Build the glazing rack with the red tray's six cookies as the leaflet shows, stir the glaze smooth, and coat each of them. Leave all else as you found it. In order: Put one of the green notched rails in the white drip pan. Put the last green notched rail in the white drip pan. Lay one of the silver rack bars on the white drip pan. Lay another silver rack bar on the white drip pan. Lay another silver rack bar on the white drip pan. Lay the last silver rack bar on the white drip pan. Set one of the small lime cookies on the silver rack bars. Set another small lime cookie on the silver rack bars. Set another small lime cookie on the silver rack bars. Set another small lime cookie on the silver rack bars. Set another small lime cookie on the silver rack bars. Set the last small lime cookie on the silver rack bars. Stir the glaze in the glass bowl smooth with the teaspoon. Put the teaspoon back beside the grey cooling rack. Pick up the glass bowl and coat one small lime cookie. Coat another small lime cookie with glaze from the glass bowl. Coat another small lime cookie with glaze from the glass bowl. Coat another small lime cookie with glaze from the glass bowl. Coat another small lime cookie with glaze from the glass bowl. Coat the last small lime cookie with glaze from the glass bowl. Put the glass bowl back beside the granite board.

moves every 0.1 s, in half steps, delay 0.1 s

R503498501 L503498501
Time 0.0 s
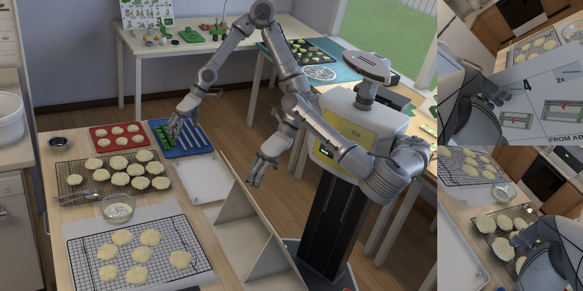C534 R492731606500600500431500428104t509490633i525612635m507613635r489613631e558629675 L558709521500600500569500572104t509510633i525388635m506387635r489387631e629667471

R503494501 L503496501
R503486501e496490498 L503488501e498492501
R503474501e494480499 L504476499e500480500
R506466501e493468500 L504466499e500468500
R506456501e494460499 L506458501e498460501
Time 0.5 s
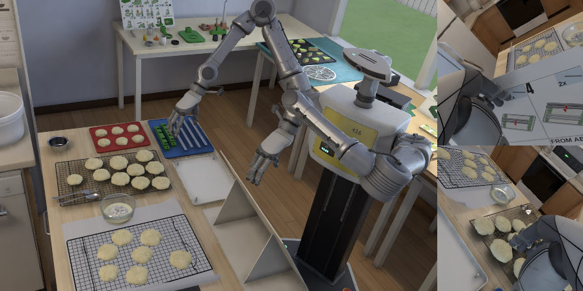C534 R492728606500600500431500428104t509490633i525612635m507613635r489613631e558627675 L558705521500600500569500572104t509510633i525388635m506387635r489387631e629664471

R503448501e498454497 L504448502e498454501
R503444501e501454494 L503444501e499452503
R503450501e499458496 L503450501e498458501
R503456501e496462498 L504456499e498462501
R503460501e494464499 L504460499e498464501
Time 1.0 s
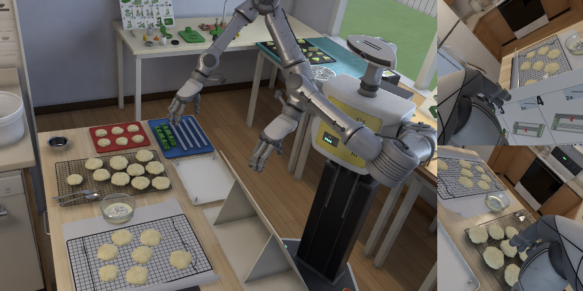C534 R492715606500600500431500428104t509490633i525612635m507613635r489613631e559615675 L558692521500600500569500572104t509510633i525388635m506387635r489387631e630652471

R504462499e494464499 L503462501e498464501
R506462501e493464497 L503462501e497464499
R504458502e494462499 L503460501e498462501
R503454501e496462498 L504456499e498460501
R504458499e493462497 L504458499e498462501
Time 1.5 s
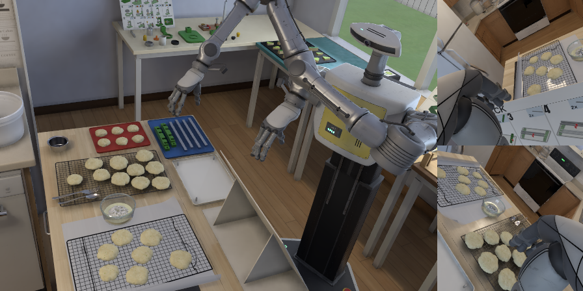C534 R492704606500600500431500428104t509490633i525612635m507613635r489613631e559604675 L558681521500600500569500572104t509510633i525388635m506387635r489387631e630641471

R504458499e493462497 L504458499e497462499
R503458501e493462497 L503458501e498462501
R503458501e496462498 L503458501e498462501
R506460501e494462499 L503460501e498464501
R506458501e494462499 L506460501e497462499
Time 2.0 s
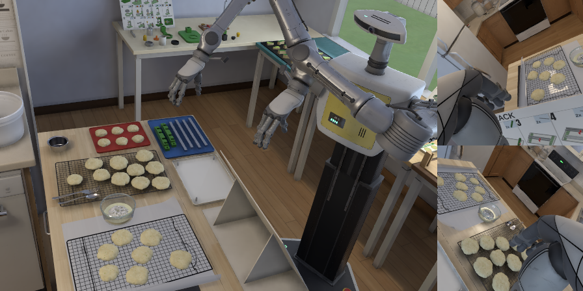C534 R492693606500600500431500428104t509490633i525612635m507613635r489613631e559593675 L558670521500600500569500572104t509510633i525388635m506387635r489387631e630630471

R503456501e493460497 L506458501e498462501
R503456501e493462497 L504458499e498462501
R503458501e493462497 L504460499e498462501
R504466499e490466500 L504466499e497466499
R506476501e486474500 L503476501e497474499
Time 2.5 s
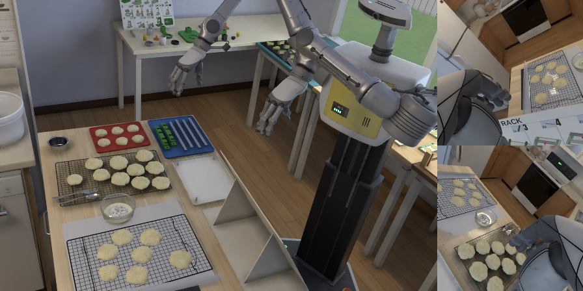C534 R492682606500600500431500428104t509490633i525612635m507613635r489613631e559582675 L558660521500600500569500572104t509510633i525388635m506387635r489387631e630619471

Re490488500 L503488501
hold
R503496501
hold
hold
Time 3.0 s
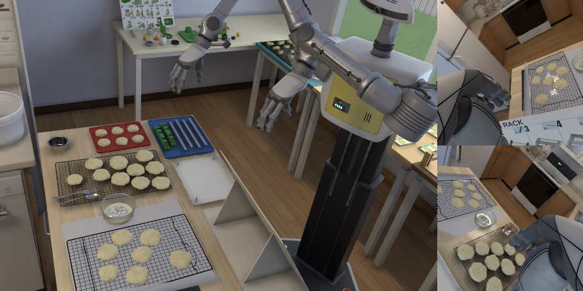C534 R492681606501600500431500428104t509490633i525612635m507613635r489613631e558578675 L558658521500600500569500572104t509510633i525388635m506387635r489387631e629616471

hold
hold
Rr499486501
Rr499458493
Ri501500500r500436464
Rr501451446
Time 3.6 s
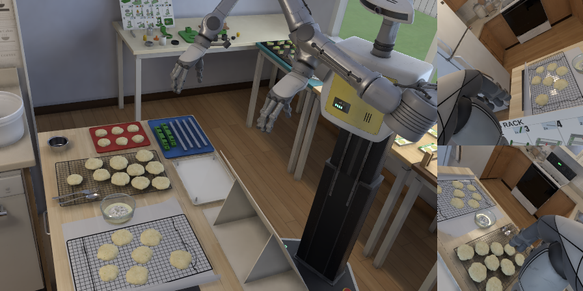C534 R492680606500600500431500428104t509490633i525612635m507613635r488580628e558578675 L558658521500600500569500572104t509510633i525388635m506387635r489387631e629616471

Rr502477455
hold
Rr501499493
Rr500501495
R502496499
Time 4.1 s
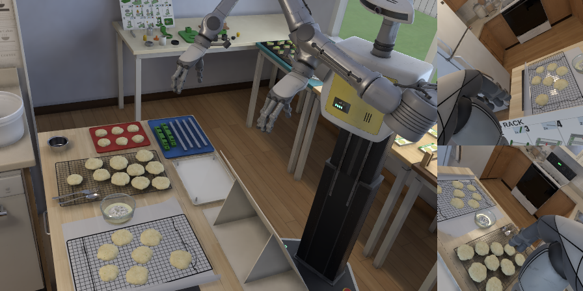C534 R492680606500600500431500428104t509490633i526612635m507613635r490543574e558578675 L558658521500600500569500572104t509510633i525388635m506387635r489387631e629616471

R499490496498500504500
R495482486494498506500
R489474481493496507500
R483466475491496511500e494508506
R477456470488496515500e496508508
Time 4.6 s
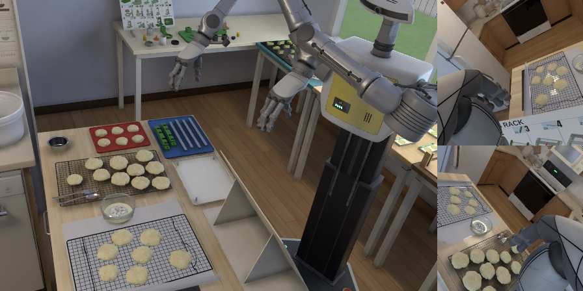C534 R490677603497600497432496427104t509490633i526612635m507613635r489544571e558579677 L558658521500600500569500572104t509510633i525388635m506387635r489387631e629616471

R473450470487496516500e495512513
R469446472488496518500
R470446477489498519500
R470446481492498520500
R472450487492498517500e491524523
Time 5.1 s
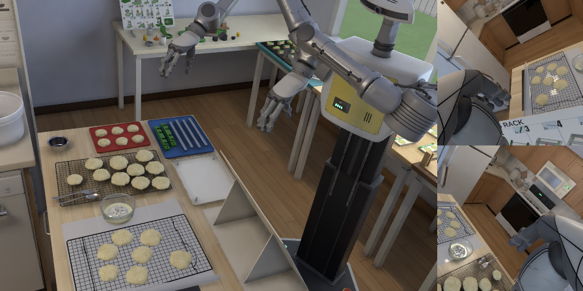C534 R479663595481597485437476426104t509490633i526612635m507613635r489544571e558582680 L558658521500600500569500572104t509510633i525388635m506387635r489387631e629616471

R478458493497498514500e491530526
R487472499502498511500e490530524
R497482499504496507500e486530519
R501494504509494503500e482532520
R503516512515492497500e477536516
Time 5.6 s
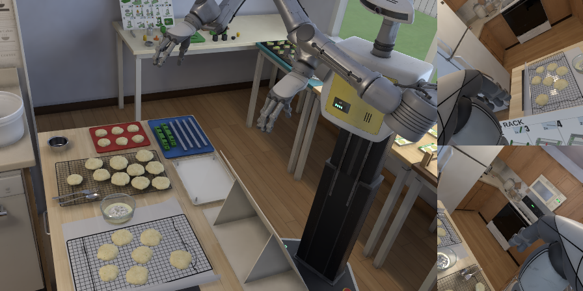C534 R474655593473595484442471424104t509490633i526612635m507613635r489544571e557587685 L558658521500600500569500572104t509510633i525388635m506387635r489387631e630616471

R506542523518490490500e470540513
R512562528522488483500e465542509
R524570525523484477500e460544505
R537570516519476475500
R548562506516472474500
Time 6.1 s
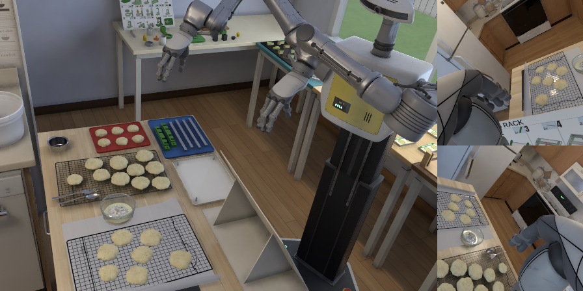C534 R477670600488599499450493414104t509490633i526612635m507613635r489544571e550597689 L558658521500600500569500572104t509510633i525388635m506387635r489387631e629616471

R555552499512470475500
R556540494506468477500
R553528493503470479500
R545518491500476483500
R536512493498482487500
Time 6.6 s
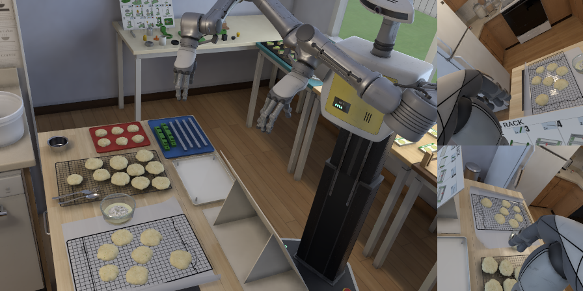C534 R492682599508600505476507403104t509490633i526612635m506613635r489544571e543605689 L558658521500600500569500572104t509510633i525388635m506387635r489387631e630616471

R524506496499486491500
R513500498
hold
hold
hold
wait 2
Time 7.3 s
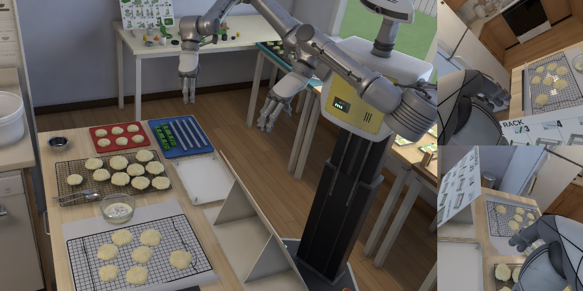C534 R496683598513599505485507401104t509490633i526612635m506613635r489544571e541607688 L558658521500600500569500572104t509510633i525388635m506387635r489387631e630616471

R506496501
hold
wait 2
R504496499t501505501i500496501m500496500 L540496478501500497500e540474480
Rt501509501i500493501m500493500 L578494455502502496500e585450462
Rt502511500i500490500m500490500 L596490442502502496500e601458456
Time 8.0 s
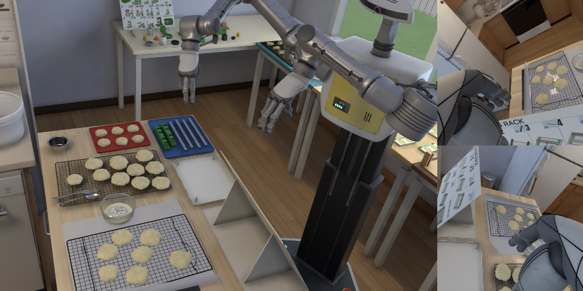C534 R496683598513599505484507401104t509491633i526611635m506612635r489544571e542607688 L561658519501600500569499572104t509510633i525388635m506387635r489387631e633613469

Rt502510500i500490500m500490500 L598490441503502493500e595488455
Rt502509500i500491499m500490500 L592490443503502493500
Rt502509500i500491500m500490500 L588492445502502492500
Rt502510500i500490500m500489500 L588492445502500492500
Rt502511500i500490500m500489500 L591492446502500492500
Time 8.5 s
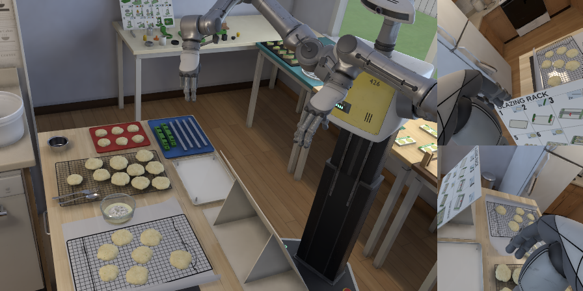C534 R496683598513599505484507401071t512508634i526595635m506596635r489544571e542607688 L585656504506600502570495571104t509510633i525388635m506387635r489387631e660609458

Rt502510500i500489500m500489500 L593492445502502492500
R507496500t502509500i500489500m500490500 L595492443
Rt501509500i500495500 L595492443501502494500
Rt500502500i500495500m500495500 L593492445502502492500
Rt500502500i500496500m500496500 L591494446502502492500
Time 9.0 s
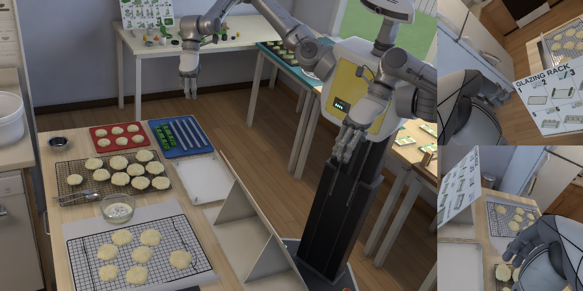C534 R496683598513599505484507401040t514523634i526579636m506579635r489544571e542607688 L609654489511599503571490570104t509510633i525388635m506387635r489387631e691612453

Rt500502500i500497500m500498500 L590494447502502492500
Rt501514497i499493498m500494498r500500498 L590492447503500493500
Rt500501500i500499500m500499500r500499500 L588492445503500493500
Rt500504499i500497499m500497499 L590492444501502494500
Rt499495502i500503501m500502501r500500501 L591494446500502493500
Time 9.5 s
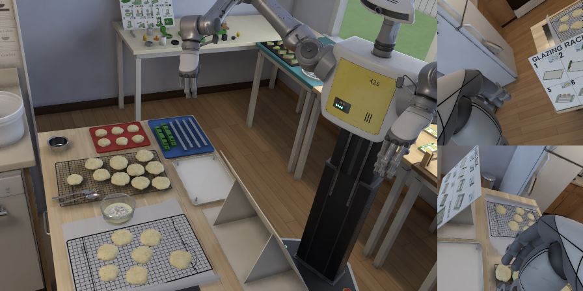C534 R496683598513599505484507401024t516532633i525572635m506573634r489544570e541607688 L633653474517598505571484568104t509510633i525388635m506387635r489387631e724614460

Rt499497501 L590494447502500492500
L590492447503500493500
L590492447501502494500
L583494451501502494500
L552496470
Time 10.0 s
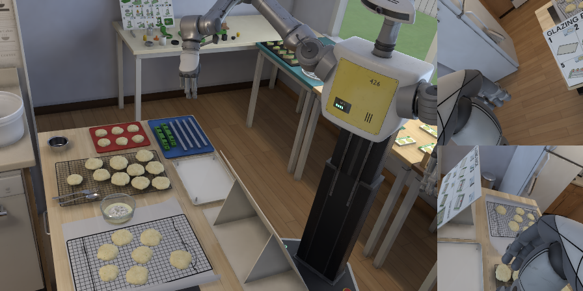C534 R496683598513599505484507401032t515527634i525575636m506575635r489543571e541607688 L655651460522597506571479567104t509510633i525388635m506387635r489387631e749612478

hold
hold
hold
hold
hold
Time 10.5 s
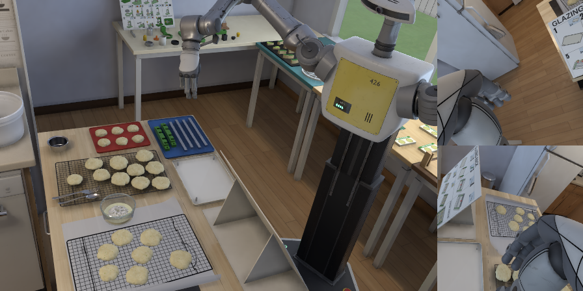C534 R496683598513599505484507401032t515527634i525575636m506575635r489543571e541607688 L663651454524597507571478566104t509510633i525388635m506387635r489387631e753611482

L508498504
R503498505 L508498504
R502498503 L505498504
hold
hold
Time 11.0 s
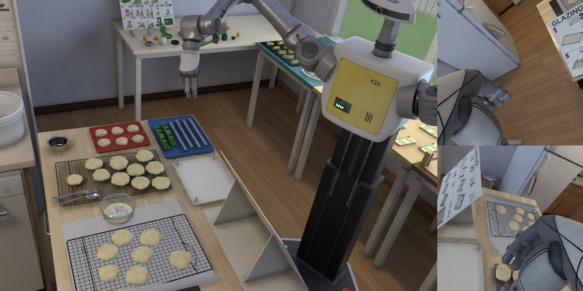C534 R497683598513599505484507401032t515527634i525575636m506575635r489543571e541607688 L664650455524597506571478567104t509510633i525388635m506387635r489387631e754610483

hold
B500499498
B502492489
B505482474
L493496507 B507471458
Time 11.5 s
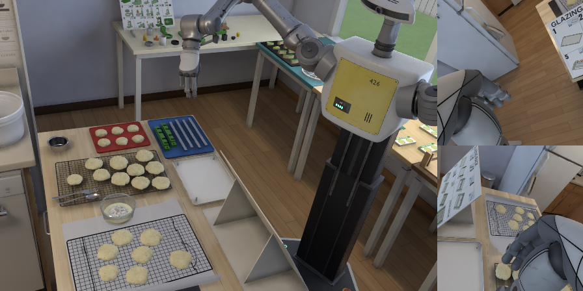C534 R496682600513599505483507402032t515527634i525575636m506575635r489543571e541607691 L662651455524597506572478565104t509510633i525388635m506387635r489387631e751610483

B508461445
B509455437
B509452432
B509452432
B509456437
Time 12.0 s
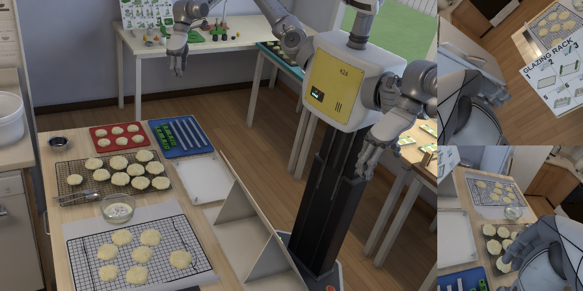C534 R482683641514599503466507406032t515527634i525575636m506575635r489543571e545607725 L618650468525597502583478551104t509510633i525388635m506387635r489387631e707610478

B508462445
B506471457
B504481473
hold
hold
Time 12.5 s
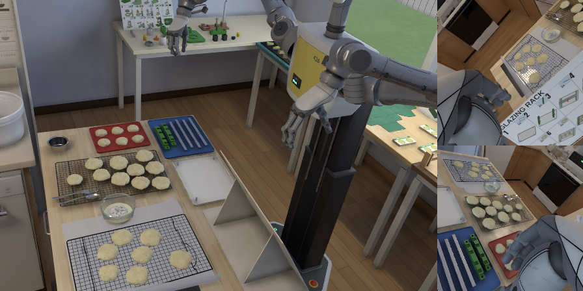C534 R477683690514599499447507416032t515527634i525575636m506575635r489543571e555607755 L575650493525597496592477533104t509510633i525388635m506387635r489387631e670610483

hold
hold
hold
hold
hold
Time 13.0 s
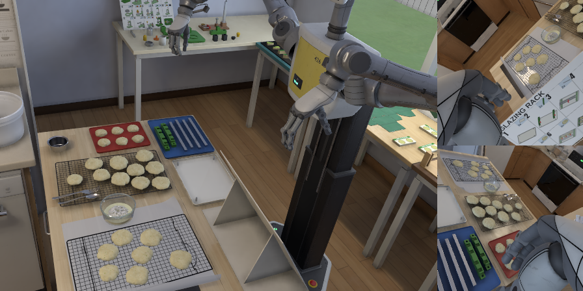C534 R478682689514599500447507416032t515527634i525575636m506575635r489543571e555607755 L575651491525597497592478533104t509510633i525388635m506387635r489387631e669610483

hold
hold
hold
R497530473501510502500i500499500
R489562447502520503500t500501500m500499500
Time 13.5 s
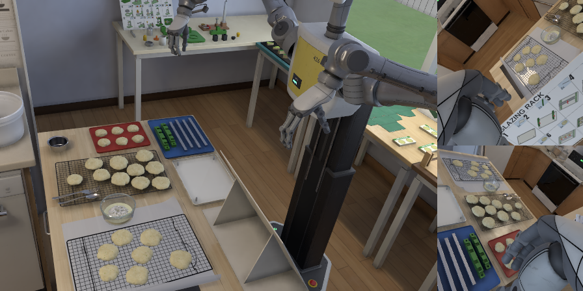C534 R478683690514599500447507416032t515527634i525575636m506575635r489543571e554607755 L575650492525597496592478533104t509510633i525388635m506387635r489387631e669610483

R485576435502524506500
R487574434501524509500
R491574433500524507500i500499500
R493572432500524507500t500501500m500499500
R491572433501524509500
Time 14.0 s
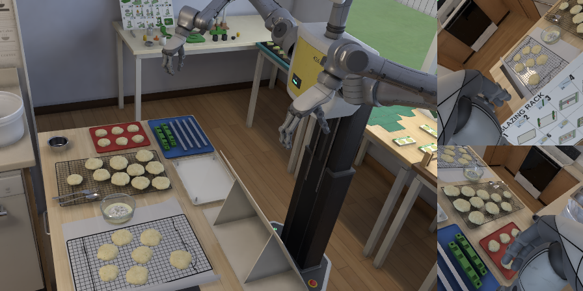C534 R473702674511599499430507429030t515528634i525573636m506574635r489544571e542623755 L575650492525597496592478533104t509510633i525388635m506387635r489387631e669610483

R490574432501524509500t500501500i500499500
R489574433501524509500t500501500m500499500
R487574434500524507500t500501500
R489574433500524507500
R490574435503524508500t500501500i500499500m500499500
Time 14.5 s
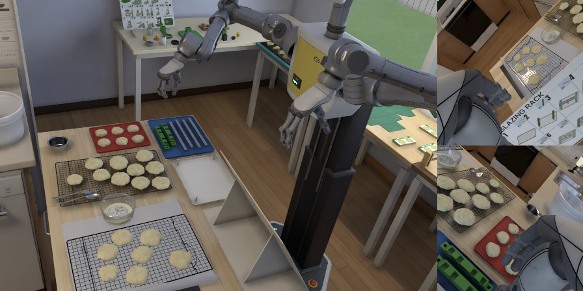C534 R470720658505600499417504444027t515529634i525572636m506572635r489544571e528655749 L575650492525597496592478533104t509510633i525388635m506387635r489387631e669610483

R490578439503522508500
R492580445502518506500
R494588458501510504500e493584447
R495588472e502568460
R500564486e505546475
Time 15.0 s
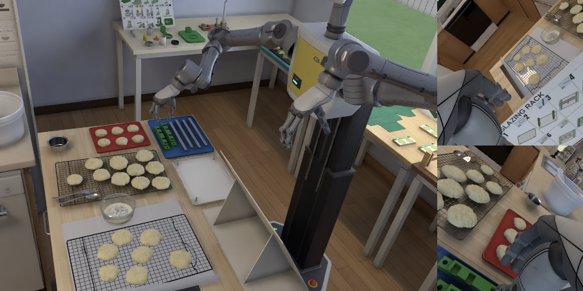C534 R466744641501600500408501461025t515530634i525571636m506571635r489544571e522684734 L575650492525597496592478533104t509510633i525388635m506387635r489387631e669610483

R503534498
R502512503
hold
hold
hold
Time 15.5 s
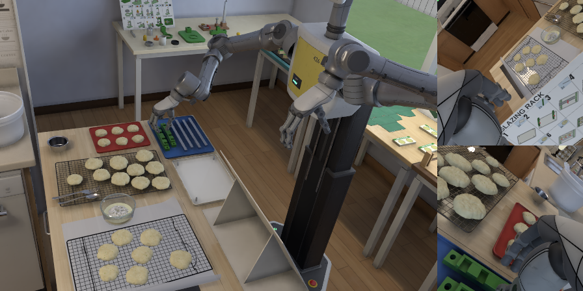C534 R466753639500600500408500461025t515530634i525571636m506571635r489544571e523690731 L575650492525597497592478533104t509510633i525388635m506387635r489387631e669610483

hold
hold
R501500502
R498500501
hold
hold
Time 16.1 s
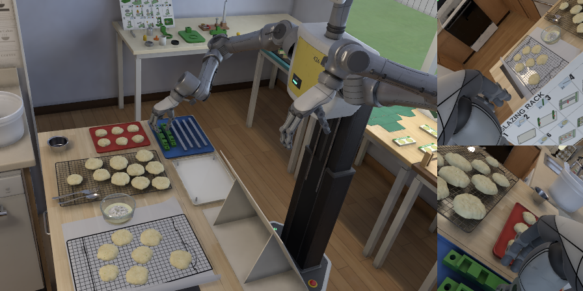C534 R465753639500600500408500461025t515530634i525571636m506571635r489544571e523691731 L575650492525597497592478533104t509510633i525388635m506387635r489387631e669610483

hold
R498512501
R496526501
R497528499
R499522503
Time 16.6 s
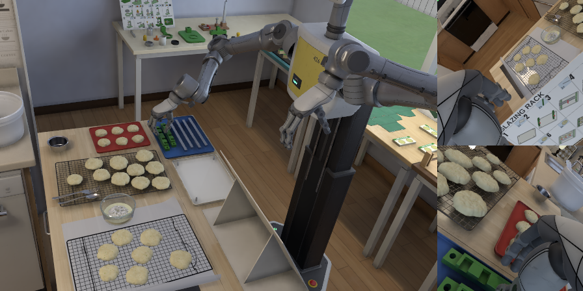C534 R464757639500600500408500461025t515530634i525571636m506571635r489544571e523692730 L575650492525597497592478533104t509510633i525388635m506387635r489387631e669610483

R501518502
R501516502
R500512500500502500500
R497510499
R497506499
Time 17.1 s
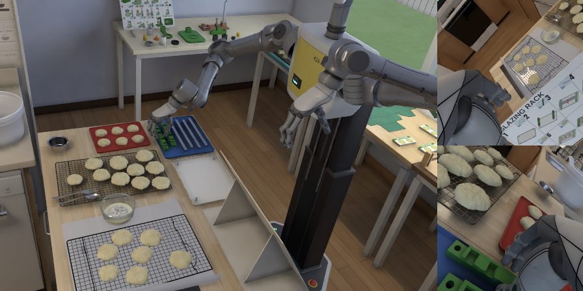C534 R464762639500600500408500462025t515530634i525571636m506571635r489544571e524695728 L575650492525597497592478533104t509510633i525388635m506387635r489387631e669610483

hold
hold
Rt500502500i500498500m500499500
Rt501505500i500495500m500495500
Rt501505500i500495500
Rt501505500i500494500m501495500
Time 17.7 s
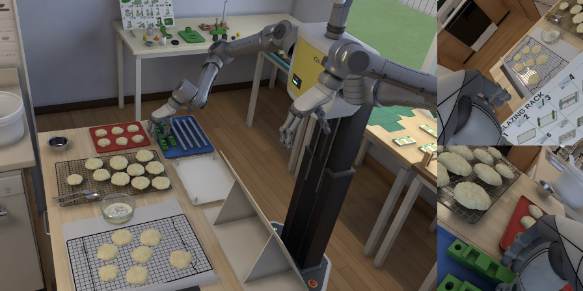C534 R464762638500600500408500462022t515532634i525569636m506570635r489544571e524696728 L575650492525597497592478533104t509510633i525388635m506387635r489387631e669610483

Rt500501500i500499500m501500500
Rt501507498i500497499m500498499r500500499
Rt501512496i499495498m499495498r500500497
Rt501515495i499493497m499493497r500500497
Rt501514496r500500497
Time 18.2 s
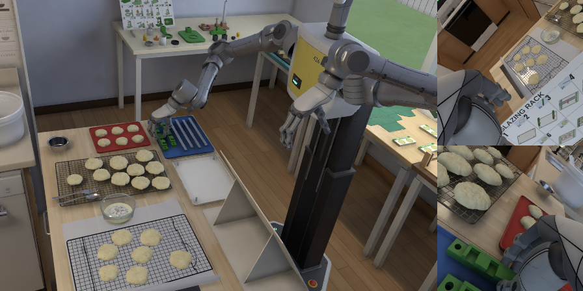C534 R464762638500600500408500462016t516535634i525566636m507567635r489544569e524696728 L575650492525597497592478533104t509510633i525388635m506387635r489387631e669610483

Rt501514496i499492498m500493497r500500497
R501498502t501514496r500500497
Rt501514496r500500497
Rt501514496r500501497
R501496502t501514496r500501497
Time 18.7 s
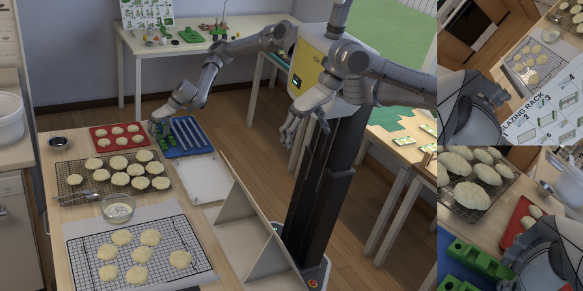C534 R463762638500600500408500462016t516535634i526566636m507567635r489544565e524696728 L575650492525597497592478533104t509510633i525388635m506387635r489387631e669610483

R501480502t501514496r500501497
R505462497500498500500t501514496r500501498
R522450475500492500500t501514496
R539448454500482500500t501514496r500502499e478480488
R544460446500474500500t501514496e476482485
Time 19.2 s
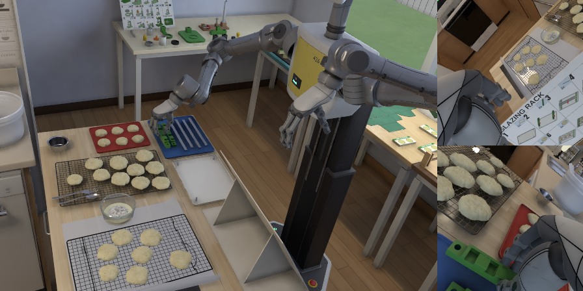C534 R466754635500600500409500458016t516535634i526566636m507567635r489545561e523693728 L575650492525597496592478533104t509510633i525388635m506387635r489387631e669610483

R540476449500470500500t501514496e480488485
R538488453500466500500t501514496
R536494454499464498500t501514496
R537498455499464498500t501514496
R537496455500464500500t501514496
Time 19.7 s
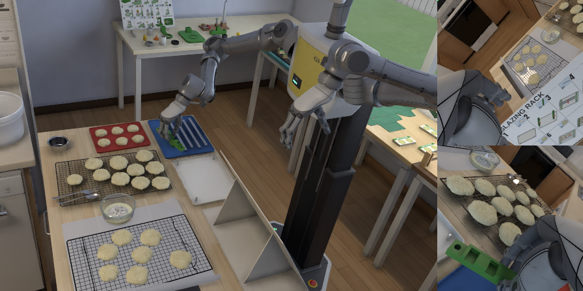C534 R476750622500600501424500435016t516535634i526566636m507567635r489547560e518690724 L575650492525597497592478533104t509510633i525388635m506387635r489387631e669610483

R537498455500464500500
R537498455497464499500
R537498455499464498500
R537498455499464498500
R536496454499464498500
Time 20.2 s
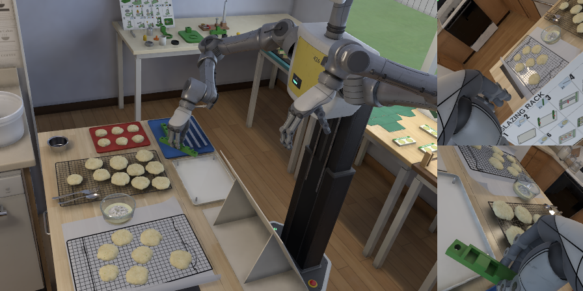C534 R487750608499600501453500412016t516535634i526566636m507567635r489547560e512689718 L575650492525597497592478533104t509510633i525388635m506387635r489387631e669610483

R537498455499464498500e470480462
R536498457500464500500e469478461
R536498457500464500500e471480457
R537498455499464498500e470480452
R537496455499464498500
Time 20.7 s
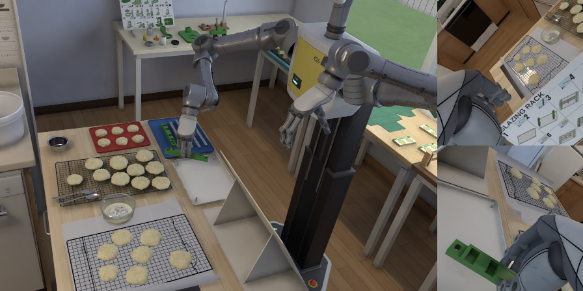C534 R496750595499600501486500401016t516535634i526566636m507567635r489547560e505684708 L575650492525597496592478533104t509510633i525388635m506387635r489387631e669610483

R537496455499464498500
R536496457500464500500
R537498455500464500500
R537496455499464498500
R536496457499464498500
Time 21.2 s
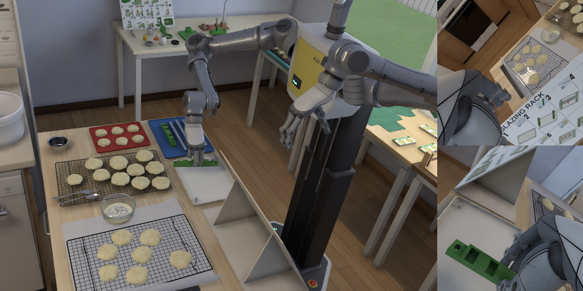C534 R506750582500600500520500402016t516535634i526566636m507567635r489547560e498679693 L575650492525597497592478533104t509510633i525388635m506387635r489387631e669610483

R538496453500468500500
R547500441500480500500
R558504432
R554512437
R543520449
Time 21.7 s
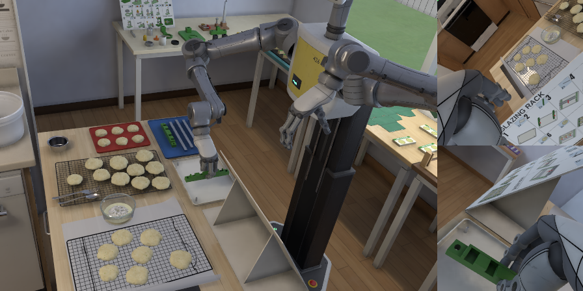C534 R518751566500600500539500408016t516535634i526566636m507567635r489547560e495678674 L575650492525597497592478533104t509510633i525388635m506387635r489387631e669610483

R528520469
R516514484
hold
hold
R502498503
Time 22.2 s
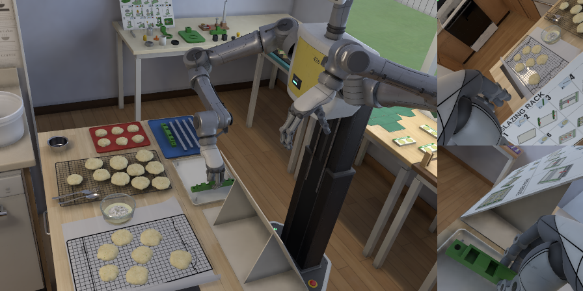C534 R523755559500600500539500408016t516535634i526566636m507567635r489547560e498684666 L575650492525597497592478533104t509510633i525388635m506387635r489387631e669611483

hold
R503498501
R506498494499502498500
R509500484501502497500
R513502479501502497500
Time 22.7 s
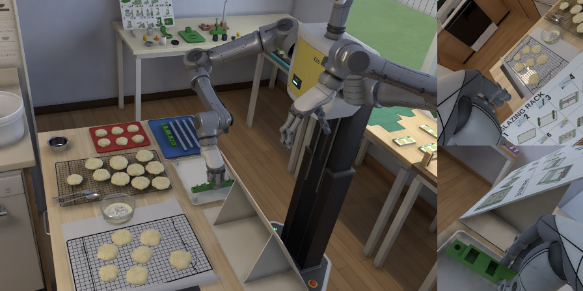C534 R524755558501600500538500408016t516535634i526566636m507567635r489547560e498685665 L575650492525597497592478533104t509510633i525388635m506387635r489387631e669610483

R514502481501502497500
R511504488
R506508494
R503508498
R503506501e500498490
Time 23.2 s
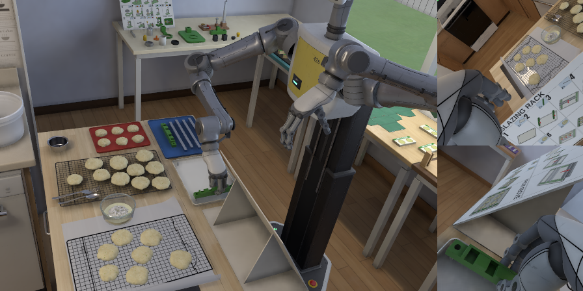C534 R526757554503600501537500407016t516535634i526566636m507567635r489547560e500687660 L575650492525597497592478533104t509510633i525388635m506387635r489387631e669611483

R503504501
R502504499
R503504501
R502504503
R501508504
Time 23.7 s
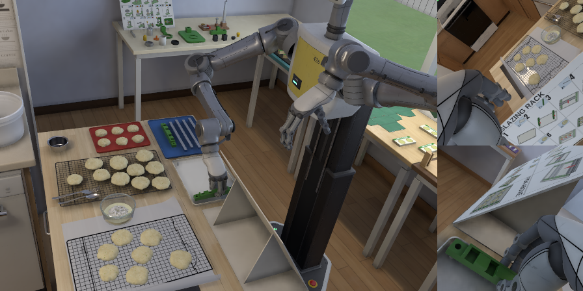C534 R527759553503600501537500407015t516535634i526566636m507567635r489547560e500687659 L575650492525597497592478533104t509510633i525388635m506387635r489387631e669610483

R501512504
R501512502
R501510502
R502506503
hold
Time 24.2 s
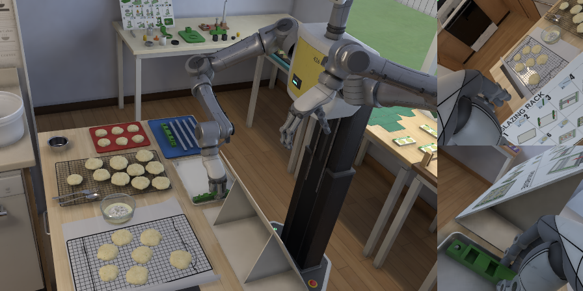C534 R527762553503600501537500407015t516535634i526566636m507566635r489547560e501689659 L575650492525597497592478533104t509510633i525388635m506387635r489387631e669610483

hold
Rt501507498i499496499m500497499
Rt500499500i500499500m500499500
Ri500501500m500501500
hold
Rt500500499i500501500m500501500
Rt500499500i500502500m500502500
Rt499496500i500505500m500505500
Ri500504500m500503500
Rt500498500r500498504
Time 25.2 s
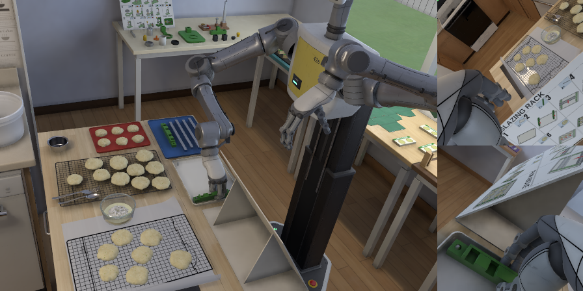C534 R527763553503600501537500407021t515532634i526568636m507569635r489547560e501689659 L575650492525597497592478533104t509510633i525388635m506387635r489387631e669610483

Ri500502500
R501490502i500503500
R499474503
R488456522500494500500i500501500r500500502
R471444553500486500500i500499500r500499504
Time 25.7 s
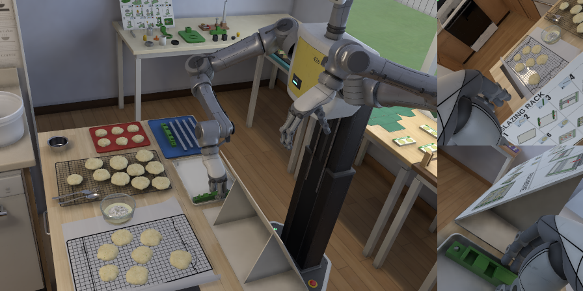C534 R527760553503600501537500407027t515529634i525573636m507571635r489545564e500688660 L575650492525597497592478533104t509510633i525388635m506387635r489387631e669610483

R460450573500476500500r500499505
R460470570500468500500r500499504
R464486565500462500500m500501500r500499503
R463494563502460499500
R463498563502462499500r500500501
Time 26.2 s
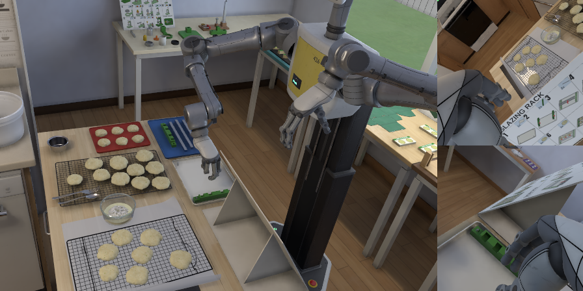C534 R517751569501600500558499418027t515529634i525572636m507571635r489543570e493672670 L575650492525597496592478533104t509510633i525388635m506387635r489387631e669610483

R464498565502462499500
R464498568500460500500
R463498566500460500500
R463498566502460499500
R464498565502462499500e498490508
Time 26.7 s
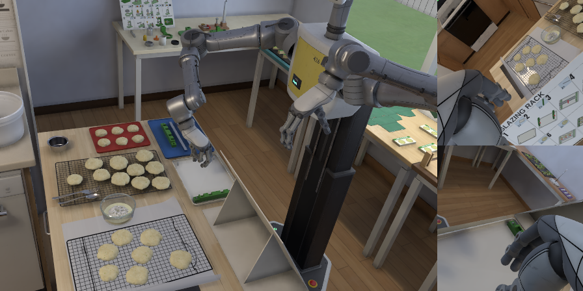C534 R507751586501600500583499444027t515529634i525572636m507572635r489543571e492669678 L575650492525597497592478533104t509510633i525388635m506387635r489387631e669610483

R464498565500462500500
R464500565501460502500
R463500566503460501500
R463498566502462499500
R463498566500462500500t500499500i500501500m500501500
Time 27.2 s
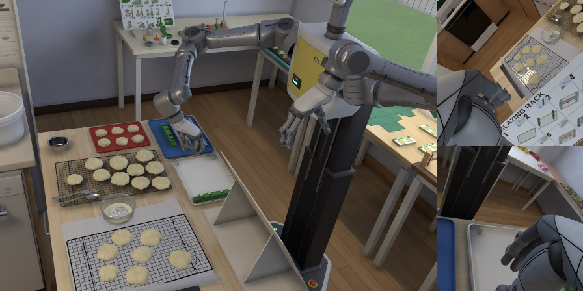C534 R497751603501600500597499477027t515529634i525572636m507572635r489543571e492667683 L575650492525597497592478533104t509510633i525388635m506387635r489387631e669610483

R463500566501460502500e497490499
R463500566501460502500e496486498
R463498566501462502500
R463498566501462502500
R463500566501460502500
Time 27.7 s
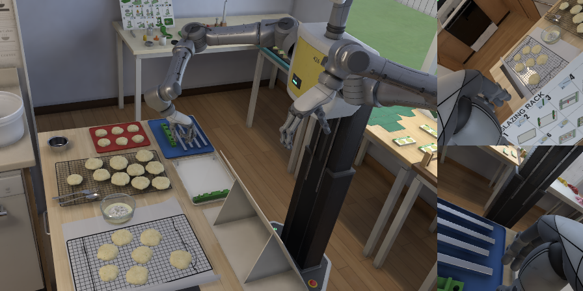C534 R487751620501600499599500513029t515528634i525573636m507573635r489543571e492664686 L575650492525597497592478533104t509510633i525388635m506387635r489387631e669610483

R462500572503466501500
R457502580503476501500e502490521
R457504580500486500500e502490525
R460508570
R473510552
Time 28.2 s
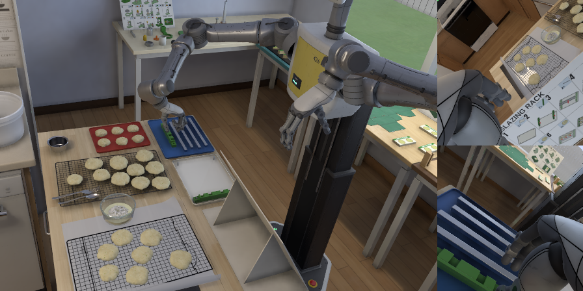C534 R476751639501600499593500538029t515528634i525573636m507573635r489543571e493662692 L575650492525597497592478533104t509510633i525388635m506387635r489387631e669610483

R484510533
R494506516
R499502506
hold
hold
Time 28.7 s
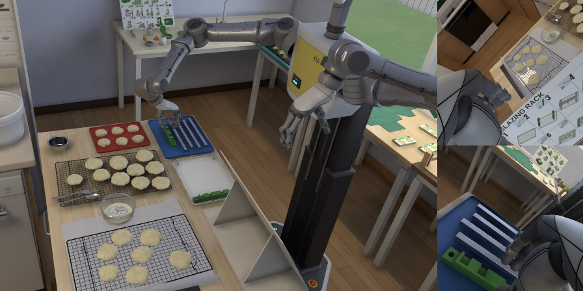C534 R471753647501600499592500538029t515528634i525573636m507573635r489543571e494663695 L575650492525597497592478533104t509510633i525388635m506387635r489387631e669610483

hold
R504512502
R505526504
R505528504
R504522502
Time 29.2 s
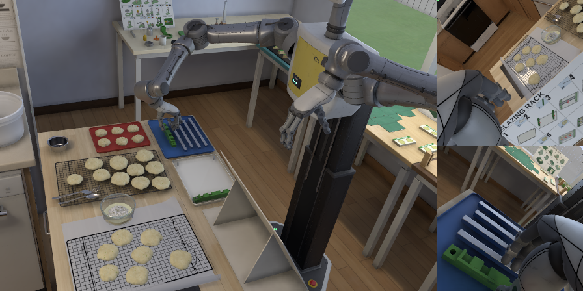C534 R472757647501600500592500538029t515528634i525573636m507573635r489543571e494665695 L575650492525597497592478533104t509510633i525388635m506387635r489387631e669610483

R503518501
R501514502
R502512503
R502510503
R501506502
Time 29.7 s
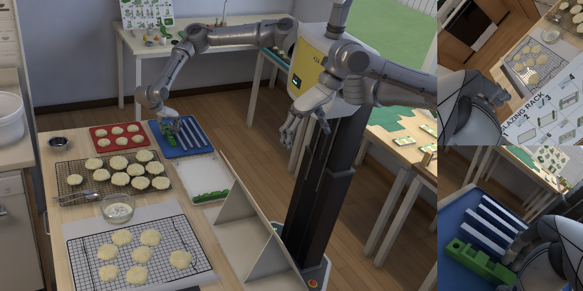C534 R472762647501600500592500538029t515528634i525573636m507573635r489543571e494668694 L575650492525597497592478533104t509510633i525388635m506387635r489387631e669610483

hold
hold
Rt500502500i500497500m500499500
Rt501505500i500494500m500495500
Ri500494500
Rt501504500i500494500m500495500
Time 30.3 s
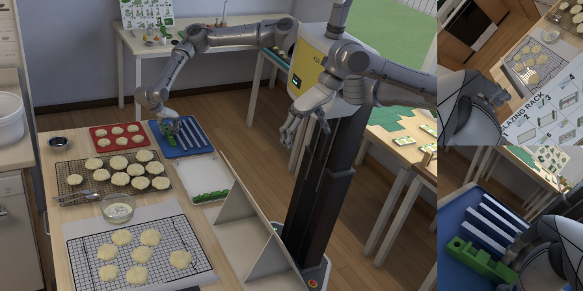C534 R472762647500600500592500538024t515530634i526570636m507571635r489543571e495669693 L575650492525597497592478533104t509510633i525388635m506387635r489387631e669610483

Rt501504500i500494499m500495500
Rt500499500i500499499m500495500
Rt500501500i500498500m500499500
Rt501508498i499496499m500499499r500500499
Rt501514496i499493498m499497498r500500497
Rt502516495i499492497m499494497r500500497
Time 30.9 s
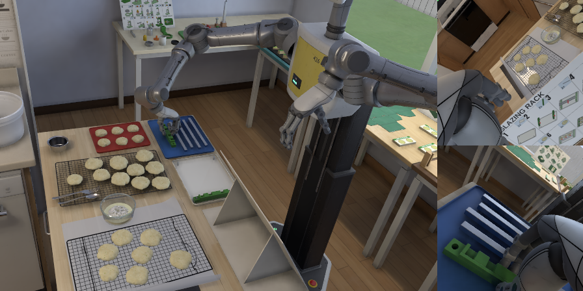C534 R472762647500600500592500538017t515532635i526565636m507566636r489543571e495668693 L575650492525597497592478533104t509510633i525388635m506387635r489387631e669610483

Rt501515495r500500497
Rt501514496i498491497r500500497
Rt501514496r500500497
Rt501514496r500500497
Rt501514496r500501497
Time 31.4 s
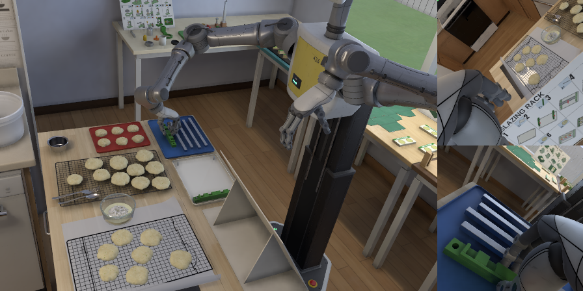C534 R472762647500600500592500538016t516534634i525565635m506566635r489543565e495669693 L575650492525597497592478533104t509510633i525388635m506387635r489387631e669610483

R501496502t501514496r500501497
R503480501t501514496r500501497
R506462498500502500500t501514496r500501498
R519452482500514500500t501514496e494472506
R531452467500528500500t501514496r500502499e495476503
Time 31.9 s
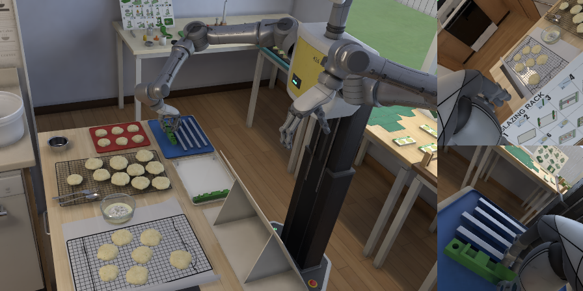C534 R472758647500600500593500538016t516534634i525565635m506566635r489545561e494666695 L575650492525597497592478533104t509510633i525388635m506387635r489387631e669610483

R535464459500536500500t501514496e498484504
R533476463500538500500t500514496
R527486472499538498500t500514496
R521492481499538498500t500514496
R518498483499538498500t500514496
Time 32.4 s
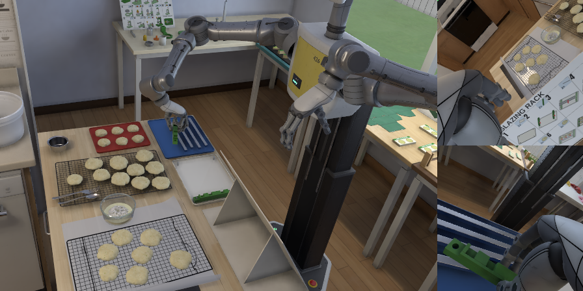C534 R480750637500600500600500504016t516534634i525565635m506566635r489547560e494661698 L575650492525597497592478533104t509510633i525388635m506387635r489387631e669610483

R519498482499540498500t500514496
R519498482497540499500t500514496
R519498482498538501500t500514496e505496518
R519498482500538500500t500514496e505494518
R520498479499538498500t500514496e506496520
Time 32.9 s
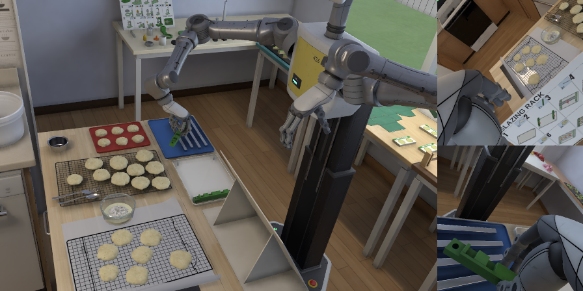C534 R485750631500600501595501468016t516534634i525565635m506566635r489547560e496661704 L575650492525597497592478533104t509510633i525388635m506387635r489387631e669610483

R520500479497538499500t500514496
R518498480498538501500t500514496
R519498482498538501500t500514496
R519498482497538499500t499514496
R519500482497538499500t499514496
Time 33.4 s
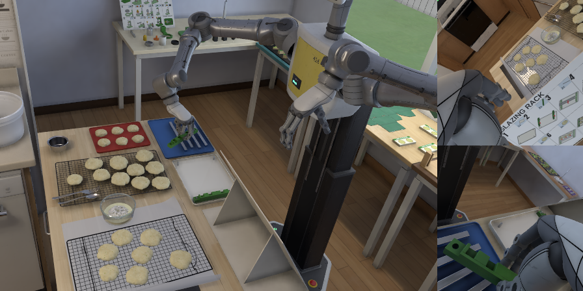C534 R489750626500600501580501440016t516534634i525565635m506566635r489547560e498660709 L575650492525597497592478533104t509510633i525388635m506387635r489387631e669611483

R519500482498538501500t499514496
R519500482498540501500t499514496e506490515
R518500480498540501500t499514496
R518500480498538501500t499514496
R523504480498534501500t499514496
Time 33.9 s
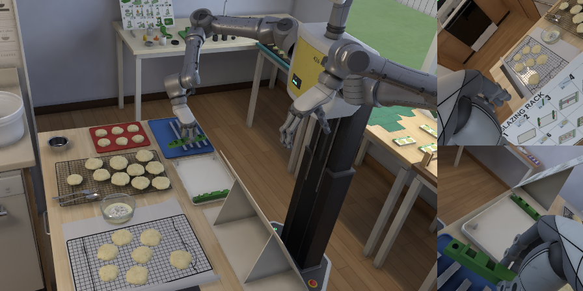C534 R494750620500600501550501413016t516534634i525565635m506566635r489547560e500658714 L575650492525597497592478533104t509510633i525388635m506387635r489387631e669610483

R534514468497522499500t499514496
R542522455t499514496
R533522463t499514496
R520516479t499514496
R510508493t499514496
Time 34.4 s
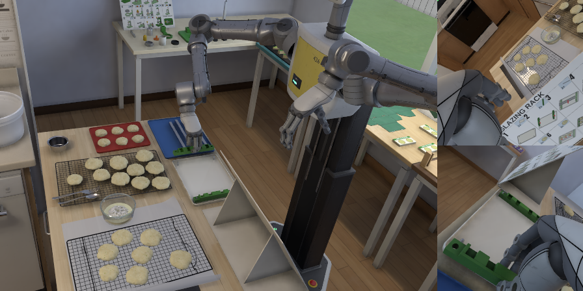C534 R502754610500600500538500408016t516534634i525565635m506566635r489547560e499664711 L575650492525597497592478533104t509510633i525388635m506387635r489387631e669610483

Rt499514496
Rt498514496
Rt498514496m500495498
R503498501t498514496
R504498492502500499500t498514496
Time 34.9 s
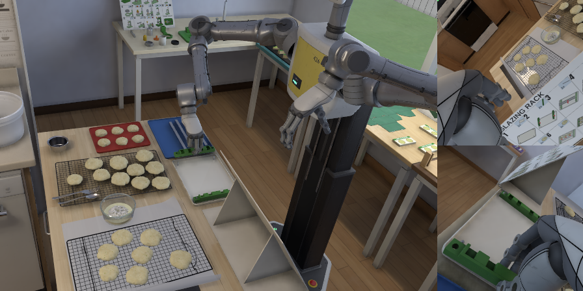C534 R503755610500600499538500408016t516534634i525565635m507566635r489547560e499665710 L575650492525597497592478533104t509510633i525388635m506387635r489387631e669610483

R508500483t498514496
R509500477501502497500t498514496
R510500479499502496500t498514496
R507504486t498514496
R504508492500500500500t498514496
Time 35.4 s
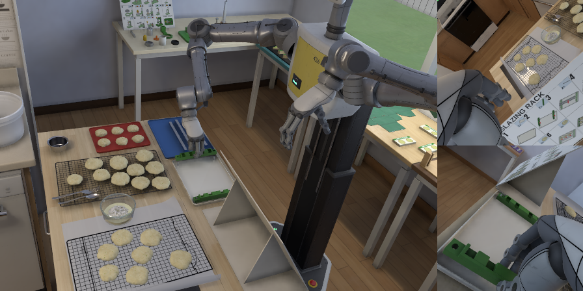C534 R504756605503600500538499407016t516534634i525565635m507566635r489547560e498667706 L575650492525597497592478533104t509510633i525388635m506387635r489387631e669610483

R503510498t498514496
R503508498t498514496e497502488
R503506498t498514496
R503504501t498514496
R502504503t498514496
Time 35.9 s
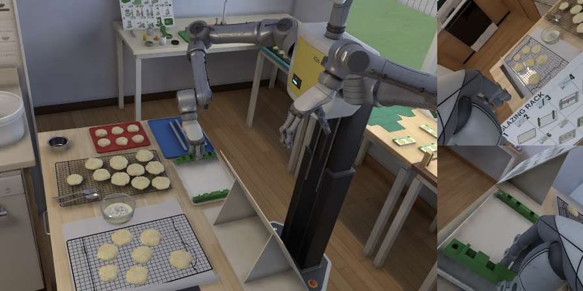C534 R505758603503600501538500407016t516534634i525565635m507566635r489547560e498669704 L575650492525597497592478533104t509510633i525388635m506387635r489387631e669610483

R502504503t498514496
R502508503t497514496
R502512503t497514496
R501512502t497514496
R501510502t497514496
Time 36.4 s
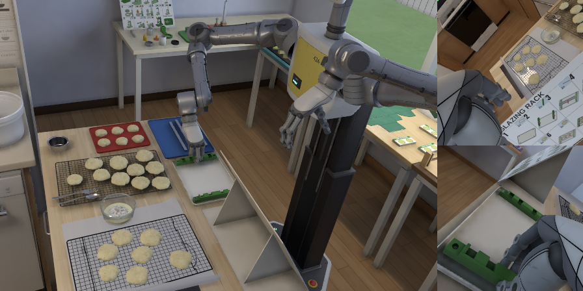C534 R505761604503600501538500407016t516534634i525565635m507566635r489547560e498670703 L575650492525597497592478533104t509510633i525388635m506387635r489387631e669610483

R501506502t497514496
Rt497514496
Rt497514496
R502498503t497514496
Rt497514496i499491497
Rt497514496
Rt498507498i499495498m500498499
Rt500501500i499500500m500499500
Rt500499500i500501500m500501500
Ri500501500
Rt500499500i500501500m500501500
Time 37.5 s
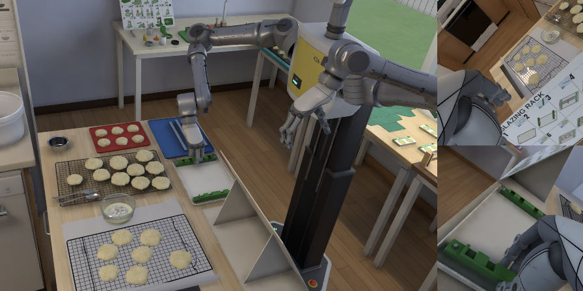C534 R505762604503600501538500407019t515532634i526566636m507567635r489547560e498671703 L575650492525597497592478533104t509510633i525388635m506387635r489387631e669610483

Ri500501500m500501500
Rt499497500i500503500m500504500
Rm500503500
Rt500498500i500504500m500503500r500499503
Rr500498505
R501490504
R501474504
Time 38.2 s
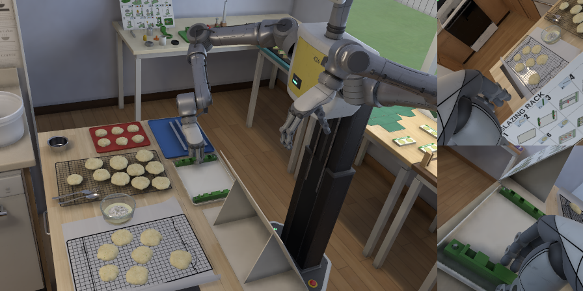C534 R505762604503600501538500407025t515530634i526571636m507571635r489546562e498671703 L575650492525597497592478533104t509510633i525388635m506387635r489387631e669610483

R494460516500508500500t500501500r500499502
R482454538500524500500r500499504
R477460552498534501500r500499504
R480472552498536501500r500500504
R483484543498538501500i500499500r500500502
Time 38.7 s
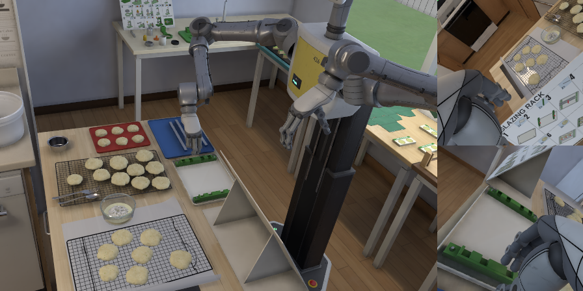C534 R502754609502600500527500404026t515530634i526572636m507571635r489544568e501667714 L575651492525597497592478533104t509510633i525388635m506387635r489387631e669610483

R485492532498538501500
R489498527498538501500m500499500r500500501
R491500526498538501500
R491500526499538503500t500501500
R489500527499538503500
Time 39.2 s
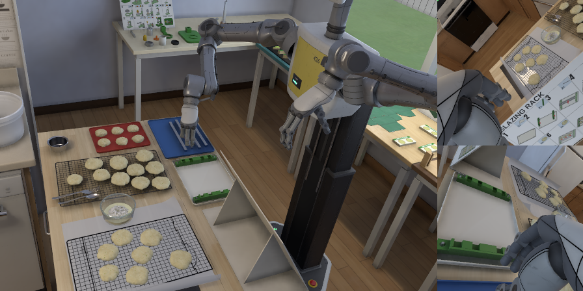C534 R497751619501600498488499401025t515530634i526571636m507571635r489544571e511673727 L575650492525597497592478533104t509510633i525388635m506387635r489387631e669610483

R489500527498536501500i500499500m500499500
R489500527498536501500
R489500527499538503500t500502500i500498500
R491500526499538503500t500501500i500499500
R491500526499538503500
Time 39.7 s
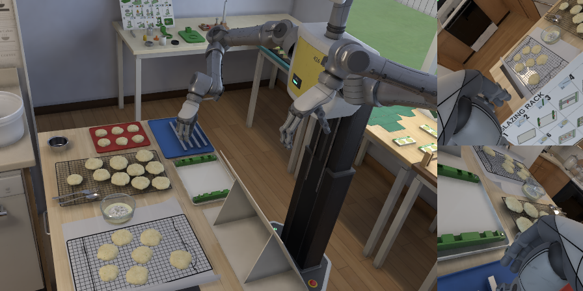C534 R494750625500600497458498410023t515531634i526570636m507570635r489544571e521683734 L575650492525597497592478533104t509510633i525388635m506387635r489387631e669610483

R489500527499538503500
R489500527499536503500m500499500
R491500526499536503500
R491500526499538503500t500501500i500499500e518526498
R490500524501538502500
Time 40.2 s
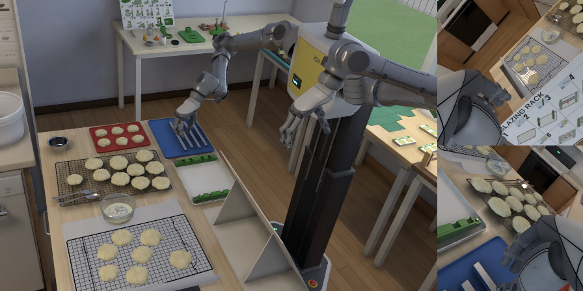C534 R490750632497600497426496433021t515532634i526569636m507569635r489544571e530691737 L575650492525597497592478533104t509510633i525388635m506387635r489387631e669610483

R490502524501538502500t500502500i500498500
R490502524499536503500t500501500i500499500m500499500
R488508532501528502500
R480516545
R478520546500504500500
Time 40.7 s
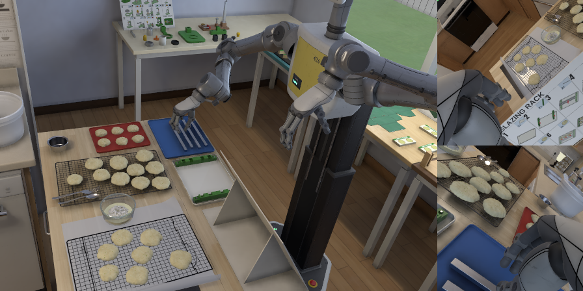C534 R486751639495600498408495460018t516534634i526567636m507568635r489544571e534697737 L575650492525597497592478533104t509510633i525388635m506387635r489387631e669610483

R485518534
R493512519
hold
hold
hold
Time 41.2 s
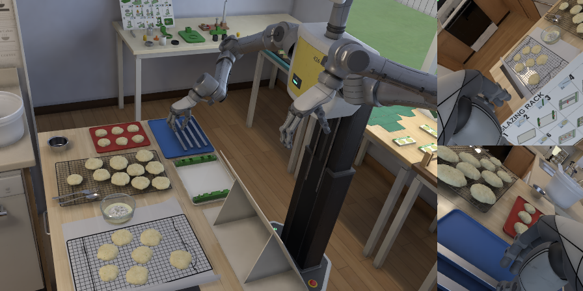C534 R483755647495600498408495462018t516534634i526567636m507568635r489544571e537695741 L575650492525597496592478533104t509510633i525388635m506387635r489387631e669610483

hold
R498516501
R496532501
R496532501
R500524500e500508493
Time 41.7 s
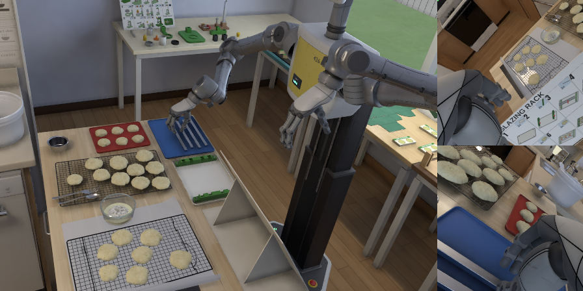C534 R482759647495600498408495462018t516534634i526567636m507568635r489544571e538697740 L575650492525597497592478533104t509510633i525388635m506387635r489387631e669610483

R503518501
R501514502
R502510503
R501504502
hold
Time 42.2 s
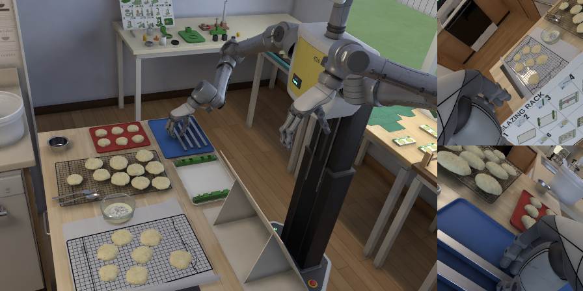C534 R482764646495600498408495462018t516534634i526567636m507568635r489544571e539699739 L575650492525597497592478533104t509510633i525388635m506387635r489387631e669610483

R501500502
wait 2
Rt500499500
R501498502t500501500i500498500m500499500
Rt501504500i500494500m500496500
Rm500496500
Rt501505500i500494500m500495500
Rt500499500i500496500m500495500
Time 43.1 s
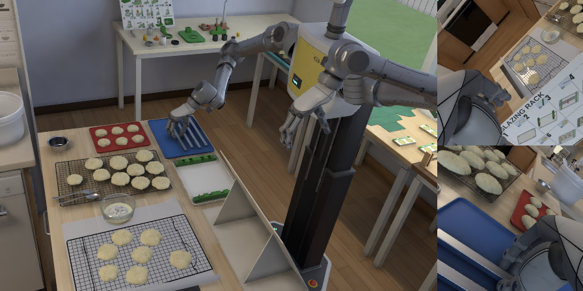C534 R482764647495600498408495462012t516536634i526563636m507565635r489544571e539699739 L575650492525597497592478533104t509510633i525388635m506387635r489387631e669610483

Rt500499500i500499499m500495500
Rt501505498i499496498m500500499
Rt501512497i499496499m500499499r500500498
Rt502516495i499494498m500497497r500500497
Rt501514496i499493498m500495498r500500497
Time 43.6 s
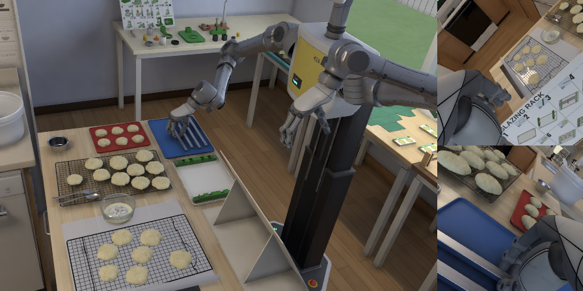C534 R482764647495600498408495462009t516537634i526561636m507562635r489544571e539699739 L575650492525597497592478533104t509510633i525388635m506387635r489387631e669610483

Rt501513496i498492497r500500497
Rt501513496r500500497
Rt501513496r500500497
Rt501513496r500500497
Rt501513496r500501497
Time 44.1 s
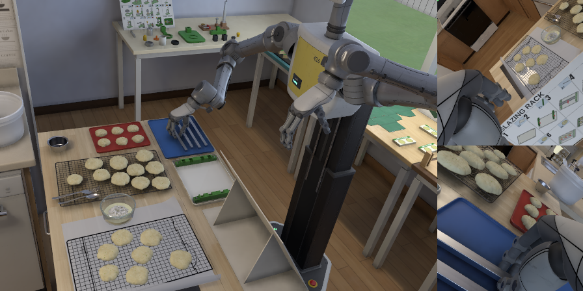C534 R482764646495600498408495462008t516538634i526561636m507562635r489544566e539699739 L575650492525597497592478533104t509510633i525388635m506387635r489387631e669610483

R503496501t501513496m499495497r500501497
R503484501t501513496r500501497
R507470493t501513496r500501498
R526456468t501513496m500495498
R549450440t501513496r500501499
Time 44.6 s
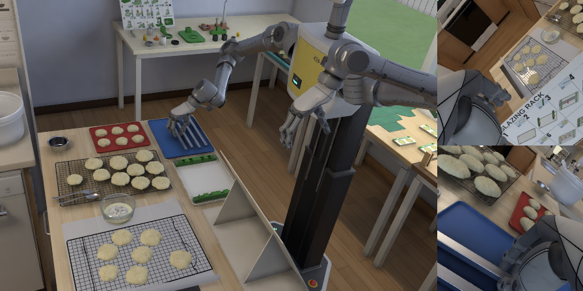C534 R482761646495600498408495462008t516538634i526561636m507562634r489545561e538698739 L575650492525597497592478533104t509510633i525388635m506387635r489387631e669610483

R562464424t501513496e480542446
R567482416t501513496e483554432
R568494415t501513496e490562420
R570498414t501513496e495564414
R570498414t501513496e498562407
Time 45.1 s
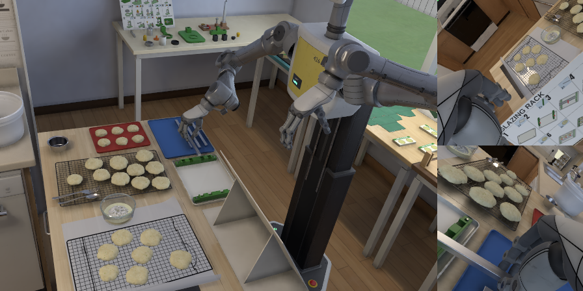C534 R498754626495600498408494462008t516538634i526561636m507562635r489546560e535710725 L575650492525597497592478533104t509510633i525388635m506387635r489387631e669610483

R570498414t501513496e502556402
R570498414t501513496e507552399
R570498414t501513496e510546397
R568498415t501513496e514540396
R566500419t501513496e518534398
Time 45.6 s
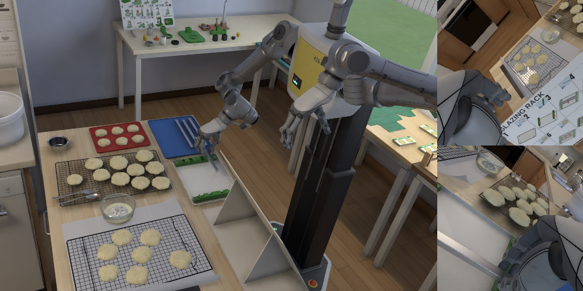C534 R516754602495600498408494462008t516538634i526561636m507562635r489546560e536725699 L575650492525597496592478533104t509510633i525388635m506387635r489387631e669610483

R555506431t501513496e519524417
R545508448t501513496e516516438
R529508468t501513496i499493498
R516508484t501513496
R507504496t501513496
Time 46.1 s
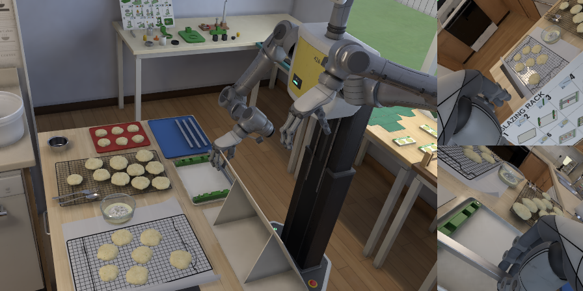C534 R530755585495600498408495462008t516538634i526561636m507562635r489546560e541731679 L575651492525597497592478533104t509510633i525388635m506387635r489387631e669610483

R503500501t501513496
Rt501513496
Rt501513496
Rt501513496
R501498504497502499500t501513496
R499500506496504498500t501513496
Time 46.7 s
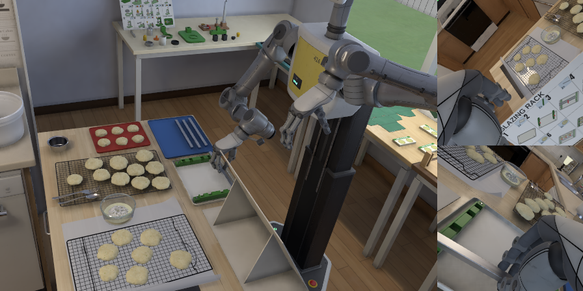C534 R530756584495600498408495462008t516538634i526561636m507562635r489546560e541732678 L575650492525597497592478533104t509510633i525388635m506387635r489387631e669610483

R497500507494504499500t501513496
R496500505494504499500t501513496
R497502502497504499500t501513496
R497506502t501513496
R497506502t501513496
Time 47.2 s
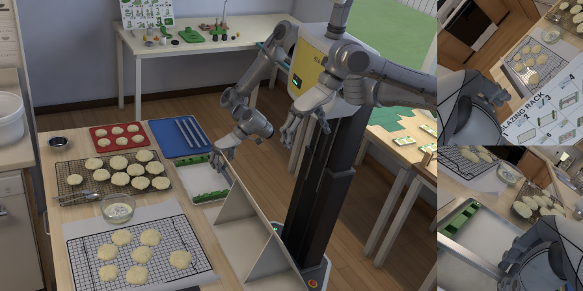C534 R529757584496600495406495466008t516538634i526561636m507562635r489546560e543732680 L575650492525597497592478533104t509510633i525388635m506387635r489387631e669610483

R497504502t501513496
R498504501t501513496
R498504501t501513496
R498502501t501513496
R498502501t501513496
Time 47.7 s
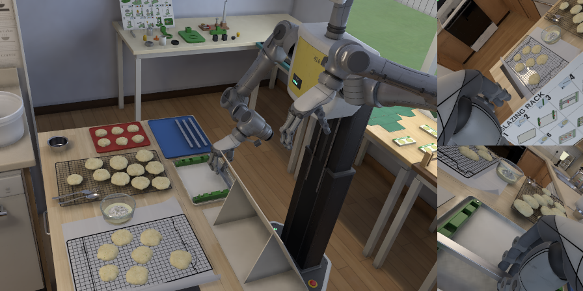C534 R528759584496600495406495466008t516538634i526561636m507562635r489546560e543732680 L575650492525597497592478533104t509510633i525388635m506387635r489387631e669610483

R501506502t501513496m499495498
R505508504t501513496
Rt501513496
R502502503t501513496
Rt501513496
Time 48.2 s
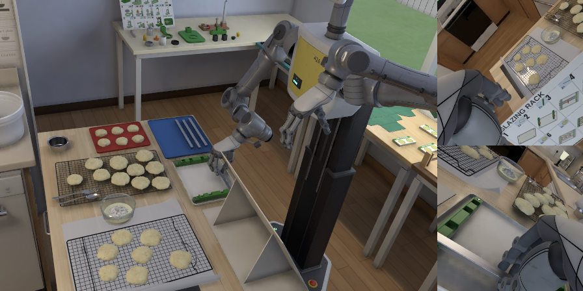C534 R529760584496600495406494466008t516537634i526561636m507562635r489546560e543733680 L575651492525597497592478533104t509510633i525388635m506387635r489387631e669610483

Rt501513496
Rt501510497i499495498m500496498
Rt500503499i500498499m500499499
Rt500499500i500501500m500501500
hold
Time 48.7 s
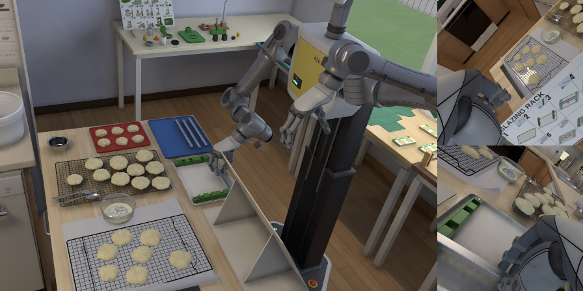C534 R529760584496600495406494466008t516537634i526561636m507562635r489546560e543733681 L575650492525597497592478533104t509510633i525388635m506387635r489387631e669610483

Ri500501500m500501500
Rt500499500i500501500m500501500
Rt500497500i500503500m500503500
Rt499496500i500504500m500504500
Rt500498500i500504500m500503500r500499503
Ri499504500r500499506
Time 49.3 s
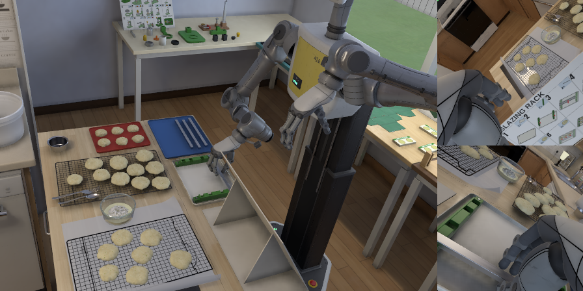C534 R529760584496600495406495466017t516533634i526565636m507567635r489546560e543733681 L575650492525597497592478533104t509510633i525388635m506387635r489387631e669610483

R499496503t500501500r500499506
R501482504i500501499r500499506
R496466512r500499505
R478456539r500499504e476484526
R460456570e467474561
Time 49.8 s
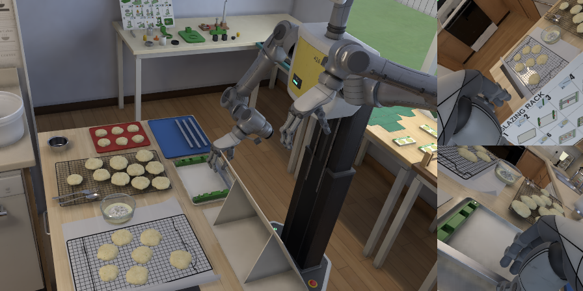C534 R528757585496600495406495466018t516533634i526568635m507567635r489544569e543732681 L575650492525597497592478533104t509510633i525388635m506387635r489387631e669610483

R449470590503498501500
R446486595
R447496596503498501500e486458604
R447498596e488450607
R444498596501498502500e495444607
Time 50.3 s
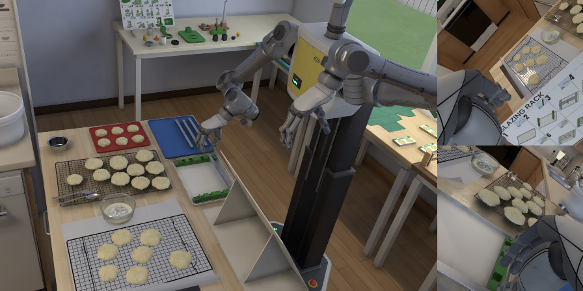C534 R514751610496600496407495464018t516533634i526568635m507567635r489544571e537724704 L575650492525597497592478533104t509510633i525388635m506387635r489387631e669610483

R445500597501498502500e501438605
R445500597501498502500e503430601
R446498595503498501500
R456498578
R467500561
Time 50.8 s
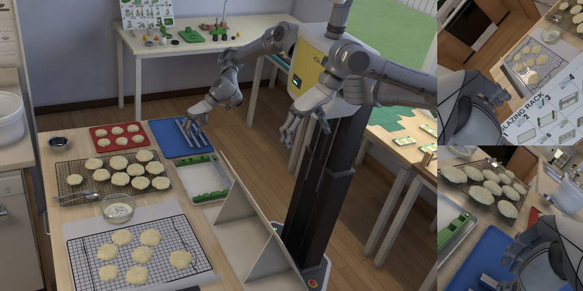C534 R500751633495600498408495462018t516533634i526568635m507567635r489544571e537706732 L575650492525597497592478533104t509510633i525388635m506387635r489387631e669610483

R473502552
R473502550501498502500
R473508550e509460535
R473518550e510466529
R480518538e511480519
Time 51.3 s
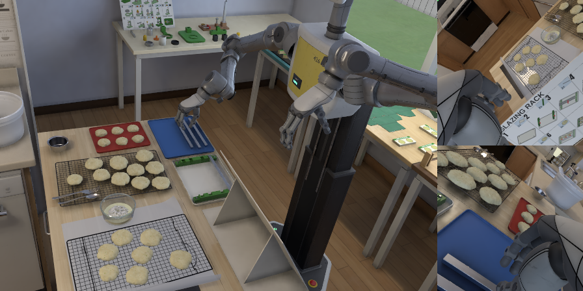C534 R491752649495600499408495461018t516533634i526568635m507567635r489544571e540694744 L575650492525597497592478533104t509510633i525388635m506387635r489387631e669610483

R488512522e507492510
R497506509e502498503
hold
hold
R501500502
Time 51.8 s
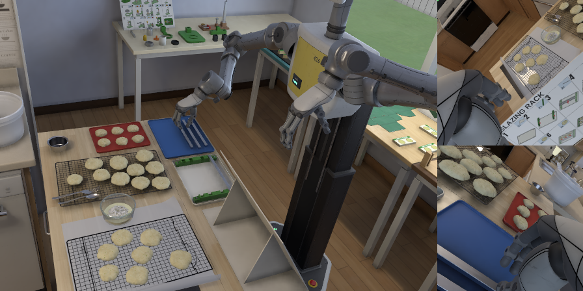C534 R488755653495600498408495461018t516533634i526568635m507567635r489544571e542691747 L575650492525597497592478533104t509510633i525388635m506387635r489387631e669610483

R501502502
R501516502
R500530500
R500530500
R501524502
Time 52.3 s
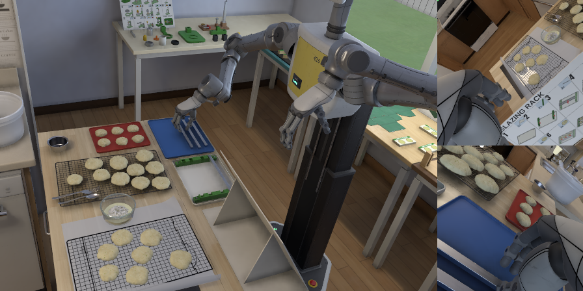C534 R488759653495600498408495461018t516533634i526568635m507567635r489544571e543693746 L575650492525597497592478533104t509510633i525388635m506387635r489387631e669610483

R501518502
R501514502
R503510501
R503506501
hold
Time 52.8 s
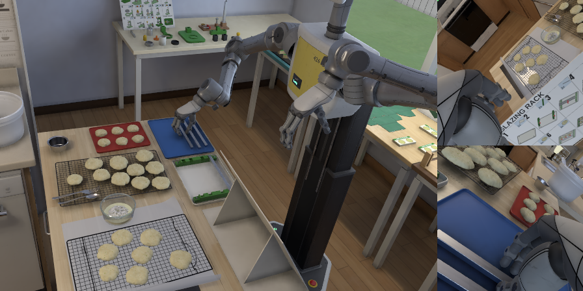C534 R488764653495600498408495461019t516533634i526568635m507567635r489544571e544697745 L575650492525597497592478533104t509510633i525388635m506387635r489387631e669610483

hold
Rt500502500i500499500m500499500
Rt501505500i500496500m500496500
hold
Rt501505500i500496500m500496500
Rt501505500i500496500m500496500
Rt500500499i500496500m500501500
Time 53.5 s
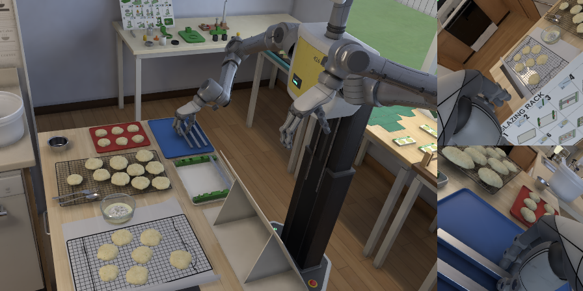C534 R488764653495600498408495461010t516537635i526564635m507563635r489544571e545697745 L575650492525597497592478533104t509510633i525388635m506387635r489387631e669610483

Rt500502499i499500500m500499500
Rt501508498i499499499m500497499r500500499
Rt501513497i499496499m500494498r500500497
Rt501515496i499494498m500493497
Rt501513496r500500497
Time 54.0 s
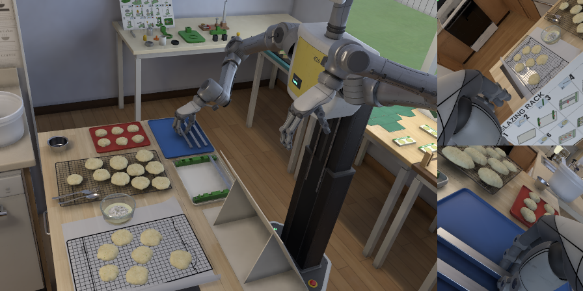C534 R488764653495600498408495461008t517539634i526563636m507563636r489544569e545697745 L575650492525597497592478533104t509510633i525388635m506387635r489387631e669610483

Rt501513496i499493498r500500497
Rt501513496r500500497
Rt501513496r500500497
Rt501513496m499493497r500501497
R501496502t501513496r500501497
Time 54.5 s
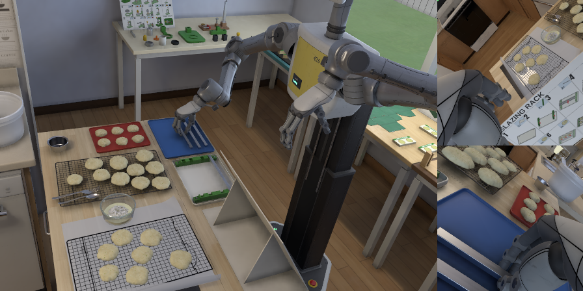C534 R488764653495600498408495461008t517539635i526563636m507563636r489544564e545697745 L575650492525597497592478533104t509510633i525388635m506387635r489387631e669610483

R503484501t501513496r500501497
R506470494t501513496r500501498
R520456462t501513496e478504481
R535450430t501513496r500501499e469528458
R544464412500502500500t501513496e469552436
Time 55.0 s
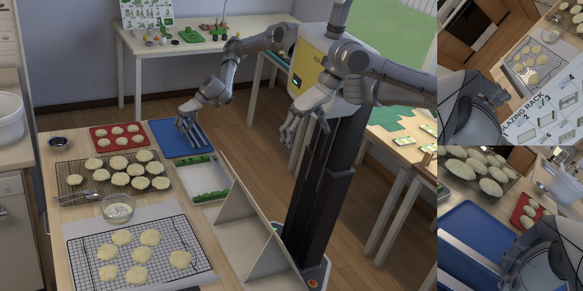C534 R491757647495600498408494461008t517539635i526562636m507563636r489546561e543696744 L575650492525597496592478533104t509510633i525388635m506387635r489387631e669610483

R547482405t501513496e473566421
R549492402t501513496e478570411
R552496402t501513496e483568403
R552498402t501513496e487562398
R552500402t501513496e491556393
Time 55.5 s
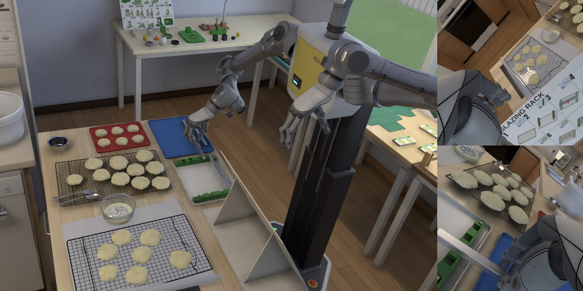C534 R503753621495600498408495462008t517539635i526562636m507563636r489546560e536713722 L575650492525597497592478533104t509510633i525388635m506387635r489387631e669610483

R551500400t501513496e495550390
R549498402t501513496e497544389
R550498403t501513496e503536390
R548500407t501513496e506528395
R539504423t501513496e508520412
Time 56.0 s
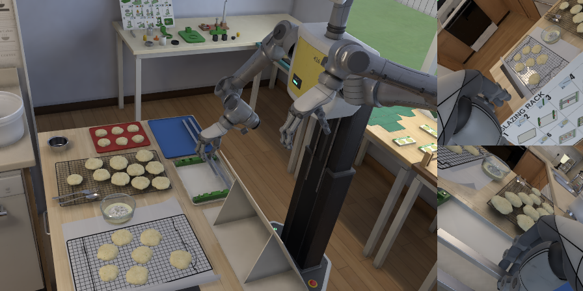C534 R517754593495600498408495462008t517539635i526562636m507563636r489546560e536726692 L575650492525597497592478533104t509510633i525388635m506387635r489387631e669610483

R531506443t501513496e510514436
R520508465t501513496e508508461
R512506482t501513496
R506502494t501513496
Rt501513496
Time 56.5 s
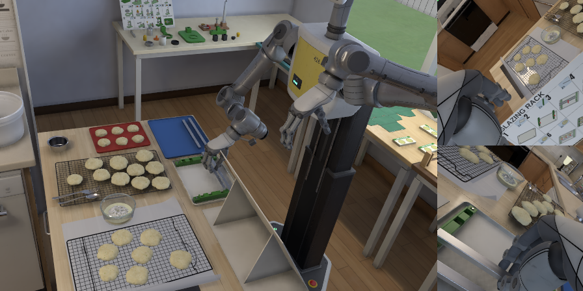C534 R522756581495600499408495462008t517539635i526562636m507563636r489546560e538730677 L575650492525597497592478533104t509510633i525388635m506387635r489387631e669610483

Rt500513496
Rt500513496
Rt500513496
R502500503497500499500t500513496
R502502503496500498500t500513496
R499504503t500513496
R497506502t500513496
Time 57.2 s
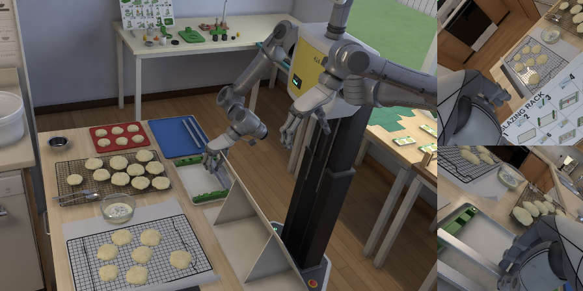C534 R523756581496600497408495462008t517539635i526562636m507563635r489546560e538730677 L575650492525597497592478533104t509510633i525388635m506387635r489387631e669610483

R496506501t500513496
R497506499t500513496
R498504501t500513496
R499504503t500513496
R499504503t500513496
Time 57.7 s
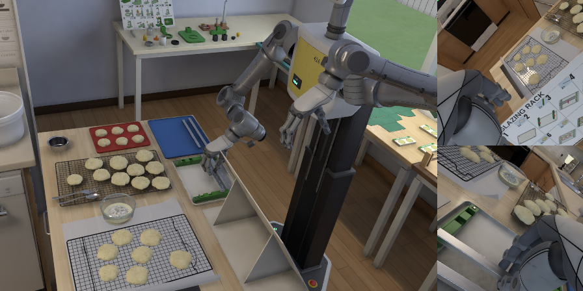C534 R522758580496600497408495462008t517539635i526562636m507563635r489546560e538730678 L575650492525597497592478533104t509510633i525388635m506387635r489387631e669610483

R499504503t500513496
R502506503t500513496
R505508504t500513495
Rt500513495
Rt500513495
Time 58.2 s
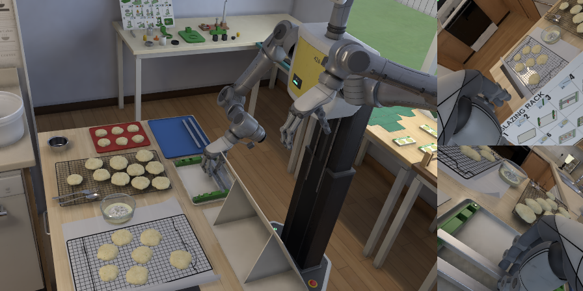C534 R522760581496600497408495462008t517539635i526562636m507562635r489546560e539730678 L575650492525597497592478533104t509510633i525388635m506387635r489387631e669610483

Rt500513496
Rt500513496
Rt500510497i499495498m500495498
Rt500503499i500498499m500498499
Rt500499500i500501500m500501500
hold
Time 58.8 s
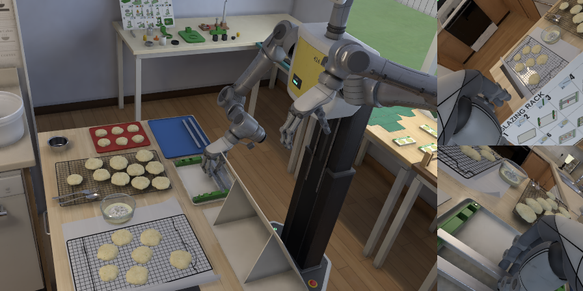C534 R522760581496600497408495462008t516538634i526562635m507563635r489546560e539730678 L575650492525597497592478533104t509510633i525388635m506387635r489387631e669610483

Rt500499500i500501500m500501500
Ri500501500m500501500
Rt500497500i500503500m500503500
Ri500503500m500503500
Ri500503500r500499504
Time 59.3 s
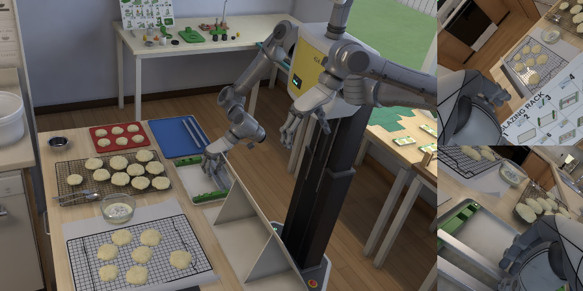C534 R522760581496600497408495462013t516536634i526565636m507565636r489546560e539730678 L575650492525597497592478533104t509510633i525388635m506387635r489387631e669610483

Rr500499506
Rr500499505
R501484504r500499503
R498468511
R487458542r500499502e480486528
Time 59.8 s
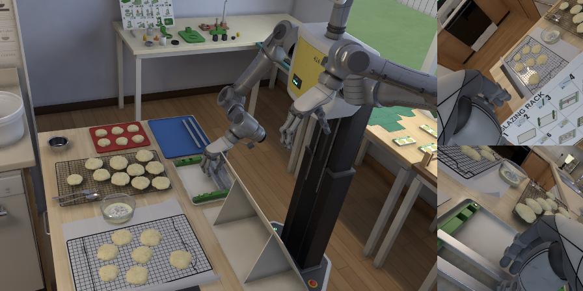C534 R522759581496600497408495462017t516534634i526568636m507567636r489545566e539730678 L575650492525597497592478533104t509510633i525388635m506387635r489387631e669610483

R475458574r500499503e478480563
R469470593r500499503e485476585
R466486600r500500503e493474597
R466494603e498468605
R466498603503500501500e504462606
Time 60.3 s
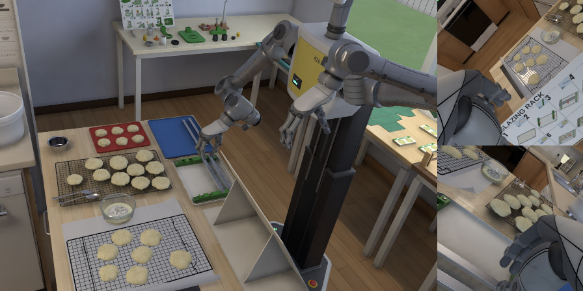C534 R515751599496600496408495462018t516534634i526568636m507567636r489543570e536725696 L575650492525597497592478533104t509510633i525388635m506387635r489387631e669610483

R466500603e508454608
R466500603t500499500m500501500e511446609
R467498604501500502500e515438608
R465500606e520430605
R465500606e524424600
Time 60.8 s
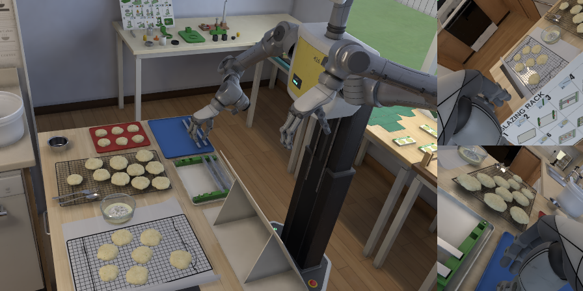C534 R506750627496600498408495462019t516533634i526568636m507568636r489544571e538712726 L575650492525597497592478533104t509510633i525388635m506387635r489387631e669610483

R466504603e527420590
R472510584e526436567
R481518561e522456543
R488518539
R494514523
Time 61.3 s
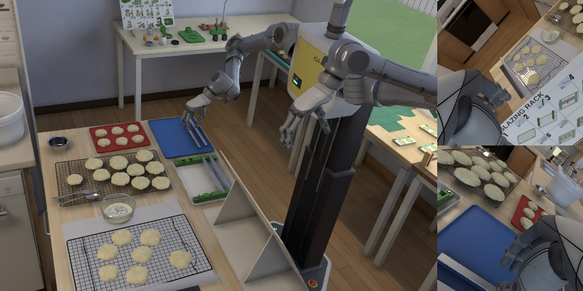C534 R498753651496600498408495462019t516533634i526568636m507568636r489544571e545694747 L575650492525597497592478533104t509510633i525388635m506387635r489387631e669610483

R498508511
hold
hold
hold
R501516502
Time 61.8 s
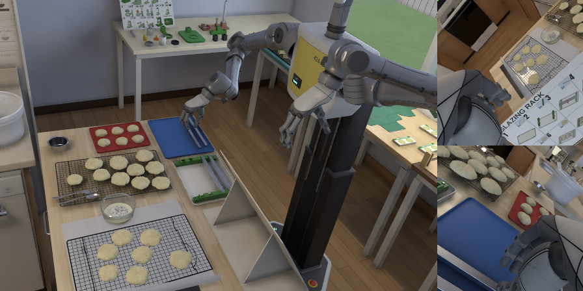C534 R497755654495600498408495462019t516533634i526568636m507568636r489544571e547692749 L575650492525597497592478533104t509510633i525388635m506387635r489387631e669610483

R499532503
R501532502
R501524502
R501518502
R501514502
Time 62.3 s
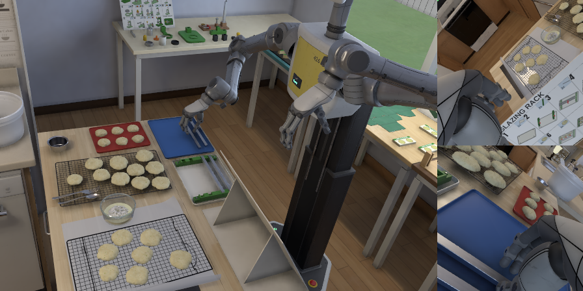C534 R496762654495600498408495462019t516533634i526568636m507568636r489544571e549696748 L575650492525597497592478533104t509510633i525388635m506387635r489387631e669610483

R503508501
R503504501
R501502502
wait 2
Rt501504500i500496500m500496500
Rt501505500i500494500m500494500
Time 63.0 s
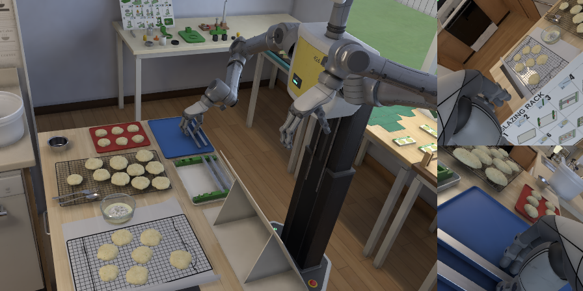C534 R496764654495600498408495462019t516533634i526568636m507568636r489544571e550697747 L575650492525597497592478533104t509510633i525388635m506387635r489387631e669610483

Rt501505500i500494500m500494500
Rt500499500i499494500m500494500
Rt500501499i499498499m500498499
Rt501507498i499497498m499497498r500500499
Rt502514496i499497498m499497497r500500497
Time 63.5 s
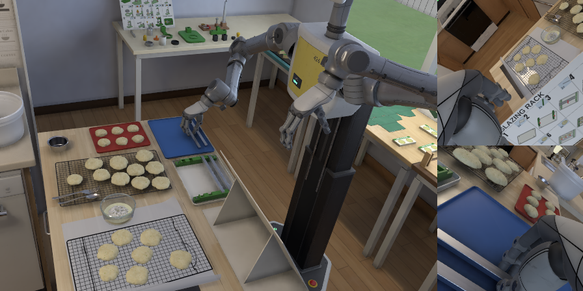C534 R496764654495600498408495462010t516535635i526561636m507561636r489544571e550697747 L575650492525597497592478533104t509510633i525388635m506387635r489387631e669610483

Rt501515495i499495498m499495497
Rt501513496i499494498r500500497
Rt501512497r500500497
Rt501512497i499493498r500500497
Rt500512496r500500497
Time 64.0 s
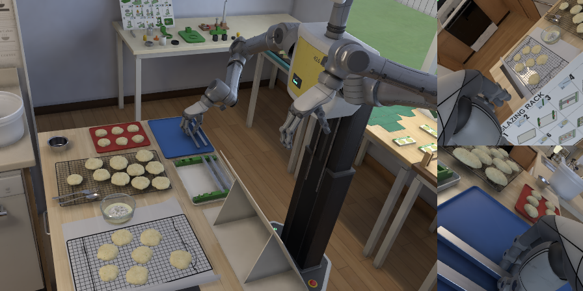C534 R496764654495600498408495462008t517538634i526562635m506562635r489544567e550697747 L575650492525597497592478533104t509510633i525388635m506387635r489387631e669610483

Rt500512496r500501497
R503490501t500512496r500501497
R502476499t500512496r500501497
R506462477t500512496
R513452441t500512496r500501498e463522462
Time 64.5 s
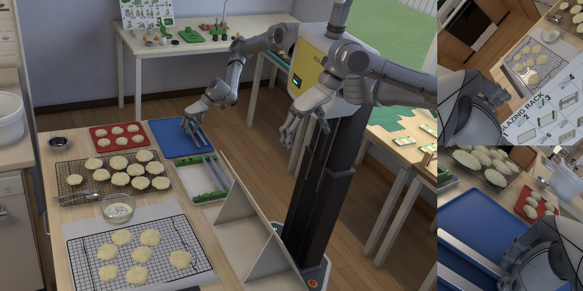C534 R496762654495600498408495462008t517538634i526562636m506562635r489545562e549696748 L575650492525597497592478533104t509510633i525388635m506387635r489387631e669610483

R518456413t500512496r499502499e452546436
R522472401t500512496e456562416
R522488396t500512496r500501500e463568402
R522494393t500512496e467566394
R524496392t500512496e470560388
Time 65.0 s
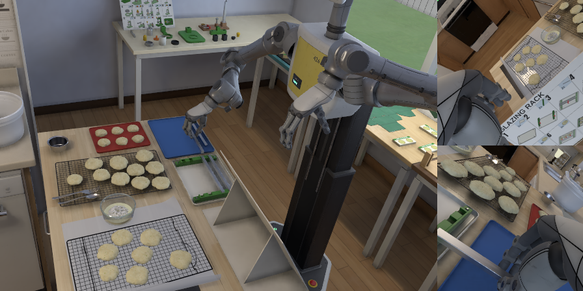C534 R501754631495600498408495462008t517538634i526562636m506562635r489547560e539709730 L575650492525597496592478533104t509510633i525388635m506387635r489387631e669610483

R524498392t499512496e475552384
R525498394t499512496m500495498e479544384
R524498392t499512496e484536383
R522498393t499512496e488528385
R523498395t499512496e492520387
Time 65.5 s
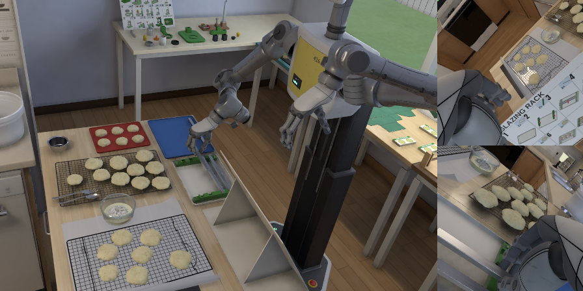C534 R506754602495600498408495462008t517538634i526562636m507562635r489547560e533723699 L575650492525597496592478533104t509510633i525388635m506387635r489387631e669610483

R521500406t499512496e495514400
R517504426t499512496e501508422
R512508451t499512496e503504447
R508508473t499512496
R502504489t499512496
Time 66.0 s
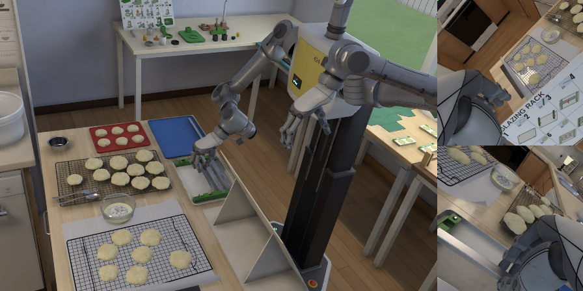C534 R511755578495600499408495462008t517538634i526562636m507562635r489547560e532726675 L575651492525597497592478533104t509510633i525388635m506387635r489387631e669610483

R501500497t499512496
R501498502t498512496
Rt498512496
Rt498512496
R501498504t498512496
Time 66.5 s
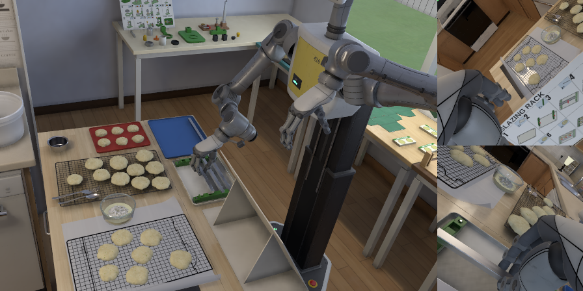C534 R511756576495600498408495462008t517538634i526562636m507562635r489547560e533726673 L575650492525597497592478533104t509510633i525388635m506387635r489387631e669610483

R499500506496500498500t498512496
R498502504495498496500t498512496
R497506502t498512496
R497508502t498512496
R497506502t498512496
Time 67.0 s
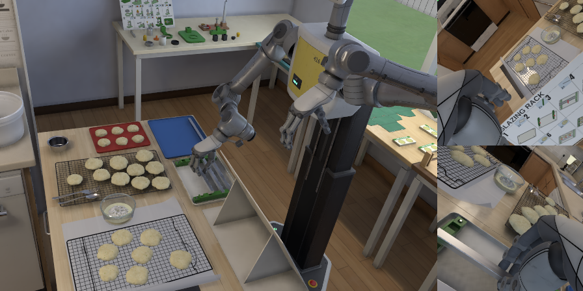C534 R511757576497600496408496461008t517538634i526562636m507562635r489547560e533727675 L575650492525597497592478533104t509510633i525388635m506387635r489387631e669610483

R498504501t498512496
R498504501t498512496
R498504501t498512496
R498502501t498512496
R501504502t497512496
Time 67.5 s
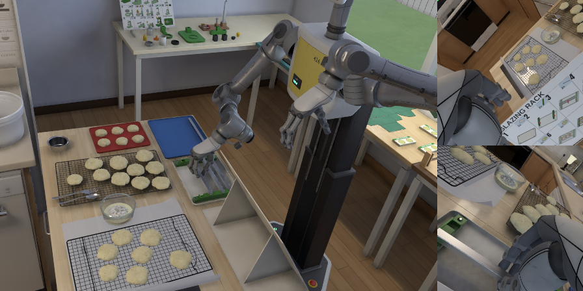C534 R510759576497600496408496461008t517538634i526562636m507562635r489547560e533727675 L575650492525597497592478533104t509510633i525388635m506387635r489387631e669610483

R505506504t497512496
R506506506t497512496
Rt497512496
Rt497512496m500495498
Rt497512496
Rt497512496
Rt498506498i499496499m500497499
Rt500499500i500499500m499500500
Ri500501500
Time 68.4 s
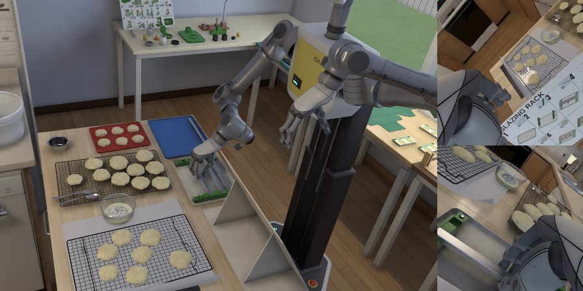C534 R510760576497600496408496461009t516538634i526563636m507563636r489547560e534727676 L575650492525597497592478533104t509510633i525388635m506387635r489387631e669610483

Rm500501500
Rt500499500i500501500
Ri500501500m500501500
Rt499496500i500504499m500504499
Rt500498500i500503499
Ri500503500r500499503
Rr500499505
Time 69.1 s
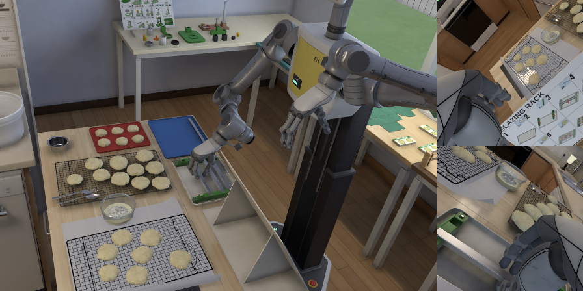C534 R510760576497600496408496461017t516534634i526567635m507567635r489547560e534727676 L575650492525597497592478533104t509510633i525388635m506387635r489387631e669610483

R499490503r500499506
R501476504t500499500r500499506
R498464523r500499505
R496456555r500498504e485488542
R494462581e488486568
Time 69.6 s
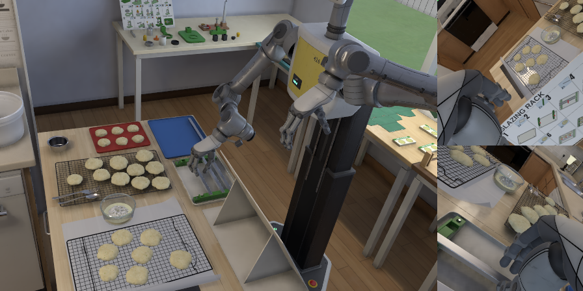C534 R510756578497600496408496461018t516534634i526568636m507568635r489545569e533727677 L575651492525597497592478533104t509510633i525388635m506387635r489387631e669610483

R493476597e498486583
R493490601503500501500e505484593
R492496602e510480597
R492500602501502502500e515474601
R493500604
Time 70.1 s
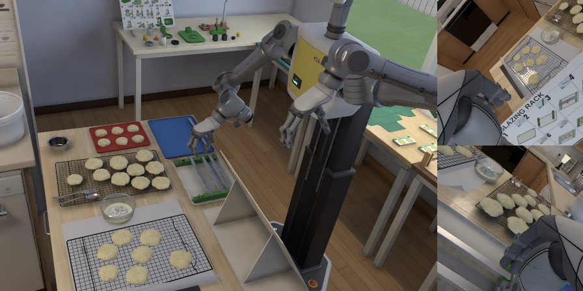C534 R508750602496600496408495461019t516533634i526568636m507568635r489543571e533722700 L575650492525597497592478533104t509510633i525388635m506387635r489387631e669610483

R494500605
R494500605503500501500
R491500605e525442601
R490500603e527432600
R492500602e533426596
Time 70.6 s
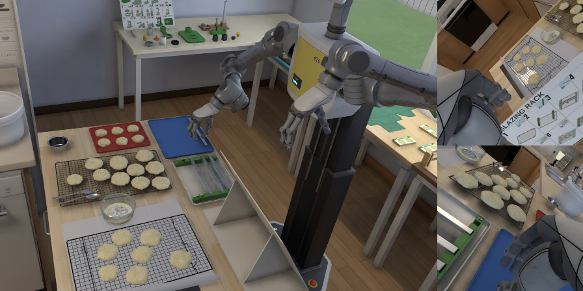C534 R506750630495600497408495461019t516533634i526568636m507568635r489543571e541711729 L575650492525597497592478533104t509510633i525388635m506387635r489387631e669610483

R493502601e539422590
R494508591e538428574
R494516574e531444554
R497518553e524464532
R498516533e517482518
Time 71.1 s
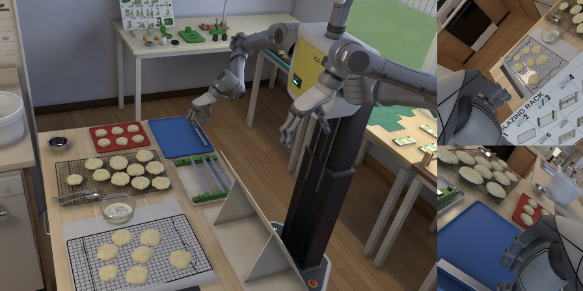C534 R504752655496600498408495461019t516533634i526568636m507568635r489543571e551692751 L575650492525597497592478533104t509510633i525388635m506387635r489387631e669610483

R500510517501500502500e507492507
hold
hold
hold
R501516502
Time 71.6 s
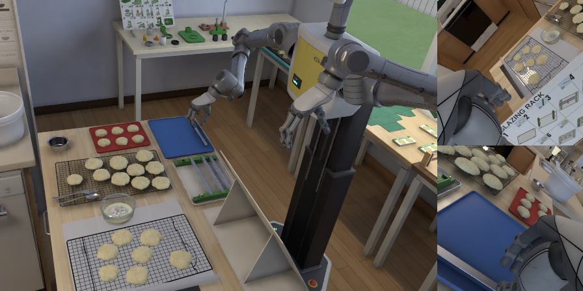C534 R503755659495600498408495461019t516533634i526568636m507568635r489543571e553689754 L575650492525597497592478533104t509510633i525388635m506387635r489387631e669610483

R501532502
R502532499
R501524502
R501518502
R503514501
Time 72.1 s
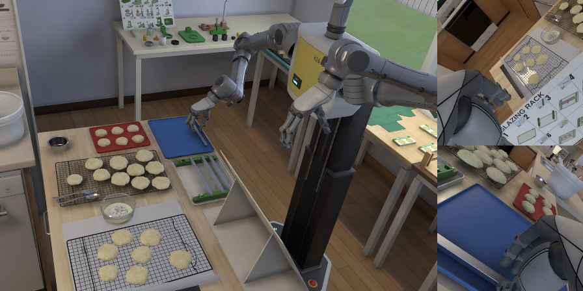C534 R503762659495600498408495461019t516533634i526568636m507568635r489543571e555693753 L575650492525597497592478533104t509510633i525388635m506387635r489387631e669610483

R503510501
R501506502
hold
hold
Rt500501500i500497499m500499500
Rt501504500i500494499m500496500
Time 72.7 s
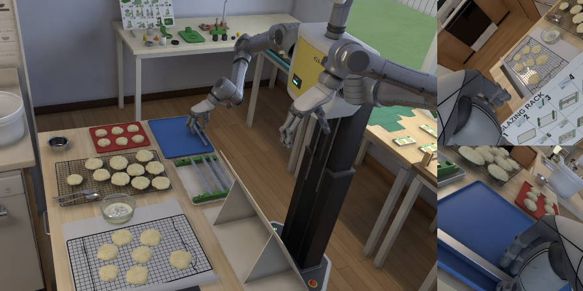C534 R503764659495600498408495461019t516533634i526568636m507568635r489543571e556695752 L575650492525597497592478533104t509510633i525388635m506387635r489387631e669610483

Ri500495500
Rt501504500i499496500m500496500
Rt501504500i499496500m500496500
Rt500499500i499500500m500496500
Rm500498500
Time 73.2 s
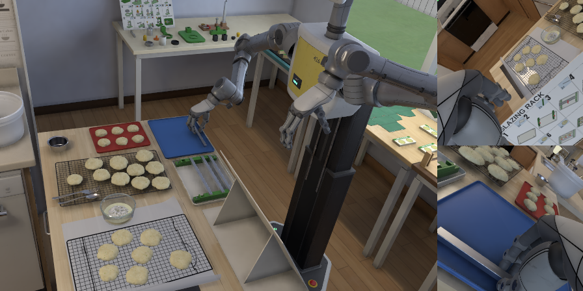C534 R503764659495600498408495461010t516536635i525562636m507562635r489543571e556695752 L575650492525597497592478533104t509510633i525388635m506387635r489387631e669610483

Rt501506498i500497499m500499499
Rt501512496i500495498m500498498r500500497
Rt502515496i499493498m500496498
Rt501513496m499495498r500500497
Rt501512497r500500497
Rt501512497r500500497
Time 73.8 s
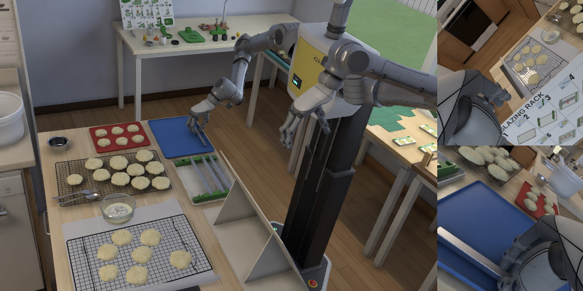C534 R503764659495600498408495461008t517538634i526562635m507562635r489543568e556695752 L575650492525597497592478533104t509510633i525388635m506387635r489387631e669610483

Rt501512497r500500497
Rt501512496r500501497
R501498502t501512496r500501497
R503486501t501512496r500501497
R503472493t501512496r500501498
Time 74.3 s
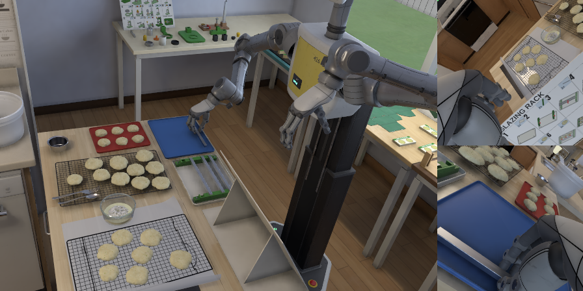C534 R503764659495600498408495461008t517538634i525562636m506562635r489544563e556695752 L575650492525597497592478533104t509510633i525388635m506387635r489387631e669610483

R503458464t501512496
R502450431t501512496r500502499e453532455
R502462410t501512496i499493497e444554432
R502480402t501511496e450566415
R503490397t500512496e454570403
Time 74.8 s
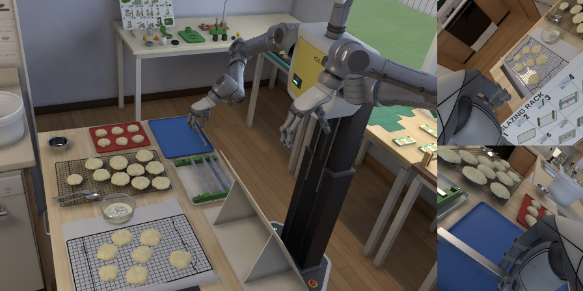C534 R503754646495600498408494462008t517538634i526562635m506562635r489547560e548700744 L575650492525597496592478533104t509510633i525388635m506387635r489387631e669611482

R503494397t500512497e457566397
R504498396t500512497e462560393
R504498396t500512496e465550391
R503496397t500512496e468540389
R503498397t500512496e473532388
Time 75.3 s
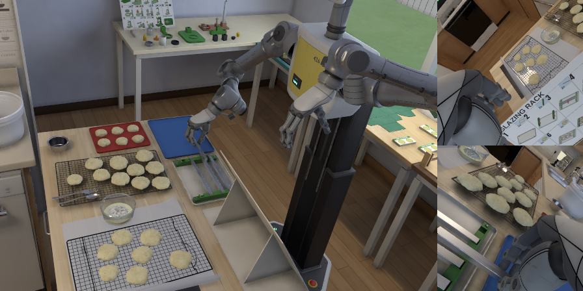C534 R504754618495600498408495462008t516538634i526562635m506562635r489547560e537717716 L575650492525597496592478533104t509510633i525388635m506387635r489387631e669610483

R503498397t500512496e477526390
R503496397t500512496e481518392
R502496400t500512496e484512395
R503500404t500512496e489506401
R503504418t500512496e493502418
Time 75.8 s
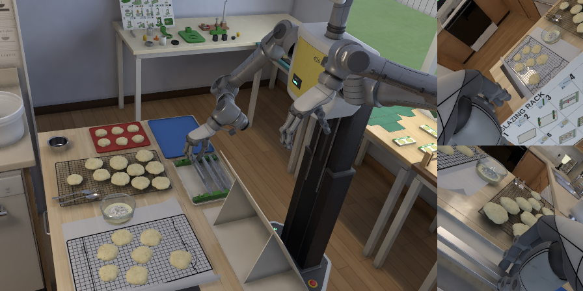C534 R504754589495600499408495462008t516538634i526562635m506562635r489547560e531724686 L575650492525597497592478533104t509510633i525388635m506387635r489387631e669610483

R502506438t500512496e496500437
R501506463t500512496
R502506482t500512496
R501502494t500512496
Rt500512496
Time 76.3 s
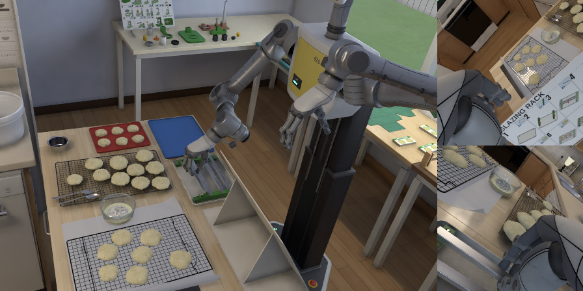C534 R504756573495600499408495461008t516538634i526562635m506562635r489547560e530724671 L575650492525597497592478533104t509510633i525388635m506387635r489387631e669610483

Rt500512497
R501498502t500512497
Rt500512496
R499498503t500512496
R498500504503498501500t500512496
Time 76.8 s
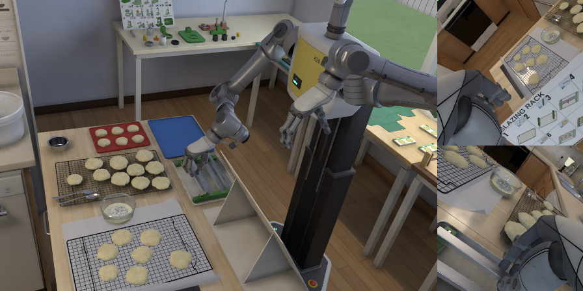C534 R504756573495600498408495461008t516538635i526562635m506562635r489547560e530724671 L575650492525597497592478533104t509510633i525388635m506387635r489387631e669610483

R497504502t500512496
R498506501t500512496
R498506501t500512496
R497506502t500512496
R497504502t500512496i498493498
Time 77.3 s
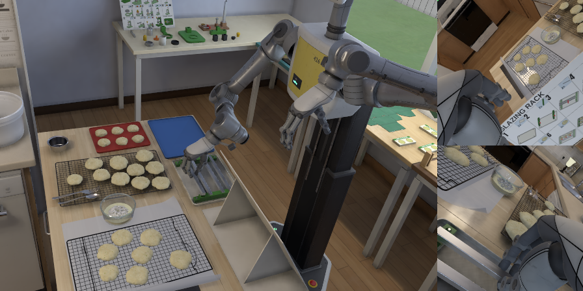C534 R503757573495600500408495461008t516538634i526562635m506562635r489547560e530724671 L575650492525597497592478533104t509510633i525388635m506387635r489387631e669610483

R498504501t500512496
R498502501t500512496
R499502503t500512496
R502506503t500512496
R505508504t500513496
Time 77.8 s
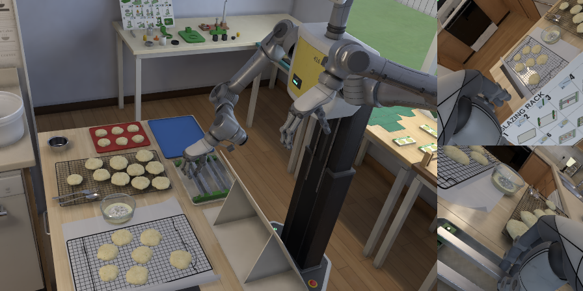C534 R502759573495600499408495461008t516538634i525561635m506561635r489547560e530724671 L575650492525597497592478533104t509510633i525388635m506387635r489387631e669610483

Rt500513496m501496498
Rt500513496
Rt499513496m500496498
R502498503t499512496
Rt499512496
Rt499512496
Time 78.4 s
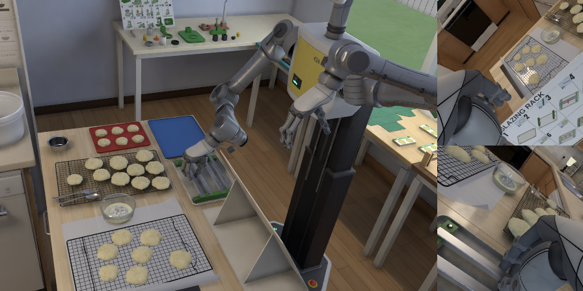C534 R503760573495600500408495461008t516538634i525561635m507562635r489547560e531725671 L575650492525597497592478533104t509510633i525388635m506387635r489387631e669610483

Rt500506498i500497499m500498499
Rt500499500i500499500m500499500
Ri500501500m500501500
hold
Rt500499500i500501500m500501500
Ri500501500m500501500
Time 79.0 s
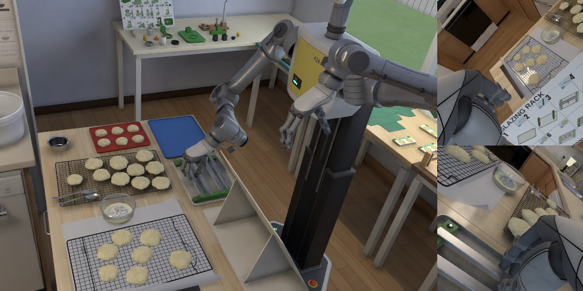C534 R503760573495600499408495461012t516536634i525563636m507563635r489547560e531725671 L575650492525597497592478533104t509510633i525388635m506387635r489387631e669610483

Rt499497500i500503500m500503500
Rm500503500
Ri500503500m500503500r500498504
Rr500499506
R499490503r500499506
R499476503r500499504
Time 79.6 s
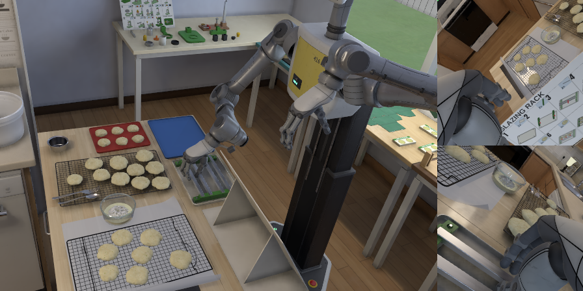C534 R503760573495600500408495461018t516533634i525567636m507567635r489545565e531725671 L575650492525597497592478533104t509510633i525388635m506387635r489387631e669610483

R483458511r500498503
R456442525r500499503e463472513
R453450527e462470516
R475474517r500500502
hold
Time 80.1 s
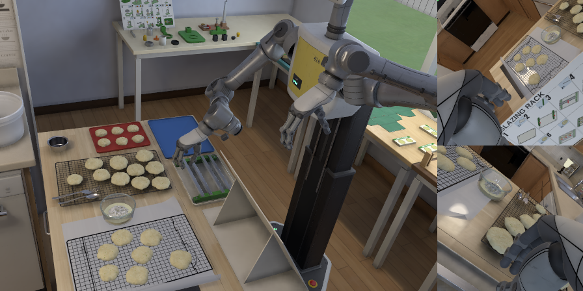C534 R495749577495600499408495461018t516533634i525567636m507567635r489544570e525720674 L575650492525597497592478533104t509510633i525388635m506387635r489387631e669610483

hold
hold
hold
hold
R499500506
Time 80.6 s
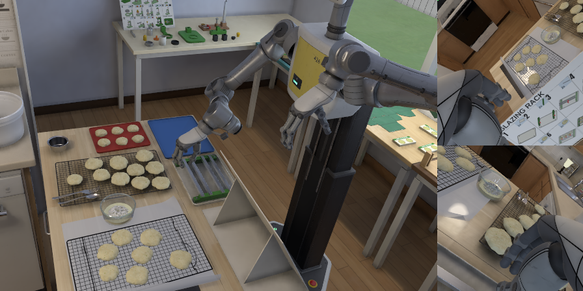C534 R495749577495600499408495461018t516533634i525567636m507567635r489544571e524720674 L575650492525597497592478533104t509510633i525388635m506387635r489387631e669610483

hold
hold
hold
Rt500499500i500503500
Rt498490502i499514503m499492494
Rt496475502i498529502m499480474
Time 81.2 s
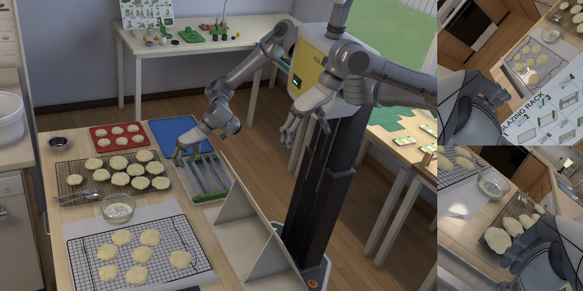C534 R495749577495600500408495461019t516533634i525568636m507567635r489544571e524720674 L575650492525597497592478533104t509510633i525388635m506387635r489387631e669610483

Rt494464499i494536499m500480456
Rt495468497i494529496m501492459
Ri494515496m501499478
Rm500500492
Rm500500495
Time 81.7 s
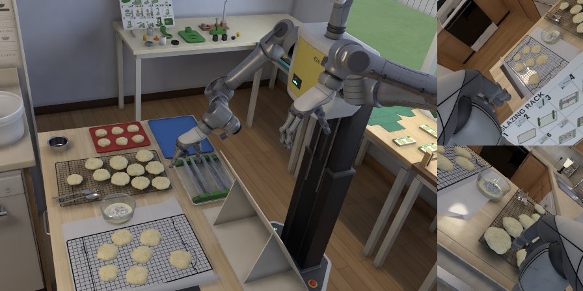C534 R495749577495600499408495461071t509492634i518610635m507547585r489544571e524720674 L575650492525597497592478533104t509510633i525388635m506387635r489387631e669610483

Ri499501500
hold
hold
hold
R464488522t501504501i500497501
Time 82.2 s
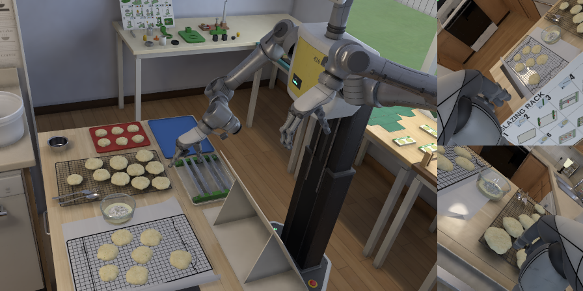C534 R495749577495600499408495461074t509490633i516612634m507547580r489544571e524720674 L575650492525597497592478533104t509510633i525388635m506387635r489387631e669610483

R424476541t500505502i500498501
R408470550t500509502i500493502m500500498r500500499
R408470550t501503500i500498500m500501500r500500501
R410468549t501504500i500497500m500500501r500500501e464458536
R412468548t501505499i500497499m500500501e466456535
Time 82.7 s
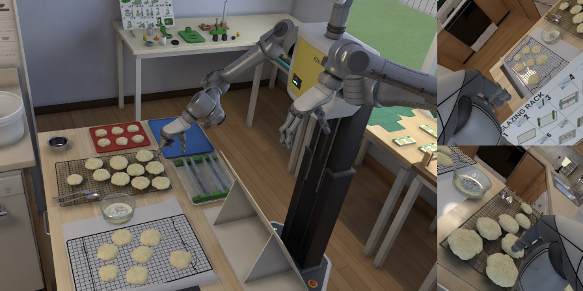C534 R477744586495600500408495460062t510498635i516605636m507547579r489544571e518714682 L575650492525597497592478533104t509510633i525388635m506387635r489387631e669610483

R412470548t502508500i500496499e470460530
R412472548t502509498i500496499e475462527
R410472549t502509495i500494499e475462524
R410474549500502500500t502507494i500492496e478462517
R416482547500510500500t501505495i500491493e480470506
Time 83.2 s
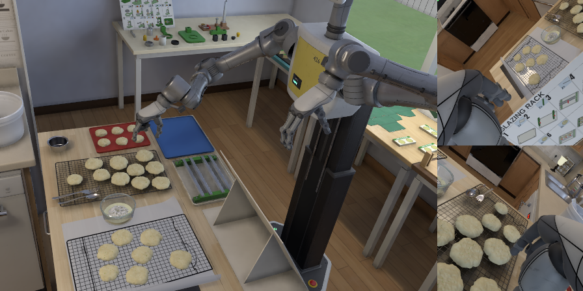C534 R452736598495600500408496460047t512510632i516597636m507547580r489544572e510702691 L575650492525597497592478533104t509510633i525388635m506387635r489387631e669610483

R421484544498520501500t500503499i500498501
R427490542499528498500t501507498i500496502m500500498r500500498
R431490537499532498500t500500499i500498496m500500499r500500499
R433496536500536500500t499500500i500498498
R431496537500538500500t499503500i500496499m500500498r500500498
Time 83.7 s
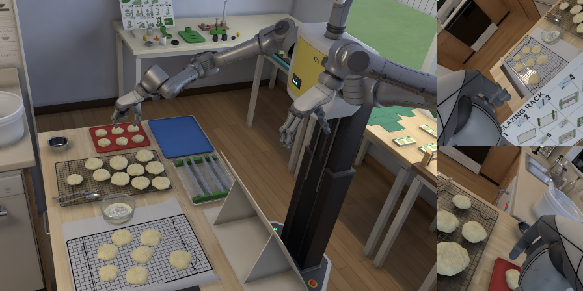C534 R430733610498600500402498478033t514518627i516586633m507547579r489544570e506696689 L575650492525597497592478533104t509510633i525388635m506387635r489387631e669610483

R431498537499536498500t501510499i501491500m500500496r500500497
R432498539500536500500t500509498i501491498r500500497
R432500539502536499500t500505499m500500497r500500497
R436498534502534499500t499501500m500500497r500500497
R461498521501522502500t498489501i499510499m500500505r500500505
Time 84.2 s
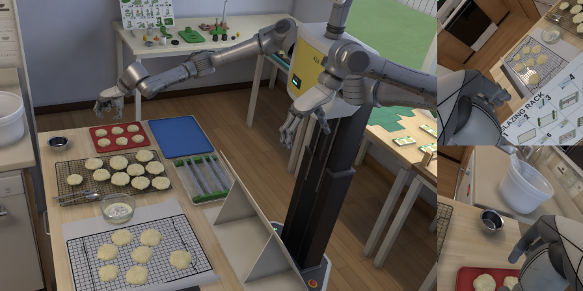C534 R411733620500600500401500512021t515525626i517578630m507547575r489544567e501691678 L575650492525597496592478533104t509510633i525388635m506387635r489387631e669610483

Rt498493501i499507500m500500505r500500505
Rt499492500i499508499m500500505r500500505
Ri500502499
hold
Ri500500499
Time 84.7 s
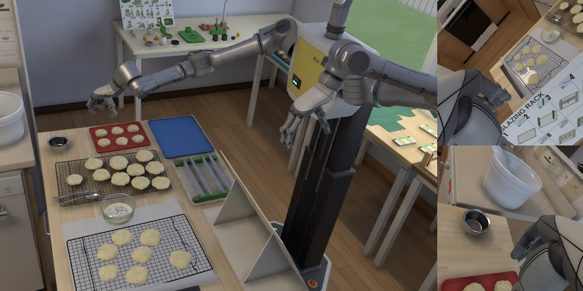C534 R406733622500600500402500522035t514516627i516587629m507547579r489543571e500689674 L575650492525597497592478533104t509510633i525388635m506387635r489387631e670610483

hold
R503498501
hold
hold
hold
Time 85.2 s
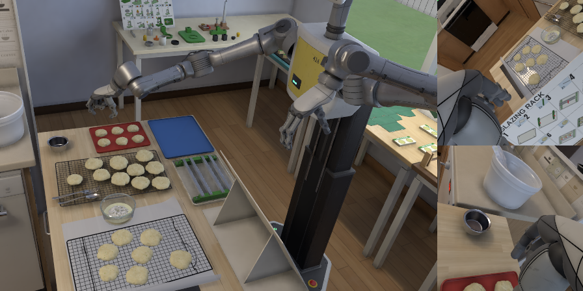C534 R406733622500600501402500522037t513514627i516587628m507547580r489543572e500689674 L575650492525597497592478533104t509510633i525388635m506387635r489387631e669610483

hold
R501504502 L502502503
R501514502e497508495 L502514503e492516496
R502530503e496524498 L502528503e491534494
R502542503e498538494 L499542503e492544496
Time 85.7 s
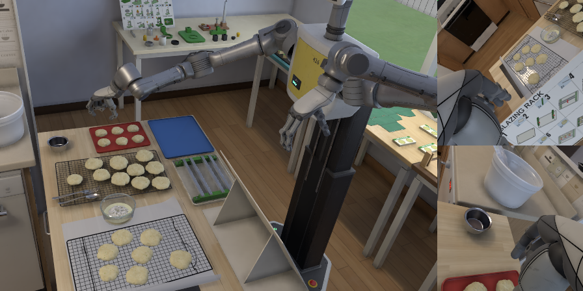C534 R406736622500600501402500522037t513514627i516587628m507547580r489543572e500690674 L575653492525597497592478533104t509510633i525388635m506387635r489387631e670611483

R501548502e500542490 L499548503e493542497
R501544502e500540493 L502544503e493542497
R502538503e498540494 L502538503e493542497
R502538503e498540494 L503538505e492544496
R502540503e500540493 L503540505e492546496
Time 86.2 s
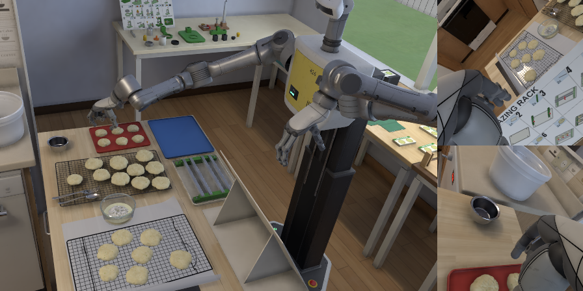C534 R406748622500600501402500522037t513514627i516587628m507547580r489543572e500701674 L575665492525597497592478533104t509510633i525388635m506387635r489387631e670622483

R502538503e499538491 L502538503e492544496
R501534502e498536494 L501534502e491542494
R501522502e497530495 L501522502e489540495
R502508503 L502508503
hold
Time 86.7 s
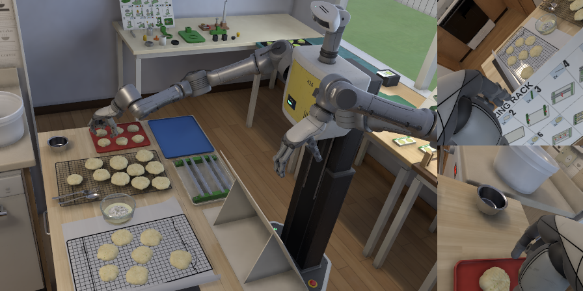C534 R406757622500600501402500522037t513514627i516587628m507547580r489543572e500712674 L575674492525597497592478533104t509510633i525388635m506387635r489387631e670633483

hold
hold
hold
R498522504499500498500
R496540505
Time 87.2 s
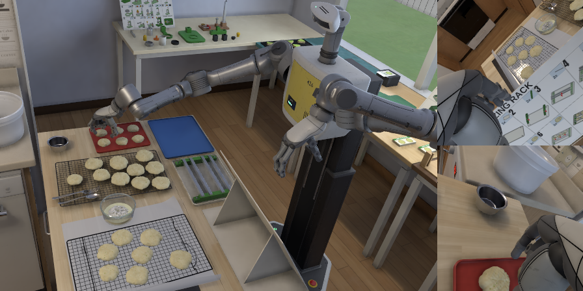C534 R406757622500600500402500522037t513514627i516587628m507547580r489543572e500712674 L575674492525597497592478533104t509510633i525388635m506387635r489387631e669634483

R499542506
R501532504498500501500t501502498i500498498
R502520503t500502500i500498500
R502512503t500506500i500495500m500500498r500500497
R502508503t501502498i500498497m500500501r500500499
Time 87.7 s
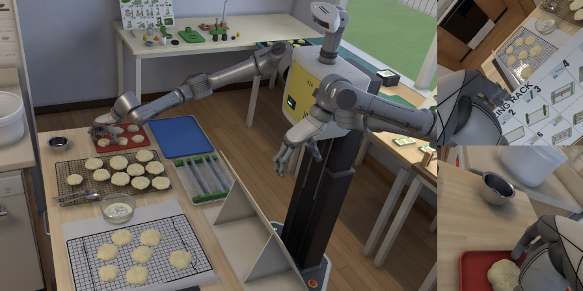C534 R405766623500600500402500522034t514516626i516585627m507547580r489543572e501715672 L575674492525597497592478533104t509510633i525388635m506387635r489387631e669634483

R502508503t501502496i500497496m500500501
Rt500502497i500498497r500500502
R501504502i500498499r500500501
Rt500502500
Rt500499501
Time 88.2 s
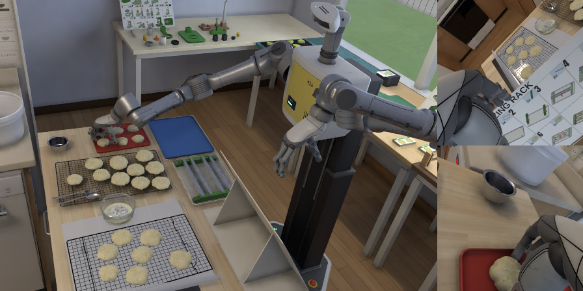C534 R405767623500600500402500522029t514519622i517581623m507547580r489543571e502716672 L575674492525597497592478533104t509510633i525388635m506387635r489387631e669634483

Rt500502501i501497500m500500499r500500499
Rt500504500i501495499m500500497r500500497
Rt500504500m500500496r500500497
Rt500505499i500495499r500500497
Rt500505499m500500497r500500497
Rt500505499m500500497r500500497
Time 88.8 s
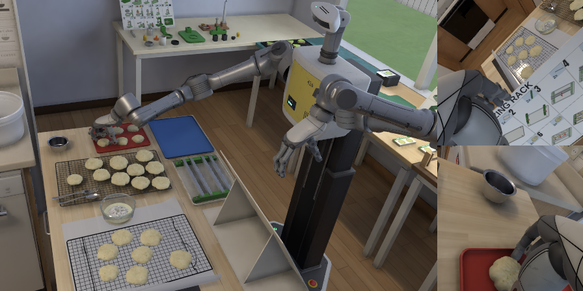C534 R405767623500600500402500522028t515519622i517579623m507547576r489543568e502716672 L575674492525597497592478533104t509510633i525388635m506387635r489387631e669634483

Rt500505499m500500497r500501498
Rm500501497r500501498
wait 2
R502498503
R502496503
R503488501
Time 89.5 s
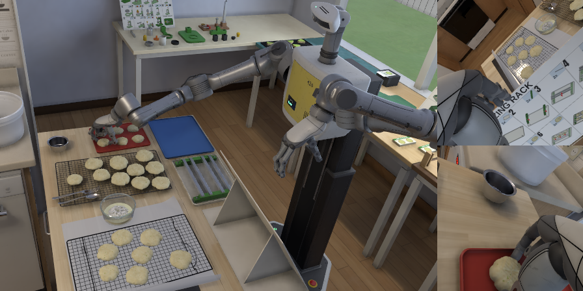C534 R405767623500600500402500522028t515520622i517579623m507548572r489544564e502716672 L575674492525597497592478533104t509510633i525388635m506387635r489387631e669634483

R503476501
R517456493
R543434478500496500500t501506499i501494499r500501499
R564434466500488500500t501507499i501493499m500500498r500501498e499498527
R580452458500480500500 L502498503
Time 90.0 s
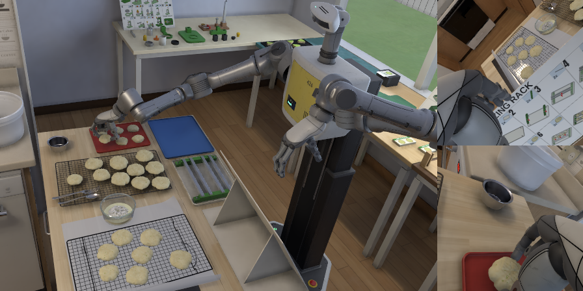C534 R409759620500600500402500521027t515520622i517579623m507548572r489545564e501715675 L575674492525597497592478533104t509510633i525388635m506387635r489387631e670634483

R588476452501474497500i501493498m500500497r500501498
R594492446501472497500
R598498446501470497500
R598500446501468497500e513520508
R598500446501468497500e511516505
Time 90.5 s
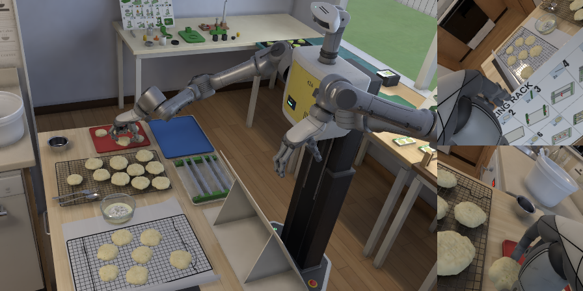C534 R433752606499600500400499498027t515520622i517579624m507548568r489546561e505721682 L575674492525597497592478533104t509510633i525388635m506387635r489387631e669634483

R598500446499468498500e511516498
R598500446498468497500
R600498445499468496500
R600498445501468497500
R598500446499468498500
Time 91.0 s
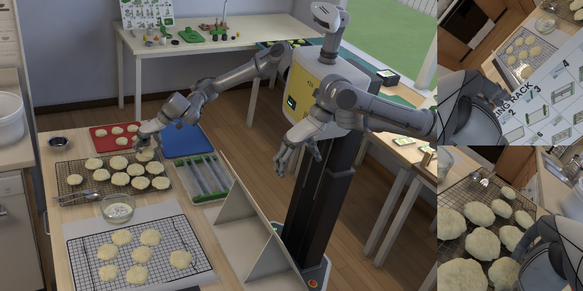C534 R459752591500600500405500469027t515520622i517579624m507548568r489546561e508726682 L575674492525597497592478533104t509510633i525388635m506387635r489387631e669634483

R598500446499470498500
R598500446499476498500e505510465
R597500444499484498500
R596498445
R597500447502498499500
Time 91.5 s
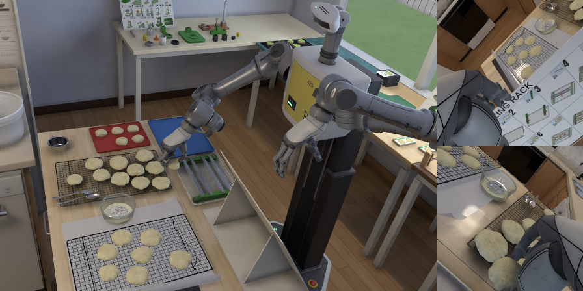C534 R485752575500600499415500448027t515520622i517579624m507548568r489546561e511730674 L575674492525597497592478533104t509510633i525388635m506387635r489387631e669634483

R595504448
R587516453
R571534462
R550538474e524518474
R532528486e513510487
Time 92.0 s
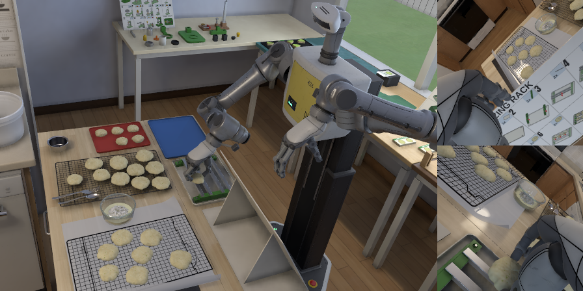C534 R509756562500600500415500447027t515521622i517579624m507548568r489546561e519737658 L575674492525597497592478533104t509510633i525388635m506387635r489387631e669634483

R515514494
R507506500
R504504502
R501502502
hold
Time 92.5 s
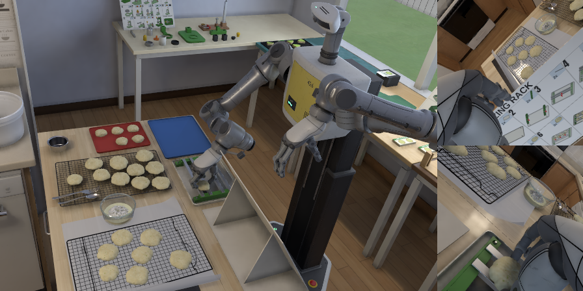C534 R513761559500600500415500447027t515520622i517578623m507548568r489546561e521738656 L575674492525597497592478533104t509510633i525388635m506387635r489387631e669634483

hold
Rt501505500i501495499r500500499
Rt500502500i500498500r500500499
Rt500499500i500501500r500500501
Rr500500501
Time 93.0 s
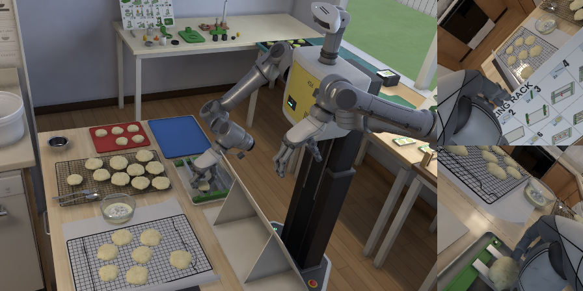C534 R513761559500600500415500447029t515519622i517579623m507548568r489546561e521738656 L575674492525597497592478533104t509510633i525388635m506387635r489387631e669634483

Rt500499500i500501500
Ri500501500
Rt499497503i499503501
Rt498493506i499508505m500499503r500499503
Ri500508506m500500506r500499505
Rt500499501i500504503m500500506r500498507
R501494504m500500507
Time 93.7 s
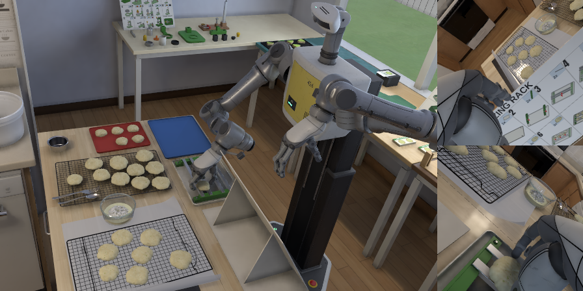C534 R513761559501600500415501447040t513512628i516588628m507548573r489545565e521739656 L575674492525597497592478533104t509510633i525388635m506387635r489387631e669634483

R501482504m500499506r500499504
R494466509i500499500r500499503
R466456528500504500500m500500502
R436454548500510500500r500500501
R420468561499518498500e475480541
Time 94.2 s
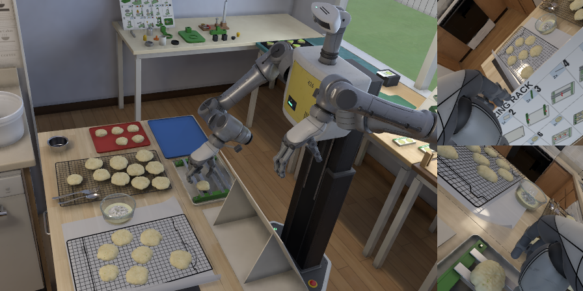C534 R508754563500600500414500449037t513514626i516587628m507547580r489543571e519737657 L575674492525597497592478533104t509510633i525388635m506387635r489387631e669634483

R414484565500526500500e480484542
R412494567500530500500e486490541
R412498567501532502500e488492539
R412498567499532503500e489490537
R411498565499530503500e489488534
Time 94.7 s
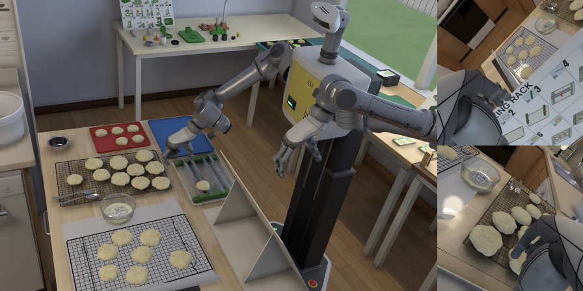C534 R487751578501600500405501469037t513514626i516587628m507547580r489543571e514733669 L575674492525597497592478533104t509510633i525388635m506387635r489387631e669634483

R411498568501530502500e490486531
R411498568500530500500e489486527
R412498567500530500500e487484523
R411498568501530502500e487482521
R411498568501530502500e487482516
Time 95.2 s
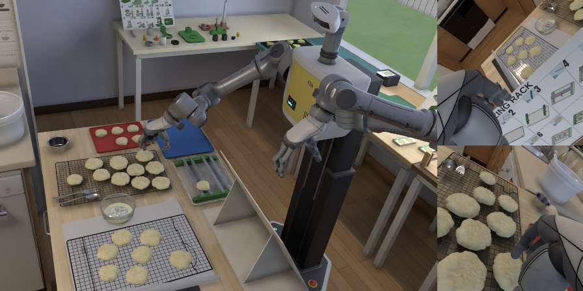C534 R459751598501600499400501500037t513514626i516587628m507547580r489543571e511730678 L575674492525597497592478533104t509510633i525388635m506387635r489387631e669634483

R412498567499532503500e486480512
R412498567499530503500
R411498568501528502500
R412498567501522502500
R412498567499512503500
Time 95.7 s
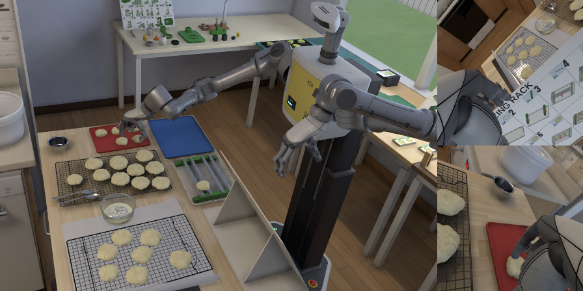C534 R435751616502600500404502527037t513514626i516587628m507547580r489543571e507724681 L575674492525597497592478533104t509510633i525388635m506387635r489387631e669634483

R411498568
R411498568e480464513
R412498567e478460507
R417504563e482466498
R430516554e485476488
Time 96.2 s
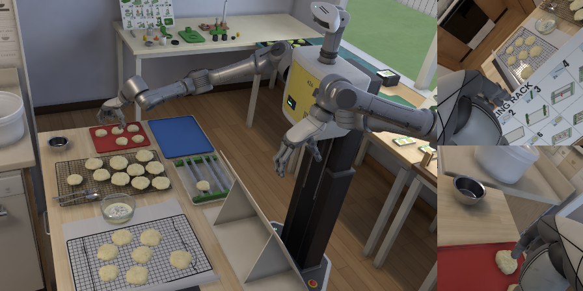C534 R410751633502600499405502530037t513514626i516587628m507547580r489543571e502715684 L575674492525597496592478533104t509510633i525388635m506387635r489387631e669634483

R446526541e492486484
R466524528
R481516515
R494506506
hold
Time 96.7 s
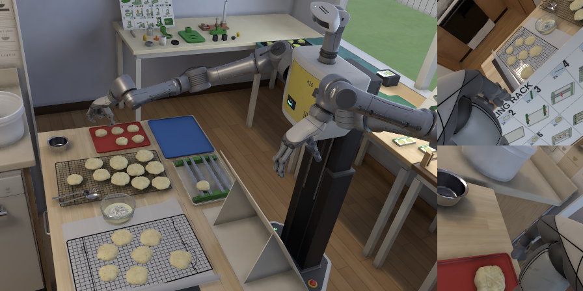C534 R399757642501600499405501530037t513514626i516587628m507547580r489543571e500711682 L575674492525597497592478533104t509510633i525388635m506387635r489387631e669634483

hold
R501500502
R500504500
R498520494500490500500
R498536489500482500500
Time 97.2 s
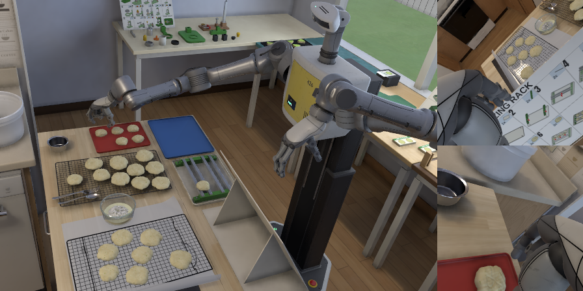C534 R399758641500600499404501529037t513514626i516587628m507547580r489543571e500711681 L575674492525597497592478533104t509510633i525388635m506387635r489387631e669634483

R500538493
R502530496t500502498i500499498
R503522501t500502500i500498500
R502514503t500506500i500495500m500500498r500500498
R502508503t500502498i500498497m500500501r499500500
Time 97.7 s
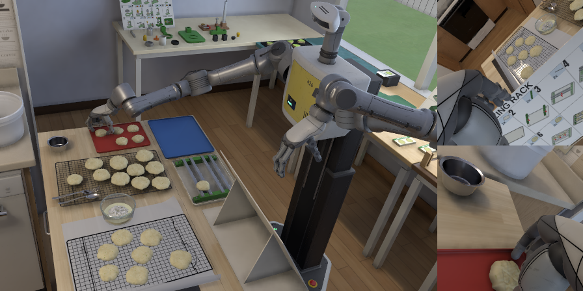C534 R398766640501600499403501523034t514516626i516585627m507547580r489543571e501714679 L575674492525597497592478533104t509510633i525388635m506387635r489387631e669634483

R504508502500498500500t501503496i500497496m500500501r500500501
R504508502i500497497r500500501
R502504503500500500500i500497499
Rt500502500
Rt499499502i500499500
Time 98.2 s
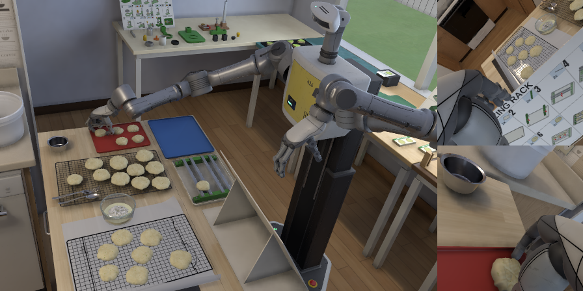C534 R398767640500600500402500522030t514519622i516582623m507547580r489543571e501714679 L575674492525597497592478533104t509510633i525388635m506387635r489387631e669634483

Rt500502502i501496499m500500499r500500499
Rt500503501i501495499m500500496r500500497
Rt500503500i501494499r500500497
Rt500504499m500500497r500500497
Rt500505499i500494499m500500497r500500497
Rt500506499m500500497r500500497
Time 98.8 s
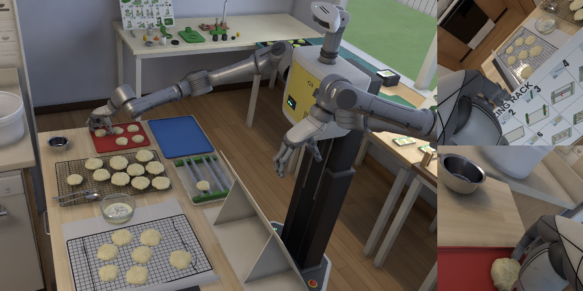C534 R398767640500600500402501522028t515520623i517580623m507547576r489544568e501714679 L575674492525597497592478533104t509510633i525388635m506387635r489387631e669634483

Rt500506499m500500497r500500497
Rt500506499i501494499m500500497r500501497
hold
R502500503t500506499m500500497r500501498
R502498503
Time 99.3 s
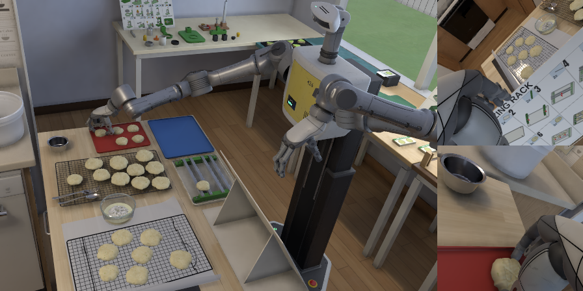C534 R398767640500600500402500522027t515520623i517579623m507547572r489544563e501714679 L575674492525597497592478533104t509510633i525388635m506387635r489387631e669634483

R502494503t500506499m500501498r500501498
R503482501
R508466497
R532444486500496500500t500506499m500501499r500501499
R556432472500492500500e501498538
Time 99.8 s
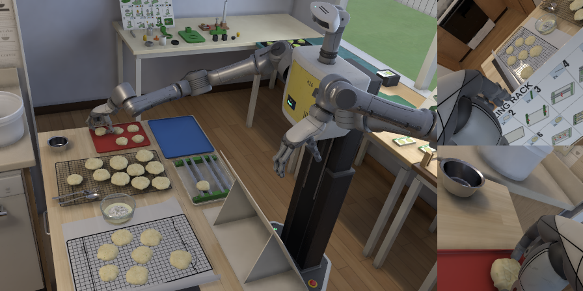C534 R399764639500600500402500522028t515520623i517579623m507548569r489546561e501714680 L575674492525597497592478533104t509510633i525388635m506387635r489387631e669634483

R574444460500484500500
R586464452499478498500t501508498i501492498
R592484447501472497500
R596496442501470497500
R598500441501468497500e517520518
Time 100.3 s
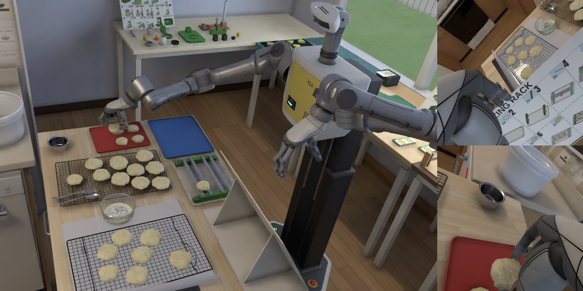C534 R418752628499600500400499506028t515520622i517579624m507549568r489546560e504718691 L575674492525597497592478533104t509510633i525388635m506387635r489387631e669634483

R599498443498468497500e515516514
R597498444498468497500e514518510
R598500446501468497500e513518501
R599500443501468497500e511516495
R599500443499468498500e509516492
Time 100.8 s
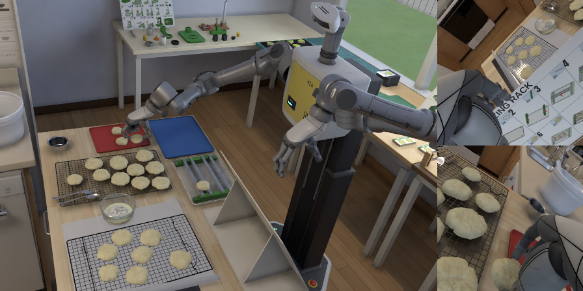C534 R444752612499600500403499477028t515520622i517580624m507549568r489546560e509723695 L575674492525597497592478533104t509510633i525388635m506387635r489387631e669634483

R599500443499468498500e508516487
R599498443499470498500e507516481
R599498443501474497500
R599500443501478497500
R599498443
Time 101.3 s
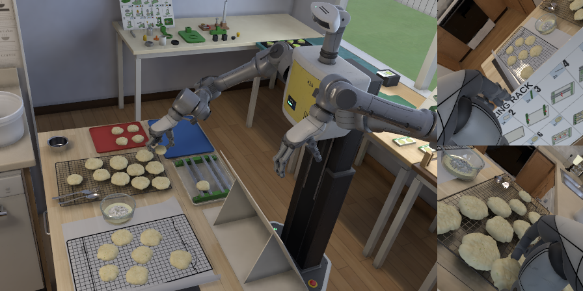C534 R468752598499600500411499454028t515520622i517580624m507549568r489546560e512728692 L575674492525597497592478533104t509510633i525388635m506387635r489387631e669634483

R599500443499496498500
R597502444
R592508447e516524438
R579526456e520524451
R561540466
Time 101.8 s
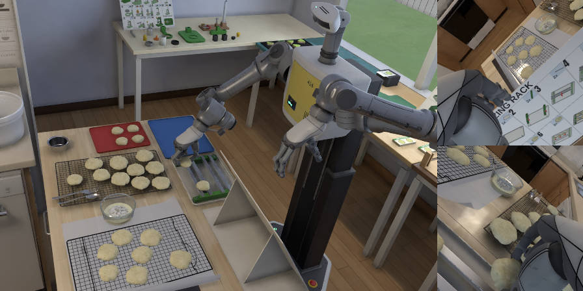C534 R497753581500600500415500447028t515521622i517580624m507549568r489546560e516736677 L575674492525597497592478533104t509510633i525388635m506387635r489387631e669634483

R540534480
R522520490
R511510498
R504504502
R501502502
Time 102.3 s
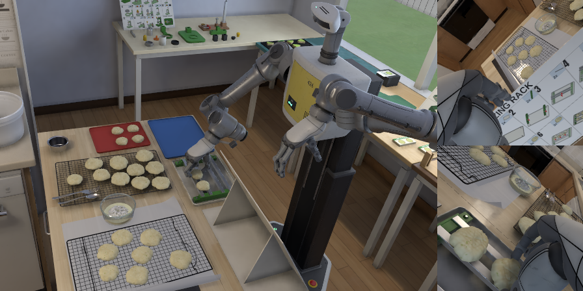C534 R506761575500600500415500447028t515521622i517580624m507549568r489546560e521740671 L575674492525597497592478533104t509510633i525388635m506387635r489387631e669634483

hold
hold
hold
Rt500504499i500496499
Rt500501500i500500501
Rt500499500i500501500
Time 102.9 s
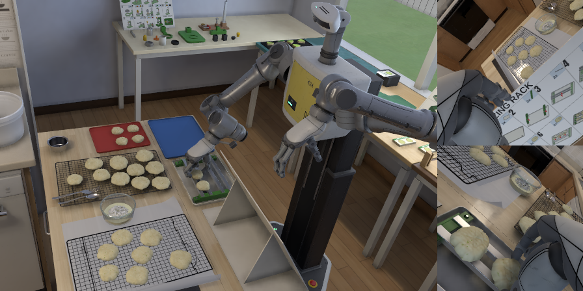C534 R506761575500600500415500447028t515520622i517579623m507549568r489546560e521740672 L575674492525597497592478533104t509510633i525388635m506387635r489387631e669634483

Ri500501500
Rt500499500i500501500
Rt500499501i500502500
Rt499495505i500506504m500500501r500500501
Rt499494506i500508506m500499505r500498505
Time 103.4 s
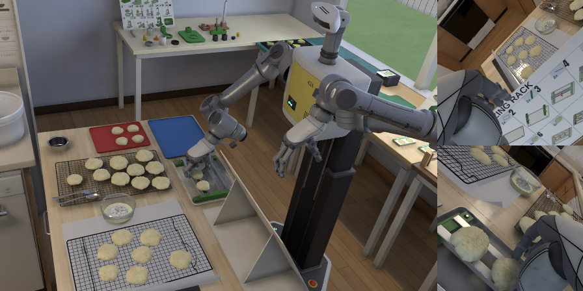C534 R506761575500600500415500447032t514518623i517582624m507549568r489546560e521740672 L575674492525597497592478533104t509510633i525388635m506387635r489387631e669634483

Rt499496504i500505504m500498508r500497507
Rt500500501i500500501m500498508r500498507
R501490504t501501499m500500506r500499505
R499474506m500500504r500500504
R483460514t500500499
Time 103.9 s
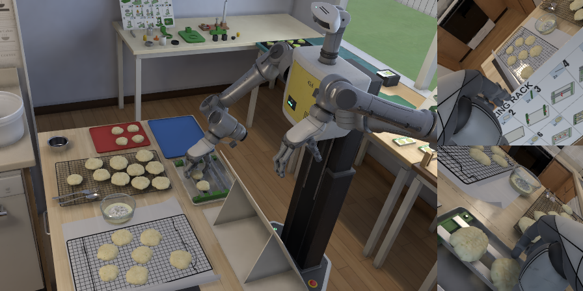C534 R506760575500600500415500447037t513514627i517587628m507547578r489543569e521740672 L575674492525597497592478533104t509510633i525388635m506387635r489387631e669634483

R454454531500504500500
R429460548500512500500e472470533
R417474556500520500500
R415488557500524500500
R414496558500524500500
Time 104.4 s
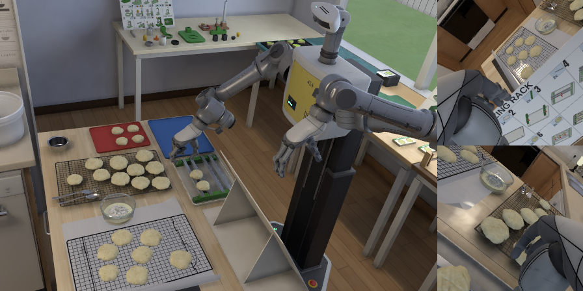C534 R490751585501600500410501456037t513514627i517587628m507547580r489544571e515735677 L575674492525597497592478533104t509510633i525388635m506387635r489387631e669634483

R411498558499524503500
R412498559501526502500e488482532
R412498559500526500500e486480526
R412498559498526501500e488482522
R412498559499526503500e490482517
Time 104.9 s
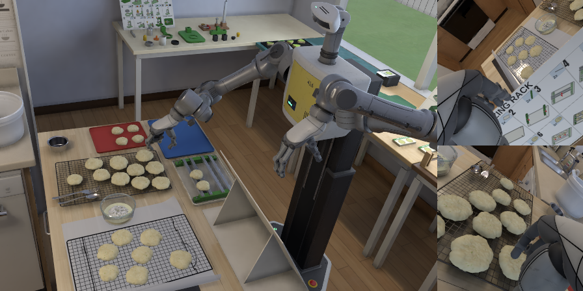C534 R466751600502600500402501478037t513514627i517587628m507547580r489544571e513731686 L575674492525597497592478533104t509510633i525388635m506387635r489387631e669634483

R412498559501526502500e489480512
R409498559501520502500e487478513
R411498558499512503500e485476517
R414500558
R415504557
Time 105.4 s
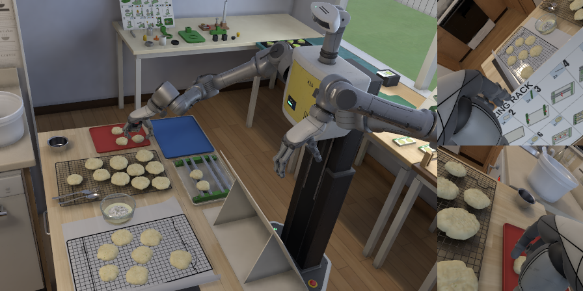C534 R441751616501600500400501496037t513514627i516587628m507547580r489544571e509725691 L575674492525597497592478533104t509510633i525388635m506387635r489387631e669634483

R422510553
R438522544
R456526532
R475522520
R488512511
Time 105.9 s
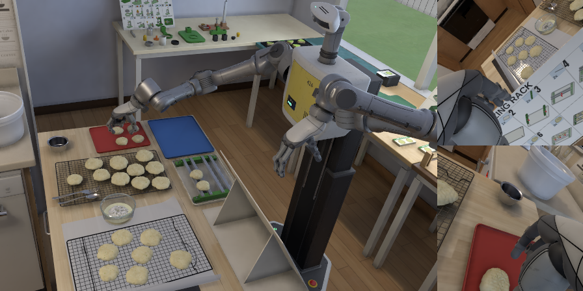C534 R424756627501600499400501496037t513514627i516587628m507547580r489544571e507721695 L575674492525597497592478533104t509510633i525388635m506387635r489387631e669634483

R498504504
hold
hold
R504520502500510500500
R504540502500518500500
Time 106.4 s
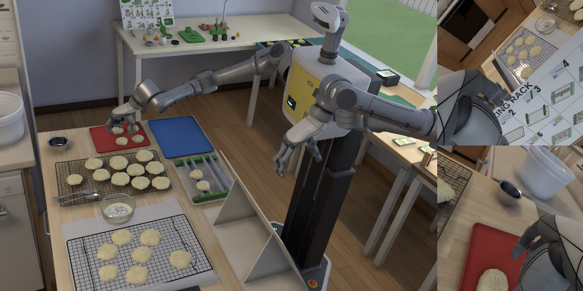C534 R423757628500600499400500497037t513514627i516587628m507547580r489544571e507721695 L575674492525597497592478533104t509510633i525388635m506387635r489387631e669634483

R503542501500514500500
R501532502t501502498i500499498
R501522502t500502500i500499500
R502514503t500505500i500495500m500500498r500500498
R504508502t501501498i500497497m500500501r500500501
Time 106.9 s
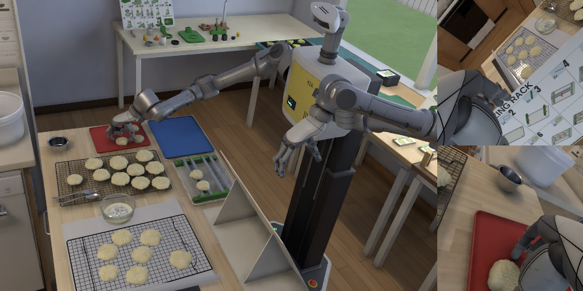C534 R423766628500600500400500505035t514516626i516586628m507547580r489544571e510725692 L575674492525597497592478533104t509510633i525388635m506387635r489387631e669634483

R504508502t501502496i500496496m500500501r500500501
R501508502t501502497i500497497e496496498
Ri500497499
hold
R504502502t500502500
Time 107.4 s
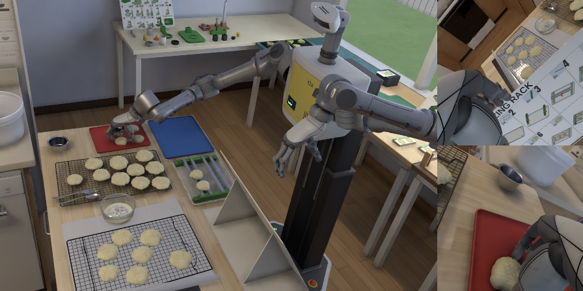C534 R423767628500600500400500505029t515519622i516581623m507547580r489544572e510725692 L575674492525597497592478533104t509510633i525388635m506387635r489387631e669634483

Rt501503500i501495500
Ri500498500
Rt499500500
Rt500503500i501496499m500500498r500500498
Rm500500496r500500497
Rt500505499i501494499r500500497
Rt500505499m500500497r500500497
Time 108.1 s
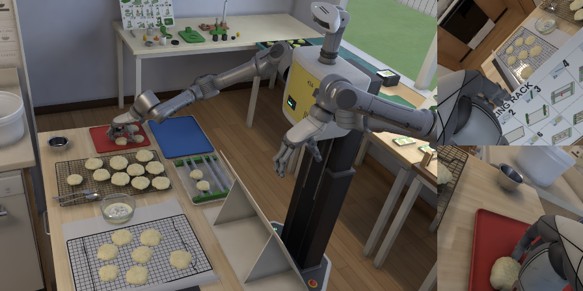C534 R423767628500600499400500505027t515521622i517579623m507547577r489544569e510725692 L575674492525597497592478533104t509510633i525388635m506387635r489387631e669634483

Rt500505499m500500497r500500497
Rt500505499m500500497r500500497
hold
R501500502m500501498r500501498
R501498502
R501496502
R504488502
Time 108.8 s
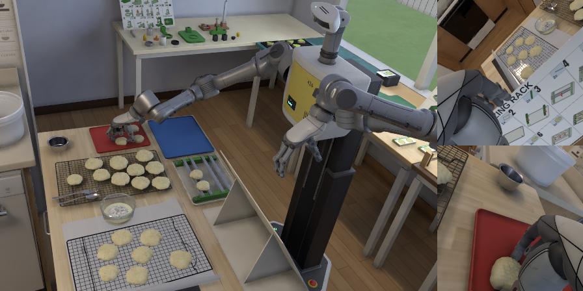C534 R423767628500600500400500505027t515521622i517579623m507548572r489545564e510725692 L575674492525597497592478533104t509510633i525388635m506387635r489387631e669634483

R504476502
R517458496500498500500
R539438483500494500500t501507499i501494499m500500498r500501499
R563436472500488500500t501508499i501493498m500500497r500501498
R579452463500480500500
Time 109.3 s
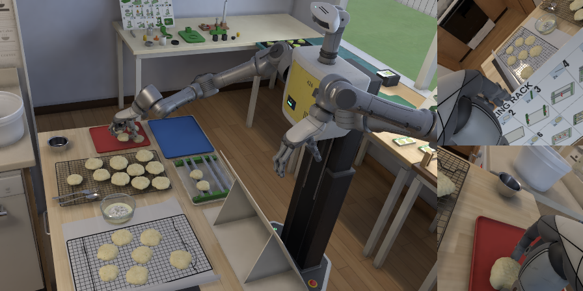C534 R427759626500600499400500503026t515521622i517579623m507548572r489545564e509724694 L575674492525597497592478533104t509510633i525388635m506387635r489387631e669634483

R589472460502472499500t501507499i501492498m500500498r500501498e508504516
R595488458501468497500e510508515
R598498456501464497500e513512513
R600500454501464497500e513514508
R600500454499464498500
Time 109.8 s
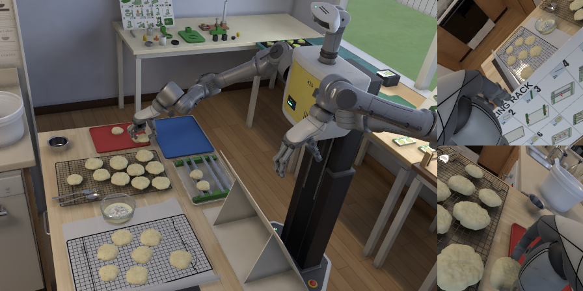C534 R451752614499600500403500477026t515522622i517579624m507548569r489547561e512726698 L575674492525597497592478533104t509510633i525388635m506387635r489387631e669634483

R600500454499464498500
R600500454501466497500
R600500454501474497500
R600502454499482498500
R596506457
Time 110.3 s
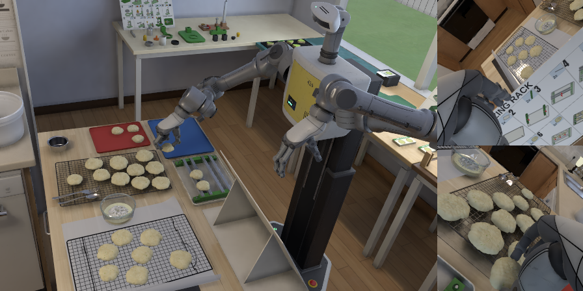C534 R477752602500600500414500450026t515522622i517578624m507548568r489547561e515731697 L575674492525597497592478533104t509510633i525388635m506387635r489387631e669634483

R587518461e515528458
R571536466501500497500
R552538477
R533526488
R517514496
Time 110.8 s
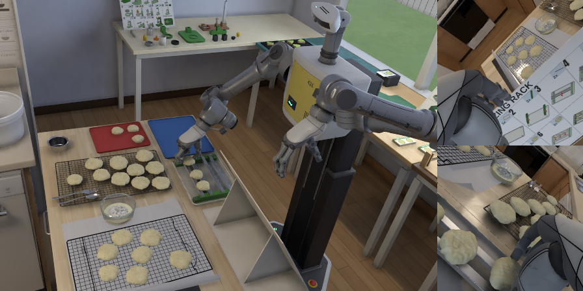C534 R498759591500600500415500447026t515522622i517578624m507548568r489547561e521739688 L575674492525597497592478533104t509510633i525388635m506387635r489387631e669634483

R507508500
hold
hold
Rt501505499i501494498r500500499
Rt500502500i500498500r500500499
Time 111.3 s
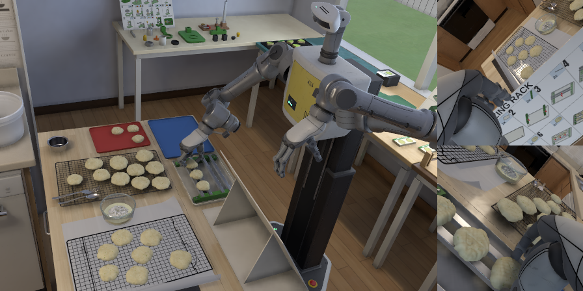C534 R500761590500600500415500447026t515522622i517578623m507548568r489547561e522740687 L575674492525597497592478533104t509510633i525388635m506387635r489387631e669634483

Rt500499500i500501500r500500501
Rr500500501
Rt500499500i500501500
Rt500499500i500501500
Rt499497501i499503500
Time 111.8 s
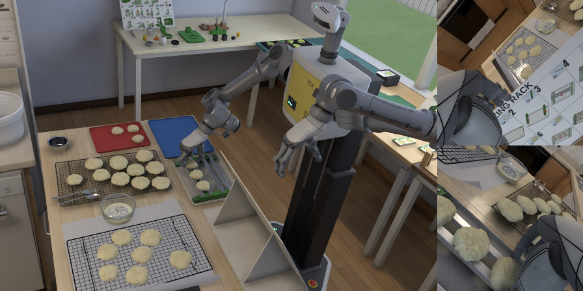C534 R500761590501600500415501447028t515520622i517580623m507548568r489547561e522740687 L575674492525597497592478533104t509510633i525388635m506387635r489387631e669634483

Rt499494505i500508505m500499503r500499503
Ri500508505m500500506r500499505
Rt500498501i500504503m500499508r500499506
R499496503t500500501m500500507r500499505
R499484503t500501500i500499500m500500505r500498504
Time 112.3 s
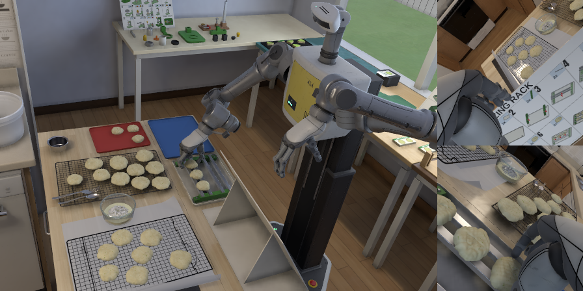C534 R500761590501600500415501447037t513515626i516588628m507547576r489545567e522740687 L575674492525597497592478533104t509510633i525388635m506387635r489387631e669634483

R494468509t500499500i500499500m500500503r500499503
R467456527500504500500t500499500r500499502
R436452545500508500500
R420466556500516500500e478466539
R413484561500522500500e485472539
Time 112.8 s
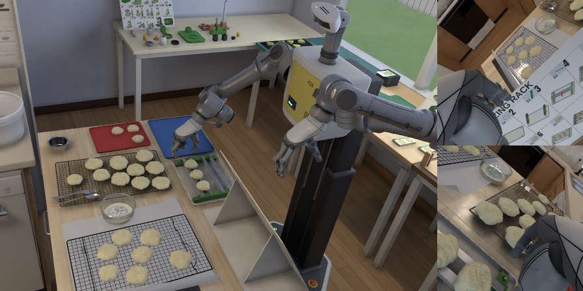C534 R490752597501600500413501450037t513514627i516587628m507547580r489543571e518736690 L575674492525597497592478533104t509510633i525388635m506387635r489387631e669634483

R412494562498524501500e492480534
R413498561498526501500e494482531
R412498562501526502500
R410498563501526502500
R410498563499526503500
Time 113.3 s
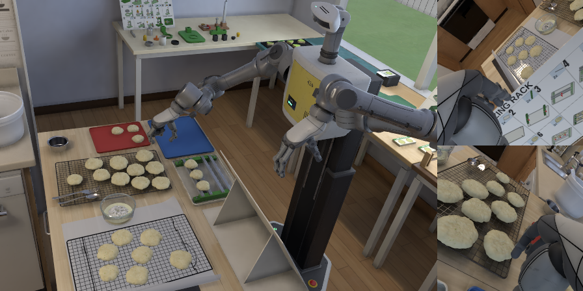C534 R466751613501600500404501472037t513514627i516587628m507547580r489543571e516730700 L575674492525597497592478533104t509510633i525388635m506387635r489387631e669634483

R411498565499526503500
R410498563501524502500
R410498563501524502500
R412498562499516503500e485474510
R412500562499508503500e483470514
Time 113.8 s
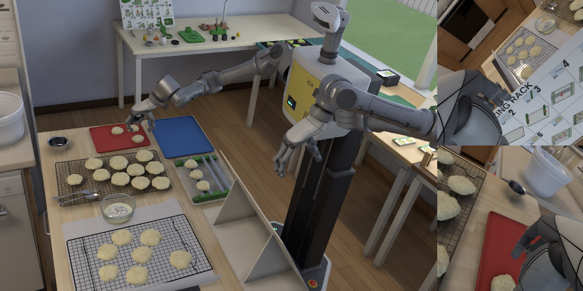C534 R443751628501600500400501493037t513514627i516587628m507547580r489543571e513725703 L575674492525597497592478533104t509510633i525388635m506387635r489387631e669634483

R412500562
R417504559
R430516550
R446528541
R465526526
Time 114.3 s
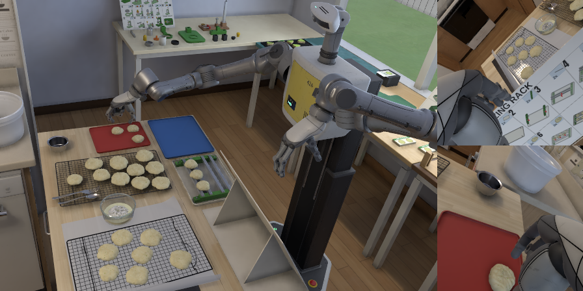C534 R419754645502600499400502496037t513514627i516587628m507547580r489543571e509718705 L575674492525597497592478533104t509510633i525388635m506387635r489387631e669634483

R481516515
R494508506
hold
hold
hold
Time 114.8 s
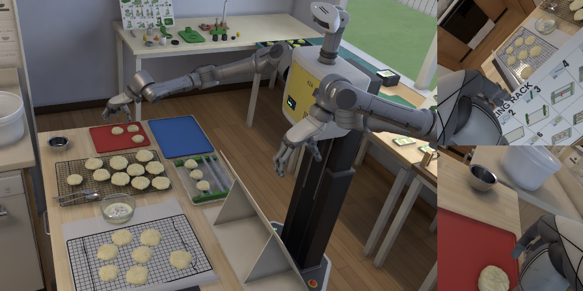C534 R415757648501600499400501496037t513514627i516587628m507547580r489543571e509718705 L575674492525597497592478533104t509510633i525388635m506387635r489387631e669634483

R499520498
R498540497
R499542498
R503532501t501502498i500498498
R504520502t500502500i500498500
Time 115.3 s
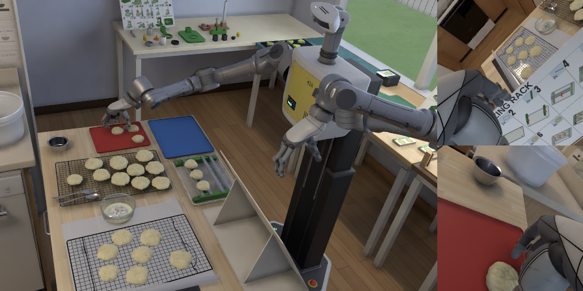C534 R414764647501600500400501496037t513514627i516587628m507547580r489543571e510721703 L575674492525597497592478533104t509510633i525388635m506387635r489387631e669634483

R502512503t500506500i500494500m500500498r500500498
R501506502t501502498i500498497m500500501r500500501
R501508502t501503496i500497496m500500501r500500501
R501508502i500498497
Rt500502498i500497499
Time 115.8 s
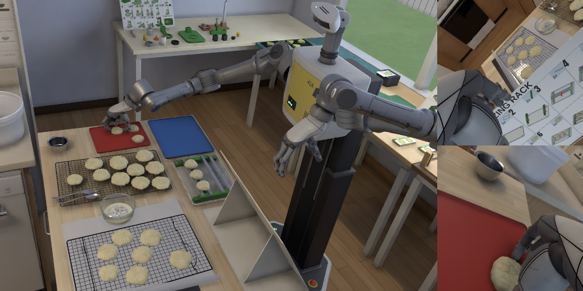C534 R415767647500600500400500496031t514518624i517582624m507547580r489543571e511722702 L575674492525597497592478533104t509510633i525388635m506387635r489387631e669634483

R501502502t500502500
R503502501t500503500
Rt500501501i500498500
Rt500504500i501495499m500500498r500500498
Rt500503500m500500496r500500497
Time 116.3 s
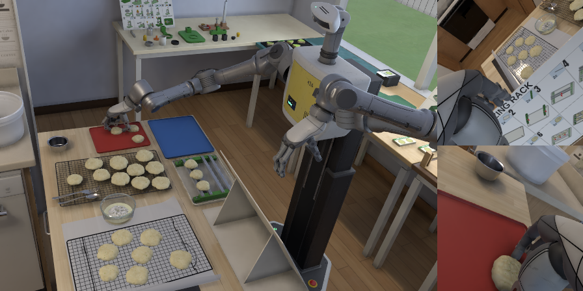C534 R415767647500600500400500496028t515520623i517580623m507547580r489543571e511723702 L575674492525597497592478533104t509510633i525388635m506387635r489387631e669634483

Rt500504499i501495499r500500497
Rt500504499m500500497r500500497
Rt500505499i500495499m500500497r500500497
Rt500505499m500500497r500500497
hold
Rt500505499m500501498r500501498
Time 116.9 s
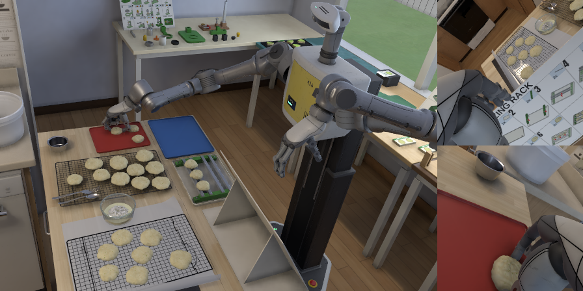C534 R414768647500600500400500496027t515520622i517579623m507547574r489543565e511723702 L575674492525597497592478533104t509510633i525388635m506387635r489387631e669634483

hold
R501498502
R501496502
R503494501
R503482501
R507468500
R526448485500498500500e493482512
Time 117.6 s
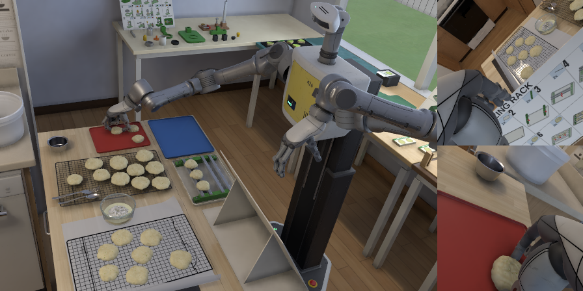C534 R415766647500600500400500496027t515520622i517579623m507548572r489544564e511722703 L575674492525597497592478533104t509510633i525388635m506387635r489387631e669634483

R548434470500496500500
R564442459500490500500
R576460451501486497500
R584480446501482497500
R589494442499480498500
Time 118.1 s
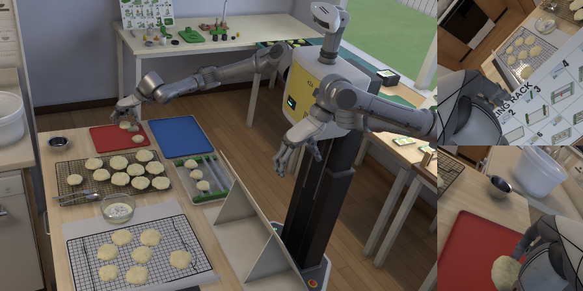C534 R428753638500600500401500490027t515520622i517579623m507548572r489544564e511720707 L575674492525597497592478533104t509510633i525388635m506387635r489387631e669634483

R589500442499480498500
R591500441501480497500
R592500440501480497500e507516488
R590498440500480500500e504514485
R590500440500478500500
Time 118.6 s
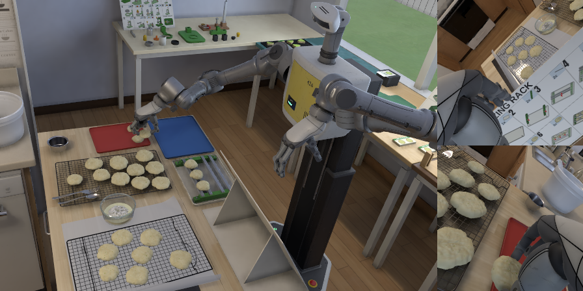C534 R451752622500600500404500472027t515520622i517579623m507548572r489544564e515726706 L575674492525597497592478533104t509510633i525388635m506387635r489387631e669634483

R591500441501478497500
R591500441501480497500
R591500441499480498500
R591500441499478498500
R591498441499478498500
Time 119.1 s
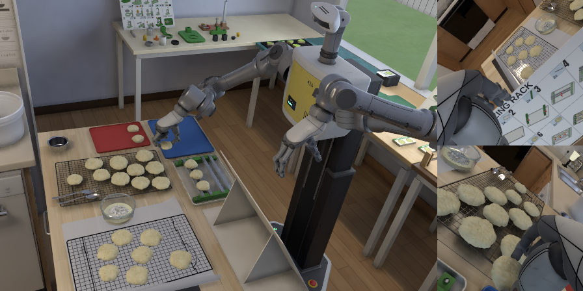C534 R475752605500600500411500454027t515520622i517579623m507548572r489544564e517731699 L575674492525597497592478533104t509510633i525388635m506387635r489387631e669634483

R589498442501480497500e499514455
R587498443501482497500e500512450
R589500442500488500500e506520441
R589500442e512524429
R589498442e515524422
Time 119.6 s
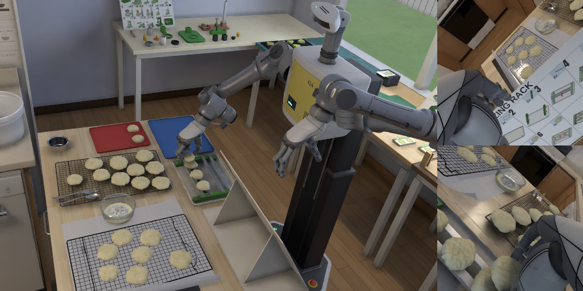C534 R499752589500600500420500440027t515520622i517579623m507548572r489544564e518737686 L575674492525597497592478533104t509510633i525388635m506387635r489387631e669634483

R589498442e518522420
R587504443
R582510447
R572526456
R557540466499498498500
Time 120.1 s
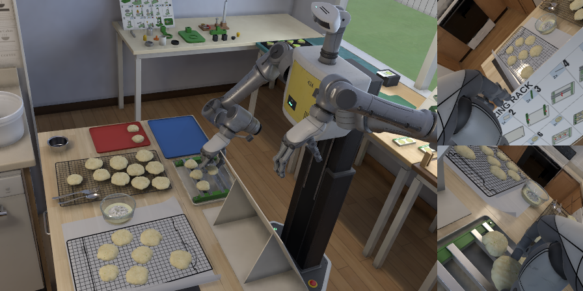C534 R523753573500600500420500440027t515520622i517579623m507548572r489544564e524743665 L575674492525597497592478533104t509510633i525388635m506387635r489387631e669634483

R537534480
R520520491
R509508496
R504504499
hold
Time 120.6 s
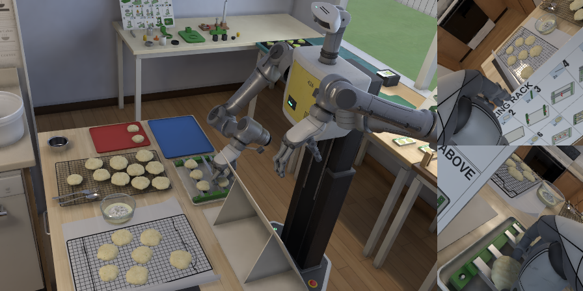C534 R532761567500600500421500439027t515520622i517579623m507548572r489544564e530747660 L575674492525597497592478533104t509510633i525388635m506387635r489387631e669634483

hold
hold
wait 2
R499498506
hold
hold
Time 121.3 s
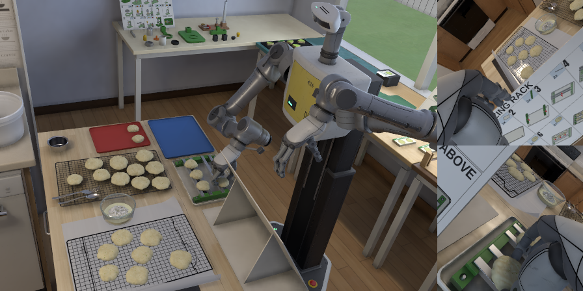C534 R532761567501600500421500439027t515520622i517579623m507548572r489544564e530747660 L575674492525597497592478533104t509510633i525388635m506387635r489387631e669634483

hold
Rt500502500i500497500
Rt500499500i500499500
Ri500501500
hold
Rt500499501i500501500
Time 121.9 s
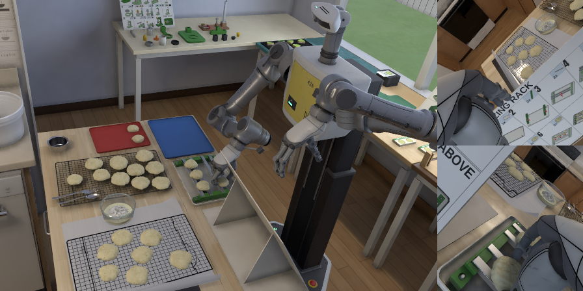C534 R531761567501600500421500439029t515519622i517580623m507548572r489544564e530747660 L575674492525597497592478533104t509510633i525388635m506387635r489387631e669634483

Ri500502500
Rt499495505i500506503
Rt499495505i500506505m500499504r500499504
Rt500498502m500499506r500499505
Rm500500506r500500505
R499490503m500500504r500500503e491492494
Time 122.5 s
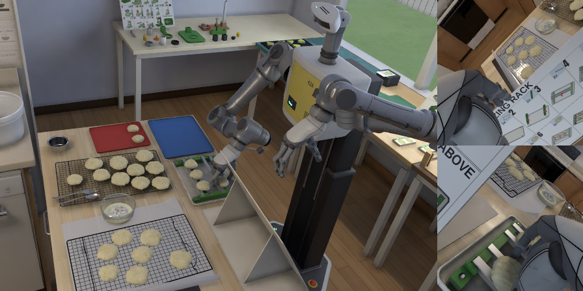C534 R531761567501600500421500439036t513515627i517587628m507547577r489543568e530747660 L575674492525597497592478533104t509510633i525388635m506387635r489387631e669634483

R499474503t500499500r500500502
R482460517500502500500
R452452540r500500501
R429460555500506500500
R419478562500510500500e470478559
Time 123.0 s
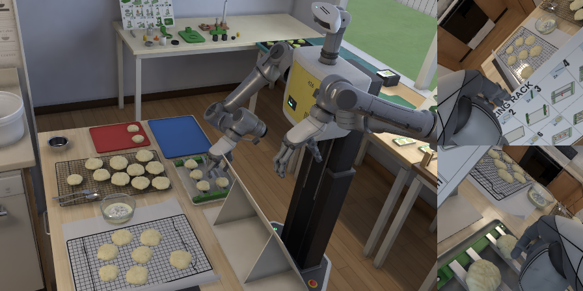C534 R524752572501600500420500440037t513514626i517587628m507547580r489543571e526744662 L575674492525597497592478533104t509510633i525388635m506387635r489387631e669634483

R416490564500510500500
R414496565501510502500
R412498567501512502500
R412498567500512500500
R412498567500512500500
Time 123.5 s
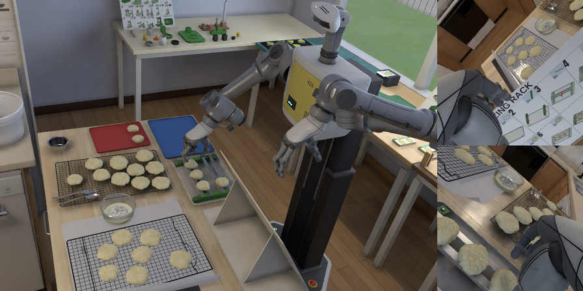C534 R501751589501600500414501449037t513514626i517587628m507547580r489543571e520739680 L575674492525597497592478533104t509510633i525388635m506387635r489387631e669634483

R413498568501512502500e488474564
R413498568499512503500e488472561
R412498567498512501500
R412498567498510501500
R412498567501510502500
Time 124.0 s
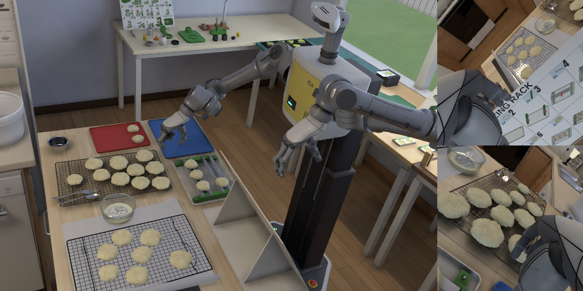C534 R477750607501600500409501458037t513514626i517587628m507547580r489543571e517733697 L575674492525597497592478533104t509510633i525388635m506387635r489387631e669634483

R413500568501508502500
R413498568
R415500567
R416502564e492468534
R424510559
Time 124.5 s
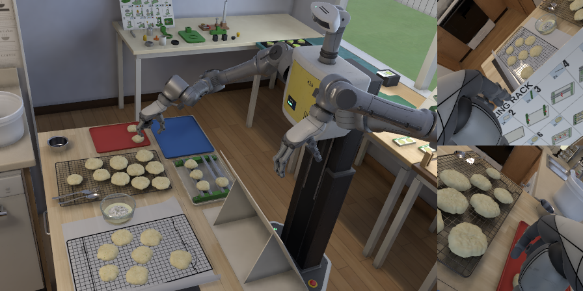C534 R453751625501600500408501462037t513514626i517587628m507547580r489543571e516726709 L575674492525597497592478533104t509510633i525388635m506387635r489387631e669634483

R437522550
R456528535
R475522520
R490512509
R498504504
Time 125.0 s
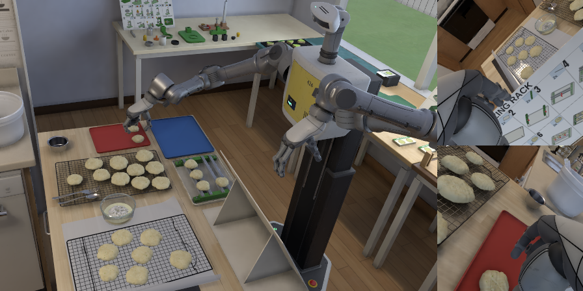C534 R439756634501600500408501462037t513514626i517587628m507547580r489543571e516722713 L575674492525597497592478533104t509510633i525388635m506387635r489387631e669634483

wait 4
R503498501
hold
R503498501
hold
hold
R504520502
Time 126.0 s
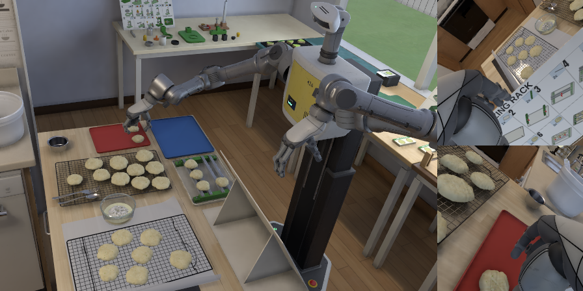C534 R439757634501600500407501462037t513514626i517587628m507547580r489543571e516722713 L575674492525597497592478533104t509510633i525388635m506387635r489387631e669634483

R505540504
R503542505
R502530503t501502498i500499498
R501520502t500503500i500498500
R501514502t500506500i500495500m500500498r500500498
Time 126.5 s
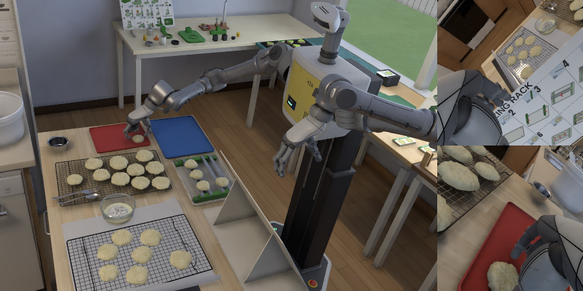C534 R440765635501600500408501462036t513515626i517586628m507547580r489543571e519726713 L575674492525597497592478533104t509510633i525388635m506387635r489387631e669634483

R504508502t501502498i500498497m500500501r500500501
R504508502t501502496i500497496m500500501r500500501
Ri500498497r500500501
R501504502t500502499i500497499
Ri500496500
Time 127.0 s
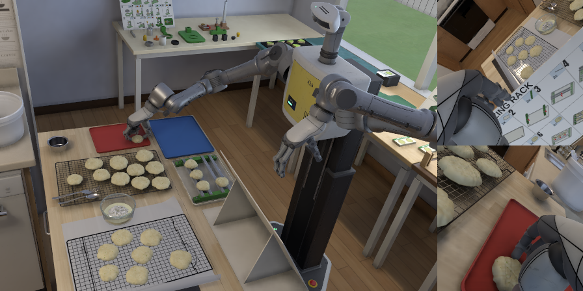C534 R440767635500600500408500462030t514519622i517582624m507547580r489543572e519727713 L575674492525597497592478533104t509510633i525388635m506387635r489387631e669634483

Rt500499501i501495500
Rt500501501i500498500
Rt500505500i500496499m500500497r500500497
Rt500505500i500497499
Rt501506499i501495499m500500496r500500497
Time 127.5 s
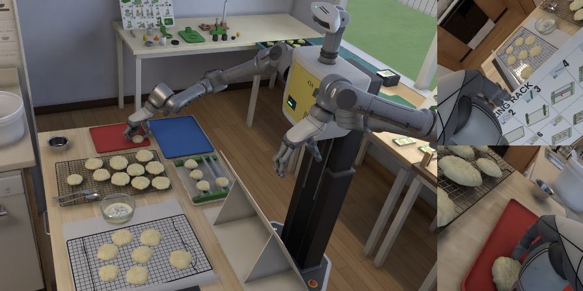C534 R440767635500600500408500462029t514519623i517580624m507547579r489543571e519727712 L575674492525597497592478533104t509510633i525388635m506387635r489387631e669634483

Rm500500497r500500497
Rt500505499m500500497r500500497
Rt500505499m500500497r500501497
hold
R501500502
R501498502
hold
R501494502
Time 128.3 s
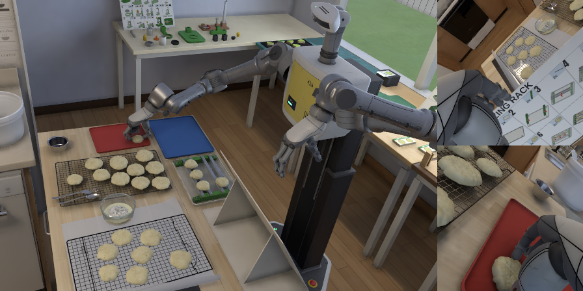C534 R440767635500600500407500462027t515520622i517580623m507547573r489544565e519727712 L575674492525597497592478533104t509510633i525388635m506387635r489387631e669634483

R504482502
R509466499
R529446485
R552432470500498500500
R571442459500494500500
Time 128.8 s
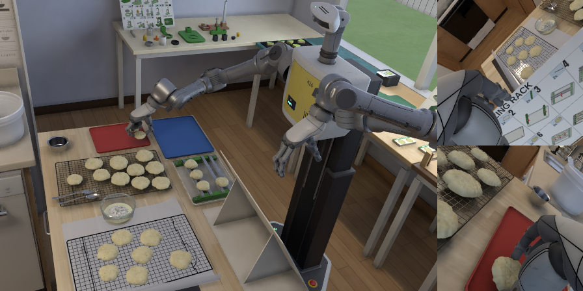C534 R444759632500600500408500462027t515520622i517580624m507547573r489544565e518725713 L575674492525597497592478533104t509510633i525388635m506387635r489387631e669634483

R583462451500490500500e496500491
R590482447499488498500
R595494443501486497500
R597500444501486497500
R597498444500486500500
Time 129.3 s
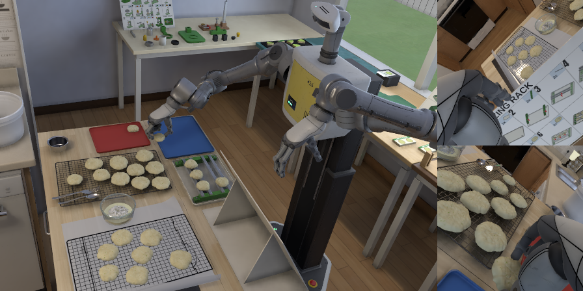C534 R467752618500600500412500453027t515520622i517580624m507547573r489544565e519728711 L575674492525597497592478533104t509510633i525388635m506387635r489387631e669634483

R596498442500486500500
R596500442501486497500
R597500444501486497500
R597498444499486498500
R596498445499490498500e503524440
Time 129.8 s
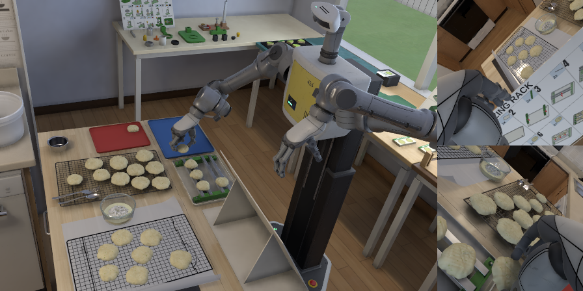C534 R493752602500600500418500442027t515520622i517580624m507547573r489544565e521735700 L575674492525597497592478533104t509510633i525388635m506387635r489387631e669634483

R596500445e505526432
R594502446
R591508448
R576526456
R561542466
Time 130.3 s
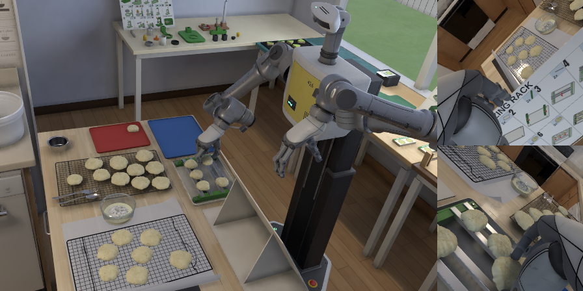C534 R518754587500600499420500440027t515520622i517580624m507547573r489544565e524743682 L575674492525597497592478533104t509510633i525388635m506387635r489387631e669634483

R540536480500498500500
R522520490
R509510499
R504504502
hold
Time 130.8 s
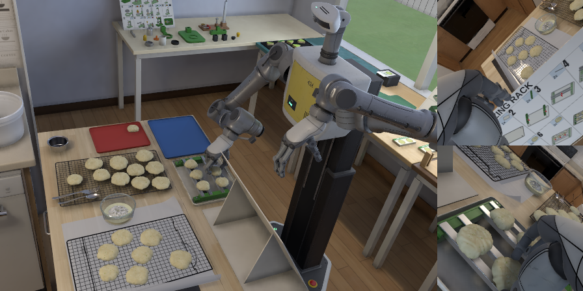C534 R525761583500600500420500439027t515520622i517580624m507547573r489544565e530748676 L575674492525597497592478533104t509510633i525388635m506387635r489387631e669634483

R501500502
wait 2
Rt501504499i500496499m500500499
Rt500501500i500499500m500500499
Rt500499500i500501500m500500501
Rm500500501
Rt500499501i500501500
Rt500499501i500501500
Rt499497503i500503501
Rt499494505i500507505m500500502r500500502
Ri500505504m500500504r500499504
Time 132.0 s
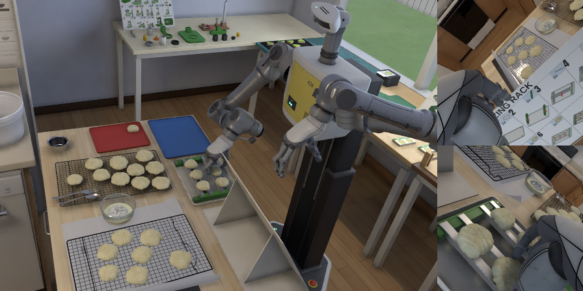C534 R525761583500600500420500439033t514516625i517583624m507547573r489544565e530748677 L575674492525597497592478533104t509510633i525388635m506387635r489387631e669634483

Rt500499501m500500505r500499505
R501496502m500500504r500499504
R501482504m500500503
R494466509
R466454528500502500500r500500501e473476513
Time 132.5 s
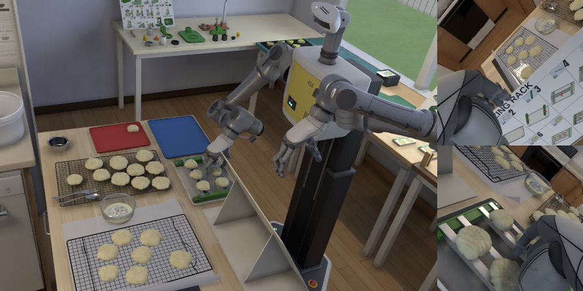C534 R525759583500600500421500439037t513514627i517587628m507547579r489543570e529748676 L575674492525597497592478533104t509510633i525388635m506387635r489387631e669634483

R435454551500504500500e465468541
R418468565500508500500e472470562
R416484569500510500500e482474570
R414492570500512500500e489474573
R414498570500512500500e493474572
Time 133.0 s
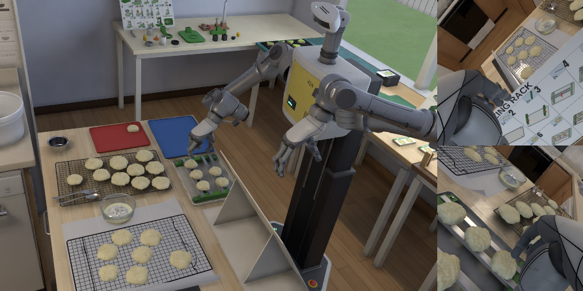C534 R506751597501600500417501444037t513514627i517587628m507547580r489543571e523741688 L575674492525597497592478533104t509510633i525388635m506387635r489387631e669634483

R412498569500512500500
R410498570499512503500
R411500572499510503500
R413500571501510502500
R413498571500512500500
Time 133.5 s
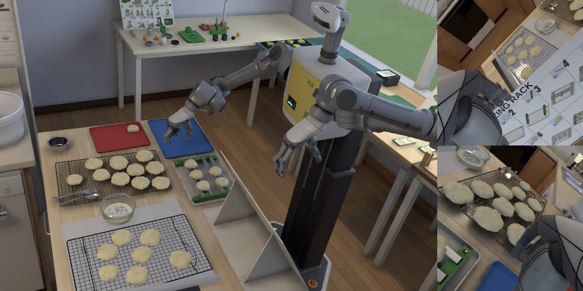C534 R482751616501600500412501453037t513514627i517587628m507547580r489543571e522734707 L575674492525597497592478533104t509510633i525388635m506387635r489387631e669634483

R412498569498512501500
R412498569499512503500
R413498571499510503500e495468535
R413498571e494464533
R412498569
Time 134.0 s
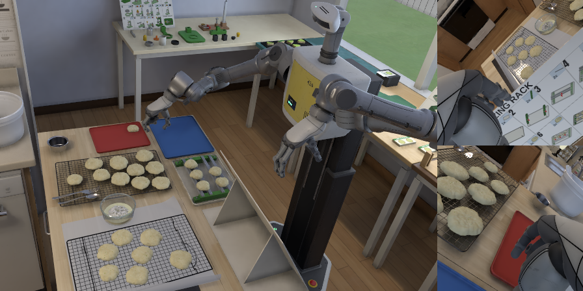C534 R457751635501600500408501462037t513514627i517587628m507547580r489543571e522726718 L575674492525597497592478533104t509510633i525388635m506387635r489387631e669634483

R413500568
R418504565
R430516557
R445528544
R466526528
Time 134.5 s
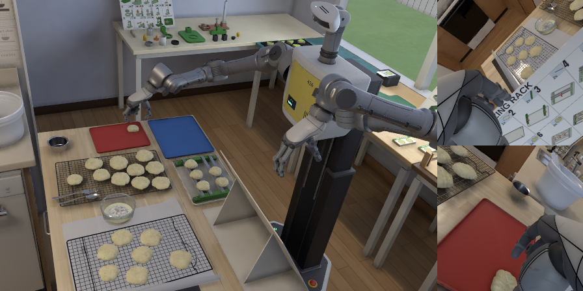C534 R435753652501600499408501462037t513514627i517587628m507547580r489543571e520718724 L575674492525597497592478533104t509510633i525388635m506387635r489387631e669634483

R483518514
R494508506
hold
hold
hold
R500522500
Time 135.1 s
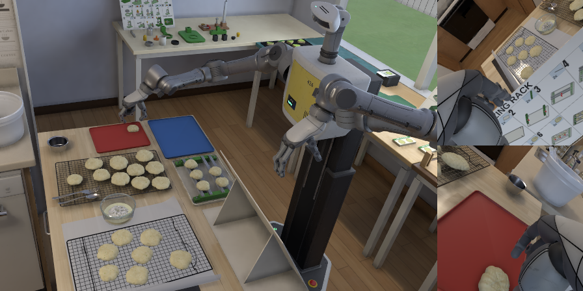C534 R431757654500600499408500462037t513514627i517587628m507547580r489543571e520718723 L575674492525597497592478533104t509510633i525388635m506387635r489387631e669634483

R497540502
R498542501
R501532502t500502498i499498498
R503520501t500502500i500497500
R501510502t500506500i500494500m500500498r500501498
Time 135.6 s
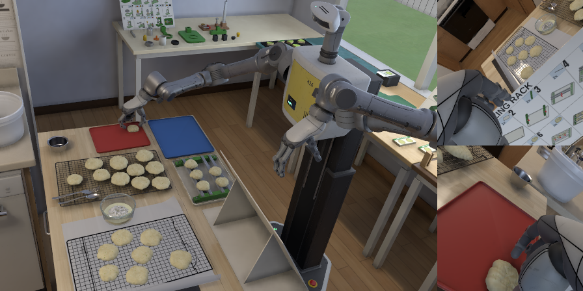C534 R431765654501600500408500462036t513515626i516587627m507547580r489543571e521722722 L575674492525597497592478533104t509510633i525388635m506387635r489387631e669634483

R501506502t500502498i500497497m500500501r500501500
R501506502t501503496i500497496m500500501r500500501
R501506502i500499497
R501504502t500502498i500498499
Rt500502500
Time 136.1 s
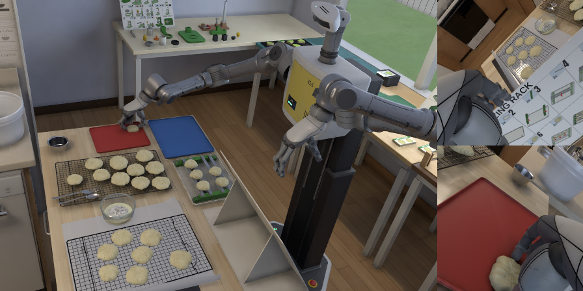C534 R431767654500600499408500462029t514519623i517581623m507547580r489543572e522723721 L575674492525597497592478533104t509510633i525388635m506387635r489387631e669634483

Rt500499501i500500501
Rt500502501i501497500m500500499r500500499
Rt500504500i501495499m500500497r500500497
Rt500504500m500500496
Rt500504499i500495499r500500497
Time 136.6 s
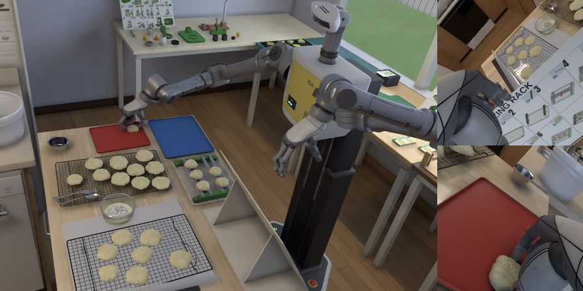C534 R431767654500600499408500462027t515520623i517579623m507547578r489543570e522723721 L575674492525597497592478533104t509510633i525388635m506387635r489387631e669634483

Rt500505499m500500497r500500497
Rm500500497r500500497
Rt500506499m500500497r500501497
Rt500505499m500501497
Rt500505499
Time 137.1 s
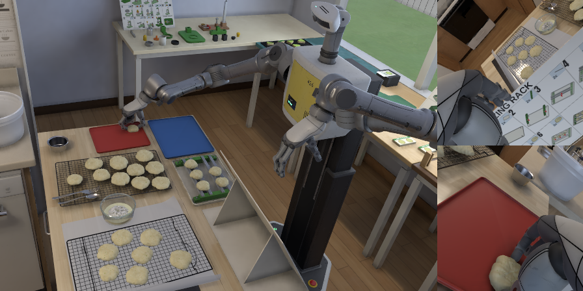C534 R431767654500600499408500462026t515520622i517578623m507547573r489544565e522723721 L575674492525597497592478533104t509510633i525388635m506387635r489387631e669634483

R503498501
R503496501
R501492502
R501482502
R506468498
R524450486
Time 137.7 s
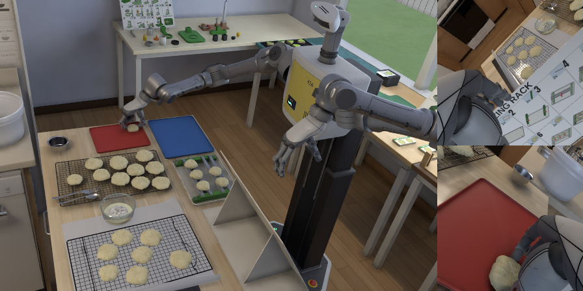C534 R431766654500600500408500462026t515521622i517578623m507548572r489544565e522723722 L575674492525597497592478533104t509510633i525388635m506387635r489387631e669634483

R546436471500498500500
R564444462502494499500
R575460454502492499500
R583478448499490498500
R587492446499488498500e508514497
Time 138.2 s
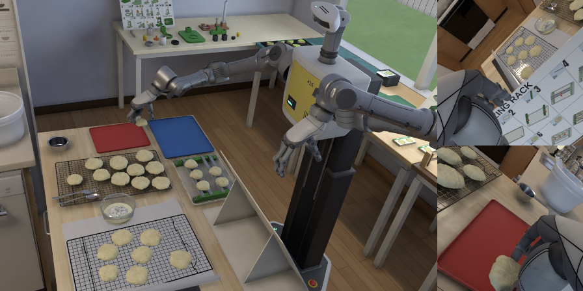C534 R441754648500600500409500460026t515521622i517578623m507548572r489544564e522721724 L575674492525597497592478533104t509510633i525388635m506387635r489387631e669634483

R590500447501488497500e506516494
R591500446501488497500e505520487
R592500443499488498500e507524481
R590500444499488498500
R590500444500488500500
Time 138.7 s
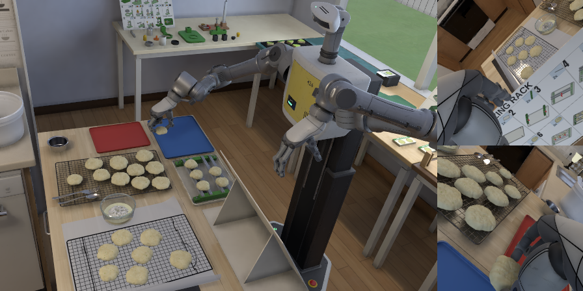C534 R467752631500600500414500450026t515521622i517578623m507548572r489544564e525726722 L575674492525597497592478533104t509510633i525388635m506387635r489387631e669634483

R590500444502488499500
R590500444501488497500t500505500i501495499r500501499
R590500447499488498500
R590498447
R588498445
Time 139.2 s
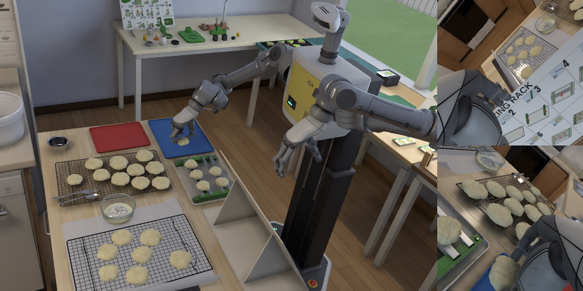C534 R491752616500600500420500440026t515521622i517578623m507548572r489545564e526734713 L575674492525597497592478533104t509510633i525388635m506387635r489387631e669634483

R587504446
R582512450
R571526459
R556540469e522526468
R537534480
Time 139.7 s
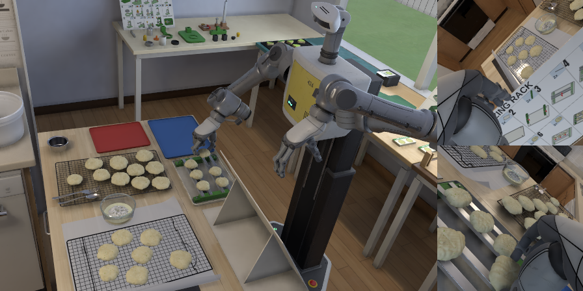C534 R513755602500600500420500440026t515521622i517578623m507548572r489545564e529745696 L575674492525597497592478533104t509510633i525388635m506387635r489387631e669634483

R522520490
R511510498499498498500
R503504501
hold
hold
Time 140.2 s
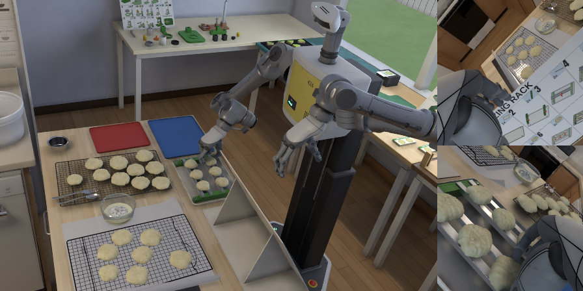C534 R519761598500600500421500439026t515521622i517578623m507548572r489545564e532747694 L575674492525597497592478533104t509510633i525388635m506387635r489387631e669634483

Rt500504499i500496499
Rt500501500i500499500
Rt500499500i500501500
hold
Rt500499500i500501500
Rt500499500i500501500
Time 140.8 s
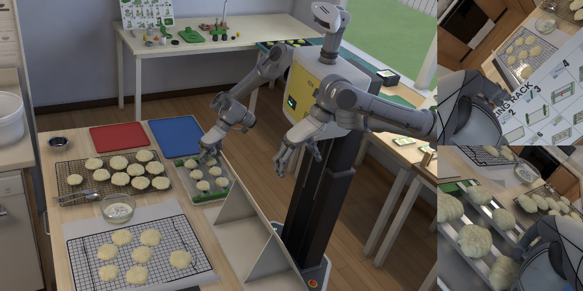C534 R518761598501600500421500439028t515520622i517579623m507548572r489545564e532747694 L575674492525597497592478533104t509510633i525388635m506387635r489387631e669634483

Rt500497502i500503501
Rt499494505i500508505m500499503r500499502
Rt499496503m500499505r500499505
Rt499498502i499504503m500500506r500499505
Rm500500505r500499505
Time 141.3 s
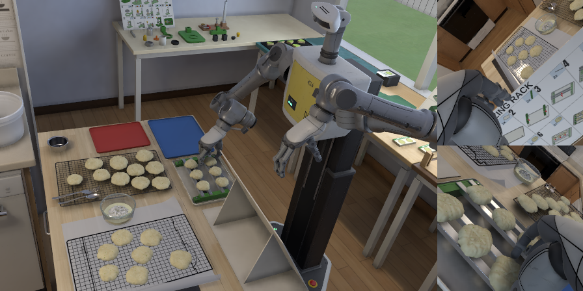C534 R518761598501600500421500439037t513514626i517587628m507547574r489544566e532747694 L575674492525597497592478533104t509510633i525388635m506387635r489387631e669634483

R499484503
R494466506m500500502
R473450521
R450444536t500501498i500498498
R431454549500494500500t500503500i500497500
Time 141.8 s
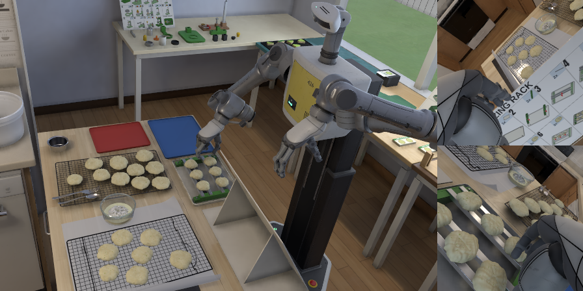C534 R514753601501600499421500439037t513514627i516587628m507547580r489543571e529745694 L575674492525597497592478533104t509510633i525388635m506387635r489387631e669634483

R422470555499486498500t500501499i500499499
R418484560499482498500t500502497i500499498
R415492560499478498500t500502500i501497499m500500499
R413496561499476498500t500499500i500500499m500500501
R412496562497478499500t500502498i500497498m500500501
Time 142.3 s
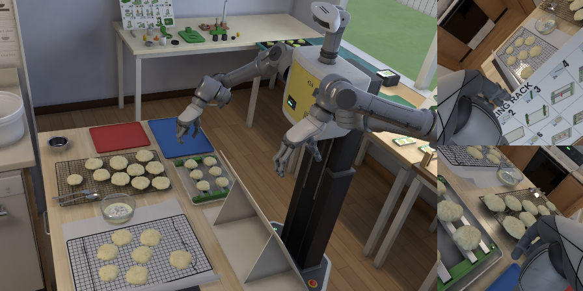C534 R492747615503600500431502427032t514517625i516583626m507547580r489543571e523732712 L575674492525597497592478533104t509510633i525388635m506387635r489387631e669634483

R410498560496478498500t501503497
R410498560496476498500i501496498
R413498561497478499500t501503499
R413498561499478498500t501504500i501495500
R412496559499478498500t500502500i500495500
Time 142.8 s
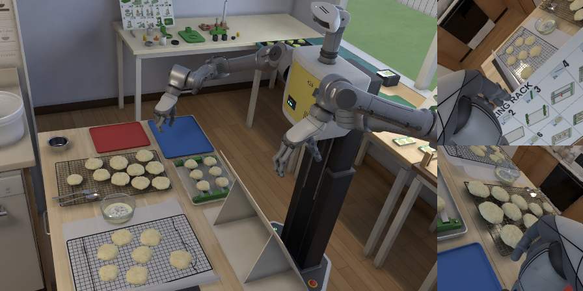C534 R468747631505600499449502414027t515521622i517579623m507547581r489543571e522716728 L575674492525597497592478533104t509510633i525388635m506387635r489387631e669634483

R412496559497478499500t500503500i500495500
R415498560497476499500t500504500i500496500
R415496560499476498500t501504500i501496500
R414496558499478498500t501505500i501496500
R414496558499478498500t501505500i501496500
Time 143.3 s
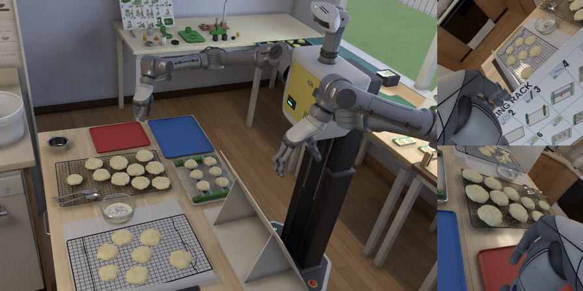C534 R444746647508600498469501405017t516526622i518572624m507547581r489543571e515705728 L575674492525597496592478533104t509510633i525388635m506387635r489387631e669634483

R412496559500476500500t501505500i500496500
R420496554500478500500t501505500
R454498531502486499500t500503499i500497499m500500499
R486498512503496501500t500501500i500499500
Rt500501500
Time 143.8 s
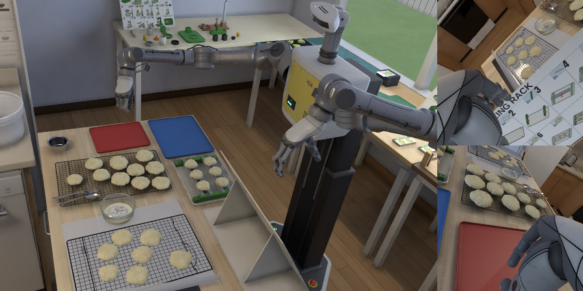C534 R426746659510599498486499401008t517533622i518567623m507547580r489543571e504699714 L575674492525597496592478533104t509510633i525388635m506387635r489387631e669634483

Ri500501500
hold
hold
B502500503
B508500513
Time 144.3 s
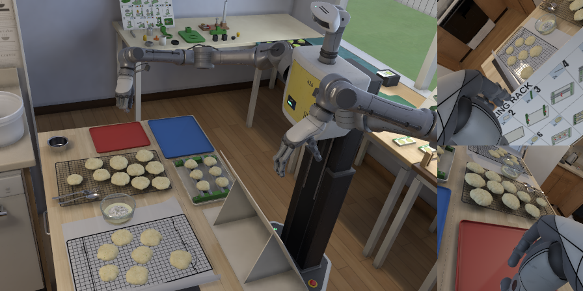C534 R426746660509600499486500401008t517534622i518568623m507547580r489543571e504699714 L575674492525597497592478533104t509510633i525388635m506387635r489387631e669634483

B517500528
B526501543
B533502554
B539503563
B542503569
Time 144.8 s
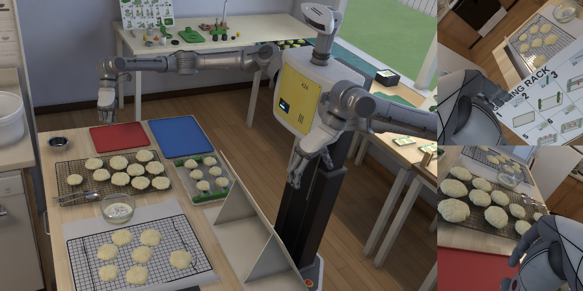C534 R412747624509600500500500400008t517534622i518568623m507547580r489543571e484699692 L583674480525597500586478546104t509510633i525388635m506387635r489387631e676634483

B544503572
B543504572
B541504569
B537503561
B531501551
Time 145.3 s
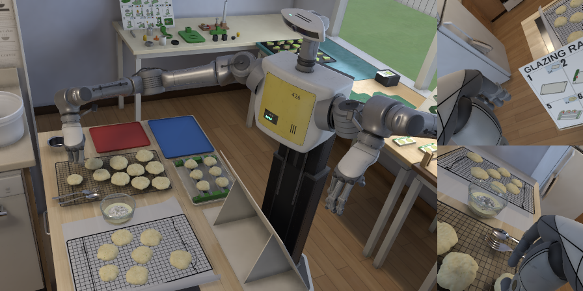C534 R401746555509600503526500404008t517534622i518568623m507547580r489543571e453699641 L604674461524597507571478567104t509510633i525388635m506387635r489387631e694634490

B523501538
B514501524
hold
hold
hold
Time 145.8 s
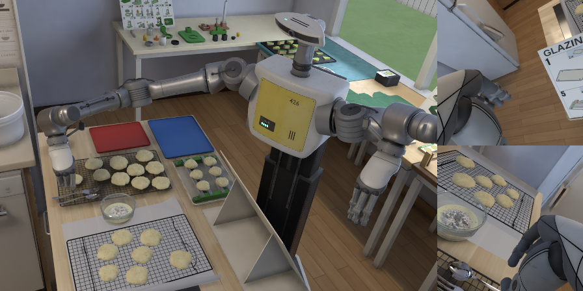C534 R402746528508600504536501407008t517534622i518568623m507547580r489543571e443699615 L614674455523597509564478574104t509510633i525388635m506387635r489387631e701634494

hold
hold
hold
hold
hold
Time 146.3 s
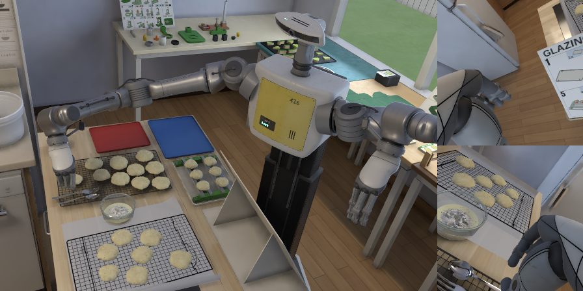C534 R401746529509600504536501407008t517534622i518568623m507547580r489543571e443699614 L613674455523597509564478574104t509510633i525388635m506387635r489387631e700634493

hold
hold
R514538503503500491500
R524572503507498481500
R519570504506498484500
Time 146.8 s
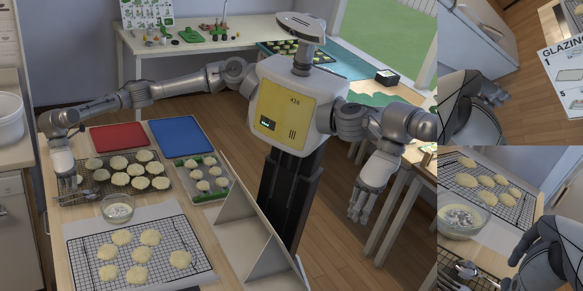C534 R404752530513599505536500407008t517534622i518568623m507547580r489543571e444700613 L614674456523597509564478574104t509510633i525388635m506387635r489387631e700634493

R507544503
R502528503
R502518503
R502510503
R501504502
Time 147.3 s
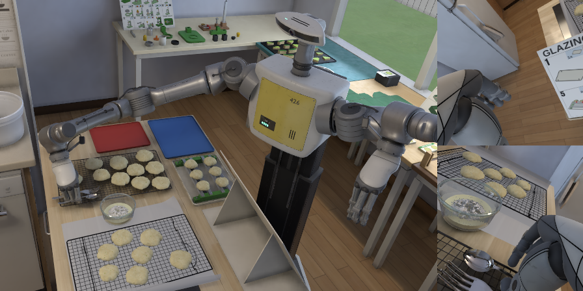C534 R405762530518598507537500407008t517534622i518568623m507547580r489543571e446705608 L613674456523597509564478574104t509510633i525388635m506387635r489387631e700634494

R501502502
hold
Rt500501500i500499500
Rt501504500i500496500
hold
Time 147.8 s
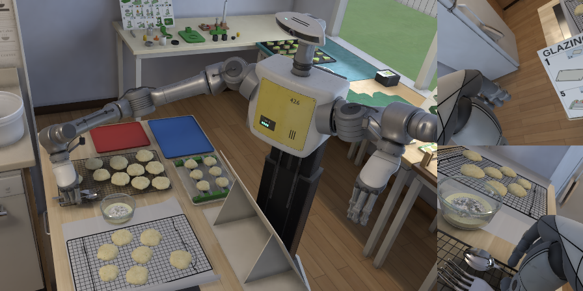C534 R405763530518598507537500407007t517534622i519568623m507547580r489543571e446705608 L613674456523597509564478574104t509510633i525388635m506387635r489387631e700634494

Rt501504500i500496500
Rt501504500i501496500m500500501
Rt501504500i501495500
Rt501504500
Rt501504500i500495500
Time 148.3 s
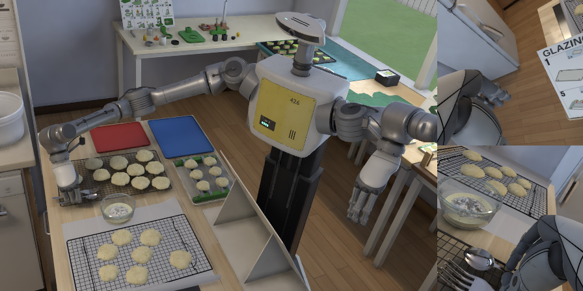C534 R405763530518598507537500407000t518541622i519561624m507547580r489543571e446705608 L613674456523597509564478574104t509510633i525388635m506387635r489387631e700634494

Rt500501500i500495500
Rt500501499i500498499m500500499
Rt500504498i501496497m500500497r500500497
Rm500500496
Rt500506499r500500497
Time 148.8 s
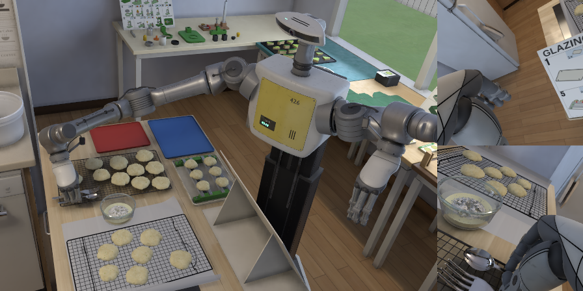C534 R405763530518598507537500407000t518542622i520558623m507547578r489544569e446705608 L613674456523597509564478574104t509510633i525388635m506387635r489387631e700634494

Rt500505499m500500497r500500497
Rt500504499m500500497r500500497
Rm500500497r500500497
Rm500500497r500501497
hold
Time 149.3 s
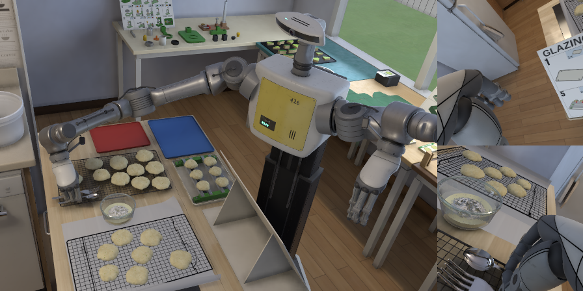C534 R405762530518598507537500407000t519543622i520558623m507547573r489544564e446705608 L613674456523597509564478574104t509510633i525388635m506387635r489387631e700634493

R501496502m500500497r500501498
R501492502
R503482501
R504472502499500503500
R505454504495502513500
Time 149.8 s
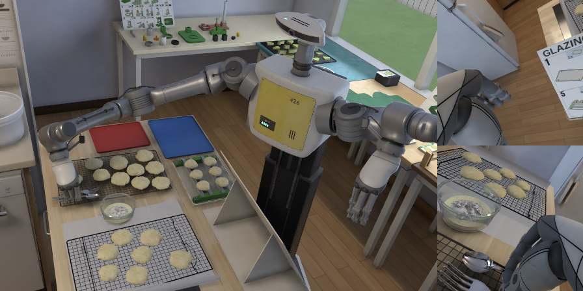C534 R405760530518598507537500407000t519544622i520558623m507547570r489545562e446704609 L613674456523597509564478574104t509510633i525388635m506387635r489387631e700634493

R508438502491504526500
R517438500490506531500
R527448497490506531500
R534456494488506532500e500494558
R538458491488506532500t500504498m500501500r500501500e501492552
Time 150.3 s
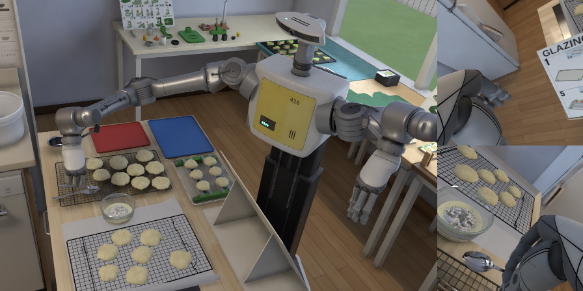C534 R408746529492600500532502405000t519544622i520558623m507547570r489545562e445703625 L614674456523597509564478574104t509510633i525388635m506387635r489387631e700634494

R539462490488504532500
R539466490488504532500
R541474489488504532500
R543480488490506531500
R545490489491506533500
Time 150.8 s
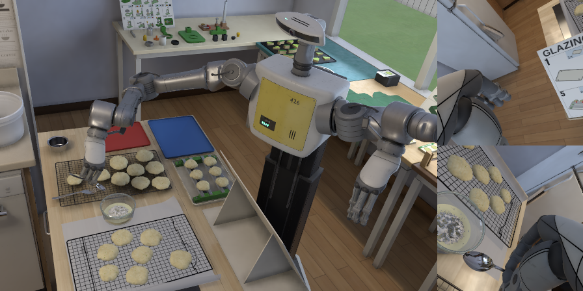C534 R417737525462592491527501404000t519544622i520558623m507548570r489546562e446703637 L613674456523597509564478574104t509510633i525388635m506387635r489387631e700634493

R545498489489504534500
R546502486489504534500
R548504485489506534500
R549506486489506534500
R549508486489506534500
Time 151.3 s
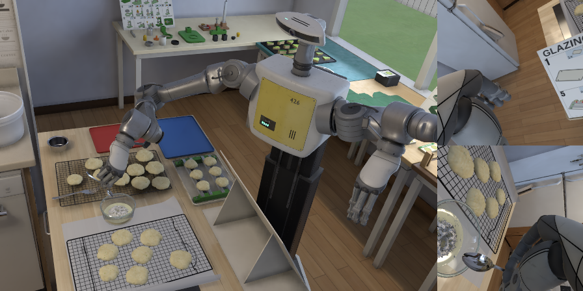C534 R429736521435575485522499402000t519545621i520558623m507548570r489546562e452715637 L613674456523597509564478574104t509510633i525388635m506387635r489387631e700634493

R548508485489506534500
R543508485491506533500
R526506492495504521500
R509504499
R499502503501500502500
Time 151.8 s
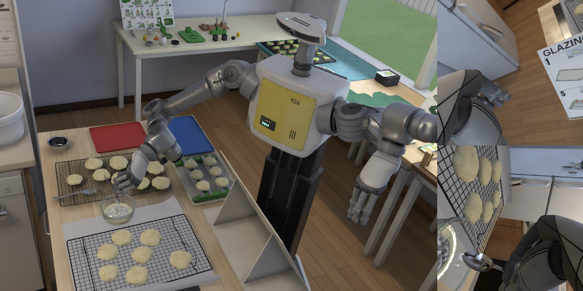C534 R438736517419556483518496402000t519545621i520558623m507548570r489546562e461731632 L614674455523597509564478574104t509510633i525388635m506387635r489387631e700634493

hold
hold
hold
Re486482500
R501498502e465450505
Re450426505
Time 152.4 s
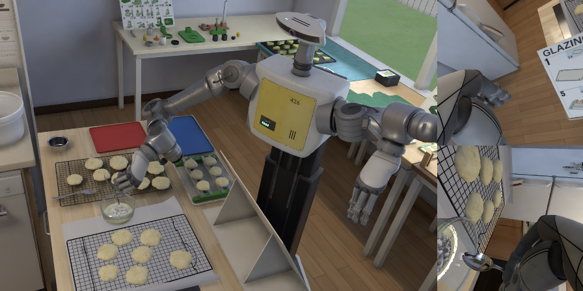C534 R438736517418555483518497402000t519545621i520558623m507548570r489546562e460730632 L614674456523597509564478574104t509510633i525388635m506387635r489387631e700634493

Re449418503
Re453416498
Re459416494
Re468428492
hold
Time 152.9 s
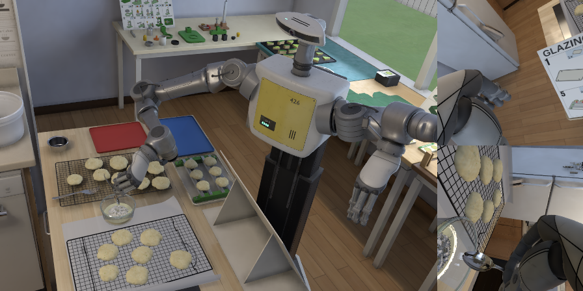C534 R438736517418555483518497402000t519545621i520558623m507548570r489546562e448709633 L613674456523597509564478574104t509510633i525388635m506387635r489387631e700634493

hold
R499498503t499503499i500498500
Rt499503499
Rt499503499
R501512504499500503500t499504498
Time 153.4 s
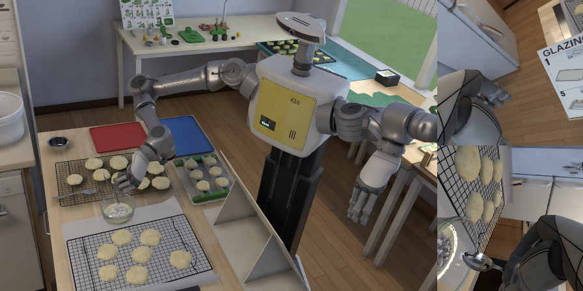C534 R438736517419555483518497402000t519545622i520557623m507548570r489546562e446704633 L613674456523597509564478574104t509510633i525388635m506387635r489387631e700634493

R498542508499500506500t499504498e511526505
R498556508497500507500t499504498e514534507
R500550507t499504498
R501536504t499504498
R499524503t499504498
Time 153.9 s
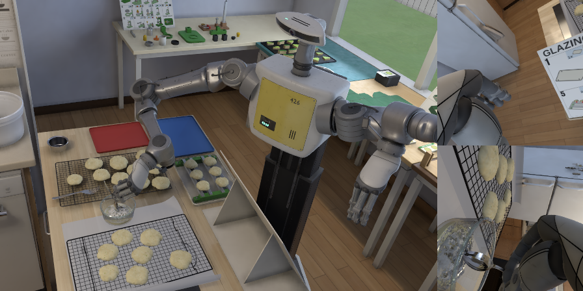C534 R438746518417552483518496402000t519545622i520557623m507548570r489546562e449710634 L613674456523597509564478574104t509510633i525388635m506387635r489387631e700634493

R503510498t499504498
R509504492t499504498
R514500495t499504498
R520498508t499504498
R516498520t499504498
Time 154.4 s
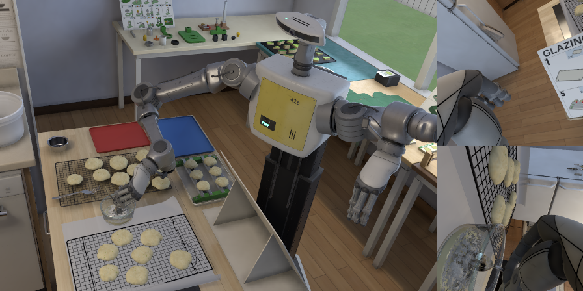C534 R439750517417552483518496402000t519545622i520557623m507548570r489546562e450713633 L614674456523597509564478574104t509510633i525388635m506387635r489387631e700634493

R500498529501500502500t499504498
R482498524t499504498
R467498508t499504498
R466498489t499504498
R478498471t499504498
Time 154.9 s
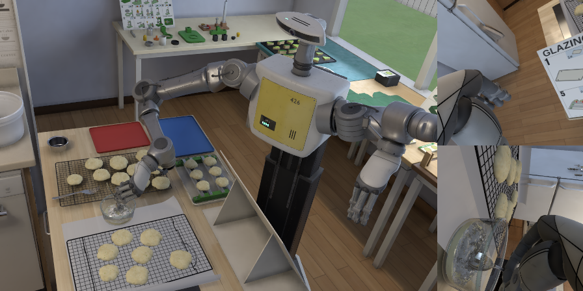C534 R437750521416552483518497402000t519545622i520557623m507548570r489546562e450711637 L614674456523597509564478574104t509510633i525388635m506387635r489387631e700634493

R496498466t499504498e495504465
R523498473t499504498e500510464
R538496489t499504498
R546498510t499504498
R537500530t499504498
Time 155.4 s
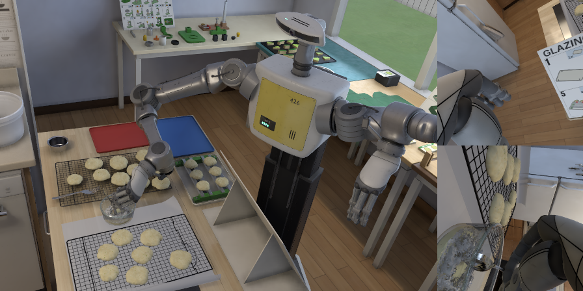C534 R438750514416552483518497402000t519545622i520557623m507548570r489546562e450713630 L613674455523597509564478574104t509510633i525388635m506387635r489387631e700634493

R520500544t499504498
R494498545t499504498
R467498534t499504498
R451500514t499504498
R447500490t499504498e489478498
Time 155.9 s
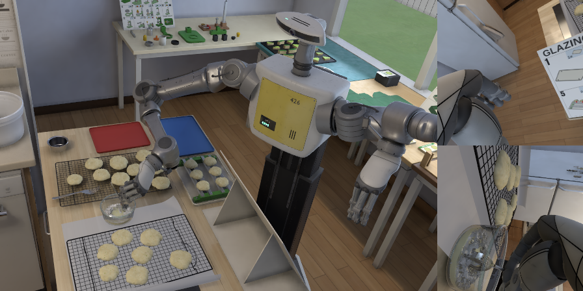C534 R441750523416552483518497402000t519545622i520557623m507548570r489546562e450712638 L614674456523597509564478574104t509510633i525388635m506387635r489387631e700634493

R457498469t499504498
R479498454t499504498
R506498452t499504498
R535496462t498504498
R553496481t498504498
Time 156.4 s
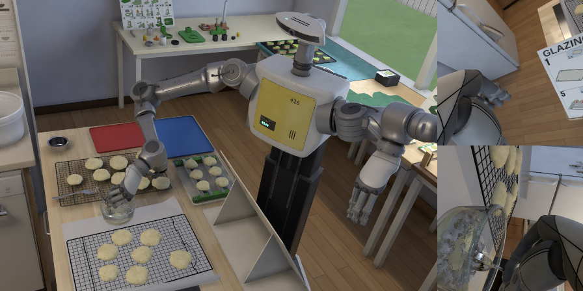C534 R432750515416552483518497402000t519545622i520557623m507548570r489546562e449711632 L613674455523597509564478574104t509510633i525388635m506387635r489387631e700634493

R561496507t498504498
R554498534t498504498e506510513
R535500551t498504498e502498532
R506500556t498504498
R477500552t498504498
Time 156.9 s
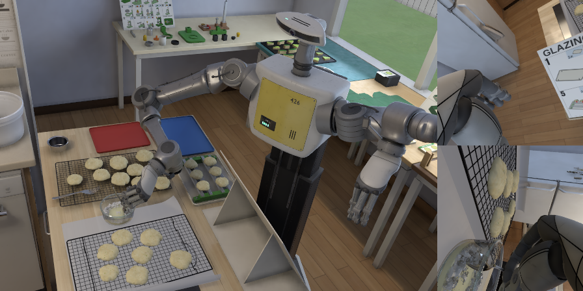C534 R446750518416552483518497402000t519545622i520558623m507548570r489546562e451715632 L614674456523597509564478574104t509510633i525388635m506387635r489387631e700634493

R456500535t498504498
R442500510t498504498
R441498484t498504498
R453496462t498504498
R476498451t498504498e493504454
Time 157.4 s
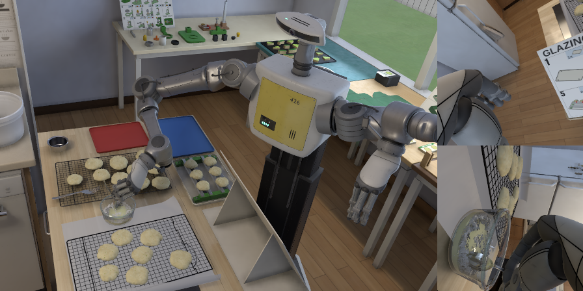C534 R434750523416552483518497402000t519545622i520558623m507548570r489546562e449709639 L613674456523597509564478574104t509510633i525388635m506387635r489387631e700634493

R507498449t498504498e497512446
R534496460t498504498e504520452
R554496480t498504498e508524466
R563498504t498504498e509522484
R556500530t498504498e508516509
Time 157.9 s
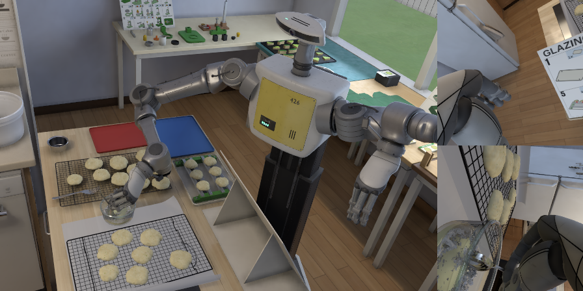C534 R437750512416552483518497402000t519545622i520558623m507548570r489546562e449713628 L613674455523597509564478574104t509510633i525388635m506387635r489387631e700634493

R531498546t498504498e504502531
R491498554t498504498e498482550
R462500537t498504498e494476541
R458500499t498504498e493484504
R477498470t498504498
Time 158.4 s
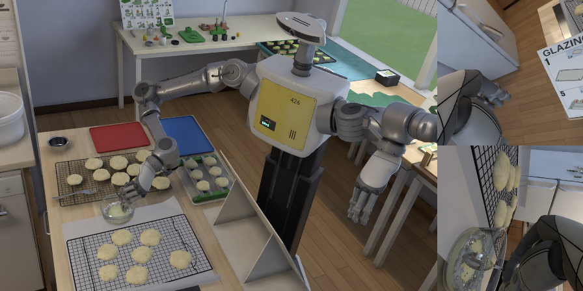C534 R441750522416552483518497402000t519545622i520558623m507548570r489546562e450712636 L614674456523597509564478574104t509510633i525388635m506387635r489387631e700634493

R509498463t498504498
R535500484t498504498
R546496525t498504498
R527498551t498504498
R490498553t498504498
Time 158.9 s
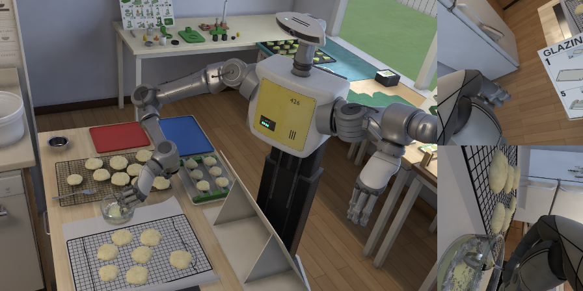C534 R443750516416552483518497402000t519545622i520558623m507548570r489546562e450714632 L613674455523597509564478573104t509510633i525388635m506387635r489387631e700634493

R459500535t498504498
R441500509t498504498e490470517
R440498483t498504498e488478493
R455498463t498504498i500497499e490492471
R479498451t498504498
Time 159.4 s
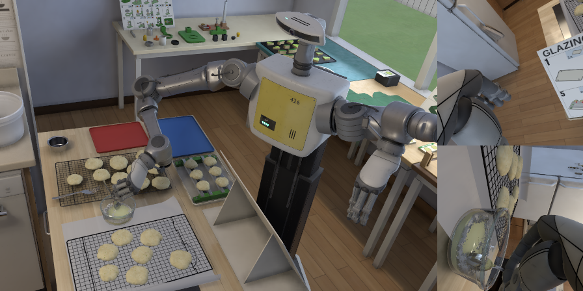C534 R434750523416552483518497402000t519545622i520558623m507548570r489546562e449708639 L613674456523597509564478574104t509510633i525388635m506387635r489387631e700634493

R507496449t499504498
R532496462t499504498
R554498480t499504498
R561498505t499504498
R556498530t499504498
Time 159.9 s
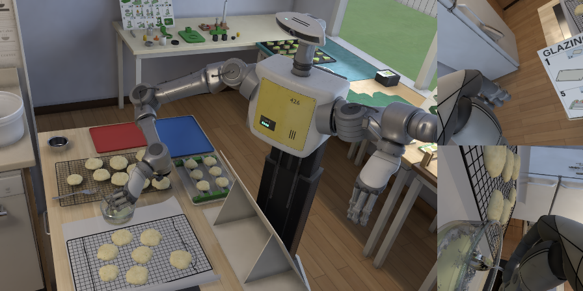C534 R437750512416552483518497402000t519545622i519558623m507548570r489546562e449713628 L613674455523597509564478574104t509510633i525388635m506387635r489387631e700634493

R539498546t499504498e503502527
R511500555t499504498e499486542
R484500552t498504498
R459500540t498504498
R446498510t498504498
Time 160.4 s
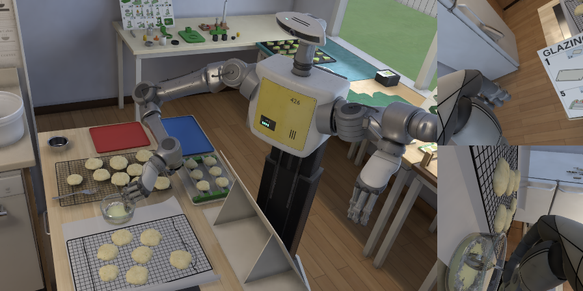C534 R444750523416552483518497402000t519545622i519558623m507548570r489546562e450712637 L614674456523597509564478574104t509510633i525388635m506387635r489387631e700634493

R447498471t498504498
R461498456t498504498i501496498
R482498473t498504498
Rt498504498
Rt498504498
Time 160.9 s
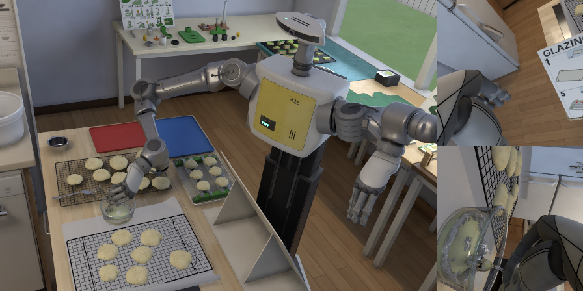C534 R433750518416552483518497402000t519544622i520558623m507548570r489546562e449710635 L613674455523597509564478574104t509510633i525388635m506387635r489387631e700634493

Rt498504498
Rt498505499
Rt498505499
R500500500t498505498
R500498500t498504498
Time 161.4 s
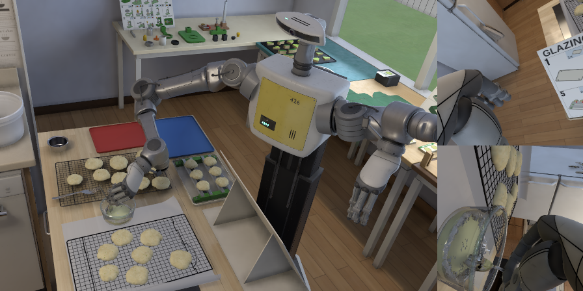C534 R433750519416552483518497402000t519545622i520558624m507548570r489546562e449710635 L614674456523597509564478574104t509510633i525388635m506387635r489387631e700634493

Rt498504498
Rt498505498
Rt498505498
Rt498505498
Rt498505498
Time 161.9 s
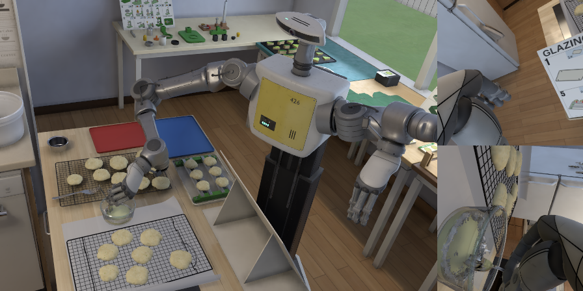C534 R433750518416552483518497402000t519545622i520558624m507548570r489546562e449710635 L614674456523597509564478574104t509510633i525388635m506387635r489387631e700634493

R504498502t498505498
R521498498t498505498
R541500496t498505498e503512483
R543498514t498505498e503508498
R529498536t498505498e503500522
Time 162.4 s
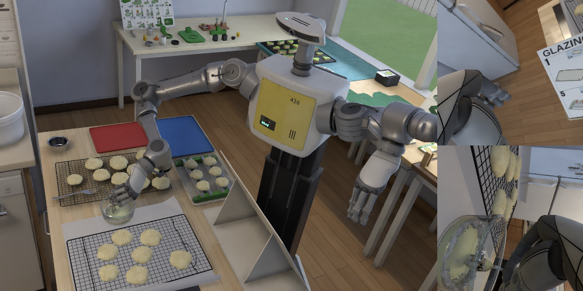C534 R437750518416552483518497402000t519545622i520558624m507548570r489546562e449711633 L613674456523597509564478574104t509510633i525388635m506387635r489387631e700634493

R489498537t498505498e500486532
R451500521t498505498e494476523
R444500489t498504498
R461500461t498504498
R491498448t498505498
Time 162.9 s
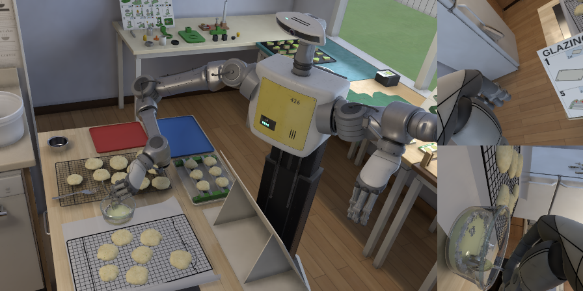C534 R433750522416552483518497402000t519545622i520558624m507548570r489546562e449708638 L614674456523597509564478574104t509510633i525388635m506387635r489387631e700634493

R520498451t498505498
R545496470t498505498
R560496493t498505498
R561498519t498505498e507514496
R550498539t498505498
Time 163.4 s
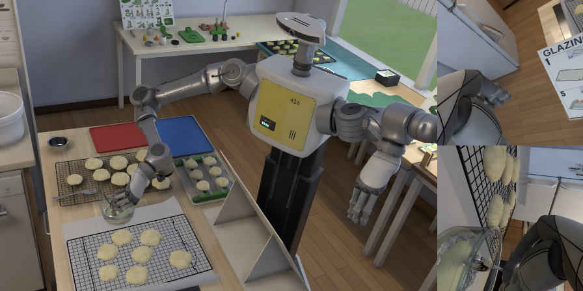C534 R439750512416552483518497402000t519545622i520558624m507548570r489546562e450714628 L614674455523597509564478574104t509510633i525388635m506387635r489387631e700634493

R525498551t498505498
R499500556t498505498
R471500546t498505498
R448500530t498504498
R439498503t498504498
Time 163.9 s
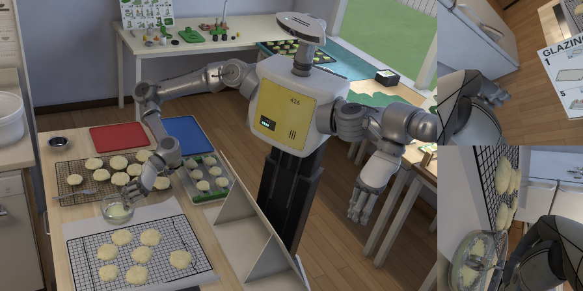C534 R443750524416552483518497402000t519545622i520558624m507548570r489546562e450712638 L614674456523597509564478574104t509510633i525388635m506387635r489387631e700634493

R444498478t498505498e490484485
R462498458t498505498e490494463
R485498450t498505498
R526498460t498505498
R560496481t498505498
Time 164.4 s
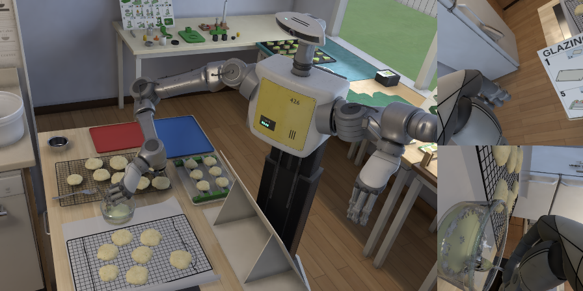C534 R431750517416552483518497402000t519545622i520558624m507548570r489546562e448709633 L613674455523597509564478574104t509510633i525388635m506387635r489387631e700634493

R549496512t498505498
R516498538t498504498
R479498533t498504498
R457500515t498505498
R467500479t498505499e492490481
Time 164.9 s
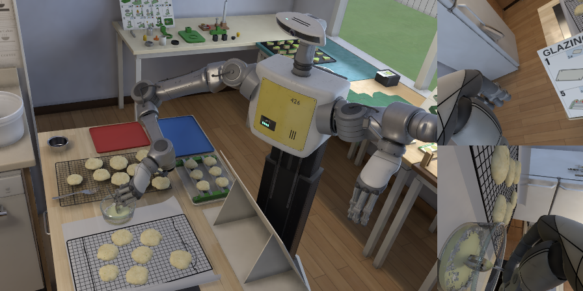C534 R439750519416552483518497402000t519545622i520558623m507548570r489546562e449711635 L614674456523597509564478574104t509510633i525388635m506387635r489387631e700634493

R492500452t498505499
R528498459t498504498
R555496485t498504498i501495498
R560496517t498504498
R551498543t498505499
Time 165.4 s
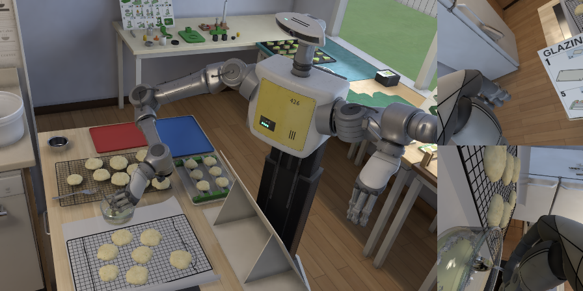C534 R439750512416552483518497402000t519545622i520558624m507548570r489546562e449713627 L613674455523597509564478573104t509510633i525388635m506387635r489387631e700634493

R527500554t498505499
R499500556t498505498e498480547
R470500545t498505498i500494497
R449500527t498505498
R441498501t499505498
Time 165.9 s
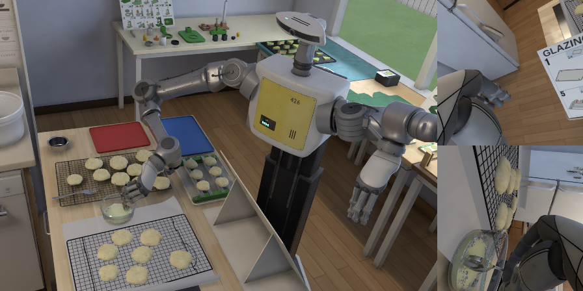C534 R444750523416552483518497402000t519545622i520558624m507548570r489546562e450711638 L614674456523597509564478574104t509510633i525388635m506387635r489387631e700634493

R442498479t498505498
R461498461t498505498
R484496448t498505498
R515498451t498505498e499516448
R540498463t498505498e502518453
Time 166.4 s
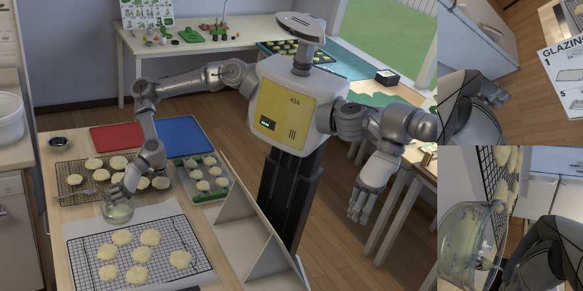C534 R431750517416552483518497402000t519545622i519558624m507548570r489546562e448709633 L613674456523597509564478574104t509510633i525388635m506387635r489387631e700634493

R557496488t498505498i501494497
R561496512t498505498
R540498541t498505498
R510500561t498505498
R476500540t498505498
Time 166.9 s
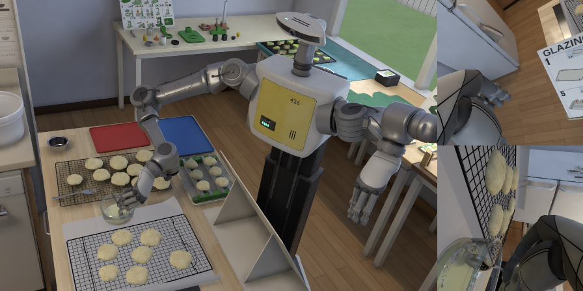C534 R443750516416552483518497402000t519545622i519558624m507548570r489546562e450713630 L614674455523597509564478574104t509510633i525388635m506387635r489387631e700634493

R460500501t498505498
R473500470t498505498
R499498460t498505498e496506459
R534496482t498505498e501510473
R554496516t498505498e508514497
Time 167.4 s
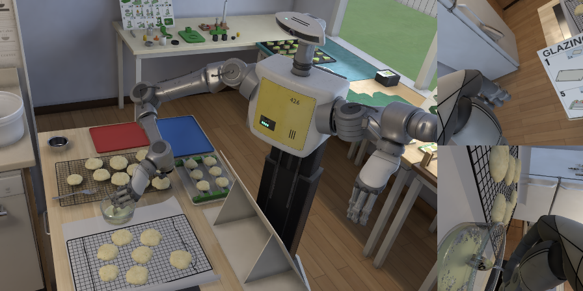C534 R438750515416552483518497402000t519545622i519558624m507548570r489546562e449712630 L613674455523597509564478574104t509510633i525388635m506387635r489387631e700634493

R540498545t498505498e507506524
R505498554t498505498e500488543
R471500546t498505498
R447500529t498505498
R441500501t498505498
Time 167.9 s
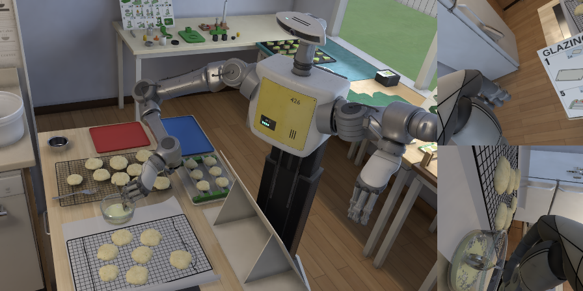C534 R443750524416552483518497402000t519545622i519558624m507548570r489546562e450710637 L614674456523597509564478574104t509510633i525388635m506387635r489387631e700634493

R442498479t498505498
R462496458t498505498
R484496448t498505498
R515498454t498505498e499516448
R541498465t498505498e502518453
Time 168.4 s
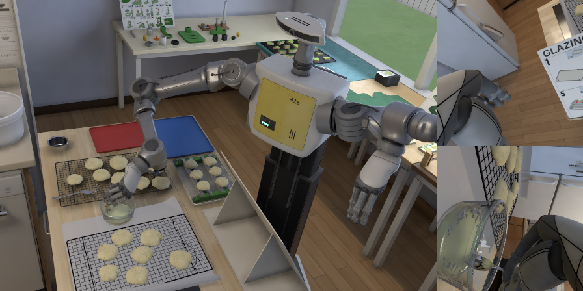C534 R431750517416552483518497402000t519545622i519558624m507548570r489546562e448709633 L613674456523597509564478574104t509510633i525388635m506387635r489387631e700634493

R558498485t498505498
R563498511t498505498
R551498536t498505498
R532498551t498505498
R502500557t498505498
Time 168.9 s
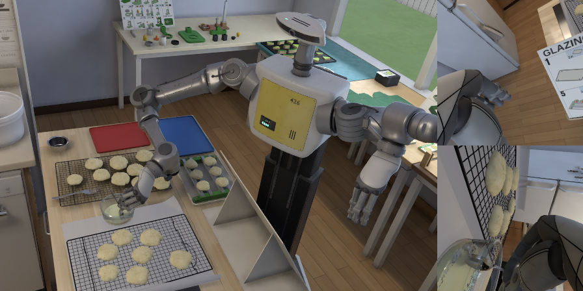C534 R444750515416552483518497402000t519545622i519558624m507548570r489546562e450714629 L614674455523597509564478574104t509510633i525388635m506387635r489387631e700634493

R476500550t498505498e494472548
R450500519t498505498
R435498486t498505498
R453498481t498505498
R483498492t498505498
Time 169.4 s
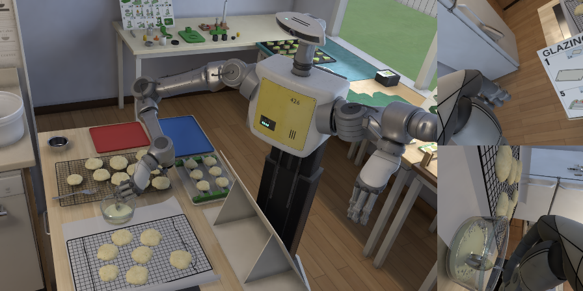C534 R436750522416552483518497402000t519545622i519558624m507548570r489546562e448708637 L614674456523597509564478574104t509510633i525388635m506387635r489387631e700634493

Rt498505498
Rt498505498
Rt498505498
Rt498505498
Rt498505498
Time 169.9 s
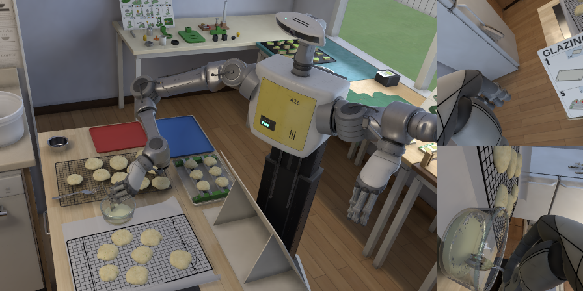C534 R434750521416552483518497402000t519545622i519558624m507548570r489546562e448708637 L614674456523597509564478574104t509510633i525388635m506387635r489387631e700634493

Rt498505498
Rt498505498
Rt498505498
R513498491t498505498
R529498478t498505498
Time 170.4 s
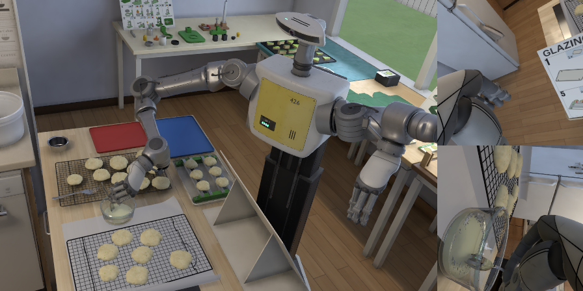C534 R434750521416552483518497402000t519545622i519558624m507548570r489546562e448708637 L613674456523597509564478574104t509510633i525388635m506387635r489387631e700634493

R541498489t498505498
R544500516t498505498
R517500537t498505498e501492526
R477498545t498505498
R450498522t498505498
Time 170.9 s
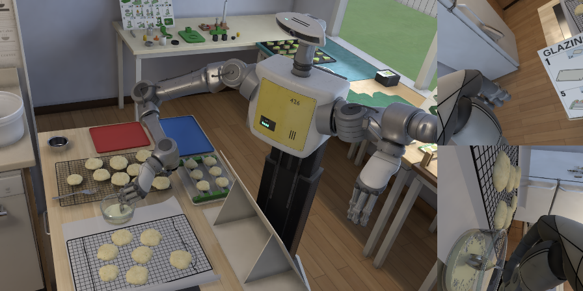C534 R442750521416552483518497402000t519545622i519558624m507548570r489546562e449711636 L614674455523597509564478573104t509510633i525388635m506387635r489387631e700634493

R443500488t498505498
R458498459t498505498
R480498446t498505498
R512498451t498505498
R540496463t498505498e502518453
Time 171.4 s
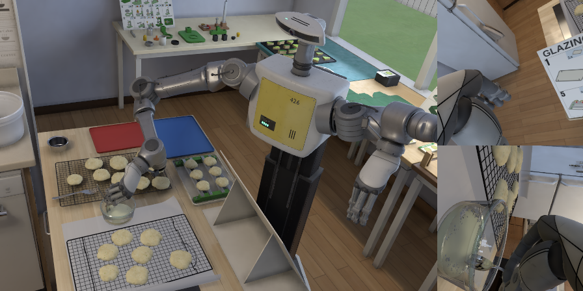C534 R431750517416552483518497402000t519545622i519558624m507548570r489546562e448708633 L613674455523597509564478574104t509510633i525388635m506387635r489387631e700634493

R556496486t498505498
R562498509t498505498
R551498533t498505498
R534498550t498505498
R506500556t498505498
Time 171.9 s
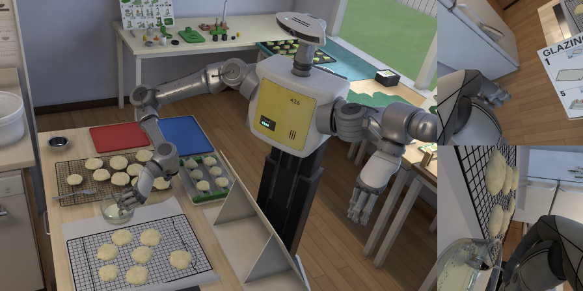C534 R444750515416552483518497402000t519545622i519558624m507548570r489546562e449713629 L614674456523597509564478574104t509510633i525388635m506387635r489387631e700634493

R480500552t498505498e495474549
R455500533t498505498e491466537
R442500510t498505498
R441498484t498505498
R454498464t498505498
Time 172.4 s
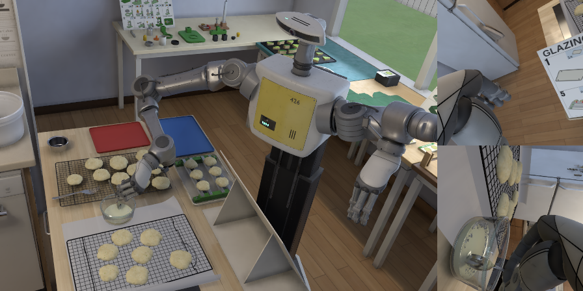C534 R437750525416552483518497402000t519545622i519558624m507548570r489546562e449707639 L614674456523597509564478574104t509510633i525388635m506387635r489387631e700634493

R492498452t498505498
R532496454t498505498
R546496486t498505498
R537496523t498505498e501502509
R508498540t498505498
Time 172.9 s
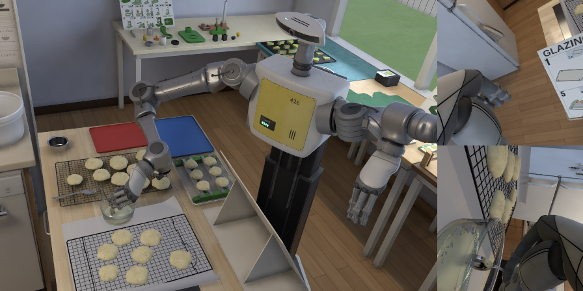C534 R437750515416552483518497402000t519545622i519558624m507548570r489546562e449711631 L613674455523597509564478574104t509510633i525388635m506387635r489387631e700634493

R475500534t498505498
R460500501t498505498
R461500464t498505498
R494498451t498505498
R531498460t498505498
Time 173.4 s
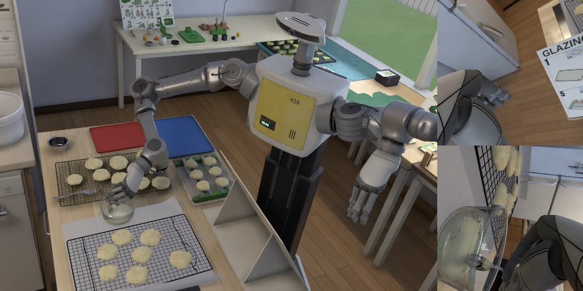C534 R432750517416552483518497402000t519545622i519558624m507548570r489546562e448708633 L613674456523597509564478574104t509510633i525388635m506387635r489387631e700634493

R555496485t498505498e506518469
R564496510t498505498e507516488
R552498535t498505498e505510511
R534500550t498505498
R505500554t498505498
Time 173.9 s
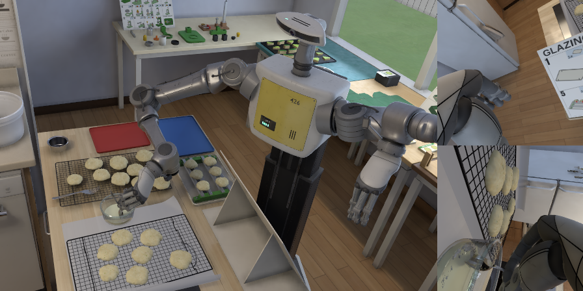C534 R444750515416552483518497402000t519545622i519558624m507548570r489546562e449713629 L614674456523597509564478574104t509510633i525388635m506387635r489387631e700634493

R479498551t498505498
R456500535t498505498
R441498513t498505498
R441498484t498505498
R453498462t498505498e492492470
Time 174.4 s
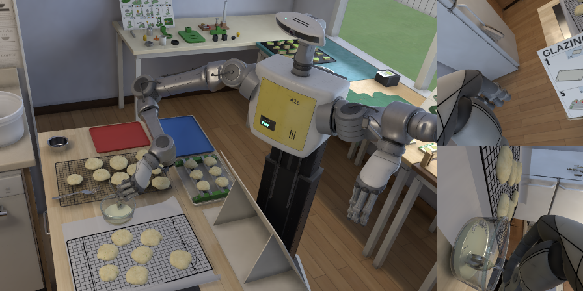C534 R437750525416552483518497402000t519545622i519558624m507548570r489546562e449708639 L614674456523597509564478574104t509510633i525388635m506387635r489387631e700634493

R478498450t498505498e495504453
R506498448t498505498e497514446
R534498460t498505498
R554496480t498505498
R556496515t498505498
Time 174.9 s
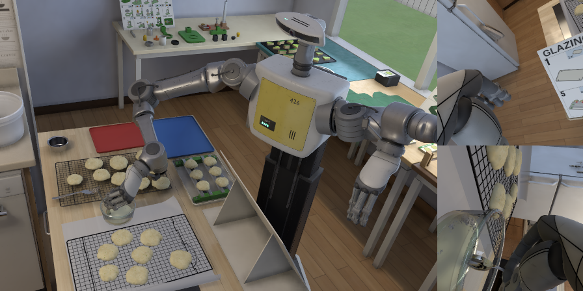C534 R432750514416552483518497402000t519545622i519558624m507548570r489546562e448709629 L613674455523597509564478574104t509510633i525388635m506387635r489387631e700634493

R545498549t498505498
R508498548t498505498
R470500523t498505498
R457500490t498505498e492484496
R472500466t498505498e494494470
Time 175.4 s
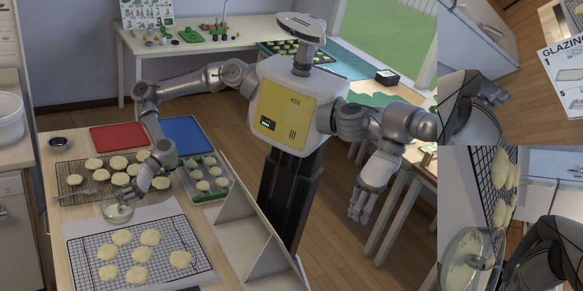C534 R440750519416552483518497402000t519545622i519558624m507548570r489546562e449710634 L614674456523597509564478574104t509510633i525388635m506387635r489387631e700634493

R510498469t498505498e501510466
R550498488t498505498e508522473
R557496517t498505498e508518497
R540496545t498505498e505506525
R506500556t498505498e501490545
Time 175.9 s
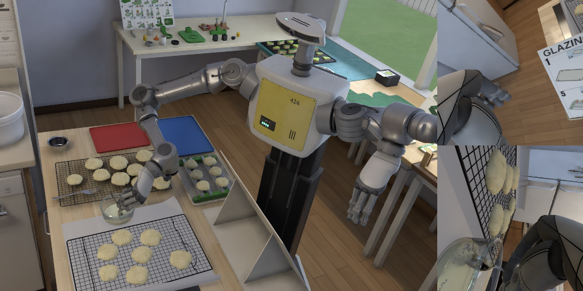C534 R444750515416552483518497402000t519545622i519558624m507548570r489546562e449712629 L614674455523597509564478574104t509510633i525388635m506387635r489387631e700634493

R477500552t498505498e498476550
R453500534t498505498e494470541
R440500511t498505498e491472523
R444498485t498505498e492484496
R455498463t498505498e493496471
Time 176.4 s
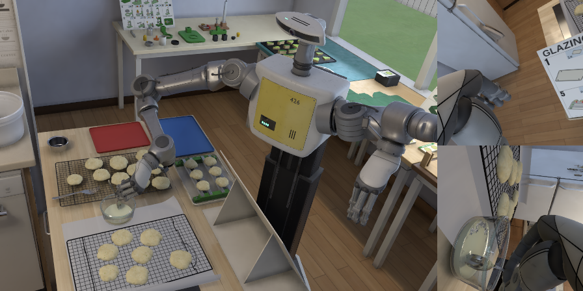C534 R437750525416552483518497402000t519545622i519558624m507548570r489546562e448707639 L613674456523597509564478574104t509510633i525388635m506387635r489387631e700634493

R479498451t498505498
R506498448t498505498
R532496462t498505498
R553496479t498505498
R561496505t498505498
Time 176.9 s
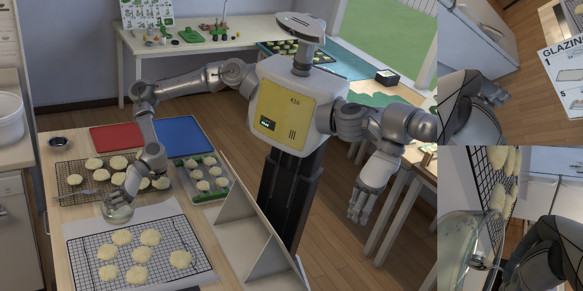C534 R432750514416552483518497402000t519545622i519558624m507548570r489546562e448709629 L613674455523597509564478574104t509510633i525388635m506387635r489387631e700634493

R558498529t498505498
R539500546t498505498e503502527
R511500555t498505498e499486542
R474500544t498505498e495476542
R441500523t498505498e492470532
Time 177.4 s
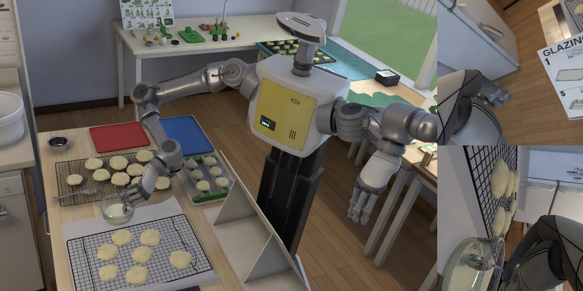C534 R445750520416552483518497402000t519545622i519558624m507548570r489546562e449711633 L614674456523597509564478574104t509510633i525388635m506387635r489387631e700634493

R448500509t498505498e492476517
R478498503t498505498
Rt498505498
Rt498505498
Rt498505498
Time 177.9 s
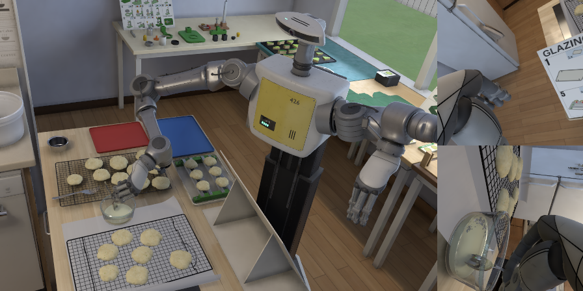C534 R436750523416552483518497402000t519545622i519558624m507548570r489546562e448707638 L613674456523597509564478574104t509510633i525388635m506387635r489387631e700634493

Rt498505498
Rt498505498
Rt498505498
Rt498505498
Rt498505498
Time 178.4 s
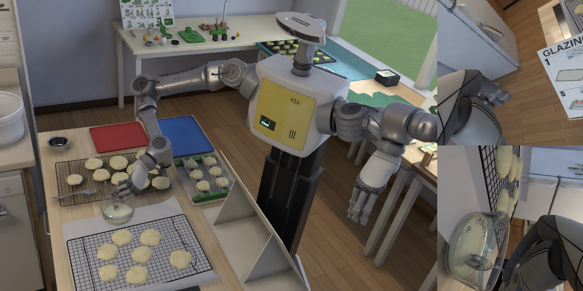C534 R436750523416552483518497402000t519545622i519558624m507548570r489546562e448707638 L613674456523597509564478574104t509510633i525388635m506387635r489387631e700634493

Rt498505498
R500498500t498505498
R493498468t498505498
R487500431t498505498
R497500435t498505498
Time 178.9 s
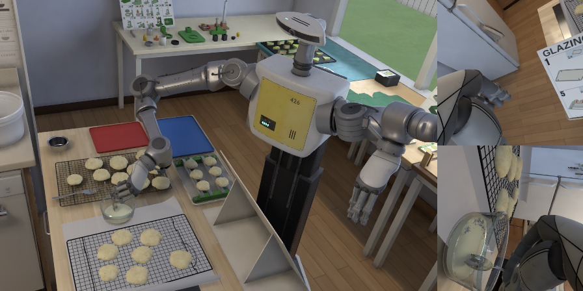C534 R436750522416552483518497402000t519545622i519558624m507548570r489546562e448707635 L614674456523597509564478574104t509510633i525388635m506387635r489387631e700634493

R516498463t498505498
R533496492t498505498
R540496509t498505498
R531498520t498505498
R513500527t498505498
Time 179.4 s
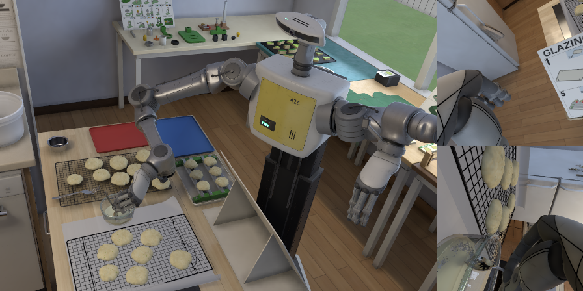C534 R440750511416552483518497402000t519545622i519558624m507548570r489546562e449712626 L614674456523597509564478574104t509510633i525388635m506387635r489387631e700634494

R490500524t498505498e496488522
R472500516t498505498e492480517
R471500496t498505498
R482498476t498505498
R503496476t498505498
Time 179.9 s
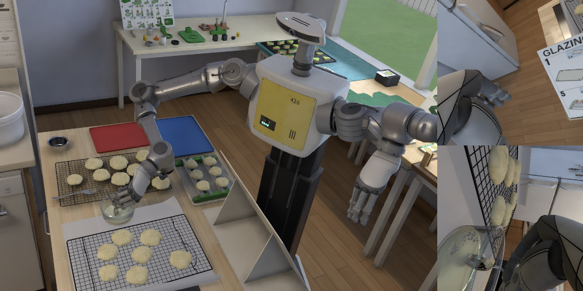C534 R438750515416552483518497402000t519545622i519558624m507548570r489546562e448710629 L613674456523597509564478574104t509510633i525388635m506387635r489387631e700634493

R525498488t498505498
R535498505t498505498
R537498519t498505498
R521498527t498505498
R503498529t498505498
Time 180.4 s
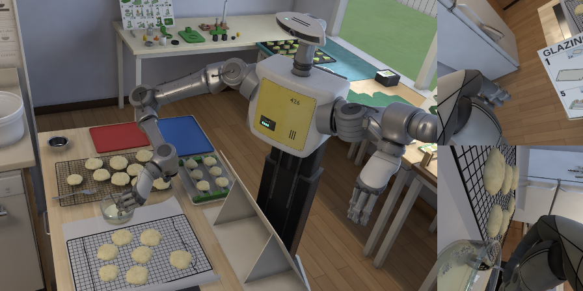C534 R443750513416552483518497402000t519545622i519558624m507548570r489546562e449713626 L614674455523597509564478574104t509510633i525388635m506387635r489387631e700634493

R479500519t498505498
R465500505t498505498
R476498485t498505498e494490487
R495498472t498505498e496500469
R517498479t498505498
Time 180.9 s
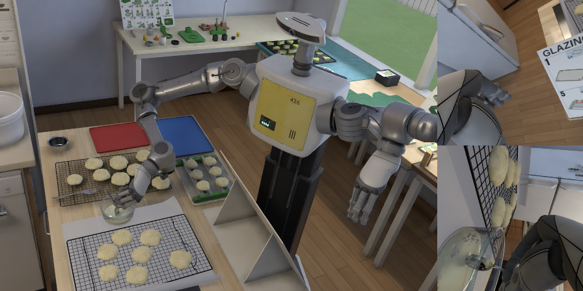C534 R439750516416552483518497402000t519545622i519558624m507548570r489546562e448710629 L613674456523597509564478574104t509510633i525388635m506387635r489387631e700634493

R531498499t498505498
R532496519t498505498
R526498531t498505498
R507498532t498505498
R489498527t498505498
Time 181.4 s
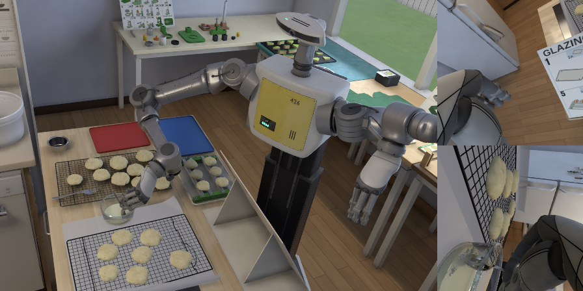C534 R445750515416552483518497402000t519545622i519558624m507548570r489546562e449713628 L614674456523597509564478574104t509510633i525388635m506387635r489387631e700634493

R474500508t498505498
R467500491t498505498
R483498478t498505498
R509498474t498505498e500506468
R527498489t498505498e503508476
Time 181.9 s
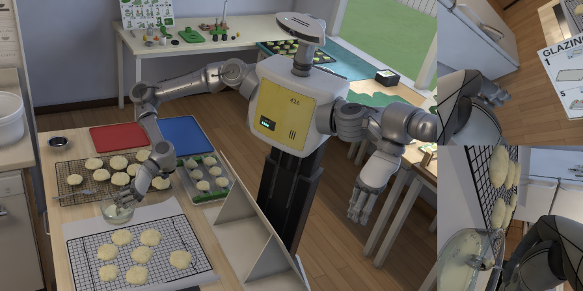C534 R440750515416552483518497402000t519545622i519558624m507548570r489546562e448711630 L613674456523597509564478574104t509510633i525388635m506387635r489387631e700634493

R531496510t498505498e505508497
R523498528t498505498e503504515
R513498537t498505498e501498526
R495500532t498505498e498492526
R479500519t498505498e496486519
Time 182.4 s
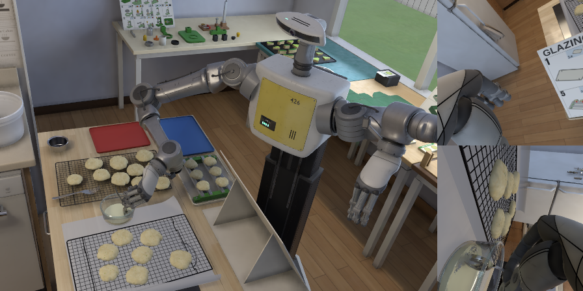C534 R446750518416552483518497402000t519545622i519558624m507548570r489546562e449712631 L614674456523597509564478574104t509510633i525388635m506387635r489387631e700634493

R470500499t498505498e495488503
R472498480t498505498e496494483
R495498472t498505498
R520496477t498505498
R531498496t498505498
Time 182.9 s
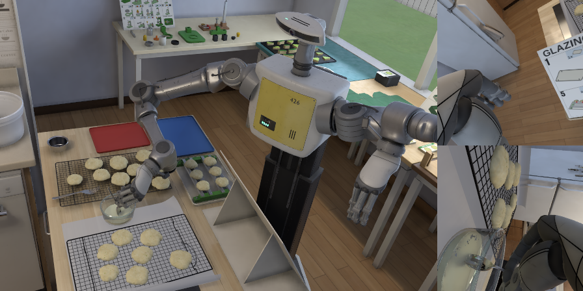C534 R441750516416552483518497402000t519545622i519558624m507548570r489546562e448710630 L613674456523597509564478574104t509510633i525388635m506387635r489387631e700634493

R528498517t498505498
R514498532t498505498
R499498537t498505498
R485498527t498505498
R473500513t498505498
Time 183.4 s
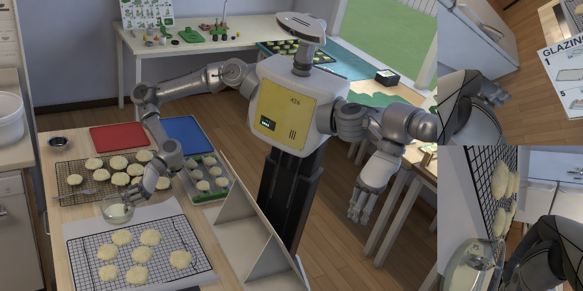C534 R446750520416552483518497402000t519545622i519558624m507548570r489546562e449712633 L614674456523597509564478574104t509510633i525388635m506387635r489387631e700634493

R473500492t498505498
R479498473t498505498e495496475
R484498458t498505498e495500460
R488498453t498505498e499506455
R503498469t498505498e501510466
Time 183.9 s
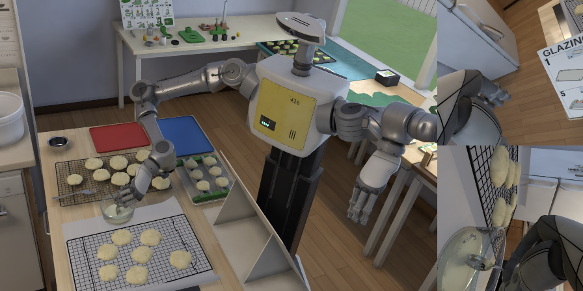C534 R439750516416552483518497402000t519545622i519558624m507548570r489546562e448710630 L613674456523597509564478574104t509510633i525388635m506387635r489387631e700634493

R523496492t498505498e504510481
R532498512t498505498e504510499
R531498525t498505498e504508509
R516500530t498505498
R495498528t498505498
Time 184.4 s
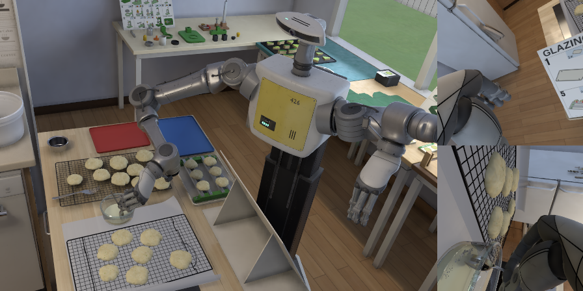C534 R445750514416552483518497402000t519545622i519558624m507548570r489546562e449712627 L614674456523597509564478574104t509510633i525388635m506387635r489387631e700634493

R476498514t498505498
R466500499t498505498
R479498483t498505498
R503498472t498505498
R522498483t498505498
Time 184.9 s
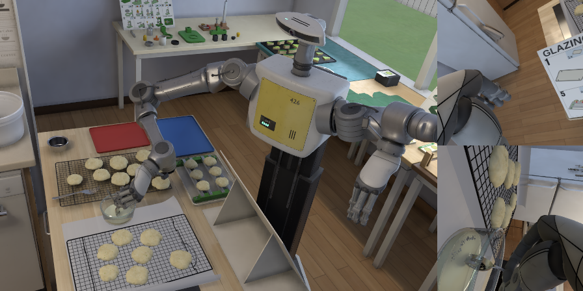C534 R440750515416552483518497402000t519545622i519558624m507548570r489546562e448710629 L613674456523597509564478574104t509510633i525388635m506387635r489387631e700634493

R531498503t498505498
R528498524t498505498
R521498534t498505498e501496519
R502498532t498505498
R482500524t498505498
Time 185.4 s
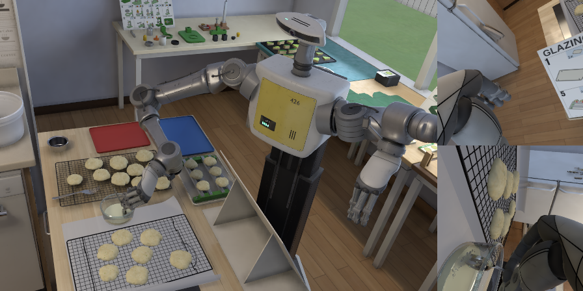C534 R446750516416552483518497402000t519545622i519558624m507548570r489546562e449712629 L614674456523597509564478574104t509510633i525388635m506387635r489387631e700634493

R472500505t498505498
R467498486t498505498
R477498484t498505498
Rt498505498
Rt498505498
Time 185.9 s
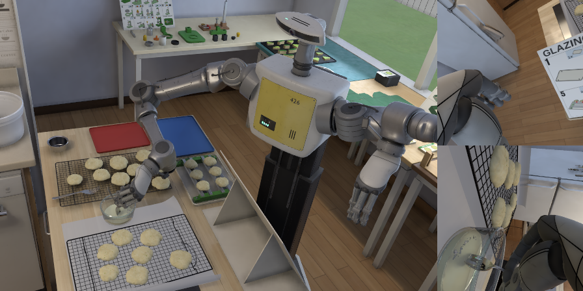C534 R440750516416552483518497402000t519545622i519558624m507548570r489546562e448710631 L613674455523597509564478574104t509510633i525388635m506387635r489387631e700634493

Rt498505498
Rt498505498
Rt498505498
Rt498505498
Rt498505498
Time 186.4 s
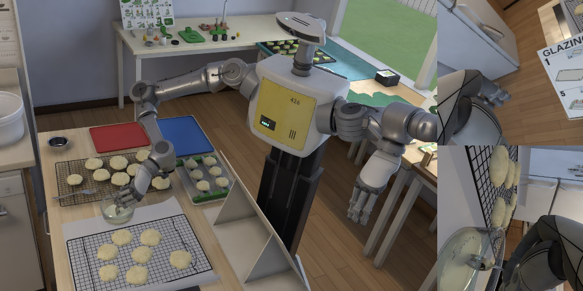C534 R440750517416552483518497402000t519545622i519558624m507548570r489546562e448710631 L614674456523597509564478574104t509510633i525388635m506387635r489387631e700634493

Rt498505498
Rt498505498
Rt498505498
Rt498505498
R508498494t498505498
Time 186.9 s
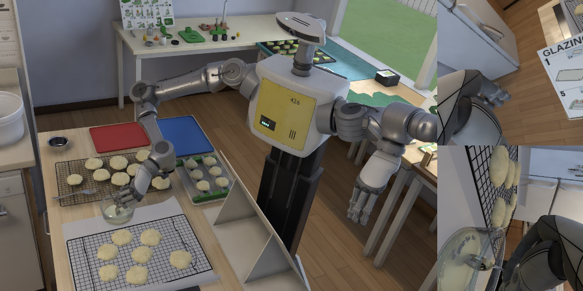C534 R440750517416552483518497402000t519545622i519558624m507548570r489546562e448710631 L614674456523597509564478574104t509510633i525388635m506387635r489387631e700634493

R523498484t498505498
R530498492t498505498
R531498510t498505498
R519498528t498505498
R506498537t498505498e498490526
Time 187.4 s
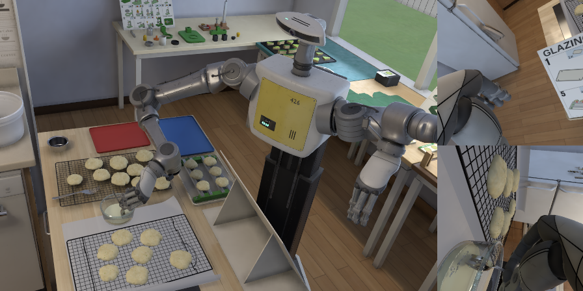C534 R445750515416552483518497402000t519545622i519558624m507548570r489546562e449713628 L613674455523597509564478574104t509510633i525388635m506387635r489387631e700634493

R490498531t498505498e495484525
R476498518t498505498e495484518
R472498497t498505498e496490501
R475500478t498505498e497498481
R495498472t498505498e500506471
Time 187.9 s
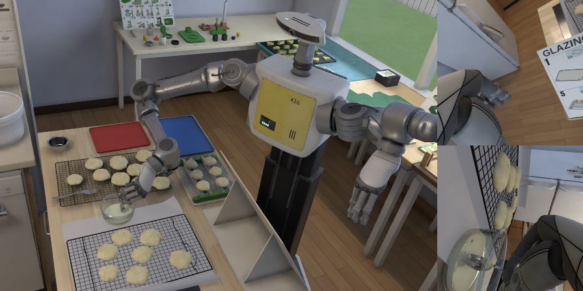C534 R442750520416552483518497402000t519545622i519558624m507548570r489546562e448710634 L613674456523597509564478574104t509510633i525388635m506387635r489387631e700634493

R523496480t498505498e504514471
R533498499t498505498e504514485
R527498518t498505498e503508505
R511498531t498505498e502498521
R496498537t498505498e500488529
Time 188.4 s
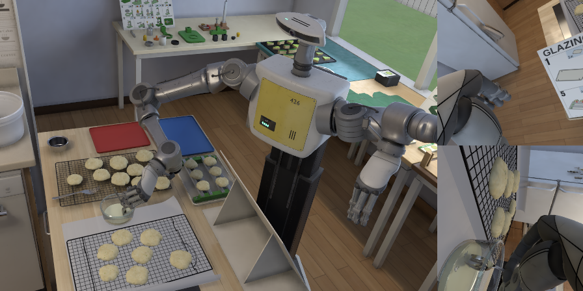C534 R446750517416552483518497402000t519545622i519558624m507548570r489546562e449712630 L614674455523597509564478574104t509510633i525388635m506387635r489387631e700634493

R481500525t498505498e498486526
R472500509t498505498e496486512
R473498489t498505498
R484498472t498505498
R507498474t498505498
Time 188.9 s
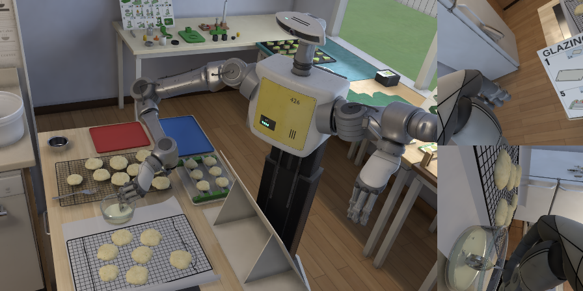C534 R441750521416552483518497402000t519545622i519558624m507548570r489546562e448709635 L613674456523597509564478574104t509510633i525388635m506387635r489387631e700634493

R529498485t498505498
R534498504t498505498
R522498522t498505498
R504498531t498505498
R488498532t498505498
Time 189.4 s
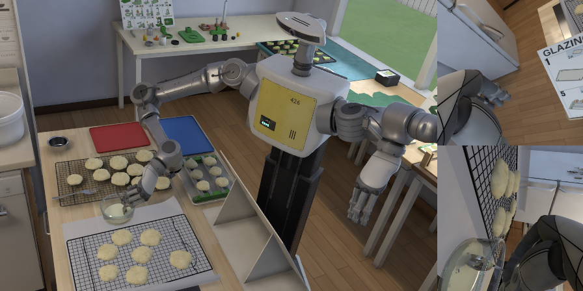C534 R445750518416552483518497402000t519545622i519558624m507548570r489546562e449712631 L614674455523597509564478574104t509510633i525388635m506387635r489387631e700634493

R476500521t498505498
R469498504t498505498e493482507
R477498487t498505498e492490488
R491498472t498505498e497504471
R511500466t498505498e501514463
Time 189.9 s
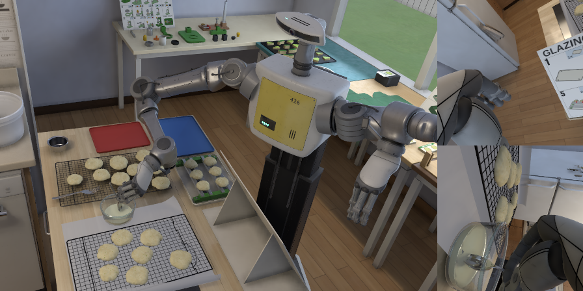C534 R440750522416552483518497402000t519545622i519558624m507548570r489546562e448708635 L613674456523597509564478574104t509510633i525388635m506387635r489387631e700634493

R528498469t498505498e503518462
R533498488t498505498
R526496514t498505498
R514496532t498505498
R499500537t498505498
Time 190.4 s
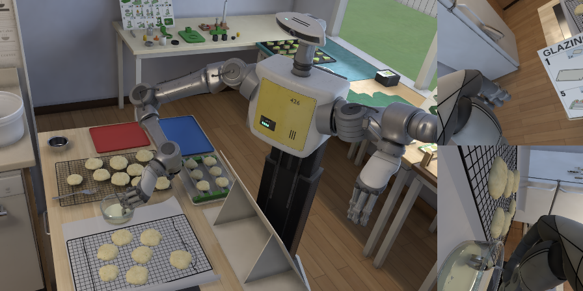C534 R446750517416552483518497402000t519545622i519558624m507548570r489546562e449712629 L614674455523597509564478574104t509510633i525388635m506387635r489387631e700634493

R485500527t498505498
R472498512t498505498
R473498492t498505498
R480500475t498505498
R492500477t498505498
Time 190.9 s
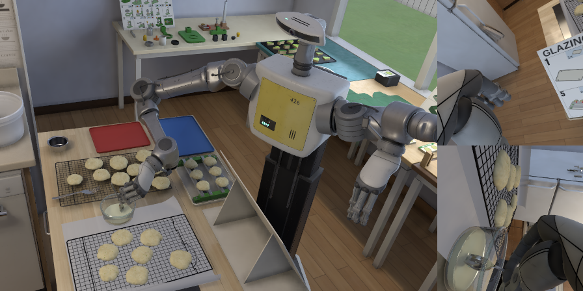C534 R441750521416552483518497402000t519545622i519558624m507548570r489546562e448709634 L613674456523597509564478574104t509510633i525388635m506387635r489387631e700634493

R498498489t498505498
Rt498505498
Rt498505498
Rt498505498
Rt498505498
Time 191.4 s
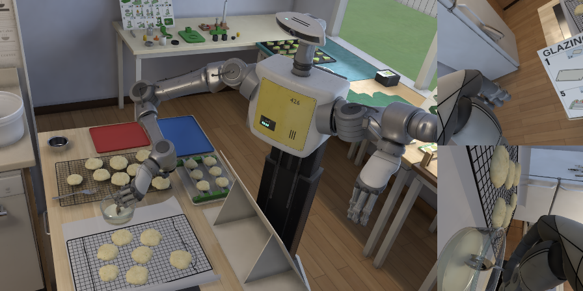C534 R440750517416552483518497402000t519545622i519558624m507548570r489546562e448710632 L614674456523597509564478574104t509510633i525388635m506387635r489387631e700634493

R498488501t498505498
R491450501t498505498e484464498
R485420503501500497500t498505498e477442501
R474434508503498486500t498505498e477432513
R466464514507496474500t498505498
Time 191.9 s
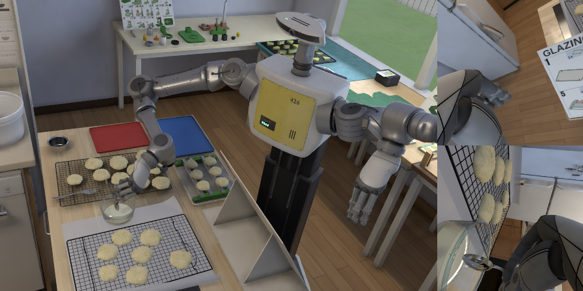C534 R438741517417552483518497402000t519545622i519558624m507548570r489546562e446703632 L613674456523597509564478574104t509510633i525388635m506387635r489387631e700634493

R460486515508496468500t498505498
R458494516508496466500t498505498
R456496517509494463500t498505498
R456496517509494463500t498505498
R456498517507496464500t498505498
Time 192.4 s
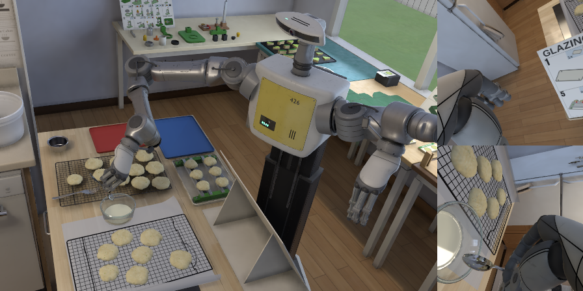C534 R428738521436575484522498402000t519545622i519558624m507548570r489546562e442685639 L613674456523597509564478574104t509510633i525388635m506387635r489387631e700634493

R458500516507496464500t498505498
R460504515509494463500t498505498
R460508515509496463500t498505498
R460514515510496464500
R463520513510496464500
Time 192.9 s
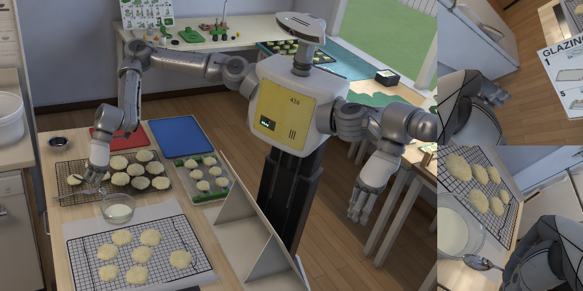C534 R418740525465593489526498403000t519545622i519558624m507548570r489546562e441669638 L613674456523597509564478574104t509510633i525388635m506387635r489387631e700634493

R467526512509496463500
R471530510509496463500
R472532509510494464500
R472534509510494464500
R474536508510496464500
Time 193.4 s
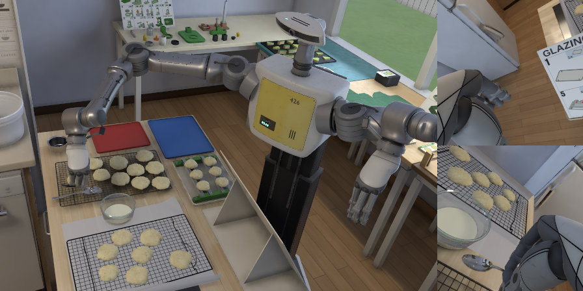C534 R410747528494600495528496404000t519545622i519558624m507548570r489546562e439671627 L613674456523597509564478574104t509510633i525388635m506387635r489387631e700634493

R480538509509496467500
R487540506504498481500e505536436
R496542505501500494500e504528463
R501530504
R502520503501500502500
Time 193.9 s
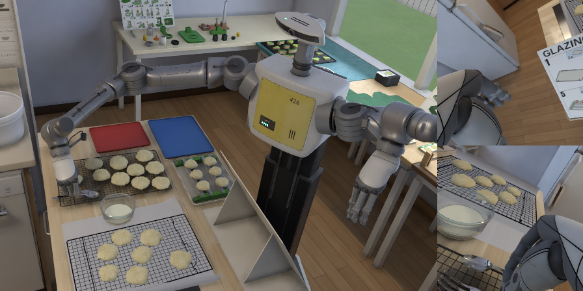C534 R405758529521598500531494405000t519545622i519558624m507548570r489546562e440683613 L613674455523597509564478574104t509510633i525388635m506387635r489387631e700634494

R501510502
R501506502
hold
R501500502
hold
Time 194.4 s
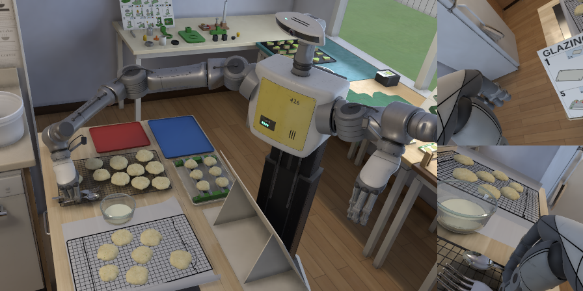C534 R405762530520598501531494405000t519545622i519557624m507548570r489546562e440685611 L613674456523597509564478574104t509510633i525388635m506387635r489387631e700634494

hold
Rt501504498i501496498
Rt500501500i500499500
Rt500499500i500501500
hold
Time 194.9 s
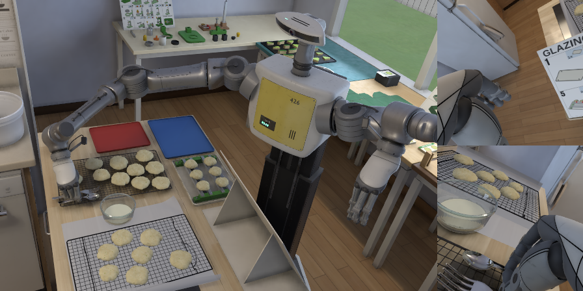C534 R405762530520598501531494405000t519545622i520557624m507548570r489546562e440685611 L613674456523597509564478574104t509510633i525388635m506387635r489387631e700634493

Rt500499500i500501500
Rt500499500i500502500
Rt499496500i499504500
Rt499492500i499508500m500500502r500499503
Rt499491500i499506500m500501504r500499505
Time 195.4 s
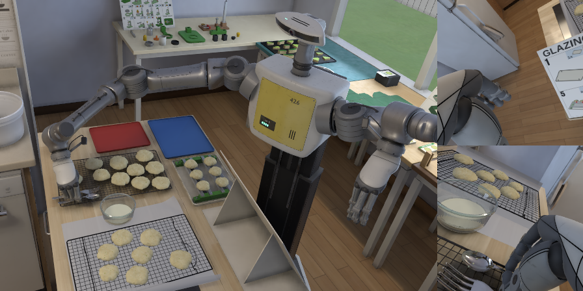C534 R405762530520598501531494405000t518542622i519560624m507548570r489546562e440685612 L613674456523597509564478574104t509510633i525388635m506387635r489387631e700634493

Rt499496500m500501505r500498507
R501494502m500500506
R504480502m500500503r500499504
R508462502m499500502
R525438495m499500502
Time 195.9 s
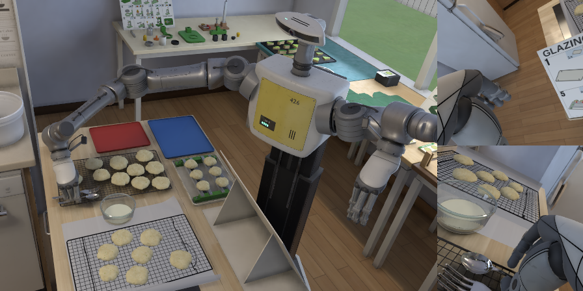C534 R405762530520598501531495405006t517535622i518566624m507548577r489543569e440684612 L613674456523597509564478574104t509510633i525388635m506387635r489387631e700634494

R544426490499502503500m500500502
R560440489501506512500e494444545
R569464487499510520500i500499500m500499501e498440550
R574482484496512527500m500499501
R575492486496514529500m500499501
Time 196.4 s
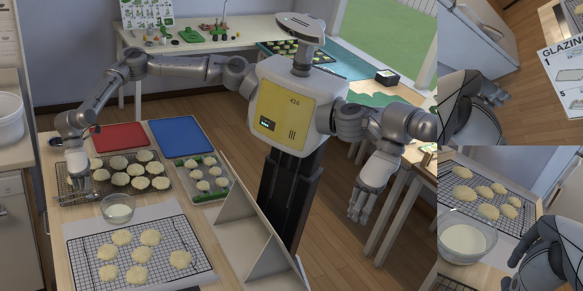C534 R417747527511599501527498404006t517535622i518567624m507548579r489543571e439670624 L613674456523597509564478574104t509510633i525388635m506387635r489387631e700634493

R575496486496514529500m500500501
R575496486495512528500
R576498485496512529500
R579502485496514529500
R577500482495516532500
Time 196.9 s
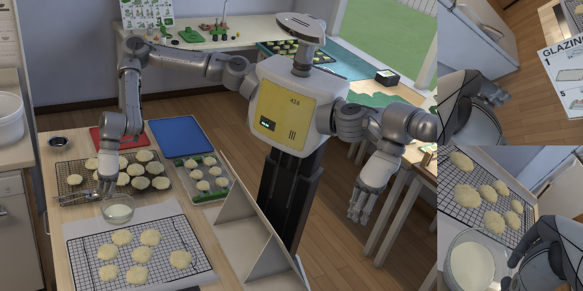C534 R436745522483599499515501401005t517535622i518566624m507547580r489543571e439665630 L613674456523597509564478574104t509510633i525388635m506387635r489387631e700634493

R574500481495516532500
R550498488496512522500
R518498495
R501500502
hold
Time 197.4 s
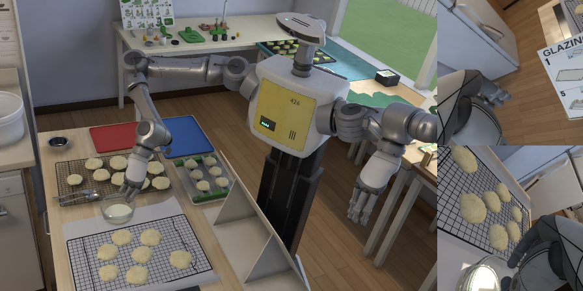C534 R450745518463593498504500400005t517535622i518566624m507547580r489543571e439677626 L614674455523597509564478573104t509510633i525388635m506387635r489387631e700634493

hold
hold
Ri500502501
Rt498489507i499517504m499501508r500500504
Rt494467512i498543502m498523532r498507525
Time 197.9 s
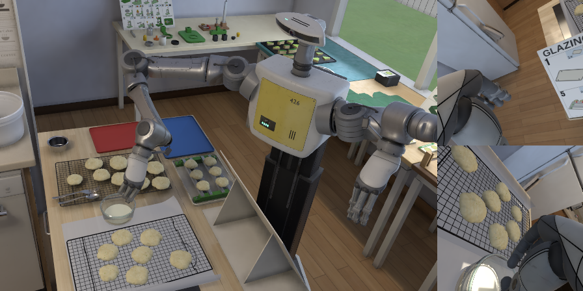C534 R450745518463593499504500400006t517535622i518567624m507547580r489543571e439677626 L613674456523597509564478574104t509510633i525388635m506387635r489387631e700634493

Rt491446504i503560492m497564540r497542548
Rt492440486i506553485m499582523r498578539
Rt495459482i504531487m501564501r501588508
Ri504514492m502531492
Rt499489491m502515493
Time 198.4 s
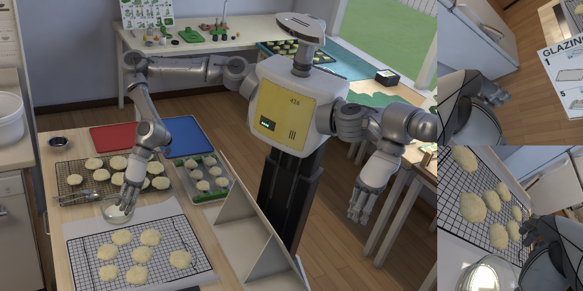C534 R450745518463593499504500400104t507472625i522638615m505628619r487618621e439677626 L613674456523597509564478574104t509510633i525388635m506387635r489387631e700634493

Rt500497496r501507495
hold
Rr500502499
R497508502t500501500i501496503m500497503r500498503
R488528501t500505503i501493507m500493507r500494506
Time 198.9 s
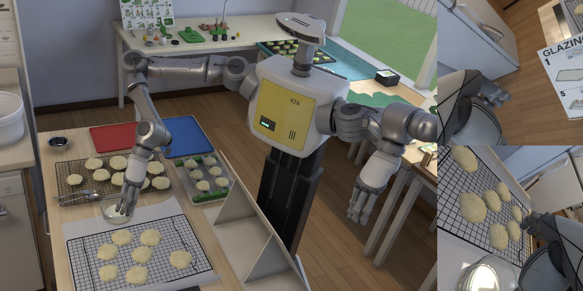C534 R450745518463593499504500400104t506461615i524642612m507642613r489643608e439677626 L613674456523597509564478574104t509510633i525388635m506387635r489387631e700634493

R481544501t501508506i500490509m500491509r500491509
R481550503t501509509i500489509m500490509r500490509
R482544502t501511508i500489508m500489508r500489509
R487534502t500505504i500495504m500494504r500494504
R491524501t500503501i500496503m500495503r500495504
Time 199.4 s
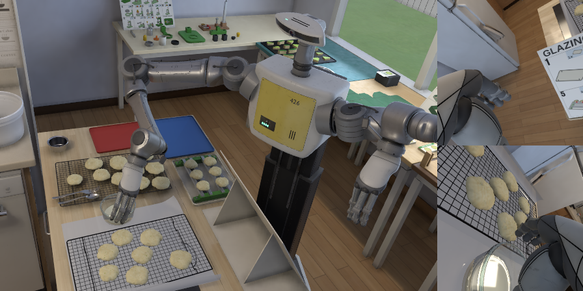C534 R445756518463593499504500400104t507472624i525628624m506629625r489630620e440683626 L613674456523597509564478574104t509510633i525388635m506387635r489387631e700634493

R494516502m500498502
R497510502t500501500
Rt500501500i500501500
Rt500505503i500497502m500498501
Rt500502500i500499501m500499500r500499500
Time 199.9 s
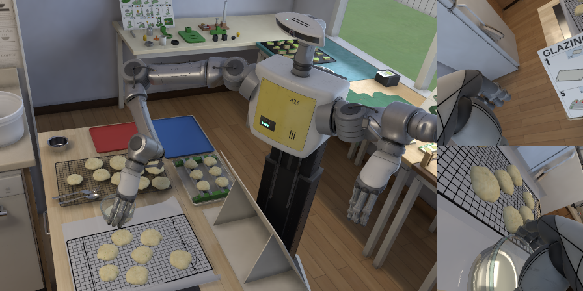C534 R444760518463593499504500400104t507476626i525625627m506625628r489625624e440686626 L613674456523597509564478574104t509510633i525388635m506387635r489387631e700634493

R499498503t500503501i500495503m500496503r500496503
Rt500496498i500495503m500495503r500495503
Ri500495503m500495503r499495503
Ri500496503m500495503r499494503
Ri500496503m500496503r500495503
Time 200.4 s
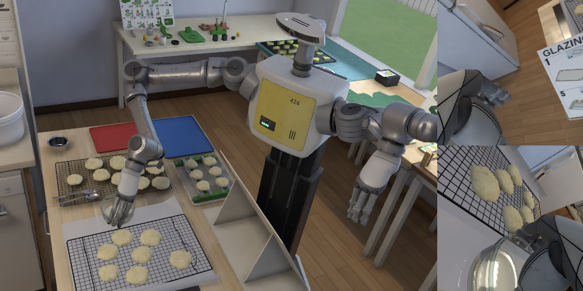C534 R443760518463593499504500400104t507476626i525619631m506619632r489620627e440686626 L613674456523597509564478574104t509510633i525388635m506387635r489387631e700634493

Ri500497502m500495503r500495503
Ri500500499m500495502r500495502
Ri500500499m500494501r500495501
Rm500495500r500495500
Rm500495500r500495500
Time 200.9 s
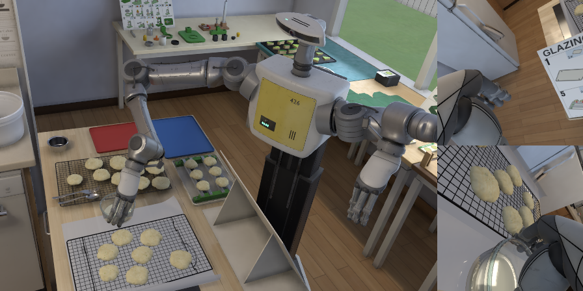C534 R444760518463593498504500400104t507475626i525617633m506611635r489612631e440686626 L614674456523597509564478574104t509510633i525388635m506387635r489387631e700634493

Rm500495500r500495500
Rm500495500r500495500
Rm500495500r500495500
Rt500502501i500497501m500499500r500498500
Rt500513505i500488504m500497500r500498500
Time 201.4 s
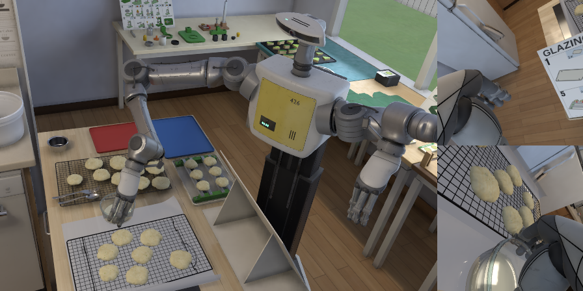C534 R444760518463593498504500400104t507474626i525617633m506605635r489605631e440686626 L614674456523597509564478574104t509510633i525388635m506387635r489387631e700634493

Rt499523507i499483505m500494500r500496501
Rt499528508i499481505m500491500r500495501
Rt499525506m500489500
Rt498524506i498481505
Rt498524506
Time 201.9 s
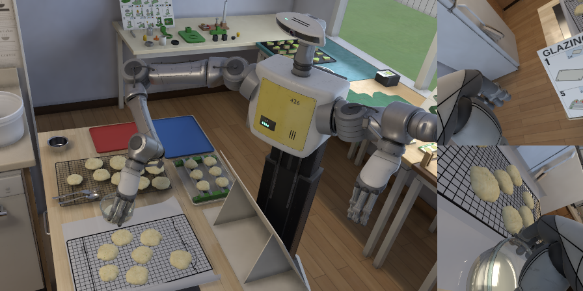C534 R444760518463593499504501400104t507479628i526615634m506606635r489606631e440686626 L614674456523597509564478574104t509510633i525388635m506387635r489387631e700634493

Rt498523506
Rt498524506
Rt498524506
R500492500t498524506
R500478500t498524506e497480499
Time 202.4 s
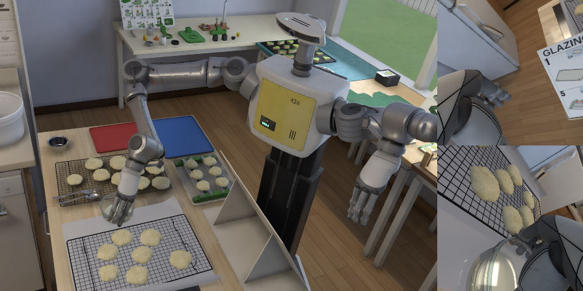C534 R444760518463593499504501400104t507478628i526615634m506606635r488606631e440686625 L614674456523597509564478574104t509510633i525388635m506387635r489387631e700634493

R504456502t498523505m500488500
R507438507t498523505
R515436512498496501500t498522505m500487500r501493501
R518446517500492500500t497521504m500486500
R516464516500482500500t497521504
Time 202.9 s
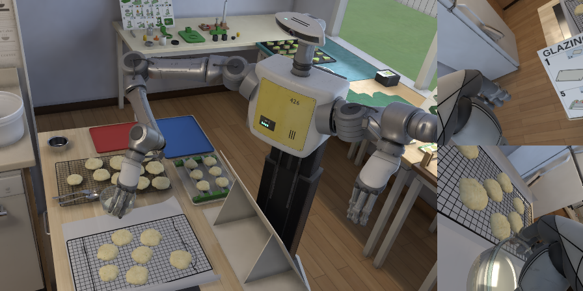C534 R445749519463593498505500400104t507479629i526616634m506607635r489608631e439678628 L613674456523597509564478574104t509510633i525388635m506387635r489387631e700634494

R512480514500470500500t497520504i497479505
R512490514500464500500t497520504
R513492515500464500500t497519504m500485500
R514492517500464500500t497518504m500484500
R514494517500462500500t496518504
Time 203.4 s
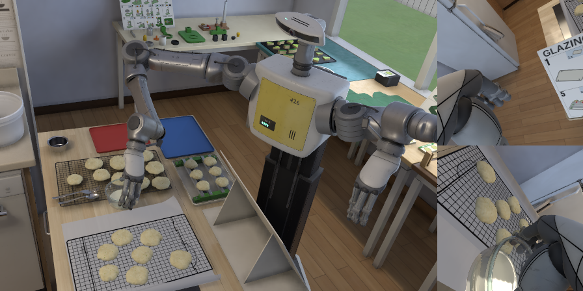C534 R449744522464593488531500405104t508480629i525615634m507608635r489608631e440669633 L613674456523597509564478574104t509510633i525388635m506387635r489387631e700634493

R517494518500462500500t496518504
R516494516502464499500t496518504
R516496516502464499500t496518504
R516496516502462499500t496518504e503436476
R517496518502462499500t496518504e505428465
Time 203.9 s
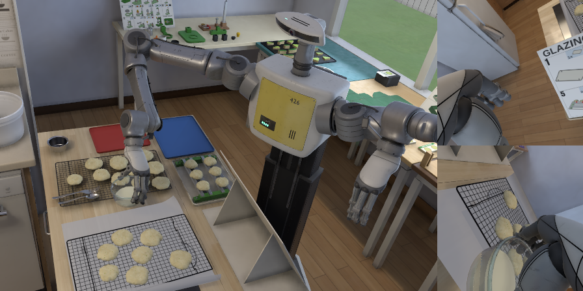C534 R453743526470593477562500422104t507480629i525614634m507608635r489608631e440658635 L613674456523597509564478574104t509510633i525388635m506387635r489387631e700634493

R514496517500464500500t496517503e506436467
R516496516501464502500t496517503e503472479
R518494517503464501500t496516503r500491502e498504494
R517496518503462498500t495515503m500484500e495522496
R516496516502462499500t495515503
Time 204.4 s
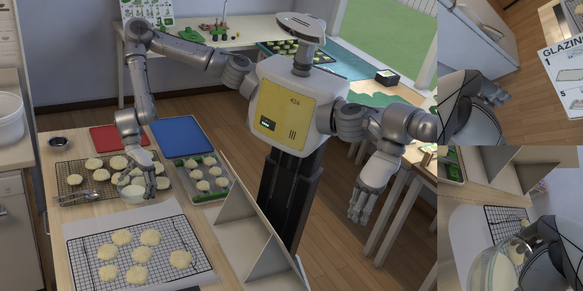C534 R457743530480592468585500448104t508481629i525614634m507608635r489608631e441648631 L614674455523597509564478574104t509510633i525388635m506387635r489387631e700634493

R512494511502474499500t495516503r500492501
Rt495516503r500493501
Rt495515503
Rt495515503i499482504
Rt494515503
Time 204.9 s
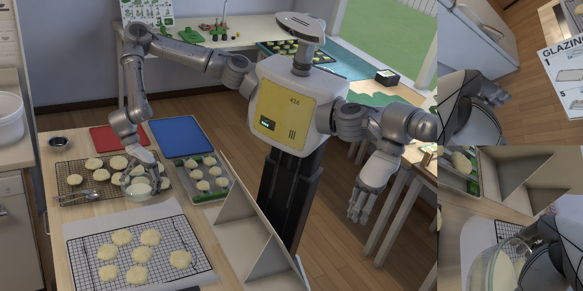C534 R459743531487593465593500465104t508481629i525613634m507607636r489608632e441651631 L613674456523597509564478574104t509510633i525388635m506387635r489387631e700634493

R502498503t494515503
Rt494515503i498484504 B499501497
Rt494515503 B492505487
Rt494515503 B483511472
R506492506t494515502i498481504 B474517456
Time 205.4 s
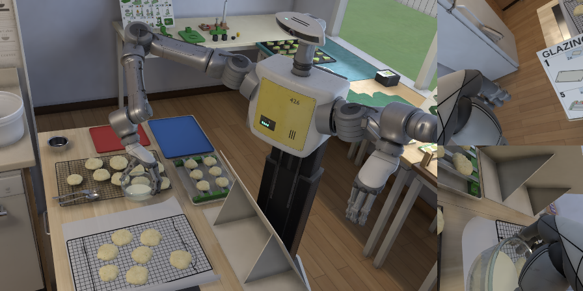C534 R459743534487593466593500463104t508480629i526614634m507607636r489607632e443651634 L612674455524597509565478572104t509510633i525388635m506387635r489387631e700634492

Rt494515503 B467521444
R508492504498500501500t494515503 B462524436
Rt494515503i498485504r501493501 B460526433
Rt494515503i498487503 B462525435
Rt494515503i498484504 B467522443
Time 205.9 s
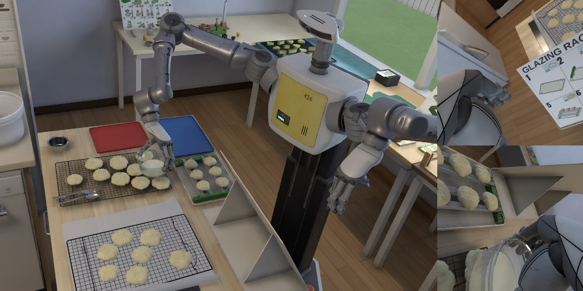C534 R470743571479593469583500444104t508480629i526612635m507606636r489607632e474651671 L603674462525597503579478557104t509510633i525388635m506387635r489387631e696634479

Rt494515503i497480505m500487500 B473518455
Rt494515503 B481512469
Rt494515503 B491505485
Rt494515503
Rt494515503
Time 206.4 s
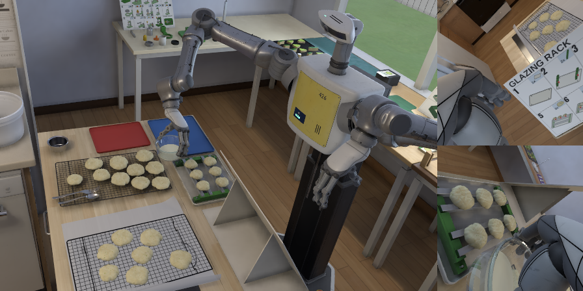C534 R481742593475593472574500433104t508480629i526614634m507606636r489606632e499652692 L597674466525597500586478545104t509510633i525388635m506387635r489387631e690634469

Rt494515503
Rt495515503
Rt495515503
Rt495515503
Rt495515503i496481504
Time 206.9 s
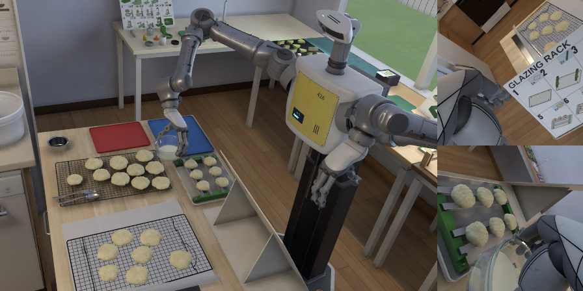C534 R480743593475593472574500433104t508480629i526614634m507606636r489606632e499651692 L596674466525597500586478545104t509510633i525388635m506387635r489387631e691634470

Rt495515503m500486500
Rt495515503
R505496504502500499500t495515503i498485504
R528490510510500491500t495515503
R553484515522502483500t495515503i498483504
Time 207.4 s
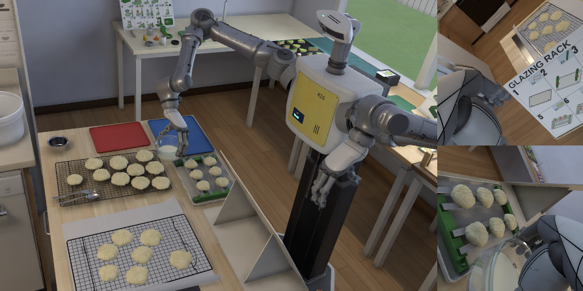C534 R480743593476593473574500433104t508480629i525612635m507606636r489607632e499651692 L596674466525597500586478545104t509510633i525388635m506387635r489387631e691634470

R563482515526500478500t495515503i497480505
R561484515528500477500t494515503
R554486512526500475500t494515503e486486466
R550488510526500475500t494515503
R544490509526500475500t494515503
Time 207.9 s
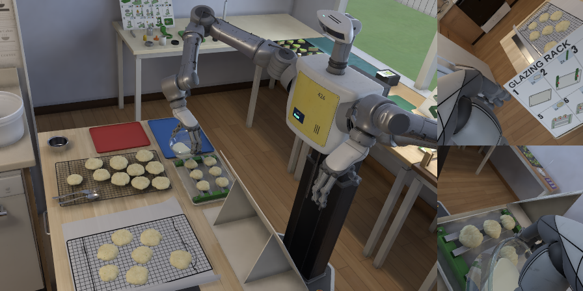C534 R496740597495600495574500432104t508480629i525614634m506606636r489607632e498647688 L596674466525597500586478545104t509510633i525388635m506387635r489387631e691634470

R539490505526500475500t494515503
R534492504528500477500t494515503
R529494500528500477500t494515503
R523496499528500474500t494515503
R517498496526500475500t494515503e479514440
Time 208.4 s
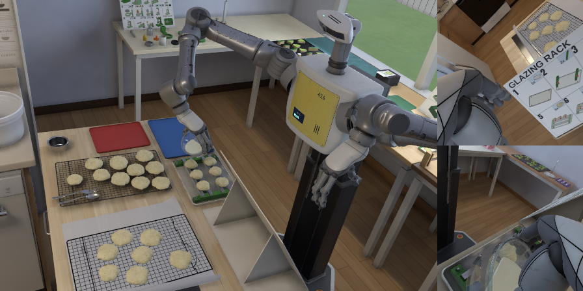C534 R507738600517597519574501432104t508480629i525614634m506606636r489607632e494647678 L596674466525597500586478545104t509510633i525388635m506387635r489387631e691634470

R508502494526500475500t494515503e479518437
R503502493526500478500t494515503e481520436
R499502496519500482500t494516503
R498498497512500489500t494516503
R499496498507500496500t494516503r501494501
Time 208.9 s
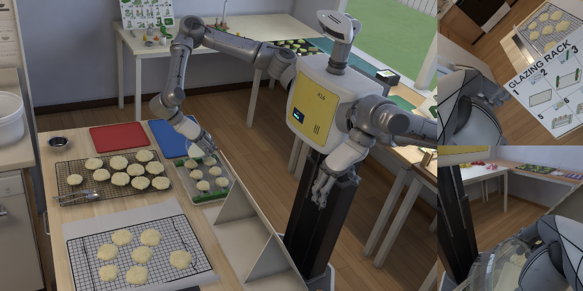C534 R509738599537584540574500432104t508480629i525614634m506606636r489607632e489651664 L596674466525597500586478545104t509510633i525388635m506387635r489387631e691634470

R501496502t494515503m501486500
Rt494515503
Rt494516503
Rt494516503
Rt494516503
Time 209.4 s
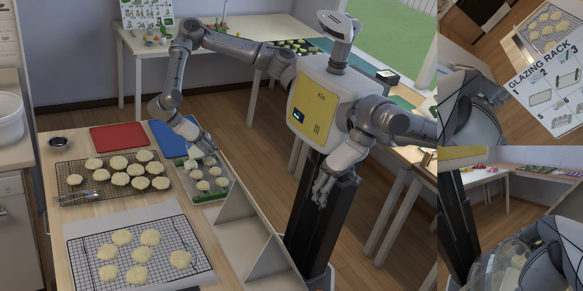C534 R509738598539582543574500432104t508480629i525614634m506606636r489607632e488652662 L596674466525597500586478545104t509510633i525388635m506387635r489387631e691634470

Rt494516503
R502498503t494516503
Rt494516503
Rt494516503
Rt494516503
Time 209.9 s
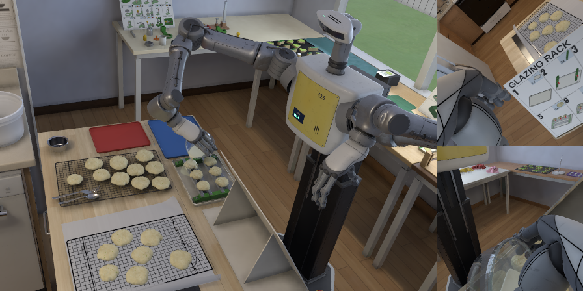C534 R509738598539582543574500432104t508480629i525614634m506606636r489607632e488652662 L596674466525597500586478545104t509510633i525388635m506387635r489387631e691634470

Rt494516503
Rt494516503
Rt494516503
Rt494516503
R500498500t494516503
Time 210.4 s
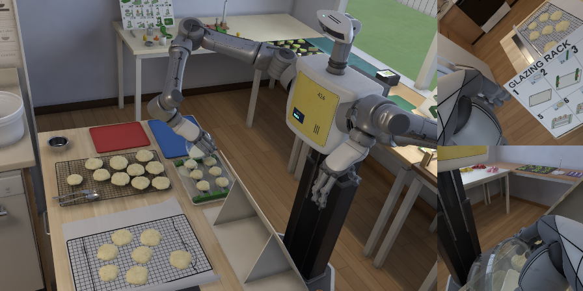C534 R509738598539582543574500432104t508480629i525614634m506606636r489607632e488652662 L596674466525597500586478545104t509510633i525388635m506387635r489387631e691634470

R497498485t494516503
R497496471502500499500t494516503
R510496479t494516503i496480504
R524498496t494516503
R528498513t494516503
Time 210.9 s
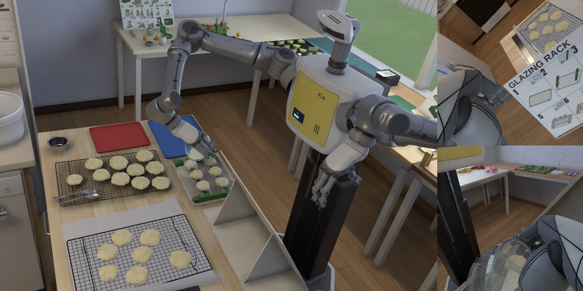C534 R509738594539581544574501432104t508480629i525613634m506606636r489607632e488653658 L596674466525597500586478545104t509510633i525388635m506387635r489387631e691634470

R522496526t494516503i498485503
R511496531499500498500t493516503i498487503
R501498531t493516503e503496515
R490498528502500499500t493516503
R482498524t493515503i498485504
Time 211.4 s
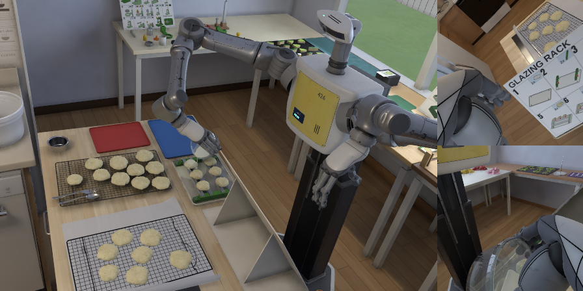C534 R513738600540581543574500432104t508481629i524611635m506606636r489607632e489652663 L596674466525597500586478545104t509510633i525388635m506387635r489387631e691634470

R477498516t493515503
R474498508t493516503
R473498496t493516503i497480505m501486500r502494501
R475498488502500499500t493516503
R483498478t493516503
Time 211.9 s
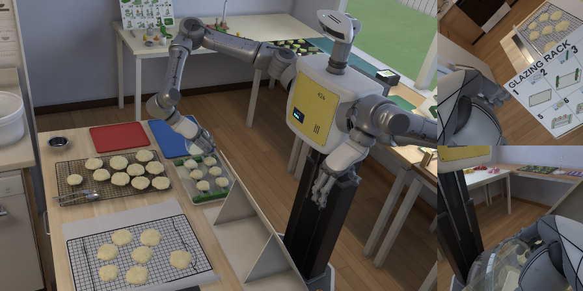C534 R507738602540581544574500432104t508480629i525615634m506606636r489607632e489653664 L596674466525597500586478545104t509510633i525388635m506387635r489387631e691634470

R492496474t493516503r501495501
R504496473t493516503e495502467
R512496475t493516503e496498469
R521498481500498500500t493516503
R528498484t493516503
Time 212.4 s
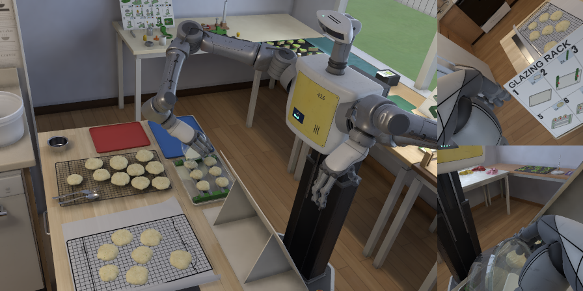C534 R505738596541580544574500432104t508480629i525615634m507606636r489607633e487654658 L596674466525597500586478545104t509510633i525388635m506387635r489387631e691634470

R537498473t493516503
R541496458500502500500t493516503
R535496452t493516503e495522467
R524498453502500499500t493516503e496528469
R508498458t493516503e496520459
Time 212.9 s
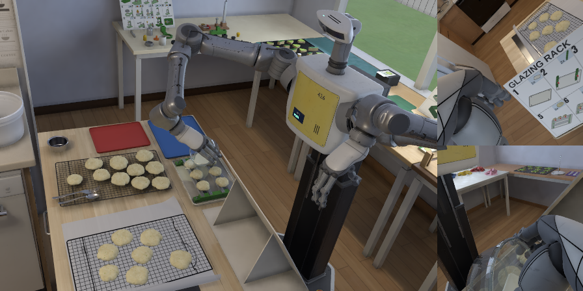C534 R514738586541580545574501433104t508480629i525615634m507606636r489607633e487656651 L596674466525597500586478545104t509510633i525388635m506387635r489387631e691634470

R499498462t493516503e499508460
R508498480t493516503
R524498500t493516503
R527496515t493516503
R521496524499500498500t493516503
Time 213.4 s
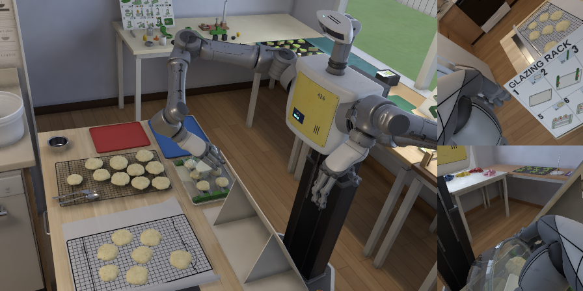C534 R517738578541579546574501433104t508480629i525615634m507606636r489607633e486658645 L596674466525597500586478545104t509510633i525388635m506387635r489387631e691634470

R510498529t493516503
R502498532502500499500t493516503
R491498530t493516503
R484498526t493516503
R475496517t493516503e499502503
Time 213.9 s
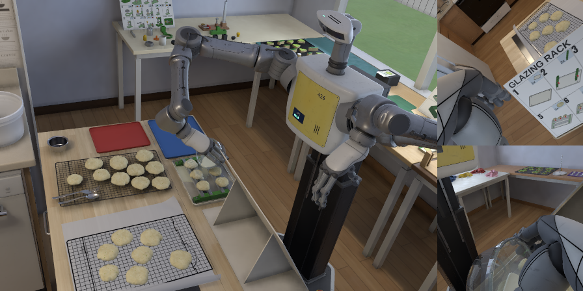C534 R519738585541578546574500433104t508480629i525615634m507606636r489607633e487657651 L596674466525597500586478545104t509510633i525388635m506387635r489387631e691634470

R471496507t494516503e499502496
R472498497502500499500t494516503e499504484
R475498488t494516503i497479505
R484498480t494516503
R492498474t494516503
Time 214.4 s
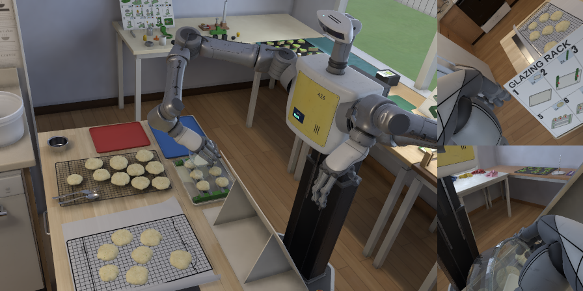C534 R512738586542578546574500433104t508480629i525615634m507606636r489607633e486658650 L596674466525597500586478545104t509510633i525388635m506387635r489387631e691634470

R502498474502500499500t494516503
R512498475t494516503e500516478
R521498481t494516503e499524491
R528498484t494516503
R535498474t494516503
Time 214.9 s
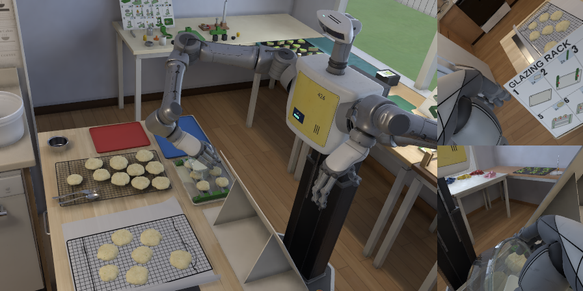C534 R513738578543577547574500433104t508480629i525614634m507606636r489607633e486662645 L596674466525597500586478545104t509510633i525388635m506387635r489387631e691634470

R540496459t494516503
R535496452t494516503
R527498455502500499500t494516503e505508453
R531498472t494516503e504504466
R534496489t494516503e502500484
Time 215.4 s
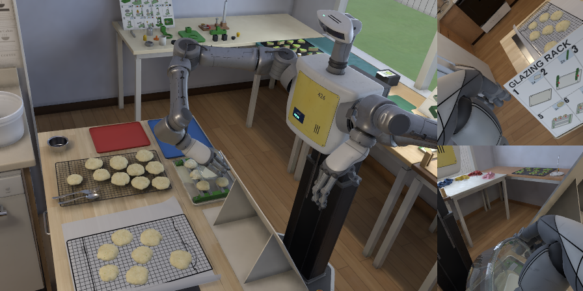C534 R522739568543577548574501433104t508480629i525614634m507606636r489607633e486664636 L596674466525597500586478545104t509510633i525388635m506387635r489387631e691634470

R522496512t494516503e498498501
R505498528499502498500t494516503e497498514
R489496529t494516503
R480496523t494516503
R473498513502500499500t494516503
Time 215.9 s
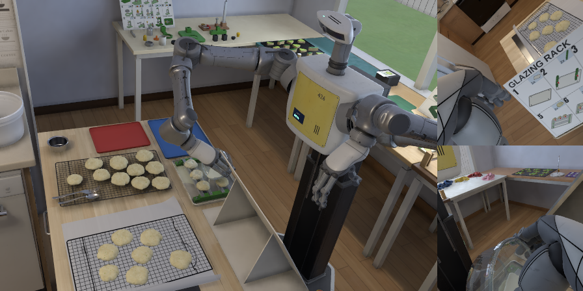C534 R525738570544576548574500432104t508480629i525614634m507606636r489607633e486663638 L596674466525597500586478545104t509510633i525388635m506387635r489387631e691634470

R471498503t494516503
R473498492t494516503
R477498484t494516503
R487498477t494516503m501487500
R496496476502500499500t494516503e502528474 Le494500494
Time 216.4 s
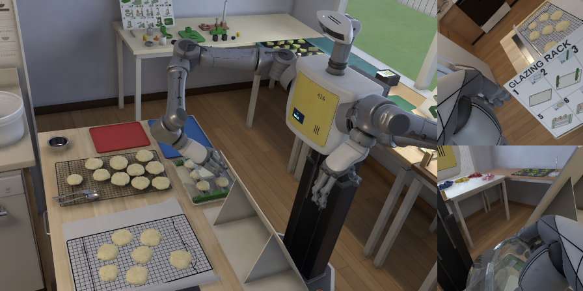C534 R518738569544576548574500432104t508480629i525614634m507606636r489607633e486665637 L596674466525597500586478545104t509510633i525388635m506387635r489387631e691634470

R505496475t494516503
R514498478t494516503
R523498484t494516503
R529496493500500500500t494516503
R531496503t494516503
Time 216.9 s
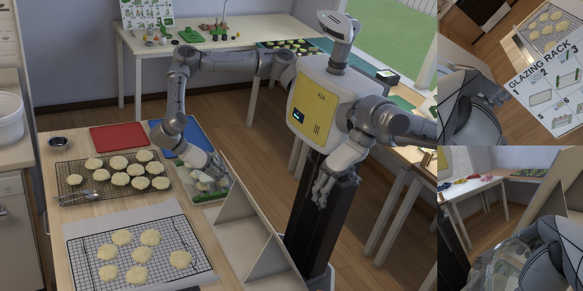C534 R520738562545575549574500432104t508480629i525614634m507606636r489607633e487669632 L596674466525597500586478545104t509510633i525388635m506387635r489387631e691634470

R528498513502500499500t494516503
R520498523t494516503
R520496530t494516503
R541496542t494516503e494488531
R562498550t494516503e495486532
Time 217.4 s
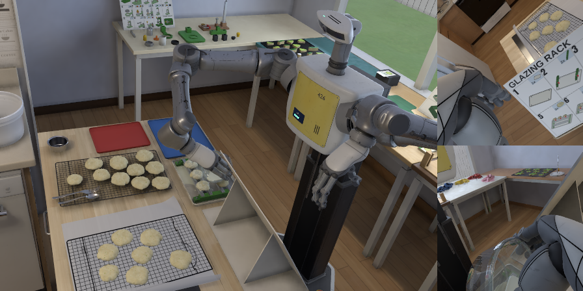C534 R526738565545574550574501432104t508480629i525614634m507606636r489607633e486668635 L596674466525597500586478545104t509510633i525388635m506387635r489387631e691634470

R564496541501500497500t494516503e497490521
R551496529t494516503
R528496513t494516503
Rt494516503
R499498503t494516503
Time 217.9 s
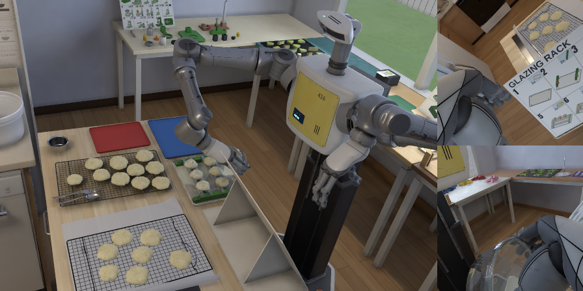C534 R540738574546574550574500432104t508480629i525614634m507606636r489607633e486665641 L597674466525597500586478545104t509510633i525388635m506387635r489387631e691635470

Rt494516503
Rt494516503i497479505
Rt494516503
Rt494516503
Rt494516503i496478505
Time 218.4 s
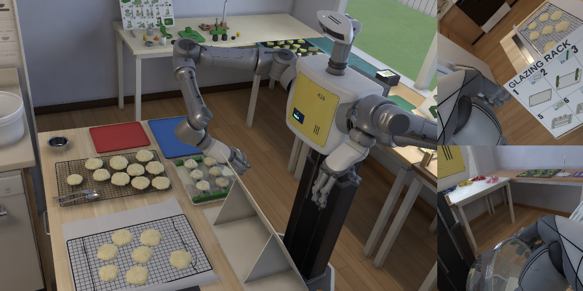C534 R540738574546574550574500432104t508480629i526615634m507606636r489607633e486665641 L596674466525597500586478545104t509510633i525388635m506387635r489387631e691635470

Rt494516503
R501498504t494516503
R504496517502500499500t494516503
R507496532t494516503
R495496528502500499500t494516503
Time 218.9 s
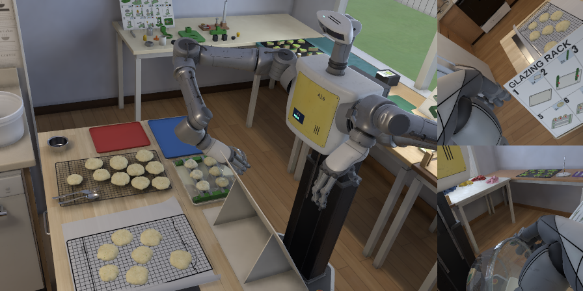C534 R540738575546573550574500432104t508480629i525614634m507606636r489607633e486665642 L596674466525597500586478545104t509510633i525388635m506387635r489387631e691635470

R481498511t494516503
R476498492502500499500t494516503
R478498481t494516503
R486498476t494516503
R497496473t494516503e500502468
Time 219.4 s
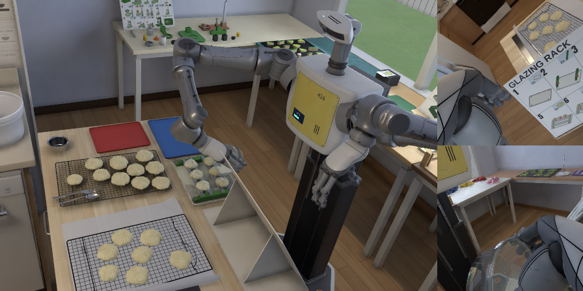C534 R536738576547572551574500432104t508480629i525614634m507606636r489607633e486666644 L596674466525597500586478545104t509510633i525388635m506387635r489387631e691635470

R508496476502500499500t494516503e501502466
R517498479t494516503e500504468
R524498486t494516503i497479505
R529496493t494516503
R529496504500500500500t494516503
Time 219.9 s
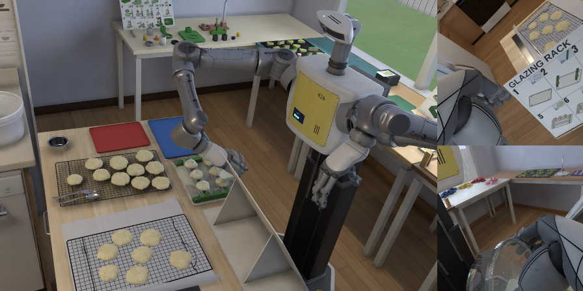C534 R538738569547571552574500432104t508480629i525614634m507606636r489607633e486667637 L596674466525597500586478545104t509510633i525388635m506387635r489387631e691634470

R527496515t494516503i497478505r501495501
R518498524t494516503
R510498529501500497500t494516503
R501496531t494516503
R491496530t494516503e498494518
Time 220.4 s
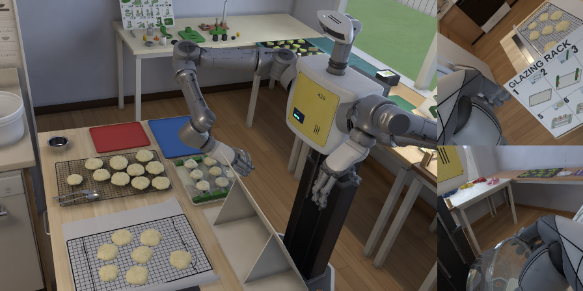C534 R544738573548571552574500433104t508480629i525614634m507606636r489607633e486666639 L596674466525597500586478545104t509510633i525388635m506387635r489387631e691634470

R484498526t494516503
R475498520502500499500t494516503
R467498530t494516503
R463498545t494516503
R467498551502500499500t494516503e502494542
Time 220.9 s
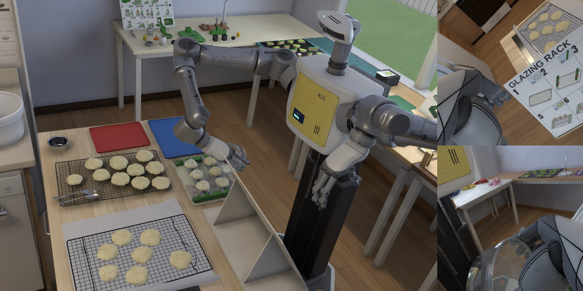C534 R539737580548570553574500432104t508480629i525614634m507606636r489607633e486666646 L596674466525597500586478545104t509510633i525388635m506387635r489387631e691634470

R476496550t494516503e503488537
R491496547t494516503
R503498544t494516503
R495496528502500499500t494516503
R480498509t494516503
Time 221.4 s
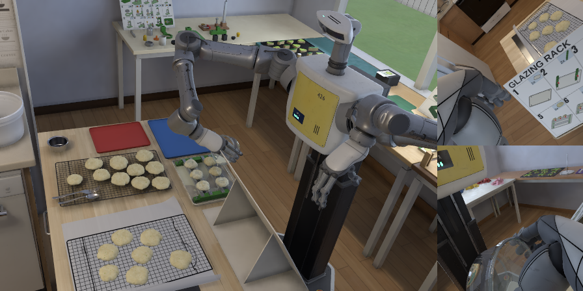C534 R534737592549569553574500432104t508480629i525614634m507606636r489607633e487664657 L596674466525597500586478545104t509510633i525388635m506387635r489387631e691634470

R474498491502500499500t494516503
R478498481t494516503
R486498476t494516503
R497498473502498499500t494516503
R509496474t494516503e497502463
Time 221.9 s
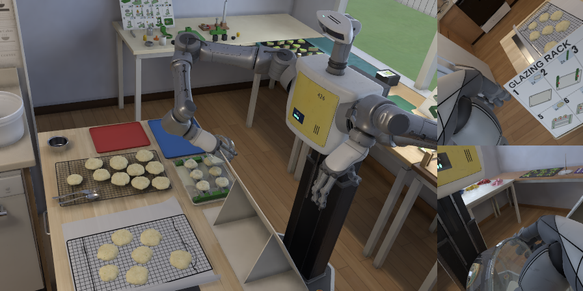C534 R528737590550568554574500432104t508480629i525614634m507606636r489607633e486665655 L596674466525597500586478545104t509510633i525388635m506387635r489387631e691634470

R518496476t494516503
R523498484t494516503
R527498494502500499500t494516503
R528496505t494516503
R527498515t494516503
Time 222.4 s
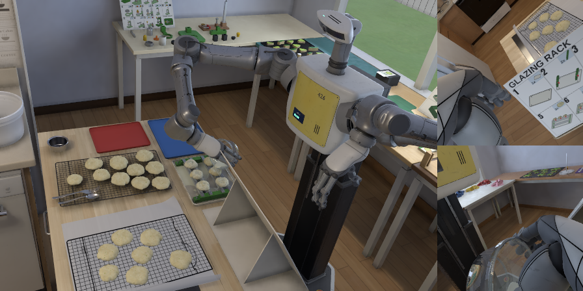C534 R533737584550567555574500433104t508480629i525614634m507606636r489607633e486666649 L596674466525597500586478545104t509510633i525388635m506387635r489387631e691634470

R521498524t494516503
R513498530502502499500t494516503
R501498531t494516503e501496519
R491498530t494516503r501496501e502494521
R482496524t494516503e501494512
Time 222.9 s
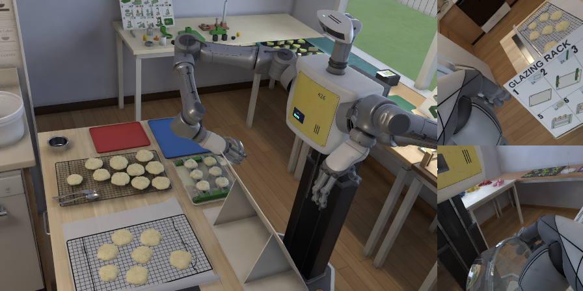C534 R537737590550566555574500432104t508480629i525614634m507606636r489607633e486665653 L596674466525597500586478545104t509510633i525388635m506387635r489387631e691634470

R475496520502500499500t494516503
R467496527t494516503
R461498543502498499500t494516503i497478505
R467498551t494516503
R477498552502500499500t494516503
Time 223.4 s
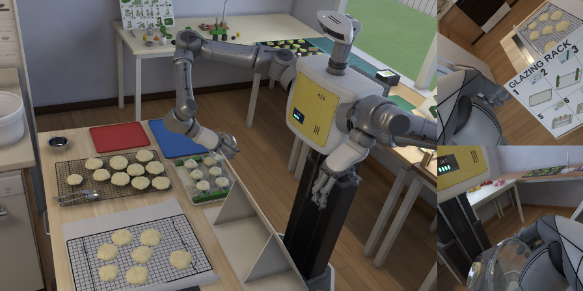C534 R529737597551566556574500432104t508480629i525614634m507606636r489608633e487664660 L596674466525597500586478545104t509510633i525388635m506387635r489387631e691634470

R491496547502500499500t494516503e506494530
R503498544t494516503e506490527
R496498527502500499500t494516503
R481498508t494516503
R474498491502500499500t494516503
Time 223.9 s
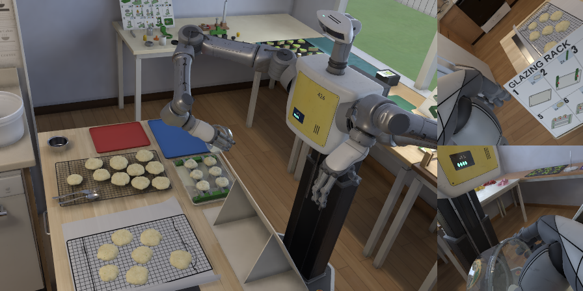C534 R527737608552565556574500432104t508480629i526614634m507606636r489607633e489662669 L596674466525597500586478545104t509510633i525388635m506387635r489387631e691634470

R478498481t494516503
R486498476502498499500t494516503i496477505
R497496473t494516503
R508496473502500499500t494516503
R518496476t494516504
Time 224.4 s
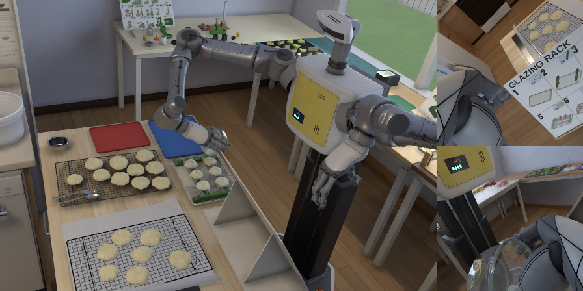C534 R521736603552563557574500433104t508480629i525614634m507606636r489607633e488664663 L596674466525597500586478545104t509510633i525388635m506387635r489387631e691634470

R523498484t494516504e497502481
R527498494t494516504e497496485
R529498504502500499500t494517504r500497500
R528496513t495517504
R520498523t495517504
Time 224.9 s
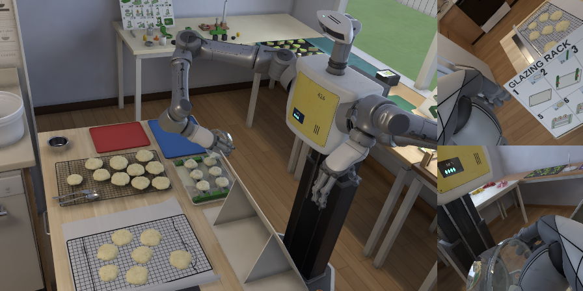C534 R527736599553562558574500433104t507478628i525613635m507606636r489607633e487664660 L596674466525597500586478545104t509510633i525388635m506387635r489387631e691634470

R513498530t495517503i497479504r500496500
R501498531502500499500t495517503
R491498530t494517503i497480504r501495501
R482498524501500497500t494516503i497482504m501486500r501494501
R477498516t494516503
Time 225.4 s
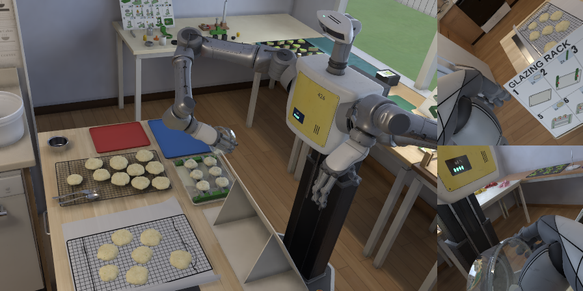C534 R529736606553561559574500433104t508481629i525611635m506606636r489607632e488663666 L596674466525597500586478545104t509510633i525388635m506387635r489387631e691634470

R487500506493500507500t494516503i497480504r500495501
R503504498482500520500t494516503m501487500e505482518
R515502497474500525500t494516503
R516500499471500525500t494516503
R510500500480500516500t494516503i498482504m501486500
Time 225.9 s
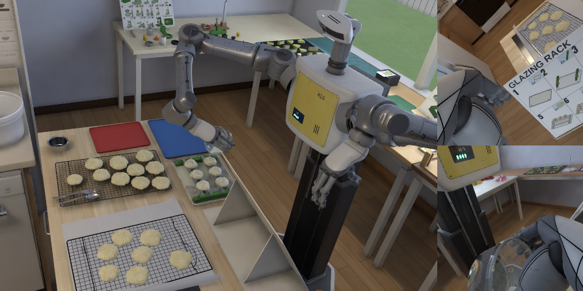C534 R527738607546573551574500433104t508481629i525611635m506606636r489607633e490661672 L596674466525597500586478545104t509510633i525388635m506387635r489387631e691634470

R504498502t494516503
Rt494516503
Rt494516503i497479504
Rt494516503
Rt494516503i497480504
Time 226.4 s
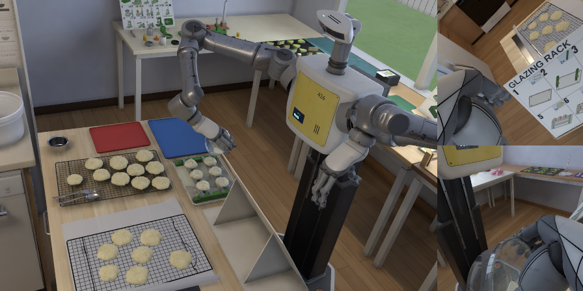C534 R528738606540580544574500433104t508481629i525612635m506606636r489607633e491659675 L596674466525597500586478545104t509510633i525388635m506387635r489387631e691634470

Rt494516503i497483504
Rt494516503
R502498503496500505500t494516503i497480504
R507498507486500515500t494516503i497476505m501487500r501496501e511478527
R511496512474500522500t494516503i497478505
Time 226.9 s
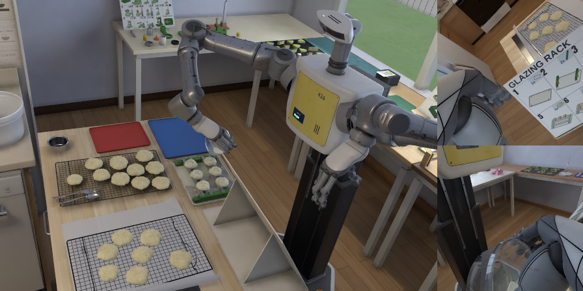C534 R528738606539581543574500433104t508481629i525614634m506606636r489607633e491659676 L596674466525597500586478545104t509510633i525388635m506387635r489387631e691634470

R512496514472500526500t494516503i498481504
R513496515472500526500t494516503i497479504
R509498513471500525500t494516503i497476505r500497500
R504498509474500522500t494516503
R499498506481500515500t494517503
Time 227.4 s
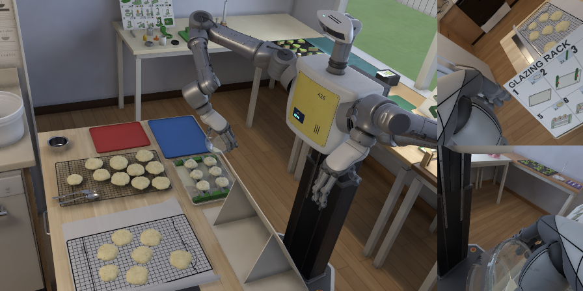C534 R530739608519596521574500433104t507480628i526615634m506606637r489607633e498653690 L597674466525597500586478545104t509510633i525388635m506387635r489387631e691634470

R497498502488500511500t494517503r500497500
R494498502490500509500t494517503r500496500
R497498499488500508500t494517503e506472498
R500498500490500507500t494517503i496476505e501428473
R482496498487500513500t494517504r500496501e505422472
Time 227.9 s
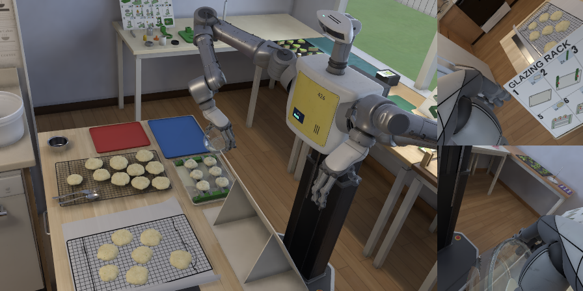C534 R528739608508599508574500433104t507480628i526614634m506605637r489606632e502649696 L596674466525597500586478545104t509510633i525388635m506387635r489387631e691634470

R456496491480500521500t494517504e514460503
R441496487474500525500t494517504e517494522
R436498488472500526500t494518504m502490499
R437500485472500526500t494518504i496478504r501498500
R436500483472502526500t494518504
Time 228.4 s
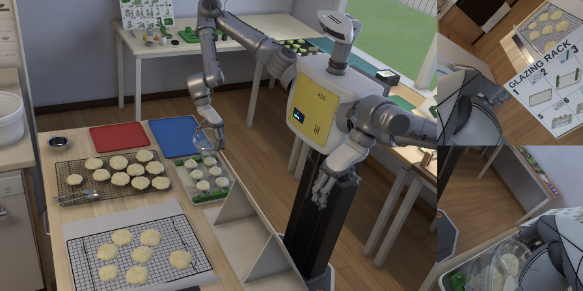C534 R516739604490599488574500433104t507477628i526613635m507604637r489605633e505640697 L596674466525597500586478545104t509510633i525388635m506387635r489387631e691634470

R428504479478502522500t494518504
R414508473487500513500t494518504r500497500
R403512467t494518504e466520457
R399516465t495518504e462528451
R423512472t495518504e470526460
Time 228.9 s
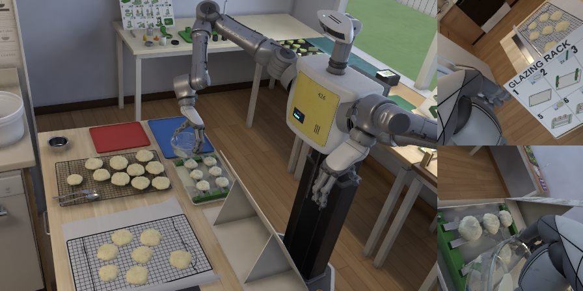C534 R493741597475593473574500432104t507478628i525613635m507604636r489605633e503645695 L596674466525597500586478545104t509510633i525388635m506387635r489387631e691634470

R466502489t495518504
Rt495518504
Rt495518504
Rt495518504
Rt495518504
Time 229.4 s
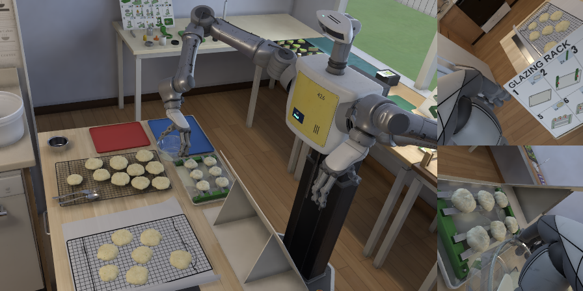C534 R483743593475593473574500433104t507478628i525613635m507604636r489605633e499648691 L596674466525597500586478545104t509510633i525388635m506387635r489387631e691634470

R497500499t495518504
R497500499t495518504
Rt495518504
Rt495518504
Rt495518504m500490499
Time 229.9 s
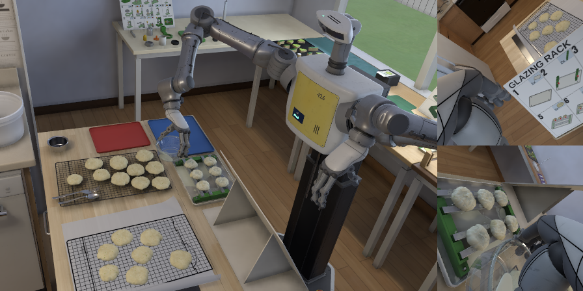C534 R482744593475593473574500432104t507478628i525613635m507604636r489605633e499648690 L596674466525597500586478545104t509510633i525388635m506387635r489387631e691634470

Rt495518504
Rt495518504
Rt495518505m501490500
Rt495518505
Rt495518505
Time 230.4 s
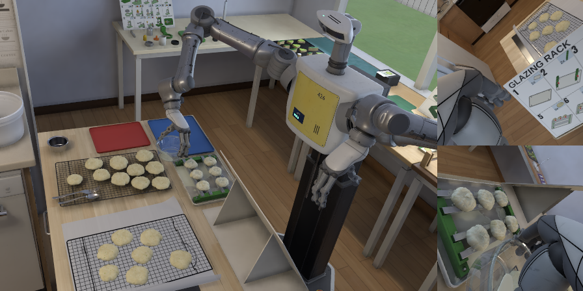C534 R482744593475593473574500432104t507477628i525613635m506604636r489605633e499648690 L596674466525597500586478545104t509510633i525388635m506387635r489387631e691634470

Rt495518505r500497500
Rt495519505
Rt495519505r500496500
Rt495519504i497479504
Rt495519504
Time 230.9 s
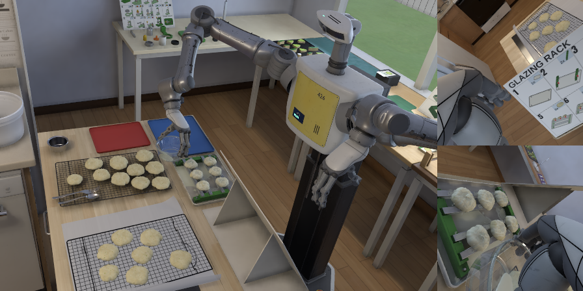C534 R482744593475593473574500432104t507476627i525613635m507604637r489605632e499648690 L596674466525597500586478545104t509510633i525388635m506387635r489387631e691634470

Rt495518504
Rt495518504
Rt495518504
Rt495518504
Rt495518504
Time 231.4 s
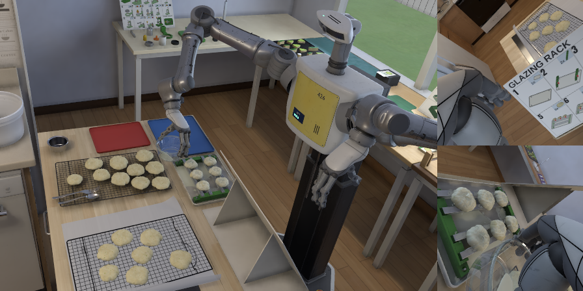C534 R482744593475593473574500432104t507478628i525613635m507604637r489605632e499648690 L596674466525597500586478545104t509510633i525388635m506387635r489387631e691634470

Rt495518504
Rt495518504
Rt495518504
Rt495518504
Rt495518504
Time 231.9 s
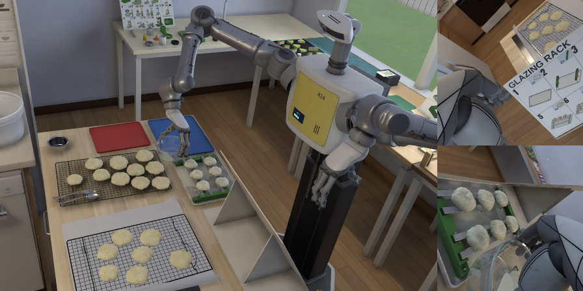C534 R482744593475593473574500432104t507478628i525613635m507604637r489605632e499648690 L596674466525597500586478545104t509510633i525388635m506387635r489387631e691634470

Rt495518504
Rt495518504
Rt495518504
Rt495518504
Rt495518504
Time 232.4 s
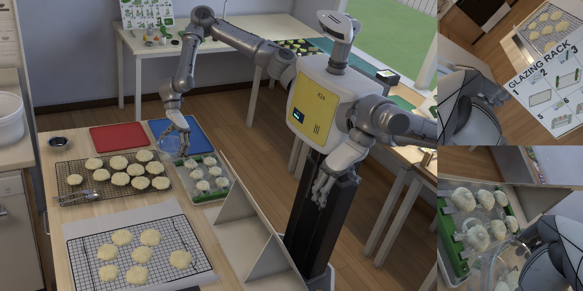C534 R482744593475593473574500432104t507478628i525613635m507604637r489605632e499648690 L596674466525597500586478545104t509510633i525388635m506387635r489387631e691634470

Rt495518504
Rt495518504
Rt496518504
Rt496518504
Rt496518504
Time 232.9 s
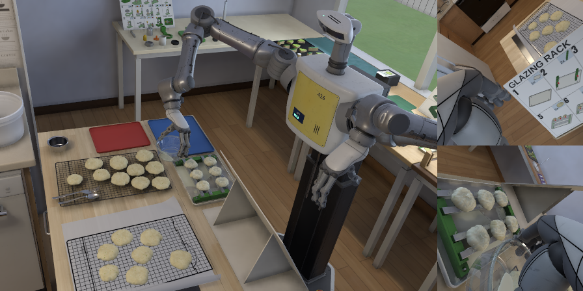C534 R482744593475593473574500432104t507478628i525613635m507604637r489605632e499648690 L596674466525597500586478545104t509510633i525388635m506387635r489387631e691634470

Rt496518504
Rt496518504
Rt496518504
Rt496518504
Rt496518504
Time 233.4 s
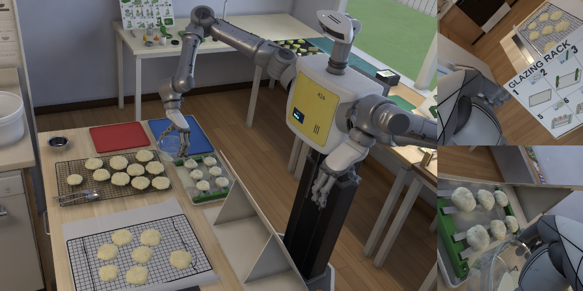C534 R482744593475593473574500432104t507478628i525613635m507604637r489605632e499648690 L596674466525597500586478545104t509510633i525388635m506387635r489387631e691634470

Rt496518504
Rt496518504
Rt496518504
Rt496518504
Rt496518504
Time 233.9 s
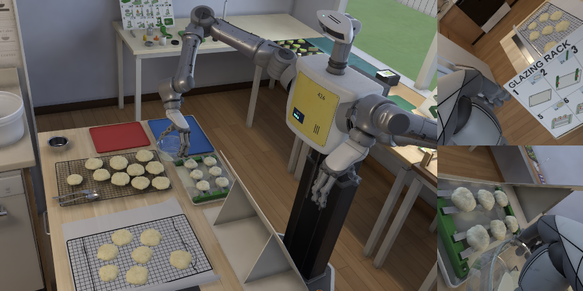C534 R482744593475593473574500432104t507478628i525613635m507604637r489605632e499648690 L596674466525597500586478545104t509510633i525388635m506387635r489387631e691634470

Rt496518504
Rt496518504
Rt496518504
Rt496518504
Rt496518504
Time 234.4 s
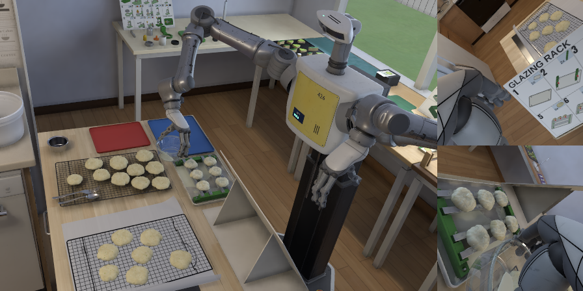C534 R482744593475593473574500432104t507478628i525613635m507604637r489605632e499648690 L596674466525597500586478545104t509510633i525388635m506387635r489387631e691634470

Rt496518504
Rt496518504
Rt496518504
Rt496518504
Rt496518504
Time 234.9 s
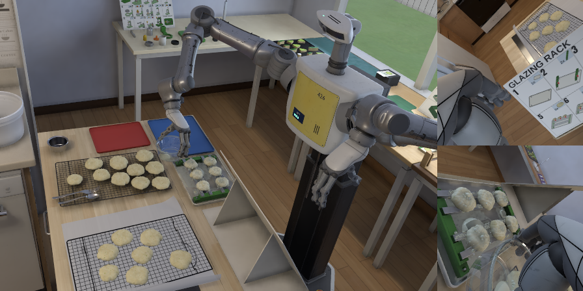C534 R482744593475593473574500432104t507478628i525613635m507604637r489605632e499648690 L596674466525597500586478545104t509510633i525388635m506387635r489387631e691634470

Rt496518504
Rt496518504
Rt496518504
Rt496518504
Rt496518504
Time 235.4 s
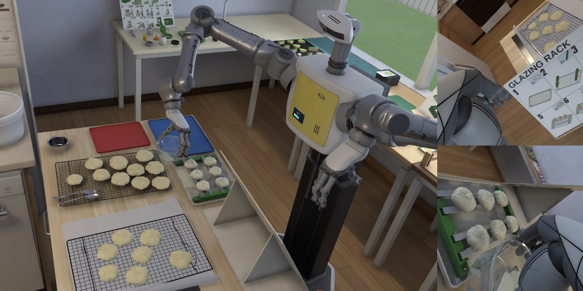C534 R482744593475593473574500432104t507478628i525613635m507604637r489605632e499648690 L596674466525597500586478545104t509510633i525388635m506387635r489387631e691634470

Rt496518504
Rt496518504
Rt496518504
Rt496518504
Rt496518504
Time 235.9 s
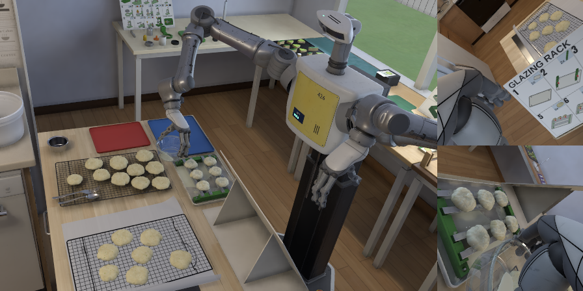C534 R482744593475593473574500432104t507478628i525613635m507604637r489605632e499648690 L596674466525597500586478545104t509510633i525388635m506387635r489387631e691634470

Rt496518504
Rt496518504
Rt496518504
Rt496518504
Rt496518504r500495501
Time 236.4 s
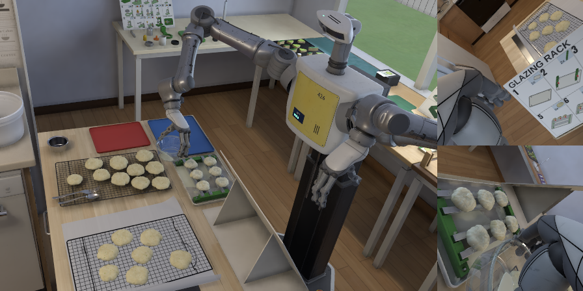C534 R482744593475593473574500432104t507478628i525613635m507604637r489605632e499648690 L596674466525597500586478545104t509510633i525388635m506387635r489387631e691634470

Rt496518504
Rt496518504
Rt496518504r500496500
Rt496518504
Rt496518504
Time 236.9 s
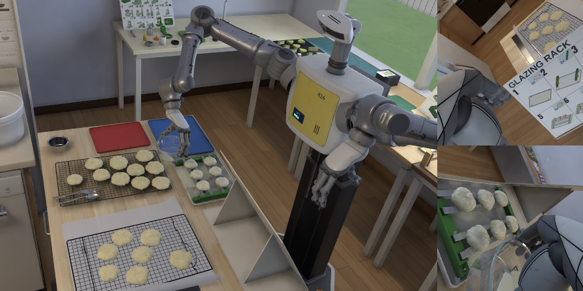C534 R482744593475593473574500432104t507478628i525613635m507604637r489605633e499648690 L596674466525597500586478545104t509510633i525388635m506387635r489387631e691634470

Rt496518504
Rt496518504
Rt496518504
Rt496518504
Rt496518504
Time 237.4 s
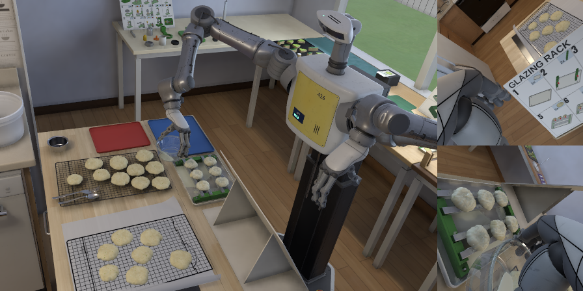C534 R482744593475593473574500432104t507478628i525613635m507604637r489605632e499648690 L596674466525597500586478545104t509510633i525388635m506387635r489387631e691634470

Rt496518504
Rt496518504
Rt496518504
Rt496518504
Rt496518504
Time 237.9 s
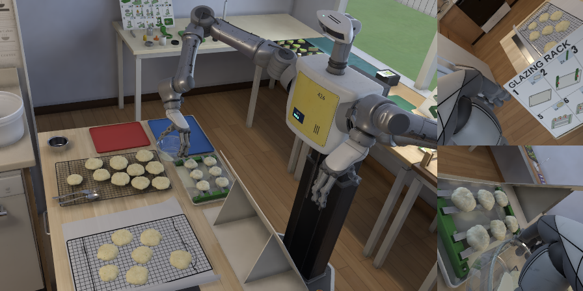C534 R482744593475593473574500432104t507478628i525613635m507604637r489605632e499648690 L596674466525597500586478545104t509510633i525388635m506387635r489387631e691634470

Rt496518504
Rt496518504
Rt496518504
Rt496518504
Rt496518504
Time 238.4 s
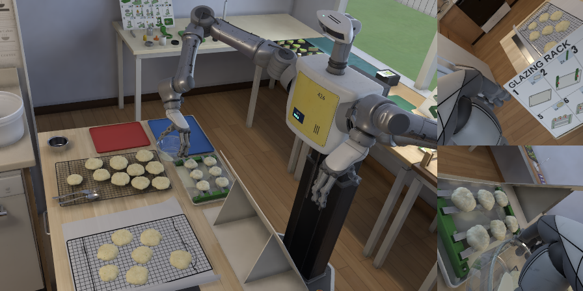C534 R482744593475593473574500432104t507478628i525613635m507604637r489605632e499648690 L596674466525597500586478545104t509510633i525388635m506387635r489387631e691634470

Rt496518504
Rt496518504
Rt496518504
Rt496518504
Rt496518504
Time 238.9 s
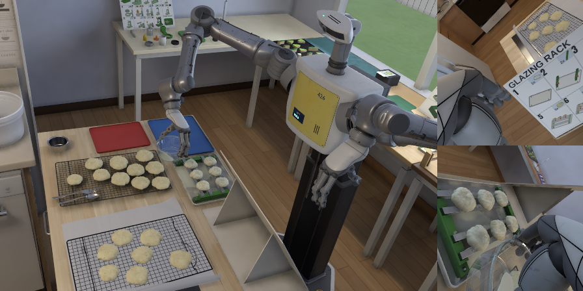C534 R482744593475593473574500432104t507478628i525613635m507604637r489605632e499648690 L596674466525597500586478545104t509510633i525388635m506387635r489387631e691634470

Rt496518504
Rt496518504
Rt496518504
R506496501502500499500t496518504i496480504
R529490500510500491500t496518504
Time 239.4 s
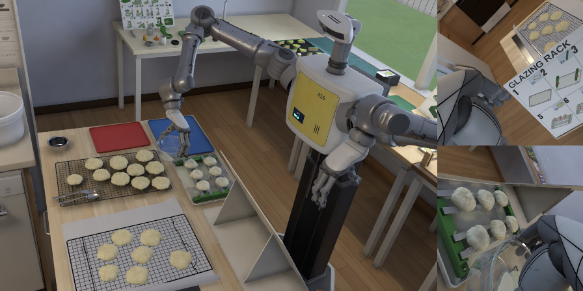C534 R482744593475593473574500432104t507478628i525613635m507604637r489605632e499648690 L596674466525597500586478545104t509510633i525388635m506387635r489387631e691634470

R554486495519500482500t496518504
R562482492523500477500t496518504
R561482490526500475500t496518504e483482454
R554484490528500474500t496518504e480484446
R549486491528500474500t496518504e481488443
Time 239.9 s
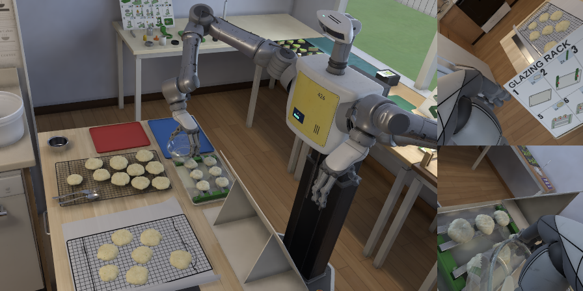C534 R493741592489598487573500432104t507478628i525613635m507604637r489605632e497644684 L596674466525597500586478545104t509510633i525388635m506387635r489387631e691634470

R547488490526500475500t496518504
R543490488528500477500t496518504r500495501
R539490486528500474500t496518504
R534492486528500474500t496518504
R530496487526500475500t495518504r501496500
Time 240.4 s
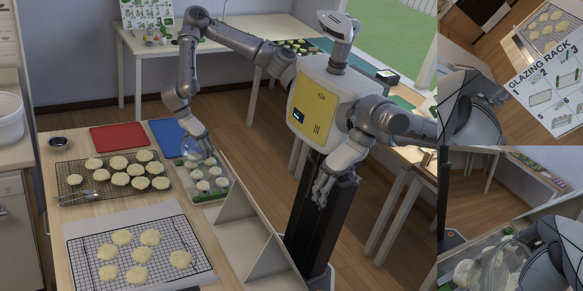C534 R508738590515598516573500432104t507478628i525613635m506604637r489605633e492643669 L596674466525597500586478545104t509510633i525388635m506387635r489387631e691634470

R527498487526500475500t495518504e484520434
R522498485528500474500t495518504e485528435
R516500484526500475500t495518504e485550445
R512502485528500477500t495518504e486566458
R507500486528500477500t495518504r500495501e488574457
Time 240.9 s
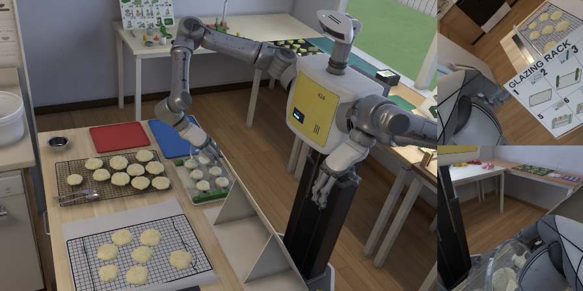C534 R515738586537584539573500432104t507478628i525613635m506604637r489605632e488651654 L596674466525597500586478545104t509510633i525388635m506387635r489387631e691634470

R503496486528500474500t495518504e492578460
R498494487526500475500t495518504i497480504e497574463
R496494491519500482500t495518504r501496500e500556471
R497496495512500489500t495518504e501536480
R498498501506500494500t495518504
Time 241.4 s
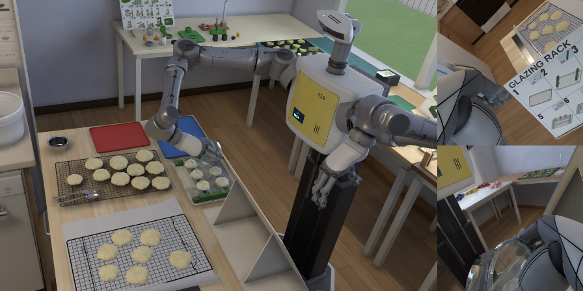C534 R516736583553563557574500432104t507478628i525613635m506604637r489605632e486668645 L596674466525597500586478545104t509510633i525388635m506387635r489387631e691634470

R501498502t495518504r500495501
Rt495518504
Rt495518504
Rt495518504r500496500
Rt495518504
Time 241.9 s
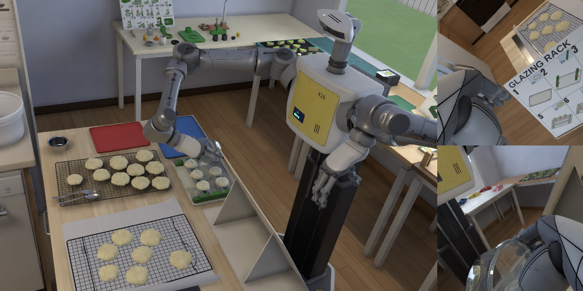C534 R515736582554560559574499432104t507478628i525613635m506604637r489605633e486671644 L596674466525597500586478545104t509510633i525388635m506387635r489387631e691633470

R502496506t495518504
Rt495518504r501495501
Rt495518504
Rt495518504
Rt495518504r500496500
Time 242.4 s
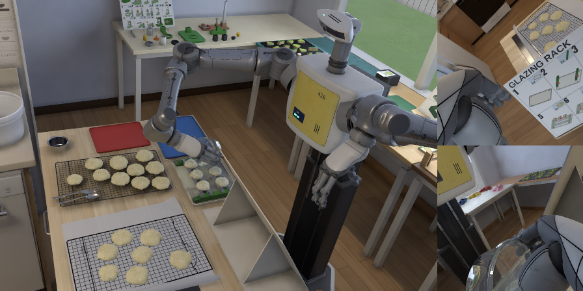C534 R516736583554560559574499432104t507478628i525613635m506604637r489605633e486670644 L596674466525597500586478545104t509510633i525388635m506387635r489387631e691633470

Rt495518504
Rt495518504
Rt495518504r501495501
Rt495518504
R502498503t495518504
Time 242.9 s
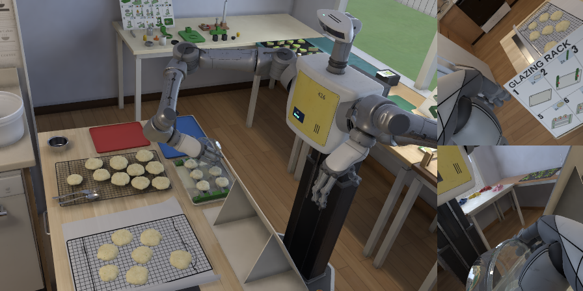C534 R515736582554560559574499432104t507478628i525613635m506604637r489605632e486670644 L596674466525597500586478545104t509510633i525388635m506387635r489387631e691633470

R504498499502500499500t495518504r500496500
R508498497t495518504
R503496501502500499500t495518504
R496496508503500498500t495518504r501495501
R487498513t495518504
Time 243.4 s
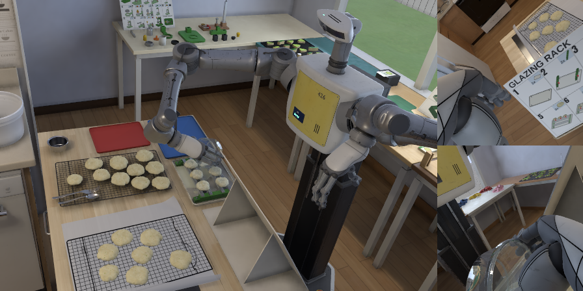C534 R516736582555559559574500432104t507478628i525613635m506604637r489605632e486671643 L596674466525597500586478545104t509510633i525388635m506387635r489387631e691633470

R483498511502500499500t495518504
R478496503503500498500t495518504r500496500
R476496497t495518504
R476498490503500498500t495518504
R481498486503500498500t494518504r501495501
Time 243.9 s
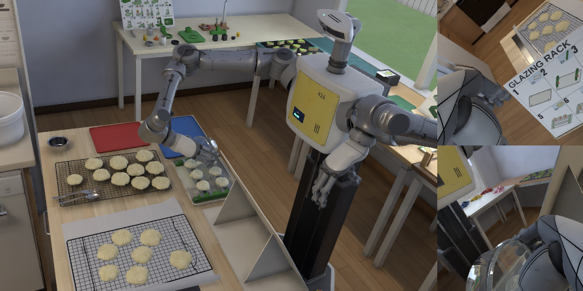C534 R511735583556556561573500432104t507478628i525613635m506604637r489605632e486672642 L596674466525597500586478545104t509510633i525388635m506387635r489387631e691633470

R487498485503500498500t494518504
R493496483503500498500t494518504
R499496481503500498500t494518504r500496500e504504466
R504498481503498498500t494518504e505504461
R508498483503498498500t494518504
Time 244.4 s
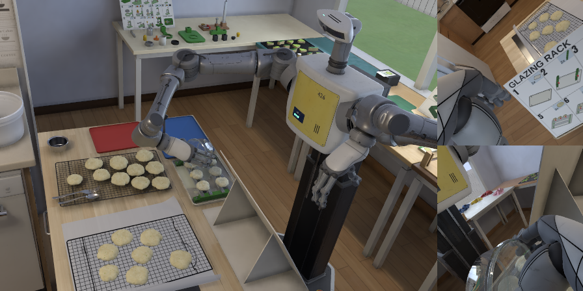C534 R508735578558553562573500432104t507477628i525613635m506604637r489605632e487674635 L596674466525597500586478545104t509510633i525388635m506387635r489387631e691634470

R512496485502500496500t494518504r501495501
R519498478t494518504
R524498464503500498500t494518504
R527498458t494518504r500496500e510526462
R529496457t494518504e510528464
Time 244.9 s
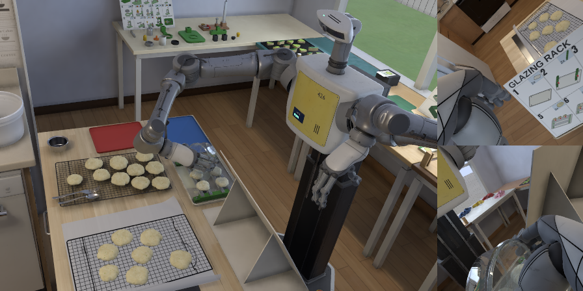C534 R511735571559550564574500432104t507477628i525613635m506604637r489605633e488676628 L596674466525597500586478545104t509510633i525388635m506387635r489387631e691634470

R524498467502502499500t494518504e509518470
R514496478t494518504
R510496486502500496500t494518504r501495501
R510498486502500496500t494518504
R510498483502500496500t494518504
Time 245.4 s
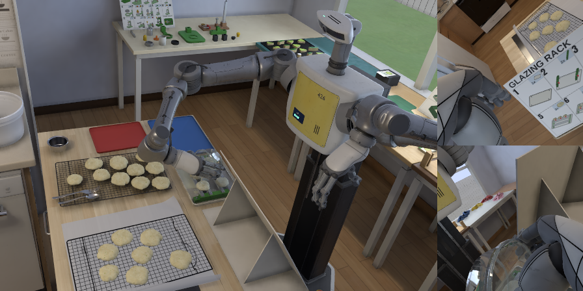C534 R516734562560547565574500432104t507477628i525613635m506604637r489605632e490680621 L596674466525597500586478545104t509510633i525388635m506387635r489387631e691634470

R510496483503500498500t494518504r500496500
R511498502494500506500t494518504e498506511
R513502527481500518500t494518504e484498559
R515502540472500523500t494518504r501495501e480484574
R514502539471500525500t494518504
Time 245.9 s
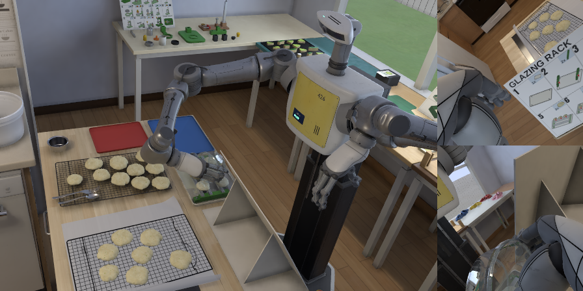C534 R519735560557553563574500432104t507477628i525613635m506604637r489605632e489681624 L596675465525597500586478545104t509510633i525388635m506387635r489387631e691634470

R510502525481500518500t494518504
Rt494518504r500496500
Rt494518504
Rt494518504
Rt494518504r501495501
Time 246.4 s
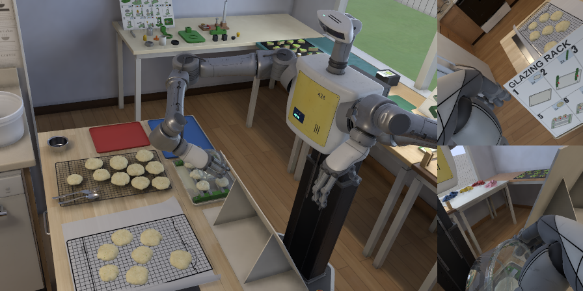C534 R521737565550568555574500433104t507477628i525613635m506604637r489605632e487678634 L596674466525597500586478545104t509510633i525388635m506387635r489387631e691634470

Rt494518504
Rt494518504
Rt494518504r500496500
R503496505493500504500t494518504
R508496509481500515500t494518504
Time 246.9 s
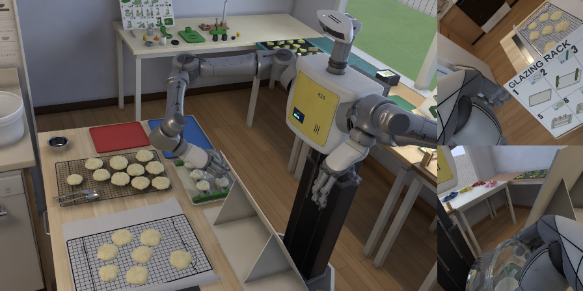C534 R521737565550568554574500432104t507477628i525613635m506604637r489605633e487678634 L596674466525597500586478545104t509510633i525388635m506387635r489387631e691634470

R513496515474500522500t494518504
R512496518474500525500t494518504r501495501
R512498518475502524500t494518504e496472548
R511498517474502522500t494518504 Le495502496
R510498515474500522500t494518504r500496500
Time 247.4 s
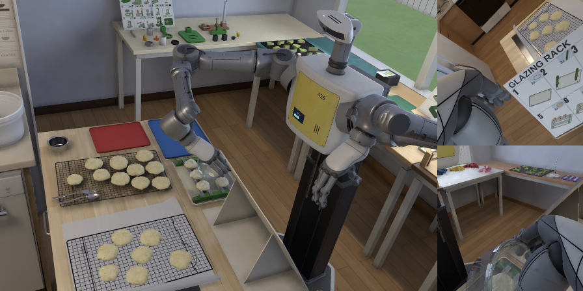C534 R523738567535585538574500432104t507477628i525613635m506604637r489605632e486672646 L596674466525597500586478545104t509510633i525388635m506387635r489387631e691635470

R507496514472500523500t494518504
R503500519472500523500t494518504
R497498524472500523500t494518504r500495501
R486498526472500523500t494518504
R472498531475500524500t494518504
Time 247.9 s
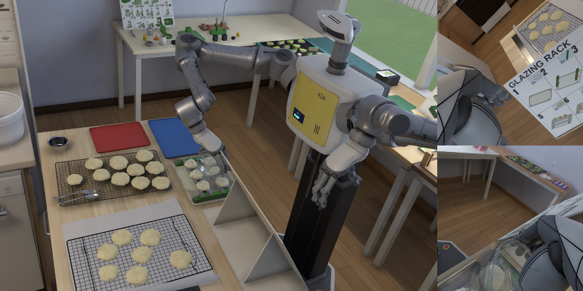C534 R523738570514598515573500432104t507477628i525613635m506604637r489605632e487666661 L596674466525597500586478545104t509510633i525388635m506387635r489387631e691634470

R462498533475500524500t494518504r501496500
R459498532472500523500t494518504
R459498532472500523500t494518504
R457498534475500524500t494518504
R457500534475500524500t494518504r500495501
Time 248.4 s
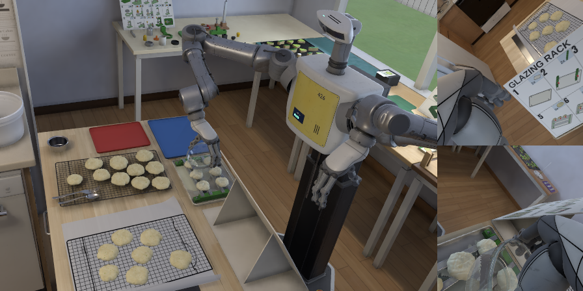C534 R513738576494600493573500432104t507477628i525613635m507604637r489605632e492664681 L596674466525597500586478545104t509510633i525388635m506387635r489387631e691634470

R458502531474500525500t494518504e530492562
R449506535479500519500t494518504
R431510544490500509500t494518504r500496500
R417516549t494518504
R412518548t494518504
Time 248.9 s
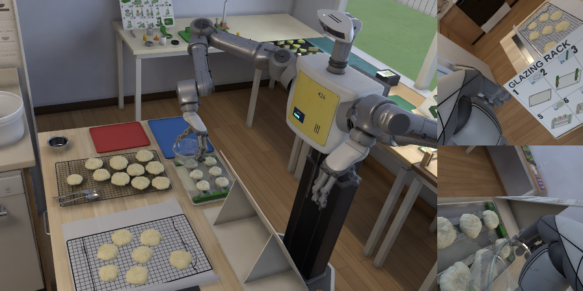C534 R499739584475593473574500432104t507477628i525613635m507604637r489605633e500662696 L596674466525597500586478545104t509510633i525388635m506387635r489387631e691634470

R432514539t494518504
R470506520t494518504r500495501
R496498505501500502500t494518504i498481504
Rt494518504
Rt494518504r500496500
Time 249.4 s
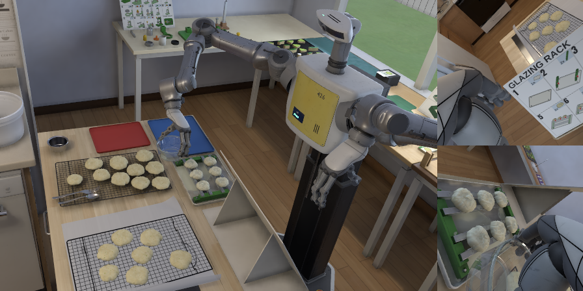C534 R483743593475593472574499432104t507477628i525613635m507604637r489605633e502663699 L596674466525597500586478545104t509510633i525388635m506387635r489387631e691634470

Rt494518504i497481504
Rt494518504
R500498500t494518504
Rt494518504r500495501
R503498501t494518504
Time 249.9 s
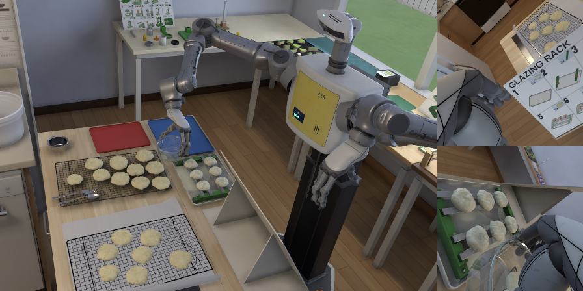C534 R483743593475593472574500432104t507477628i526613635m507604637r489605632e502663699 L596674466525597500586478545104t509510633i525388635m506387635r489387631e691634470

Rt494518504
Rt494518504r500496500
Rt494518504
Rt494518504
Rt494518504r500495501
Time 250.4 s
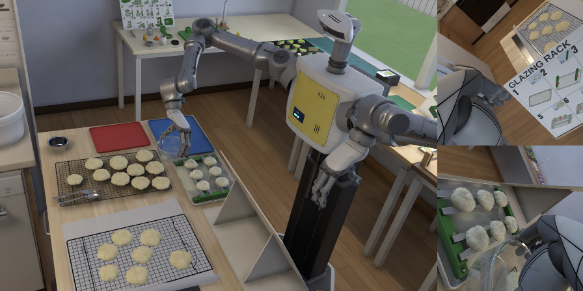C534 R483743593475593472574500432104t507477628i526613635m507604637r489605632e501663698 L596674466525597500586478545104t509510633i525388635m506387635r489387631e691634470

Rt494518504
Rt494518504
Rt494518504r500496500
Rt494518504
Rt494518504
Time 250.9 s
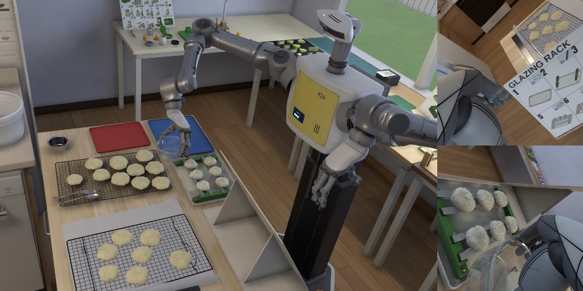C534 R483743593475593472574500432104t507477628i525613635m507604637r489605633e501663698 L596674466525597500586478545104t509510633i525388635m506387635r489387631e691634470

Rt494518504
Rt494518504r501495501
Rt494518504
Rt494518504
Rt494518504r500496500
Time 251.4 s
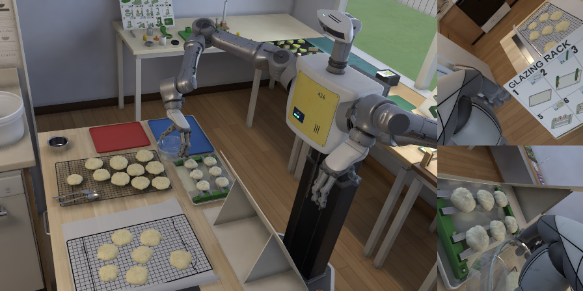C534 R483743593475593472574500432104t507477628i526613635m507604637r489605633e501663698 L596674466525597500586478545104t509510633i525388635m506387635r489387631e691634470

Rt495518504i496481504
Rt495518504
Rt495518504r500495501
Rt495518504
Rt495518504
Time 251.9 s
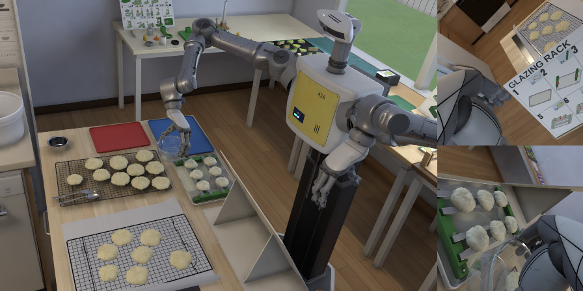C534 R483743593475593472574500432104t507478628i525613635m507604637r489605632e501663698 L596674466525597500586478545104t509510633i525388635m506387635r489387631e691634470

Rt495518504i497481504r500496500
Rt495518504
Rt495518504
Rt495518504
Rt495518504r500495501
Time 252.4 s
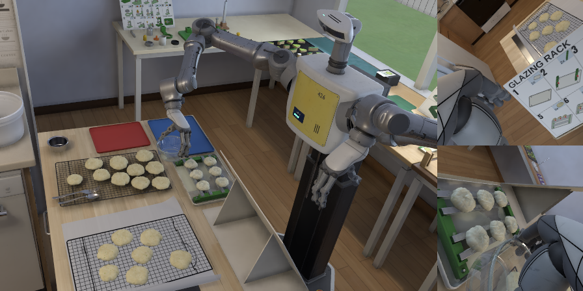C534 R483743593475593472574500432104t507478628i525613635m507604637r489605632e501663698 L596674466525597500586478545104t509510633i525388635m506387635r489387631e691634470

Rt495518504
Rt495518504
Rt495518504r500496500
Rt495518504
Rt495518504
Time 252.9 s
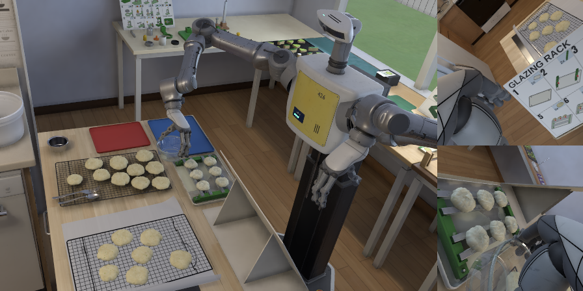C534 R483743593475593472574500432104t507478628i525613635m507604637r489605633e501663698 L596674466525597500586478545104t509510633i525388635m506387635r489387631e691634470

Rt495518504
Rt495518504r500495501
Rt495518504
Rt495518504
Rt495518504r500496500
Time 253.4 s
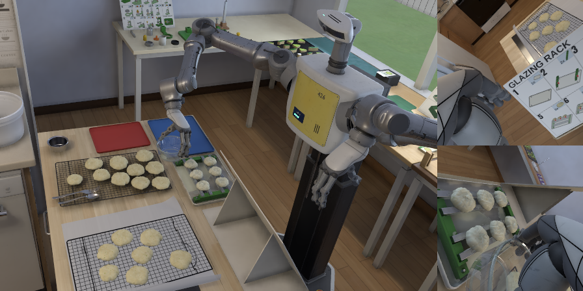C534 R483743593475593472574500432104t507478628i525613635m507604637r489605633e501663698 L596674466525597500586478545104t509510633i525388635m506387635r489387631e691634470

Rt495518504
Rt495518504
Rt495518504
Rt495518504r500495501
Rt495518504
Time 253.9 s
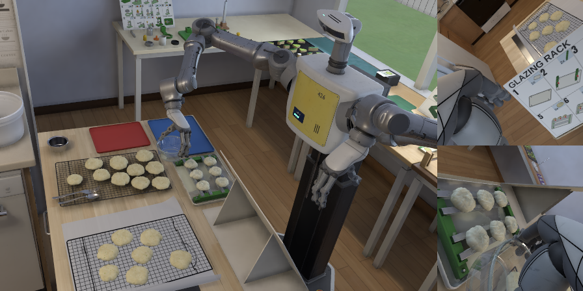C534 R483743593475593472574500432104t507478628i525613635m507604637r489605632e501663698 L596674466525597500586478545104t509510633i525388635m506387635r489387631e691634470

Rt495518504
Rt495518504r500496500
Rt495518504
Rt495518504
Rt495518504
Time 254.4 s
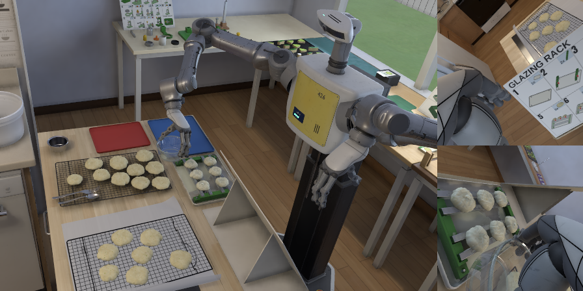C534 R483743593475593472574500432104t507478628i525613635m507604637r489605632e501663698 L596674466525597500586478545104t509510633i525388635m506387635r489387631e691634470

Rt495518504r501495501
Rt495518504
Rt495518504
Rt495518504r500496500
Rt495518504
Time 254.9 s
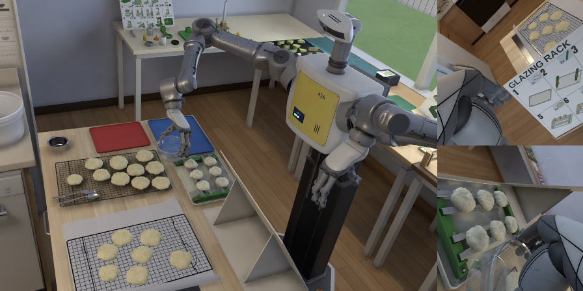C534 R483743593475593472574500432104t507478628i525613635m507604637r489605633e501663698 L596674466525597500586478545104t509510633i525388635m506387635r489387631e691634470

Rt495518504
Rt495518504
Rt495518504r500495501
Rt495518504
Rt495518504
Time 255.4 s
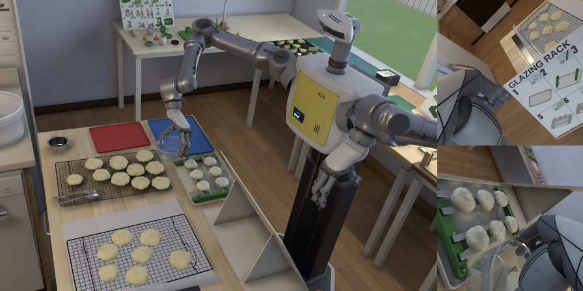C534 R483743593475593472574500432104t507478628i525613635m507604637r489605632e501663698 L596674466525597500586478545104t509510633i525388635m506387635r489387631e691634470

Rt495518504r500496500
Rt495518504
Rt495518504
Rt495518504
Rt495518504r500495501
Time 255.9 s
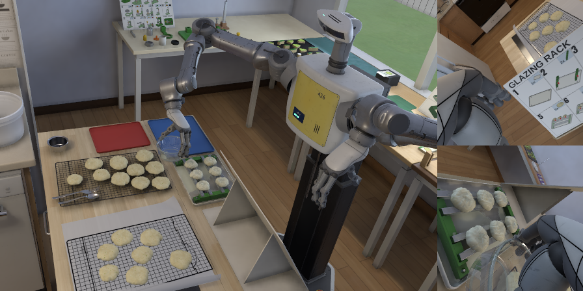C534 R483743593475593472574500432104t507478628i525613635m507604637r489605632e501663698 L596674466525597500586478545104t509510633i525388635m506387635r489387631e691634470

Rt495518504
Rt495518504
Rt495518504r500496500
Rt495518504
Rt495518504
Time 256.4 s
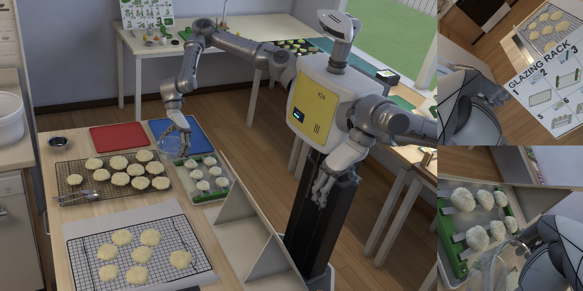C534 R483743593475593472574500432104t507478628i525613635m507604637r489605633e501663698 L596674466525597500586478545104t509510633i525388635m506387635r489387631e691634470

Rt495518504r500495501
Rt495518504
Rt495518504
Rt495518504r500496500
Rt495518504
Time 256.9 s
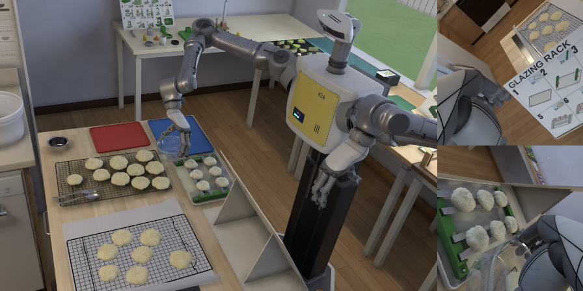C534 R483743593475593472574500432104t507478628i525613635m507604637r489605633e501663698 L596674466525597500586478545104t509510633i525388635m506387635r489387631e691634470

Rt495518504
Rt495518504 B505497508
Rt495518504i498482504r500495501 B515492523
Rt495518504m500490500 B525486539
Rt495518504 B534482552
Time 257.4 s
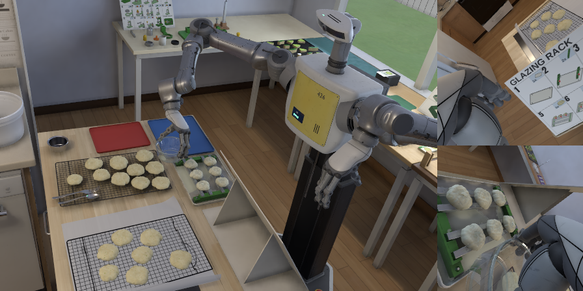C534 R481743588475592471576500435104t507478628i525613635m507604637r489605632e495663694 L599674465525597501585478548104t509510633i525388635m506387635r489387631e692634471

Rt495518504r500496500 B541479562
R498498501t495518504 B544478566
Rt495518504 B544478566
Rt495518504r500495501 B540480561
Rt495518504 B532484550
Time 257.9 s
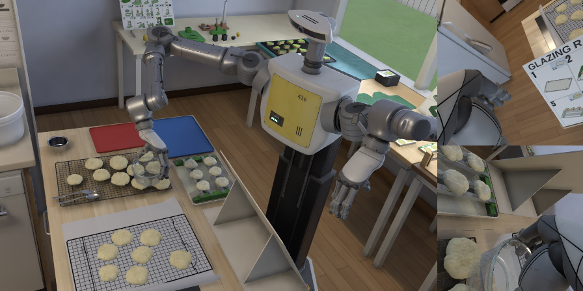C534 R464744551483593467588500453104t507478628i526613635m506604637r489605632e456663658 L605674458524597506572478566104t509510633i525388635m506387635r489387631e697634485

Rt495518504 B523488536
Rt495518504i497482504r501496500 B512493519
Rt495518504
Rt495518504
Rt495518504r500495501
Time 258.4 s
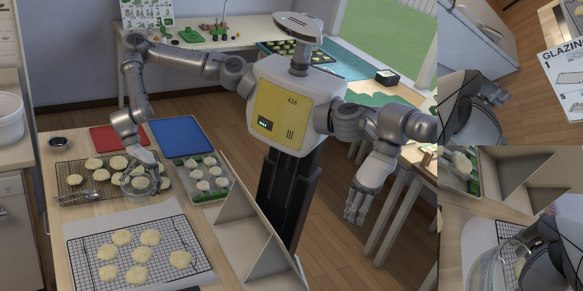C534 R460744532487593465593500464104t507478628i526613635m506604637r489605632e439663638 L611674455523597509564478573104t509510633i525388635m506387635r489387631e699633494

Rt495518504
Rt495518504
Rt495518504r500496500
Rt495518504
Rt495518504
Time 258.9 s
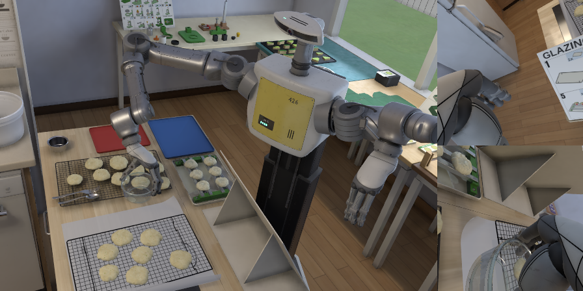C534 R460743532486593465593500463104t507478628i525613635m506604637r489605633e439663637 L612674455523597509564478573104t509510633i525388635m506387635r489387631e699634493

Rt495518504r500495501
Rt495518504
Rt495518504
Rt495518504r500496500
Rt495518504
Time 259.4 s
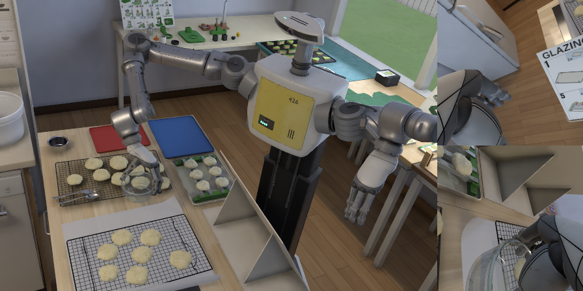C534 R460743533486593465593500463104t507478628i525613635m506604637r489605633e439663638 L612674455523597509564478573104t509510633i525388635m506387635r489387631e699634493

R500496500500506500500t495518504
R494498494500520500500t495518504r500495501
R489500488500534500500t495518504
R487498485498538501500t495518504i496482504
R489498483498538501500t495518504r500496500
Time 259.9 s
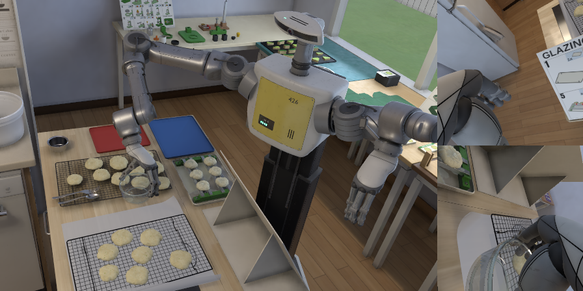C534 R458744531482593468587500451104t507478628i525613635m506604637r489605633e439663638 L612674455523597509564478573104t509510633i525388635m506387635r489387631e699634493

R489498483498538501500t495518504
R490498485498538501500t495518504
R490498485497538499500t495518504r501495501
R487498485496538501500t495518504
R486498483497538502500t495518504
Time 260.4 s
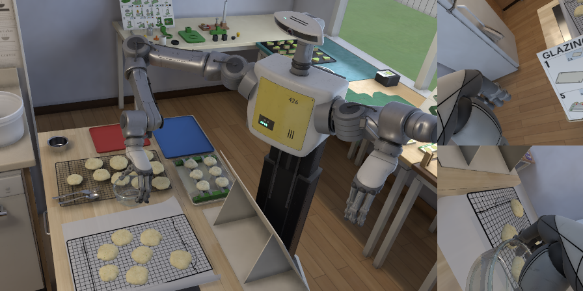C534 R454744526472593477564500423104t507478628i525613635m506604637r489605632e439668638 L612674455523597509564478573104t509510633i525388635m506387635r489387631e699634493

R486500483498538501500t495518504r500496500
R486500483498538501500t495518504i498481504
R487498485499538503500t495518504
R490500485499538503500t495518504r500495501
R490502485498540501500t495518504
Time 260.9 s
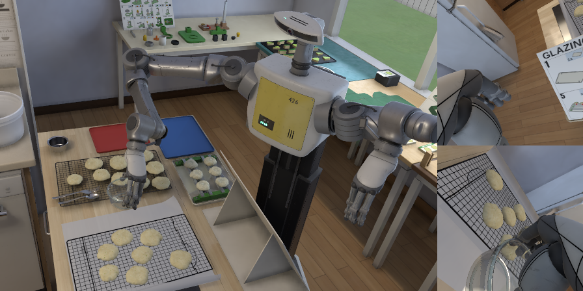C534 R450745522465593488533500406104t507478628i525613635m506604637r489605632e440680636 L612674455523597509564478573104t509510633i525388635m506387635r489387631e699634493

R488502486498540501500t495518504
R488512486498532501500t495518504r500496500
R484536484499516503500t495518504
R484550484t495518504
R492546491t495518504r501495501
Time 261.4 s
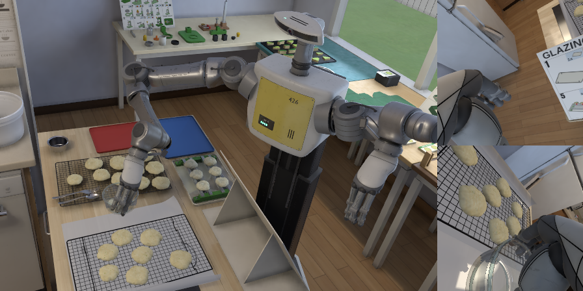C534 R446749518462593498504500400104t507478628i525613635m506604637r489605632e441691629 L612674455523597509564478573104t509510633i525388635m506387635r489387631e699634493

R498536501t495518504m501489499
R501524504t495518504
R502516503t495518504r500496500
R503508501t495518504
R501504502t495518504e498496494
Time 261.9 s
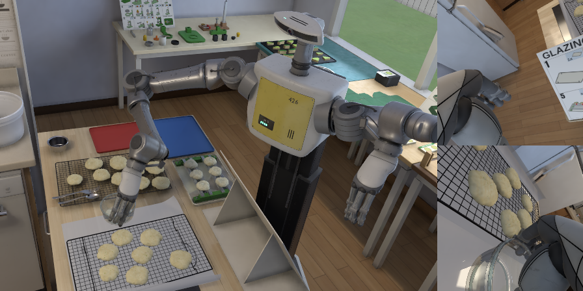C534 R445759517462592498504500400104t507478628i525613635m507604636r489605633e442698628 L612674455523597509564478573104t509510633i525388635m506387635r489387631e699633493

Rt495518504r500495501e498494497
R499500503t495518504
Rt495518504
Rt495518504i496481504
Rt495518504
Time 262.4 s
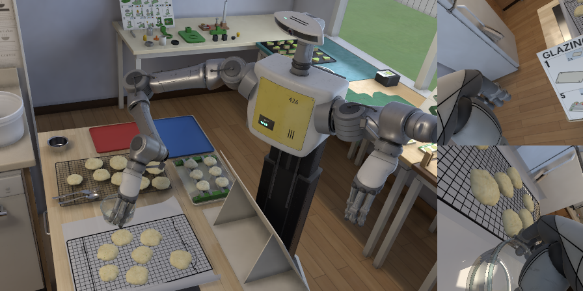C534 R445760517462592498505500400104t507478628i525613635m506604636r489605632e442697627 L612674455523597509564478573104t509510633i525388635m506387635r489387631e699634493

Rt495518504r500496501
Rt495518504
Rt495518504
Rt495518504
Rt495518504r500497500
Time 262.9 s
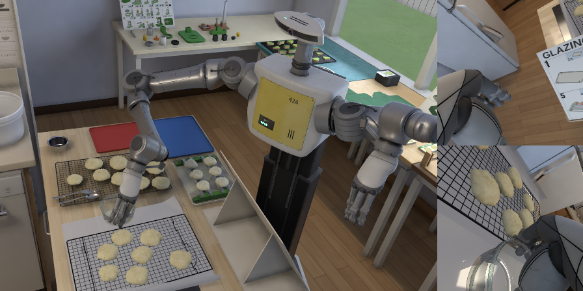C534 R445760517461592498505500400104t507478628i525613635m506604636r489605633e442697627 L612674455523597509564478573104t509510633i525388635m506387635r489387631e699634493

R499502503t497509503i498491503m501495500r500498500
Rt500499500i500501500m500499500r500500501
Rm500501500r500501500
Rt500499500i500501500
Ri500501500m501500500r500501500
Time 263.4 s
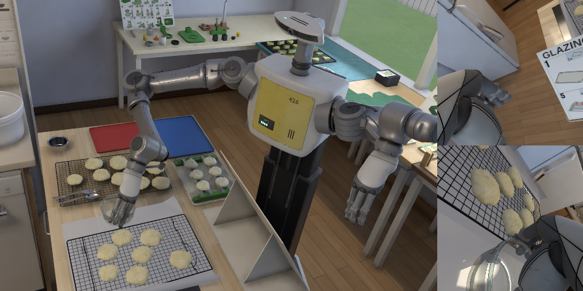C534 R445760517461592499504500400104t507474626i525615634m506606636r489607633e442697627 L612674455523597509564478573104t509510633i525388635m506387635r489387631e699634493

Rt500501500m500501500
Rt500498496i499504497m500505500r500505499
Rt500496493i499510493m500510497r500511496
Ri500510493m500512495r500514493
Rt500500497i500506496m500511494r500509494
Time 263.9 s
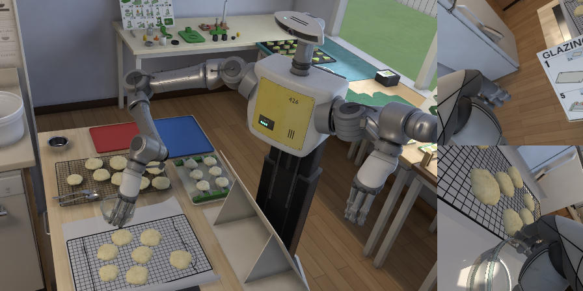C534 R445760517462592499504501400104t506468620i525620631m506612636r489613631e442697627 L612674455523597509564478573104t509510633i525388635m506387635r489387631e699634493

R504492502t500496495i500504497m500512492r500508494
R511476502t500493493i500504497m500509493r500509494
R519450504t499490491i500505496m500508494r500510494
R529422507t499492494i500507494m500508493r500509493
R526410521t499494496i500505496m500505496
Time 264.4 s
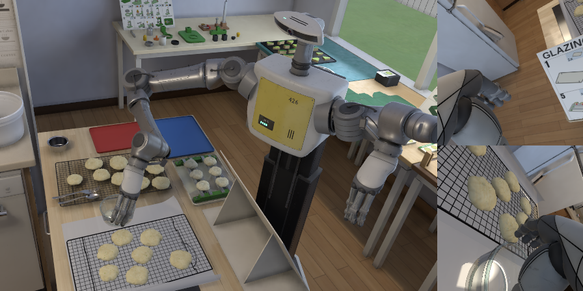C534 R446756517462592499504500400104t506467619i525629624m506628625r488628622e441695627 L612674455523597509564478573104t509510633i525388635m506387635r489387631e699634493

R512414543t500497498i500506495m500506495r500506494
R494420559i500507493m500507493r500508493
R487426569i500507493m500508493r500507493
R489442558i500505495m500505495
R494470531r500502498
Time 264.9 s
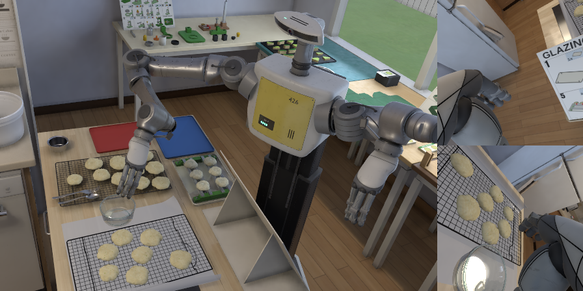C534 R449732528461592498505499400104t506461615i525640614m506641614r488641610e440678639 L612674455523597509564478573104t509510633i525388635m506387635r489387631e699634493

hold
hold
hold
hold
hold
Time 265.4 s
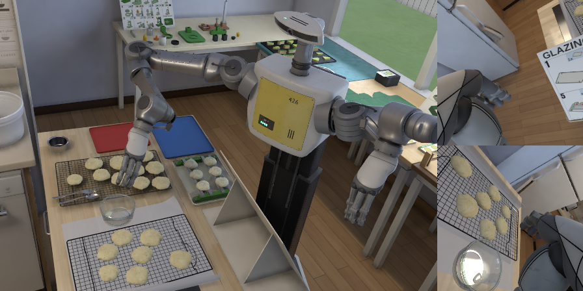C534 R448729531462592498505500400104t506461615i525642612m506643612r488643608e440674642 L612674455523597509564478573104t509510633i525388635m506387635r489387631e698634493

hold
hold
hold
hold
hold
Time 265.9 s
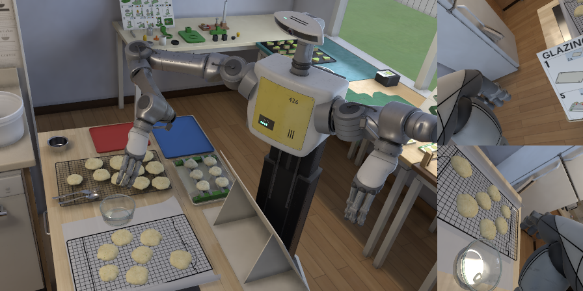C534 R448729532462592498504500400104t506461615i525642612m506643612r488643608e440674642 L612674455523597509564478573104t509510633i525388635m506387635r489387631e699634493

hold
hold
hold
hold
hold
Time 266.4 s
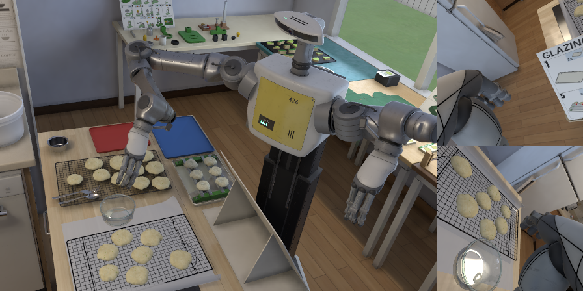C534 R448729532462592498504500400104t506461615i525642612m506643612r488643608e440674642 L612674455523597509564478573104t509510633i525388635m506387635r489387631e699634493

done
